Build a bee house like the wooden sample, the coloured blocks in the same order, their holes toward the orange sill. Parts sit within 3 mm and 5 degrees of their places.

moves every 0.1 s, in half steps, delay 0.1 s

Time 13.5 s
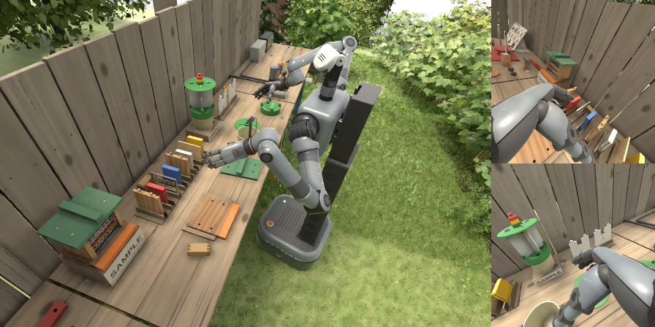C543 R531678575441566454449513585096t517487622i529606624m506607625r482607621e645617617 L480666441449558563573491567096t517513622i529394624m506393625r482393621e581702410

hold
R500494500e500494500 L500494500
R500480500e500480500 L500480500e500480500
R500466500e500466500 L500468500e500468500
R500462500e500460500 L500464500e502462501
R500470500e500468500 L500470500e502468501
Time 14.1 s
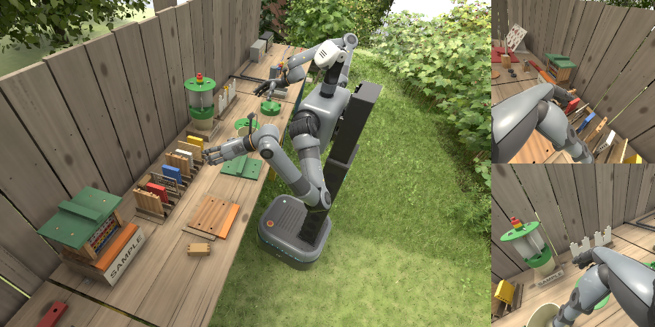C543 R531672575441566454448513585096t517487622i529606624m506607625r482607621e645612617 L480660441449558563573491567096t517513622i529394624m506393625r482393621e581696409

R500486500e500482500 L500484500e502484501
hold
hold
hold
hold
B500500498
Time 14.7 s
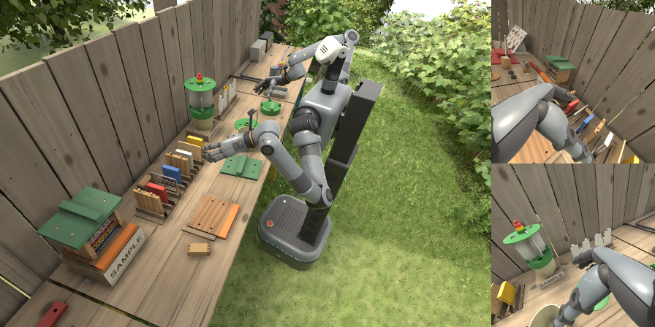C543 R531671575441566454448513585096t517487622i529606624m506607625r482607621e645609617 L480658441449558563573491567096t517513622i529394624m506393625r482393621e581694410

B498500492
B495500482
B492500471
R504498501 B489500462
L502498501 B487501454
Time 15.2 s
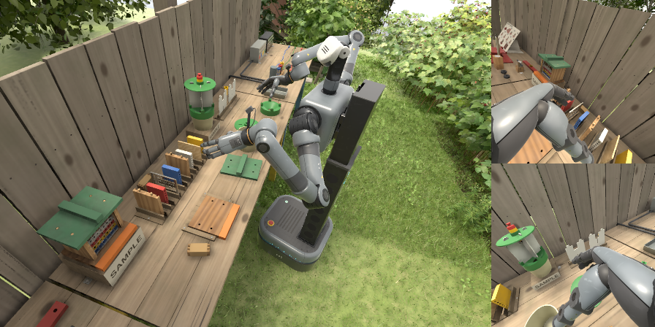C543 R539671579438567459455513588096t517487622i529606624m506607625r482607621e656610612 L478658449454558567578491562096t517513622i529394624m506393625r482393621e576694410

B485501445
R502500501 B483501439
L499500502 B481501434
L502500501 B480501428
B479502422
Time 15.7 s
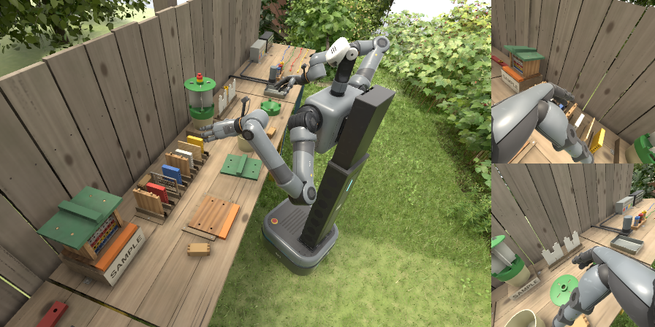C543 R562671586431566472474513596096t517487622i529606624m506607625r482607621e680610598 L476658472468558575589491544096t517513622i529394623m506393625r482393621e565694413

B478502419
B477502418
B477502419
B477502419
B477502420
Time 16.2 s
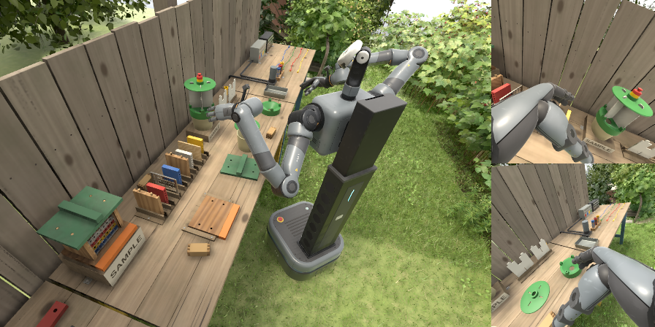C543 R598670589425566494504513599096t517487622i529606624m506607625r482607621e713610565 L481658505492558581598491516096t517513622i529394623m506393625r482393621e549694422

B478502424
B480502428
B481502433
B483501439
B485501448
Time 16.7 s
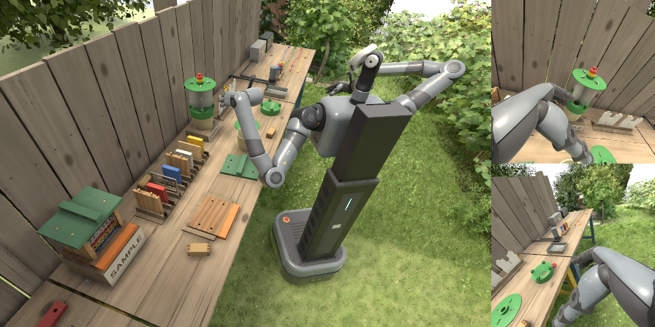C543 R629671581427566515531513594096t517487622i529606624m506607625r482607621e735610526 L494658533515558580599491488096t517513622i529394624m506393625r482393621e537694435

B487501455
B489501462
R497500501 L498500499 B492501471
B495501481
B498501491
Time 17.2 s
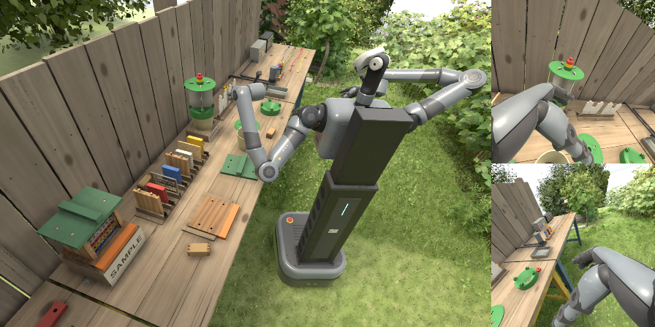C543 R645670574430566526544513589096t517487622i529606624m506607625r482607621e741610500 L504658546527558577596491474096t517513622i529394623m506393625r482393621e531694444

L497500501 B497501502
B491501513
L499500497 B483500527
R497496493 L499498490 B474500542
B467499555
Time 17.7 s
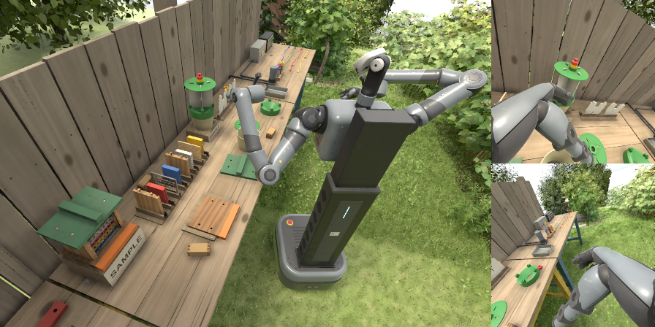C543 R639671569428566522539513591096t517487622i529606623m506607625r482607621e739609499 L500658533522558578597491479096t517513622i529394623m506393625r482393621e533694432

B461498565
R499500497 L499500494 B456497574
B451496579
B448496582
B447495583
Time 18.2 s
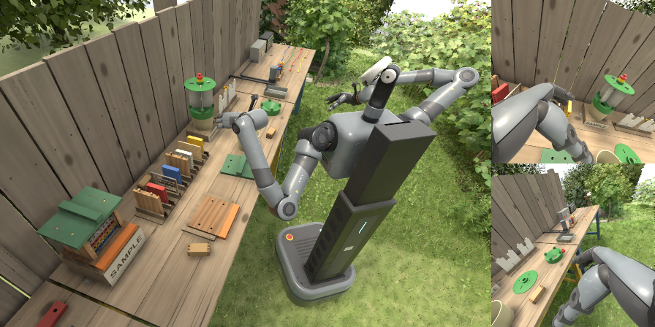C543 R617671544425566503515513598096t517487622i529606623m506607625r482607621e731609502 L491658473502558581600491504096t517513622i529394623m506393625r482393621e549694385

B447495582
B449495579
B452496572
B456496564
B461497556
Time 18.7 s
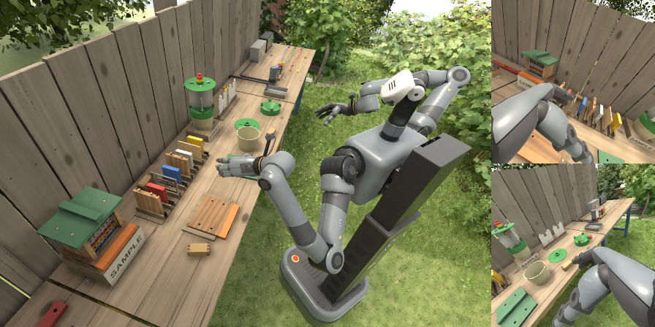C543 R600670511427566482487513598096t517487622i529606623m506607625r482607621e721609504 L500658408479558579594491532096t517513622i529394623m506393625r482393621e580694340

L499500504 B468497546
L498500506 B476498534
R498502506 L497500508 B484498521
B492498509
R501502506 L497500508 B501498506
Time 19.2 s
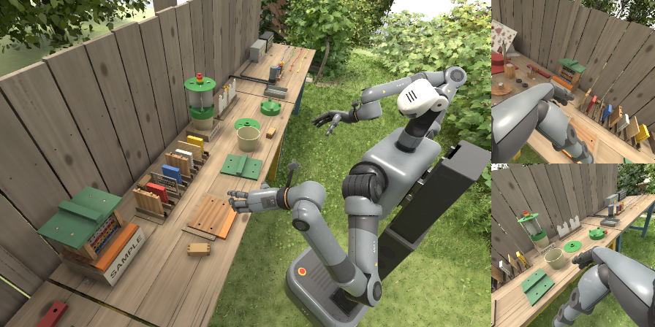C543 R597670496430566474476512596096t517487622i529606623m506607625r482607621e718609503 L509658382470558576590491543096t517513622i529394623m506393625r482393621e595694325

B508499514
B515499530
R494502501 L498502499 B522500546
B529500559
R494500501 L497502498 B534501569
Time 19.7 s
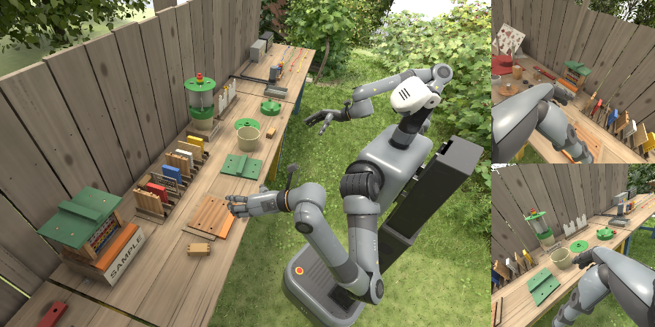C543 R586670497432566468468513594096t517487622i529606623m506607625r482607621e709609511 L507658377464558573586491550096t517513622i529394623m506393625r482393621e597694325

B537502578
R497500501 B540503584
B542503585
B542503584
B541503581
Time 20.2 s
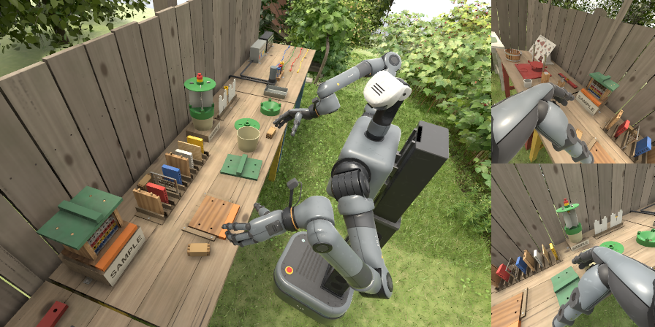C543 R545670489445566450442513581096t517487622i529606623m506607625r482607621e655609540 L505658352444558559568491573096t517513622i529394623m506393625r482393621e607694329

L501500498 B539503577
B535503569
L501500498 B530503560
B524502547
B518502533
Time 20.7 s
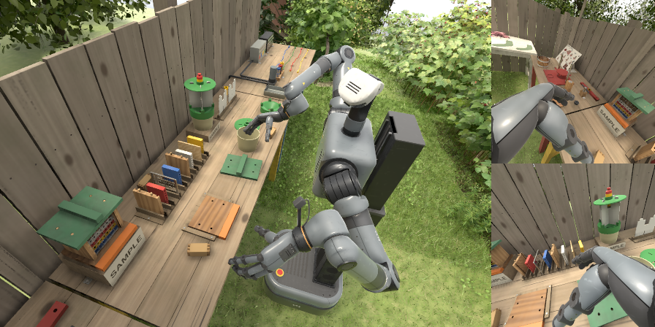C543 R516671475458567438425513565096t517487622i529606623m506607625r482607621e612609550 L509658331432558545549491586096t517513622i529394623m506393625r482393621e614694333

L502498501 B510501518
R505498503 L502498504
L502498504
hold
hold
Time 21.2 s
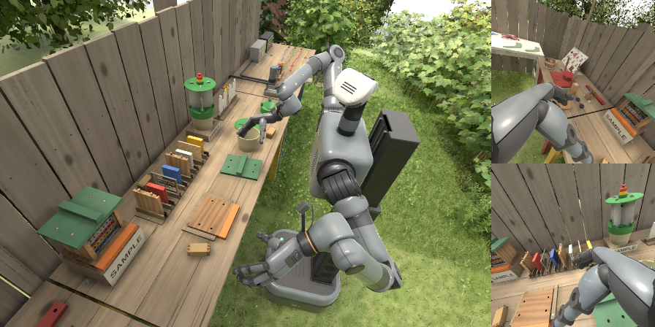C543 R513670473460566437423513562096t517487622i529606623m506607625r482607621e606609551 L510658329431558543546491588096t517513622i529394623m506393625r482393621e615694334

hold
hold
hold
hold
B500500500
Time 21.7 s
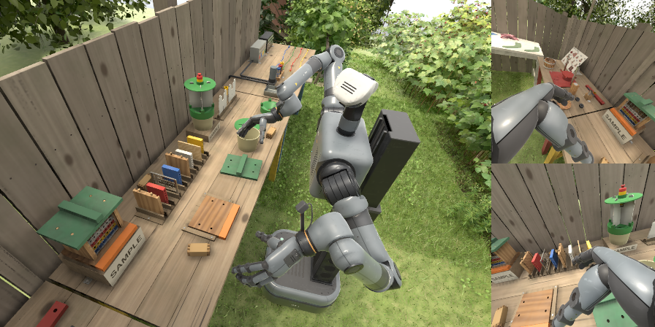C543 R513670473460566437423513563096t517487622i529606623m506607625r482607621e606609551 L510658329431558543547491588096t517513622i529394623m506393625r482393621e615694334

L496498507503502502500
L489496517511504505500
L480492530519508508500e489502495
L473486545528514511500e487500491
L470480557537518512500e480502490
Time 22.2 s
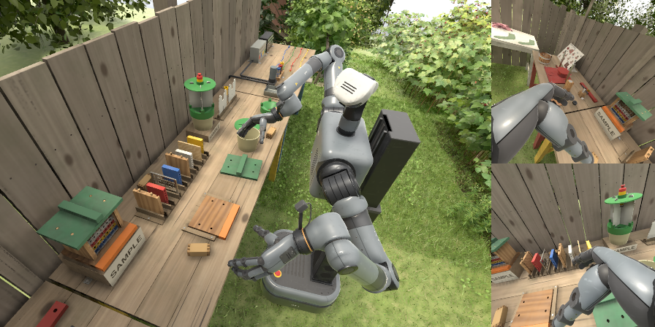C543 R513670473460566437423513563096t517487622i529606623m506607625r482607621e606609551 L506656336431548554553482583096t517513622i529394623m506393625r482393621e612695333

L468472567547520512500e472506489
L467464576559524512500e467506488
L468456582570526510500e463508488
L471450584578528505500e458508487
L474442583588532497500e454506487
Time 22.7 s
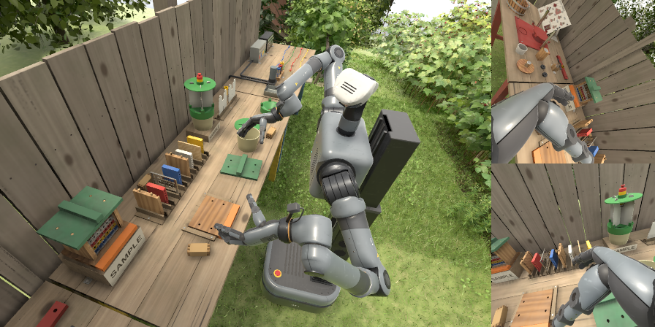C543 R513670473460566437423513563096t517487622i529606623m506607625r482607621e606609551 L498645355442507581570453554096t517513622i529394623m506393625r482393621e605696330

L476436577598534490500e450504489
L474434566604536480500e446504488
L468436553607540467500e441502488
L459442540612542453500e440498490
L446454532613544440500e440496490
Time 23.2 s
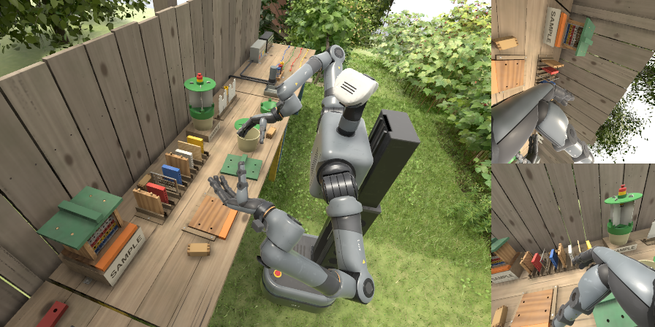C543 R513670473460566437423513563096t517487622i529606623m506607625r482607621e606609551 L490624374462434565556428459096t517513622i529394623m506393625r482393621e588696326

L427472524613544426500e439494491
L408492524613546414500e435492493
L393514528612546401500e431490496
L386534540607542395500e426488500
L385544556602536392500
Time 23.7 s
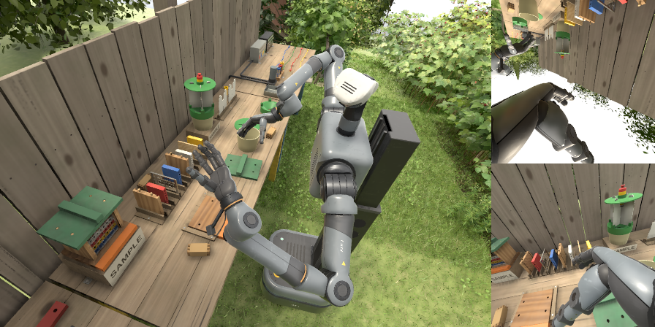C543 R513670473460567437423513563096t517487622i529606623m506607625r482607621e606610551 L463623380420442515485496401096t517513622i529394623m506393625r482393621e569693324

L395550573592528393500
L414552585580520399500
L435552589571514406500
L452550588564508413500e429474518
L466548585557502416500e432466516
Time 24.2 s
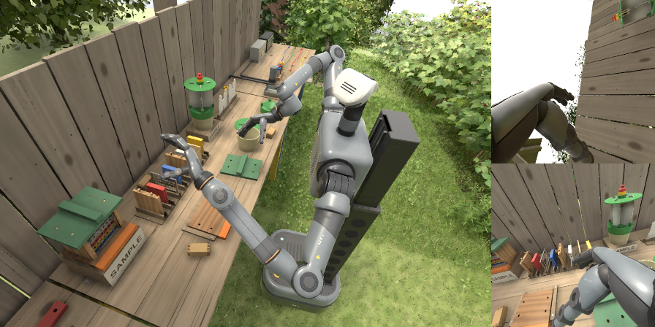C543 R513670473460566437423513563096t517487622i529606623m506607625r482607621e606609551 L440640402403520517503574432096t517513622i529394623m506393625r482393621e548688328

L479548580551494421500e436466518
L490552574545488424500e439462517
L498552565539482430500e443458518
L504552553534478436500e450458518
L510552540530472443500e456458517
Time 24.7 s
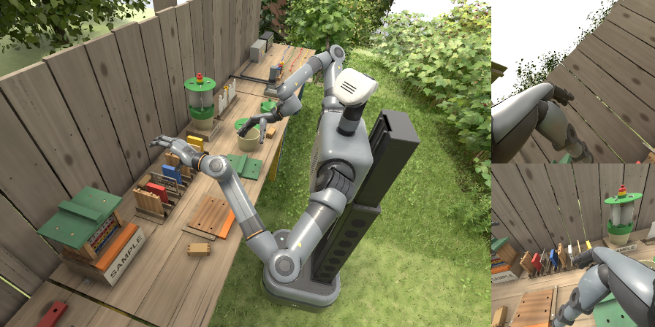C543 R513670473460566437423513563096t517487622i529606623m506607625r482607621e606609551 L438654421429566526557575465096t517513622i529394623m506393625r482393621e535681332

L513548528524468449500e459458516
L516542515520464455500e464458515
L517538506516462460500e470460514
L517534497512462467500e473464516
L515528491507464474500e477466514
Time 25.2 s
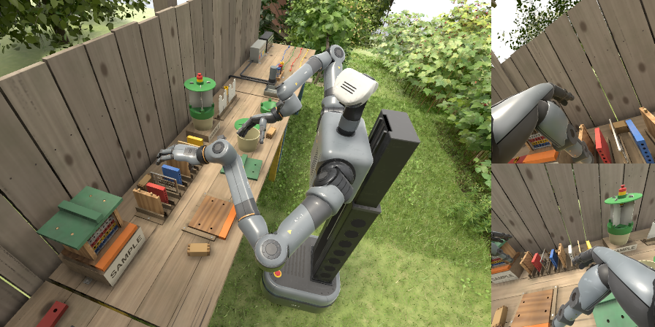C543 R513670473460566437423513563096t517487622i529606623m506607625r482607621e606609551 L442668426455586524589546501096t517513622i529394623m506393625r482393621e525670337

L516522487506466480500e482466510
L515516484503468485500e485472509
L513514484500472488500e486478510
L512510486501478491500e491480506
L508506488502482494500e493482503
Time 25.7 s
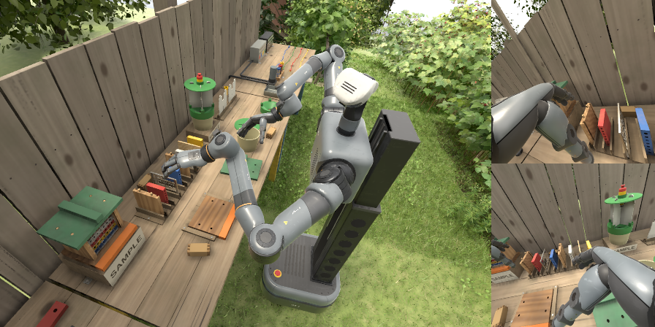C543 R513670473460566437423513563096t517487622i529606623m506607625r482607621e606609550 L447674422464592515590530531096t517513622i529394623m506393625r482393621e520661340

L507504490499486497500e494484501
Le497492501
L501498498498498499500
hold
hold
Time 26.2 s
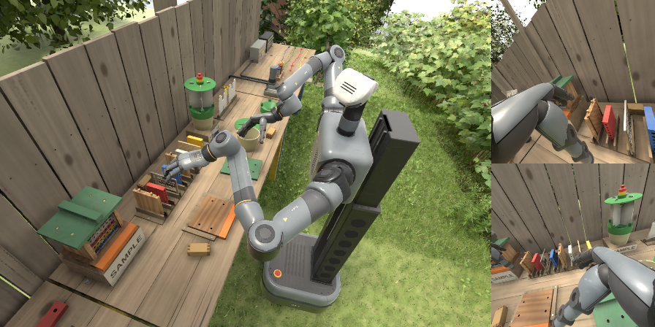C543 R513670473460566437423513563096t517487622i529606623m506607625r482607621e606610551 L448674420465593512588529537096t517513622i529394623m506393625r482393621e519659340

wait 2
R501500498498500499500
R502500497495502497500
R506500494490502493500
R508498491485502490500e505504503
R509498489479504489500e506502502
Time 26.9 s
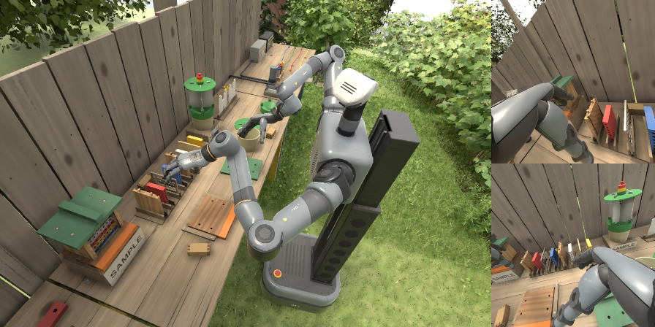C543 R514670472461564434424519563096t517487622i529606623m506607625r482607621e607610551 L448674420465593512588529537096t517513622i529394623m506393625r482393621e519659340

R509494487475506486500e505504503
R509490482471506486500e507508504
R509484479467506485500e508510505
R509480479462508482500e509512508
R504472479455510480500e508512510
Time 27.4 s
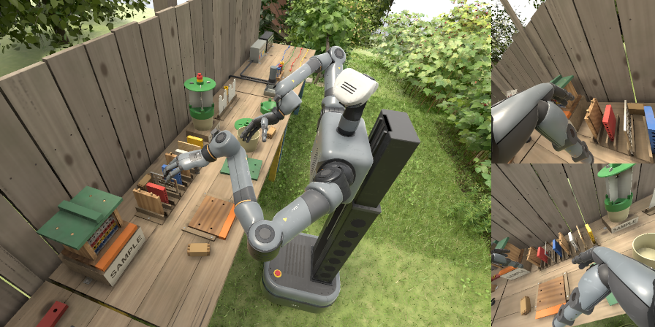C543 R516668467464552422431541559096t517487622i529606623m506607625r482607621e608611552 L448674420465593512589529537096t517513622i529394623m506393625r482393621e519659340

R500462478451512480500e508514510
R493454481445514481500e508516510
R484444487443516482500e510518511
R479436496438520481500e508520510
R470430506434522481500e507522512
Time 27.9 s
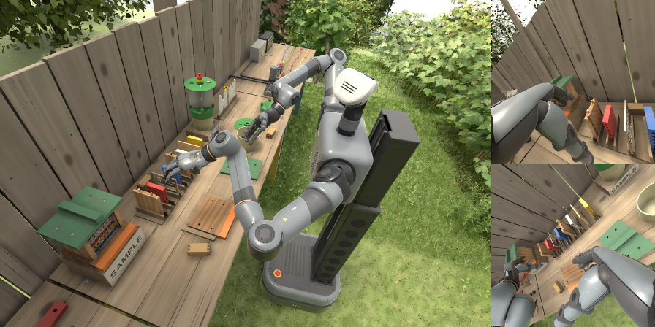C543 R515656462460518410448576539096t517487622i529606623m506607625r482607621e610615554 L448674420465593512589529537096t517513622i529394623m506393625r482393621e519659340

R461426520431526481500e506524513
R451426535431528481500e503524514
R443432551429532480500e501524513
R436442568429536477500e501524513
R434454583429538477500e500526512
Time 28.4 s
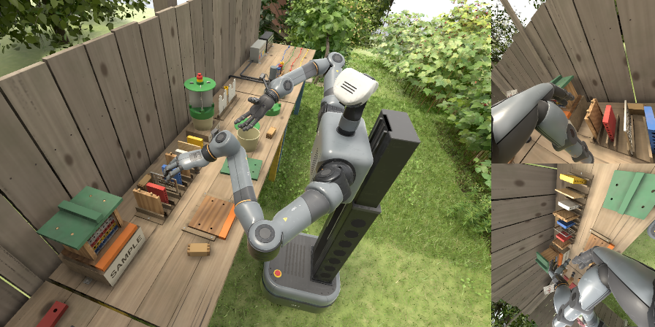C543 R501634471435470430470594488096t517487622i529606623m506607625r482607621e612622558 L448674420465593512588529537096t517513622i529394623m506393625r482393621e519659340

R431470598429542473500
R432492608431544470500
R433516614433546468500
R439538615435546465500e490526512 Le500502500
R450558610440544461500
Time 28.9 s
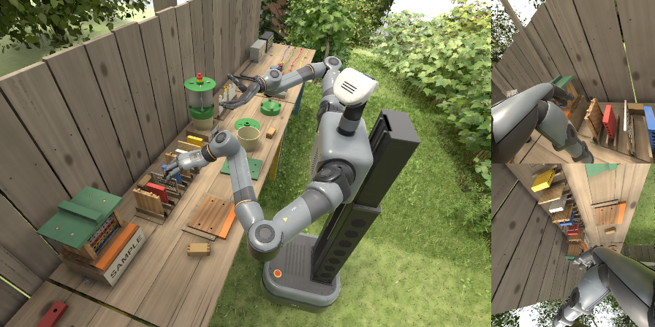C543 R482630501408463486478577441096t517487622i529606623m506607625r482607621e610627561 L448674420465593512588529537096t517513622i529394623m506393625r482393621e519658340

R460576605444542458500
R469574592448540459500
R481580581449538457500
R490576570454536458500e489502502
R500570559455534459500e490496501
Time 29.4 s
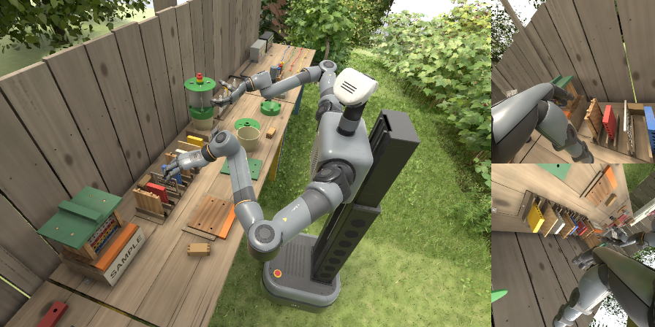C543 R473649527404501528476551418096t517487622i529606623m506607625r482607621e608632562 L448674421465593512588529537096t517513622i529394623m506393625r482393621e519659340

R506558549456532462500e493496500
R513554539457530463500e493494500
R517544533459528464500e494492498
R522538524461524465500e497490498
R525532514461522468500e497492498
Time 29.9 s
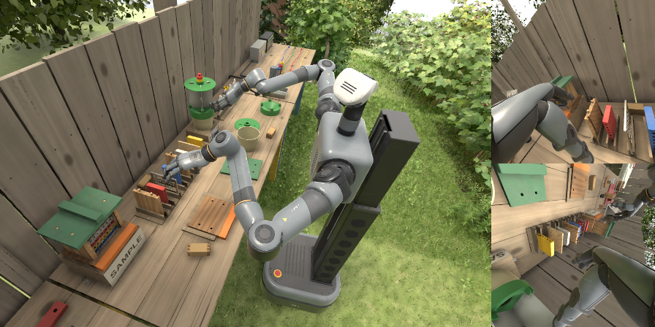C543 R476668541426551544463524410096t517487622i529606623m506607625r482607621e605630562 L448674421465593512588529537096t517513622i529394623m506393625r482393621e519660340

R526528505462520470500e498492499
R526522500464516472500e498494499
R528518494467514474500e501494498
R524512489469512478500e501494498
R520508487473510480500e498494499
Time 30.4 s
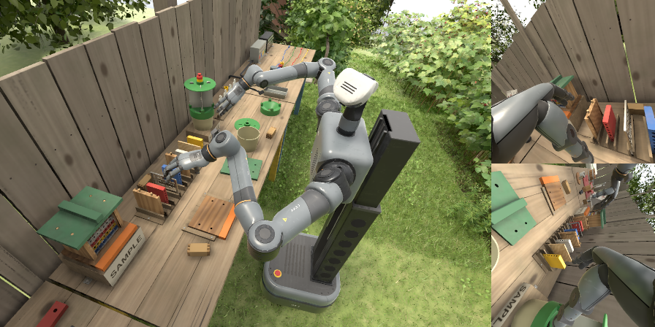C543 R483675541447578533453506412096t517487622i529606623m506607625r482607621e605628562 L448674421465593512588529537096t517513622i529394623m506393625r482393621e519659340

R520504487476508482500e498496499
R519502486478506486500e501496498
R516500487482504488500e501496498
R512498489485504490500
R507500493488502492500
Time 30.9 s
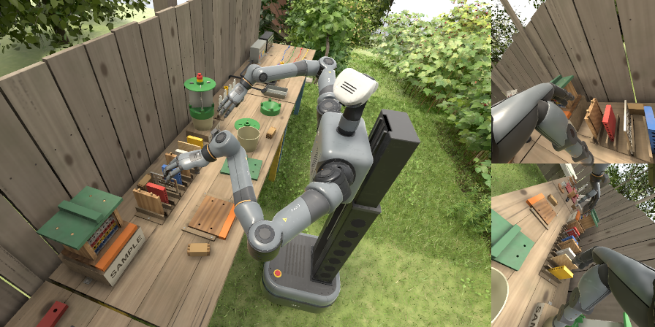C543 R489677537463591517447494415096t517487622i529606623m506607625r482607621e605627561 L448674421465593512588529537096t517513622i529394623m506393625r482393621e519659340

R503500495
R502500497497500498500
hold
hold
L498502499m500501500r500501500
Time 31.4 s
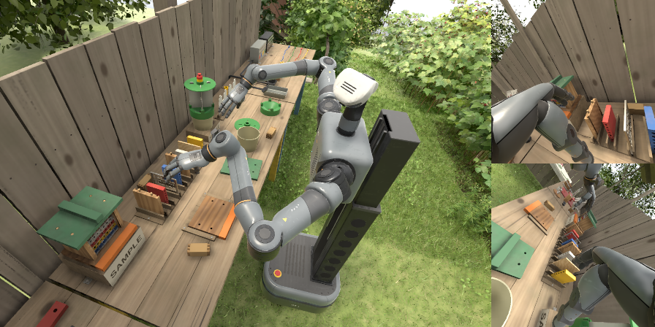C543 R490677536466593513446491416096t517487622i529606623m506607625r482607621e605627561 L448674421465593512588529537096t517513622i529394623m506393625r482393621e519659340

L486508500503494499500t500495502i499506501m500506500r501506500
L469514499506488499500t500489502i499511501m500512500r501512500
L455518499508478495500i499511501m500512500r501512500
L448522499510472495500t500489500i499512500m500512500r501512500
L444522497510468495500t500490500i499512500m500512500r501512500
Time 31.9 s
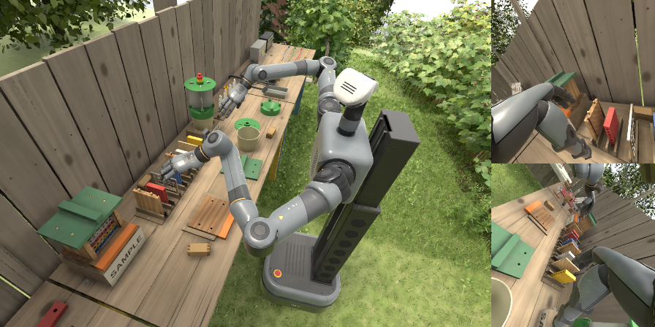C543 R490677536466593513446491416096t517487622i529606623m506607625r482607621e605627561 L440677420466593512584524548081t517503624i528405625m506405625r483405621e516661344

L443520496510466495500t500490500i499511500m500512500r501512500
L440520497510466495500t500488500i499511500m500512500r501512500e473502552
L440520497511468498500t500489500i499512500m500512500r501512500
L440520497511468498500t500490500i499510500m500510500r501507500
L443522496510468495500t500491500i500505500m500505500r500505500
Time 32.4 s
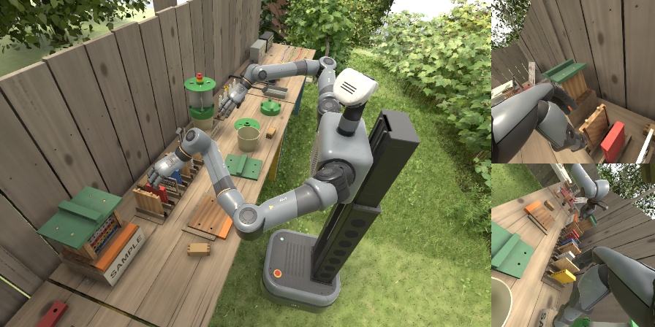C543 R490677536466593513446491416096t517487622i529606623m506607625r482607621e605627561 L425683420467594512566514573047t517487624i526423625m506423625r485423621e509664358

L444522494510468495500t500499500i500502500m500501500r500503500
L446522496510468495500t501487498i499509498m500505499
L450528496509468497500t500498500i500501500m500502500
L457532496509468497500t500491498i500505499m500503499
L472532496508476498500t499503501i500496501m500499501
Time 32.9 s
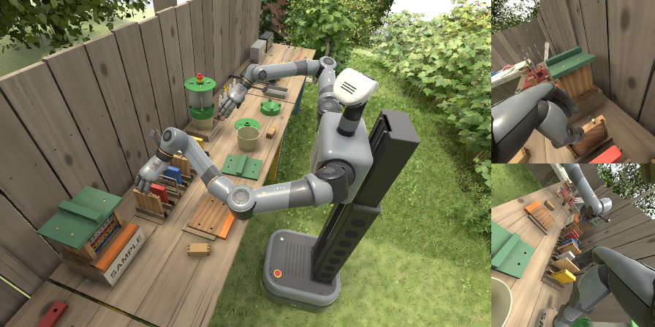C543 R490677536466593513446492416096t517487622i529606623m506607625r482607621e605627561 L410691419469595511542503591030t518476623i526431624m506429624r485427621e504664376

L485526497506486499500t499502500m500499500
L494516498
hold
hold
hold
L501510498
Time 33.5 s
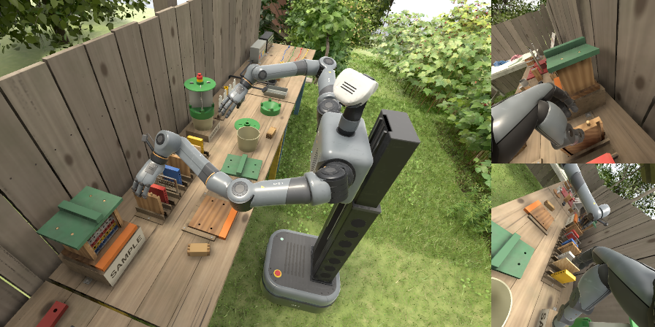C543 R490677536466593513446491416096t517487622i529606623m506607625r482607621e605627561 L407695419470595512533499594034t517478623i526428625m506428624r485427621e504664384

L504524498497502501500
L505536496e503510488
L502544497e504514493
L501544498e506518499
L502542501
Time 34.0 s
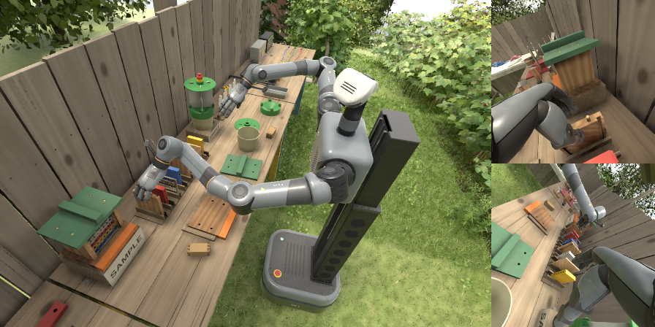C543 R490677536466593513446491416096t517487622i529606623m506607625r482607621e605627561 L408704418469595511534500594034t517478623i526428625m506428624r485427621e505667383

L501536498
L500528500
L500514500
hold
hold
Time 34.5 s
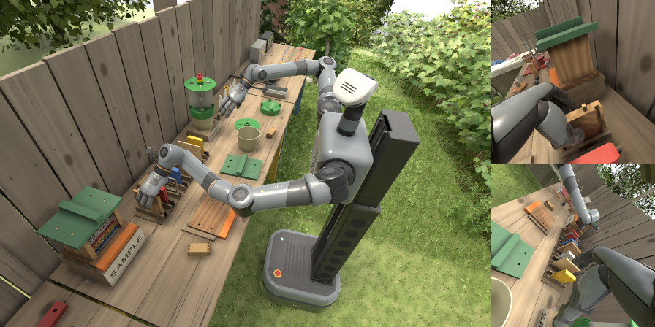C543 R490677536466593513446491416096t517487622i529606623m506607625r482607621e605627561 L408711418469595511534500594034t517478623i526428625m506428624r485427621e505670383

L500502500t500498500i500503500m500502500r500503500
Lt500495500i499506500m500504500r500505500
Lm500504500r500505500
Lt500496500i499506500m500504500r500505500
Lt500497500i499506500m500504500r500505500
Lt500497500i499506500m500504500r500505500
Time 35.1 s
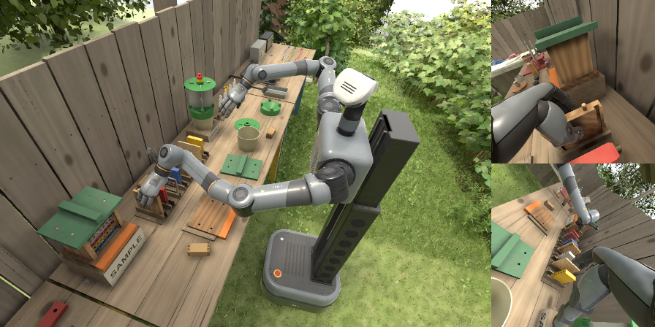C543 R490677536466593513446491416096t517487622i529606623m506607625r482607621e605627561 L408711418469595511534500594024t517474623i525434625m506432624r486433621e505670383

Lt500497500i499506499m500504500r500505500
Lt500496500i499506499m500504500r500505500
Lt500496500i499506500m500504500r500505500
Lt500501500i500499500m500504500r500505500
Li500499500m500505500r500506500
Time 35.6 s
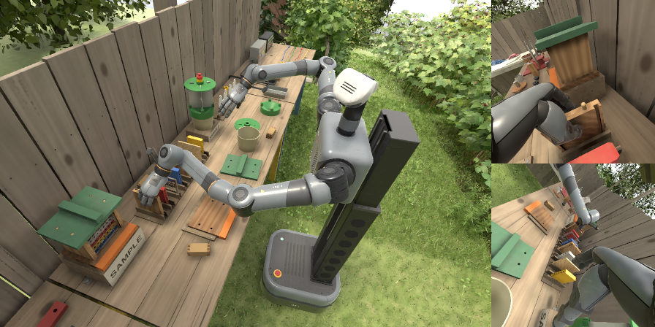C543 R490677536466593513446491416096t517487622i529606623m506607625r482607621e605627561 L408711418469595511534500594015t517471624i525441625m506438624r486440621e505670383

L500498500m500505500r500501500
L500482500m500505500
L502462501500502500500m500505500r500499499
L503436499500504500500t501485496i499508497m500503498r500503499
L503420499500506500500t503471490i499515494m500506496r500504498
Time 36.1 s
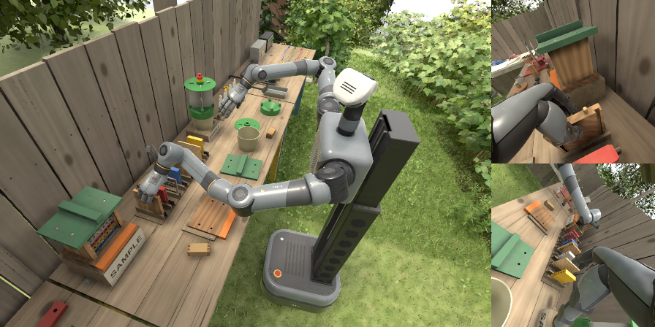C543 R490677536466593513446491416096t517487622i529606623m506607625r482607621e605627561 L408706418470595511535500594015t516474624i525440625m506444625r486442621e505668382

L503420499499518502500t505462483i498520491m500510494r500505498e497472467
L506434502499530502500t505465485m500511494r500505498e501476451
L510448499499536502500
L512458500499538502500t505478489i499514494m500506498
L513466502499538502500t501509505i500495503m500497503r500498502
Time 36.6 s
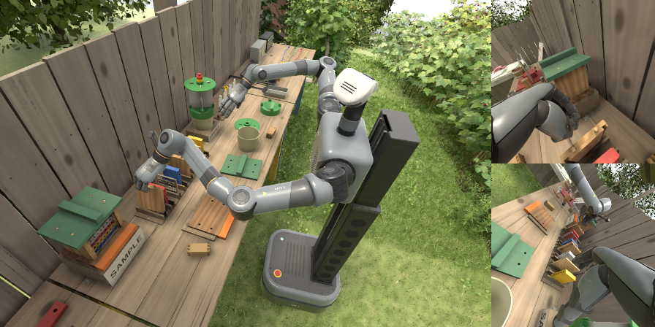C543 R490677536466593513446491416096t517487622i529606623m506607625r482607621e605627561 L409689419470594516553502585000t516456619i524449622m506449622r487448619e505663373

L511478502500524500500t500505504i500498502m500500503r500501502
Lt500503504i500500502m500500502
Lt500498501i500503500
L499500502500500500500t501491497i500505498m500502499
L500506507496494502500t501495497i500501498m500499499r500497500
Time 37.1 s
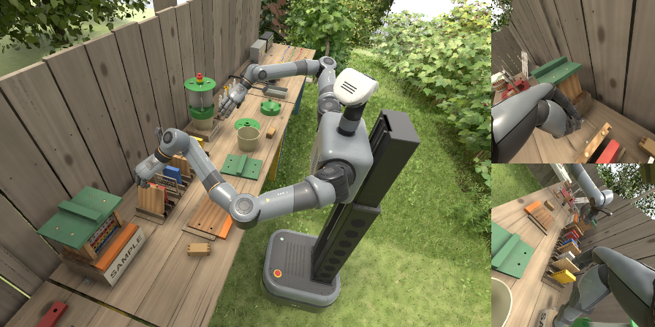C543 R490677536466593513446491416096t517487622i529606623m506607625r482607621e605627561 L411684419473594521567503574000t517460624i524447625m506449625r487449621e506662366

L502514516490484505500t500507499i501491500m500490500r499488501
L500522526486476507500t500518501i502483501m500484501r499485500
L500526536482472510500t500520502i501486501m500482501r498482500
L503528540481470511500i501488500m500487500
L504528538481470511500t500507500
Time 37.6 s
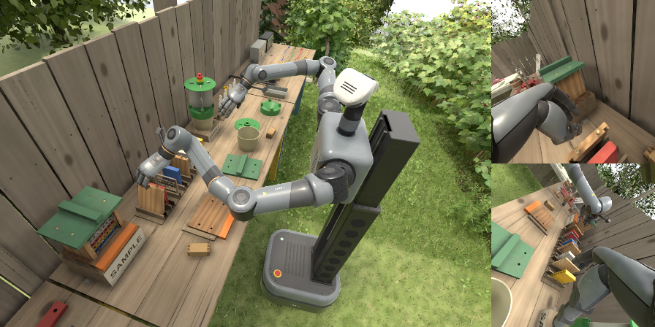C543 R490677536466593513446492416096t517487622i529606623m506607625r482607621e605627561 L411688423467594507554513583021t517472623i525434625m506435625r486435621e504663377

L506526528482472510500
L507524519485478509500
L505516510491486506500
hold
hold
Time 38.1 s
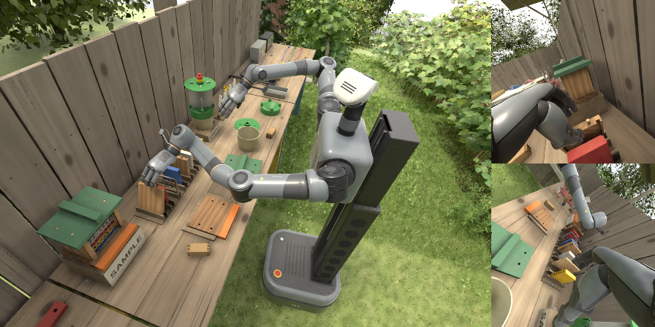C543 R490677536466593513446491416096t517487622i529606623m506607625r482607621e605627561 L412695430460590485533530590034t517479623i526428624m506428625r485427621e505665396

L499502497500500500500
hold
hold
L501506498
L500516493
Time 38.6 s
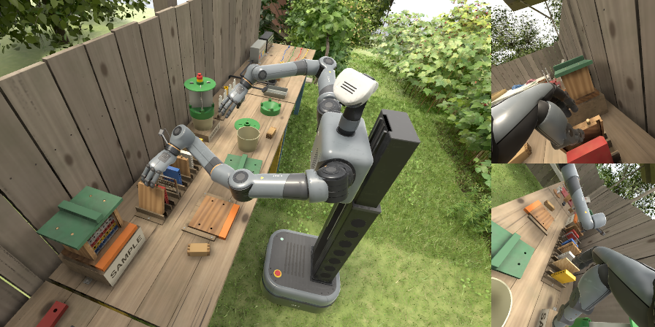C543 R490677536466593513446491416096t517487622i529606623m506607625r482607621e605627561 L412695430460590485533530590034t517479623i526428624m506428625r485427621e505665396

L499528487
L497536486497500501500
L497538486
L496538488
L498532489
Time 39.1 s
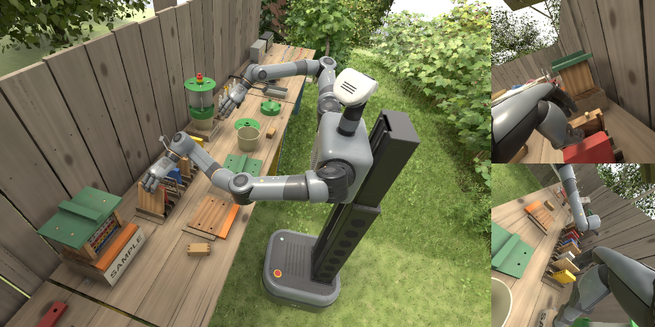C543 R490677536466593513446491416096t517487622i529606623m506607625r482607621e605627561 L411704426460590483532531589034t517479623i526428624m506428625r485427621e506669394

L498528492e502504494
L498526492e501504496
Lt498505501
Lt497506501
Lt497508502
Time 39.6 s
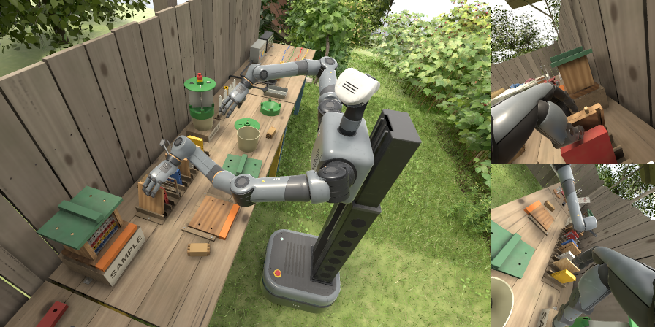C543 R491677536465593513446491416096t517487622i529606623m506607625r482607621e605627561 L412705426459590484533530590029t519474622i526428624m506428625r485427621e505669393

L494522491t497507502m500501500r500501500
L494516491499500497500t498504501r500504500
R492502497 L494506491502500497500t499493499i500505499m500503499
L491504485508498495500t500480494i499512497m500507498
R497500498 L490502479513498494500t502470489i499518495m500510497
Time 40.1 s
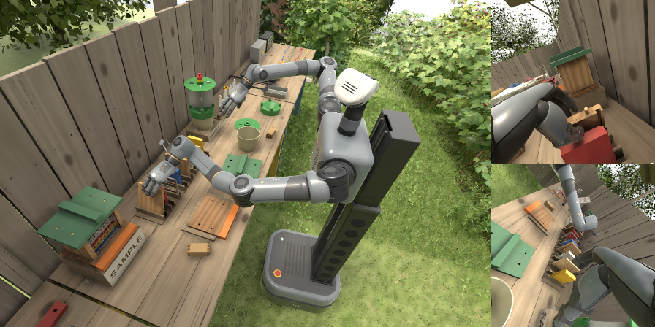C543 R490677536465593513446491416096t517487622i529606623m506607625r482607621e605627561 L411706425460590486533529590029t518475623i526429624m506429624r485430621e505669392

L493500478519500493500t502476491i499514496m500509498
L495502478520502494500t501488496i499510498m500505499r500505500
L495508478520500494500t501496499i500506499m500502500r501506500
R500500500 L494514480519500493500t500504501i500502500m500500501
L494516484516500494500t500507502i500499501m500498501r500501500
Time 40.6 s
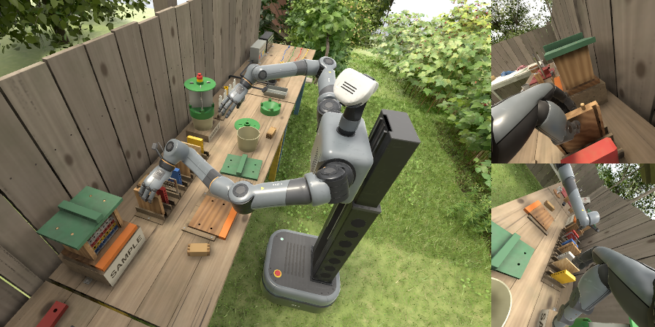C543 R490677536465593513446491416096t517487622i529606623m506607625r482607621e605627561 L409707420465594501534512593011t517463621i525435623m506435623r486435621e505670385

L496518488513500494500t500507502i500498501
L498516492509500497500t500504502i500499501m500500501r500501500
Lt500505501i500498500m500499500r500497500
Lt499504501i500498500m500499500r500496500
Lm500498500
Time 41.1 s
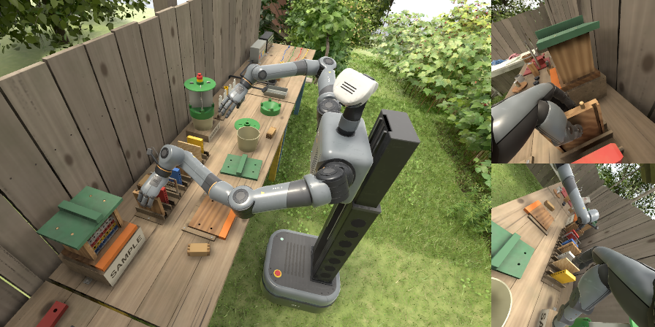C543 R490677536466593513446491416096t517487622i529606623m506607625r482607621e605627561 L408711417469595511534500594021t517471623i525434624m506434625r486436621e506671382

Lt500502500
hold
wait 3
L500500500t500495500i500504500m500505500r501506500
L500502500
Li500504500m500505500r501506500
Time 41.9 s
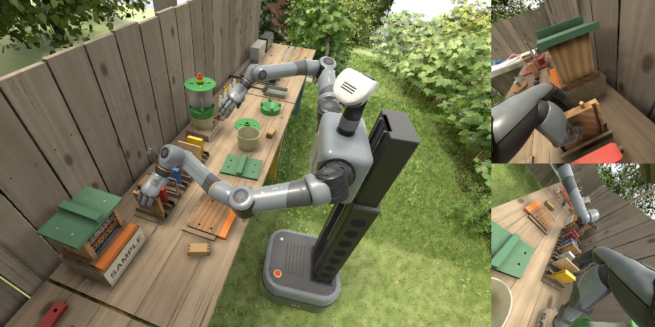C543 R490677536466593513446491416096t517487622i529606623m506607625r482607621e605627561 L408711418469595511534501594025t517474623i525433624m506433625r486433621e506671382

Lt500496500i500504500m500505500r501506500
Lt500497500i500504500m500505500r501506500
Lt500496500i500504500m500505500r500504500
Lt500501500i500504500m500501500r500500499
Li500505500
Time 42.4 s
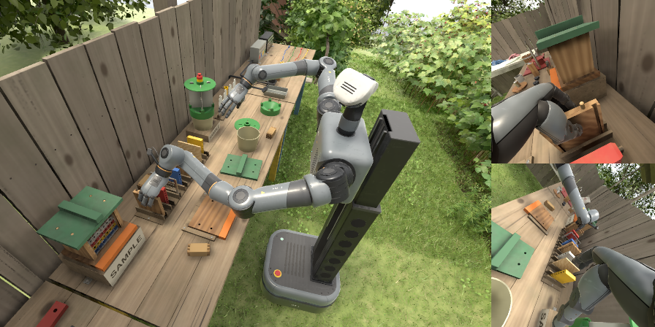C543 R490677536466593513446491416096t517487622i529606623m506607625r482607621e605627561 L408711418469595511534501594013t517470624i525439625m506440625r486441622e506671382

Lt500497499i500501500m500502499r500502499
Lt501482495i500506498m500506498r500502499
Lt503469488i499513494m500510496r500504499
Lt505462482i498519491m500512494r500505498
L500496500t505464483
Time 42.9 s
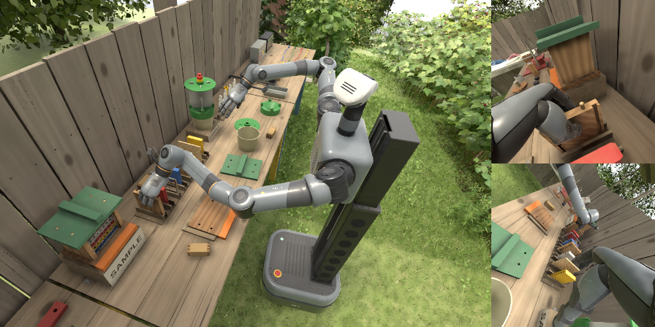C543 R490677536466593513446491416096t517487622i529606623m506607625r482607621e605627561 L408711418469595511534501594010t516468623i525441624m506441625r486441621e506671382

L500482500
L500462500
L501438498500502500500
L503424499500506500500
L504426501500516500500
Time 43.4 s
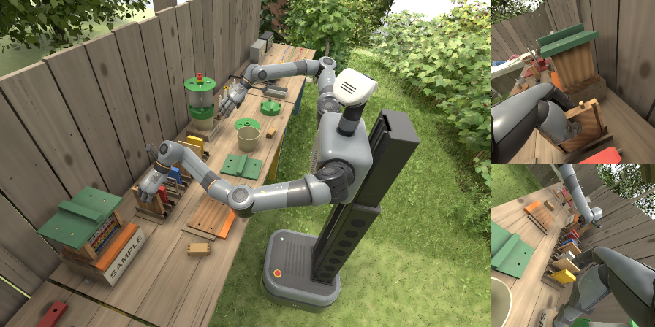C543 R490677536466593513446491416096t517487622i529606623m506607625r482607621e605627561 L408704418469595511535501594010t516467623i525441624m506441625r486441621e505669381

L504436501499528502500
L507448500498534503500e504484446
L509456501499536504500
L512462503501538503500
L514464504499538502500
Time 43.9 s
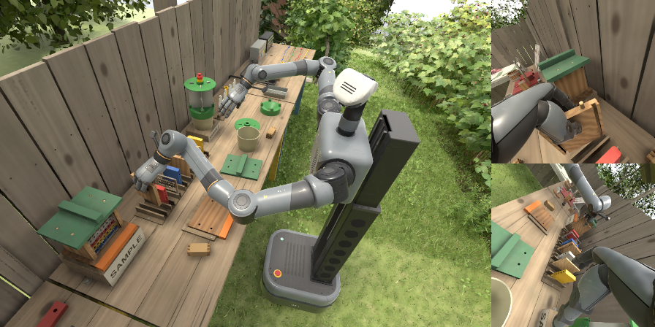C543 R490677536466593513446491416096t517487622i529606623m506607625r482607621e605627561 L410688418470594517557503582010t517467623i525441624m506441625r486441621e505664371

L519468508498536503500
L522468510497536505500
L528472509497538505500
L532476509497538505500
L538482511497538505500
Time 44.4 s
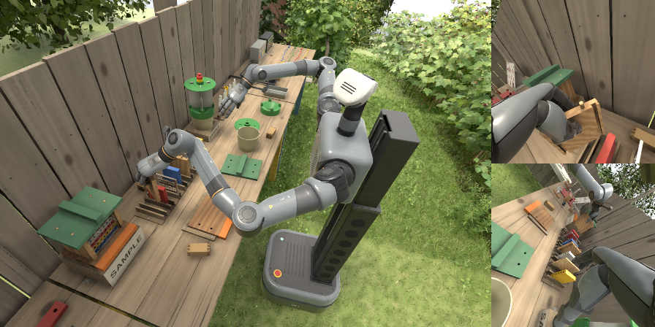C543 R490677536466593512446491416096t517487622i529606623m506607625r482607621e605627561 L415679420474593525581507558010t517467623i525441624m506441625r486441621e509663358

L542486513495536504500e522494455
L543492514495536504500e524494456
L546498513495536504500e525496459
L550502516495536504500
L551506514493538503500
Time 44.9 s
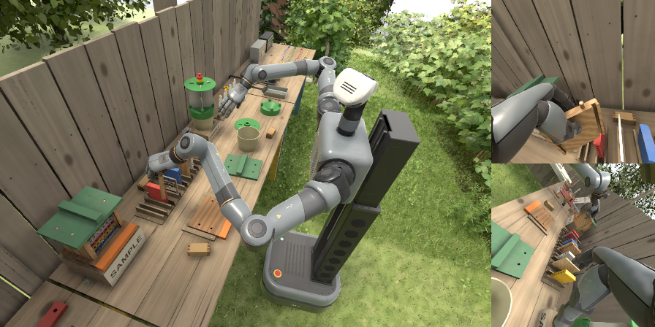C543 R490677536466593513446491416096t517487622i529606623m506607625r482607621e605627561 L427676424478593529595514527010t517467623i525441624m506441625r486441621e515662346

L552510512494538501500
L552512512496536499500
L552516512494536498500
L550516511495538497500
L546518511496538495500
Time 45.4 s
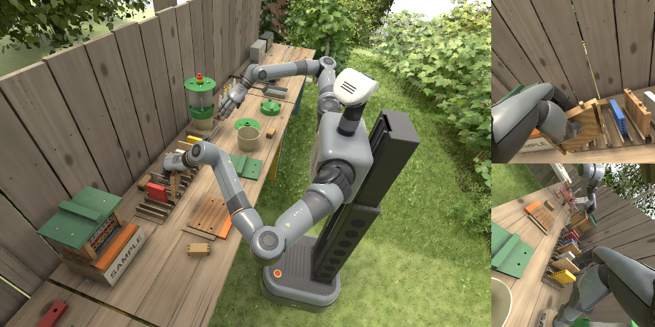C543 R490677536466593513446491416096t517487622i529606623m506607625r482607621e605627561 L442679427488595530598516488010t517467623i525441624m506441625r486441621e523662336

L544520510496536495500
L541520507496536495500
L541520507495536492500
L536518507495536492500
L533518507497538493500
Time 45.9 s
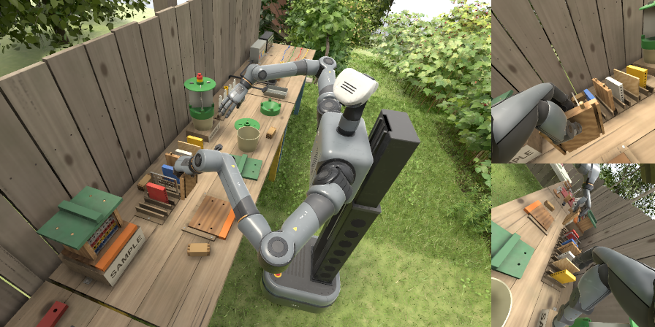C543 R490677536466593513446491416096t517487622i529606623m506607625r482607621e605627561 L453684429500596528590512459010t517467623i525441624m506441625r486441621e527660332

L532518506498538492500
L528516504498536492500
L526516505497538493500
L526516505499538494500t506465484i498520491m500512494r500505498
L524514506499538494500
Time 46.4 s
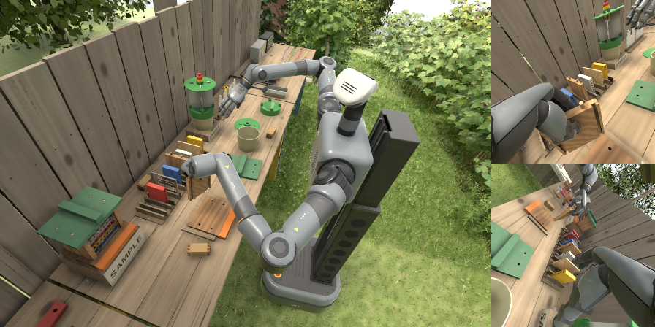C543 R490677536466593513446491416096t517487622i529606623m506607625r482607621e605627561 L462689431515596523571506430010t517467623i525441624m506441625r486441621e527660332

L524514504499536494500
L521514504498536496500
L519514503498538496500
L518514505501538496500
L517514504501538496500e481506521
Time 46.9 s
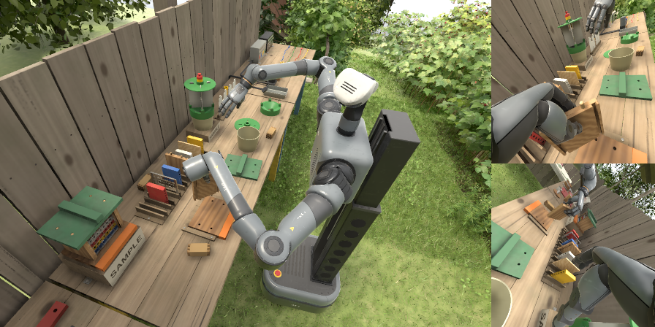C543 R490677536466593513446491416096t517487622i529606623m506607625r482607621e605627561 L468694432525596515543502410010t517467623i525441624m506442624r486442620e524663336

L518514502499538497500
L518512502499538497500
L517512504499538497500
L514512504499536497500
L515514503499536497500
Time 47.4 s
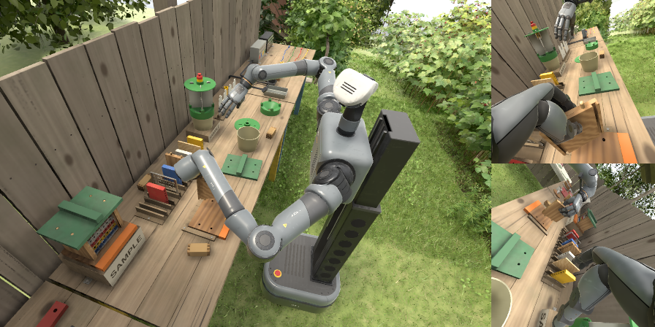C543 R490677536466593513446491416096t517487622i529606623m506607625r482607621e605627561 L473698433531595503505502400010t517467623i525441624m506442624r486442620e518667344

L515516503499538497500
L517516504499538497500
L517520504501536498500
L515522503500532500500
L513522502500526500500
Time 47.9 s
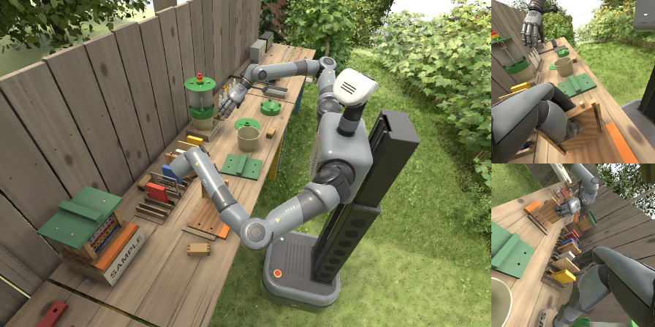C543 R490677536466593513446491416096t517487622i529606623m506607625r482607621e605627561 L478703433532594493471502404010t517467623i525441624m506442624r486442620e514670352

L507514500498514499500
hold
L500498500500500500500
hold
L500500500
L500504500502502501500
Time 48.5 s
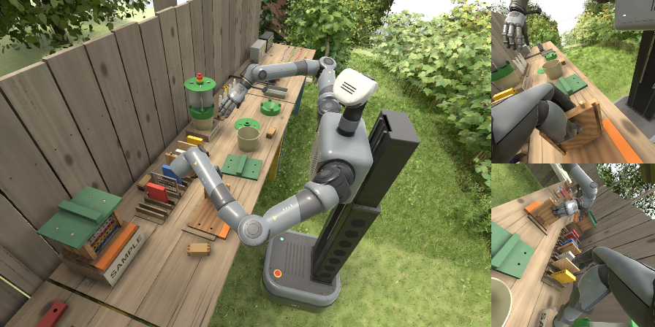C543 R490677536466593513446491416096t517487622i529606623m506607625r482607621e605627561 L479705433531594490462502407010t517467623i525441624m506442624r486442620e513671353

L500506500503502499500
L500506500504502498500
L500506500
L502506501
L502506501
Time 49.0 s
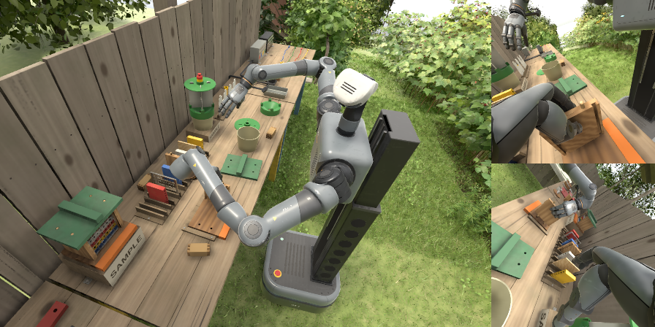C543 R490677536466593513446491416096t517487622i529606623m506607625r482607621e605627561 L479707433532594491461504408010t517467623i525441624m506442624r486442620e513672354

L502506501
L501508498
L501512498
L498500499
hold
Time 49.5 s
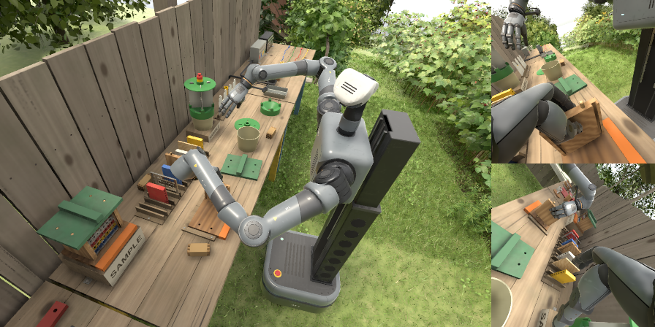C543 R490677536465593513446491416096t517487622i529606623m506607625r482607621e605627561 L479707433532594491461504408010t518467623i525441624m506442624r486442620e513672354

hold
hold
hold
hold
L503498502500502500500
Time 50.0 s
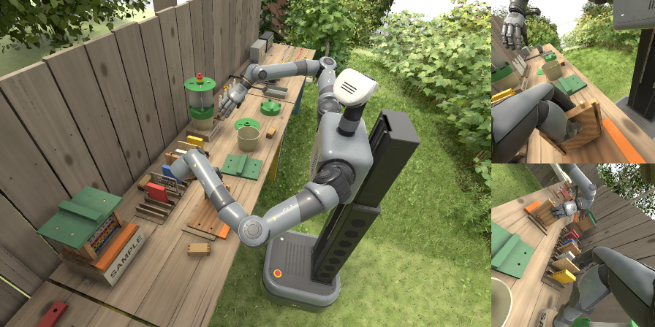C543 R490677536466593513446491416096t517487622i529606623m506607625r482607621e605627561 L479708433532594491461504408010t518467623i525441624m506442624r486443620e513672354

L504496505t504465484
hold
hold
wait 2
L500498500501498498500
L500496500502498497500
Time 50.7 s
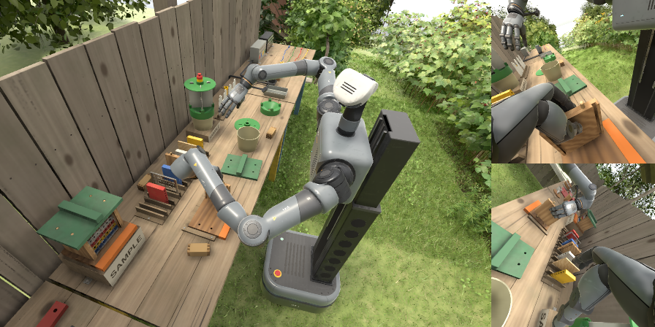C543 R490677536466593513446491416096t517487622i529606623m506607625r482607621e605627561 L479707434532594491460504408010t517467623i525441624m506442624r486442620e513672354

L501498498
L501502498
L500506500
L500508500
L500510500
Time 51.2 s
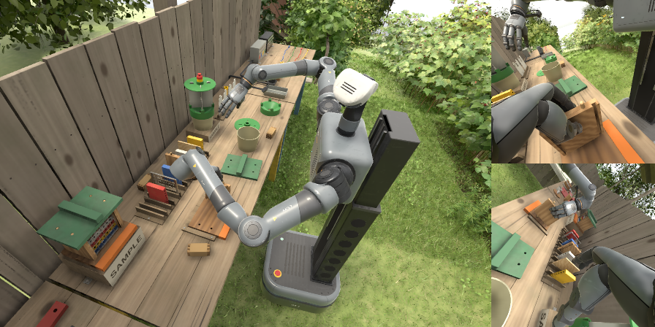C543 R490677536466593513446491416096t517487622i529606623m506607625r482607621e605627561 L479708434533594492461506408010t517467623i525441624m506442624r486443620e513672354

L500514500
L498500499
hold
hold
hold
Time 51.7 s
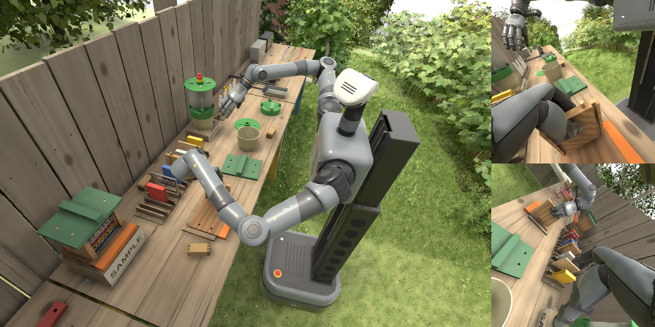C543 R490677536466593513446491416096t517487622i529606623m506607625r482607621e605627561 L479708434533594492461506408010t517467623i525441624m506442624r486443620e513672354

hold
hold
L500494500503500499500
L500490500504500498500
hold
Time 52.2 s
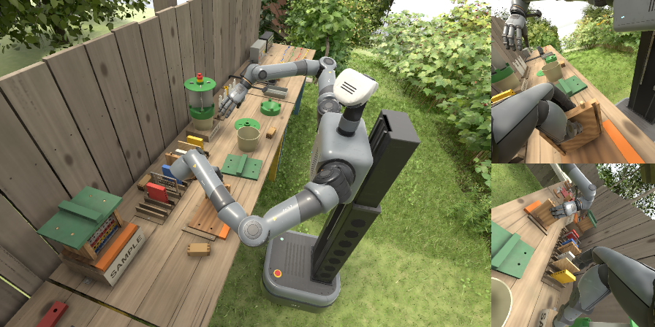C543 R490677536466593513446491416096t517487622i529606623m506607625r482607621e605627561 L479707434533594493461506408010t517467623i525441624m506442624r486443620e513672354

hold
hold
hold
L502500501
L502502501501500503500t503465484i498521490r500503499
L502504501
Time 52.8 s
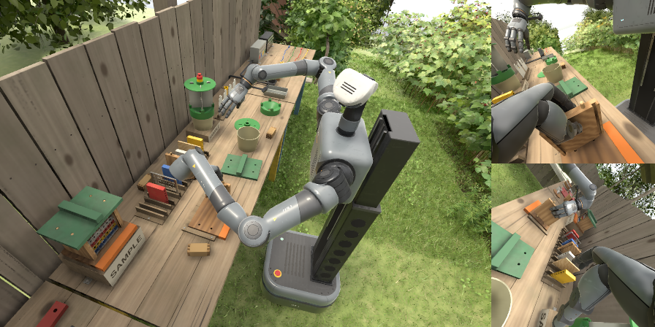C543 R490677536466593513446491416096t517487622i529606623m506607625r482607621e605627561 L479707434533594494461508408010t517467623i525441624m506442624r486442620e514673354

L500504500
L500506500
L500508500
L500510500
L500514500
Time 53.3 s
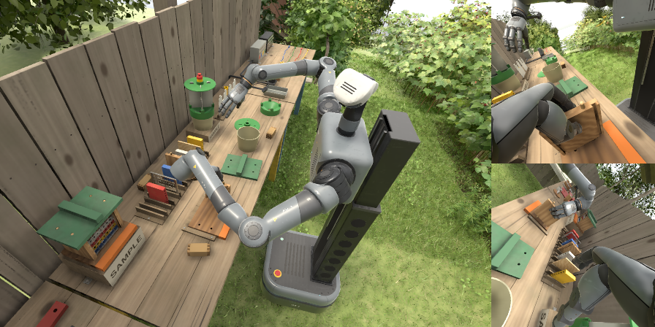C543 R490677536465593513446491416096t517487622i529606623m506607625r482607621e605627561 L480708435533594494461508408010t517467623i525441624m506442624r486442620e514673354

L498500499
hold
hold
hold
hold
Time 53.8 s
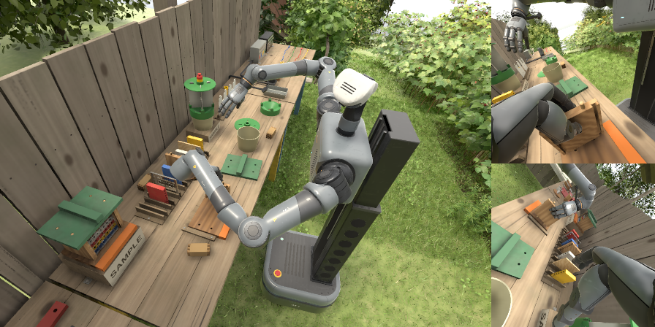C543 R490677536466593513446491416096t517487622i529606623m506607625r482607621e605627561 L479707434533594494461508408010t517468623i525441624m506442624r486442620e514673354

hold
L500494500498498499500
L500490500496496499500
L500490500
hold
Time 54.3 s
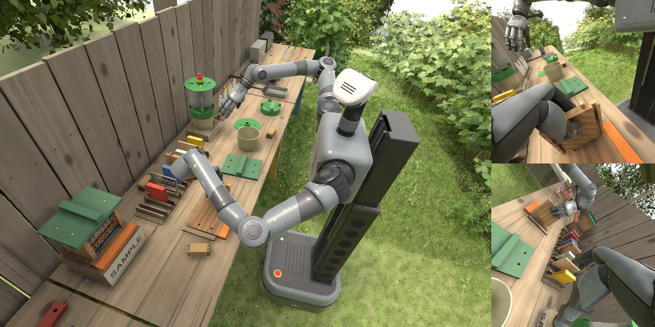C543 R490677536466593513446491416096t517487622i529606623m506607625r482607621e605627561 L479706434533594492463506407010t516468623i525441624m506442624r486442620e514672354

L500498500
hold
L500500500500498500500
L500500500
L500502500502498501500
L500504500
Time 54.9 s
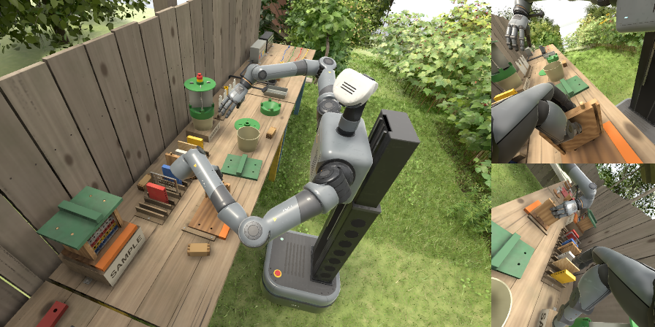C543 R490677536466593513446491416096t517487622i529606623m506607625r482607621e605627561 L479706434533594493464506407010t516468623i525441624m506442624r486442620e514672354

L500506500
L500506500
L500506500
L500508500
L500510500
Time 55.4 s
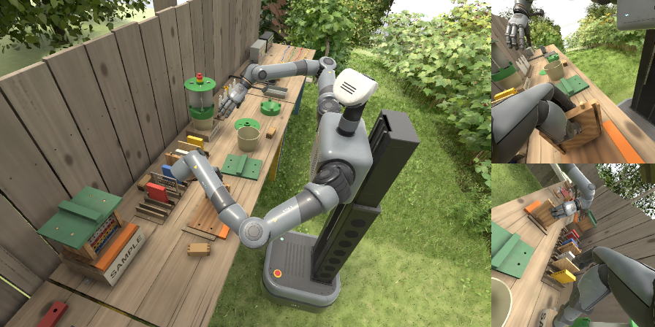C543 R490677536466593513446491416096t517487622i529606623m506607625r482607621e605627561 L479708434533594494464506407010t516468623i525441624m506442624r486442620e514673353

L500510500
L501508498
L501508498
L500506500
hold
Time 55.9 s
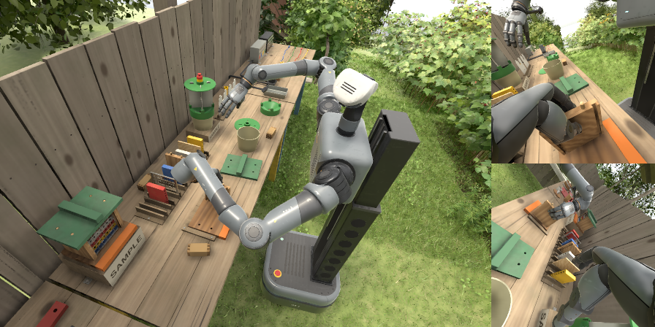C543 R490677536466593513446491416096t517487622i529606623m506607625r482607621e605627561 L479711434533594494464506407010t516468623i525441624m506442624r486442620e514674353

hold
Lt505465484m500511495
hold
Lt504473489i499516493m500509496r500503499
Lt501491498i500506498m500503499r500501500
Lt500501500i500499500m500499500r500499500
Lt499501500i500499500r500498500
Lt500501500i500498500m500498500r500498500
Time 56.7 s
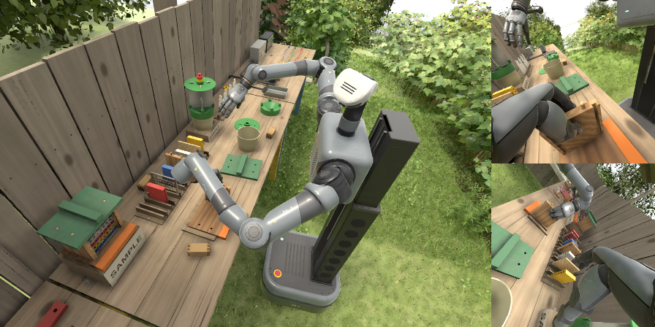C543 R490677536466593513446491416096t517487622i529606623m506607625r482607621e605627561 L479711434533594494464506407013t517470624i525440625m506441625r486441621e514674353

Lt500501500i500498500m500498500r500497500
L500496500t500505500i501494500m500493500r499494500
L500484500t500510499i501489500m500489500r499490500
L500466500t500508500i501491500r499490500
L502442501m500494500
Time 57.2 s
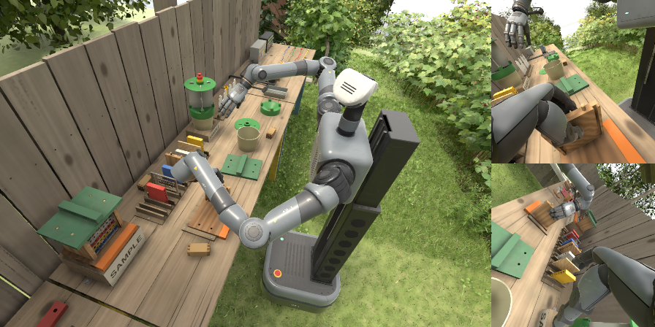C543 R490677536466593513446491416096t517487622i529606623m506607625r482607621e605627561 L479709434533594494464506407028t517476623i525432625m506432625r486433621e514674353

L498424503t500501500
L481428514503500507500
L463440528506498516500
L440456544512498525500e478474534
L423472555517498533500
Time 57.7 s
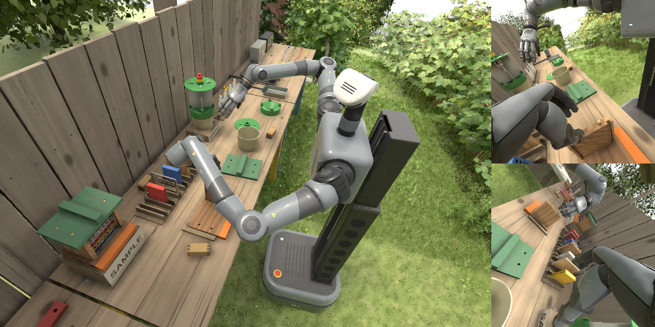C543 R490677536466593513446491416096t517487622i529606623m506607625r482607621e605627561 L471691440523597499464507407034t517479623i526428625m506428625r485428621e510666358

L416486562518498535500
L415494564515498536500
L414498566512498536500
L416504567509496537500
L416508570505496537500
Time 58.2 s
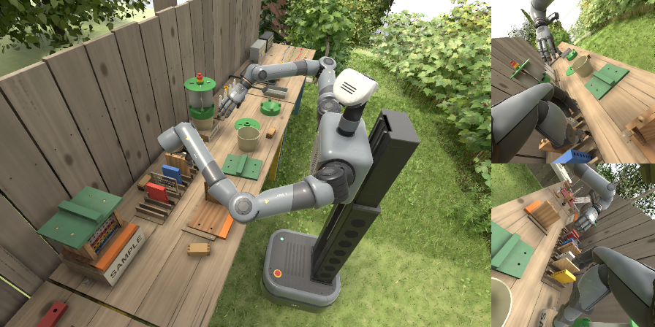C543 R490677536466593513446492416096t517487622i529606623m506607625r482607621e605627561 L448689458491599511464507407034t517479623i526428625m506428625r485428621e505663374

L418514571503496535500
L424520565503496533500e493482569
L435526556501496527500
L456526538501498520500
L476528522501498513500
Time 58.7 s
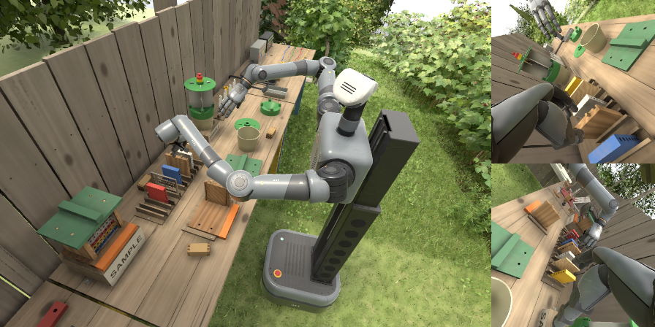C543 R490677536466593513446492416096t517487622i529606623m506607625r482607621e605627561 L430693473468594512466501406034t517479623i526428625m506428625r485428621e503659390

L490518508
L497508501
hold
hold
L501508503500502500500
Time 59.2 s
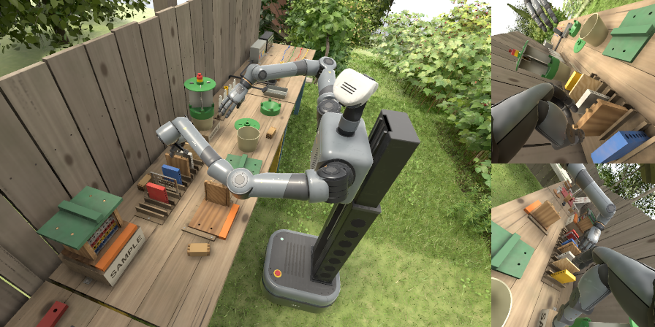C543 R490677536466593513446491416096t517487622i529606623m506607625r482607621e605627561 L428696475465593512467500406034t517479623i526428625m506428625r485428621e503660393

L501518506
L503530507500502500500
L504538505500502500500
L502538504
L502536501
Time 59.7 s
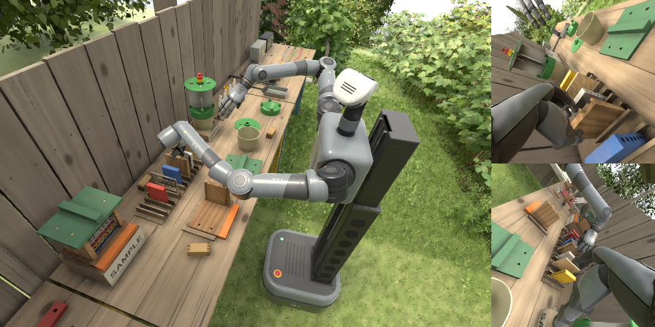C543 R490677536466593513446491416096t517487622i529606623m506607625r482607621e605627561 L429704476465593513465500406034t517479623i526428625m506428625r485428621e504663395

L500530500
L500524500
hold
hold
L500500500
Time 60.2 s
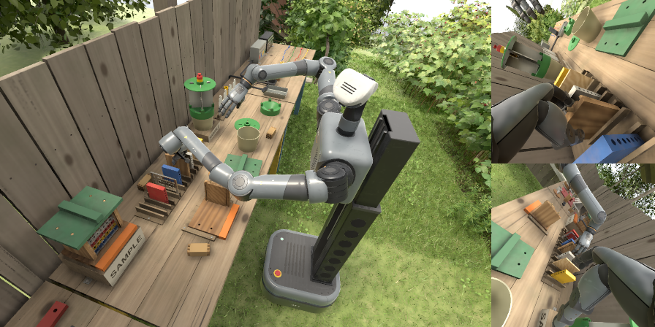C543 R490677536466593513446491416096t517487622i529606623m506607625r482607621e605627561 L429709477465593513465500406034t517479623i526428625m506428625r485428621e505666395

hold
Lt500497500i500502500m500503500r500502500
Lt500495500i500504500m500505500r500504500
L500500500t500495500i500504500m500505500
Lt500496500i500504500m500505500r500504500
Lt500496500i500505500m500505500r500504500
Lm500505500r500504500
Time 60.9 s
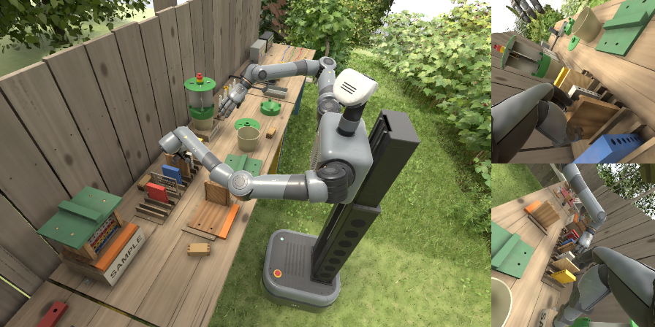C543 R490677536466593513446491416096t517487622i529606623m506607625r482607621e605627561 L428709477465593513465500406024t517474623i525432625m506433625r486432621e505666396

Lt500497500i500505500m500505500r500504500
Lt500496500i500505500m500505500r500504500
Lt500496500i500505500m500505500r500504500
Lt500498500i500505500m500503500r500504500
Lt500499500i500501500m500501500r500505500
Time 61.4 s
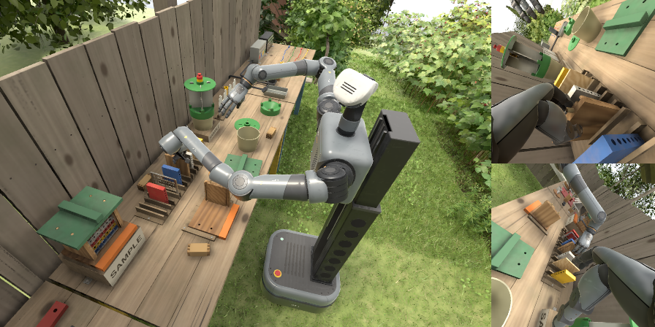C543 R490677536466593513446491416096t517487622i529606623m506607625r482607621e605627561 L429709477465593513465500406014t517470624i525440625m506440625r486439621e505666396

Lt501486496i499507498m500504498r501507500
L500498500t503472489i499514494m500508496
L501484498t505463482i498519491m500511494r500505498
L501464498t505464483r501507497
L501438498t505464483i498519491m500512494
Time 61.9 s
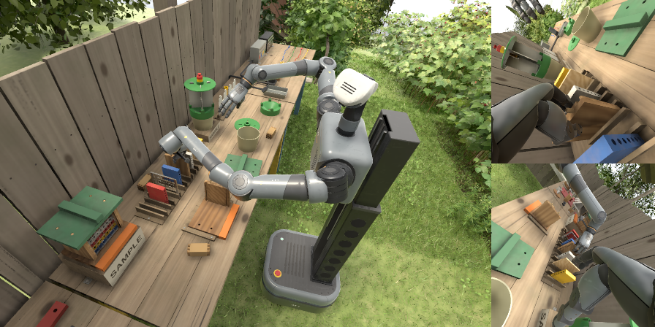C543 R490677536466593513446491416096t517487622i529606623m506607625r482607621e605627561 L429708477465593513465500406010t517468623i525442624m506441625r486442622e505665395

L502420497m500512495r501507497
L511408483502500501500i498520491e490468467
L520408465503502502500e492478442
L532416444505506503500e498490420
L539428430507506504500
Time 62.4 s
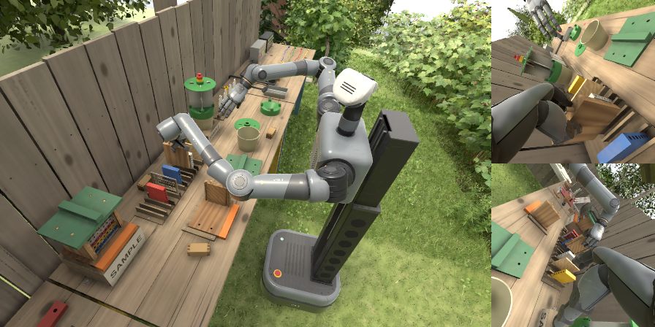C543 R490677536466593512446491416096t517487622i529606623m506607625r482607621e605627561 L431688473464592514464501407010t517468623i525441624m506442625r487443621e503659388

L545446417509508504500
L548460412509508504500
L551478407507508504500
L552490405505506503500
L552506405
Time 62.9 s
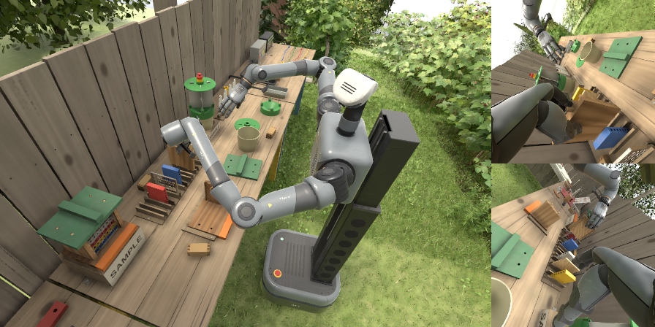C543 R490677536466593512446491416096t517487622i529606623m506607625r482607621e605627561 L442674451460589523458505409010t517468623i525441624m506442625r487443621e508662361

L551518407e553512411
L550528409498500496500e557504416
L549538410493498496500
L546548415490496493500
L544554419490496493500
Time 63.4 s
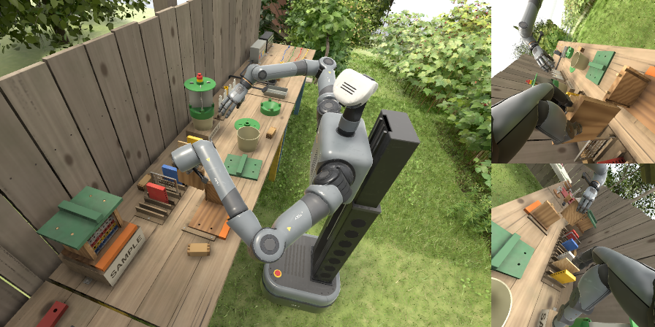C543 R490677536466593512446491416096t517487622i529606623m506607625r482607621e605627561 L456680424460589522459504409010t517468623i525441624m506442625r487443621e526665334

L541562422491496492500
L538568427491496492500
L533568438492496495500
L526564453
L517552470497500498500
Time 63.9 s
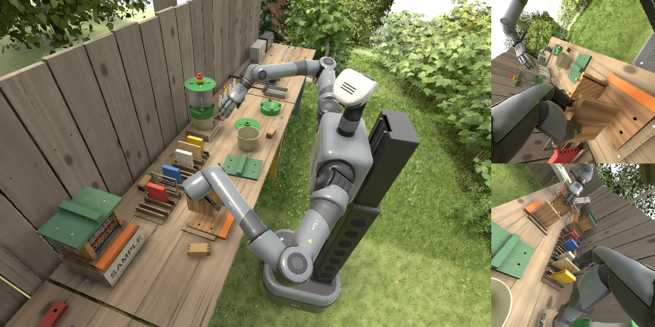C543 R490677536466593513446491416096t517487622i529606623m506607625r482607621e605627561 L465696406464592514462499407010t517468623i525441624m506442625r487443621e539664324

L508536484
L503518492
hold
hold
hold
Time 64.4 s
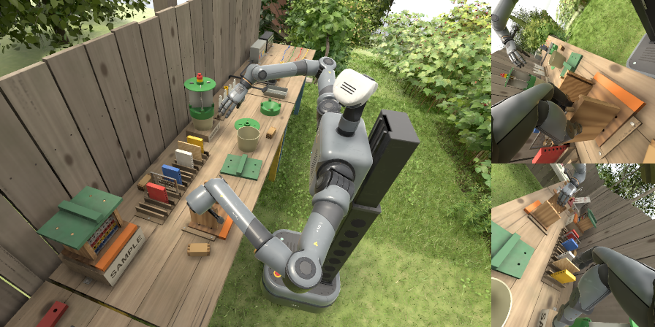C543 R490677536466593513446491416096t517487622i529606623m506607625r482607621e605627561 L468704402465593513462498407010t517468623i525441624m506442625r487443621e543665321

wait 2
L502502501
L502504501499502502500
L503504502
L502504501
L502504501499500502500t504465484m500511495
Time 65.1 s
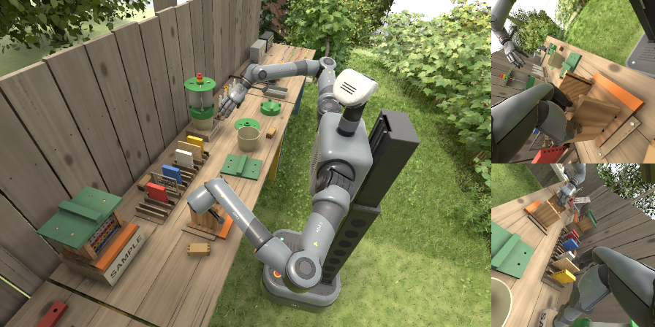C543 R490677536466593513446491416096t517487622i529606623m506607625r482607621e605627561 L468705402464593512462498408010t517468623i525441624m506442625r487443621e543665321

L500504500
L500504500
L500506500
L500508500
L500510500
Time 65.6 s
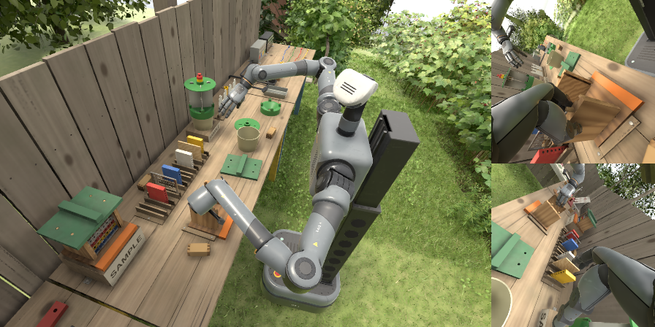C543 R490677536466593513446491416096t517487622i529606623m506607625r482607621e605627561 L468707402464592512462497408010t517468623i525441624m506442625r487443621e543666321

L502510501
L503510499
L501508498
L500508500
hold
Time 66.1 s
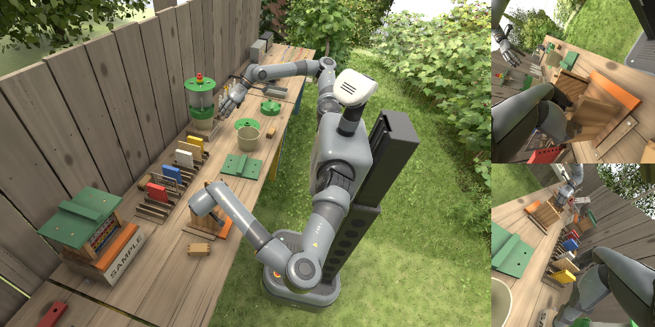C543 R490677536466593513446491416096t517487622i529606623m506607625r482607621e605627561 L468709402464592512462497408010t517468623i525441624m506442625r487443621e543667321

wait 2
Lt501481494i499510497m500506498r500503499
Lt501500500i500501500m500501500r500501500
Lt500501500i500499500m500499500r500499500
Lt500501500i500498500m500498500r500498500
L500500500t500501499i500498499m500497499r500497500
L500496500t500502500i500497500m500497500r500497500
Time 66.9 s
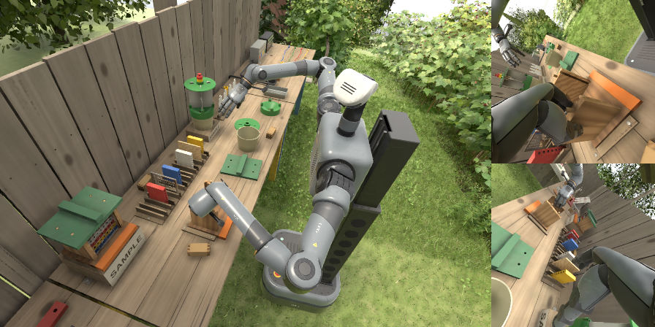C543 R490677536466593513446491416096t517487622i529606623m506607625r482607621e605627561 L468710402464592512462497408014t517471624i525439625m506441625r486442621e543667322

L500484500t500507500i501491500m500491500r499491500
L500466500t500509500i501490500m500489500r499488500
L500444500t500506500r499490500e494474498
L498428503r499494500e491468499
L487430513
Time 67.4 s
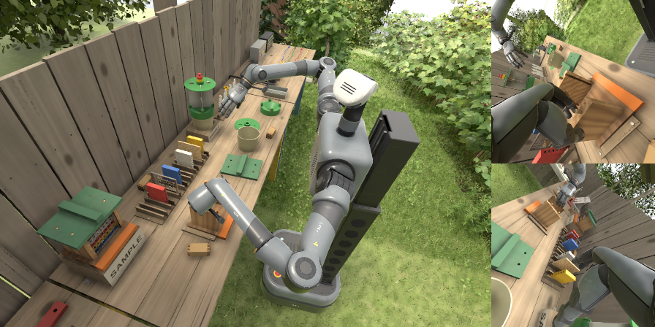C543 R490677536466593513446491416096t517487622i529606623m506607625r482607621e605627561 L468703402464592512462497408032t517478623i526429624m506429625r485430621e543664321

L474446529
L454468552504498501500
L437484571505498503500
L430496581505498503500
L433504585505498503500
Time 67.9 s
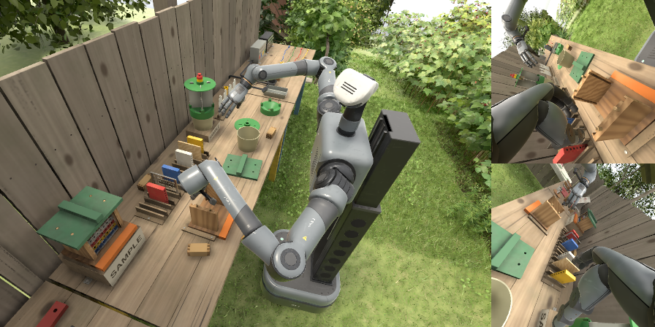C543 R490677536466593513446492416096t517487622i529606623m506607625r482607621e605627561 L457690415463592514462499407034t517479623i526428624m506428625r485428621e527666333

L435510589504498505500
L435512589504498505500
L436514587504498505500
L436516587503498507500
L438518588502498508500
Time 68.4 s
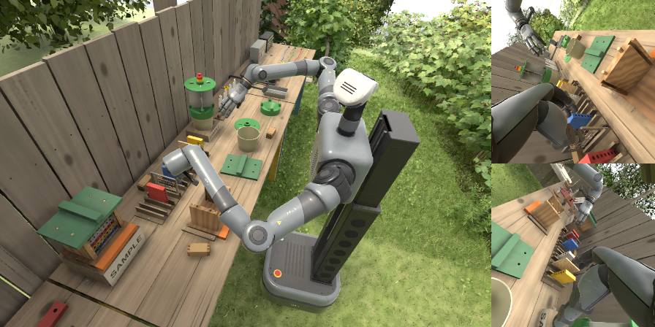C543 R490677536466593513446492416096t517487622i529606623m506607625r482607621e605627561 L442692436461591516463501407034t517479623i526428624m506428625r485428621e514669351

L440520588500498507500
L448524580501498506500
L456528571501498506500
L468528549
L483524527
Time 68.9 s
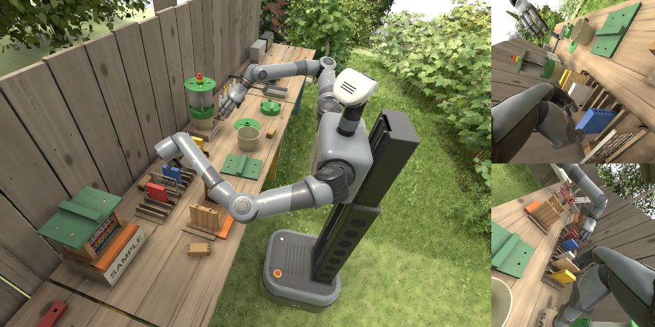C543 R490677536466593513446492416096t517487622i529606623m506607625r482607621e605627561 L426699460457589516465500406034t517479623i526428624m506428625r485428621e505668378

L492516509
hold
hold
hold
L501510498502500501500e501500491
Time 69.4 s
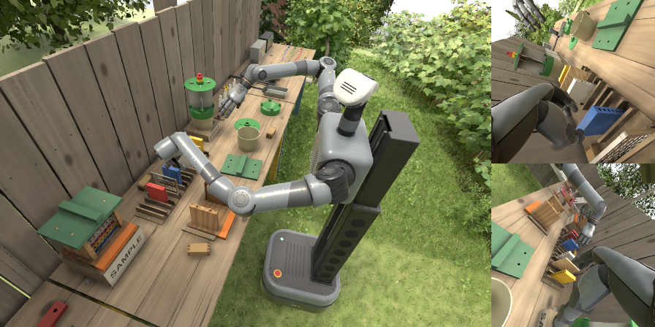C543 R490677536466593513446491416096t517487622i529606623m506607625r482607621e605627561 L425701462456589516465500406034t517479623i526428624m506428625r485428621e505668380

L501520498
L501532498
L502538501
L502540501
L500536500
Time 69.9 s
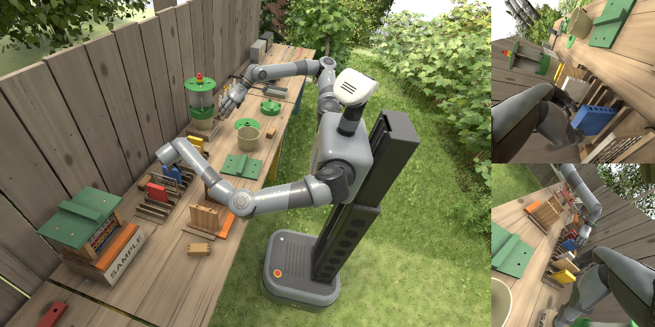C543 R490677536466593513446491416096t517487622i529606623m506607625r482607621e605627561 L425709462456588517465500406034t517479623i526428624m506428625r485428621e506670379

L498530499
L500524500
L502514501
hold
hold
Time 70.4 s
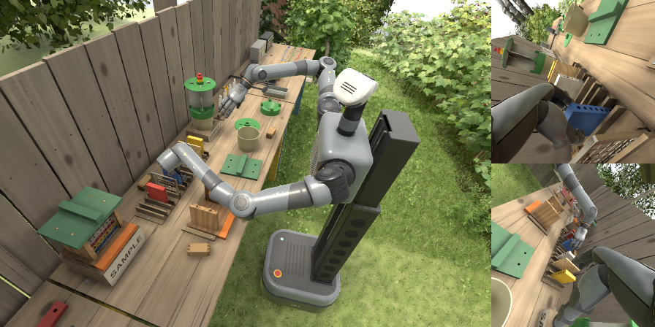C543 R490677536466593513446491416096t517487622i529606623m506607625r482607621e605627561 L425715462456588517465500406034t517479623i526428624m506428625r485428621e507673380

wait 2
R495496485494508498500 L498500499t500497500i500502500m500503500r500503500
R491492470487514494500 Lt500495500i500504500m500505500r500505500
R488490464482520491500 Lm500505500r500505500
R487492465479526491500 Lt500496500i500504500m500505500r500505500
R487492468478528490500 Lt499496500i500504500m500505500r500505500
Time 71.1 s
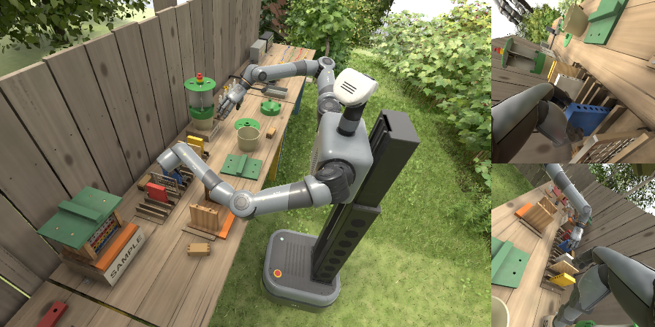C543 R488675530471596507436486424096t517487622i529606623m506607625r482607621e603627562 L424715462456588517465500406026t517474623i525432624m506433625r486433621e506673381

R490490467478528490500 Lm500505500r500505500
R490488465478528490500 Lt500497500i500504500m500505500r500505500
R486488462477528492500 Lt500496500i500504500m500505500r500505500
R483488456477526492500 Lt500501500m500501500r500505500
R481486449477526492500 Li500504500r500501500
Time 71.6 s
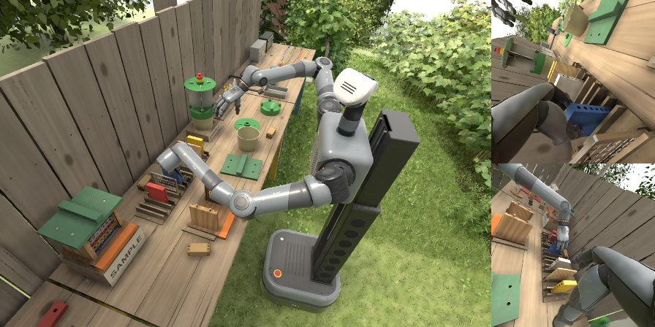C543 R485673520480598492418479447096t517487622i529606623m506607625r482607621e599628562 L425715462456588517465500406017t517471624i525437624m506439625r486439621e506673381

R477484440478528490500 Li500504500
R473482432478528490500 L500498500
R469482430477528492500 L501484498t501491498i500502499m500503499r500502499
R469484430477526492500 L501466498t502477493i499509496m500507497r500504499
R472486436475526491500e452504493 L500442500502500501500t504465486i499517493m500510496r500505498
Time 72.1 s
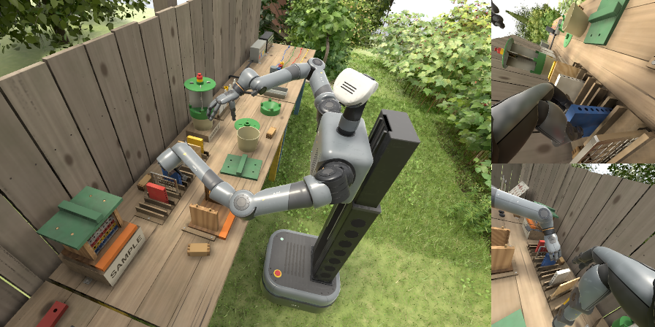C543 R479669504484596478407478471096t517487622i529606623m506607625r482607621e590629562 L425714462456588516465500406017t517473624i525440625m506439625r486440621e506673380

R476488446475526491500e458502492 L503426499503500499500t504464484i498519491m500511495r500506498
R479490455476526489500 L516424498513500494500
R482492462476526489500 L527430499524500489500i498520491m500511495
R484494466475526491500 L538442494530500486500
R486496470475526491500 L547448495533500486500
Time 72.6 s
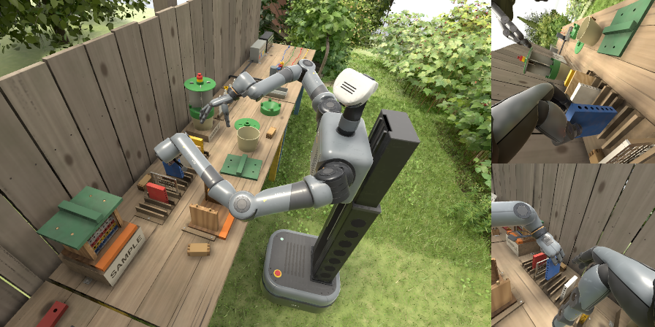C543 R472666489486591460401484499096t517487622i529606623m506607625r482607621e579631560 L428696462459588525465510407013t517469623i525440624m506440624r486441621e506670375

R489496473476526489500 L554454494534502484500e521526449
R489494476476528489500 L558458495534502484500
R489496476476528489500 L558460495534502484500
R489496473478526490500 L558464495533502483500
R488496471479524491500 L557464494533502483500
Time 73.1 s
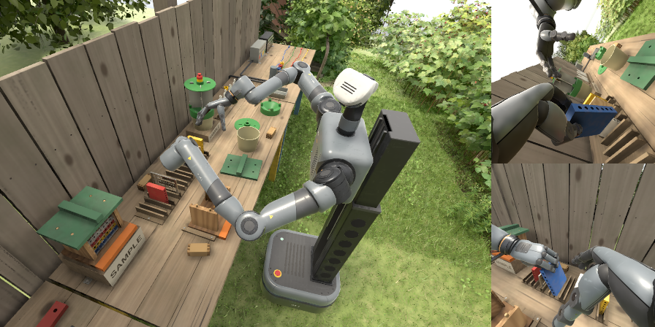C543 R468664481482580443404498528096t517487622i529606623m506607625r482607621e571633558 L444682460473580554469546417013t517469623i525440624m506440624r486441621e514679360

R490496472483520494500 L557466494533502486500
R492496483491510496500 L554466494533500486500
L548468496531500485500
R501498498 L542470498525502488500
L534476499517502492500
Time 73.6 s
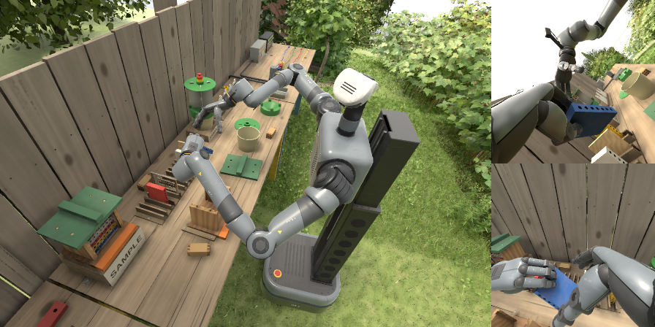C543 R466663476479575438408505539096t517487622i529606623m506607625r482607621e568634557 L458673459483564575477571434013t517469623i525440624m506440624r486441621e522690354

L519486500
hold
L500498500
Le498494496
hold
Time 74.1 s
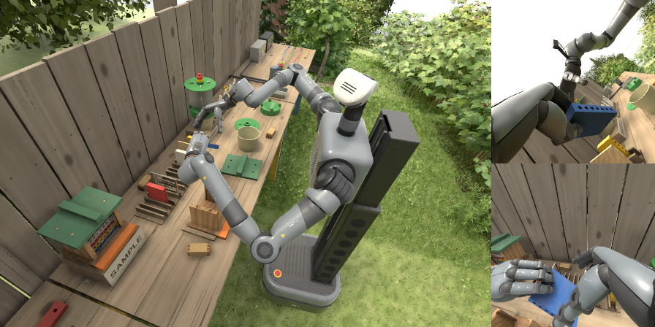C543 R466663476479575438408505538096t517487622i529606623m506607625r482607621e568634557 L461670459485560579478575438013t517469623i525440624m506440624r486441621e524691353

hold
R499508494499500497500
R496520488
R493532481499500494500
R491536477500498493500e474510488
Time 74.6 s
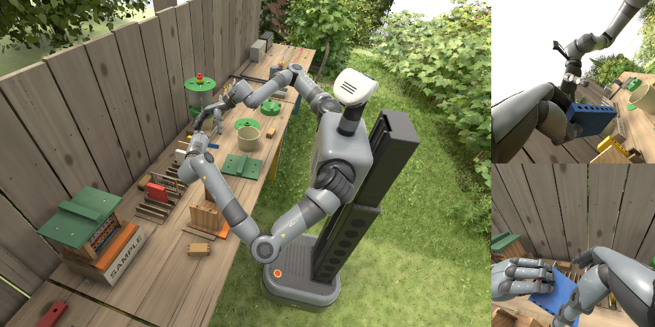C543 R466665475479576438408507538096t517487622i529606623m506607625r482607621e566635556 L461670459485560578478575438013t517469623i525440624m506440624r486441621e524690353

R490536475e476510489
R491532473e475510486
R495528478e480514490
R498522482
R499512490
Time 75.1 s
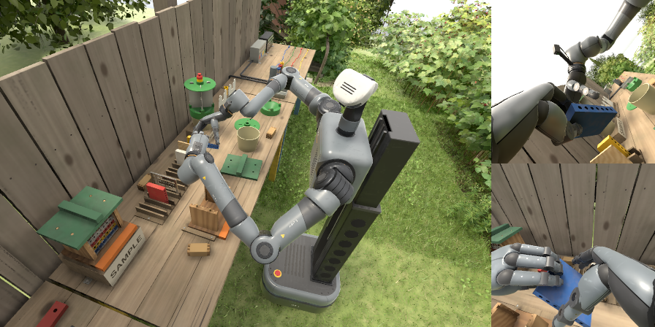C543 R463674468483576438408510537096t517487622i529606623m506607625r482607621e560638553 L461670459485560578478575438013t517469623i525440624m506440624r486441621e524690353

R499504497
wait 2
R500500500t500502501i500498501m500497500r500497500
R500502500t500504501i500496501m500495500r500495500
Rm500495500
Rt500503501i500495501m500495500r500495500
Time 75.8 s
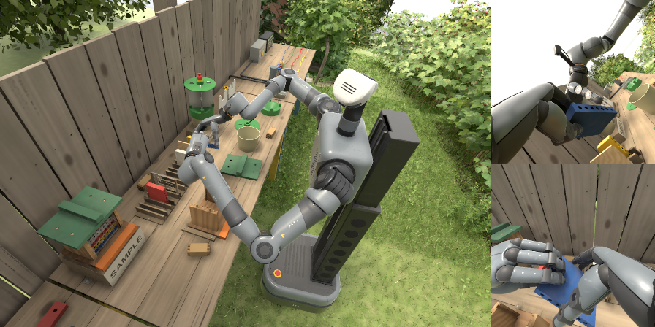C543 R463676467482576438408509537096t517490623i529603624m506604625r482603621e559640553 L461670459485560578478575438013t517469623i525440624m506440624r486441621e524690353

Rt500508501i499494500m500495500r500495500
Rm500495500r500495500 Lt504467485r501507497
Rt500506500i500499500m500495500r500495500
Rt500501500i500502500m500495500r500495500
Rt500506501i500494501m500498500r500499500
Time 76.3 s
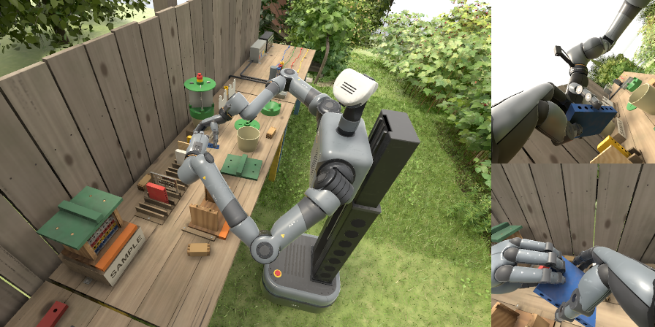C543 R463676467483576438408510537084t517497624i528598624m506598624r483597621e559640553 L461670459485560579478575438013t517469623i525440624m506440624r486441621e524690353

R501498498t500522501i499485501m500494500r500497500
Rt501537499i498478501m500490500r500495501 Lt503474490i499515494m500509496r500505498
Rt502540498i498478501m500488500r500493501 Lt501491498i500505499m500503499r500502499
Rt503540497i498476501m500487500 Lt500501500i500499500m500499500r500499500
Lt500501500i500499500
Ri498476500 Lt500501500i500498500m500498500r500498500
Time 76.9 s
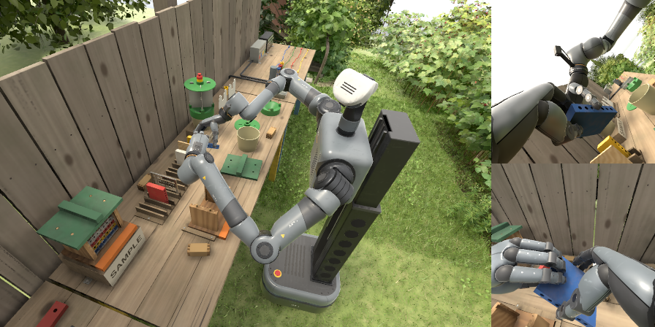C543 R463676467483576438408510537080t516500624i528596625m506596624r483597621e559640552 L461670459485560579478575438017t517472623i525438624m506438625r486440621e524690353

L501500498t500501500i500498500m500498500r500497500
L501498498t500505500i501494500m500493500r499493500
L502492489t500509500i501490500m500489500r499490500
L505482477t500507500m500491500r499490500
L509468461
R502500497 L511458447
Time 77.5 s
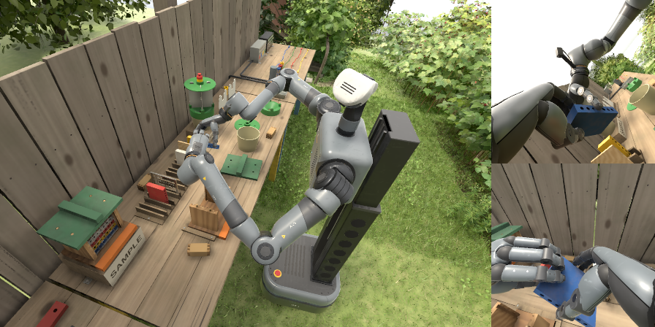C543 R463676467483576437408510537080t516500624i528596625m506596625r483596621e559640552 L462668456485560578478575438034t517479623i526429624m506429625r485430621e524690351

R506506483503500499500 L507458435492496502500
R514512464507500497500 L502466432483492503500e514460449
R522518438517498497500 L488482430478488505500e514454449
R529522416525498498500 L477502430474484507500
R535524403530496498500 L464518431471482508500
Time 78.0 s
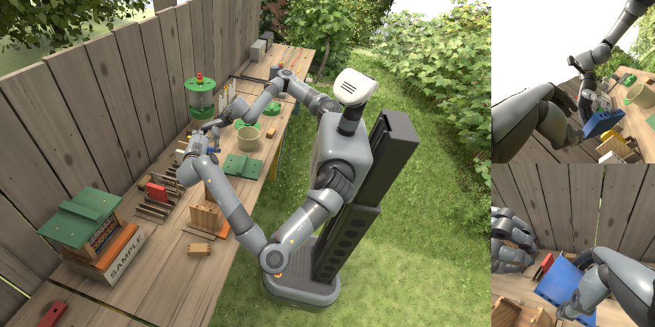C543 R467679457485581444408508537080t516500624i528596625m506596625r483596621e550640546 L461660438477569569481566428036t517480623i526427624m506427625r485427621e528680338

R538522398533496497500e428480417 L458526432470484506500
R541522398533498497500t504540496i498477500r500494501e429474404 L455534433468484508500
R543520397530498498500e436478396 L454538432468484508500
R549518399528496497500e446484393 L456538436468486508500
R553514401525496498500e457484391 L457538441470488509500
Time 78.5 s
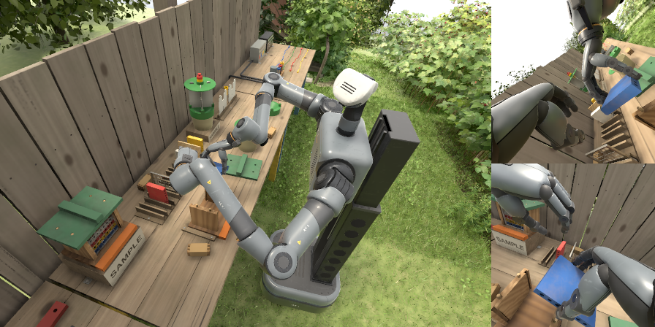C543 R476685433487593466407501536080t517500624i528596625m506596625r483596621e536636527 L450668421464582546488544411036t517480623i526427624m506427625r485427621e530673333

R557514406521498497500e468482391 L461534446469486511500
R561516411518500498500 L466530449470486509500
R570520419515500495500 L474522459480490506500
R573528433513500494500 L482516469488494504500
R563552458512500493500e495512437 L489508483
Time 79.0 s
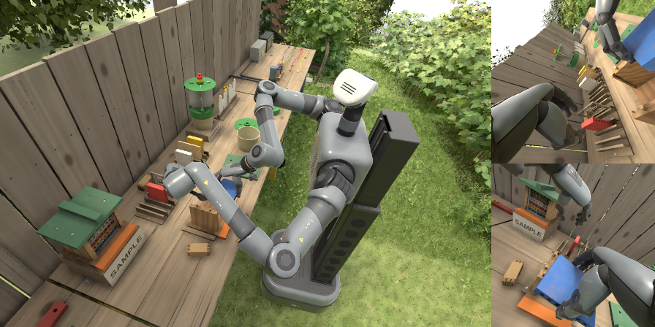C543 R494691407492599486406497535080t517500624i528596625m506596625r483596621e527633493 L439677405454587519497519402036t517480623i526427624m506427625r485427621e531668330

R546576485509500494500e496524462 L498502496
R523592505509500494500r500495500e496532476 L501500503
R505600515510500492500
R492600516509498494500
R487594513508498495500
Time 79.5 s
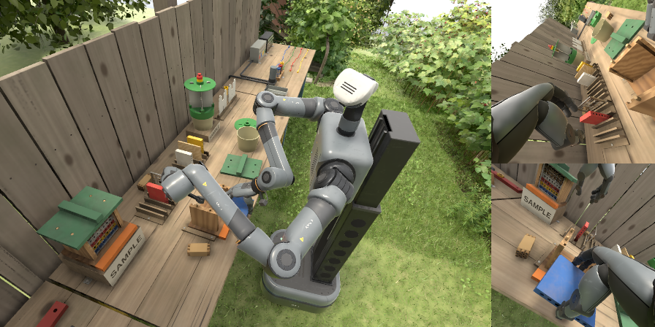C543 R502714405498600496406499535080t517500624i528596625m506596625r483596621e526642486 L438678403453587517498518402036t517480623i526427624m506427625r485427621e531668330

R486574507507500497500r500494501
R490552505e499520487
R493526503
R499508502
hold
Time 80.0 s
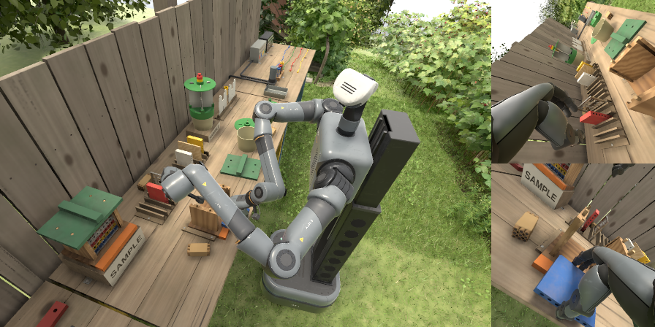C543 R499729407500600500406500534080t517500624i528596625m506596625r483596621e526648484 L438678403453587517497518402036t517480623i526427624m506427625r485427621e531668330

Rr499495500
hold
hold
R494506498500496500500r500494501
R488512497501492498500
R480512501
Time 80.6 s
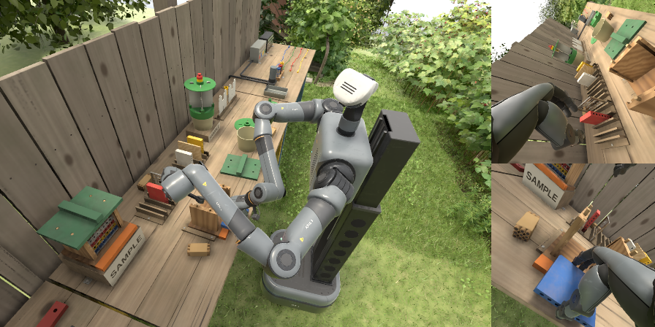C543 R499730407500600500405500532080t517500624i528596625m506596625r483596621e526648484 L438678403453587517497518402036t517480623i526427624m506427625r485427621e531668330

R472506506502498501500
R467500510i499476501r499495500
R464498512
R456500517
R447500518t503539497i499476501r499494501e499496509
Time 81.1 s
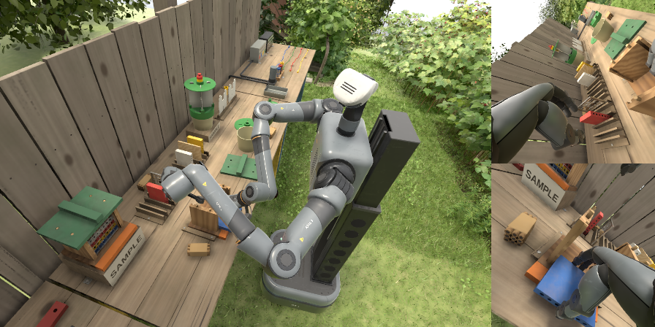C543 R490731409500600501405499530080t517500624i528596625m506596625r483596621e526649485 L438678403453587517497518402036t517480623i526427624m506427625r485427621e531668330

R445500519e500492507
R445498519
R450500518
R457500515i499476500r499495500
R472504510
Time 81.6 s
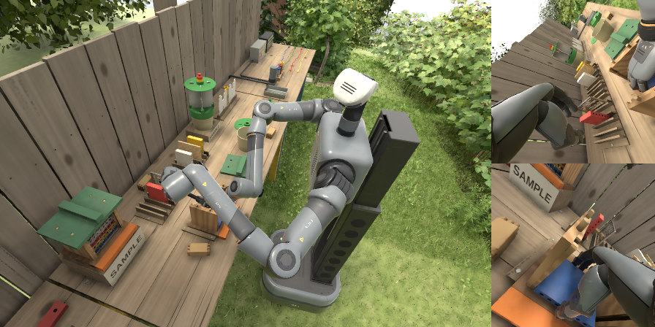C543 R475732414500600501405500531080t517500624i528596625m506596625r483596621e526649487 L438678403453587517497518402036t517480623i526427624m506427625r485427621e531668330

R485506505
R494504501i499476501r499494501
hold
R500500500
Ri499476500r499495500
R500498500498500499500t502530499i499482501m500491500r499496500 Lt500499500i500501500m500501500r500501500
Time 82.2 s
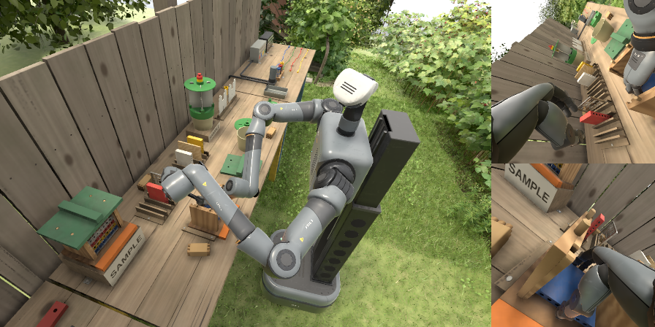C543 R473733415500600501405499530080t517500624i528596625m506596625r483596621e526650487 L438678403453587517497518402036t517480623i526427624m506427625r485427621e531668330

Rt500510501i500494501m500497500r500499500 Lt500496500
Rt500499500i500501500m500501500r500501500 Lt500499500
Rt500499500i500502500r500502500
Rt500499500i500502500m500502500r500502500
Rt500499500i500502500m500503500r500503500
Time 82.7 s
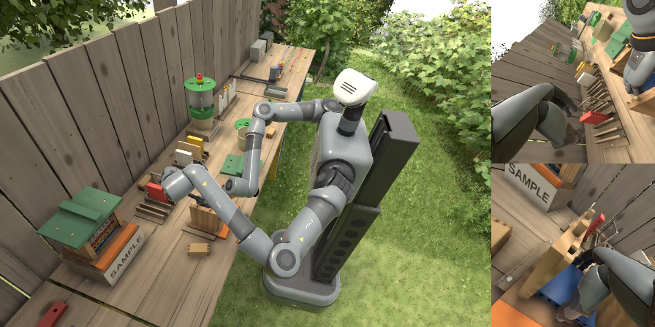C543 R473733415500600500405500530085t517497624i528598625m506598625r483598621e526650487 L438678403453587517497518402034t517478623i526428624m506428625r485428621e531668330

R502496501t500495500i500505500m500506500r500506500
R502482501t500491498i501507499m500509500r499508500
R500464500m500507500
R500438500e499462509 Le500502500
R502418501e501450513
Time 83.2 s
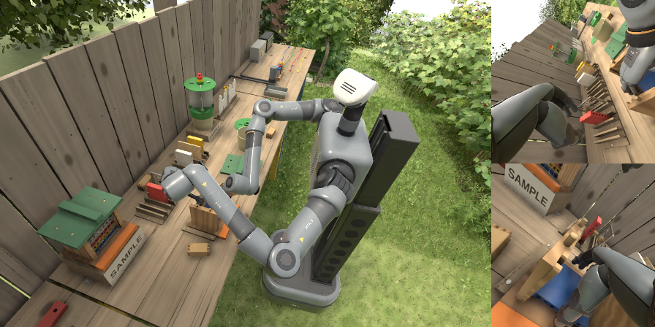C543 R473725415500600500405500530096t517488622i529605624m506607625r482606621e526646489 L438678403453587517497518402034t517478623i526428624m506428625r485428621e531668330

R500404500i500501500e503448514
R502400501e505450515
R502402504500498500500e507450519
R503406514500496500500e509454527 L501500503
R502418544498490499500e513458561 L494498520
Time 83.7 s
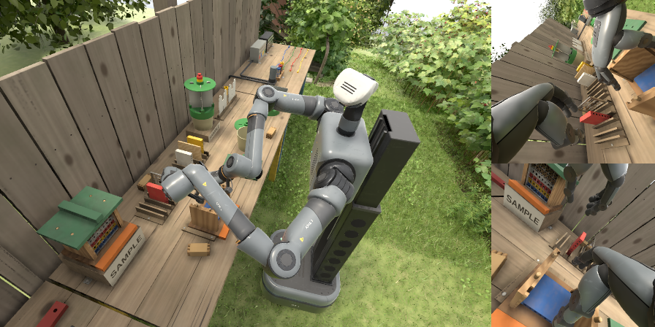C543 R473702415500600500404500530096t517487622i529605624m506607625r482607621e527635492 L438678403453587517497518402034t517478623i526428624m506428625r485428621e531668330

R506432575496482499500e520462597 L487498542497502501500
R509448599496478499500 L477502568497504501500
R512462610497476501500 L468504589498506499500
R513472611497474501500 L466506600498508499500
R514474607497472498500e567492617 L467508602500508500500
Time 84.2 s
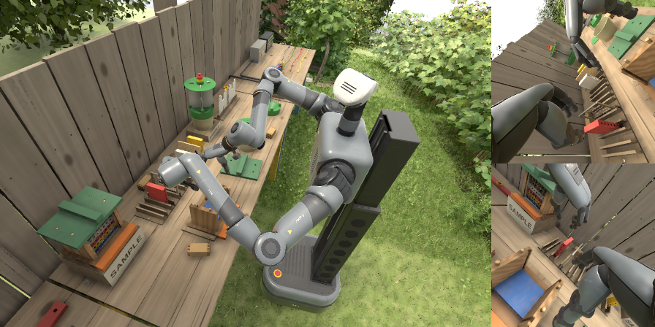C543 R475686438499600497401499512096t517487622i529605624m506607625r482607621e534626518 L433679420455588517494516402034t517478623i526428624m506428625r485428621e522669339

R516476608497474498500e577492605 L472510606500508500500
R517478609497476498500e586496599 L475512608500508500500
R519480610497476498500e592500589 L479512608500508500500
R518480612495478497500e598498576 L483514611500508500500
R518480612492482497500e602498564 L490516610500508500500
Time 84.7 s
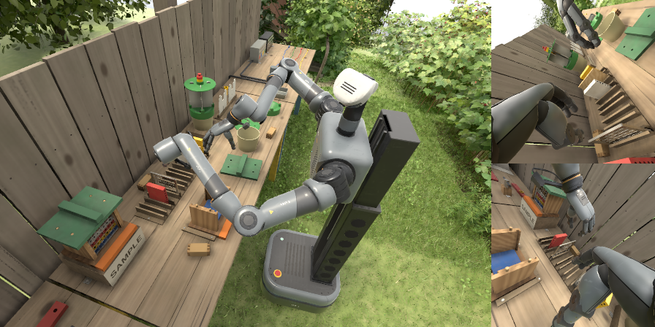C543 R480680470501600493401500486096t517487622i529605624m506607625r482607621e561625550 L426682452458588521485516402034t517478623i526428624m506428625r485428621e507667366

R519478610491484496500 L496514609499508502500
R522478610489486495500 L503514609498508503500
R522478610489488495500 L509516611495508504500
R520476609489488495500 L517518609492510505500
R519476610487488494500 L523516608492510505500e502476585
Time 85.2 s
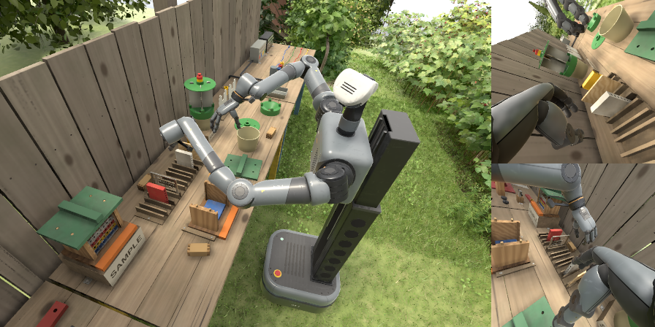C543 R485675497505599484403500474096t517487622i529605624m506607625r482607621e582625559 L427686479458589520478512403034t517478623i526428624m506428625r485428621e504665386

R520474609487488494500 L531518606492510505500e510478580
R519472606488490497500 L538518603492510505500e515480584
R517470599489490498500 L545522599492510505500
R514470592492490497500 L551526593492510505500
R509476570495492497500 L551534579495508504500
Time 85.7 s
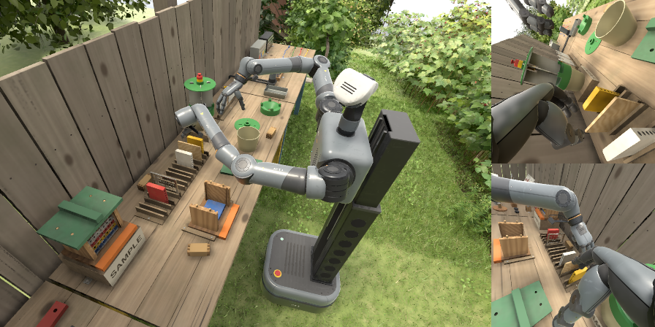C543 R491667526509596474406500465096t517487622i529605624m506607625r482607621e596625561 L438692507457589517468503405034t517478623i526428624m506428625r485428621e507659409

R505482547 L547538564496506502500
R502492523 L531540537
R501496506500500500500 L515532517499502502500
L505520503
L502506501
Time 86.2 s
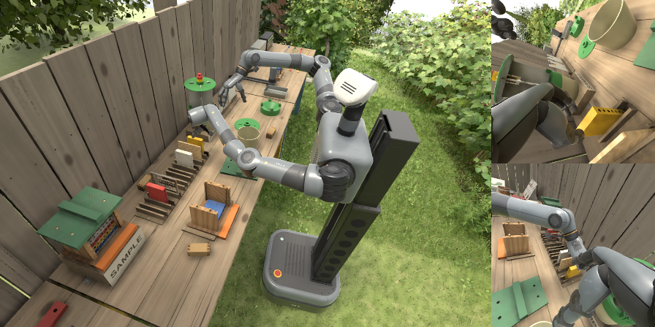C543 R492664534511595472407500463096t517487622i529605624m506607625r482607621e597626561 L446701519456588516464499407034t517478623i526428624m506428625r485428621e512661420

R500500500
hold
hold
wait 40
L500502500
L498508499
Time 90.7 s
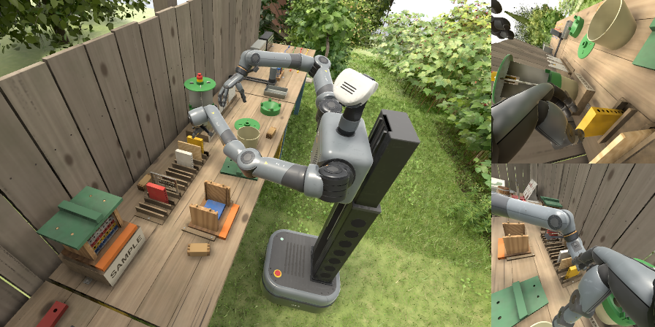C543 R492664534511595472407500463096t517487622i529605624m506607625r482607621e597625561 L446702519456588516464499407034t517478623i526428624m506428625r485428621e512661420

L498518499
L497530501
L497536501500498500500
L498538499
L500536500
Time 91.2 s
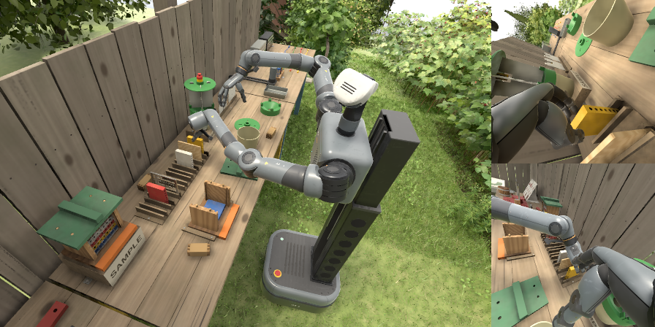C543 R492664534511595472407500463096t517487622i529605624m506607625r482607621e597625561 L446710519456588516465499406034t517478623i526428624m506428625r485428621e514664422

L498530499
L500522500
L500512500
hold
hold
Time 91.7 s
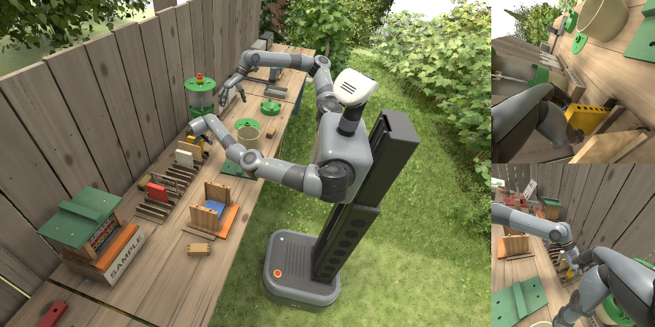C543 R492664534511595472407500463096t517487622i529605624m506607625r482607621e597625561 L446715519456588516465499406034t517478623i526428624m506428625r485428621e515665423

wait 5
Lt500498500i500501500m500502500r500502500
L500502500t500496500i500504500m500505500r500505500
Lt500496500
Lt500496500i500504500m500505500r500505500
Lt500496500i500504500m500505500r500505500
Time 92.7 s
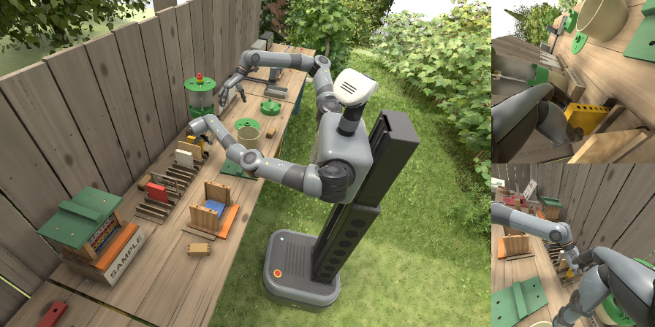C543 R492664534511595472407500463096t517487622i529605624m506607625r482607621e597625561 L445715519456588516465499406026t517475623i525432624m506433625r486433621e515665424

Lt500496500i500504500m500505500r500505500
Li500504500m500505500r500505500
Lt500496500i500504500m500505500r500505500
Lt500496500i500504500m500501500r500505500
Lt500501500i500504500r500505500
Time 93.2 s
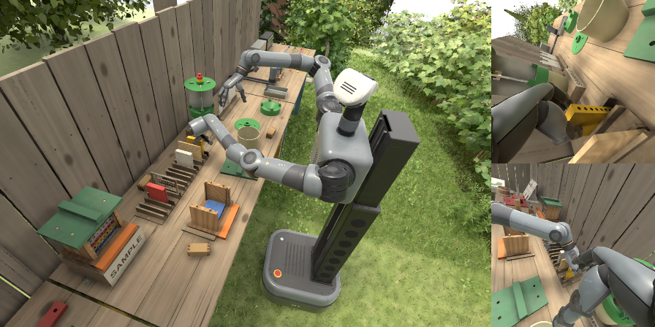C543 R492664534511595472407500463096t517487622i529605624m506607625r482607621e597625561 L446715519456588516465499406017t517471624i525437625m506439625r486439621e515665424

Li500504500r500500499
L500496500t501491498i500503499m500503499r500502499
L501482498t502476492i499509496m500507497r500503499
L499462497t504464485i499516493m500511495r500504499
L499438497503500499500t505463483i498519492m500512495r500506498
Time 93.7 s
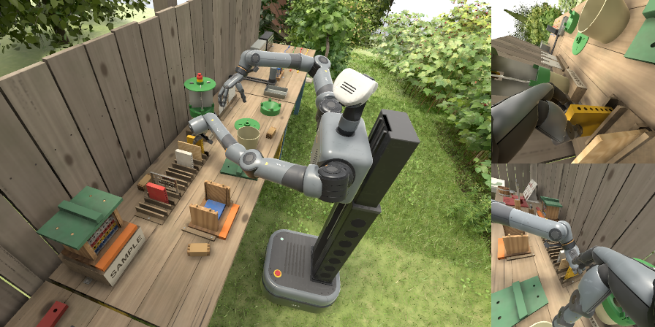C543 R492664535511595472407500463096t517487622i529605624m506607625r482607621e597626561 L446712519456588516465499406014t517470623i525439624m506439624r486440621e514665423

L503420495505500496500e481476474
L506414476514500493500t505465484e468494436
R499500497 L510418452525500488500e463520402
R488500485500504500500 L514430428531500485500e471540383
R479498470498510499500 L517442416533500483500
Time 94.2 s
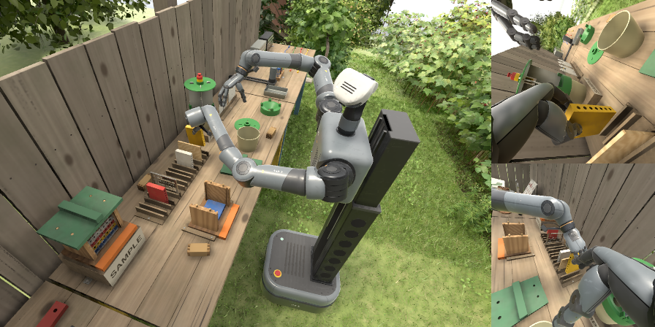C543 R491664534511595472407500464096t517487622i529605624m506607625r482607621e596625561 L448690510463588530466517408013t517468623i525439624m506439625r486440621e506666403

R475492458496520499500 L520454408534502481500
R477486451493528500500 L523460405535502482500
R482480447494534501500 L527464400535500482500
R486476445496536502500 L527468396535500482500
R489474443495536504500 L527472393537502484500
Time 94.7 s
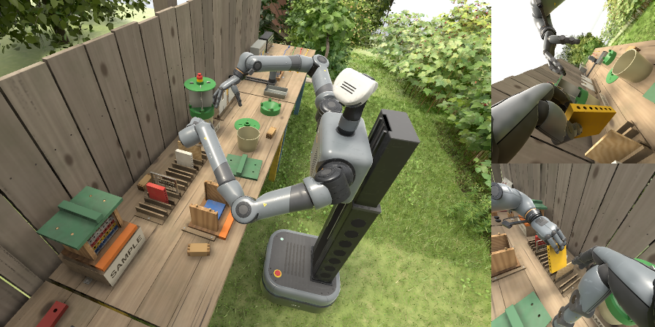C543 R485661522504594466401499486096t517487622i529605624m506607625r482607621e595625561 L453679488474580555470547417013t517468623i525439624m506440625r486440621e509678380

R489474440495536504500 L527476396536502485500
R486478434492534505500e487488494 L527478403533502486500
R481484426488534504500 L525478411529502485500
R474492419483530503500 L519482431521502490500e537526457
R466506416477526502500 L512488453513500494500
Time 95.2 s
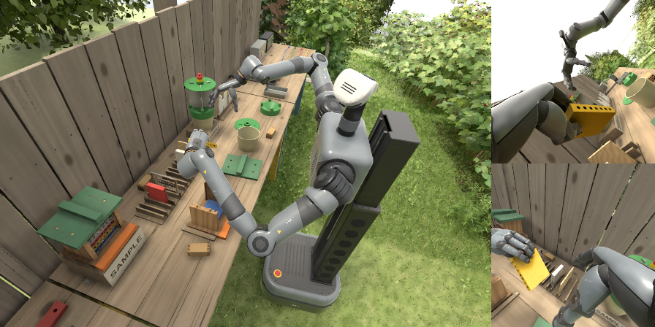C543 R479655501488590459402496520096t517487622i529605624m506607625r482607621e590622559 L460671461484562577477573436013t517468623i525439624m506440625r486440621e523693358

R458522418471522500500 L506494476
R456534421469518499500
R460538429471516500500
R465536437475516498500
R473524449484512499500
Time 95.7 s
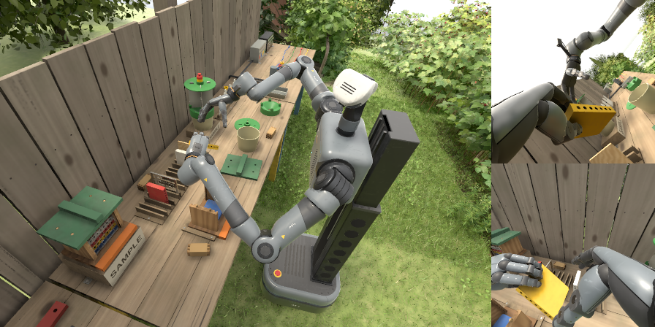C543 R469662482481579442406503535096t517487622i529605624m506607625r482607621e576625557 L461671458485560578479575438013t517468623i525439624m506440625r486440621e525694356

R482514462490506501500e467506488
R494506480
hold
hold
hold
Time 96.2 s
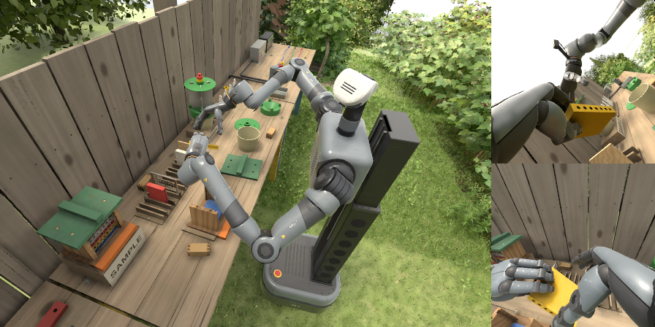C543 R466664475479575438408505538096t517487622i529605624m506607625r482607621e569627555 L461670458485560578478575438013t517468623i525439624m506440625r486440621e525694356

R500500500
hold
hold
L500498500
hold
hold
Lt504466484m500512494r500506498
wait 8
R494508494499500497500
R492518487501498496500
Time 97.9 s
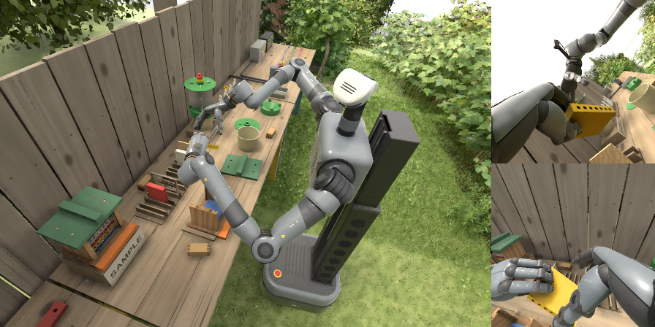C543 R466664475479575438408505538096t517487622i529605624m506607625r482607621e569628555 L461670458485560578478575438013t517468623i525439624m506440624r486441621e525694356

R487530480500498493500
R486536474500498493500
R489536473499498494500
R492532476
R494526480
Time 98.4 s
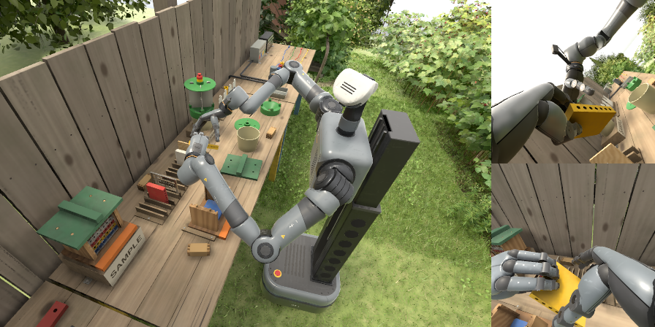C543 R463673469484576437407511536096t517487622i529605624m506607625r482607621e560631552 L461670458485560578479575438013t517468623i525439624m506440624r486441621e525694356

R498520482
R499512490
R501504496
hold
hold
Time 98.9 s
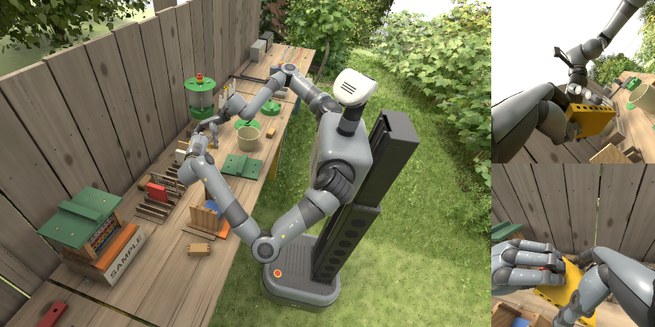C543 R462677466484576437407511536096t517487622i529605624m506607625r482607621e558633551 L461670458485560578478575438013t517468623i525439624m506440624r486441621e525694356

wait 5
R500500500t500512502i500495501m500495500r500495500 Lt503467485
hold
Rm500495500r500495500
Ri500503499m500495500r500495500
R501500498t500501500m500495500r500495500
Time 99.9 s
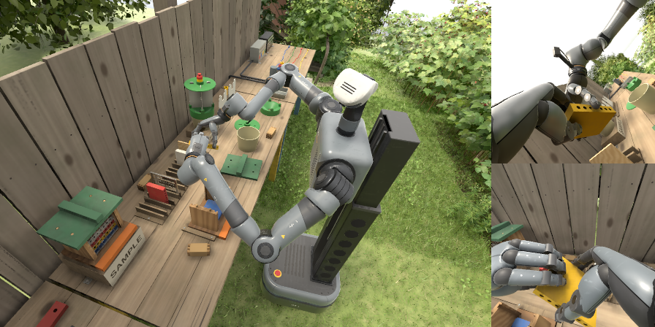C543 R462677466484576437408511536088t517496623i528599626m506602625r483601621e558633551 L461670458485560578478575438013t517468623i525439624m506440624r486441621e525694356

Rm500495500r500495500
Rm500495500r500495500
Rm500495500r500499500
R500500500t500503501m500501500
Rt500518501i500495501m500497500r500498500
Rt501533500i499486503m500493500r500496500 Lt502474490i499515494m500509496r500505498
Rt502543496i499480503m500487500r500494501 Lt501491498i500505499m500503499r500502499
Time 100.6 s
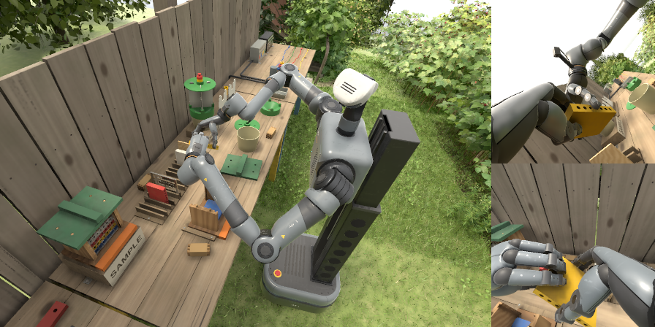C543 R462677465484576437407511536084t517497623i528599626m506597625r483597621e558633551 L461670458485560578479575438013t517468623i525439624m506440624r486441621e525694356

Ri499480503r500493501 L501498498t500501500i500499500m500499500r500499500
Ri499481502 Lt500501500r500498500
Rt503541496i499481502 Lt500501500i500498500m500498500r500498500
Ri499481502 Lt500501500i500498500m500498500r500497500
L501498498t500505500i501494500m500493500r499493500
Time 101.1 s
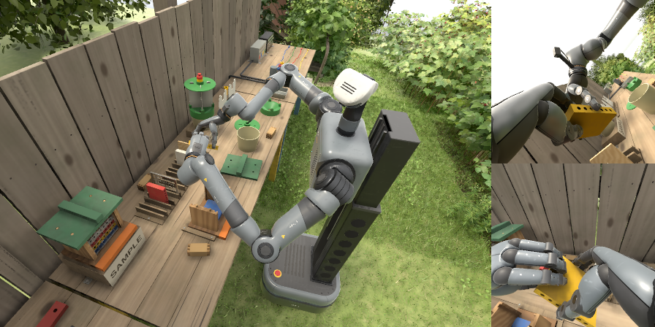C543 R462677465484576437407511536080t516500624i528597626m506597625r483597621e558633551 L461670458485560578478575438018t517472624i525436625m506437625r486438621e525694356

L502492489t500509500i501490500m500490500r499490500
L505482477t500508500i501492500r499490500
L509470461t500504500
R502500497 L511460447498500499500
R511506483503500499500 L508458436493498500500
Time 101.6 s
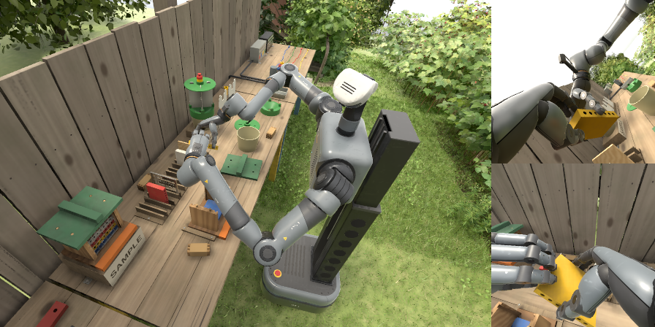C543 R462677465484576437407511536080t516500624i528597626m506597625r483597621e558633551 L463664450485561578479575437036t517480624i526427625m506427625r485427621e526692351

R522514466508500498500 L500466431485492505500
R538520446518502498500e472490477 L488482430477488506500
R553524430525504498500e459482461 L475500431472484506500
R565526418531504496500 L465516432471484508500
R569526416533506497500 L460528433471484508500
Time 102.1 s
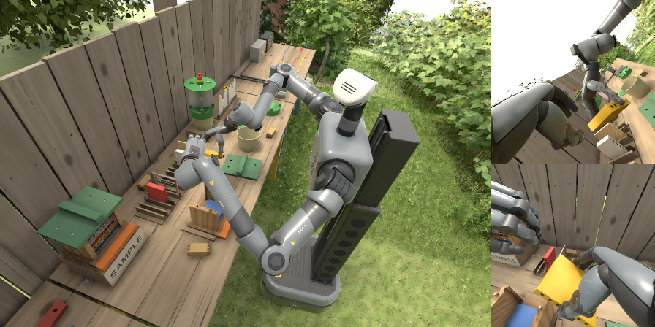C543 R473683451485586451409507540080t516500624i528597626m506597625r483597621e549631543 L458662431473574562483559421036t517479624i526427625m506427625r485426621e528683340

R572526415533508497500 L454534434471484508500
R573528417531508496500t504540496i499482502m500487500r500493501e437476402 L453538433468484508500e506466476
R572528418528506494500e444476392 L455540437467486510500e504466479
R570528419526504493500e452486387 L458538439469488511500
R568534418524500492500e460496386 L462534444470488509500
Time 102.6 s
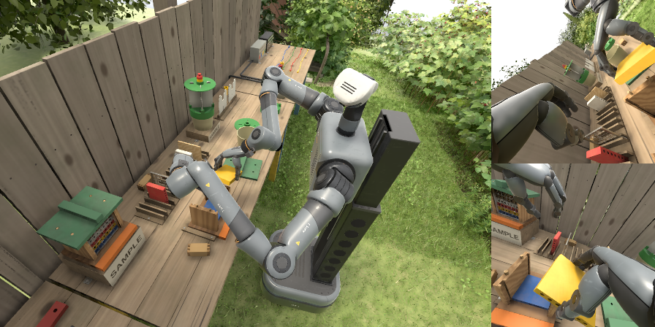C543 R491690431486596475411499546080t517500624i528597626m506597625r483597621e536626523 L446672415461584537490536407036t517479624i526427625m506427625r485426621e530677335

R565538418523494491500e471502388 L466532449471488508500
R558546418518490490500e478512390 L473524461480490506500
R547556421515488491500 L481516471488494504500
R521572435514488490500 L491508485493496503500
R497586450513488492500
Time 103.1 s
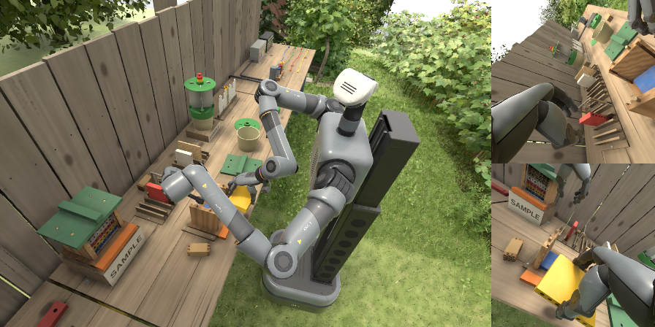C543 R506703410495600493408498540080t517500624i528597626m506596625r483597621e528628493 L438679403454587517497518402036t517479624i526427625m506427625r485426621e530672333

R476590475509490494500 L500500500500500500500
R468584494506492494500e498536475
R472566503504494498500 L501498503
R480546506
R491522503
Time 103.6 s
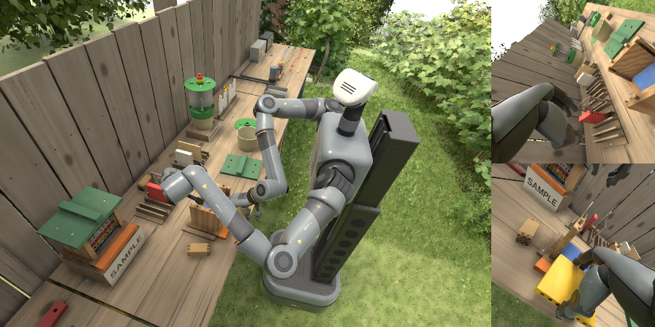C543 R500725405500600501405500532080t517500624i528597626m506597625r483597621e527640481 L438679403454587517497518402036t517479624i526427625m506427625r485426621e530672333

hold
R499500502500500500500
hold
hold
R492502505501498498500
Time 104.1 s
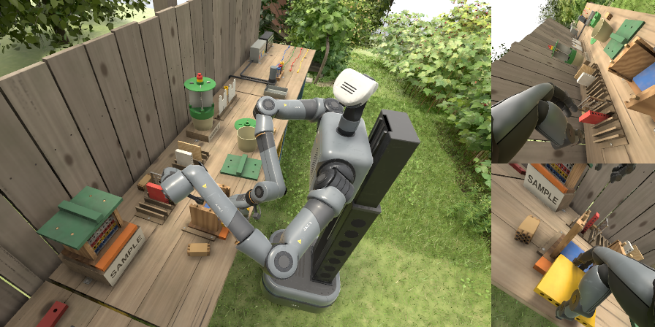C543 R500726405500600501405500533080t517500624i528597626m506597625r483597621e527641481 L438679403454587517497518402036t517479624i526427625m506427625r485426621e530672333

R480506509501498496500
R471504512
R465502513t501540496i499482503
R457500515
R449500517e499498509
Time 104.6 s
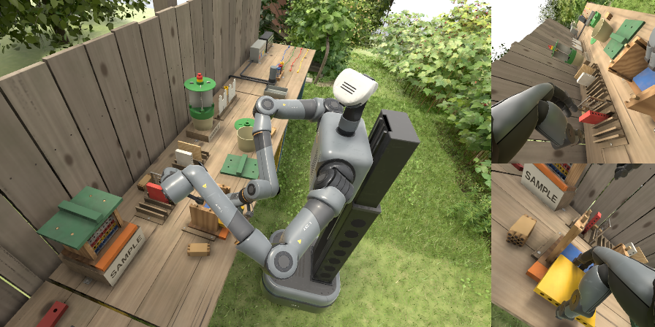C543 R491727408502600501405502532081t517500624i528598626m506597625r483597621e526642483 L438679403454587517497518402036t517479624i526427625m506427625r485426621e530672333

R441500521i499480503e499498509
R438498522i499481503e499500509
R442500519t503540496i499481503r500493501
R449500517
R464504512
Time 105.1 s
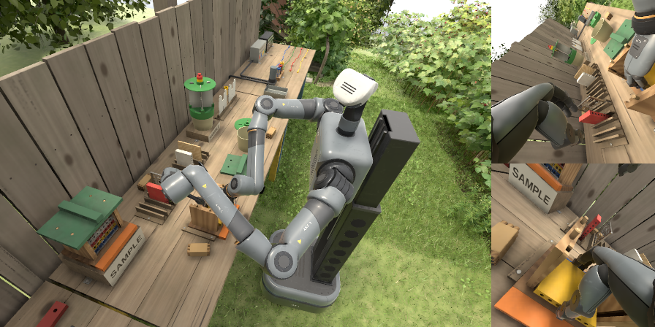C543 R476728414502600501405502532081t516500624i528598626m506596625r483597621e526643485 L438679403454587517497518402036t517479624i526427625m506427625r485426621e530672333

R478506507
R491506503
hold
hold
hold
Rt501521500i500491502m500493500r500497500 Lt500499500i500501500m500501500r500501500
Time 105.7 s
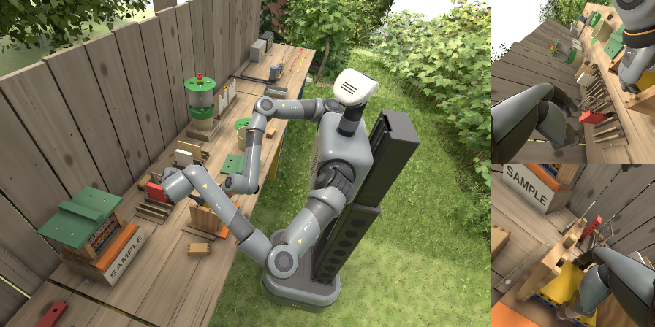C543 R473728415501600501405501531081t516500624i528598626m506596625r483597621e526644486 L438679403454587517497518402036t517479624i526427625m506427625r485426621e530672333

R502500501t500501500i500501500m500499500r500500501
R500500500501500498500t500499500m500501500r500501500
R500500500t500499500i500502499m500502500r500502500
Rt500499500i500502499m500503500r500502500
R502496501t500499500i500503499m500503500r500503500
R503484499t501491498i501505498m500508500r499507500
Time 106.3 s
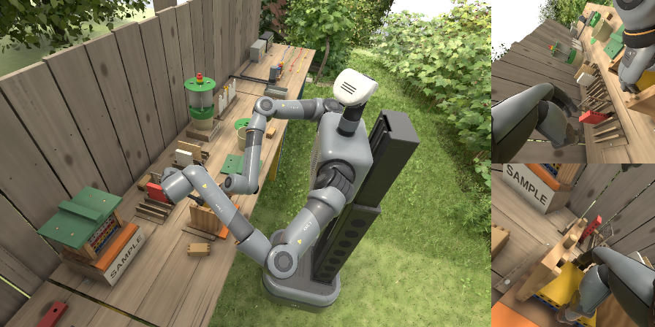C543 R473728415502600501405501531086t516496623i528599626m506598625r483599622e526644486 L438679403454587517497518402034t517479624i526428625m506428625r485427621e530672333

R500466500t501490498i501508498r499507500
R500440500t501492499m500506500e503460509
R500418500t500497500r500502499 L499500502
R503406499 L487508508500502500500
R501402503 L472520517498504499500
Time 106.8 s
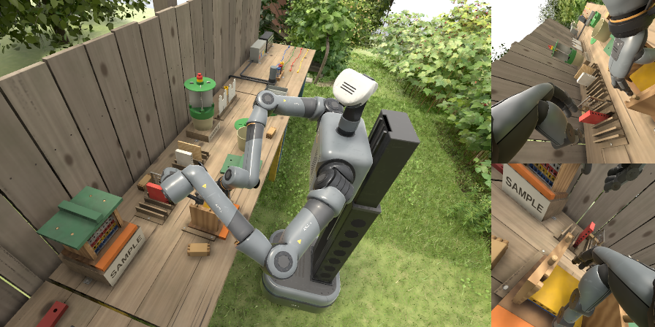C543 R473716415502600501405501531096t517486621i529606623m506607625r482606622e527637488 L438679403454587517497518402034t517479624i526428625m506428625r485427621e530672333

R499404516496498502500t500501500e511446534 L456540527496510495500
R499408535492496505500 L448554533494516491500
R502420563488494507500 L447556542489524491500
R504432586486494507500 L450550551488530497500
R502444599483494508500 L454542563485530505500
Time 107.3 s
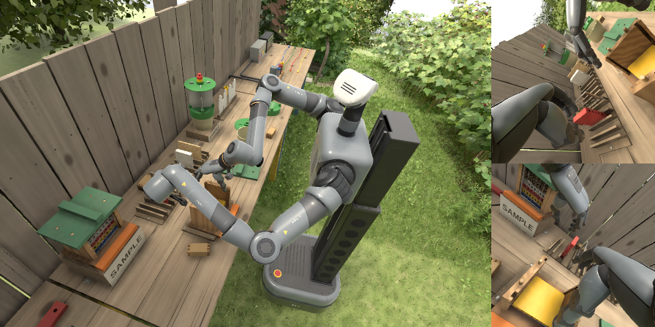C543 R473692422498600496404499529096t517487622i529607623m506607625r482607621e530624501 L427690410461590518486514402034t517479624i526428625m506428625r485427621e518673346

R502452604482492510500e552486625 L456536571486526510500
R501458605482492510500e564492621 L459528574490518512500
R499460607480492506500e573502615 L465522568494510513500
R497462608476492504500e584510610 L474520550496504509500
R496464609473492501500e593512596 L485516531
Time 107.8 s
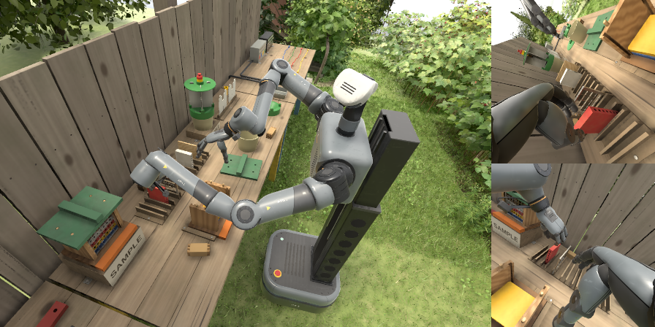C543 R473678449491597478403496523096t517487622i529607623m506607625r482607621e545621534 L416699429458589517465502406034t517479624i526428625m506428625r485427621e506668370

R496466609471492500500 L494510513
R495466607469494499500
R497466600471494500500 L501500498499500502500
R495468592476494501500
R496474572483496501500 L500500500
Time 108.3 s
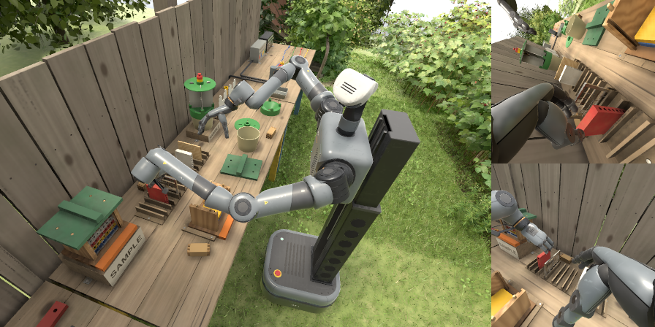C543 R472668479492587451401500516096t517487622i529607623m506607625r482607621e574625556 L414702433456588516464499407034t517479624i526428625m506428625r485427621e505667374

R497480548491498499500
R499490523
R500496507500500500500
hold
hold
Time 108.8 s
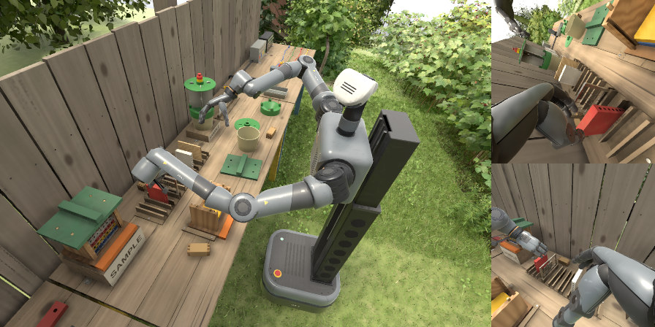C543 R471664488492584446401500514096t517487622i529607623m506607625r482607621e578625558 L414702433456588516464500407034t517479624i526428625m506428625r485427621e505667374

hold
hold
hold
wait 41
L501508498
L503520499
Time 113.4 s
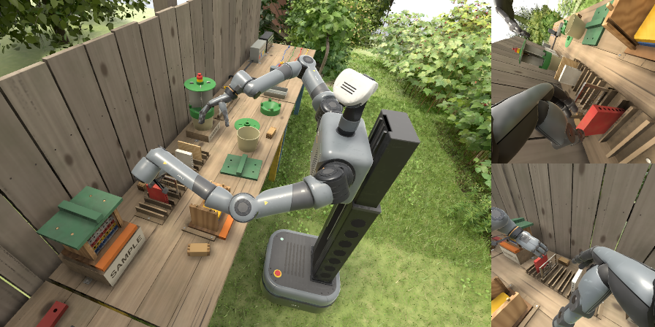C543 R471664488492584446401500514096t517487622i529607623m506607625r482607621e578625558 L414702433456588516464500407034t517479624i526428625m506428625r485427621e505667374

L503532499502500501500
L503538499
L503540499
L502536501
L500530500
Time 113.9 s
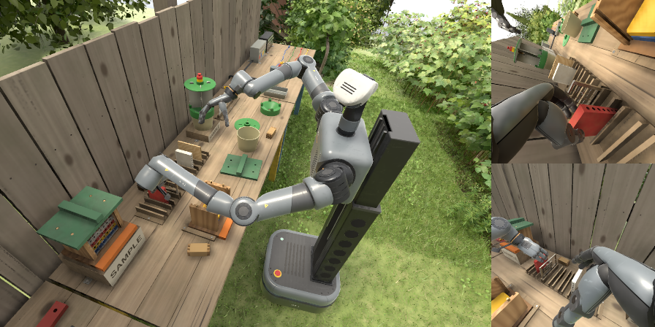C543 R471664488492584446401500514096t517487622i529607623m506607625r482607621e578625558 L414711433456588517464500407034t517479624i526428625m506428625r485427621e507671373

L500522500
L501512498
L501504498
hold
hold
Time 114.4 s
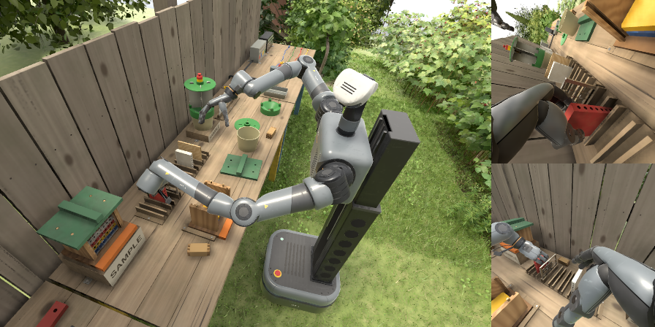C543 R471664488492584446401500514096t517487622i529607623m506607625r482607621e578625558 L414715433456588517465500406034t517479624i526428625m506428625r485427621e507673374

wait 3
R495500485496508499500e493494496 L500500500t500495500i500504500m500505500r500505500
R489500469491516499500 L499502502
R483500453486524500500 Lt500495500i500504500m500506500r500505500
R480502446484528499500 Lt500496500i500504500m500506500r500506500
R484502451486526500500 Lt500496500i500504500m500506500r500505500
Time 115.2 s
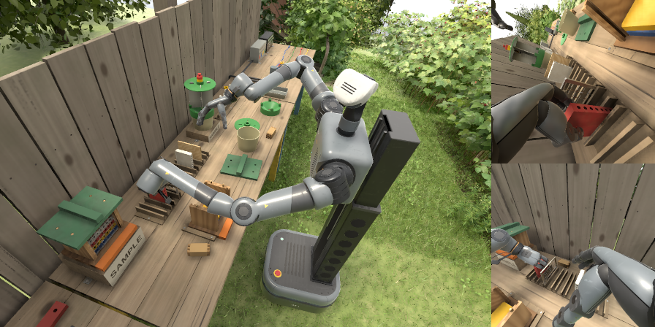C543 R469664482487580442403502525096t517487622i529607623m506607625r482607621e575625557 L414715433456588517465500406025t517474624i525432625m506433625r486432621e507673374

R487500465488520500500 Lt500496500i500504500m500506500r501506500
R493498481493510500500 Lt500496500i500505500m500506500r501506500
R499498494497504501500 Lt500501500i500505500m500501499r501506500
Li500505500m500500499r501506500
Li500505500r500500499
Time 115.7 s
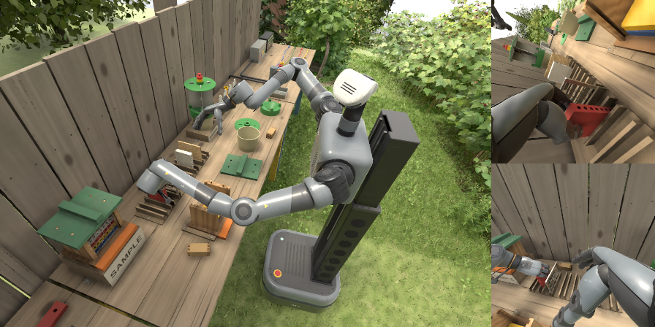C543 R466664474478575438408505538096t517487622i529607623m506607625r482607621e568627555 L414715433456588517465500406017t517472624i525438625m506439626r486440622e507673374

Lt501491498i500503499m500503499r500502499
L501496498t502476493i499509497m500507498r500504499
L501482498t504464486i499516493m500510496r500504498
L500462500t505462483i498519491m500511495r500506498
L500436500501500498500i498520491m500512495r501507497
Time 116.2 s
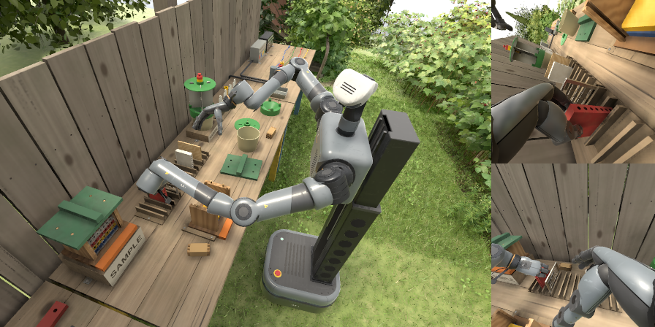C543 R466664474478575438408505538096t517487622i529607623m506607625r482607621e569627555 L414714433456588517464500407014t517470624i525440625m506440624r486441622e507673374

L503416499504500498500r501506497
L513404499513498494500r501507497e495472478
L524400499522498488500t504464483e501476469
L538404501529498485500r500505498
L551416507534498484500
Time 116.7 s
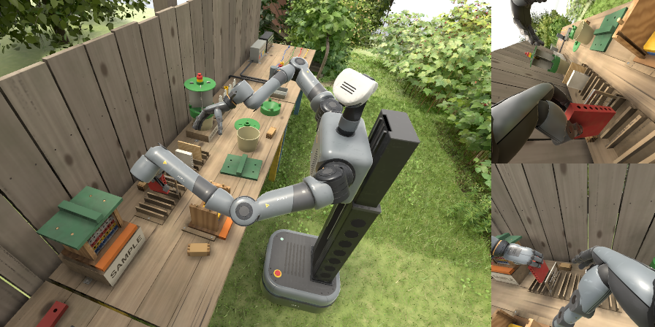C543 R466664475478575438408505538096t517487622i529607623m506607625r482607621e569626555 L418689433461588527466513407013t517469623i525440625m506441624r486442621e507666368

L564432515534500484500
L576444523534500484500
L584460533534500484500
L589476543536500485500
L587490554536502485500
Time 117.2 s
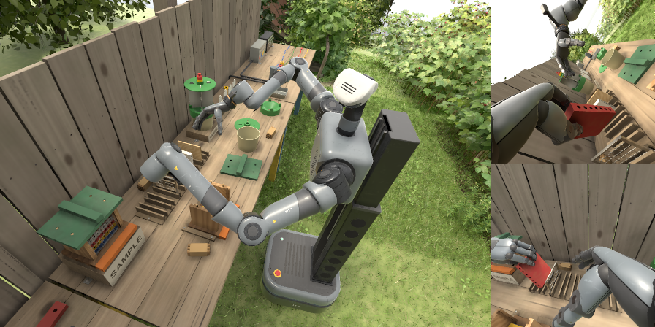C543 R466664474478575438408505538096t517487622i529607623m506607625r482607621e569626555 L438673440473580553471546416013t517469623i525440625m506441624r486442621e515679356

L583500559536504485500e539562487
L575504561534504484500
L564500556533502486500
L548494543524500489500
L535490530514500493500
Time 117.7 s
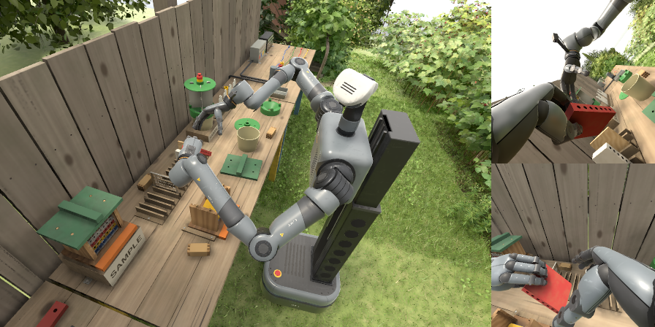C543 R466664474478575438408505538096t517487622i529607623m506607625r482607621e569627555 L458672455483563576477572435013t517469623i525440625m506441624r486442621e524693356

L519492515
hold
L500500500
L500500500502502501500
hold
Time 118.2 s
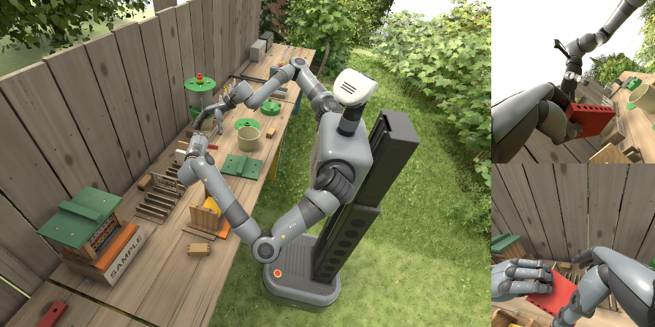C543 R466664474478575438408505538096t517487622i529607623m506607625r482607621e569627555 L461671458485560578479575438013t517469623i525440625m506441624r486442621e525695356

L500498500500500500500
hold
hold
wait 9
Lt503464484i498521491m500512494
hold
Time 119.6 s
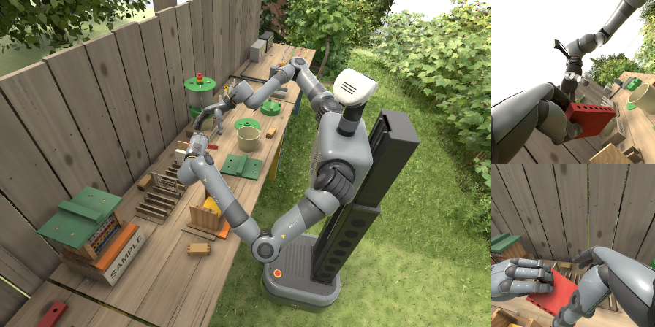C543 R466664474478575438408505538096t517487622i529607623m506607625r482607621e569627555 L461670458485560578479576438013t517469623i525440625m506441624r486442621e525695356

hold
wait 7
R495508492499498497500
R491518485501496496500
R487528480500494493500 L500500500
R486534474500492493500
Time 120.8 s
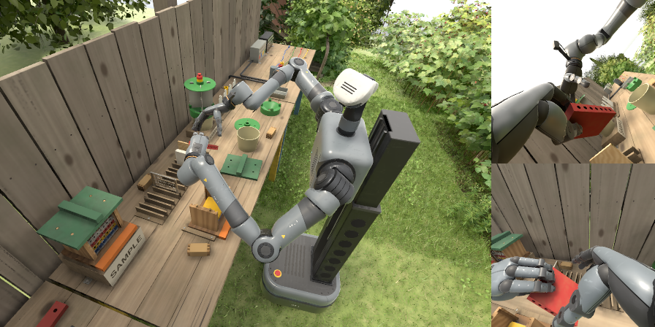C543 R465666473480576438407507537096t517487622i529607623m506607625r482607621e567627554 L461670458485560578479576438013t517469623i525440625m506441624r486442621e525695356

R489536473
R491534473499498497500
R495526478e479506489
R498520482
R499510490
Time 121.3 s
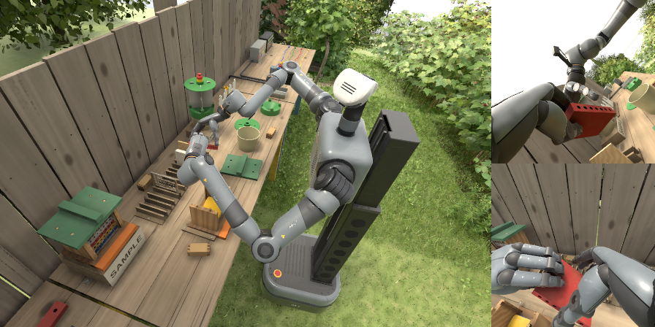C543 R462675466486576437406511533096t517487622i529607623m506607625r482607621e559630550 L461670458485560578479576438013t517469623i525440625m506441624r486442621e525694356

R501506496
hold
hold
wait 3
Rt500509502i499493502m500498500r500497500
R500500500t500512502i499490502m500495500r501494500
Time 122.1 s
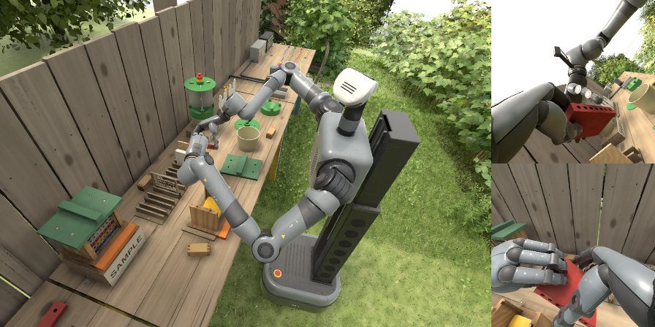C543 R462677465486576437406511533096t517487622i529606623m506607625r482606621e558631550 L461671458485560578479576438013t517469623i525440625m506441624r486442621e525694356

hold
Rt500507501i500495500m500496500r501495500
Rt500501500i500501500m500496500r501494500
Rm500496500
Rm500496500r501494500
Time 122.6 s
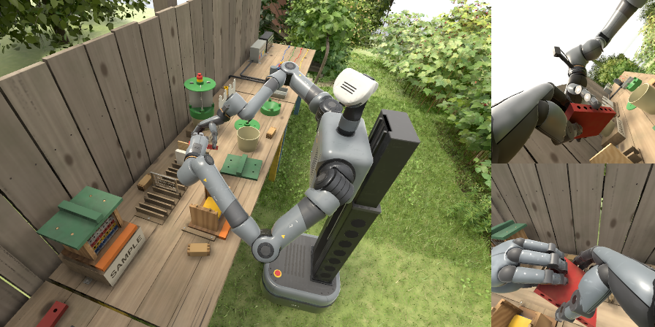C543 R462677465486576437406511533086t517497623i528599625m506600625r483598621e558631550 L461671458485560578479576438013t517469623i525440625m506441624r486442621e525694356

Rm500496500r500500501
Rm500496500
Rm500500499r500501500
Rt500516501i500493501m500497500r500499500 Lt502473490i499516494m500510496r500504499
Rt501531500i499484502m500492500r500497500 Lt500490497i500506498m500504498r500501500
Rt502542496i498478502m500487500r500494501 L501500498t500501500i500499500m500499500r500499500
R500500500r500493501 Lt500501500i500499500r500499500
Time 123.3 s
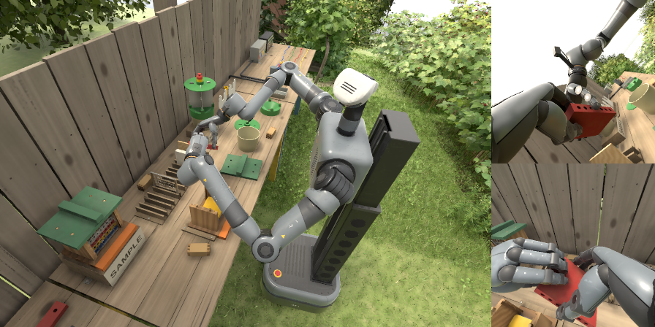C543 R462677465486576437406511533081t516500624i528597625m506598624r483598621e558631550 L461670458485560579479576438014t517471624i525440625m506440625r486441621e525694356

Rt503541496i498478501m500486500 Lt500501500i500498500m500498500r500498500
Lt500501500i500498500m500498500r500497500
Rt503540495 L501496498t500504500i501494500m500494500r499493500
L502490489t500509499i501490500m500489500r499488500
L505482477t500508500
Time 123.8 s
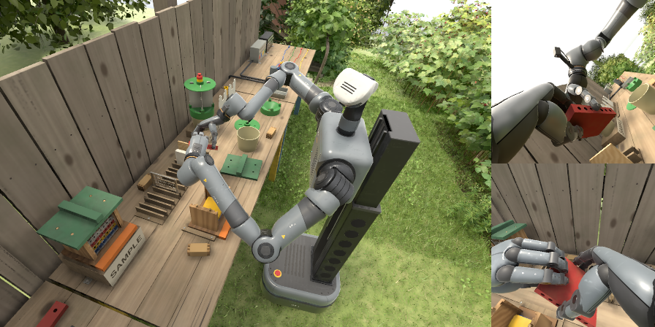C543 R462677465486576437406511533080t516501624i528597625m506597625r483598621e558631550 L461670457485560579479576438023t516474624i525435625m506436625r486436621e525694356

L509470461t500504500
R502500497 L509460446
R510506485503500499500 L507458435492496502500m500499500r500499500
R519514467504500501500 L502466432482492505500
R531518446511500502500 L490482431477488506500
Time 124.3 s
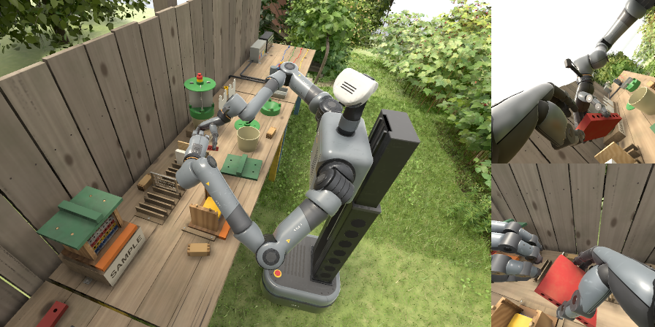C543 R463678463486577438406511534080t516501624i528597625m506597625r483598621e557631550 L463661444482563576479573435036t516480624i526427625m506427625r485427621e527691349

R543522430516500501500 L476500434473486509500e506458454
R554520418521502501500e455492459 L469514437470484509500
R560518412523502505500e448490447 L462524437470484509500
R562514412523502505500e444488435 L459532435470484509500
R564518413522502503500t504540496e444484425 L455538433468484508500
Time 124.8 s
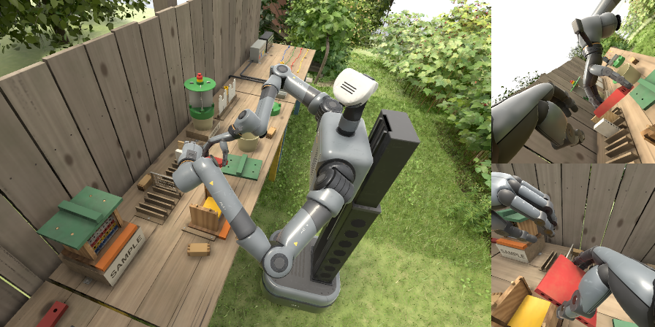C543 R476684443483586451407502536080t516501624i528597625m506597625r483598621e547631541 L454665426468578554485552416036t516480624i526427625m506427625r485427621e529681338

R564516413522502503500e445480412 L454540434468484508500
R563518414522502500500e449482402 L454542434468486508500
R562520416523500494500e456484395 L458538439471486508500
R559526417524498492500e463488388 L465532448473486509500
R557538420525498490500e470496385 L475524458480490506500
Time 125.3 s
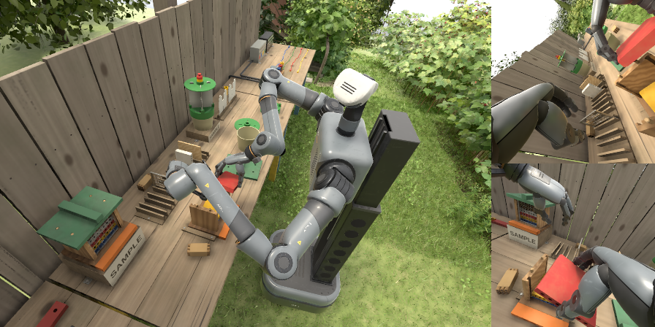C543 R493689420484594471407496537080t517501624i528597625m506597625r483597621e533626517 L442676408456586526494526404036t516480624i526427625m506427625r485427621e530674333

R551550426525496488500e478508388 L482516469488494504500
R534570444524496485500e485522402 L490508482
R515588462524496485500e490534420 L496504495497498501500
R499592480520496487500e493538441
R489586495515496491500e496536455
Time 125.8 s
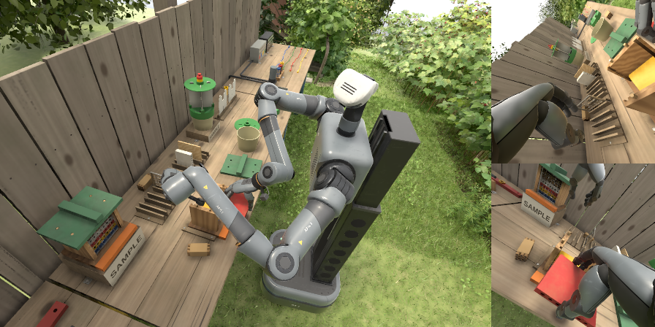C543 R502710405498600495406500533080t517501624i528597625m506597625r483597621e527632486 L438679402453587516498517402036t516480624i526427625m506427625r485427621e531672332

R487568501510498495500e496534476
R491546503e498524484
R496522502502500501500e500508493
R499506502e500502500 L502498501
R499498502500500500500
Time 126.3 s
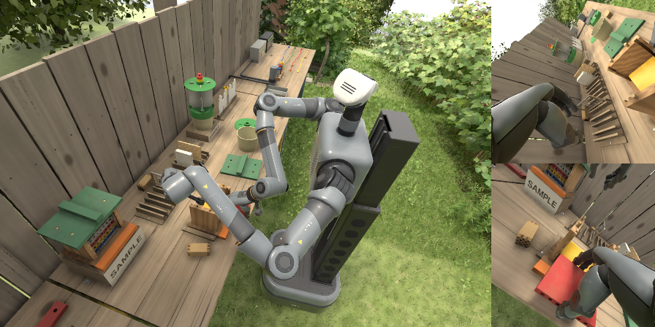C543 R500721405500600500405500532080t517501624i528597625m506597625r483597621e527637482 L438679402453587516498517402036t516480624i526427625m506427625r485427621e531672332

hold
hold
R493506503498498499500
R485512505497498501500
R477510509497498501500
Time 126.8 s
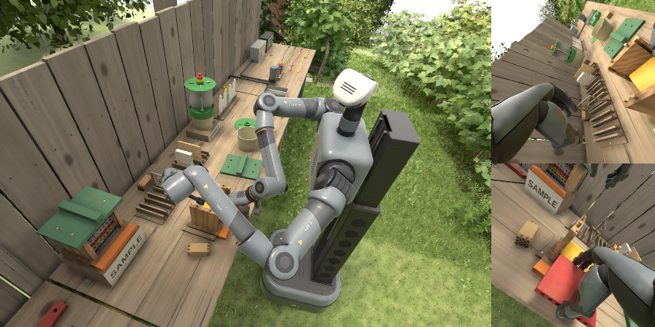C543 R499722406500600499405500531080t517501624i528597625m506597625r483597621e527638483 L438679402453587516498517402036t516480624i526427625m506427625r485427621e531672332

R472504510
R468502513
R464500512
R455500514
R449498517e499500509
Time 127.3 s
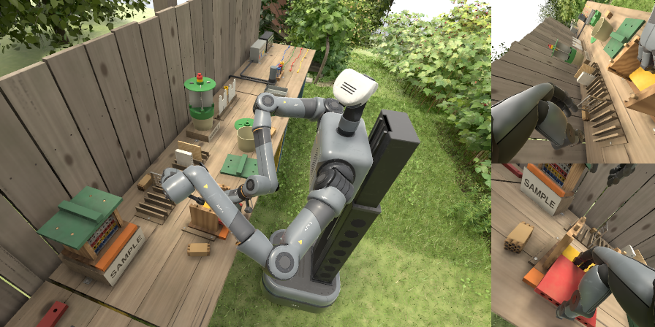C543 R489723409500600499405501531080t517501624i528597625m506597625r483597621e526639486 L438679402453587516498517402036t516480624i526427625m506427625r485427621e531672332

R445498519e500498512
R442498519e499502509
R449500517e499502504
R457502515
R472504510
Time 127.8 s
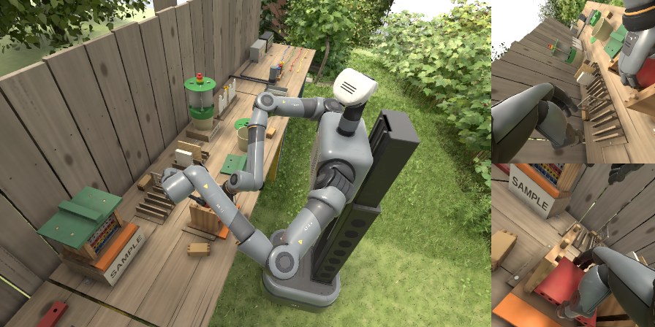C543 R475723414500600499405501530080t517501624i528597625m506597625r483597621e526640487 L438679402453587516498517402036t516480624i526427625m506427625r485427621e531672332

R484506506
R493506503
hold
hold
hold
R500502500t501521500i499489501m500493500r500497500 Lt500499500i500501500m500501500r500501500
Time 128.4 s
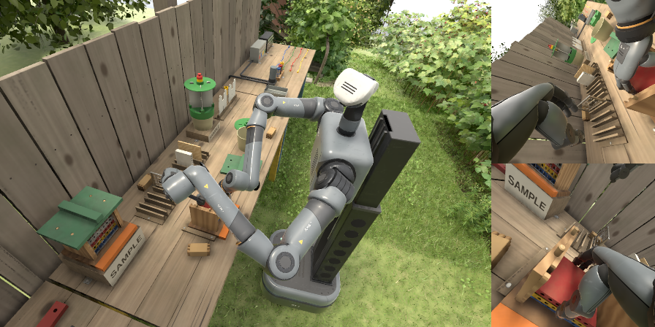C543 R473724414501600498405501530080t517500624i528596625m506597625r483597621e526641488 L439679402453587516498517402036t516480624i526427625m506427625r485427621e531672332

Rt500501500i500501500m500500501r500501500
Rt500499500m500501500
Rt500499500i500502500m500502500r500502500 L500500500
Rt500499500i500502500m500502499r500502500
R500498500t500499500i500502500m500503500r500503500
R500486500t500490499i501506499m500508500r499508500
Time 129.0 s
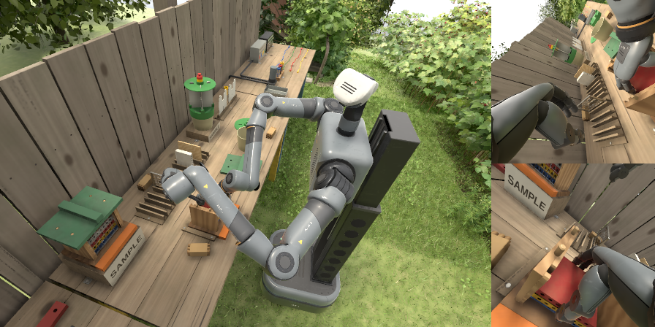C543 R473724414500600499405501531086t517497623i528600625m506599624r483599621e526641487 L439679402453587516498517402034t517479624i526428625m506428625r485428621e531672332

R500468500t500489498r499506500
R500444500t500492499r500505500
R502424501i500501500e506458513
R502410501i500501500e508450513
R501406506498500499500e510450518 L499500502
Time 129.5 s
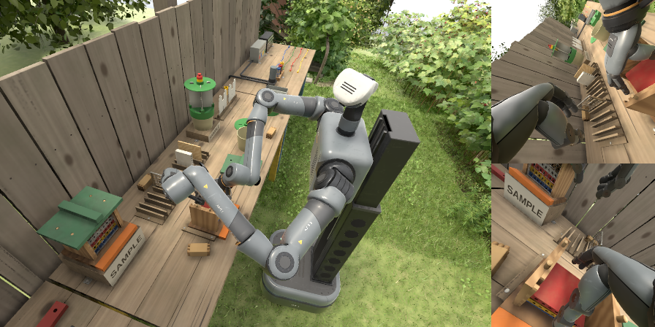C543 R473711415500600498405500531096t517486622i529605624m506607625r482607621e527632490 L438679402453587516498517402034t517479624i526428625m506428625r485428621e531672332

R500412526496496499500e512454544 L491504513
R501422550493492503500e516460575 L480510527500502500500
R502438578490488505500e524466602 L463522545498504499500
R503450595490486505500 L450534558498506499500
R503460602490484505500 L448548569500508500500
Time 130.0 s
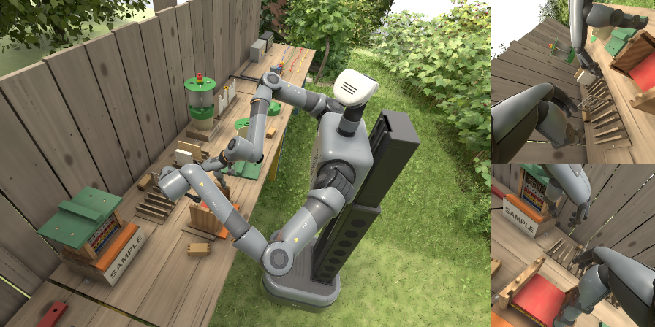C543 R473690427497600492403499524096t517487622i529606623m506607625r482607621e533622512 L433682409454587517496517402034t517479624i526428625m506428625r485428621e523674340

R503464602490484505500 L454554575500510500500
R504468603488486504500e566496612 L464554584500510500500
R505470601486488503500e575498604 L478546593500510500500
R506470604483488501500e584504595 L492538600497512501500
R506468604481490500500e589506587 L501528605496512502500
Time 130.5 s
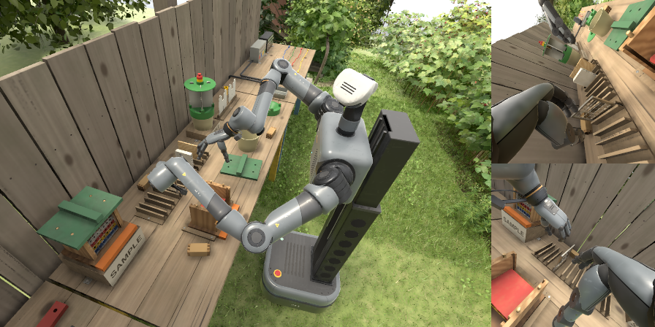C543 R474681451494598482401496512096t517487622i529606623m506607625r482607621e547622536 L424695429457588520488517402034t517479624i526428625m506428625r485428621e514676355

R506468604479492499500e592504572 L508520608496512502500
R504468603479494496500 L516514608493512503500
R504468603479494496500 L521510607490512505500
R505466601478494497500 L524504606490514505500
R504468596479494499500 L527502606490514505500
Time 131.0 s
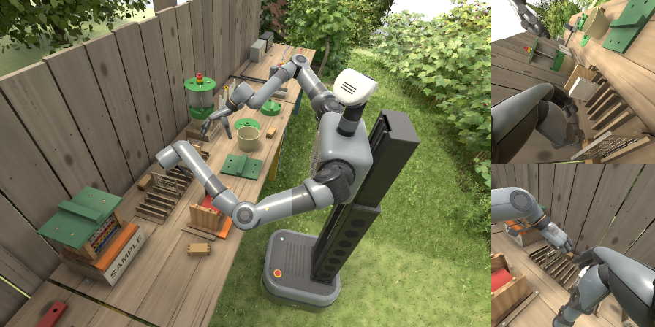C543 R476672481498592461400499504096t517487622i529606623m506607625r482607621e576624557 L427701461457588519475509404034t517479624i526428625m506428625r485428621e507675377

R504468586484494499500 L527500606490512505500
R503474564489496498500 L528500597491510503500
R502480542494498498500 L525502583493508503500
R501490520 L518506560
L512508536499502502500
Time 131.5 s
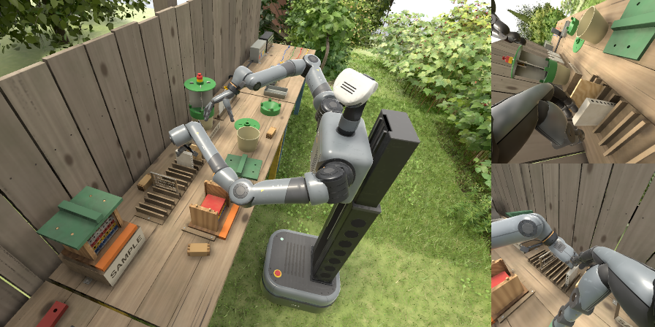C543 R476665499499587451400500501096t517487622i529606623m506607625r482607621e585624559 L434701487456589516465500406034t517479624i526428625m506428625r485428621e506670395

L505504518
hold
hold
hold
hold
hold
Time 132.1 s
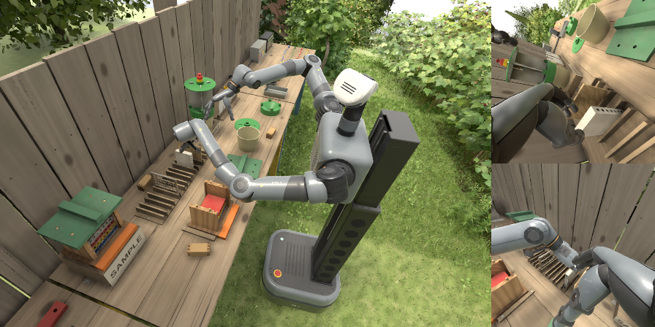C543 R476665499500587451400500501096t517487622i529606623m506607625r482607621e585624559 L436702490456588516465500406034t517479624i526428625m506428625r485428621e506670397

hold
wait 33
L500514500
L499530502
L499544502
L499546502
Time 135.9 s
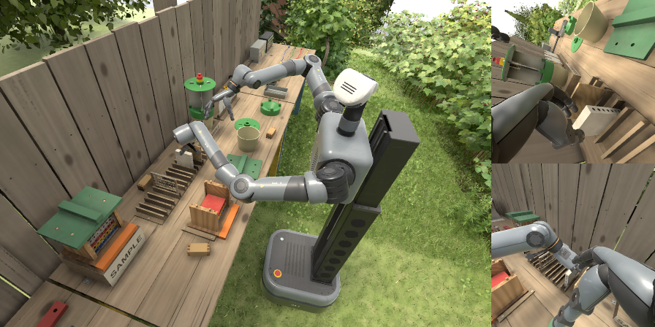C543 R477665499500587451400500501096t517487622i529606623m506607625r482607621e585624559 L435708490456588516465500406034t517479624i526428625m506428625r485428621e507672398

L499542502
L500534500
L500518500
hold
hold
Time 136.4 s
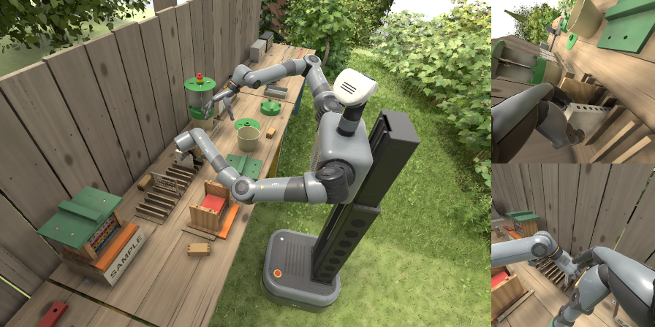C543 R476665499500587451400500501096t517487622i529606623m506607625r482607621e585624559 L435715490456588516465500406034t517479624i526428625m506428625r485428621e508675399

hold
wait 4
L500502500t500497500i500504500m500503500r500503500
Lt500494500i499506500m500505500r500506500
Lm500505500
Lt500495500i499506500m500505500r501506500
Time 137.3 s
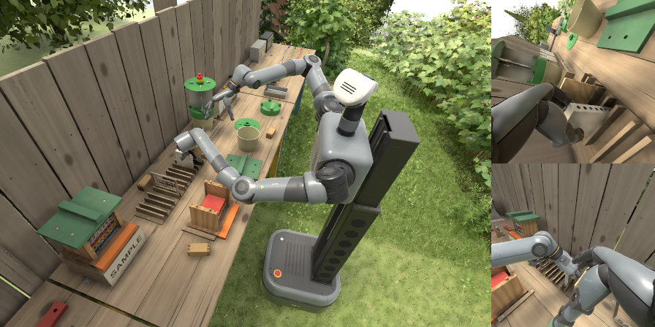C543 R476665499500587451400500501096t517487622i529606623m506607625r482607621e585624559 L435715490456588516465500406027t517475624i525432625m506431625r486432621e508675399

Lt500495500i499506500m500505500r501506500
Li499506500m500505500r501506500
Lt500495500i499506500m500505500r501506500
Lt500500499i500501500m500505500r501506500
Li500500499m500505500r500501499
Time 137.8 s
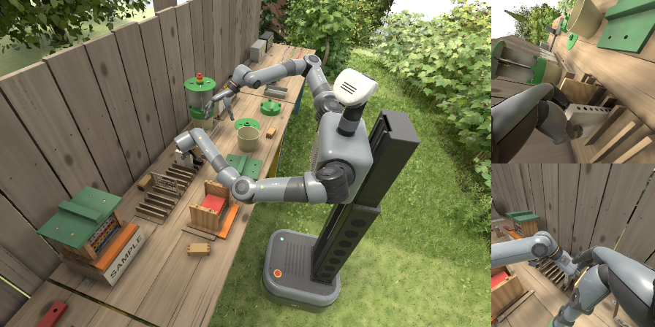C543 R477665499500587451400500501096t517487622i529606623m506607625r482607621e585624559 L435715491456588516465500406016t516471624i525439626m506438625r486439622e508675399

Lt501491498i499507498m500502499r500502499
Lt502476493i499514496m500504498r500504499
L500498500t504464486i498521492m500507496r500504499
L501484498t505461483i498523490m500510495r500505498
L501464498r501507497e492484490
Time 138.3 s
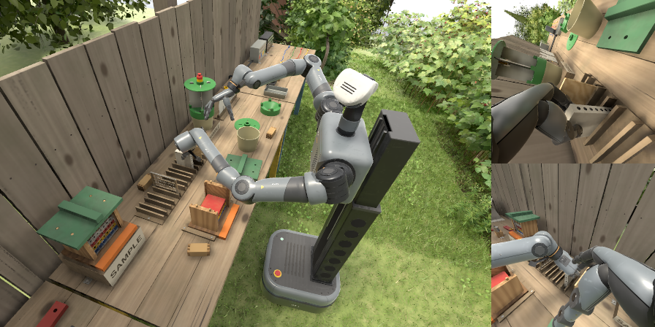C543 R477665499500587451400500501096t517487622i529606623m506607625r482607621e585624559 L435715491456588516465500406013t516470624i525440625m506440625r486441622e508675399

L501440498503500499500e489474488
L502426497504500498500i498524489r500506498
L509424487513500494500
L517432473524500489500
L525446459531500485500
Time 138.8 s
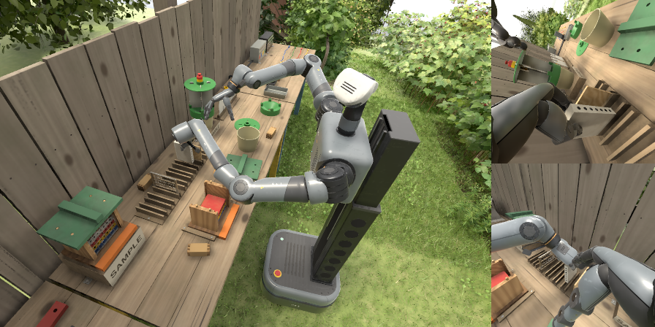C543 R477665500500587451400500501096t517487622i529606623m506607625r482607621e585624559 L437698489459588522465507407013t516469624i525440625m506440624r486441621e506670395

L530452450534502484500
L538458446534502484500
L542460444531502485500
L545462441531502485500
L545464441533500483500
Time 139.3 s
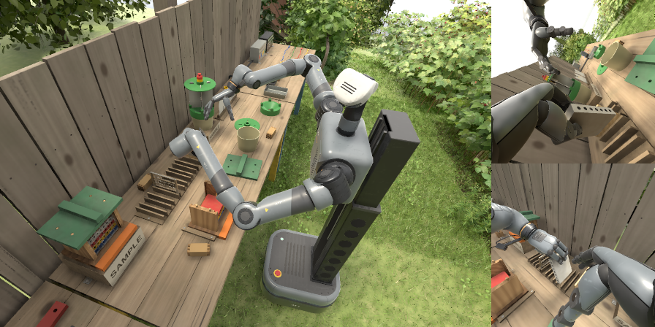C543 R476665499500587451400500501096t517487622i529606623m506607625r482607621e585624559 L447684474472581551468542415013t516469624i525440625m506440624r486441621e512683372

R496498488497506501500 L542468444534500481500
R494496477492514502500 L539468447534500484500
R490494467486520500500 L539468451534500484500
R486494462481524500500 L536470456531500485500
R481498452480526501500e478496493 L529472466525502488500
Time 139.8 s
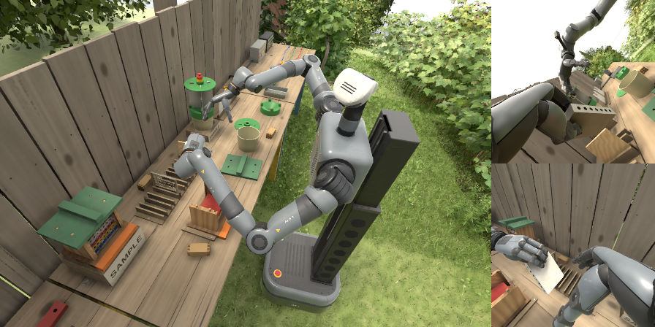C543 R474664494494583445401501512096t517487622i529606623m506607625r482607621e584624559 L457675462481567572476568430013t516469624i525440625m506440624r486441621e521693362

R476500441483528501500 L523476476517502492500
R472502434487528498500 L513486487
R472506436491526496500
R478506450494520498500
R484504466497512501500
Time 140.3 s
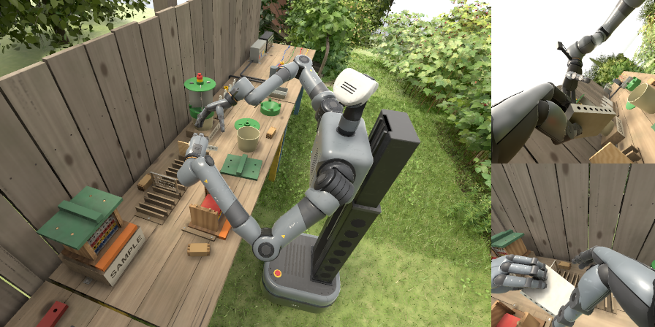C543 R467664478481576438406505535096t517487622i529606623m506607625r482607621e573624556 L461671457485560578478575438013t516469624i525440625m506440624r486441621e526697359

R492502483497506501500
R499500494
hold
hold
hold
hold
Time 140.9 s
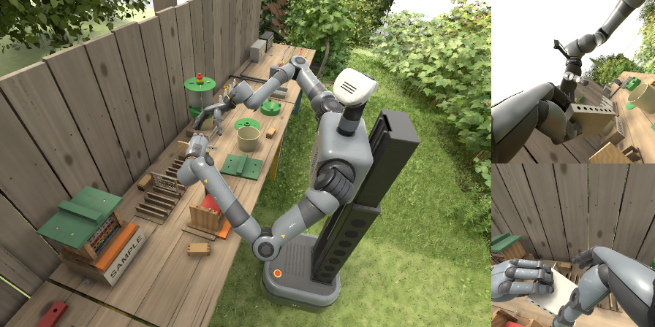C543 R466665474478575438408505538096t517487622i529606623m506607625r482607621e569625554 L461671457485560578478575438013t516469624i525440625m506440624r486441621e526697359

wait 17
R497508493501498498500
R493520486
R488530478499496497500
R487534472499494497500e471508486
R487536472e471508486
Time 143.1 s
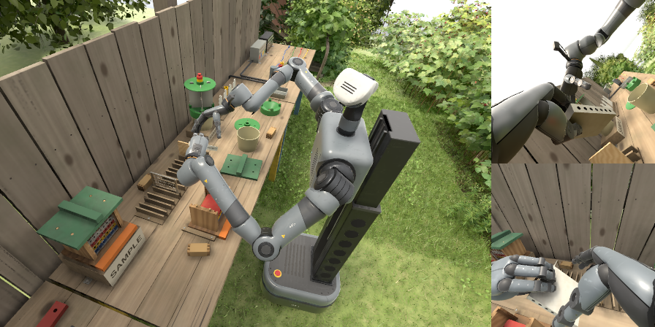C543 R464669471481576437407507536096t517487622i529606623m506607625r482607621e564627552 L461671457485560578478575438013t516469624i525440625m506440624r486441621e526697359

R491532473 Lt506463483i498525488r500505498
R495528475
R495522482
R497512491
hold
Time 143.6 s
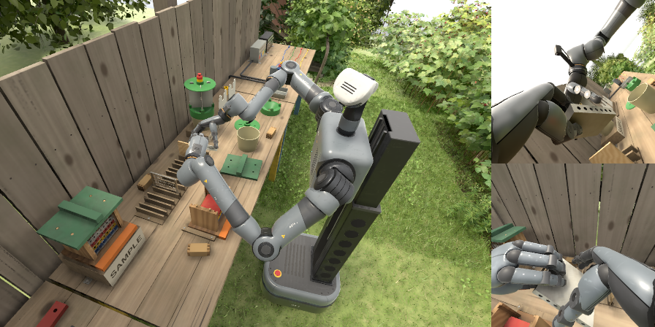C543 R462677465482576437407507535096t517487622i529606623m506607625r482607621e559630550 L461671457485560578478575438013t516469624i525440625m506440624r486441621e526697359

hold
hold
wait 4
Rt500508502i499494501m500498500r500498500
R501502498t500511502i499491501m500495500r500495500
Ri499492501
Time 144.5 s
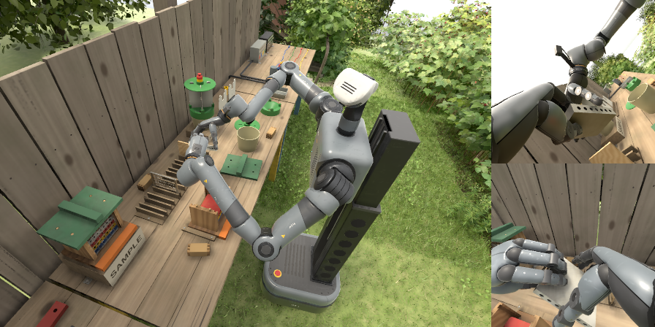C543 R462677465482576437407507535096t517491623i529603624m506606625r482606621e558630550 L461671457485560578478575438013t516469624i525440625m506440624r486441621e526697359

Rt500506500i499494500m500495500r500496500
Rt500499500i500499500m500495500r500496500
Rm500495500r500496500
Rm500495500r500496500
Rm500495500r500496500
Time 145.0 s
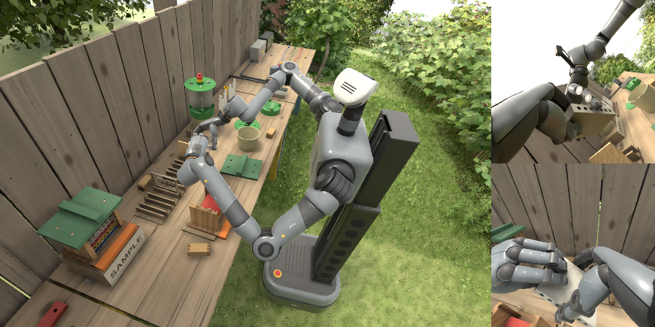C543 R462677464482576437407507535086t517495624i528598624m506599625r483599621e558631550 L461671457485560578478575438013t516469624i525440625m506440624r486441621e526697359

Rm500499500r500496500
Rt500514502i499491501m500497500r501494500
Rt501530501i499483501m500492500r500497500 Lt504471489i498520492m500507497r500504499
Rt502542499i498476501m500488500r500495500 Lt501490497i499507498m500502499r500501500
Rt502540498i498477501r500494500 L499498497t500501500i500499500m500499500r500499500
Ri498476500m500487499r500493501 Lt500501500i500499500m500499500r500499500
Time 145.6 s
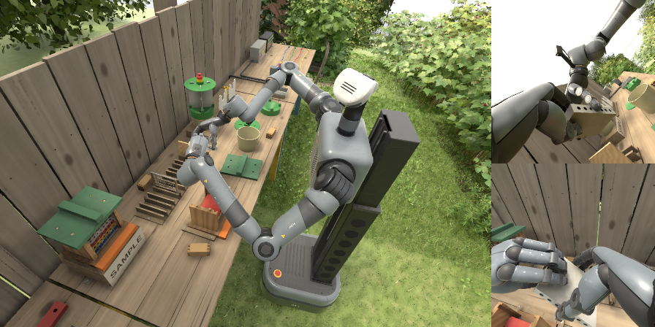C543 R462677464482576437407507535081t516499624i528595625m506596625r483596621e558631550 L461671457485560578478575438013t516470624i525440625m506440625r486441621e526697359

Ri498476500 Lt500501500i500498500m500498500r500498500
Ri498476500 Lt500501500i500498500m500498500r500497500
L501498498t500504499i501493499m500494499r499493500
L503490488t500510499i501489499m500489500r499491499
L507480474t500508499r499490499
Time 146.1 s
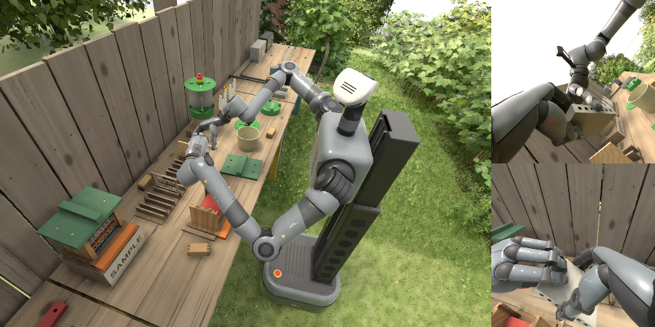C543 R462678464482576437407507535080t516499624i528595625m506595624r483595621e558631550 L461671457485560578478575438023t516474624i525435625m506435624r486435621e526697359

L511466454t500504500
R502500497 L512456438498500499500e507482459
R508508484503500499500 L511460421490496501500
R516518465507500500500 L508472407481492504500
R530526443516502498500 L503492397473488504500i500501500
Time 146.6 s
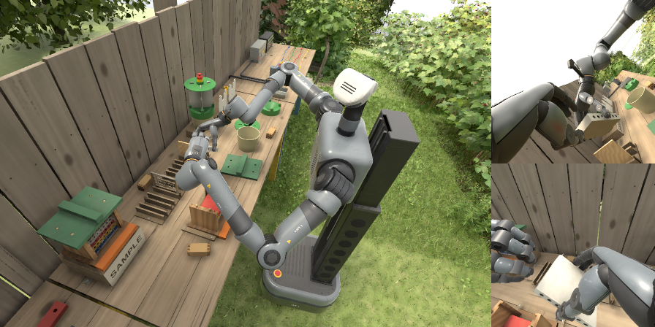C543 R463679462482577438407507535080t516499624i528595625m506595624r483595621e557631550 L463662441483564575479572434037t516480623i526426625m506427625r485427621e528693350

R546528425524502496500 L497510395469484504500
R558524414528502497500e446480443 L494522396466484504500
R566520409530504498500e442472428 L493528397463484505500
R570518412531504496500e440472416 L492532399465486503500
R571516413529504495500e444472404 L491536401466488504500
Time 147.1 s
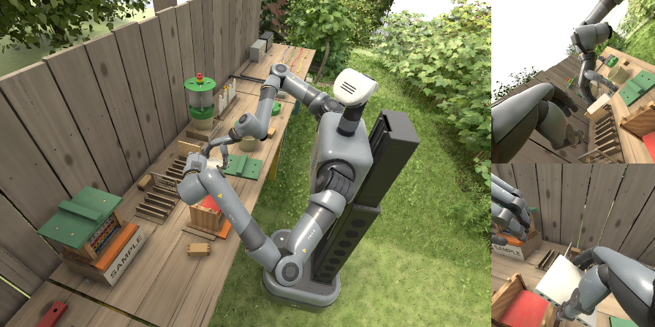C543 R477686441483589458408501538080t516499624i528595625m506595624r483595621e545628537 L461667412470582549488548413036t516480623i526427625m506427625r485427621e536685334

R570514412528502494500e450474398 L490536402465488503500
R570518412524500492500e457480391 L491536401466488501500
R567522412523496491500e465486389 L492534399466490501500
R564530413524494489500t504539497i498477500e472498386 L492532399466492501500
R552550420522492488500e479512386 L493526405468492501500
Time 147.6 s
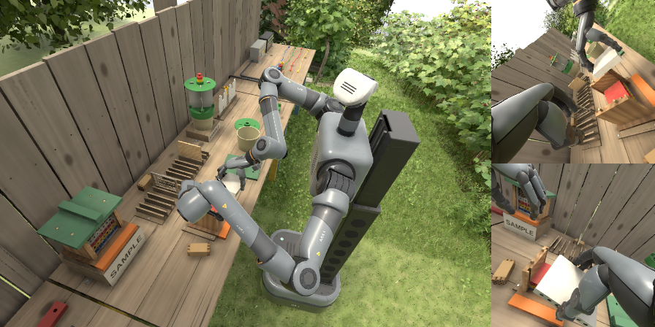C543 R497692416491598482407498538080t516499624i528595625m506595624r483595621e531623503 L458678381464592515497515401036t516480623i526427625m506427625r485427621e546676323

R536570430522492488500 L495520413473494501500
R512582453521492490500 L496514433480496501500
R494586477517494492500 L497508453490496501500
R487572494510496495500 L498502477
R490550501506498499500e498520482 L499500494497500501500
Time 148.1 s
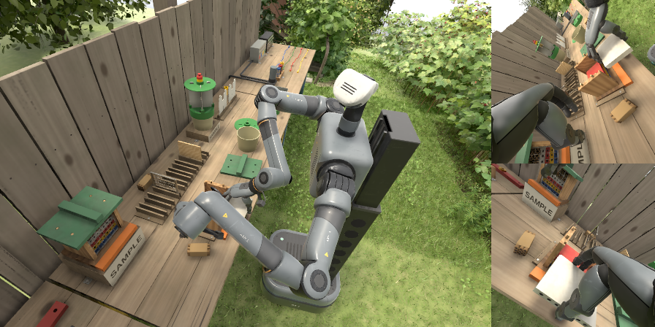C543 R501713405500600499405500532080t517499624i528595625m506595624r483595621e528632483 L457682364463593501502501400036t516480623i526427625m506427625r485427621e550673320

R496524502e500504488
R499506502500500500500e500500500
hold
hold
R492502505499498502500
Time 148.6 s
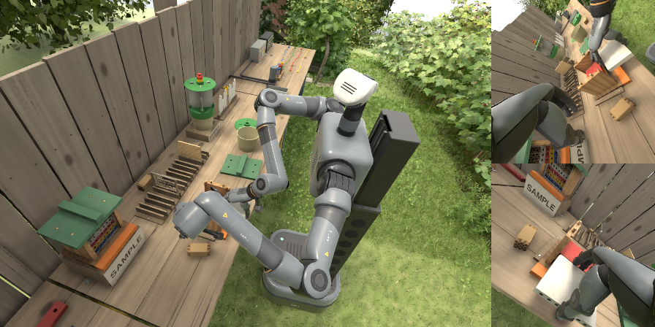C543 R500716406500600500405500532080t517499624i528595625m506595624r483595621e528633482 L457682364463593500501500400036t516480623i526427625m506427625r485427621e549672320

R483506508496496502500t502539498m500488500r500494500
R476506511496498502500
R472502510
R466500511
R464500512
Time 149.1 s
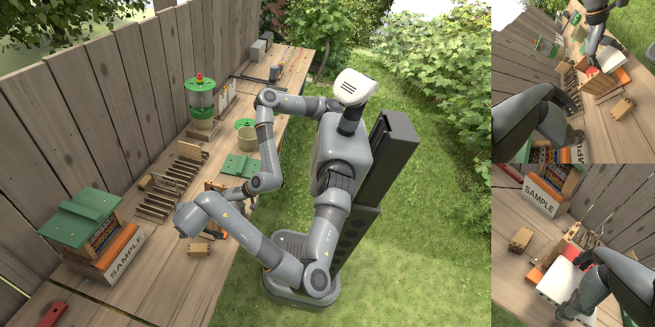C543 R494718408499600498405499530080t517499624i528595625m506595625r483595621e527634485 L457682364463593500501500400036t516480623i526427625m506427625r485427621e549672320

R454500515
R447500518e500498512
R444498521e500500512
R445498519e499504509
R451500516e499506509
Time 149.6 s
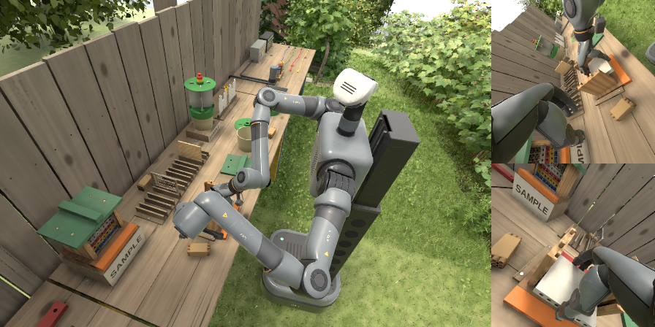C543 R479718413499600499405499530080t517498624i528595625m506595625r483595621e527635488 L457682364463593500501500400036t516480623i526427625m506427625r485427621e549672320

R458500513e499502504
R470504509
R484506506
R493504503
Rt501539497i499477500r500494500
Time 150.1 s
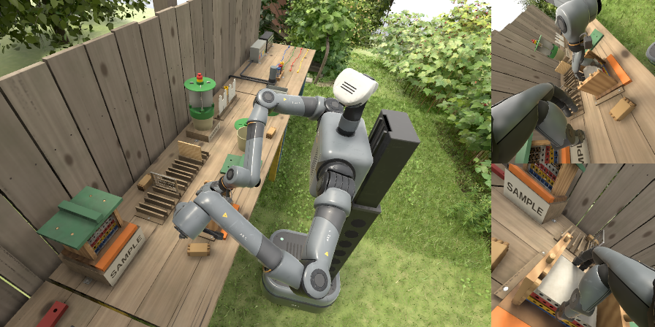C543 R472719415498600499405499530080t517498624i528595625m506595625r483595621e527636488 L457682364463593500501500400036t516480623i526427625m506427625r485427621e549672320

hold
R503500499
hold
Rt502539498i499477500r500493501
R503500499
hold
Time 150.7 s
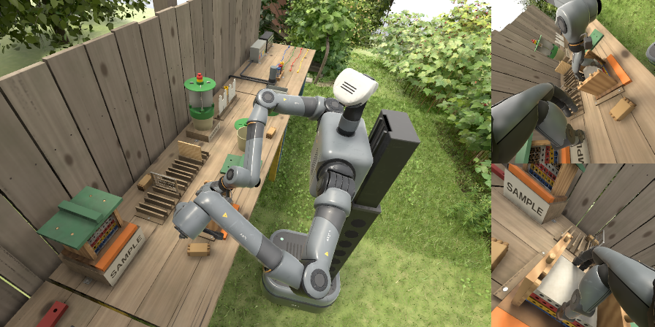C543 R473719415498600499405499530080t516498624i528595625m506595625r483595621e527636488 L457682364463593500501500400036t516480623i526427625m506427625r485427621e549672320

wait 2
R500498500t501520501i499489501m500494500r500497500
R500496500t501500500i500500501m500499500r500499500
Rt500499500i500501500m500501500r500501500
Rt500499500i500501500m500502500r500502500
Rt499499501i500502500m500503500r500503500
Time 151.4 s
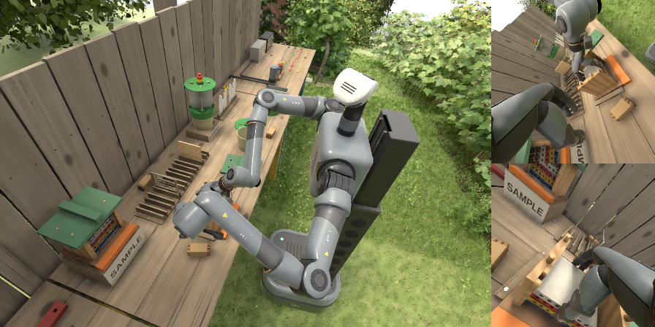C543 R473719415498600499405499530084t516495623i528596625m506596625r483596621e527636488 L457682364463593500501500400036t516480623i526427625m506427625r485427621e549672320

R502496501t500499500i500503500m500503500r500503500
R502484501t500493498i501506500m500509500r499508500
R500466500t501493498i501507499m500509500r499509500
R500442500i501506499r499507500
R501422503500498500500e509456515
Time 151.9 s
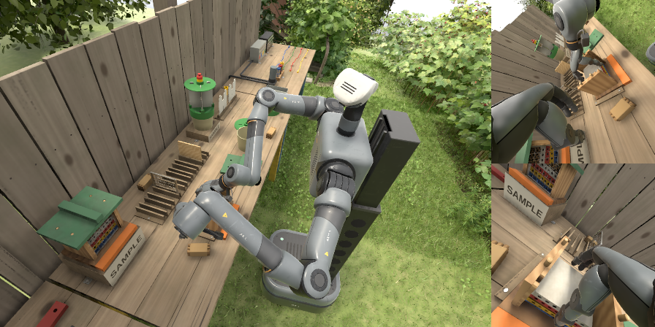C543 R473714415498600499405499530096t516489622i529604624m506606625r482606621e527633490 L457682364463593500501500400036t516480623i526427625m506427625r485427621e549672320

R500406507498494499500e512448525
R498400518497490498500e516448541
R495410544494482498500
R495426571491474496500
R501452589488468497500
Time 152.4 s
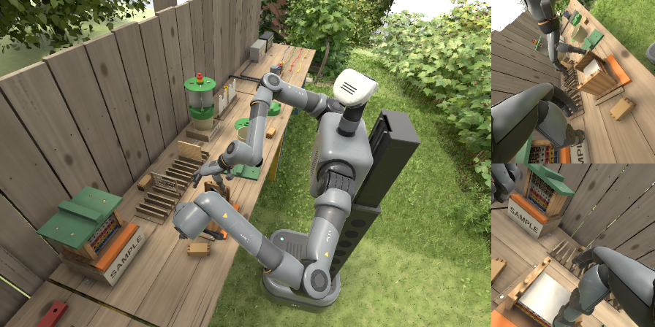C543 R472690421499600495402500520096t516487622i529606624m506607625r482607621e532621506 L457682364463593500501500400036t516480623i526427625m506427625r485427621e549672320

R510472598486466496500e547496629
R522490598486466496500e558504624
R529500598486466496500e568512619
R537508598486464496500e578518611
R544514598486464496500e588518600
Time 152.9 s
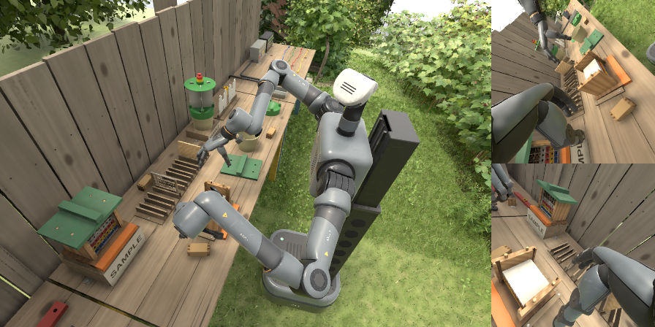C543 R477685447505598483401503488096t516487622i529606624m506607625r482607621e549623539 L457682364463593500501500400036t516480623i526427625m506427625r485427621e549672320

R549518597486466496500e592518586
R552522596486468496500e596514572
R554524593486468496500
R558526590486468496500
R559526589488470497500
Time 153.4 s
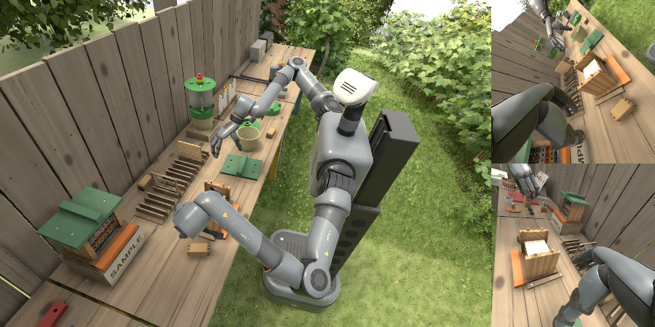C543 R491690472514595473410501457096t516487622i529606624m506607625r482607621e574627557 L457682364463593500501500400036t516480623i526427625m506427625r485427621e549672320

R562526588488472497500
R566528586491474496500
R566528581491476496500
R569526581492478497500
R570526579492480497500
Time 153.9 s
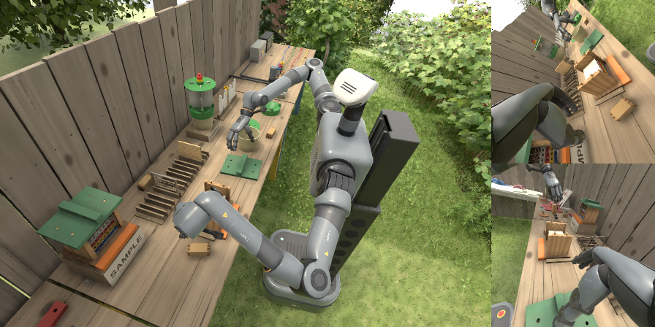C543 R509697495521592468422496438096t516487622i529606624m506607625r482607621e596630562 L457682364463593500501500400036t516480623i526427625m506427625r485427621e549672320

R573526579495484497500
R573526579495486497500
R575526575497486498500
R576526574497488498500
R578526575499492497500
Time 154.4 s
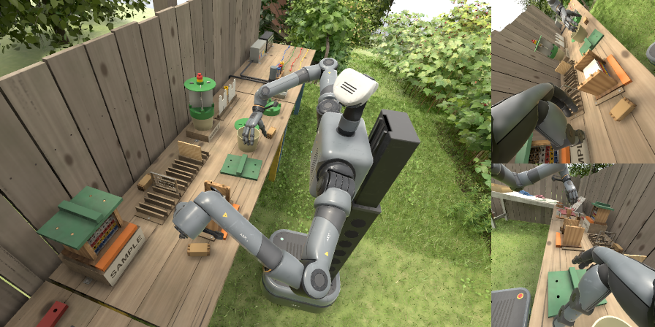C543 R529704516525591468431494428096t516487622i529606624m506607625r482607621e613627560 L457682364463593500501500400036t516480623i526427625m506427625r485427621e549672320

R581524574501494498500
R583524571e554492480
R582522568501496498500e551496481
R582522568504498498500
R585522567504500498500
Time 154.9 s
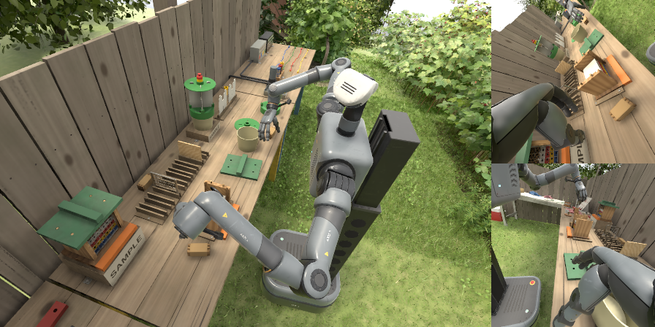C543 R549710533526591469434494426096t516487622i529606624m506607625r482607621e625625556 L457682364463593500501500400036t516480623i526427625m506427625r485427621e549672320

R588520567504500498500
R587518564506500499500
R587516564
R589514561503502499500
R590512559503502499500
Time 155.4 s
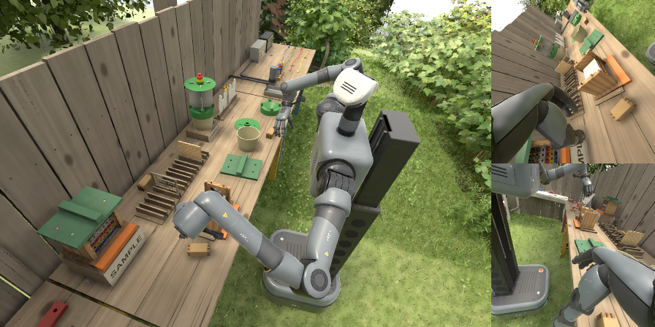C543 R572715551526593473433497426096t516487622i529606624m506607625r482607621e635622549 L457682364463593500501500400036t516480623i526427625m506427625r485427621e549672320

R592510560504502501500
R592508557
R594504554503500499500
R590502549
R583500545
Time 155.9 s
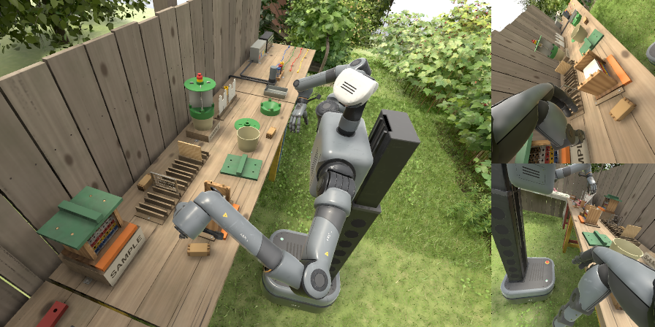C543 R598717566525593475432499427096t516487622i529606624m506607625r482607621e641620544 L457682364463593500501500400036t516480623i526427625m506427625r485427621e549672320

R566498534
R547496523
R523498513
hold
R498500499
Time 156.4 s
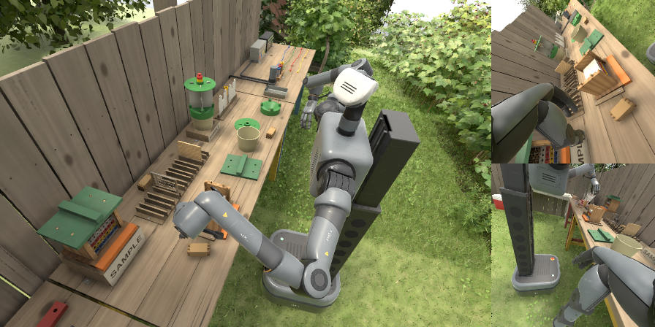C543 R614717574526593475432499427096t516487622i529606624m506607625r482607621e642620543 L457682364463593500501500400036t516480623i526427625m506427625r485427621e549672320

hold
B501500501
B506500510
B515500527
L497502498 B524501546
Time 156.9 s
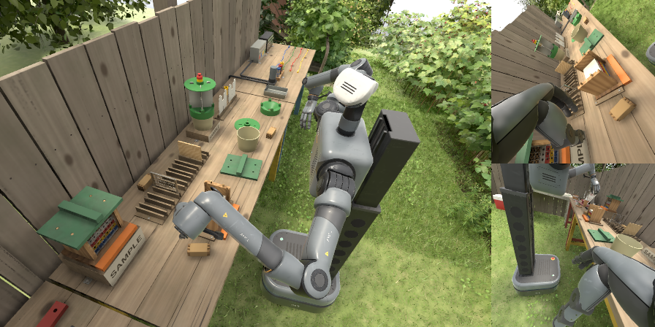C543 R610717574526593476433499425096t516487622i529606624m506607625r482607621e636620545 L457681362462593499503500400036t516480623i526427625m506427625r485427621e550672319

R490500501501498498500 B531502559
R489498498 L495506497 B535502564
B534502560
B529501550
R506500502 B521501536
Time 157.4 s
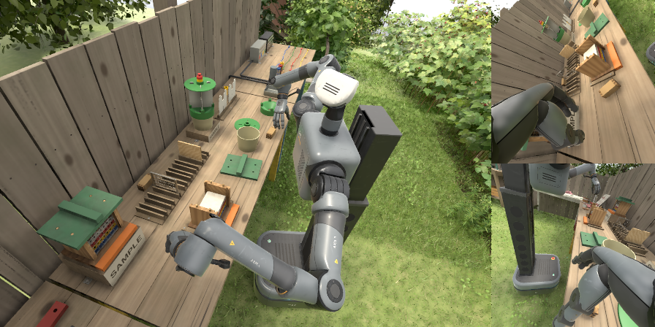C543 R566717574531593482450500413096t516487622i529606624m506607625r482607621e601620550 L458682335464593492522500402036t516480623i526427625m506427625r485427621e558672312

L503496502 B511500518
R506500502
R509500501 L505496503
hold
R500500500500502500500
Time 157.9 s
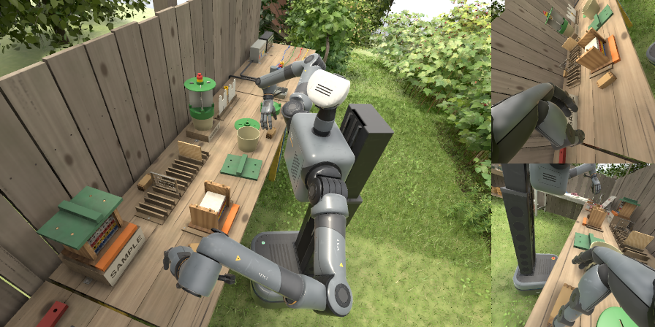C543 R552717572532593484456500410096t516487622i529606624m506607625r482607621e588620550 L460681327464593489529500404036t516480623i526427625m506427625r485427621e561672310

hold
hold
hold
hold
hold
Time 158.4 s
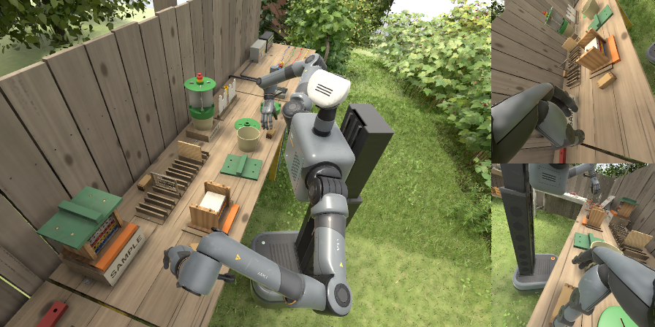C543 R552717572532593484455500411096t516487622i529606624m506607625r482607621e588620550 L460682327464593489529500404036t516480623i526427625m506427625r485427621e561672310

hold
hold
Rr501487501
Rr504460495
Rr505438469
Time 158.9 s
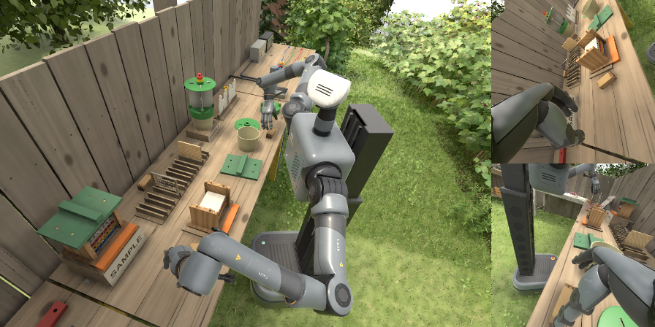C543 R552717572532593484455500411096t516487622i529606624m506607625r483600622e588620550 L460682327464593489529500404036t516480623i526427625m506427625r485427621e561672310

Rr504447451
Rr502472454
hold
Rr500499492
Rr500501495
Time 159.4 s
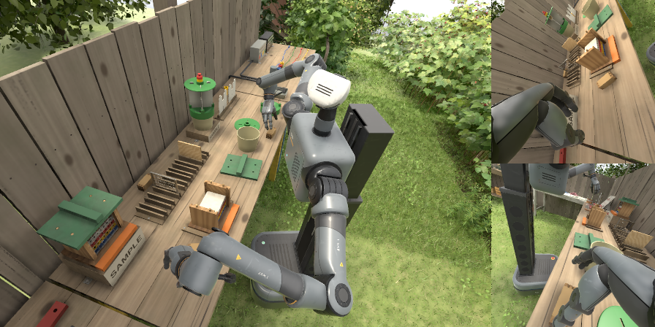C543 R552717572532593484455500411096t516487622i529606624m506607625r487540571e588620550 L460682327464593489529500404036t516480623i526427625m506427625r485427621e561672310

R499508504
R501520510
R500534514
R501546517500498500500
R500550512
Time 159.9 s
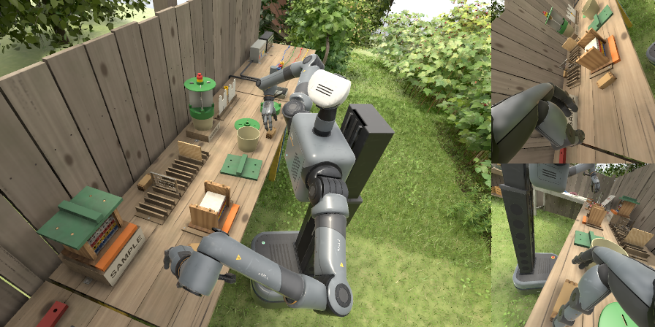C543 R552722574532593484455500411096t516487622i529606624m506607625r487541567e583623553 L460682327464593489529500404036t516480623i526427625m506427625r485427621e561672310

R498548506
R499540502
R500532500
R501520498
hold
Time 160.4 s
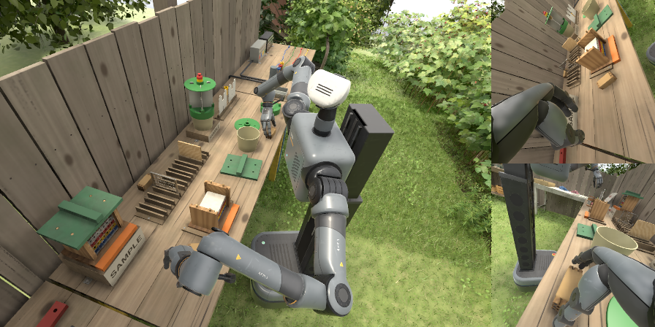C543 R552732575533593484456500410096t516487622i529606624m506607625r487541567e576626556 L460682327464593489529500404036t516480623i526427625m506427625r485427621e561672310

hold
hold
hold
R502500501t500504501i499492501m500496500
R502502501m500495500
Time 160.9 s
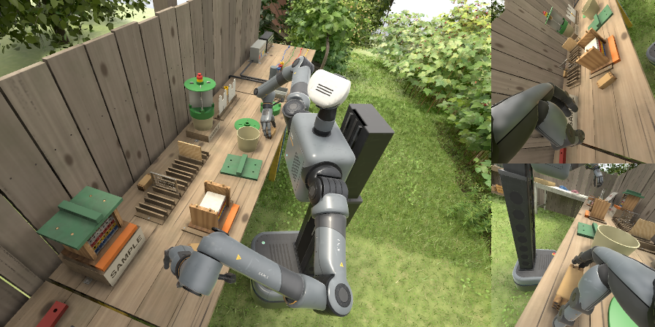C543 R552734575532593484456500410096t516488622i529604624m506607625r487541567e575626557 L460682327464593489529500404036t516480623i526427625m506427625r485427621e561672310

Ri499493501
Rt500505501i499495500m500495500
Rt500508501i499495500m500495500
Ri500495500m500495500
Rt500501500i500501500m500495500
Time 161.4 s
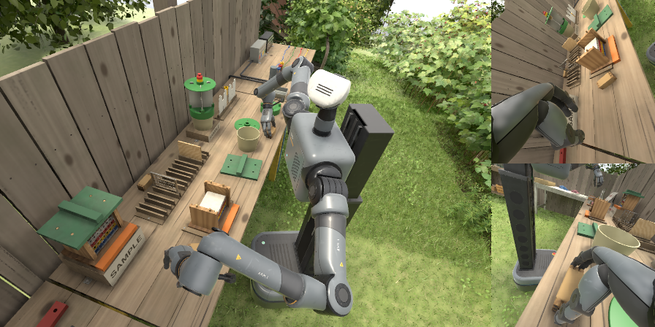C543 R553734575532593484456500410086t516495623i528595625m506599625r487541567e575626557 L460682327464593489529500404036t516480623i526427625m506427625r485427621e561672310

Rm500495500
Rm500495500
Rt501508502i500496501m500498500
Rt501525502i499488501m500492500r500500498
R500498500t502540499i499481501m500485499r500500497
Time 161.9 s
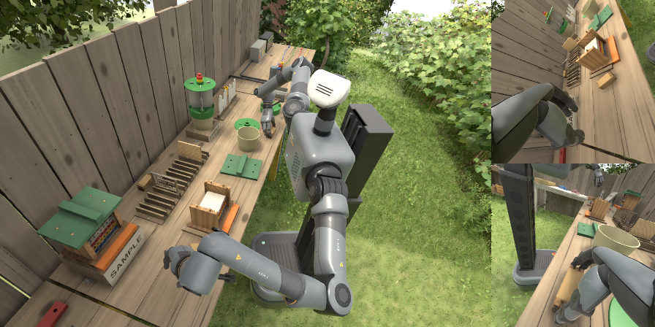C543 R553734575532593484456500410083t517495624i528595625m506595625r487541567e575626557 L460682327464593489529500404036t516480623i526427625m506427625r485427621e561672310

R500486500t502542497i498479500m500481498
R500474500m500480498r500500497
R500470500i498478500r500500497
R500472500
R500482500r500500497
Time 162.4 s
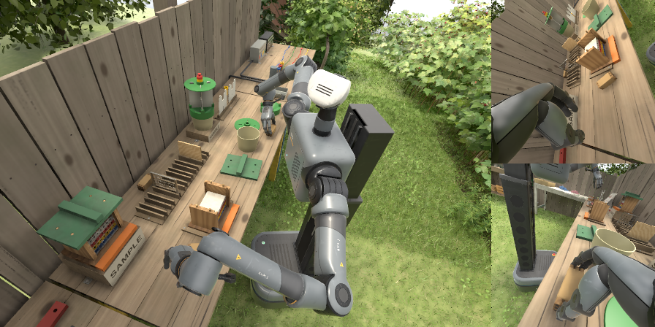C543 R552728575532593484456500410080t516499624i528595625m506595625r487541562e579624555 L460682327464593489529500404036t516480623i526427625m506427625r485427621e561672310

hold
hold
Rr500501497
R498498499
R490482501
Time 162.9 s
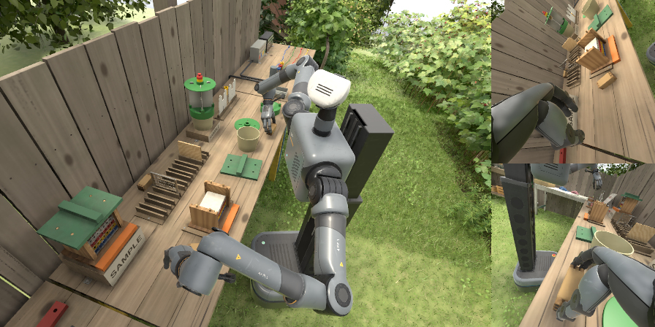C543 R552727575532593484456500410080t516499624i528595625m506595625r487541558e580624555 L460682327464593489529500404036t516480623i526427625m506427625r485427621e561672310

R480464501500502500500
R463444495501504498500r500501499
R447430489503504499500
R434426481503506499500
R427428474504508498500
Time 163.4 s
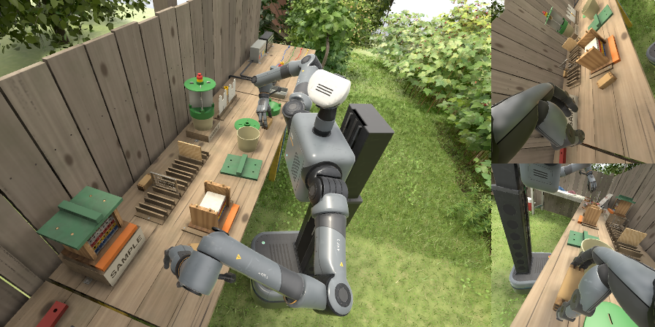C543 R541712573532593485453502412080t515499624i528595625m506595625r486543556e584621552 L460682327464593489529500404036t516480623i526427625m506427625r485427621e561672310

R421432468505510496500t504539497
R418438461505512496500
R417444455507512497500
R417448451507512497500
R418452446508512498500
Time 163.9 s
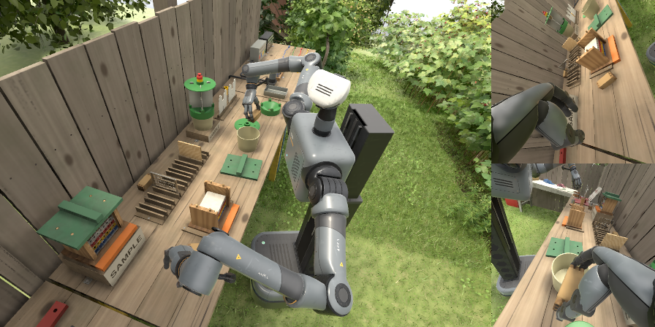C543 R518696562534593487444509417080t516499624i528595625m506595625r486543556e584619551 L460682327464593489529500404036t516480623i526427625m506427625r485427621e561672310

R416456443508512498500
R418458439508514498500
R420460436508516498500
R421464434508516498500
R422468430508516498500
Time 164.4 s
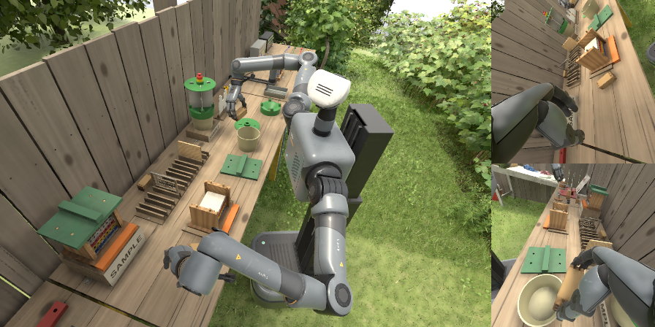C543 R496685546534593490434516426080t516499624i528595625m506595625r486543556e577619553 L460682327464593489529500404036t516480623i526427625m506427625r485427621e561672310

R423470428509518501500
R425472425508520503500
R429474423508520503500
R431478419505522503500
R433482416504524505500
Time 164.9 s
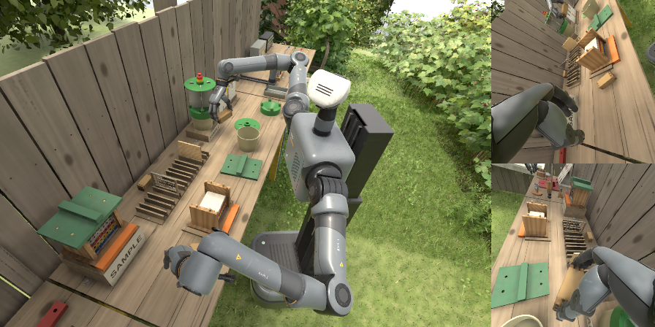C543 R476677525532594491422520441080t516499624i528595625m506595625r486543556e566621556 L460682327464593489529500404036t516480623i526427625m506427625r485427621e561672310

R436484415504524505500
R440486413503524507500
R442490410502526508500t505539498
R448494404500526507500
R454496403498528506500
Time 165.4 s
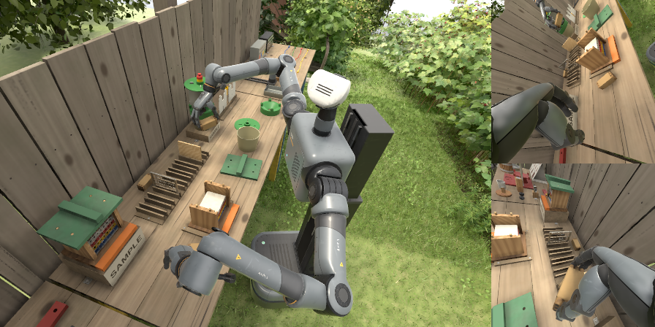C543 R459674501524596487410517460080t517499624i528595625m506595625r486543556e550626557 L460682327464593489529500404036t516480623i526427625m506427625r485427621e561672310

R459500402497528508500e436518492
R464504398496528509500
R472508396496528509500
R480514396495528508500
R487518396495528508500
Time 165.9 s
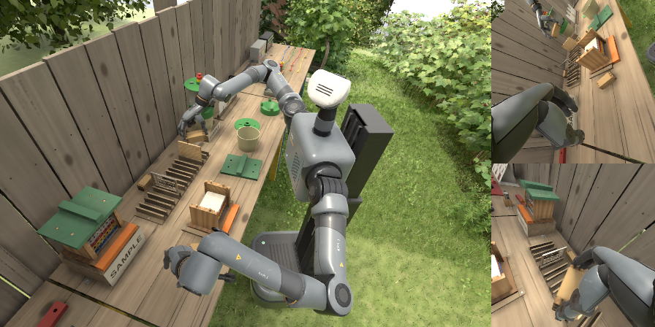C543 R450675473513597478402510484080t517498624i528595625m506595625r486543556e531633553 L460682327464593489529500404036t516480623i526427625m506427625r485427621e561672310

R494520396495528508500
R505524393492528509500t502539497
R513528396492526509500e430530454
R523532398493526507500e430530447
R531534401491526506500e430536435
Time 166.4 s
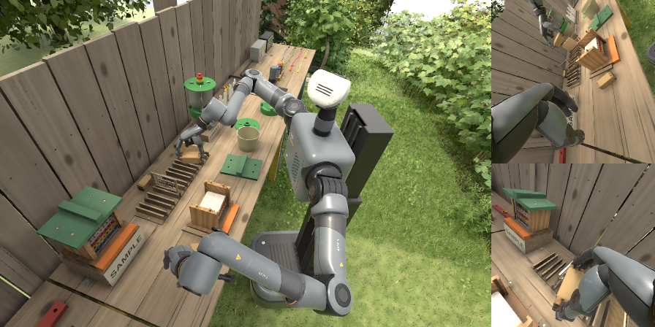C543 R451682444500596471400503508080t516499624i528595625m506595625r486543556e511641541 L460682327464593489529500404036t516480623i526427625m506427625r485427621e561672310

R540540406492524505500e435536431
R546544411494524506500e438536424
R553546415495522504500e445538416 Le500502500
R556548422496518502500e452540412
R555550433496514502500e465534422
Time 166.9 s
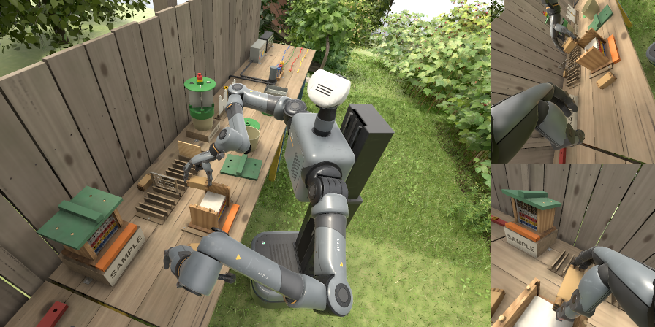C543 R462693422491594467404500527080t516499624i528594625m506595625r486543556e497649525 L460682327464593489529500404036t516480623i526427625m506427625r485427621e561672310

R551550447496510502500e477534437
R535542468
R520530484500502500500
R509518494
hold
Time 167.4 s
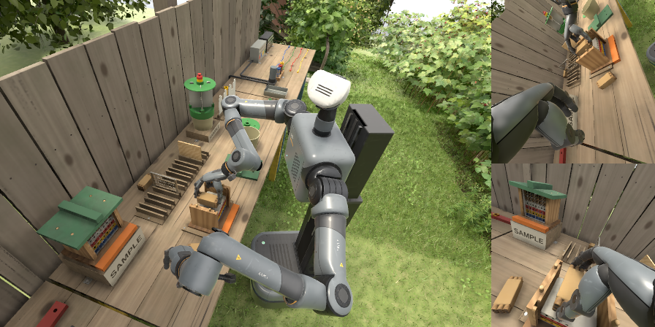C543 R471703412488593466406499533080t516499624i528594625m506595625r486543556e491657510 L460682327464593489529500404036t516480623i526427625m506427625r485427621e561672310

hold
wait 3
R501498503
hold
R502500501500502500500
hold
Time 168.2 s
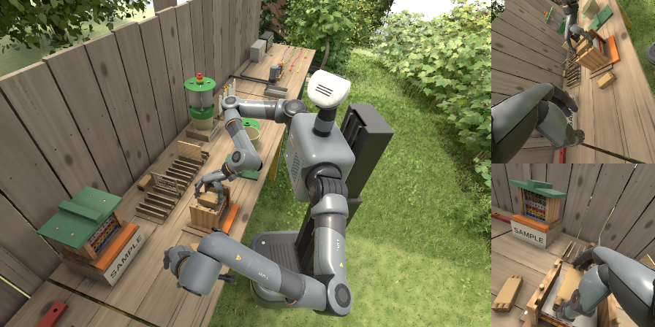C543 R472704412488593466406500533080t516499624i528594625m506595625r486543556e491658510 L460682327464593489529500404036t516480623i526427625m506427625r485427621e561672310

R500500500
R498500499
R497504493
R496510488498498499500
R494514484
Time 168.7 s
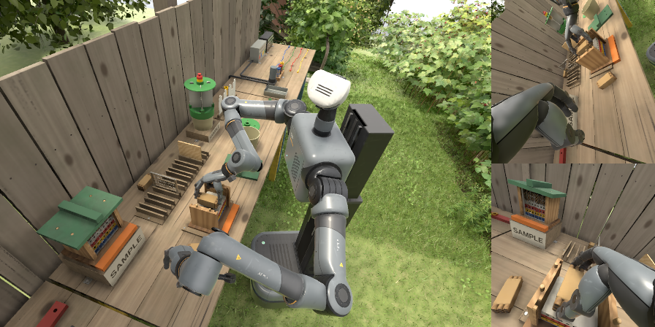C543 R471704411488593466406500534080t516499624i528594625m506595625r486543556e491659509 L460682327464593489529500404036t516480623i526427625m506427625r485427621e561672310

R494516484
R494516484
R494516487497500501500
R497516493
R499512497
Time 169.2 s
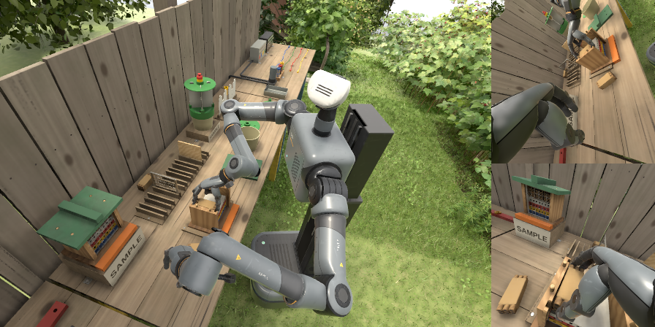C543 R470708407488593465406500533080t516499624i528594625m506595625r486543556e491661506 L460682327464593489529500404036t516480623i526427625m506427625r485427621e561672310

R500506500
R500502500
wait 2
Rt501520501i499489501m500490500
R502498501t501500500i500499500m500499500
Rt500499500i500501500m500501500
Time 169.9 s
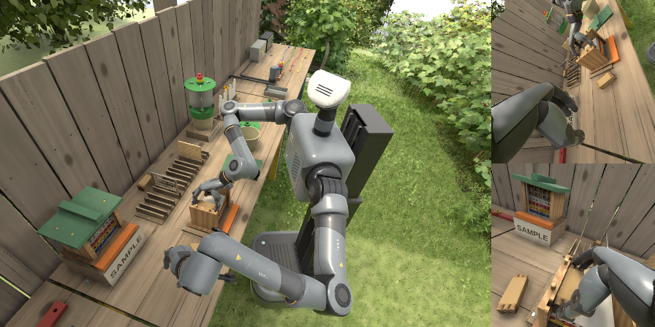C543 R470710407488593465406500533081t516497624i528595625m506595625r486543556e491662506 L460682327464593489529500404036t516480623i526427625m506427625r485427621e561672310

Rt500499500i500502500m500502500
Rt500499500i500502500m500502500
R500496500i500503500m500503500
R500484500t500493499i501508499m500509500r500499504e498488499
R500468500t500492499i501508499m500509500r500498506e497478498
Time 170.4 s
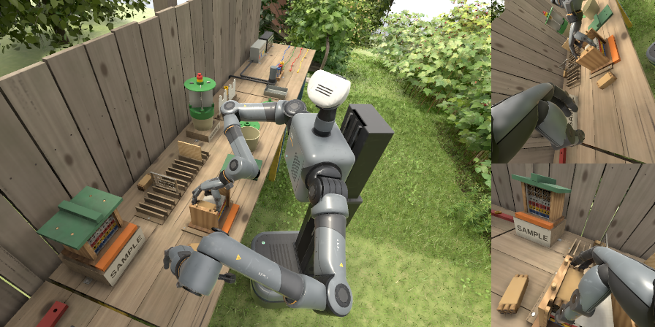C543 R470709407488593465406501533090t516494623i528600624m506600625r487542557e491661506 L460682327464593489529500404036t516480623i526427625m506427625r485427621e561672310

R500444500r500497507e496470502
R498428503503496499500r500499506e497464505
R483424511508486503500r500500504e501458517
R468432520511476505500e505456532
R454450530512472508500r500500502e510462547
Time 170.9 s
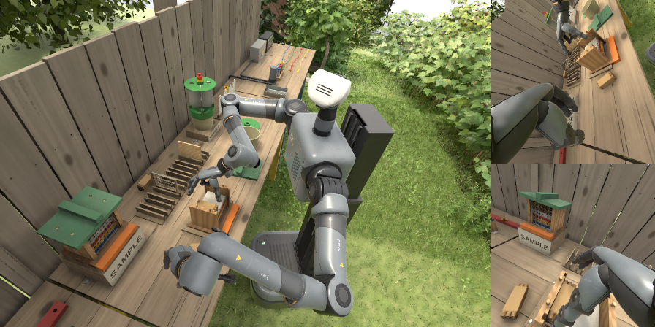C543 R467693408489594467404498526096t516487622i529606624m506607625r487540565e490653507 L460682326464593489529500404036t516480623i526427625m506427625r485427621e561672310

R447470537513468509500e517474554
R441486540513468509500e521482556
R437498542513468509500e523484553
R434504543515468510500
R430506545514468512500
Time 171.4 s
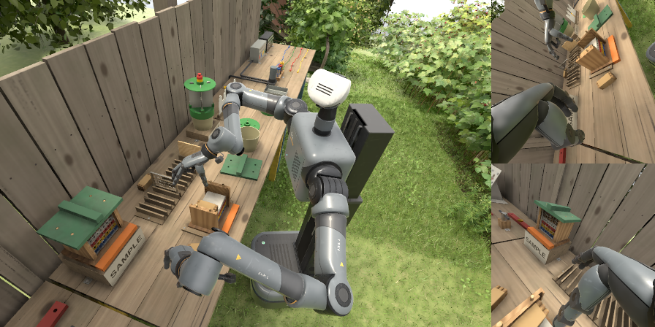C543 R452687419490597476401489496096t516487622i529606624m506607625r487540567e495646521 L460682327464593489529500404036t516480623i526427625m506427625r485427621e561672310

R425514549514468512500
R420518553515468510500
R419524555514468507500
R416528555514468507500e510494514
R416530555514468507500e506492509
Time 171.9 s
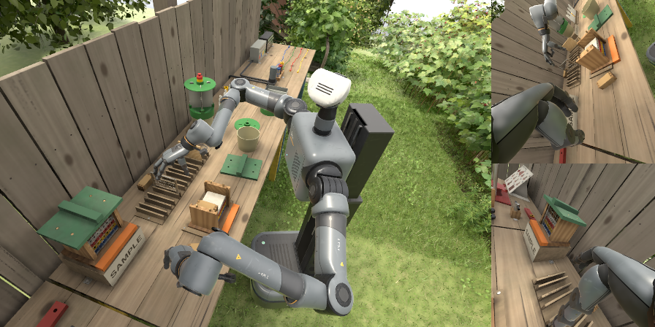C543 R429694435487598488409483462096t516487622i529606624m506607625r487540567e501645530 L460682327464593489529500404036t516480623i526427625m506427625r485427621e561672310

R420530553514468507500e499492497
R424532551517468506500
R430532545517468506500
R436532539516468505500
R443532537516466505500
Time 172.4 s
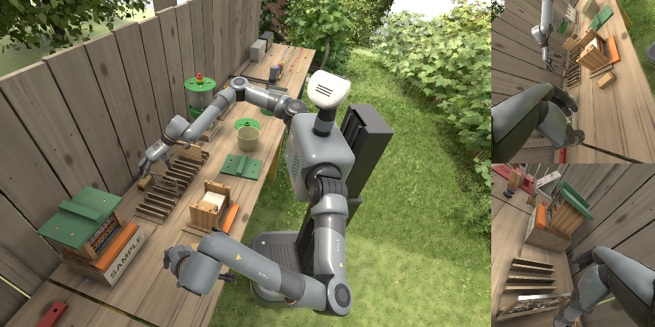C543 R409702448484599498425487435096t516487622i529606624m506607625r487540567e498643526 L460682327464593489529500404036t516480623i526427625m506427625r485427621e561673310

R447530534516466505500
R452532533516468505500
R457532529516466505500
R459534526516466505500
R461538523514468507500
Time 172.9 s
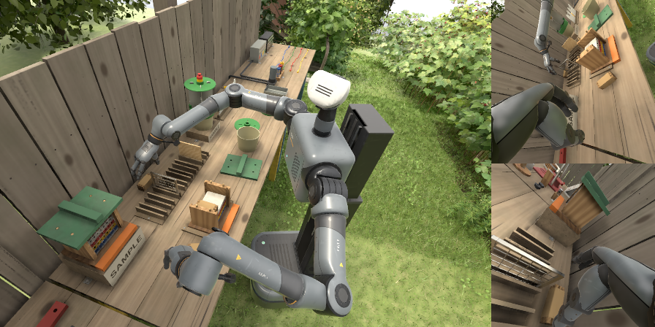C543 R395711457479598506449494414096t516487622i529606624m506607625r487540567e493649517 L460682327464593489529500404036t516480623i526427625m506427625r485427621e561673310

R464544522514470507500
R475540517511478505500
R487532508505488503500
R497518505
R499504502502498501500
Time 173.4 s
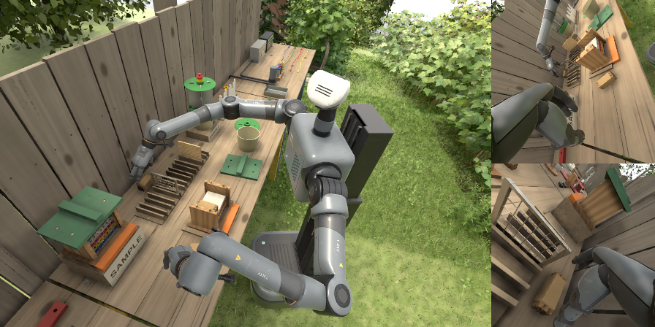C543 R390721460475596509464499407096t516487622i529606624m506607625r487540567e491657508 L460682327464593489529500404036t516480623i526427625m506427625r485427621e561673310

R499498502
hold
R500502500
R501510503
R502520504
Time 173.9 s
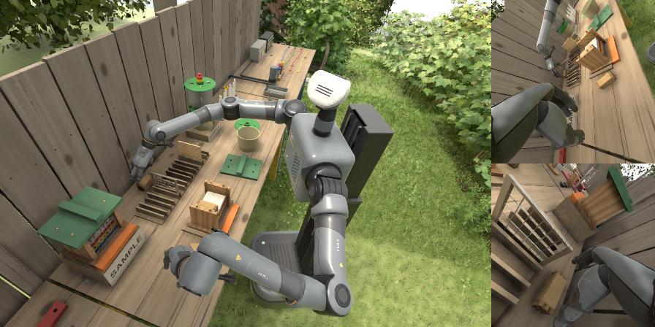C543 R390721461475596510465500406096t516487622i529606624m506607625r487540567e490657507 L460682327464593489529500404036t516480623i526427625m506427625r485427621e561673310

R502532504e501510496
R501542503499502502500e500514493
R501544503
R501538503
R500530500
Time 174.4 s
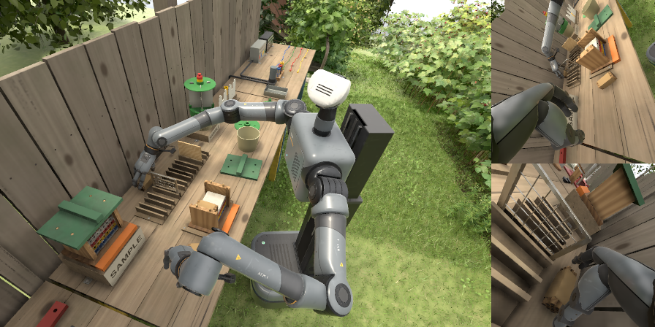C543 R390731462474596510464500407096t516487622i529606624m506607625r487540567e491660506 L460682327464593489529500404036t516480623i526427625m506427625r485427621e561672310

R500524500
R500514500
hold
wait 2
Rt500505501i500496501m500495500
R499500502
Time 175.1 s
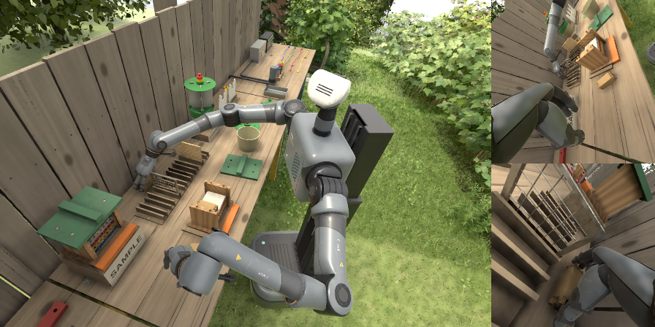C543 R390735462474596510464500407096t516487622i529606624m506607625r487540567e491663503 L460682327464593489529500404036t516480623i526427625m506427625r485427621e561672310

Rt500506502i500496501m500495500
R500500500t500506501i499494500m500495500
Rm500495500
Ri500495500m500495500
Rt500498500i500502500m500495500
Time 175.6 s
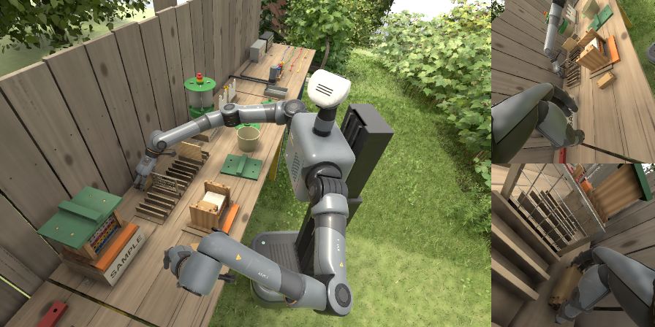C543 R390735462474596510464500407087t517495624i528598625m506599625r487540567e491663503 L460682327464593489529500404036t516480623i526427625m506427625r485427621e561672310

Rm500495500
Rt501500500i500501500m500501500
R500500500t501518502i499491501m500495500r500500499
Rt501534501i499483501m500488499r500500497
R500498500t501542498i498479501m500480498
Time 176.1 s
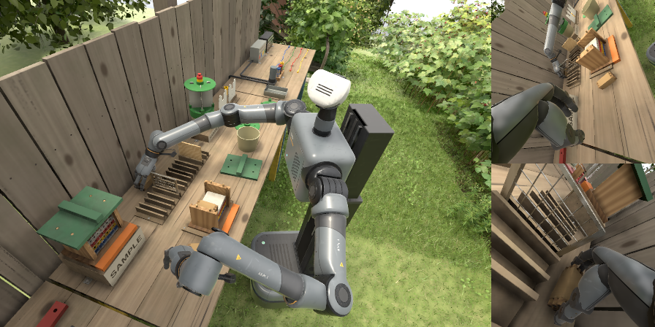C543 R390735462474596510464500407085t517496624i528597625m506596625r487540567e491663503 L460682327464593489529500404036t516480623i526427625m506427625r485427621e561672310

R500486500i498479501m500479498r500500497
R500474500m500478498r500500497
R502468501i498479501r500500497
R503472499t503538498r500500497
R502484501
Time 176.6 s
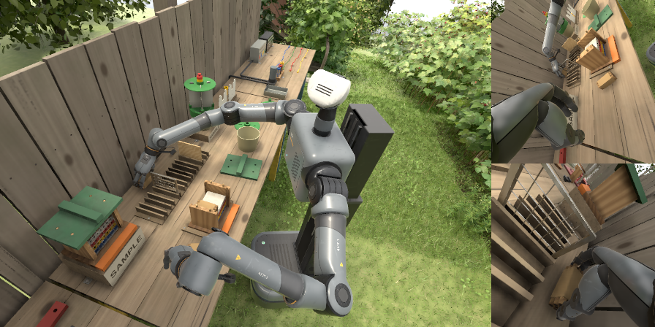C543 R390730462474596510464500407080t515499624i528596625m506596624r487540561e491661506 L460682327464593489529500404036t516480623i526427625m506427625r485427621e561672310

Rt504538498r500500497
hold
hold
R499480497500502500500r500501498
R498456492501504498500
R497432483499510497500e498460506
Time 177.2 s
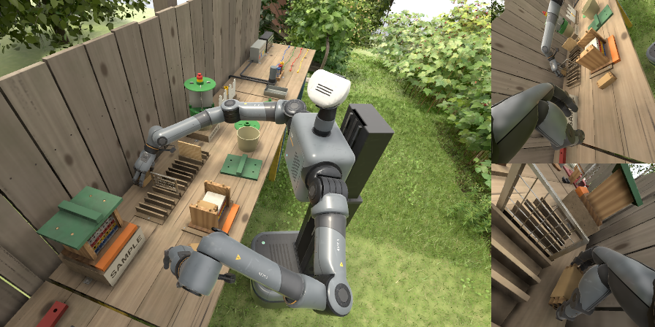C543 R390727461474596510464500407080t516499624i528596625m506596625r487540558e491660507 L460682327464593489529500404036t516480623i526427625m506427625r485427621e561672310

R498418475498518496500r500502499e497450505
R501408462497526493500e497442501
R506406454494532491500e497438493
R513410447495534490500
R521416447496534488500
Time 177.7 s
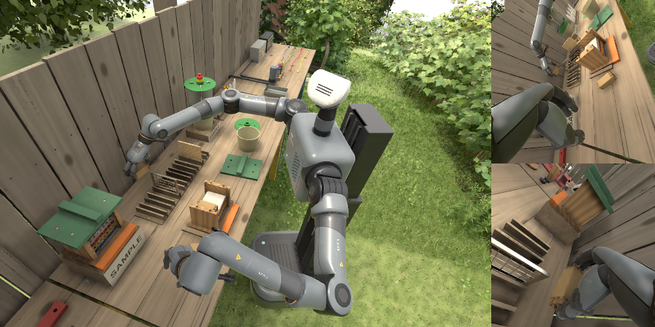C543 R390706453481598511447499415080t516499624i528596625m506596625r486543556e490646507 L460682327464593489529500404036t516480623i526427625m506427625r485427621e561672310

R533424443496534488500
R544434443496536488500
R558444444496536488500
R568454447498536489500
R580466450501538491500
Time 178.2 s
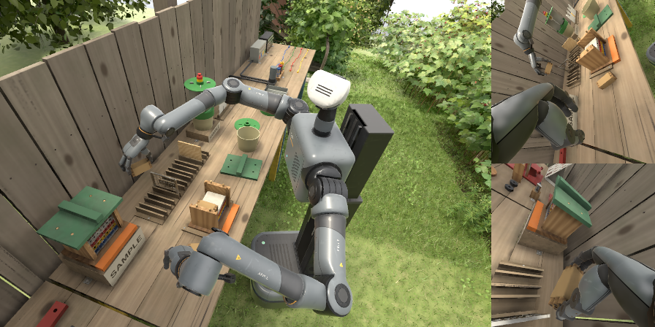C543 R402685436497599511421504439080t516499624i528596625m506596625r486543556e492630504 L460682327464593489529500404036t516480623i526427625m506427625r485427621e561673310

R590476454503538495500e513452502
R596490460505536496500e514452497
R600500467507536497500
R603510474509536501500
R602518478512536503500
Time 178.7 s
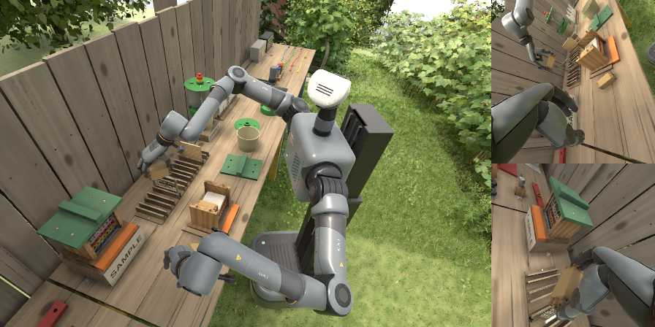C543 R428681425504599515405509469080t516499624i528596625m506596625r486543556e495619504 L460682327464593489529500404036t516480623i526427625m506427625r485427621e561672310

R600524482511536505500e504476472
R598530485511534505500e504478464
R595534490510534507500e500486460
R591540492510536507500e496494455
R586544496508536505500e495500449
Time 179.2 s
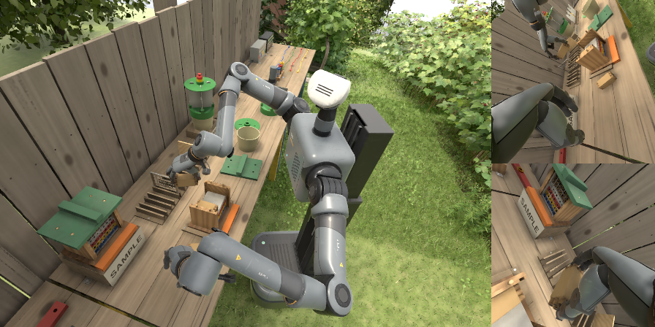C543 R451688422505597522400505498080t516499624i528596625m506596625r486543556e496615498 L460682327464593489529500404036t516480623i526427625m506427625r485427621e561672310

R580546498507536504500e495506449
R574550500505532503500
R563552503505524503500
R541546503502516501500
R522534503500510500500
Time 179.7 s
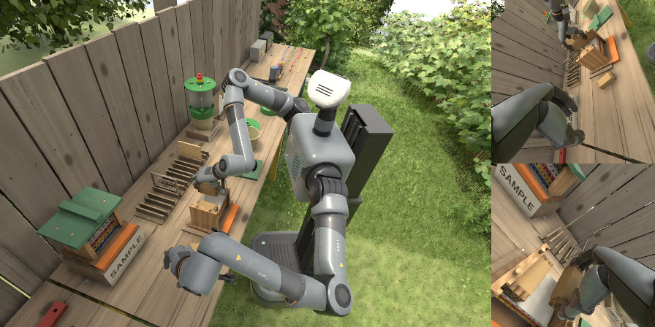C543 R472700421507596526404500528080t516499624i528596625m506596625r486543556e494617486 L460682327464593489529500404036t516480623i526427625m506427625r485427621e561672310

R509518501
hold
R500500500
hold
R499500502
R501506506
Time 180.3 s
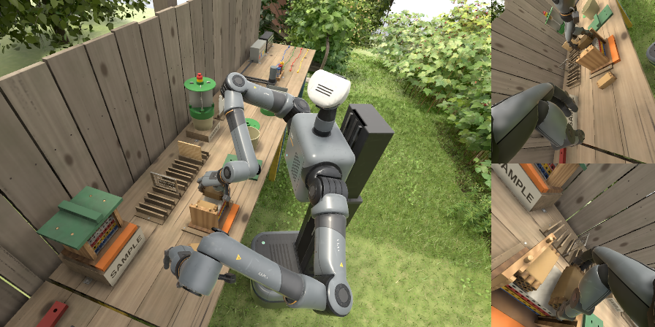C543 R475705421508596526405500532080t516499624i528596625m506596625r486543556e493619484 L460682327464593489529500404036t516480623i526427625m506427625r485427621e561672310

R502512511498500499500
R501518513497500498500
R501518513
R502516508
R501514503
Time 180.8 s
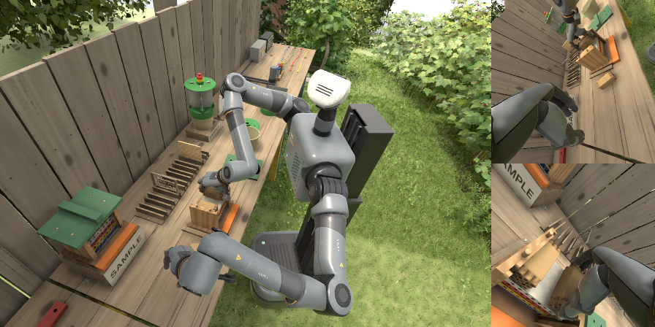C543 R476709424509596525405501532080t516499624i528596625m506596625r486543556e493621486 L460682327464593489529500404036t516480623i526427625m506427625r485427621e561672310

hold
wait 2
Rt503528500i499484501m500484499
Rt501509501i500495501m500494500
Rt500499500i500501500m500501500
hold
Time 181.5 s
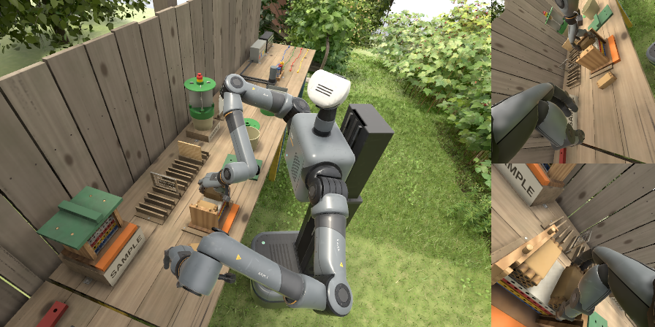C543 R476710424509596525405501532082t517498624i528596625m506596625r486543556e492621486 L460682327464593489529500404036t516480623i526427625m506427625r485427621e561672310

R500498500t500499500i500502500m500502500
R500496500t500499500i500502500m500502500
R502484501t500495499i500503500m500507500r500499502
R502470501t500492498i500505500m500509500r500499505
R502450501i501505499r500499505e511470512
R499436497498498499500i500505499r500499505e516464513
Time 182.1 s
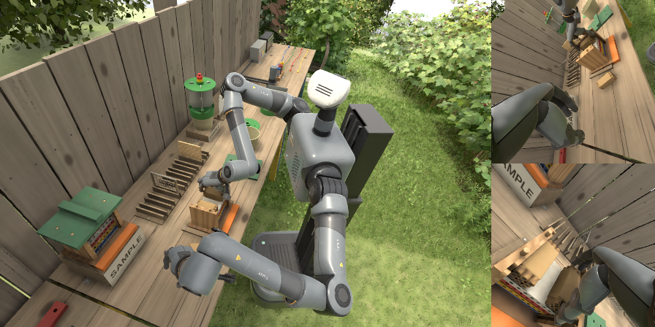C543 R476707424509597525405501532094t516492623i529601625m506603625r487542558e493620487 L460682327464593489529500404036t516480623i526427625m506427625r485427621e561672310

R495440478494496501500r500499505
R492454454489492502500t501499500r500499505
R487474429481488504500t501499500
R481490411472484506500
R480508403471484508500e492520468
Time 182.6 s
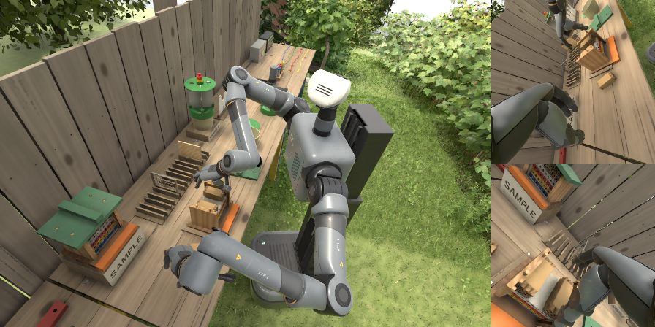C543 R474694415506598517404502526096t517487622i529606623m506607625r487541566e495615487 L460682327464593489529500404036t516480623i526427625m506427625r485427621e561672310

R480522403474484507500e491526458
R480534406480484506500e491534451
R479544408483482503500e493542448
R480556413489482502500e496548445
R479564422492482502500e498552448
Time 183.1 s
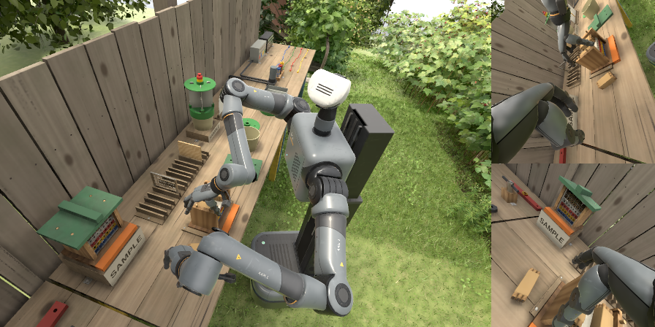C543 R468700389501600497401501511096t517487622i529606623m506607625r487541566e493623475 L460682327464593489529500404036t516480623i526427625m506427625r485427621e561672310

R484572437492482502500e498552458
R489574455492484502500e498552470
R493562474493490500500e499540480
R498548489496494499500
R499526497
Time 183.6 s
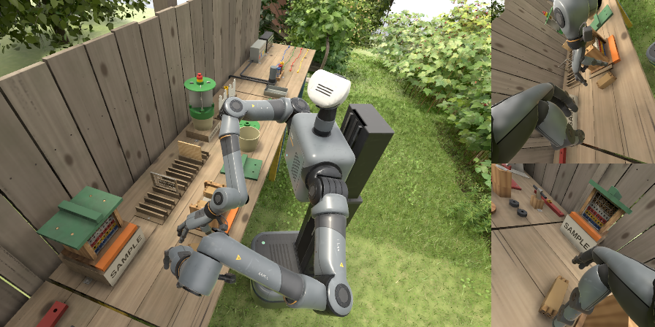C543 R464718373501600491400501496096t517487622i529606623m506607625r487541566e493636464 L460682327464593489529500404036t516480623i526427625m506427625r485427621e561672310

R500508500
hold
hold
R502510501499502502500
R504520501
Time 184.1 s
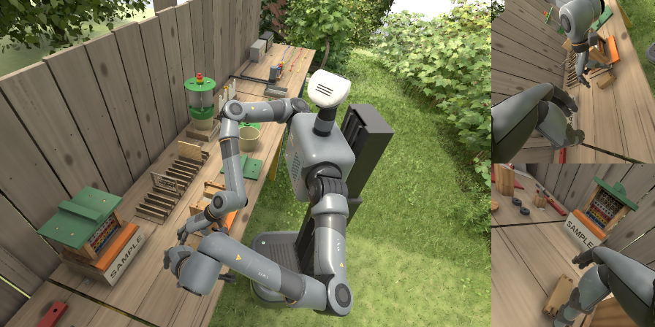C543 R464721373501599490400500496096t517487622i529606623m506607625r487541566e493637464 L460682327464593489529500404036t516480623i526427625m506427625r485427621e561672310

R504532501499502502500
R503540499
R503542499498502499500
R500536500
R500530500
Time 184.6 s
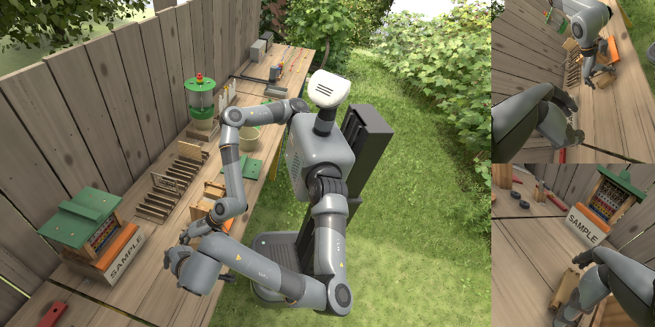C543 R465731373500599489400500498096t517487622i529606623m506607625r487541566e493644462 L460682327464593489529500404036t516480623i526427625m506427625r485427621e561672310

R500522500e503508492
R502512501
R502504501
hold
hold
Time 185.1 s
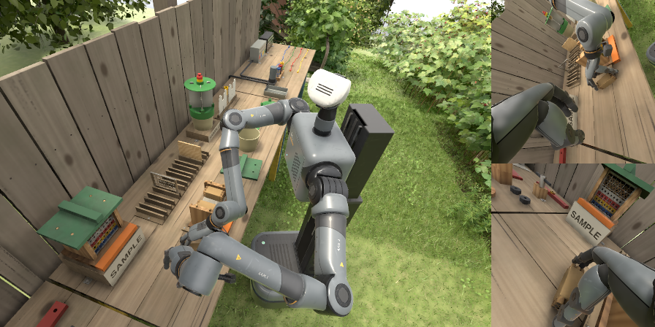C543 R465734373500599489400500498096t517487622i529606623m506607625r487541566e493645461 L460682327464593489529500404036t516480623i526427625m506427625r485427621e561672310

R500500500t500502501i500498501m500497500
Rt500504501i500496501m500495500
Rm500495500
R500500500t500504501i500495501m500495500
Rt500508501i499494500m500495500
Rm500495500
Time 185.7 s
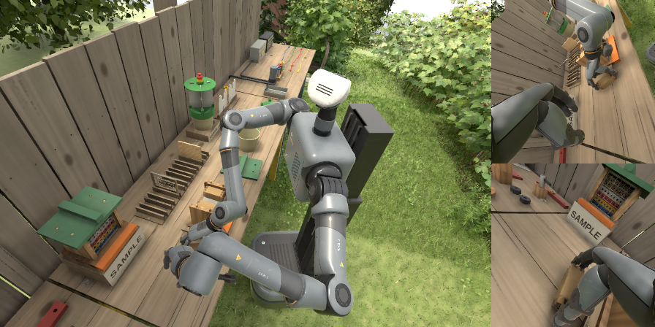C543 R465734373500599489400500498093t517492623i529601625m506601624r487541566e493645461 L460682327464593489529500404036t516480623i526427625m506427625r485427621e561672310

Ri500496500m500495500
Rt499499500i500501500m500495500
Rt500506501i500496501m500497500
Rt500523501i499488501m500490500r500500498
Rt502539499i499481501m500484499r500500497
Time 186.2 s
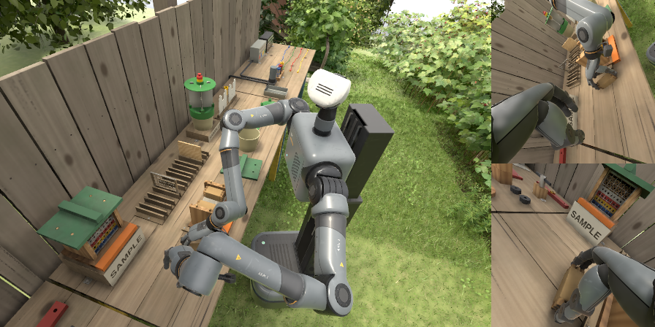C543 R465734373500599489400500498082t517497624i528596625m506596624r487541566e493646461 L460682327464593489529500404036t516480623i526427625m506427625r485427621e561672310

R500498500t502542498i499480501m500481499
R500486500t503541497i498479501m500480499r500500497
R502474501r500500497
R502470501t504540496m500479498
R499472502r500500497
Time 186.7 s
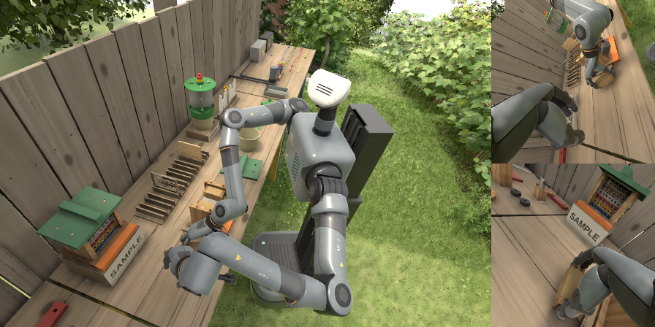C543 R465730373500599489400500498080t516500624i528596625m506597624r487541561e493643462 L460682327464593489529500404036t516480623i526427625m506427625r485427621e561672310

R499482502
hold
Ri498478500r500501498
R500498500
R502496501
R502484508499502502500r500501498
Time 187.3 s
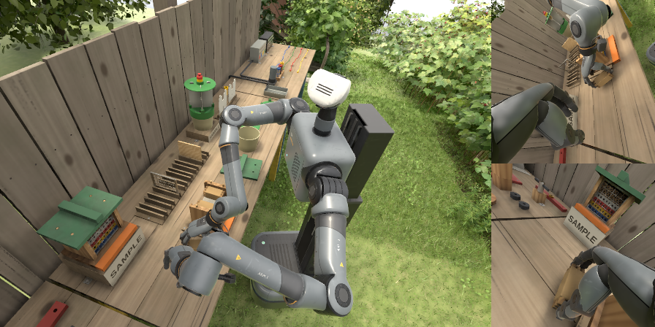C543 R465728373500599489400500498080t516500624i528595625m506596624r487542558e493642463 L460682327464593489529500404036t516480623i526427625m506427625r485427621e561672310

R499468516497504501500
R499444523493512503500e495462530
R499424528489518502500e496452536
R501408532488522504500e497450541
R501404534488524504500e499450545
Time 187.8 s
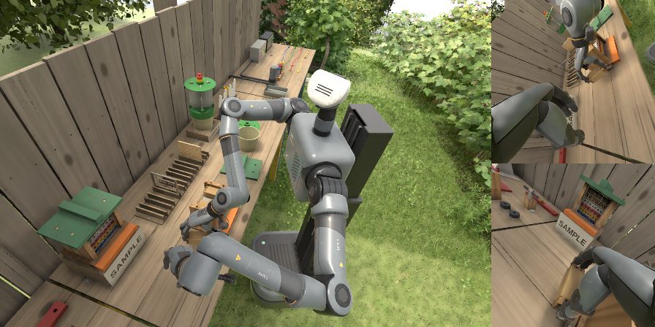C543 R465714378497598483400498508080t516500624i528595625m506596624r486542556e491632471 L460682327464593489529500404036t516480623i526427625m506427625r485427621e561672310

R507408545487524501500e502450552
R511414557487522501500
R515428572489516502500
R519446584492510502500t505540497
R523472596490508501500e512478596
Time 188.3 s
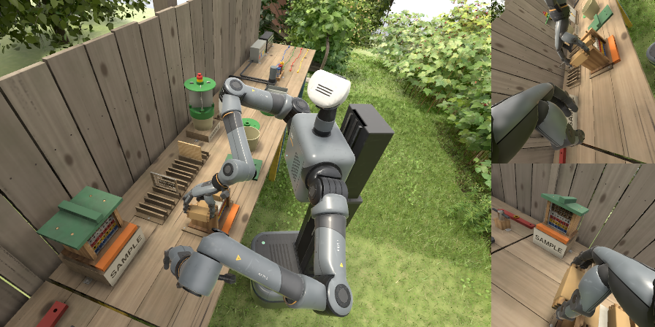C543 R467693390491596473403498525080t516500624i528595625m506596624r486542556e492623485 L460682326464593490529500404036t516480623i526427625m506427625r485427621e561672310

R527498598491506499500e514490600
R526522588493504500500e513508587
R521538574494504498500e510520569
R514544548497504498500e503522543
R506538523498502499500e498520513
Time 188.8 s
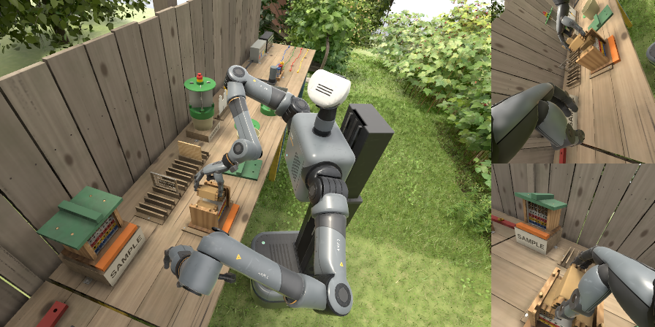C543 R473695415489593466405500531080t518500624i528595625m506596624r486542556e495623510 L460682327464593489529500404036t516480623i526427625m506427625r485427621e561672310

R503522507
hold
hold
hold
R499504502500502500500
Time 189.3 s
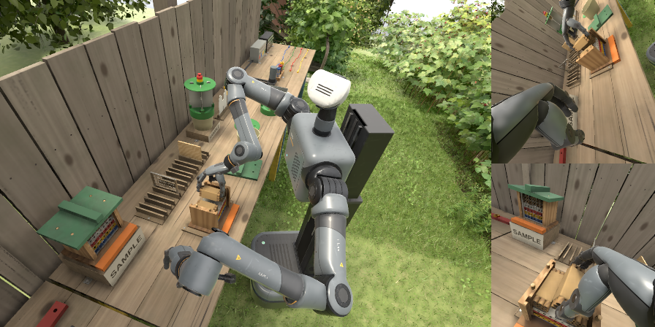C543 R474699417489593466405500531080t518500624i528595625m506596624r486542556e495625510 L460682327464593489529500404036t516480623i526427625m506427625r485427621e561672310

R496510502500504500500
R498512503t502540497
R501510503
R502508504
R502504504503500499500
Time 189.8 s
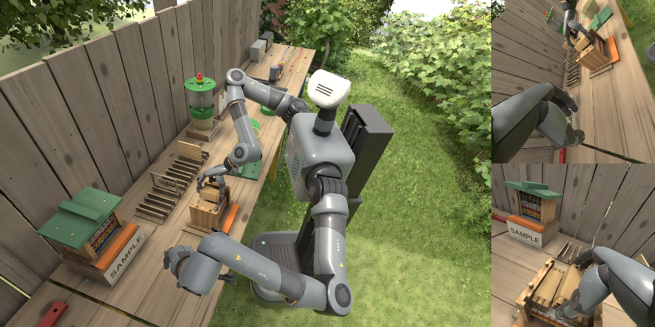C543 R474701417488593466406500533080t517500624i528595625m506596624r486542556e494626510 L460682327464593489529500404036t516480623i526427625m506427625r485427621e561672310

R498502499512500496500
R495504492522500493500
R496510488527500491500
R496516488527500491500e493488445
R498522492520500494500
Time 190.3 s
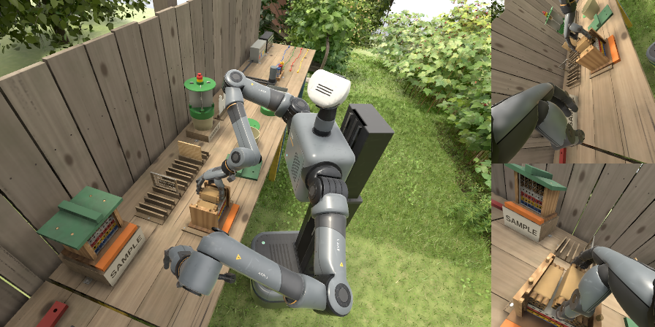C543 R473703416493598481406500533080t517499624i528595625m506596624r486542556e493625503 L460682327464593489529500404036t516480623i526427625m506427625r485427621e561672310

R501526496512500496500
R499524497507500497500
R499520502
R499514502
R500510500
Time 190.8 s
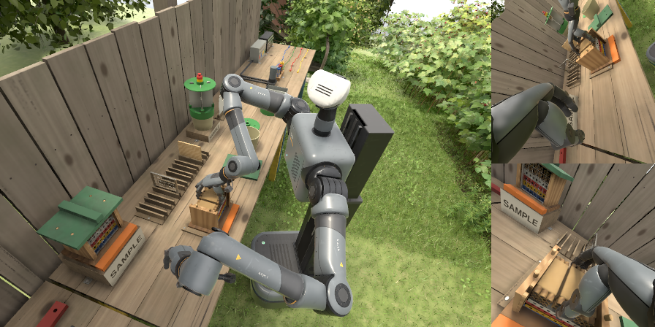C543 R473710416497599490406500533080t517499624i528595625m506596624r486542556e491626496 L460682327464593489529500404036t516480623i526427625m506427625r485427621e561672310

hold
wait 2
Rt501520501i499489501m500490500
R502498501t501500500i500499500m500499500
Rt500499500i500501500m500501500
R500498500t500499500i500502500m500502500
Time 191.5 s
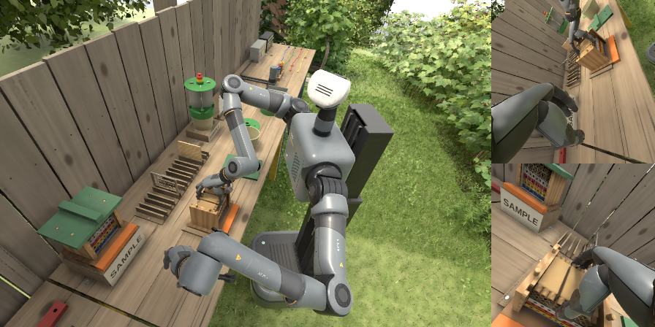C543 R473710416496599490406500533083t517497624i528596624m506597624r486542556e491627496 L460682327464593489529500404036t516480623i526427625m506427625r485427621e561672310

Rt500499500i500502500m500502500
R500498500i500503500m500503500
R500490500t500493499i500504500m500508500r500499504
R502478501t500492498i501508499m500508500r500498506
R502464501r500497507
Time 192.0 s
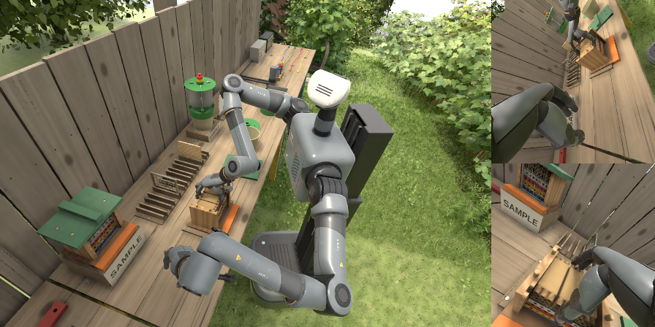C543 R473709415496599490406500533093t517492623i529601624m506603625r487542558e491626496 L460682327464593489529500404036t516480623i526427625m506427625r485427621e561672310

R502454501r500499506e510472507
R500458500t500498500r500500505
R500470500
R500484500
hold
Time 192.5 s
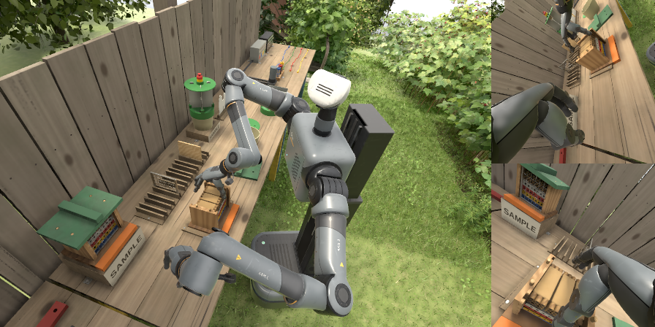C543 R473699416496599490406500533096t517487622i529607623m506607624r487540566e493621498 L460682327464593489529500404036t516480623i526427625m506427625r485427621e561672310

hold
hold
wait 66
R485496512501496503500t500506501i500499500m500498500
R470494524501488503500t500513501i499493501m500493500
R457492534501478503500t500517501i499489501m500488500
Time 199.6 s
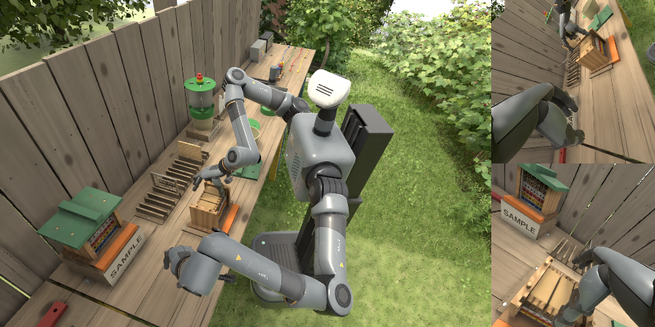C543 R471698417495599490405499531096t517490623i529605624m506606624r487540566e494620499 L460682326464593489529500404036t516480623i526427625m506427625r485427621e561672310

R450490539502470504500t500515501i499485501m500488500
R448490543502466504500t500514500i499487500m500488500
R450490544502464504500t500513500i499488500m500488500e528498571
R449490548503464507500t500511500i499488500m500488500e533496570
R446488553503464507500t500511500i499488500m500488500
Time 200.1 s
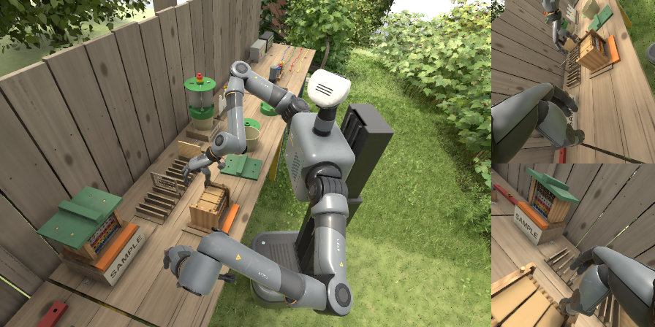C543 R456696429494599491400494498054t517514623i527584625m506585624r487540566e500620520 L460682327464593489529500404036t516480623i526427625m506427625r485427621e561672310

R445488562502464504500t500510500i499488500m500488500
R442488570503464502500t500508500i499488500m500488500
R445488581502464504500t500499500i500499500m500499500
R450488587502464504500t501512497i499493498m500494498r500500498e554498557
R457490591501464506500t500501500i500497500m500496500r500500501e553494547
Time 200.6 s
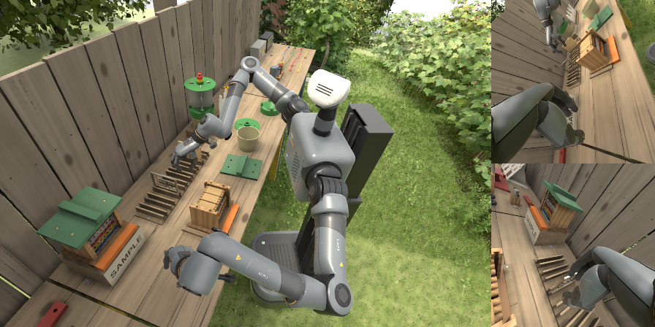C543 R443693447494599492406491468034t517522624i526572625m506574624r487540566e510622534 L460682327464593489529500404036t516480623i526427625m506427625r485427621e561672310

R464490591501462506500t500508498i500494499m500494499r500500499
R474494588501464506500t501517495i499490498m500490497r500500498
R480496585501464506500t499497501i500501501m500501501r500500501
R488500581499464504500t500506499i500497500m500497500r500500499
R493500577498464506500t499488503i500506501m500504502r500500502
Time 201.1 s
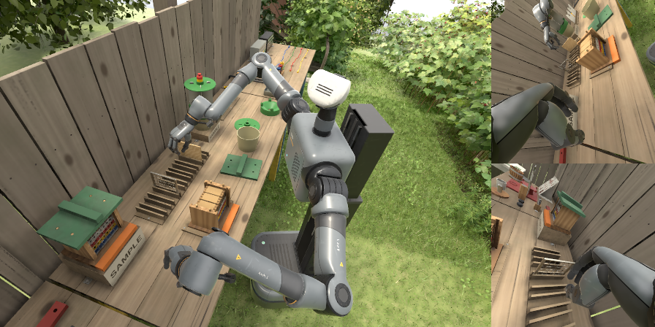C543 R434691473491599489424486437017t517532622i525565624m506567624r487540566e525620546 L460682327464593489529500404036t516480623i526427625m506427625r485427621e561672310

R498504573500464507500
R502506570501462506500i500504501m500502501
R507508566501460506500
R509510563498462506500
R512514563498464506500
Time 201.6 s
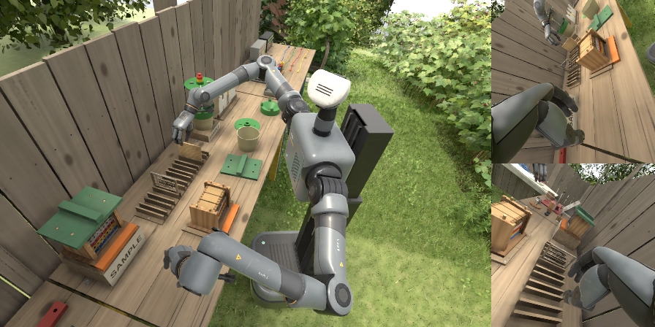C543 R435693490489598486447482417026t517525623i525568625m506568625r487540567e529625550 L460682327464593489529500404036t516480623i526427625m506427625r485427621e561672310

R513518561500466507500
R511524545501474506500
R508526529502484501500
R504518512
R501508503500498500500
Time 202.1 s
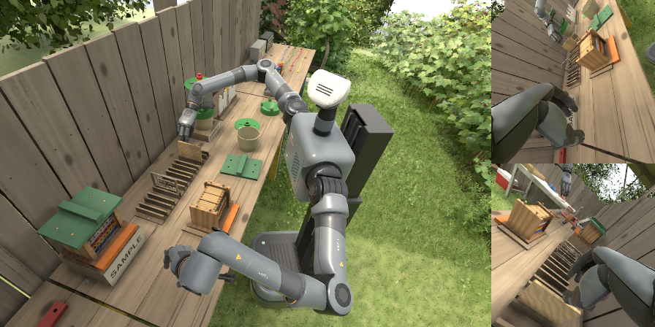C543 R437699503489598484468481407026t517525623i525568625m506568625r487540567e530630552 L460682327464593489529500404036t516480623i526427625m506427625r485427621e561672310

hold
hold
R501510506t500502500i500498500m500498500
R502522511501502498500t500503500
R500534512501504498500t501513497i499493498m500494498r500500498
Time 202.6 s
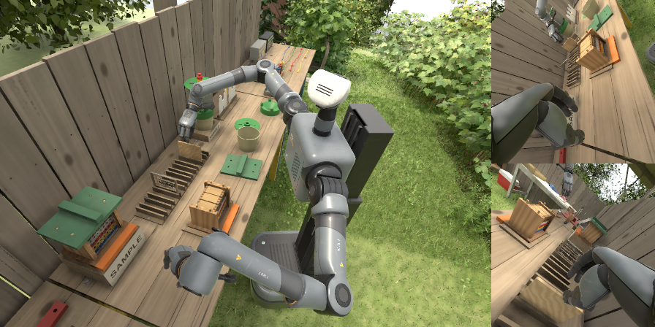C543 R438700503488598484468481407025t517526623i525568625m506567625r487540567e530631552 L460682327464593489529500404036t516480623i526427625m506427625r485427621e561672310

R499540509t500501500i500499500m500499500r500500501
R502538504t501508498i500495499m500495499r500500499
R502530501t500496502i500501501m500501501r500500501
R500516500t500503500i500498500m500498500r500500499
Rt499496502i500502501m500502501r500500501
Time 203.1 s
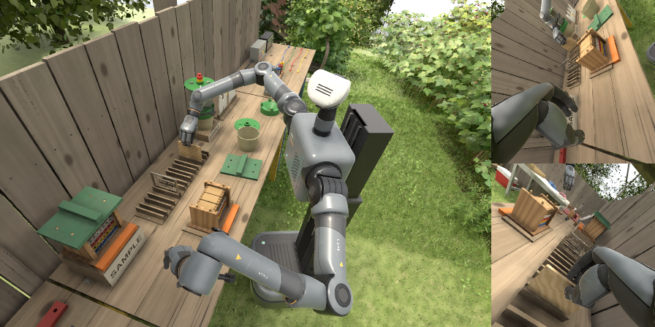C543 R438710505489598484466481408015t517532623i525563624m506563624r487540566e528634552 L460682327464593489529500404036t516480623i526427625m506427625r485427621e561672310

R500500500i500501500
hold
Rt500503500i500497500m500497500
Rt500507500i500495500m500495500
R500502500m500495500
Rt500506500i499494500m500495500
Rt500506500i500495500m500495500
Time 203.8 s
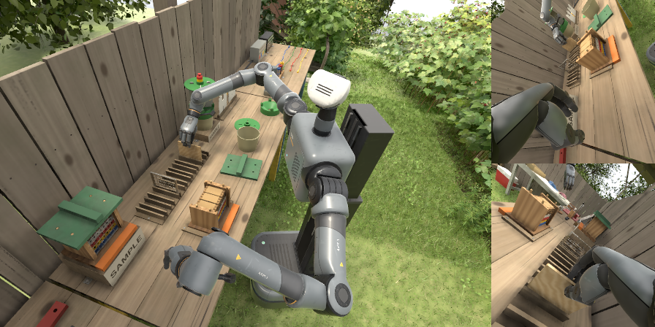C543 R438710505489598484466481408009t516535624i525560625m506560625r487540567e528634552 L460682327464593489529500404036t516480623i526427625m506427625r485427621e561672310

Rt500506500i499495500m500495500
Rt500502499i500498499m500499499
Rt502515494i499493497m500493496r500500498
Rt504528487i499486494m500487493r500500497
Rt506537480i499482492m500483490
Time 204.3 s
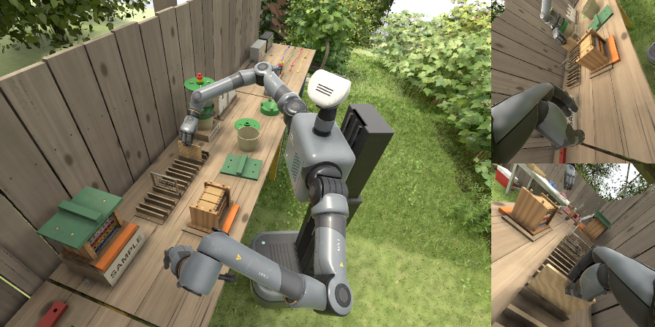C543 R438710505489598484466481408002t516539624i524556625m506557625r487540566e528634552 L460682327464593489529500404036t516480623i526427625m506427625r485427621e561672310

Rt506535481i499482492r500500497
Ri498481491m500483490r500500497
R501496498
R500486500r500500497
R500474500
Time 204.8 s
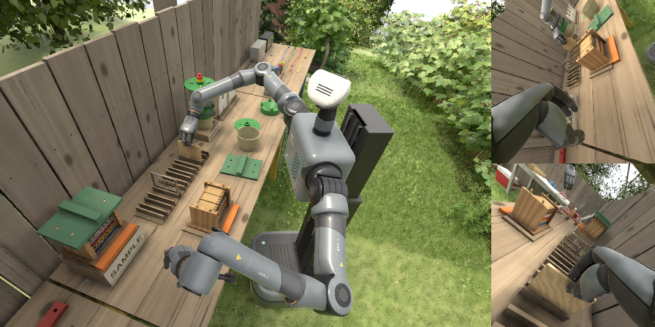C543 R438710505489598484466481408000t516540623i524556624m506557624r487540562e528634552 L460682327464593489529500404036t516480623i526427625m506427625r485427621e561672310

R500460500
R501452498r500501497e512480500
R503456499
R500468500
R500484500
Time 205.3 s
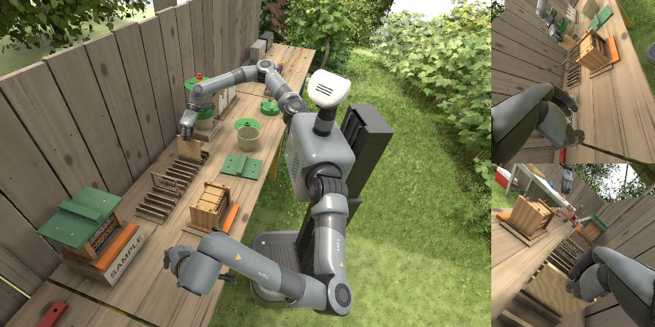C543 R438699505489598484466481408000t516540623i524556624m506556624r487541558e531630553 L460682327464593489529500404036t516480623i526427625m506427625r485427621e561672310

Rr500501499
hold
hold
R502486494501506498500
R503472485502512497500
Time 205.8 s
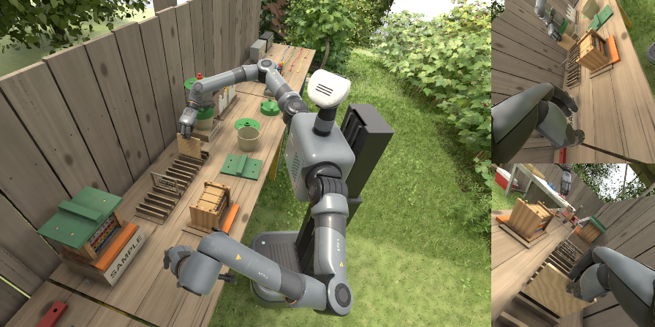C543 R438698505489598484466481408000t516540623i524556624m506556624r486542557e531630553 L460682327464593489529500404036t516480623i526427625m506427625r485427621e561672310

R506466473503522495500
R509470461503530492500
R508474455503534492500
R509478453504534491500
R509478449504536491500
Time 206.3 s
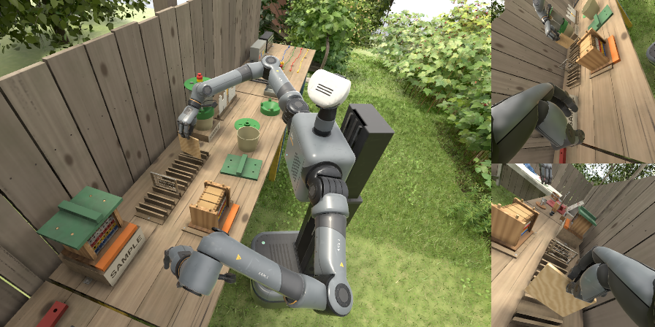C543 R440689495492599490441487420000t516540623i524556624m506556624r486542557e535626553 L460682327464593489529500404036t516480623i526427625m506427625r485427621e561672310

R510478444504536491500
R512478438504536493500
R512478434504536493500e483484486
R514474423503536492500e473480480
R514472416504536491500e461478472
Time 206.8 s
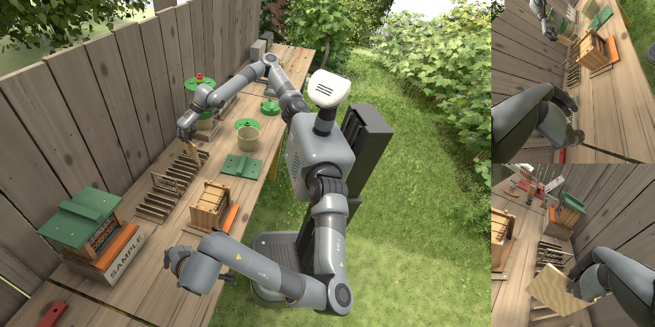C543 R443683477498600495418495443000t516540623i524556624m506556624r486542557e532622550 L460682327464593489529500404036t516480623i526427625m506427625r485427621e561672310

R517472408504536491500e450476463
R517472404503536492500e442472450
R517472404503536492500
R516474410503536492500
R515478419503536492500
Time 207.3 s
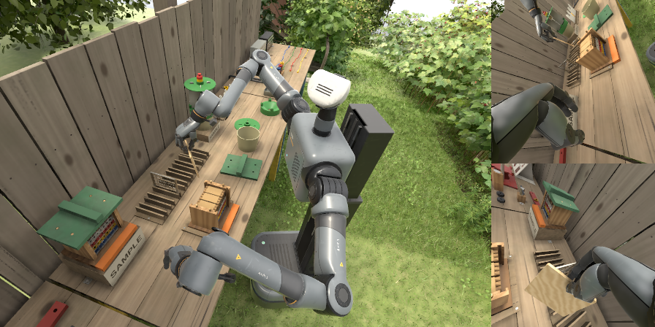C543 R447676452505600498404504473000t516540623i524556624m506556624r486542557e517614537 L460682327464593489529500404036t516480623i526427625m506427625r485427621e561672310

R515480426503534492500
R513482432504534491500e461468424
R512484438505534492500e466468420
R511488443505536492500e471474424
R511492447503536492500e474482426
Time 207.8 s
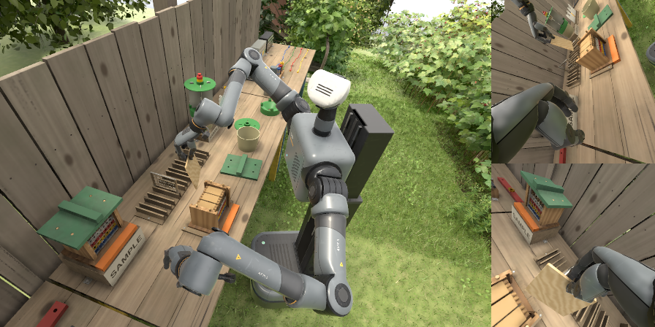C543 R451672435512599499401512502000t516540623i524556624m506556624r486542557e508608521 L460682327464593489529500404036t516480623i526427625m506427625r485427621e561672310

R509496449503534492500e479486426
R509500449503530492500
R509510461503522495500
R506518476502514497500
R501514491501508498500
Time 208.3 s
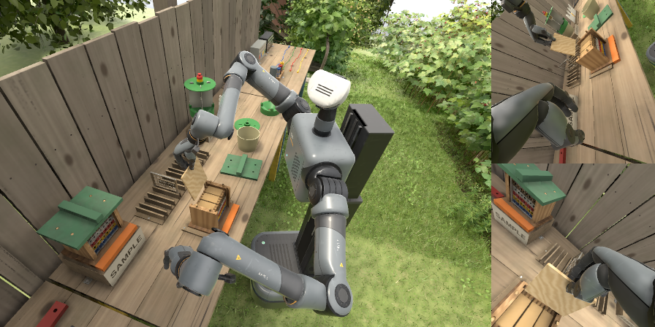C543 R453674422518598497406518529000t516540623i524556624m506556624r486542557e502605501 L460682326464593489529500404036t516480623i526427625m506427625r485427621e561672310

R500504500
hold
hold
R500506500498500499500
R497512501
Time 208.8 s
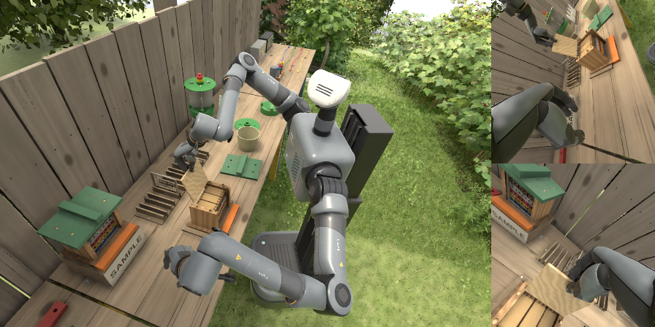C543 R454675422519598497407519530000t516540623i524556624m506556624r486542557e501606501 L460682327464593489529500404036t516480623i526427625m506427625r485427621e561672310

R496512502498500499500
R496510502498500499500
R496508502498500499500
R493504503t507534482i498480491m500483491r500501500
R493502503
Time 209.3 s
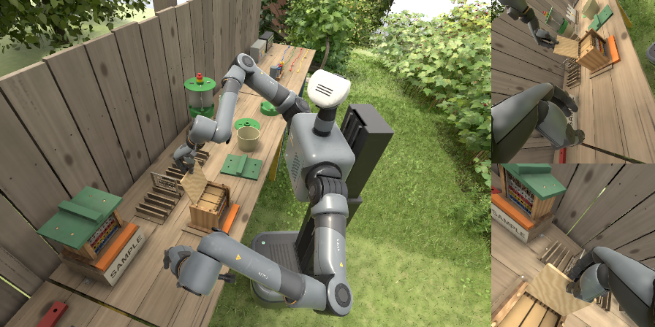C543 R452677423520598496407520530000t516540623i524556624m506556624r486542557e501607501 L460682327464593489529500404036t516480623i526427625m506427625r485427621e561672310

R497502501501500506500
R508500498504500512500
R520496494507500519500
R530496491508500524500
R534498489509500527500
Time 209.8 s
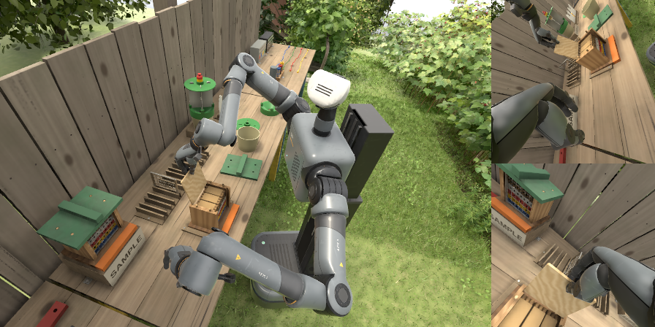C543 R455677422507600500405507531000t516540623i524556625m506556624r486543557e502605500 L460682327464593489529500404036t516480623i526427625m506427625r485427621e561672310

R533500490509500527500e513476477
R527502491508500524500
R523504494507500522500
R518504495507500519500
R509506497
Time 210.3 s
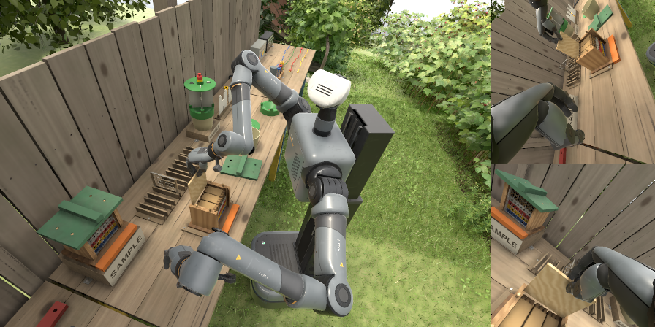C543 R461678419485599507406484530000t516540623i524556625m506556624r486543557e504600493 L460682327464593489529500404036t516480623i526427625m506427625r485427621e561672310

R503510499
hold
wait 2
R502500501
R500502500
R500514500501500503500
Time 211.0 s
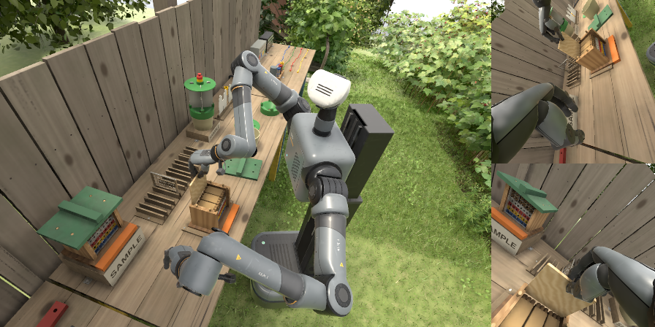C543 R462679419485599507406483530000t516540623i524556625m506556624r486543557e504601493 L460682327464593489529500404036t516480623i526427625m506427625r485427621e561672310

R500526500
R500538500
R501546498502500501500e489514481
R501552498e488516478
R500552500501500503500
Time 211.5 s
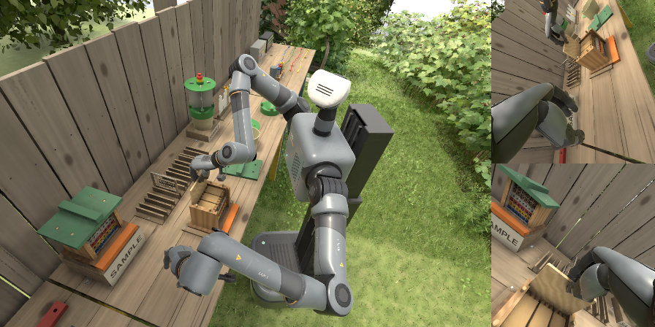C543 R462687419484598508406482530000t516540623i524556625m506556624r486543557e501604490 L460682327464593489529500404036t516480623i526427625m506427625r485427621e561672310

R500550500501500503500
R500548500
R500540500502500501500
R500532500
R500524500500500500500
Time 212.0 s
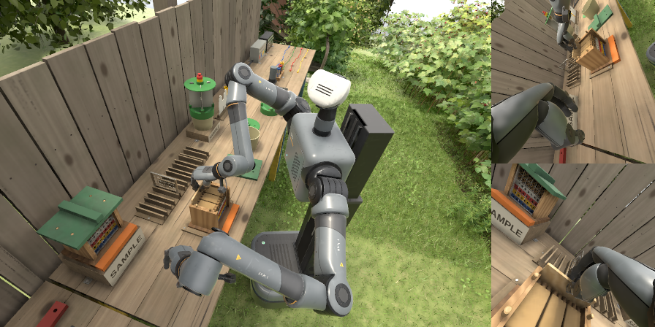C543 R462701419482598509407480530000t516540623i524556625m506556624r486543557e497611484 L460682327464593489529500404036t516480623i526427625m506427625r485427621e561672310

R500520500499500497500
hold
hold
hold
hold
hold
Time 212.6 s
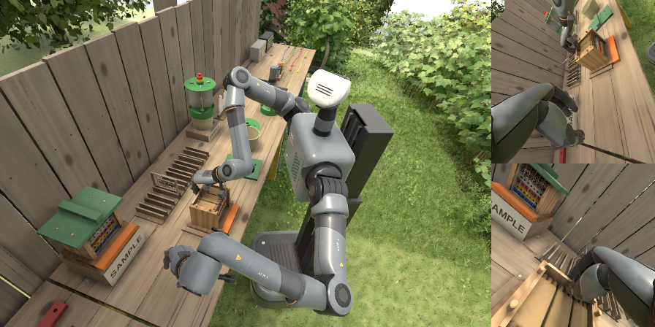C543 R462704419484598509406482530000t516540623i524556625m506556624r486543557e496612484 L460682327464593489529500404036t516480623i526427625m506427625r485427621e561672310

Rt504518493i499489496m500491496
Rt500499500i500499500m500499500
Ri500501500m500501500
R500496500t500499500i500502500m500502500
R502482501t500499499i500502499m500502499e507486504
R500466500498498499500i500503500m500503500e512476510
R493446503498490499500t500491500i501508500m500508500r500498504
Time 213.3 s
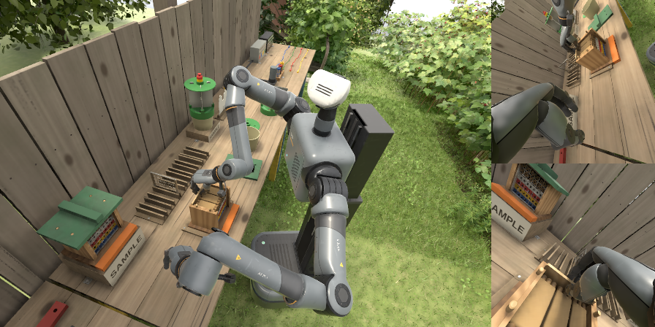C543 R462703419484598509406481530005t516537624i525559625m506559625r486543557e497611484 L460682327464593489529500404036t516480623i526427625m506427625r485427621e561672310

R484434506501482498500t500488500i501509500m500510500r500498506
R472438510501474496500m500507500r500498507
R464446512502466494500r500499505
R458454513500462493500r500499504
R454458515500462493500e519492562
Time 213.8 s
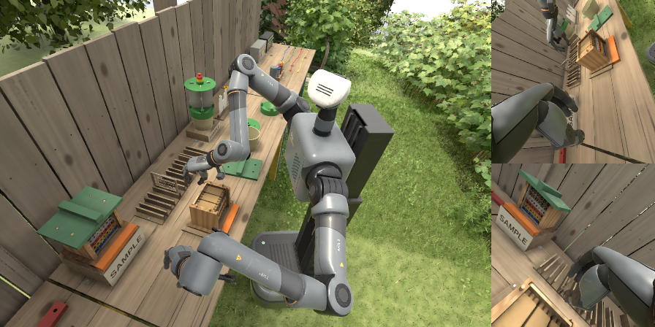C543 R456687420485599506402484511026t516526623i525568624m506568624r487541564e501605497 L460682327464593489529500404036t516480623i526427625m506427625r485427621e561672310

R452462519500464493500r500500502
R451466520498464492500
R450472522498462492500
R448474526497462493500
R447482530496462495500
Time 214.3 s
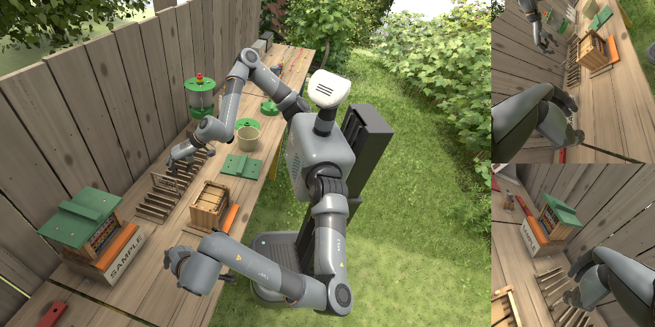C543 R443678425491600501403491477027t516525623i525568624m506568625r487540567e505605512 L460682327464593489529500404036t516480623i526427625m506427625r485427621e561672310

R448488533495462497500e509514534
R449496534496462499500e506516528
R451504535494462501500e501520524
R453512536493462503500
R457520537493462503500
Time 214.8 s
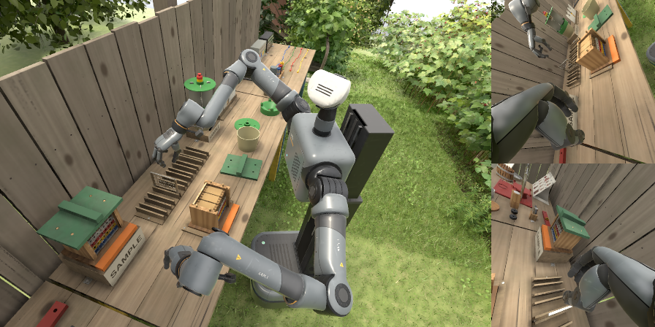C543 R430675434494600494417491445027t516525623i525568624m506568625r487540567e507610521 L460682327464593489529500404036t516480623i526427625m506427625r485427621e561672310

R464530536494462506500
R468536534494462506500
R475542531496460507500
R480548527496460507500
R483554522497462505500
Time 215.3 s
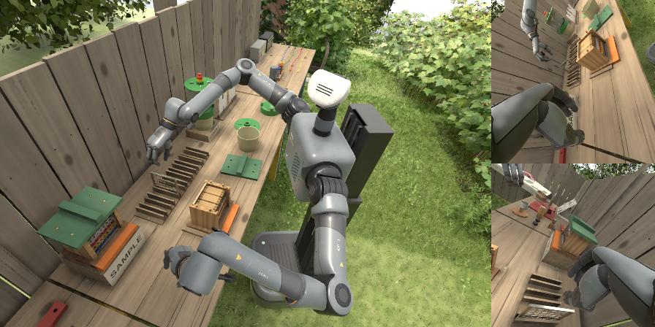C543 R419685444492599485444484419027t516525623i525568624m506568625r487540567e502627528 L460682327464593489529500404036t516480623i526427625m506427625r485427621e561672310

R488556518497464505500
R492552512498472503500
R496544507499482502500
R499524502499490502500
hold
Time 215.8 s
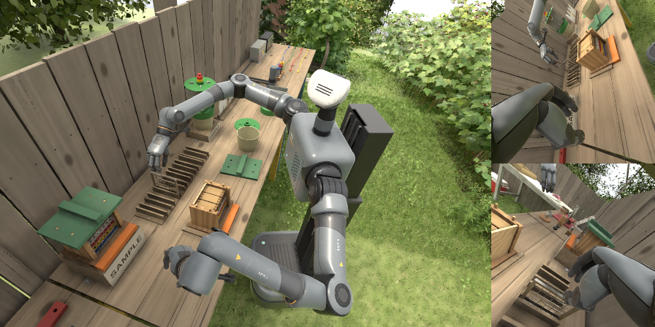C543 R417698447494598482465481408027t516525623i525568624m506568625r487540567e499639527 L460682327464593489529500404036t516480623i526427625m506427625r485427621e561672310

R502498501
hold
R500502500t501502500i500498500m500497500e499492497
R500510500501502498500i500499500m500498500
R501520498503502499500t502514497i499493499m500493498r500500498
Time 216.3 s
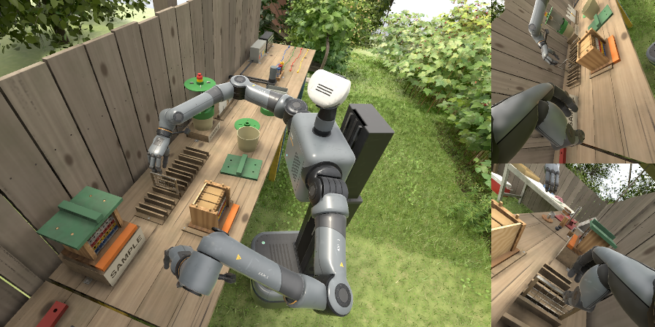C543 R417699447494598481467480408026t516525623i525568624m506568625r487540567e499640527 L460682327464593489529500404036t516480623i526427625m506427625r485427621e561672310

R501532498t500503500i500498500m500498500r500499500
R501538498t500508498i500496499m500495498r500500499
R500534500t499495502i500501501m500502501r500500501
R500526500t500503500i500498500m500498500
R500514500t501510497i499494498m500495498r500500498
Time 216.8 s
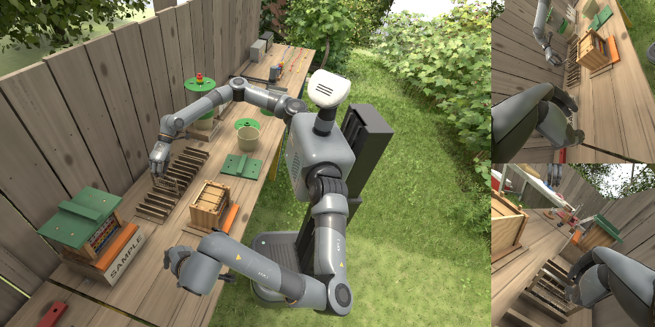C543 R417707447494598482466481408013t517533622i525563624m506562623r487540566e498643526 L460682327464593489529500404036t516480623i526427625m506427625r485427621e561672310

Rt500497501i500501500m500501501r500500501
Rm500503501r500500501
R502500501
Rt500496501
Rt500501500m500499500
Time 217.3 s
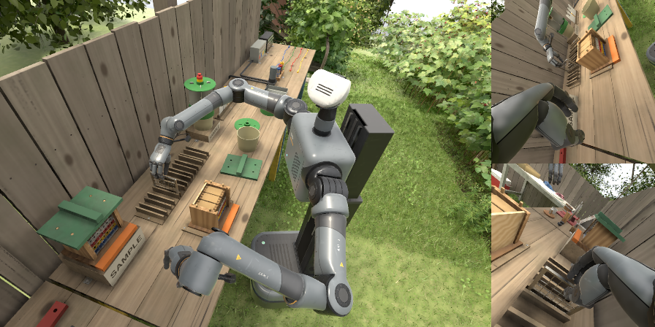C543 R417708447494598482466481408017t517530624i525564624m506564624r487540567e498644526 L460682327464593489529500404036t516480623i526427625m506427625r485427621e561672310

R500500500t500506500i500496500m500495500
R500502500
Rt500505500i500495500m500495500
R500502500t500505500i500495500m500495500
Rt500505500i500495500m500495500
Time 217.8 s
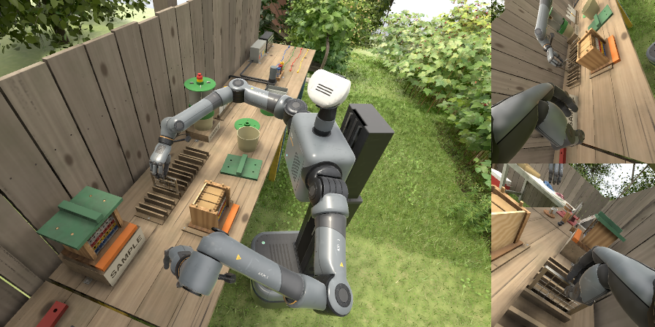C543 R417709447494598482466481408008t517535624i525560625m506559625r487540567e498644526 L460682327464593489529500404036t516480623i526427625m506427625r485427621e561672310

Rt500505500i500495500m500495500
Rt500500499i500495500m500500499
Rt500504498i500499499m500498498
Rt501510497i500497499m500496498r500500498
Rt502515496i500496498m500494498r500500497
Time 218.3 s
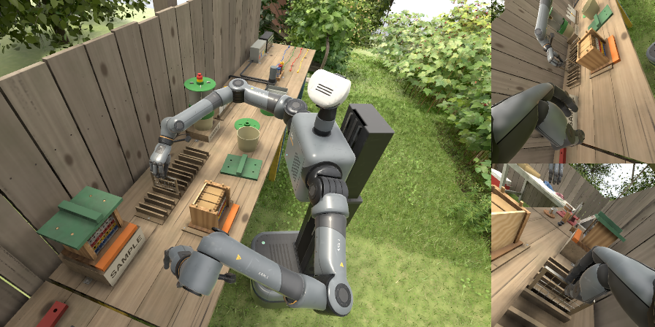C543 R417709447494598482466481408003t517536624i524556625m506556624r487540567e498644526 L460682327464593489529500404036t516480623i526427625m506427625r485427621e561672310

Rt502515496i500494498m500493498
Ri499493497r500500497
Rm500492496r500500497
hold
Rr500500497
Rt503523490i499489495m500488494r500500497
Rt505534482i499483492m500483490
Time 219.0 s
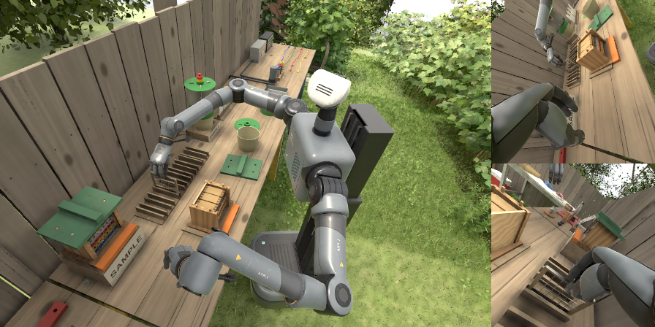C543 R417709447494598482466481408001t517538624i524556624m506556625r487540561e498644526 L460682327464593489529500404036t516480623i526427625m506427625r485427621e561672310

Rt506535481i499482492m500482490r500501498
R500498500r500501498
R500492500
R500480500t506533482i498481491m500481489r500501498
R500466500
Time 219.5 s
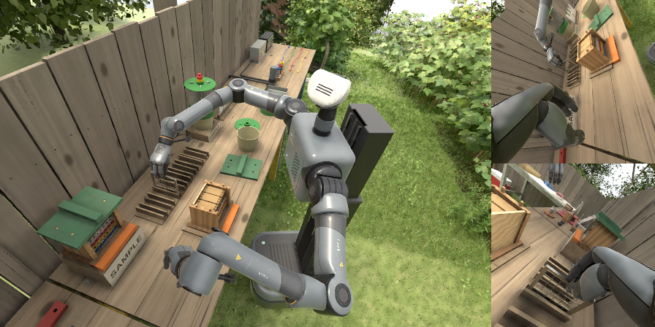C543 R417708447494598482466481408000t516540623i524556625m506556625r487541557e498643526 L460682327464593489529500404036t516480623i526427625m506427625r485427621e561672310

R500452500e507474504
R502450501e503472502
R502462501e503476499
R500478500e503486499
Re502498501
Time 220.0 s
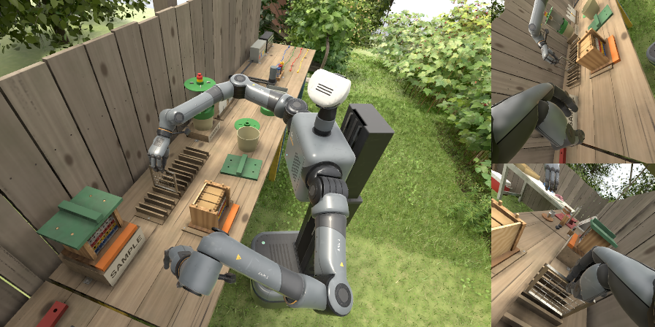C543 R417698447494598482466481408000t516540623i524556624m506556625r487542556e499638526 L460682327464593489529500404036t516480623i526427625m506427625r485427621e561672310

R500498500
hold
hold
R506490499500504500500
R513474499501508498500
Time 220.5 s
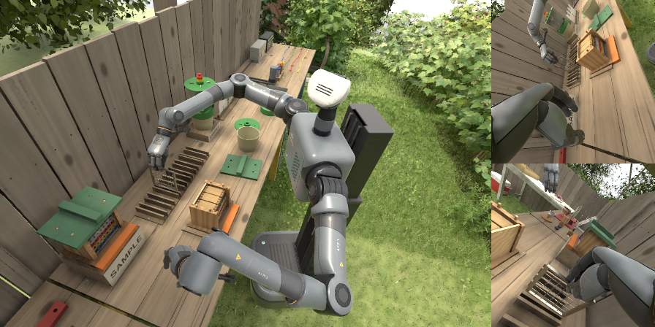C543 R417697447494598482466481408000t516540623i524556624m506556625r487542556e499638526 L460682327464593489529500404036t516480623i526427625m506427625r485427621e561672310

R527460496502516497500
R542452494506526494500
R554450487506534494500
R560450484504538493500e543418511
R565454480503538492500
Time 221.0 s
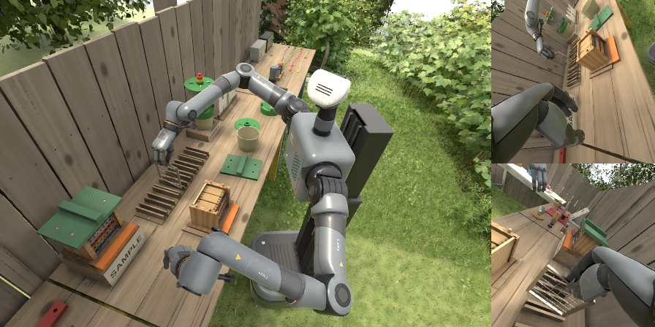C543 R425687445494599487449485415000t516540623i524556624m506556625r487542556e505625531 L460682327464593489529500404036t516480623i526427625m506427625r485427621e561672310

R567454477503540492500
R569456471503540492500
R571456468503540492500
R569458464503538492500
R567464463504538491500
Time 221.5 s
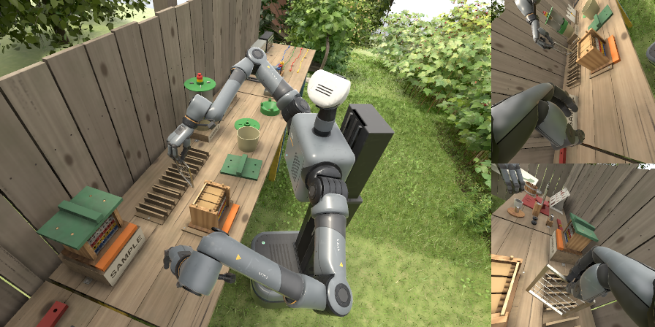C543 R444674438497600491422492438000t516540623i524556624m506556625r487542556e515610531 L460682327464593489529500404036t516480623i526427625m506427625r485427621e561672310

R563470462505538489500
R558472462503538488500e502460461
R553478463503536488500e500458452
R548482462503536488500
R545488465503536488500
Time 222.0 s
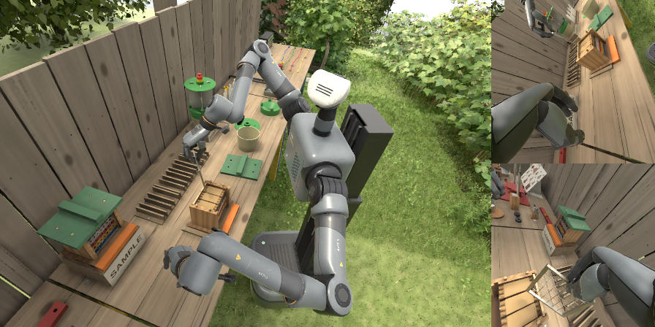C543 R462666427505600494404503471000t516540623i524556624m506556625r487542556e516598520 L460682327464593489529500404036t516480623i526427625m506427625r485427621e561672310

R539492466503536488500
R535498468505536489500
R532504469505536489500
R529514471505536489500e495482435
R525524473505536489500e494486436
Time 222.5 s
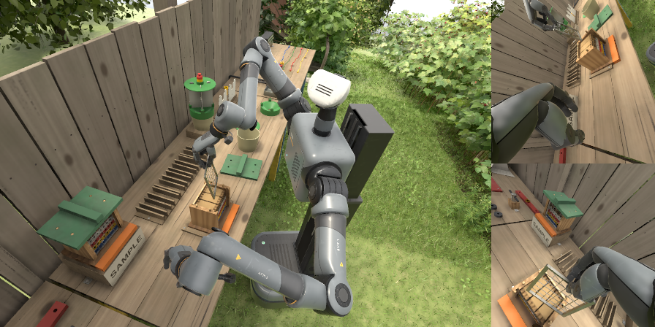C543 R471665419513599495401513502000t516540623i524556624m506556625r487542556e515593508 L460682327464593489529500404036t516480623i526427625m506427625r485427621e561672310

R518532480504532491500e490496446
R510536488503524492500e487504461
R503530495502514497500e490504475
hold
hold
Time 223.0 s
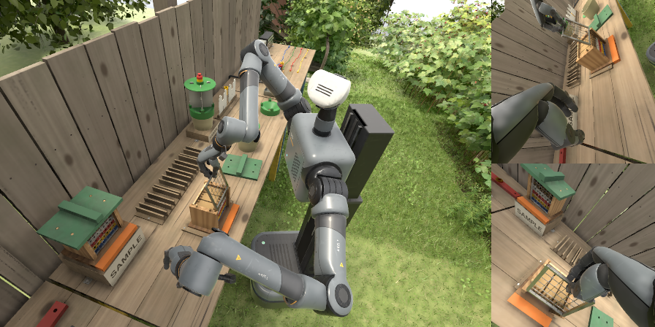C543 R476673414519598494406520527000t516540623i524556624m506556625r487542556e512592495 L460682326464593489529500404036t516480623i526427625m506427625r485427621e561672310

hold
R501504503499500497500
R501510503498500496500t507533483i498480491r500501500
R498512503498500496500
R498508503
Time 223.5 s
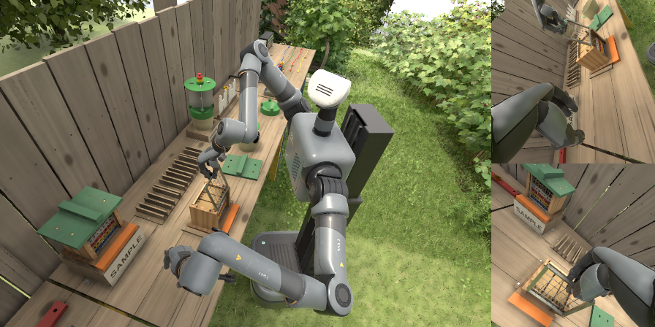C543 R476674414520598493406522527000t517540623i524556624m506556625r486542556e512592496 L460682327464593489529500404036t516480623i526427625m506427625r485427621e561672310

R495504504498500499500
R493504503
R493504503501500503500
R497502501501500506500
R509498497504500512500
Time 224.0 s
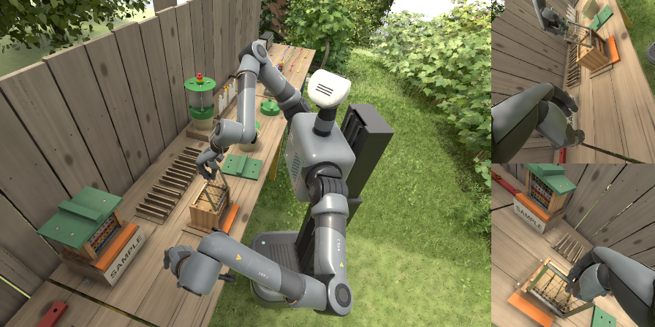C543 R474676415521598492406522527000t518540623i524556625m506555624r486543556e511593496 L460682327464593489529500404036t516480623i526427625m506427625r485427621e561672310

R520496494507500519500
R532496492508500524500
R535498490509500527500
R533500490509502527500
R530502491508502524500t505534482m500484491e526480457
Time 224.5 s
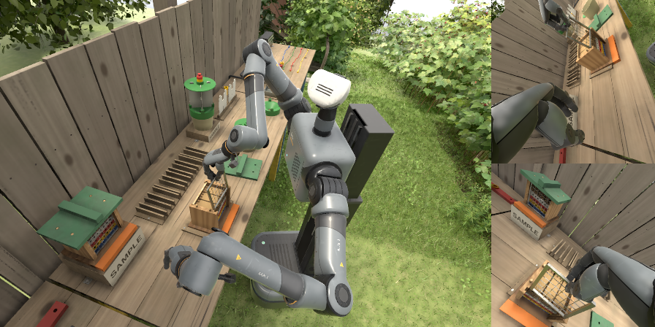C543 R480676414503600498404504528000t518540623i524556625m506554624r486543556e515589491 L460682327464593489529500404036t516480623i526427625m506427625r485427621e561672310

R524502492505500515500e521486468
R518502495503500507500
R508506498
R502510501
R500508500
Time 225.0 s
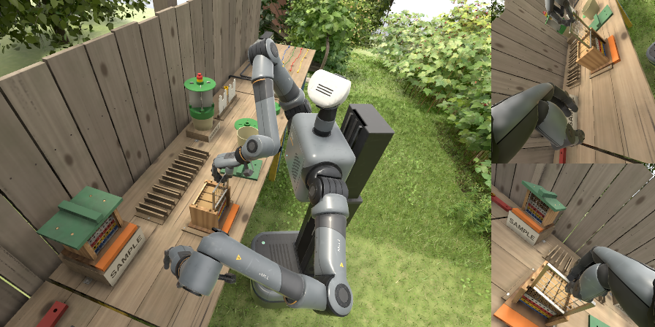C543 R485677412491600502405491528000t518540623i524556625m506554624r486543556e519586483 L460682327464593489529500404036t516480623i526427625m506427625r485427621e561672310

hold
hold
hold
R499492502
R499480502499500497500t504533482i498479490
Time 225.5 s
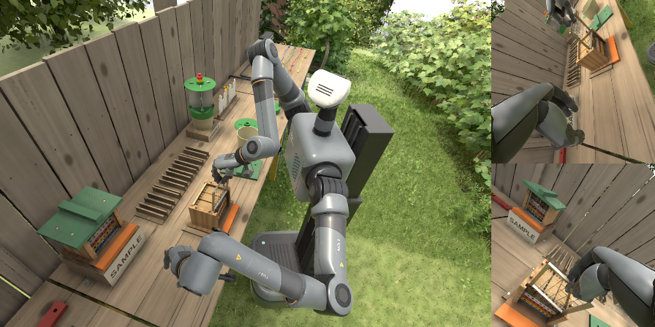C543 R485677412491600502405491528000t518540623i524556625m506554624r486543556e519586483 L460682327464593489529500404036t516480623i526427625m506427625r485427621e561672310

R494474501497498493500
R489476502496496488500
R480486506493494478500
R473498509491494470500
R468502508490492467500
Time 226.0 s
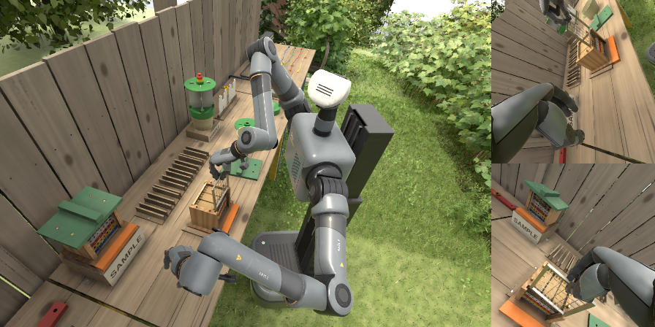C543 R483672412501600499403501526000t517539623i524556625m506554624r486543556e517587490 L460682326464593489529500404036t516480623i526427625m506427625r485427621e561672310

R470504509490492467500e476526537
R477502506490494472500
R481502504493494478500
R489500502496496488500
hold
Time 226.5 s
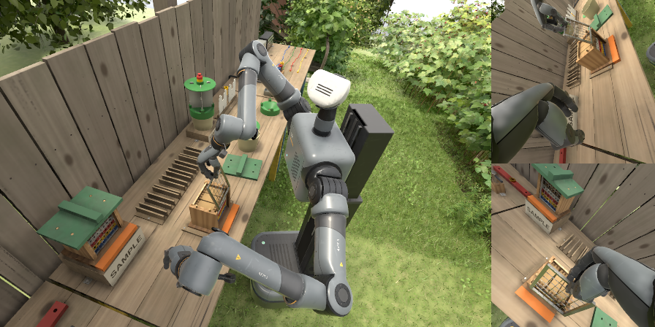C543 R476673414527596491406528518000t517539623i524556625m506554624r486543556e511594499 L460682327464593489529500404036t516480623i526427625m506427625r485427621e561672310

hold
hold
hold
R499506502499502502500
R497510501499506504500
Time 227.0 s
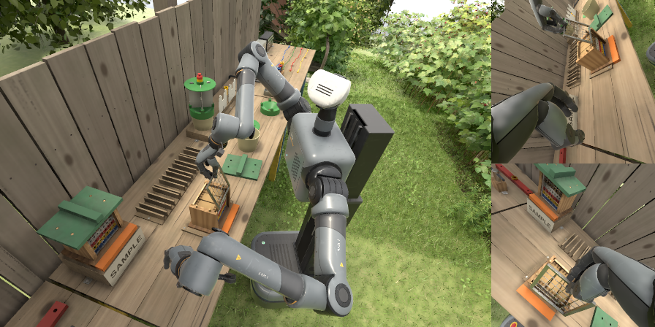C543 R476673414529595491406530518000t517539623i524556625m506554624r486543556e510594500 L460682327464593489529500404036t516480623i526427625m506427625r485427621e561672310

R497510501498506506500
R497508501498504503500
R496504502499502502500
R492504505
R493502503501500503500
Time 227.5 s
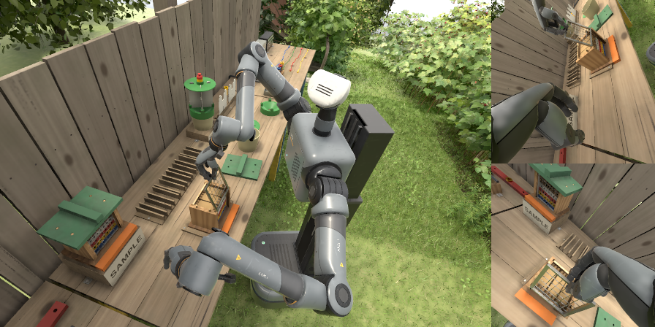C543 R475675414526596489406527521000t517539623i524556625m506554624r486543556e510595499 L460682327464593489529500404036t516480623i526427625m506427625r485427621e561672310

R497502501501500506500
R509498497504500512500
R520496494507500519500
R530496491508500524500
R534498489509500527500m500485492
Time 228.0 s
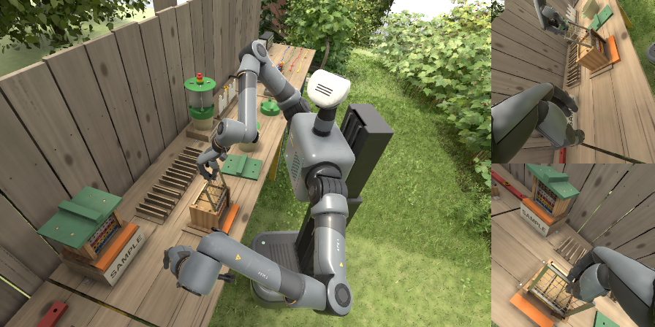C543 R476676414515599492404516522000t517539623i524556625m506554624r486543556e513591496 L460682327464593489529500404036t516480623i526427625m506427625r485427621e561672310

R534500489509500527500e526472460
R530502491507500522500e525476461
R523502494505500515500
R517502497503500507500
R508506498
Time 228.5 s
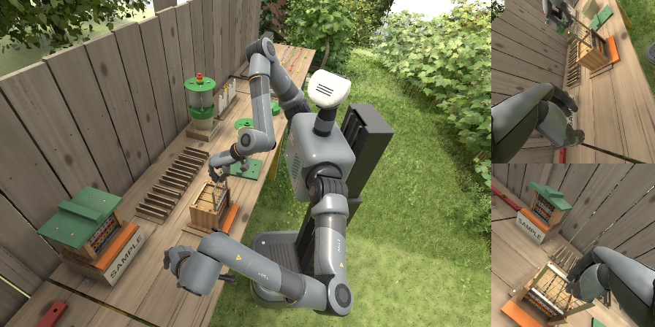C543 R483676411496600498403497522000t517539623i524556625m506555624r486543556e517587488 L460682326464593489529500404036t516480623i526427625m506427625r485427621e561672310

R503510499
R500508500
hold
hold
hold
R500504500
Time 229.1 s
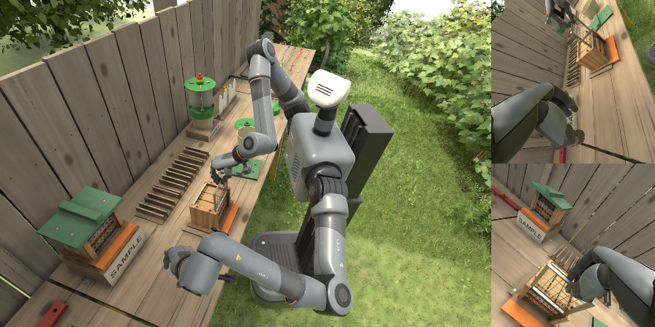C543 R484678411496600499403496522000t517539623i524556625m506555624r486543556e517587487 L460682327464593489529500404036t516480623i526427625m506427625r485427621e561672310

R500510500
R500512500
R502512501
R502510501
R502510501
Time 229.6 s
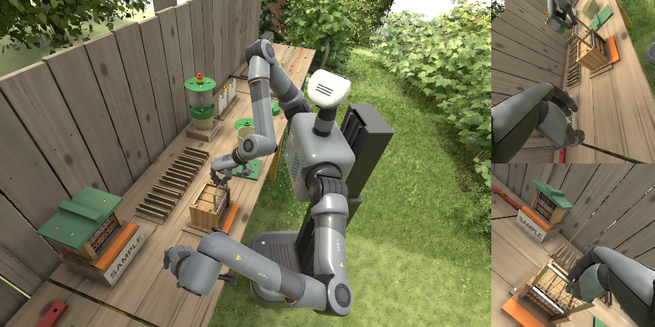C543 R484680411496600499403496522000t517539623i524556625m506555624r486543556e516588486 L460682327464593489529500404036t516480623i526427625m506427625r485427621e561672310

R500510500
R500512500
R500512500
R502512501
R502510501
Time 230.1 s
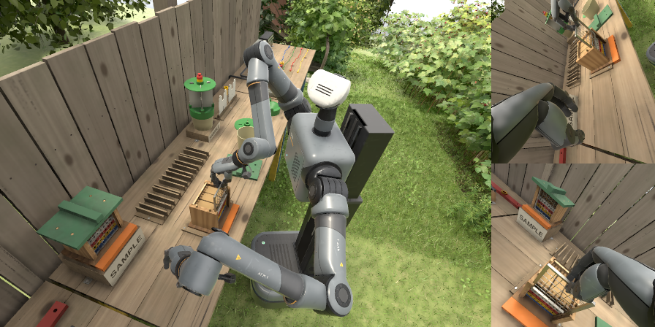C543 R484683411496600499403496522000t517539623i524556625m506555624r486543556e515589485 L460682327464593489529500404036t516480623i526427625m506427625r485427621e561672310

R502510501t504533483i498479489
R500510500
R500512500
R500512500
R500512500
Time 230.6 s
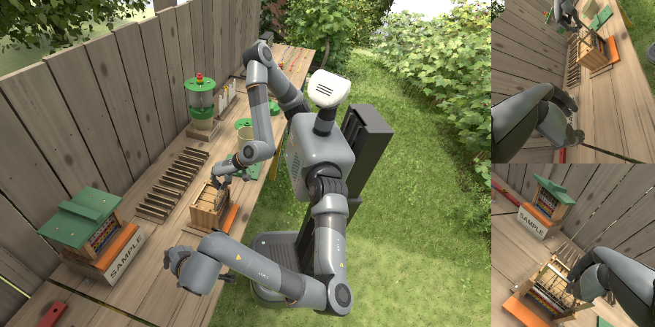C543 R484686411496600499403496522000t517539623i524556624m506554624r486543556e514590483 L460682327464593489529500404036t516480623i526427625m506427625r485427621e561672310

R500510500
R500510500
R502510501
R502512501499500497500
R500512500
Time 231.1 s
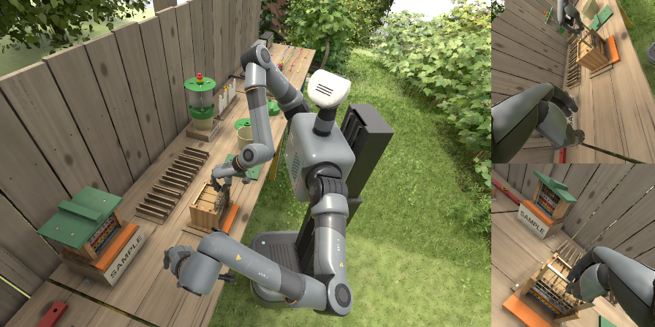C543 R485690411496600499403496522000t517539623i524556624m506554624r486543556e512591482 L460682327464593489529500404036t516480623i526427625m506427625r485427621e561672310

R500510500e500500493
R500510500
R502510501
R500512500
R500512500
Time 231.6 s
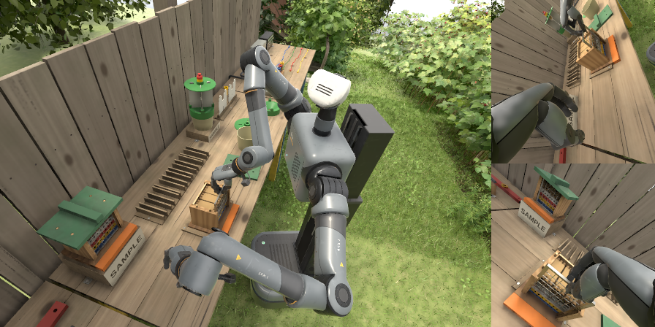C543 R485692411497600499403497522000t517539623i524556624m506554624r486543556e512592481 L460682327464593489529500404036t516480623i526427625m506427625r485427621e561672310

R500512500
R502510501
R502510501
R500510500
R500512500
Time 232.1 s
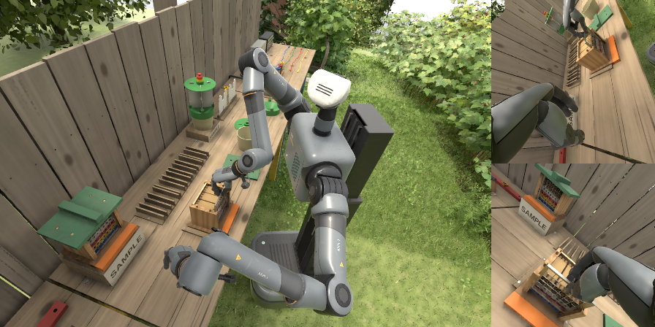C543 R485696411497600499403497522000t517539623i524556624m506554624r486543556e511593479 L460682327464593489529500404036t516480623i526427625m506427625r485427621e561672310

R500512500
R500510500
R500510500
R502510501
R502512501
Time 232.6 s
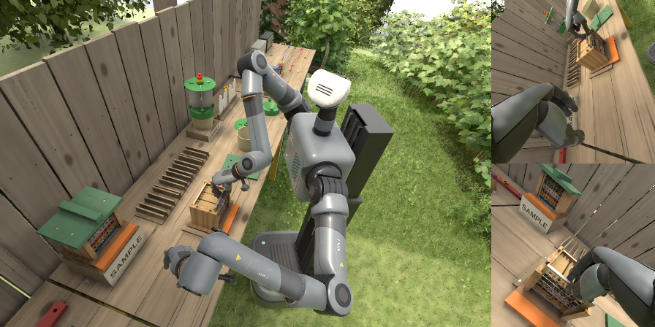C543 R485699411497600499403497522000t517539623i524556624m506554624r486543556e510595478 L460682327464593489529500404036t516480623i526427625m506427625r485427621e561672310

R500512500
R500510500
R500510500
R500510500
R500510500
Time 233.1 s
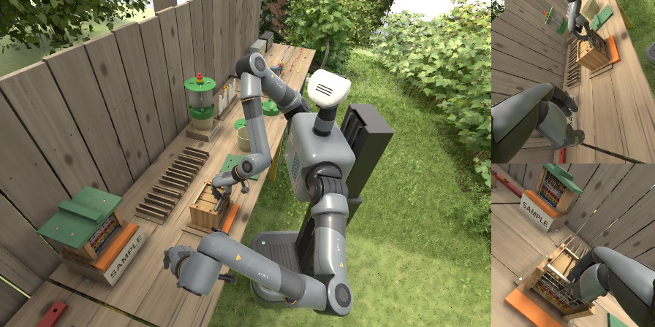C543 R485702411497600499403497522000t516539623i524556624m506554624r486543556e508596477 L460682327464593489529500404036t516480623i526427625m506427625r485427621e561672310

R500512500501500503500
R502512501e504502486
R502508501
hold
hold
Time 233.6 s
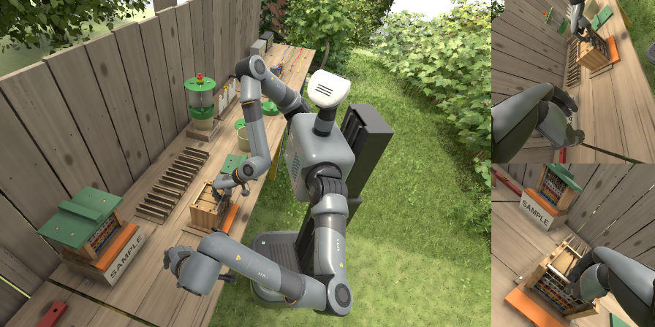C543 R485705411496600499403496523000t516539623i524556624m506554624r486543556e508597474 L460682327464593489529500404036t516480623i526427625m506427625r485427621e561672310

Rt504532484i498480491m500486493
Rt502516494i499490496m500493497
R500498500t500499500i500501500m500499500
Rm500501500
R500496500t500499500i500502500m500502500
R500482500t500499500i500502500m500503500
R498464499502498501500t500498500i500503500m500503500
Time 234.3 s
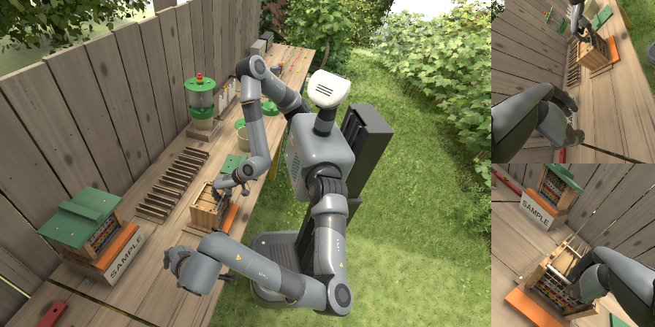C543 R485704411496600499403496522004t517536624i524558624m506556625r486543556e509597474 L460682327464593489529500404036t516480623i526427625m506427625r485427621e561672310

R489444502502490501500t500491500i501509500m500509500r500498504
R478432507502482501500t500486500i501514500m500513500r500499505
R466436511503474502500t500483500i502518501m500517500r500499505e518474560
R457448515505466503500t500484500i501516500m500516500r500499506e514484559
R453460517506462502500i501509500r500499505e508494565
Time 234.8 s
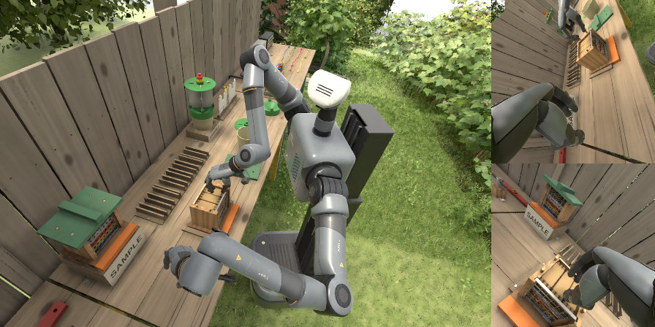C543 R480690412494600500401494510030t517524624i526571625m506570625r487542561e512591485 L460682327464593489529500404036t516480623i526427625m506427625r485427621e561672310

R454468520507462500500r500499504e505502565
R455474525506462499500e505506565
R457478529506462499500r500500501e505508565
R459480533506462499500r500500501e508510565
R460484539504462498500e511514564
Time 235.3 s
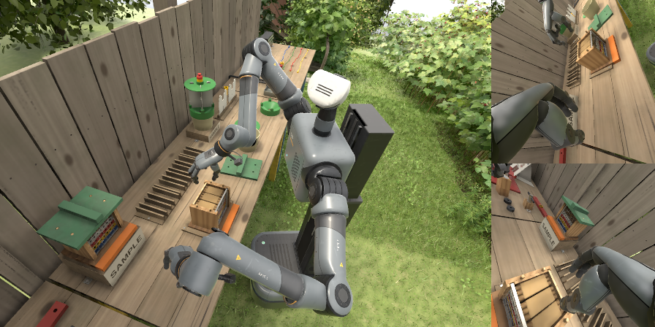C543 R468682419493600504404494474050t516514624i527580625m506580625r487540566e514591502 L460682327464593489529500404036t516480623i526427625m506427625r485427621e561672310

R466490545504462498500e513514564
R473494549504462498500
R483500551504462498500
R488506554502462497500
R497510556502460497500
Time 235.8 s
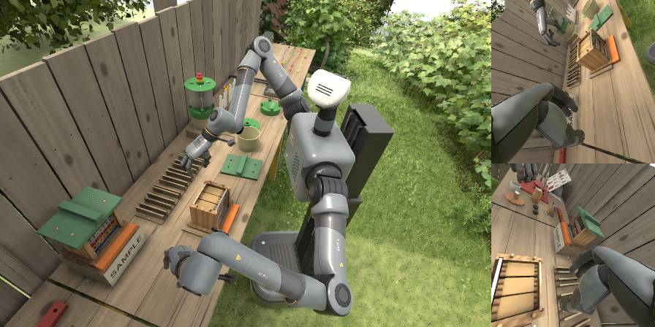C543 R459679432493600505421498439051t516513624i527580625m506580625r487540567e519597522 L460682327464593489529500404036t516480623i526427625m506427625r485427621e561672310

R503512554502460497500
R511516553502460497500e521534556
R515518550501460498500
R519520551500460500500
R522518550498460499500
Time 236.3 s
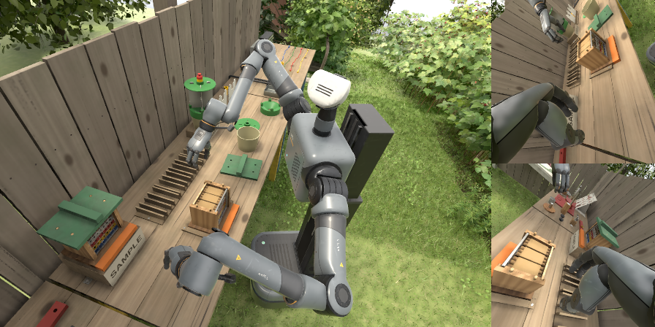C543 R461683447494600503448499415051t516513624i527580625m506580625r487540567e525605537 L460682327464593489529500404036t516480623i526427625m506427625r485427621e561672310

R523520549498460499500
R525520545497460501500
R527522544497460501500
R529522543496460502500
R530522541496460502500
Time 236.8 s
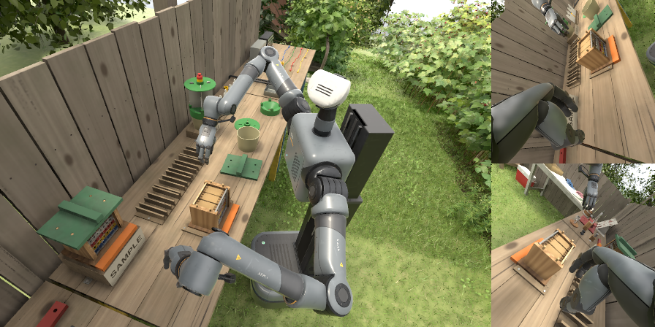C543 R467688458493600498478497403051t516513624i527580625m506580625r487540567e530614546 L460682327464593489529500404036t516480623i526427625m506427625r485427621e561672310

R530522539495462504500
R530524539495462504500
R530524539495460504500
R531524537494460506500
R532522535493462507500
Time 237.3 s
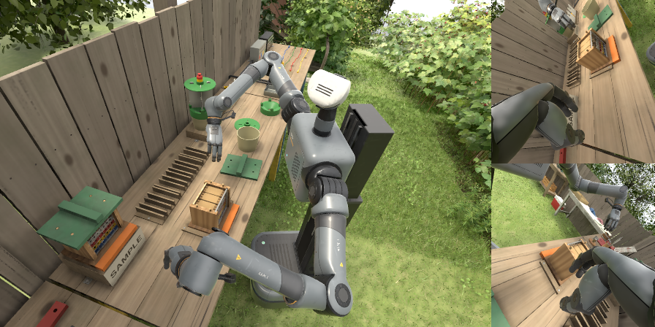C543 R475695469491599491513492401051t516513624i527580625m506580625r487540567e536621552 L460682327464593489529500404036t516480623i526427625m506427625r485427621e561672310

R532522535493462507500
R530524534496462507500e508506505
R531524532496462507500e506500502
R531524532495462508500
R532524531495462508500
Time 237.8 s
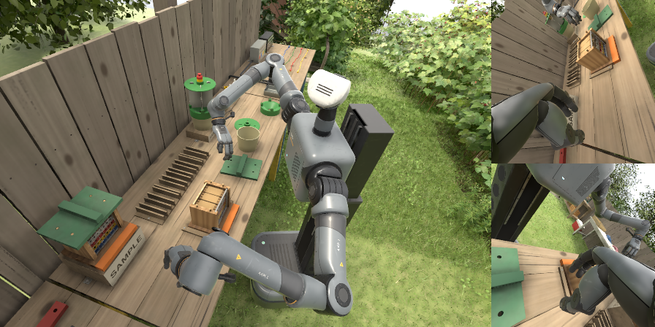C543 R484701478489598481547489413051t516513624i527580625m506580625r487540567e540623554 L460682327464593489529500404036t516480623i526427625m506427625r485427621e561672310

R532524531496462509500
R531524530497462508500
R531526530497462508500
R532526528497464508500
R532526528498464511500
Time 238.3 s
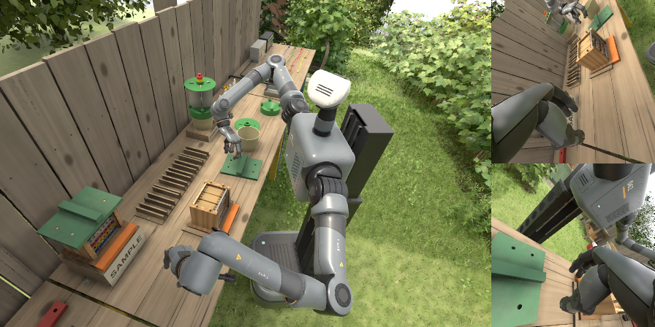C543 R493708486489595472578491438051t516513624i527580625m506580625r487540567e543626556 L460682327464593489529500404036t516480623i526427625m506427625r485427621e561672310

R532526528499462509500
R532528528499462509500
R536534528500464507500
R537538527500468507500
R529538521501476506500
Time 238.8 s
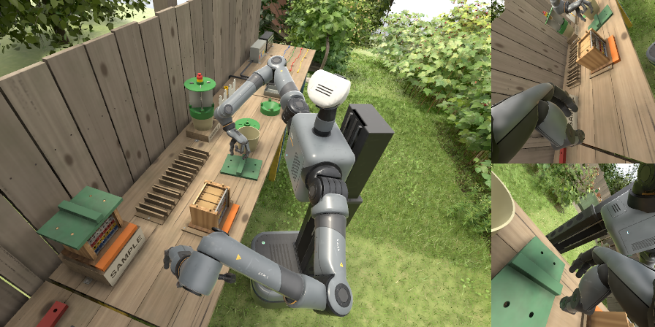C543 R502715493491594467594497465051t516513624i527580625m506580625r487540567e544627556 L460682327464593489529500404036t516480623i526427625m506427625r485427621e561672310

R517530514502486504500
R508518505502494501500
R503506502
R502500501500500500500
hold
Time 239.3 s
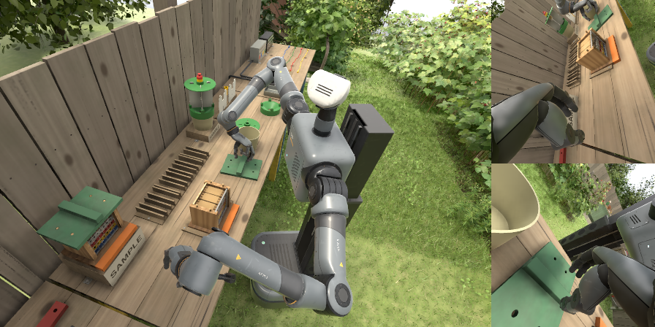C543 R506722496493594467597500477051t516513624i527580625m506580625r487540567e545628557 L460682327464593489529500404036t516480623i526427625m506427625r485427621e561672310

R500502500
R498512503
R497524508500502500500
R499536509
R499544509
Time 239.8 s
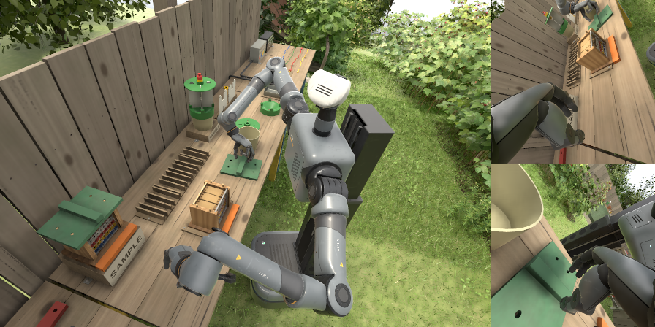C543 R506726497492594467597500476051t516513624i527580625m506580625r487540567e543629557 L460682327464593489529500404036t516480623i526427625m506427625r485427621e561672310

R499542504e473506494
R500532500e477502495
R498516499e488500497
Re498500499
hold
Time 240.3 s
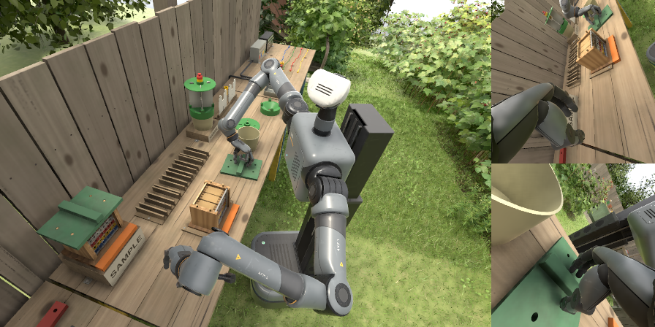C543 R506734498492594467597500477051t516513624i527580625m506580625r487540567e538630556 L460682327464593489529500404036t516480623i526427625m506427625r485427621e561672310

hold
R500502500t500503500i500497500m500497500
Rt500505500i500495500m500495500
Rm500495500
Rt500505500i500495500m500495500
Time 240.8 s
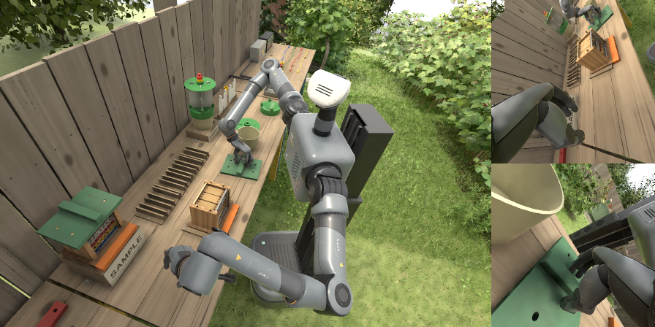C543 R506734498492594467597500477044t516516624i526577625m506577625r487540567e538630555 L460682327464593489529500404036t516480623i526427625m506427625r485427621e561672310

Rt500504500i500495500m500495500
Rt500505500i500495500m500495500
Rt500505500i500495500m500495500
Rt500505500i500495500m500495500
Rt500505500i500495500m500495500
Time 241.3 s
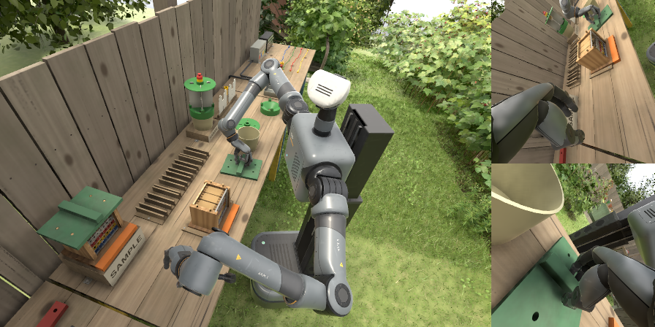C543 R506734498492594467597500477032t517522624i526571625m506570625r487540567e538630555 L460682327464593489529500404036t516480623i526427625m506427625r485427621e561672310

Rt500505500i500499500m500500499
Rt500505500i500501500m500501500
R500498500t501513496i499493498m500493497r500500499
R500488500t503526491i499485496m500486495r500500497
R502474501t504535484i498479493m500480492
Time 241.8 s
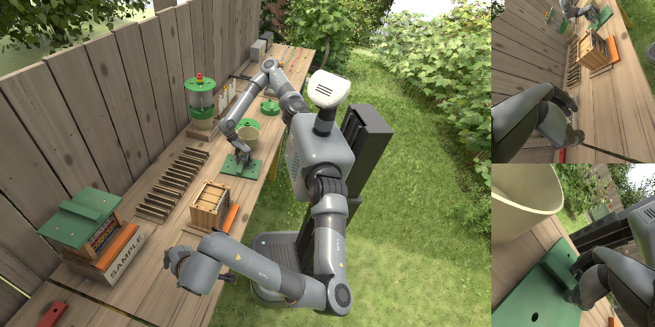C543 R506734498492594467597500477024t517528624i525568625m506568624r487540566e538630556 L460682327464593489529500404036t516480623i526427625m506427625r485427621e561672310

R502468501t504534485r500500497
R503468499t504535485i498480493r500500497
Rt505534485r500500497
R500492500r500500497
hold
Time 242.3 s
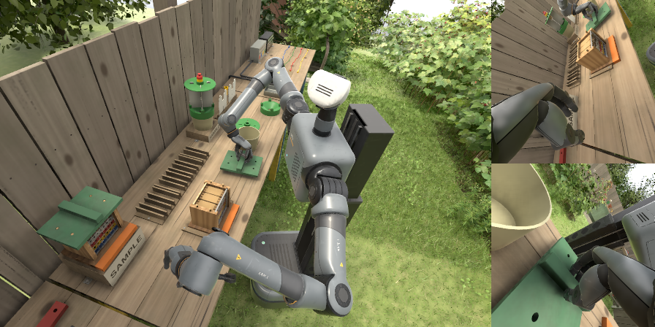C543 R506728498492594467597500477022t516529623i525567624m506567624r487541561e542629557 L460682327464593489529500404036t516480623i526427625m506427625r485427621e561672310

Rm500481492r500500497
R499498497500502500500
R492488487500504500500
R479476477500508500500r500501498
R467462467500518500500
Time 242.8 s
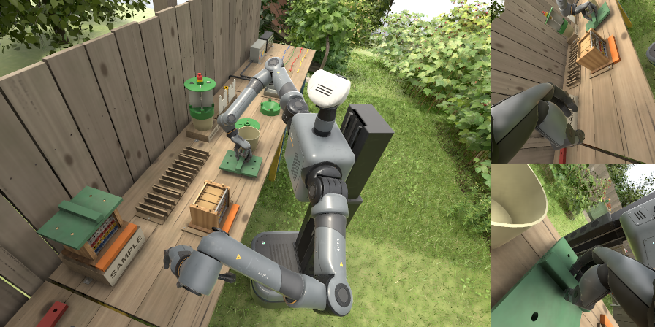C543 R505726496491594467597500474022t517529623i525567624m506567624r487541558e542629556 L460682327464593489529500404036t516480623i526427625m506427625r485427621e561672310

R461454458500526500500
R458448458500532500500r500502499
R458448458500536500500
R458446458500538500500
R456446457502536501500
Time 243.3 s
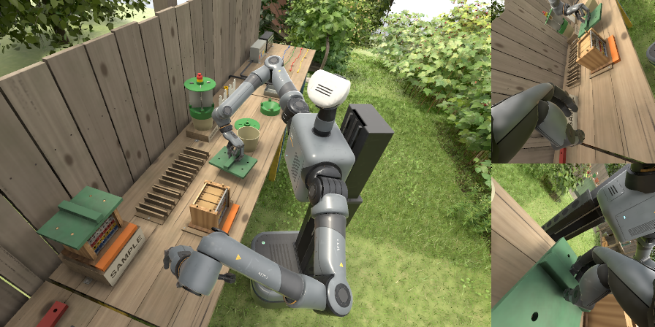C543 R492712485482594472584500446022t517529623i525567624m506567624r486543556e540626555 L460682327464593489529500404036t516480623i526427625m506427625r485427621e561672310

R454442453502536501500e489482491
R455442452501536498500
R455440449500536500500
R454438446502536501500
R454434439502536501500
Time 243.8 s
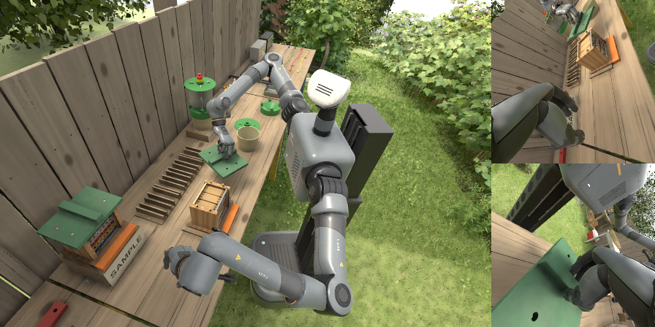C543 R480698473475595480564501423022t517529623i525567624m506567624r486543556e537622553 L460682327464593489529500404036t516480623i526427625m506427625r485427621e561672310

R454434434502538501500
R459436428501538503500e472464470
R462440423501536503500
R470444418499536502500
R476452415499538502500
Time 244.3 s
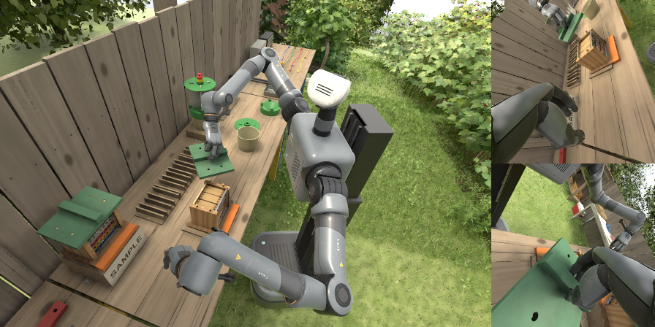C543 R468680452469595492531502405022t517529623i525567624m506567624r486543556e528612544 L460682327464593489529500404036t516480623i526427625m506427625r485427621e561672310

R486464412498538503500e473450446
R495474409498538503500e478438435
R506490411498538503500e488428420
R514506416498536503500
R518518433498532503500
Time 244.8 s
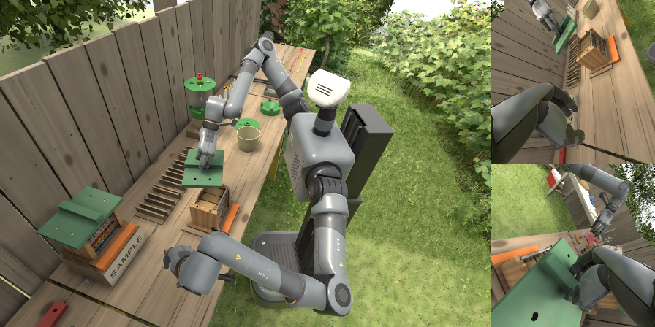C543 R466675430467594501500501400022t517529623i525567624m506567624r486543556e522600529 L460682327464593489529500404036t516480623i526427625m506427625r485427621e561672310

R519526448498530503500e498456427
R523536458499528502500e467504462
R522552462499526502500
R519560467496524502500
R513552477497518501500
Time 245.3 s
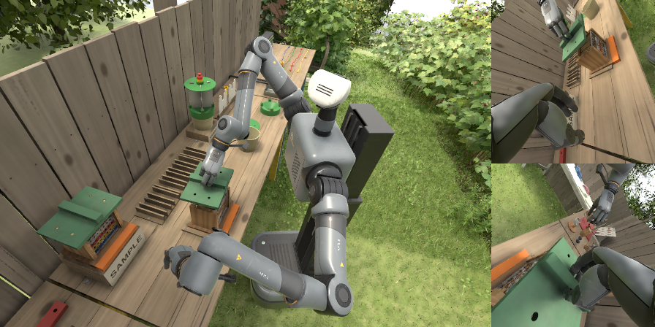C543 R472685417467594510475501403022t517529623i525567624m506567624r486543556e516593513 L460682327464593489529500404036t516480623i526427625m506427625r485427621e561672310

R508538488497510501500
R504518498
hold
hold
hold
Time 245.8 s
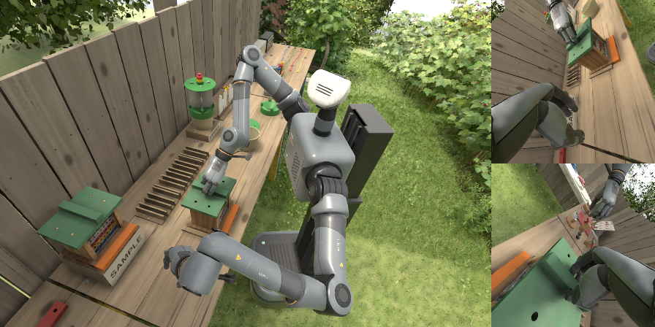C543 R473691415467594510468499405022t517529623i525567624m506567624r486543556e508602511 L460682327464593489529500404036t516480623i526427625m506427625r485427621e561672310

R501502506498498499500
R501504510497494498500
R501504510497496498500
hold
hold
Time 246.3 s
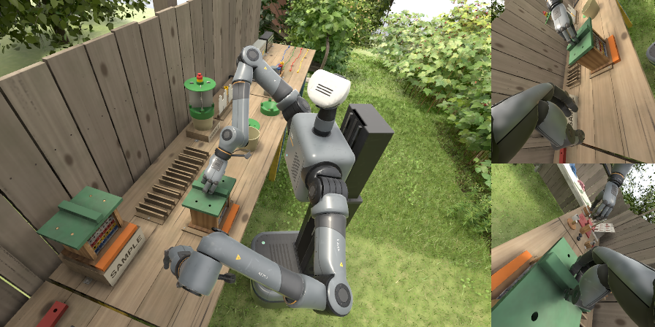C543 R474693416468595508471498404022t517529623i525567624m506567624r486543556e508603514 L460682327464593489529500404036t516480623i526427625m506427625r485427621e561672310

hold
hold
hold
hold
R498500499
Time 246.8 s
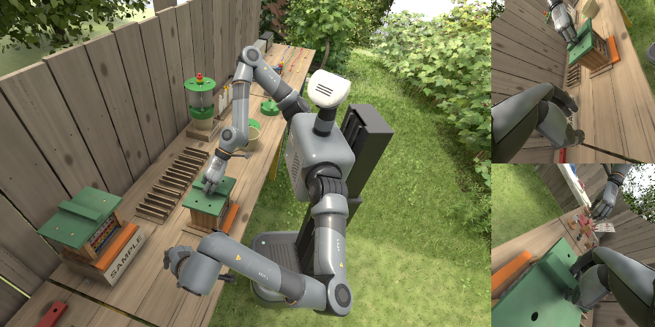C543 R474693416468595508471498404022t517529623i525567624m506567624r486543556e508603514 L460682327464593489529500404036t516480623i526427625m506427625r485427621e561672310

R499504497
R501504498
R500504500
R502504501
R502506501
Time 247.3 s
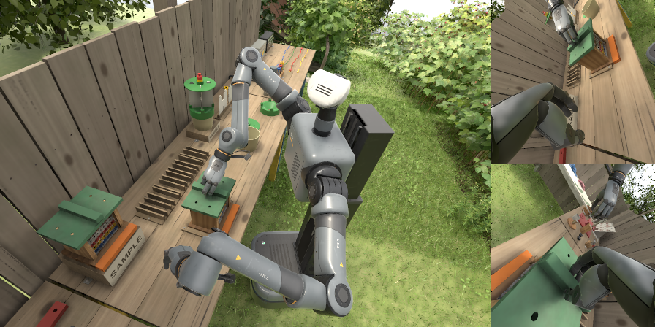C543 R473694416468595508471498404022t517529623i525567624m506567624r486543556e507605514 L460682327464593489529500404036t516480623i526427625m506427625r485427621e561672310

R502508501
R500510500
R500510500
R500508500
R502506501
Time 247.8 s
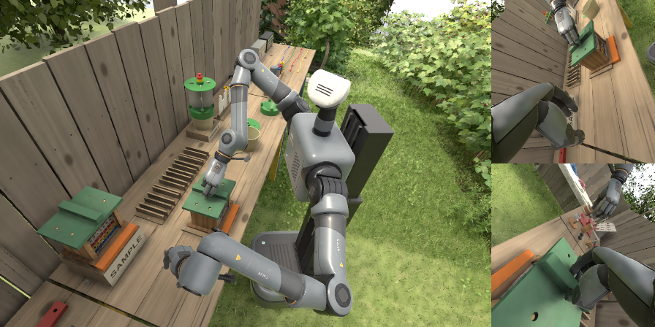C543 R473697416468595508471498404022t517529623i525567624m506567624r486543556e505607514 L460682327464593489529500404036t516480623i526427625m506427625r485427621e561672310

hold
R500500500
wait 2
Rt503526490i499485495m500485494
Rt501509498i500495499m500495499
Rt500499500i500501500m500501500
R502498501t500499500
Rt500499500i500502500m500502500
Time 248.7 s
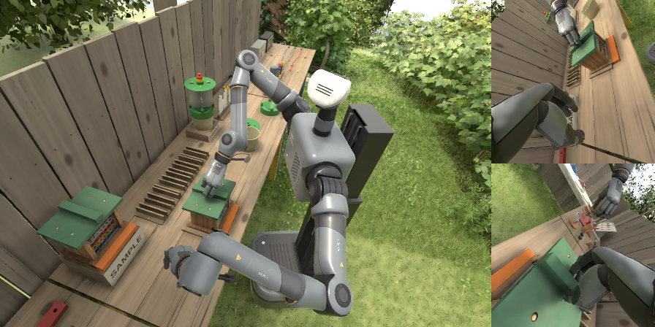C543 R473697416468595508471498404025t517526624i525568625m506568625r486543556e505607514 L460682327464593489529500404036t516480623i526427625m506427625r485427621e561672310

R502498501t500499500i500502500m500502500
R500486500t500494500i501506500m500506500r500499502
R500470500t500488500i501511500m500511500r500499505e518472498
R501450498t500488500i501510500r500499505e534454496
R505432496t500492500i501506500r500499505e547442495
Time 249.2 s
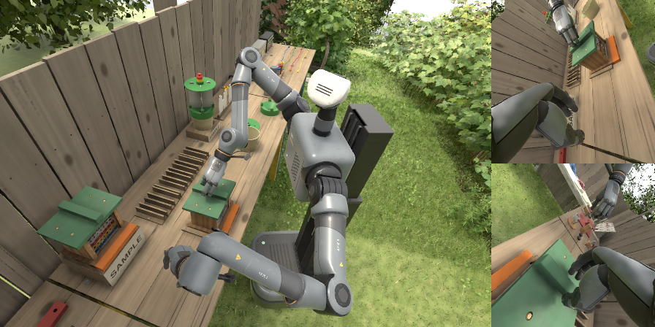C543 R473693416468595508471498404041t517518624i526576625m506576625r487542559e507605514 L460682327464593489529500404036t516480623i526427625m506427625r485427621e561672310

R507426497r500499505e554440494
R507428497r500499505
R507444500r500499504
R504462501
R502482501
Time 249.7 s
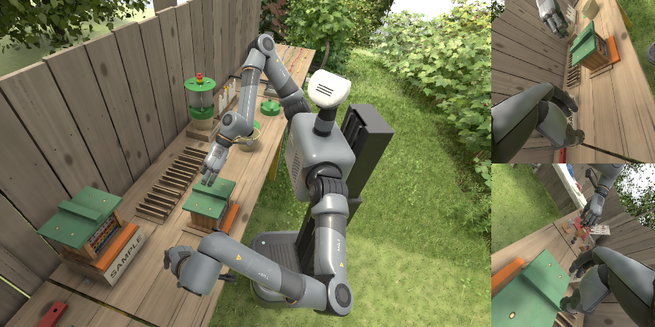C543 R475675415468595508471498404051t516513624i527580625m506580625r487540566e521590513 L460682327464593489529500404036t516480623i526427625m506427625r485427621e561672310

hold
hold
hold
hold
hold
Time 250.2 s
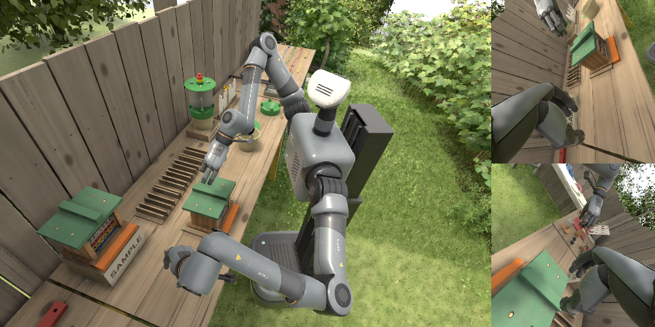C543 R475674415468595508471498404051t516513624i527580625m506580625r487540567e521590513 L460682327464593489529500404036t516480623i526427625m506427625r485427621e561672310

hold
hold
hold
hold
hold
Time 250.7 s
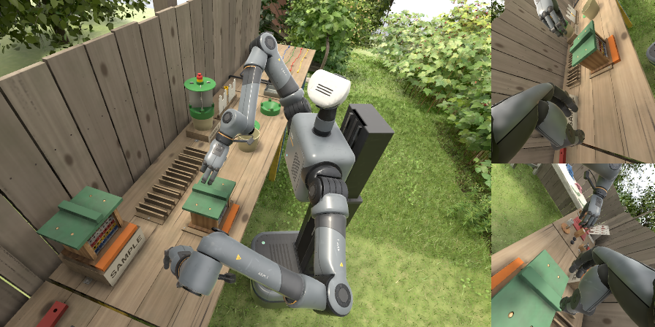C543 R475674415468595508471498404051t516513624i527580625m506580625r487540567e521590513 L460682327464593489529500404036t516480623i526427625m506427625r485427621e561672310

done
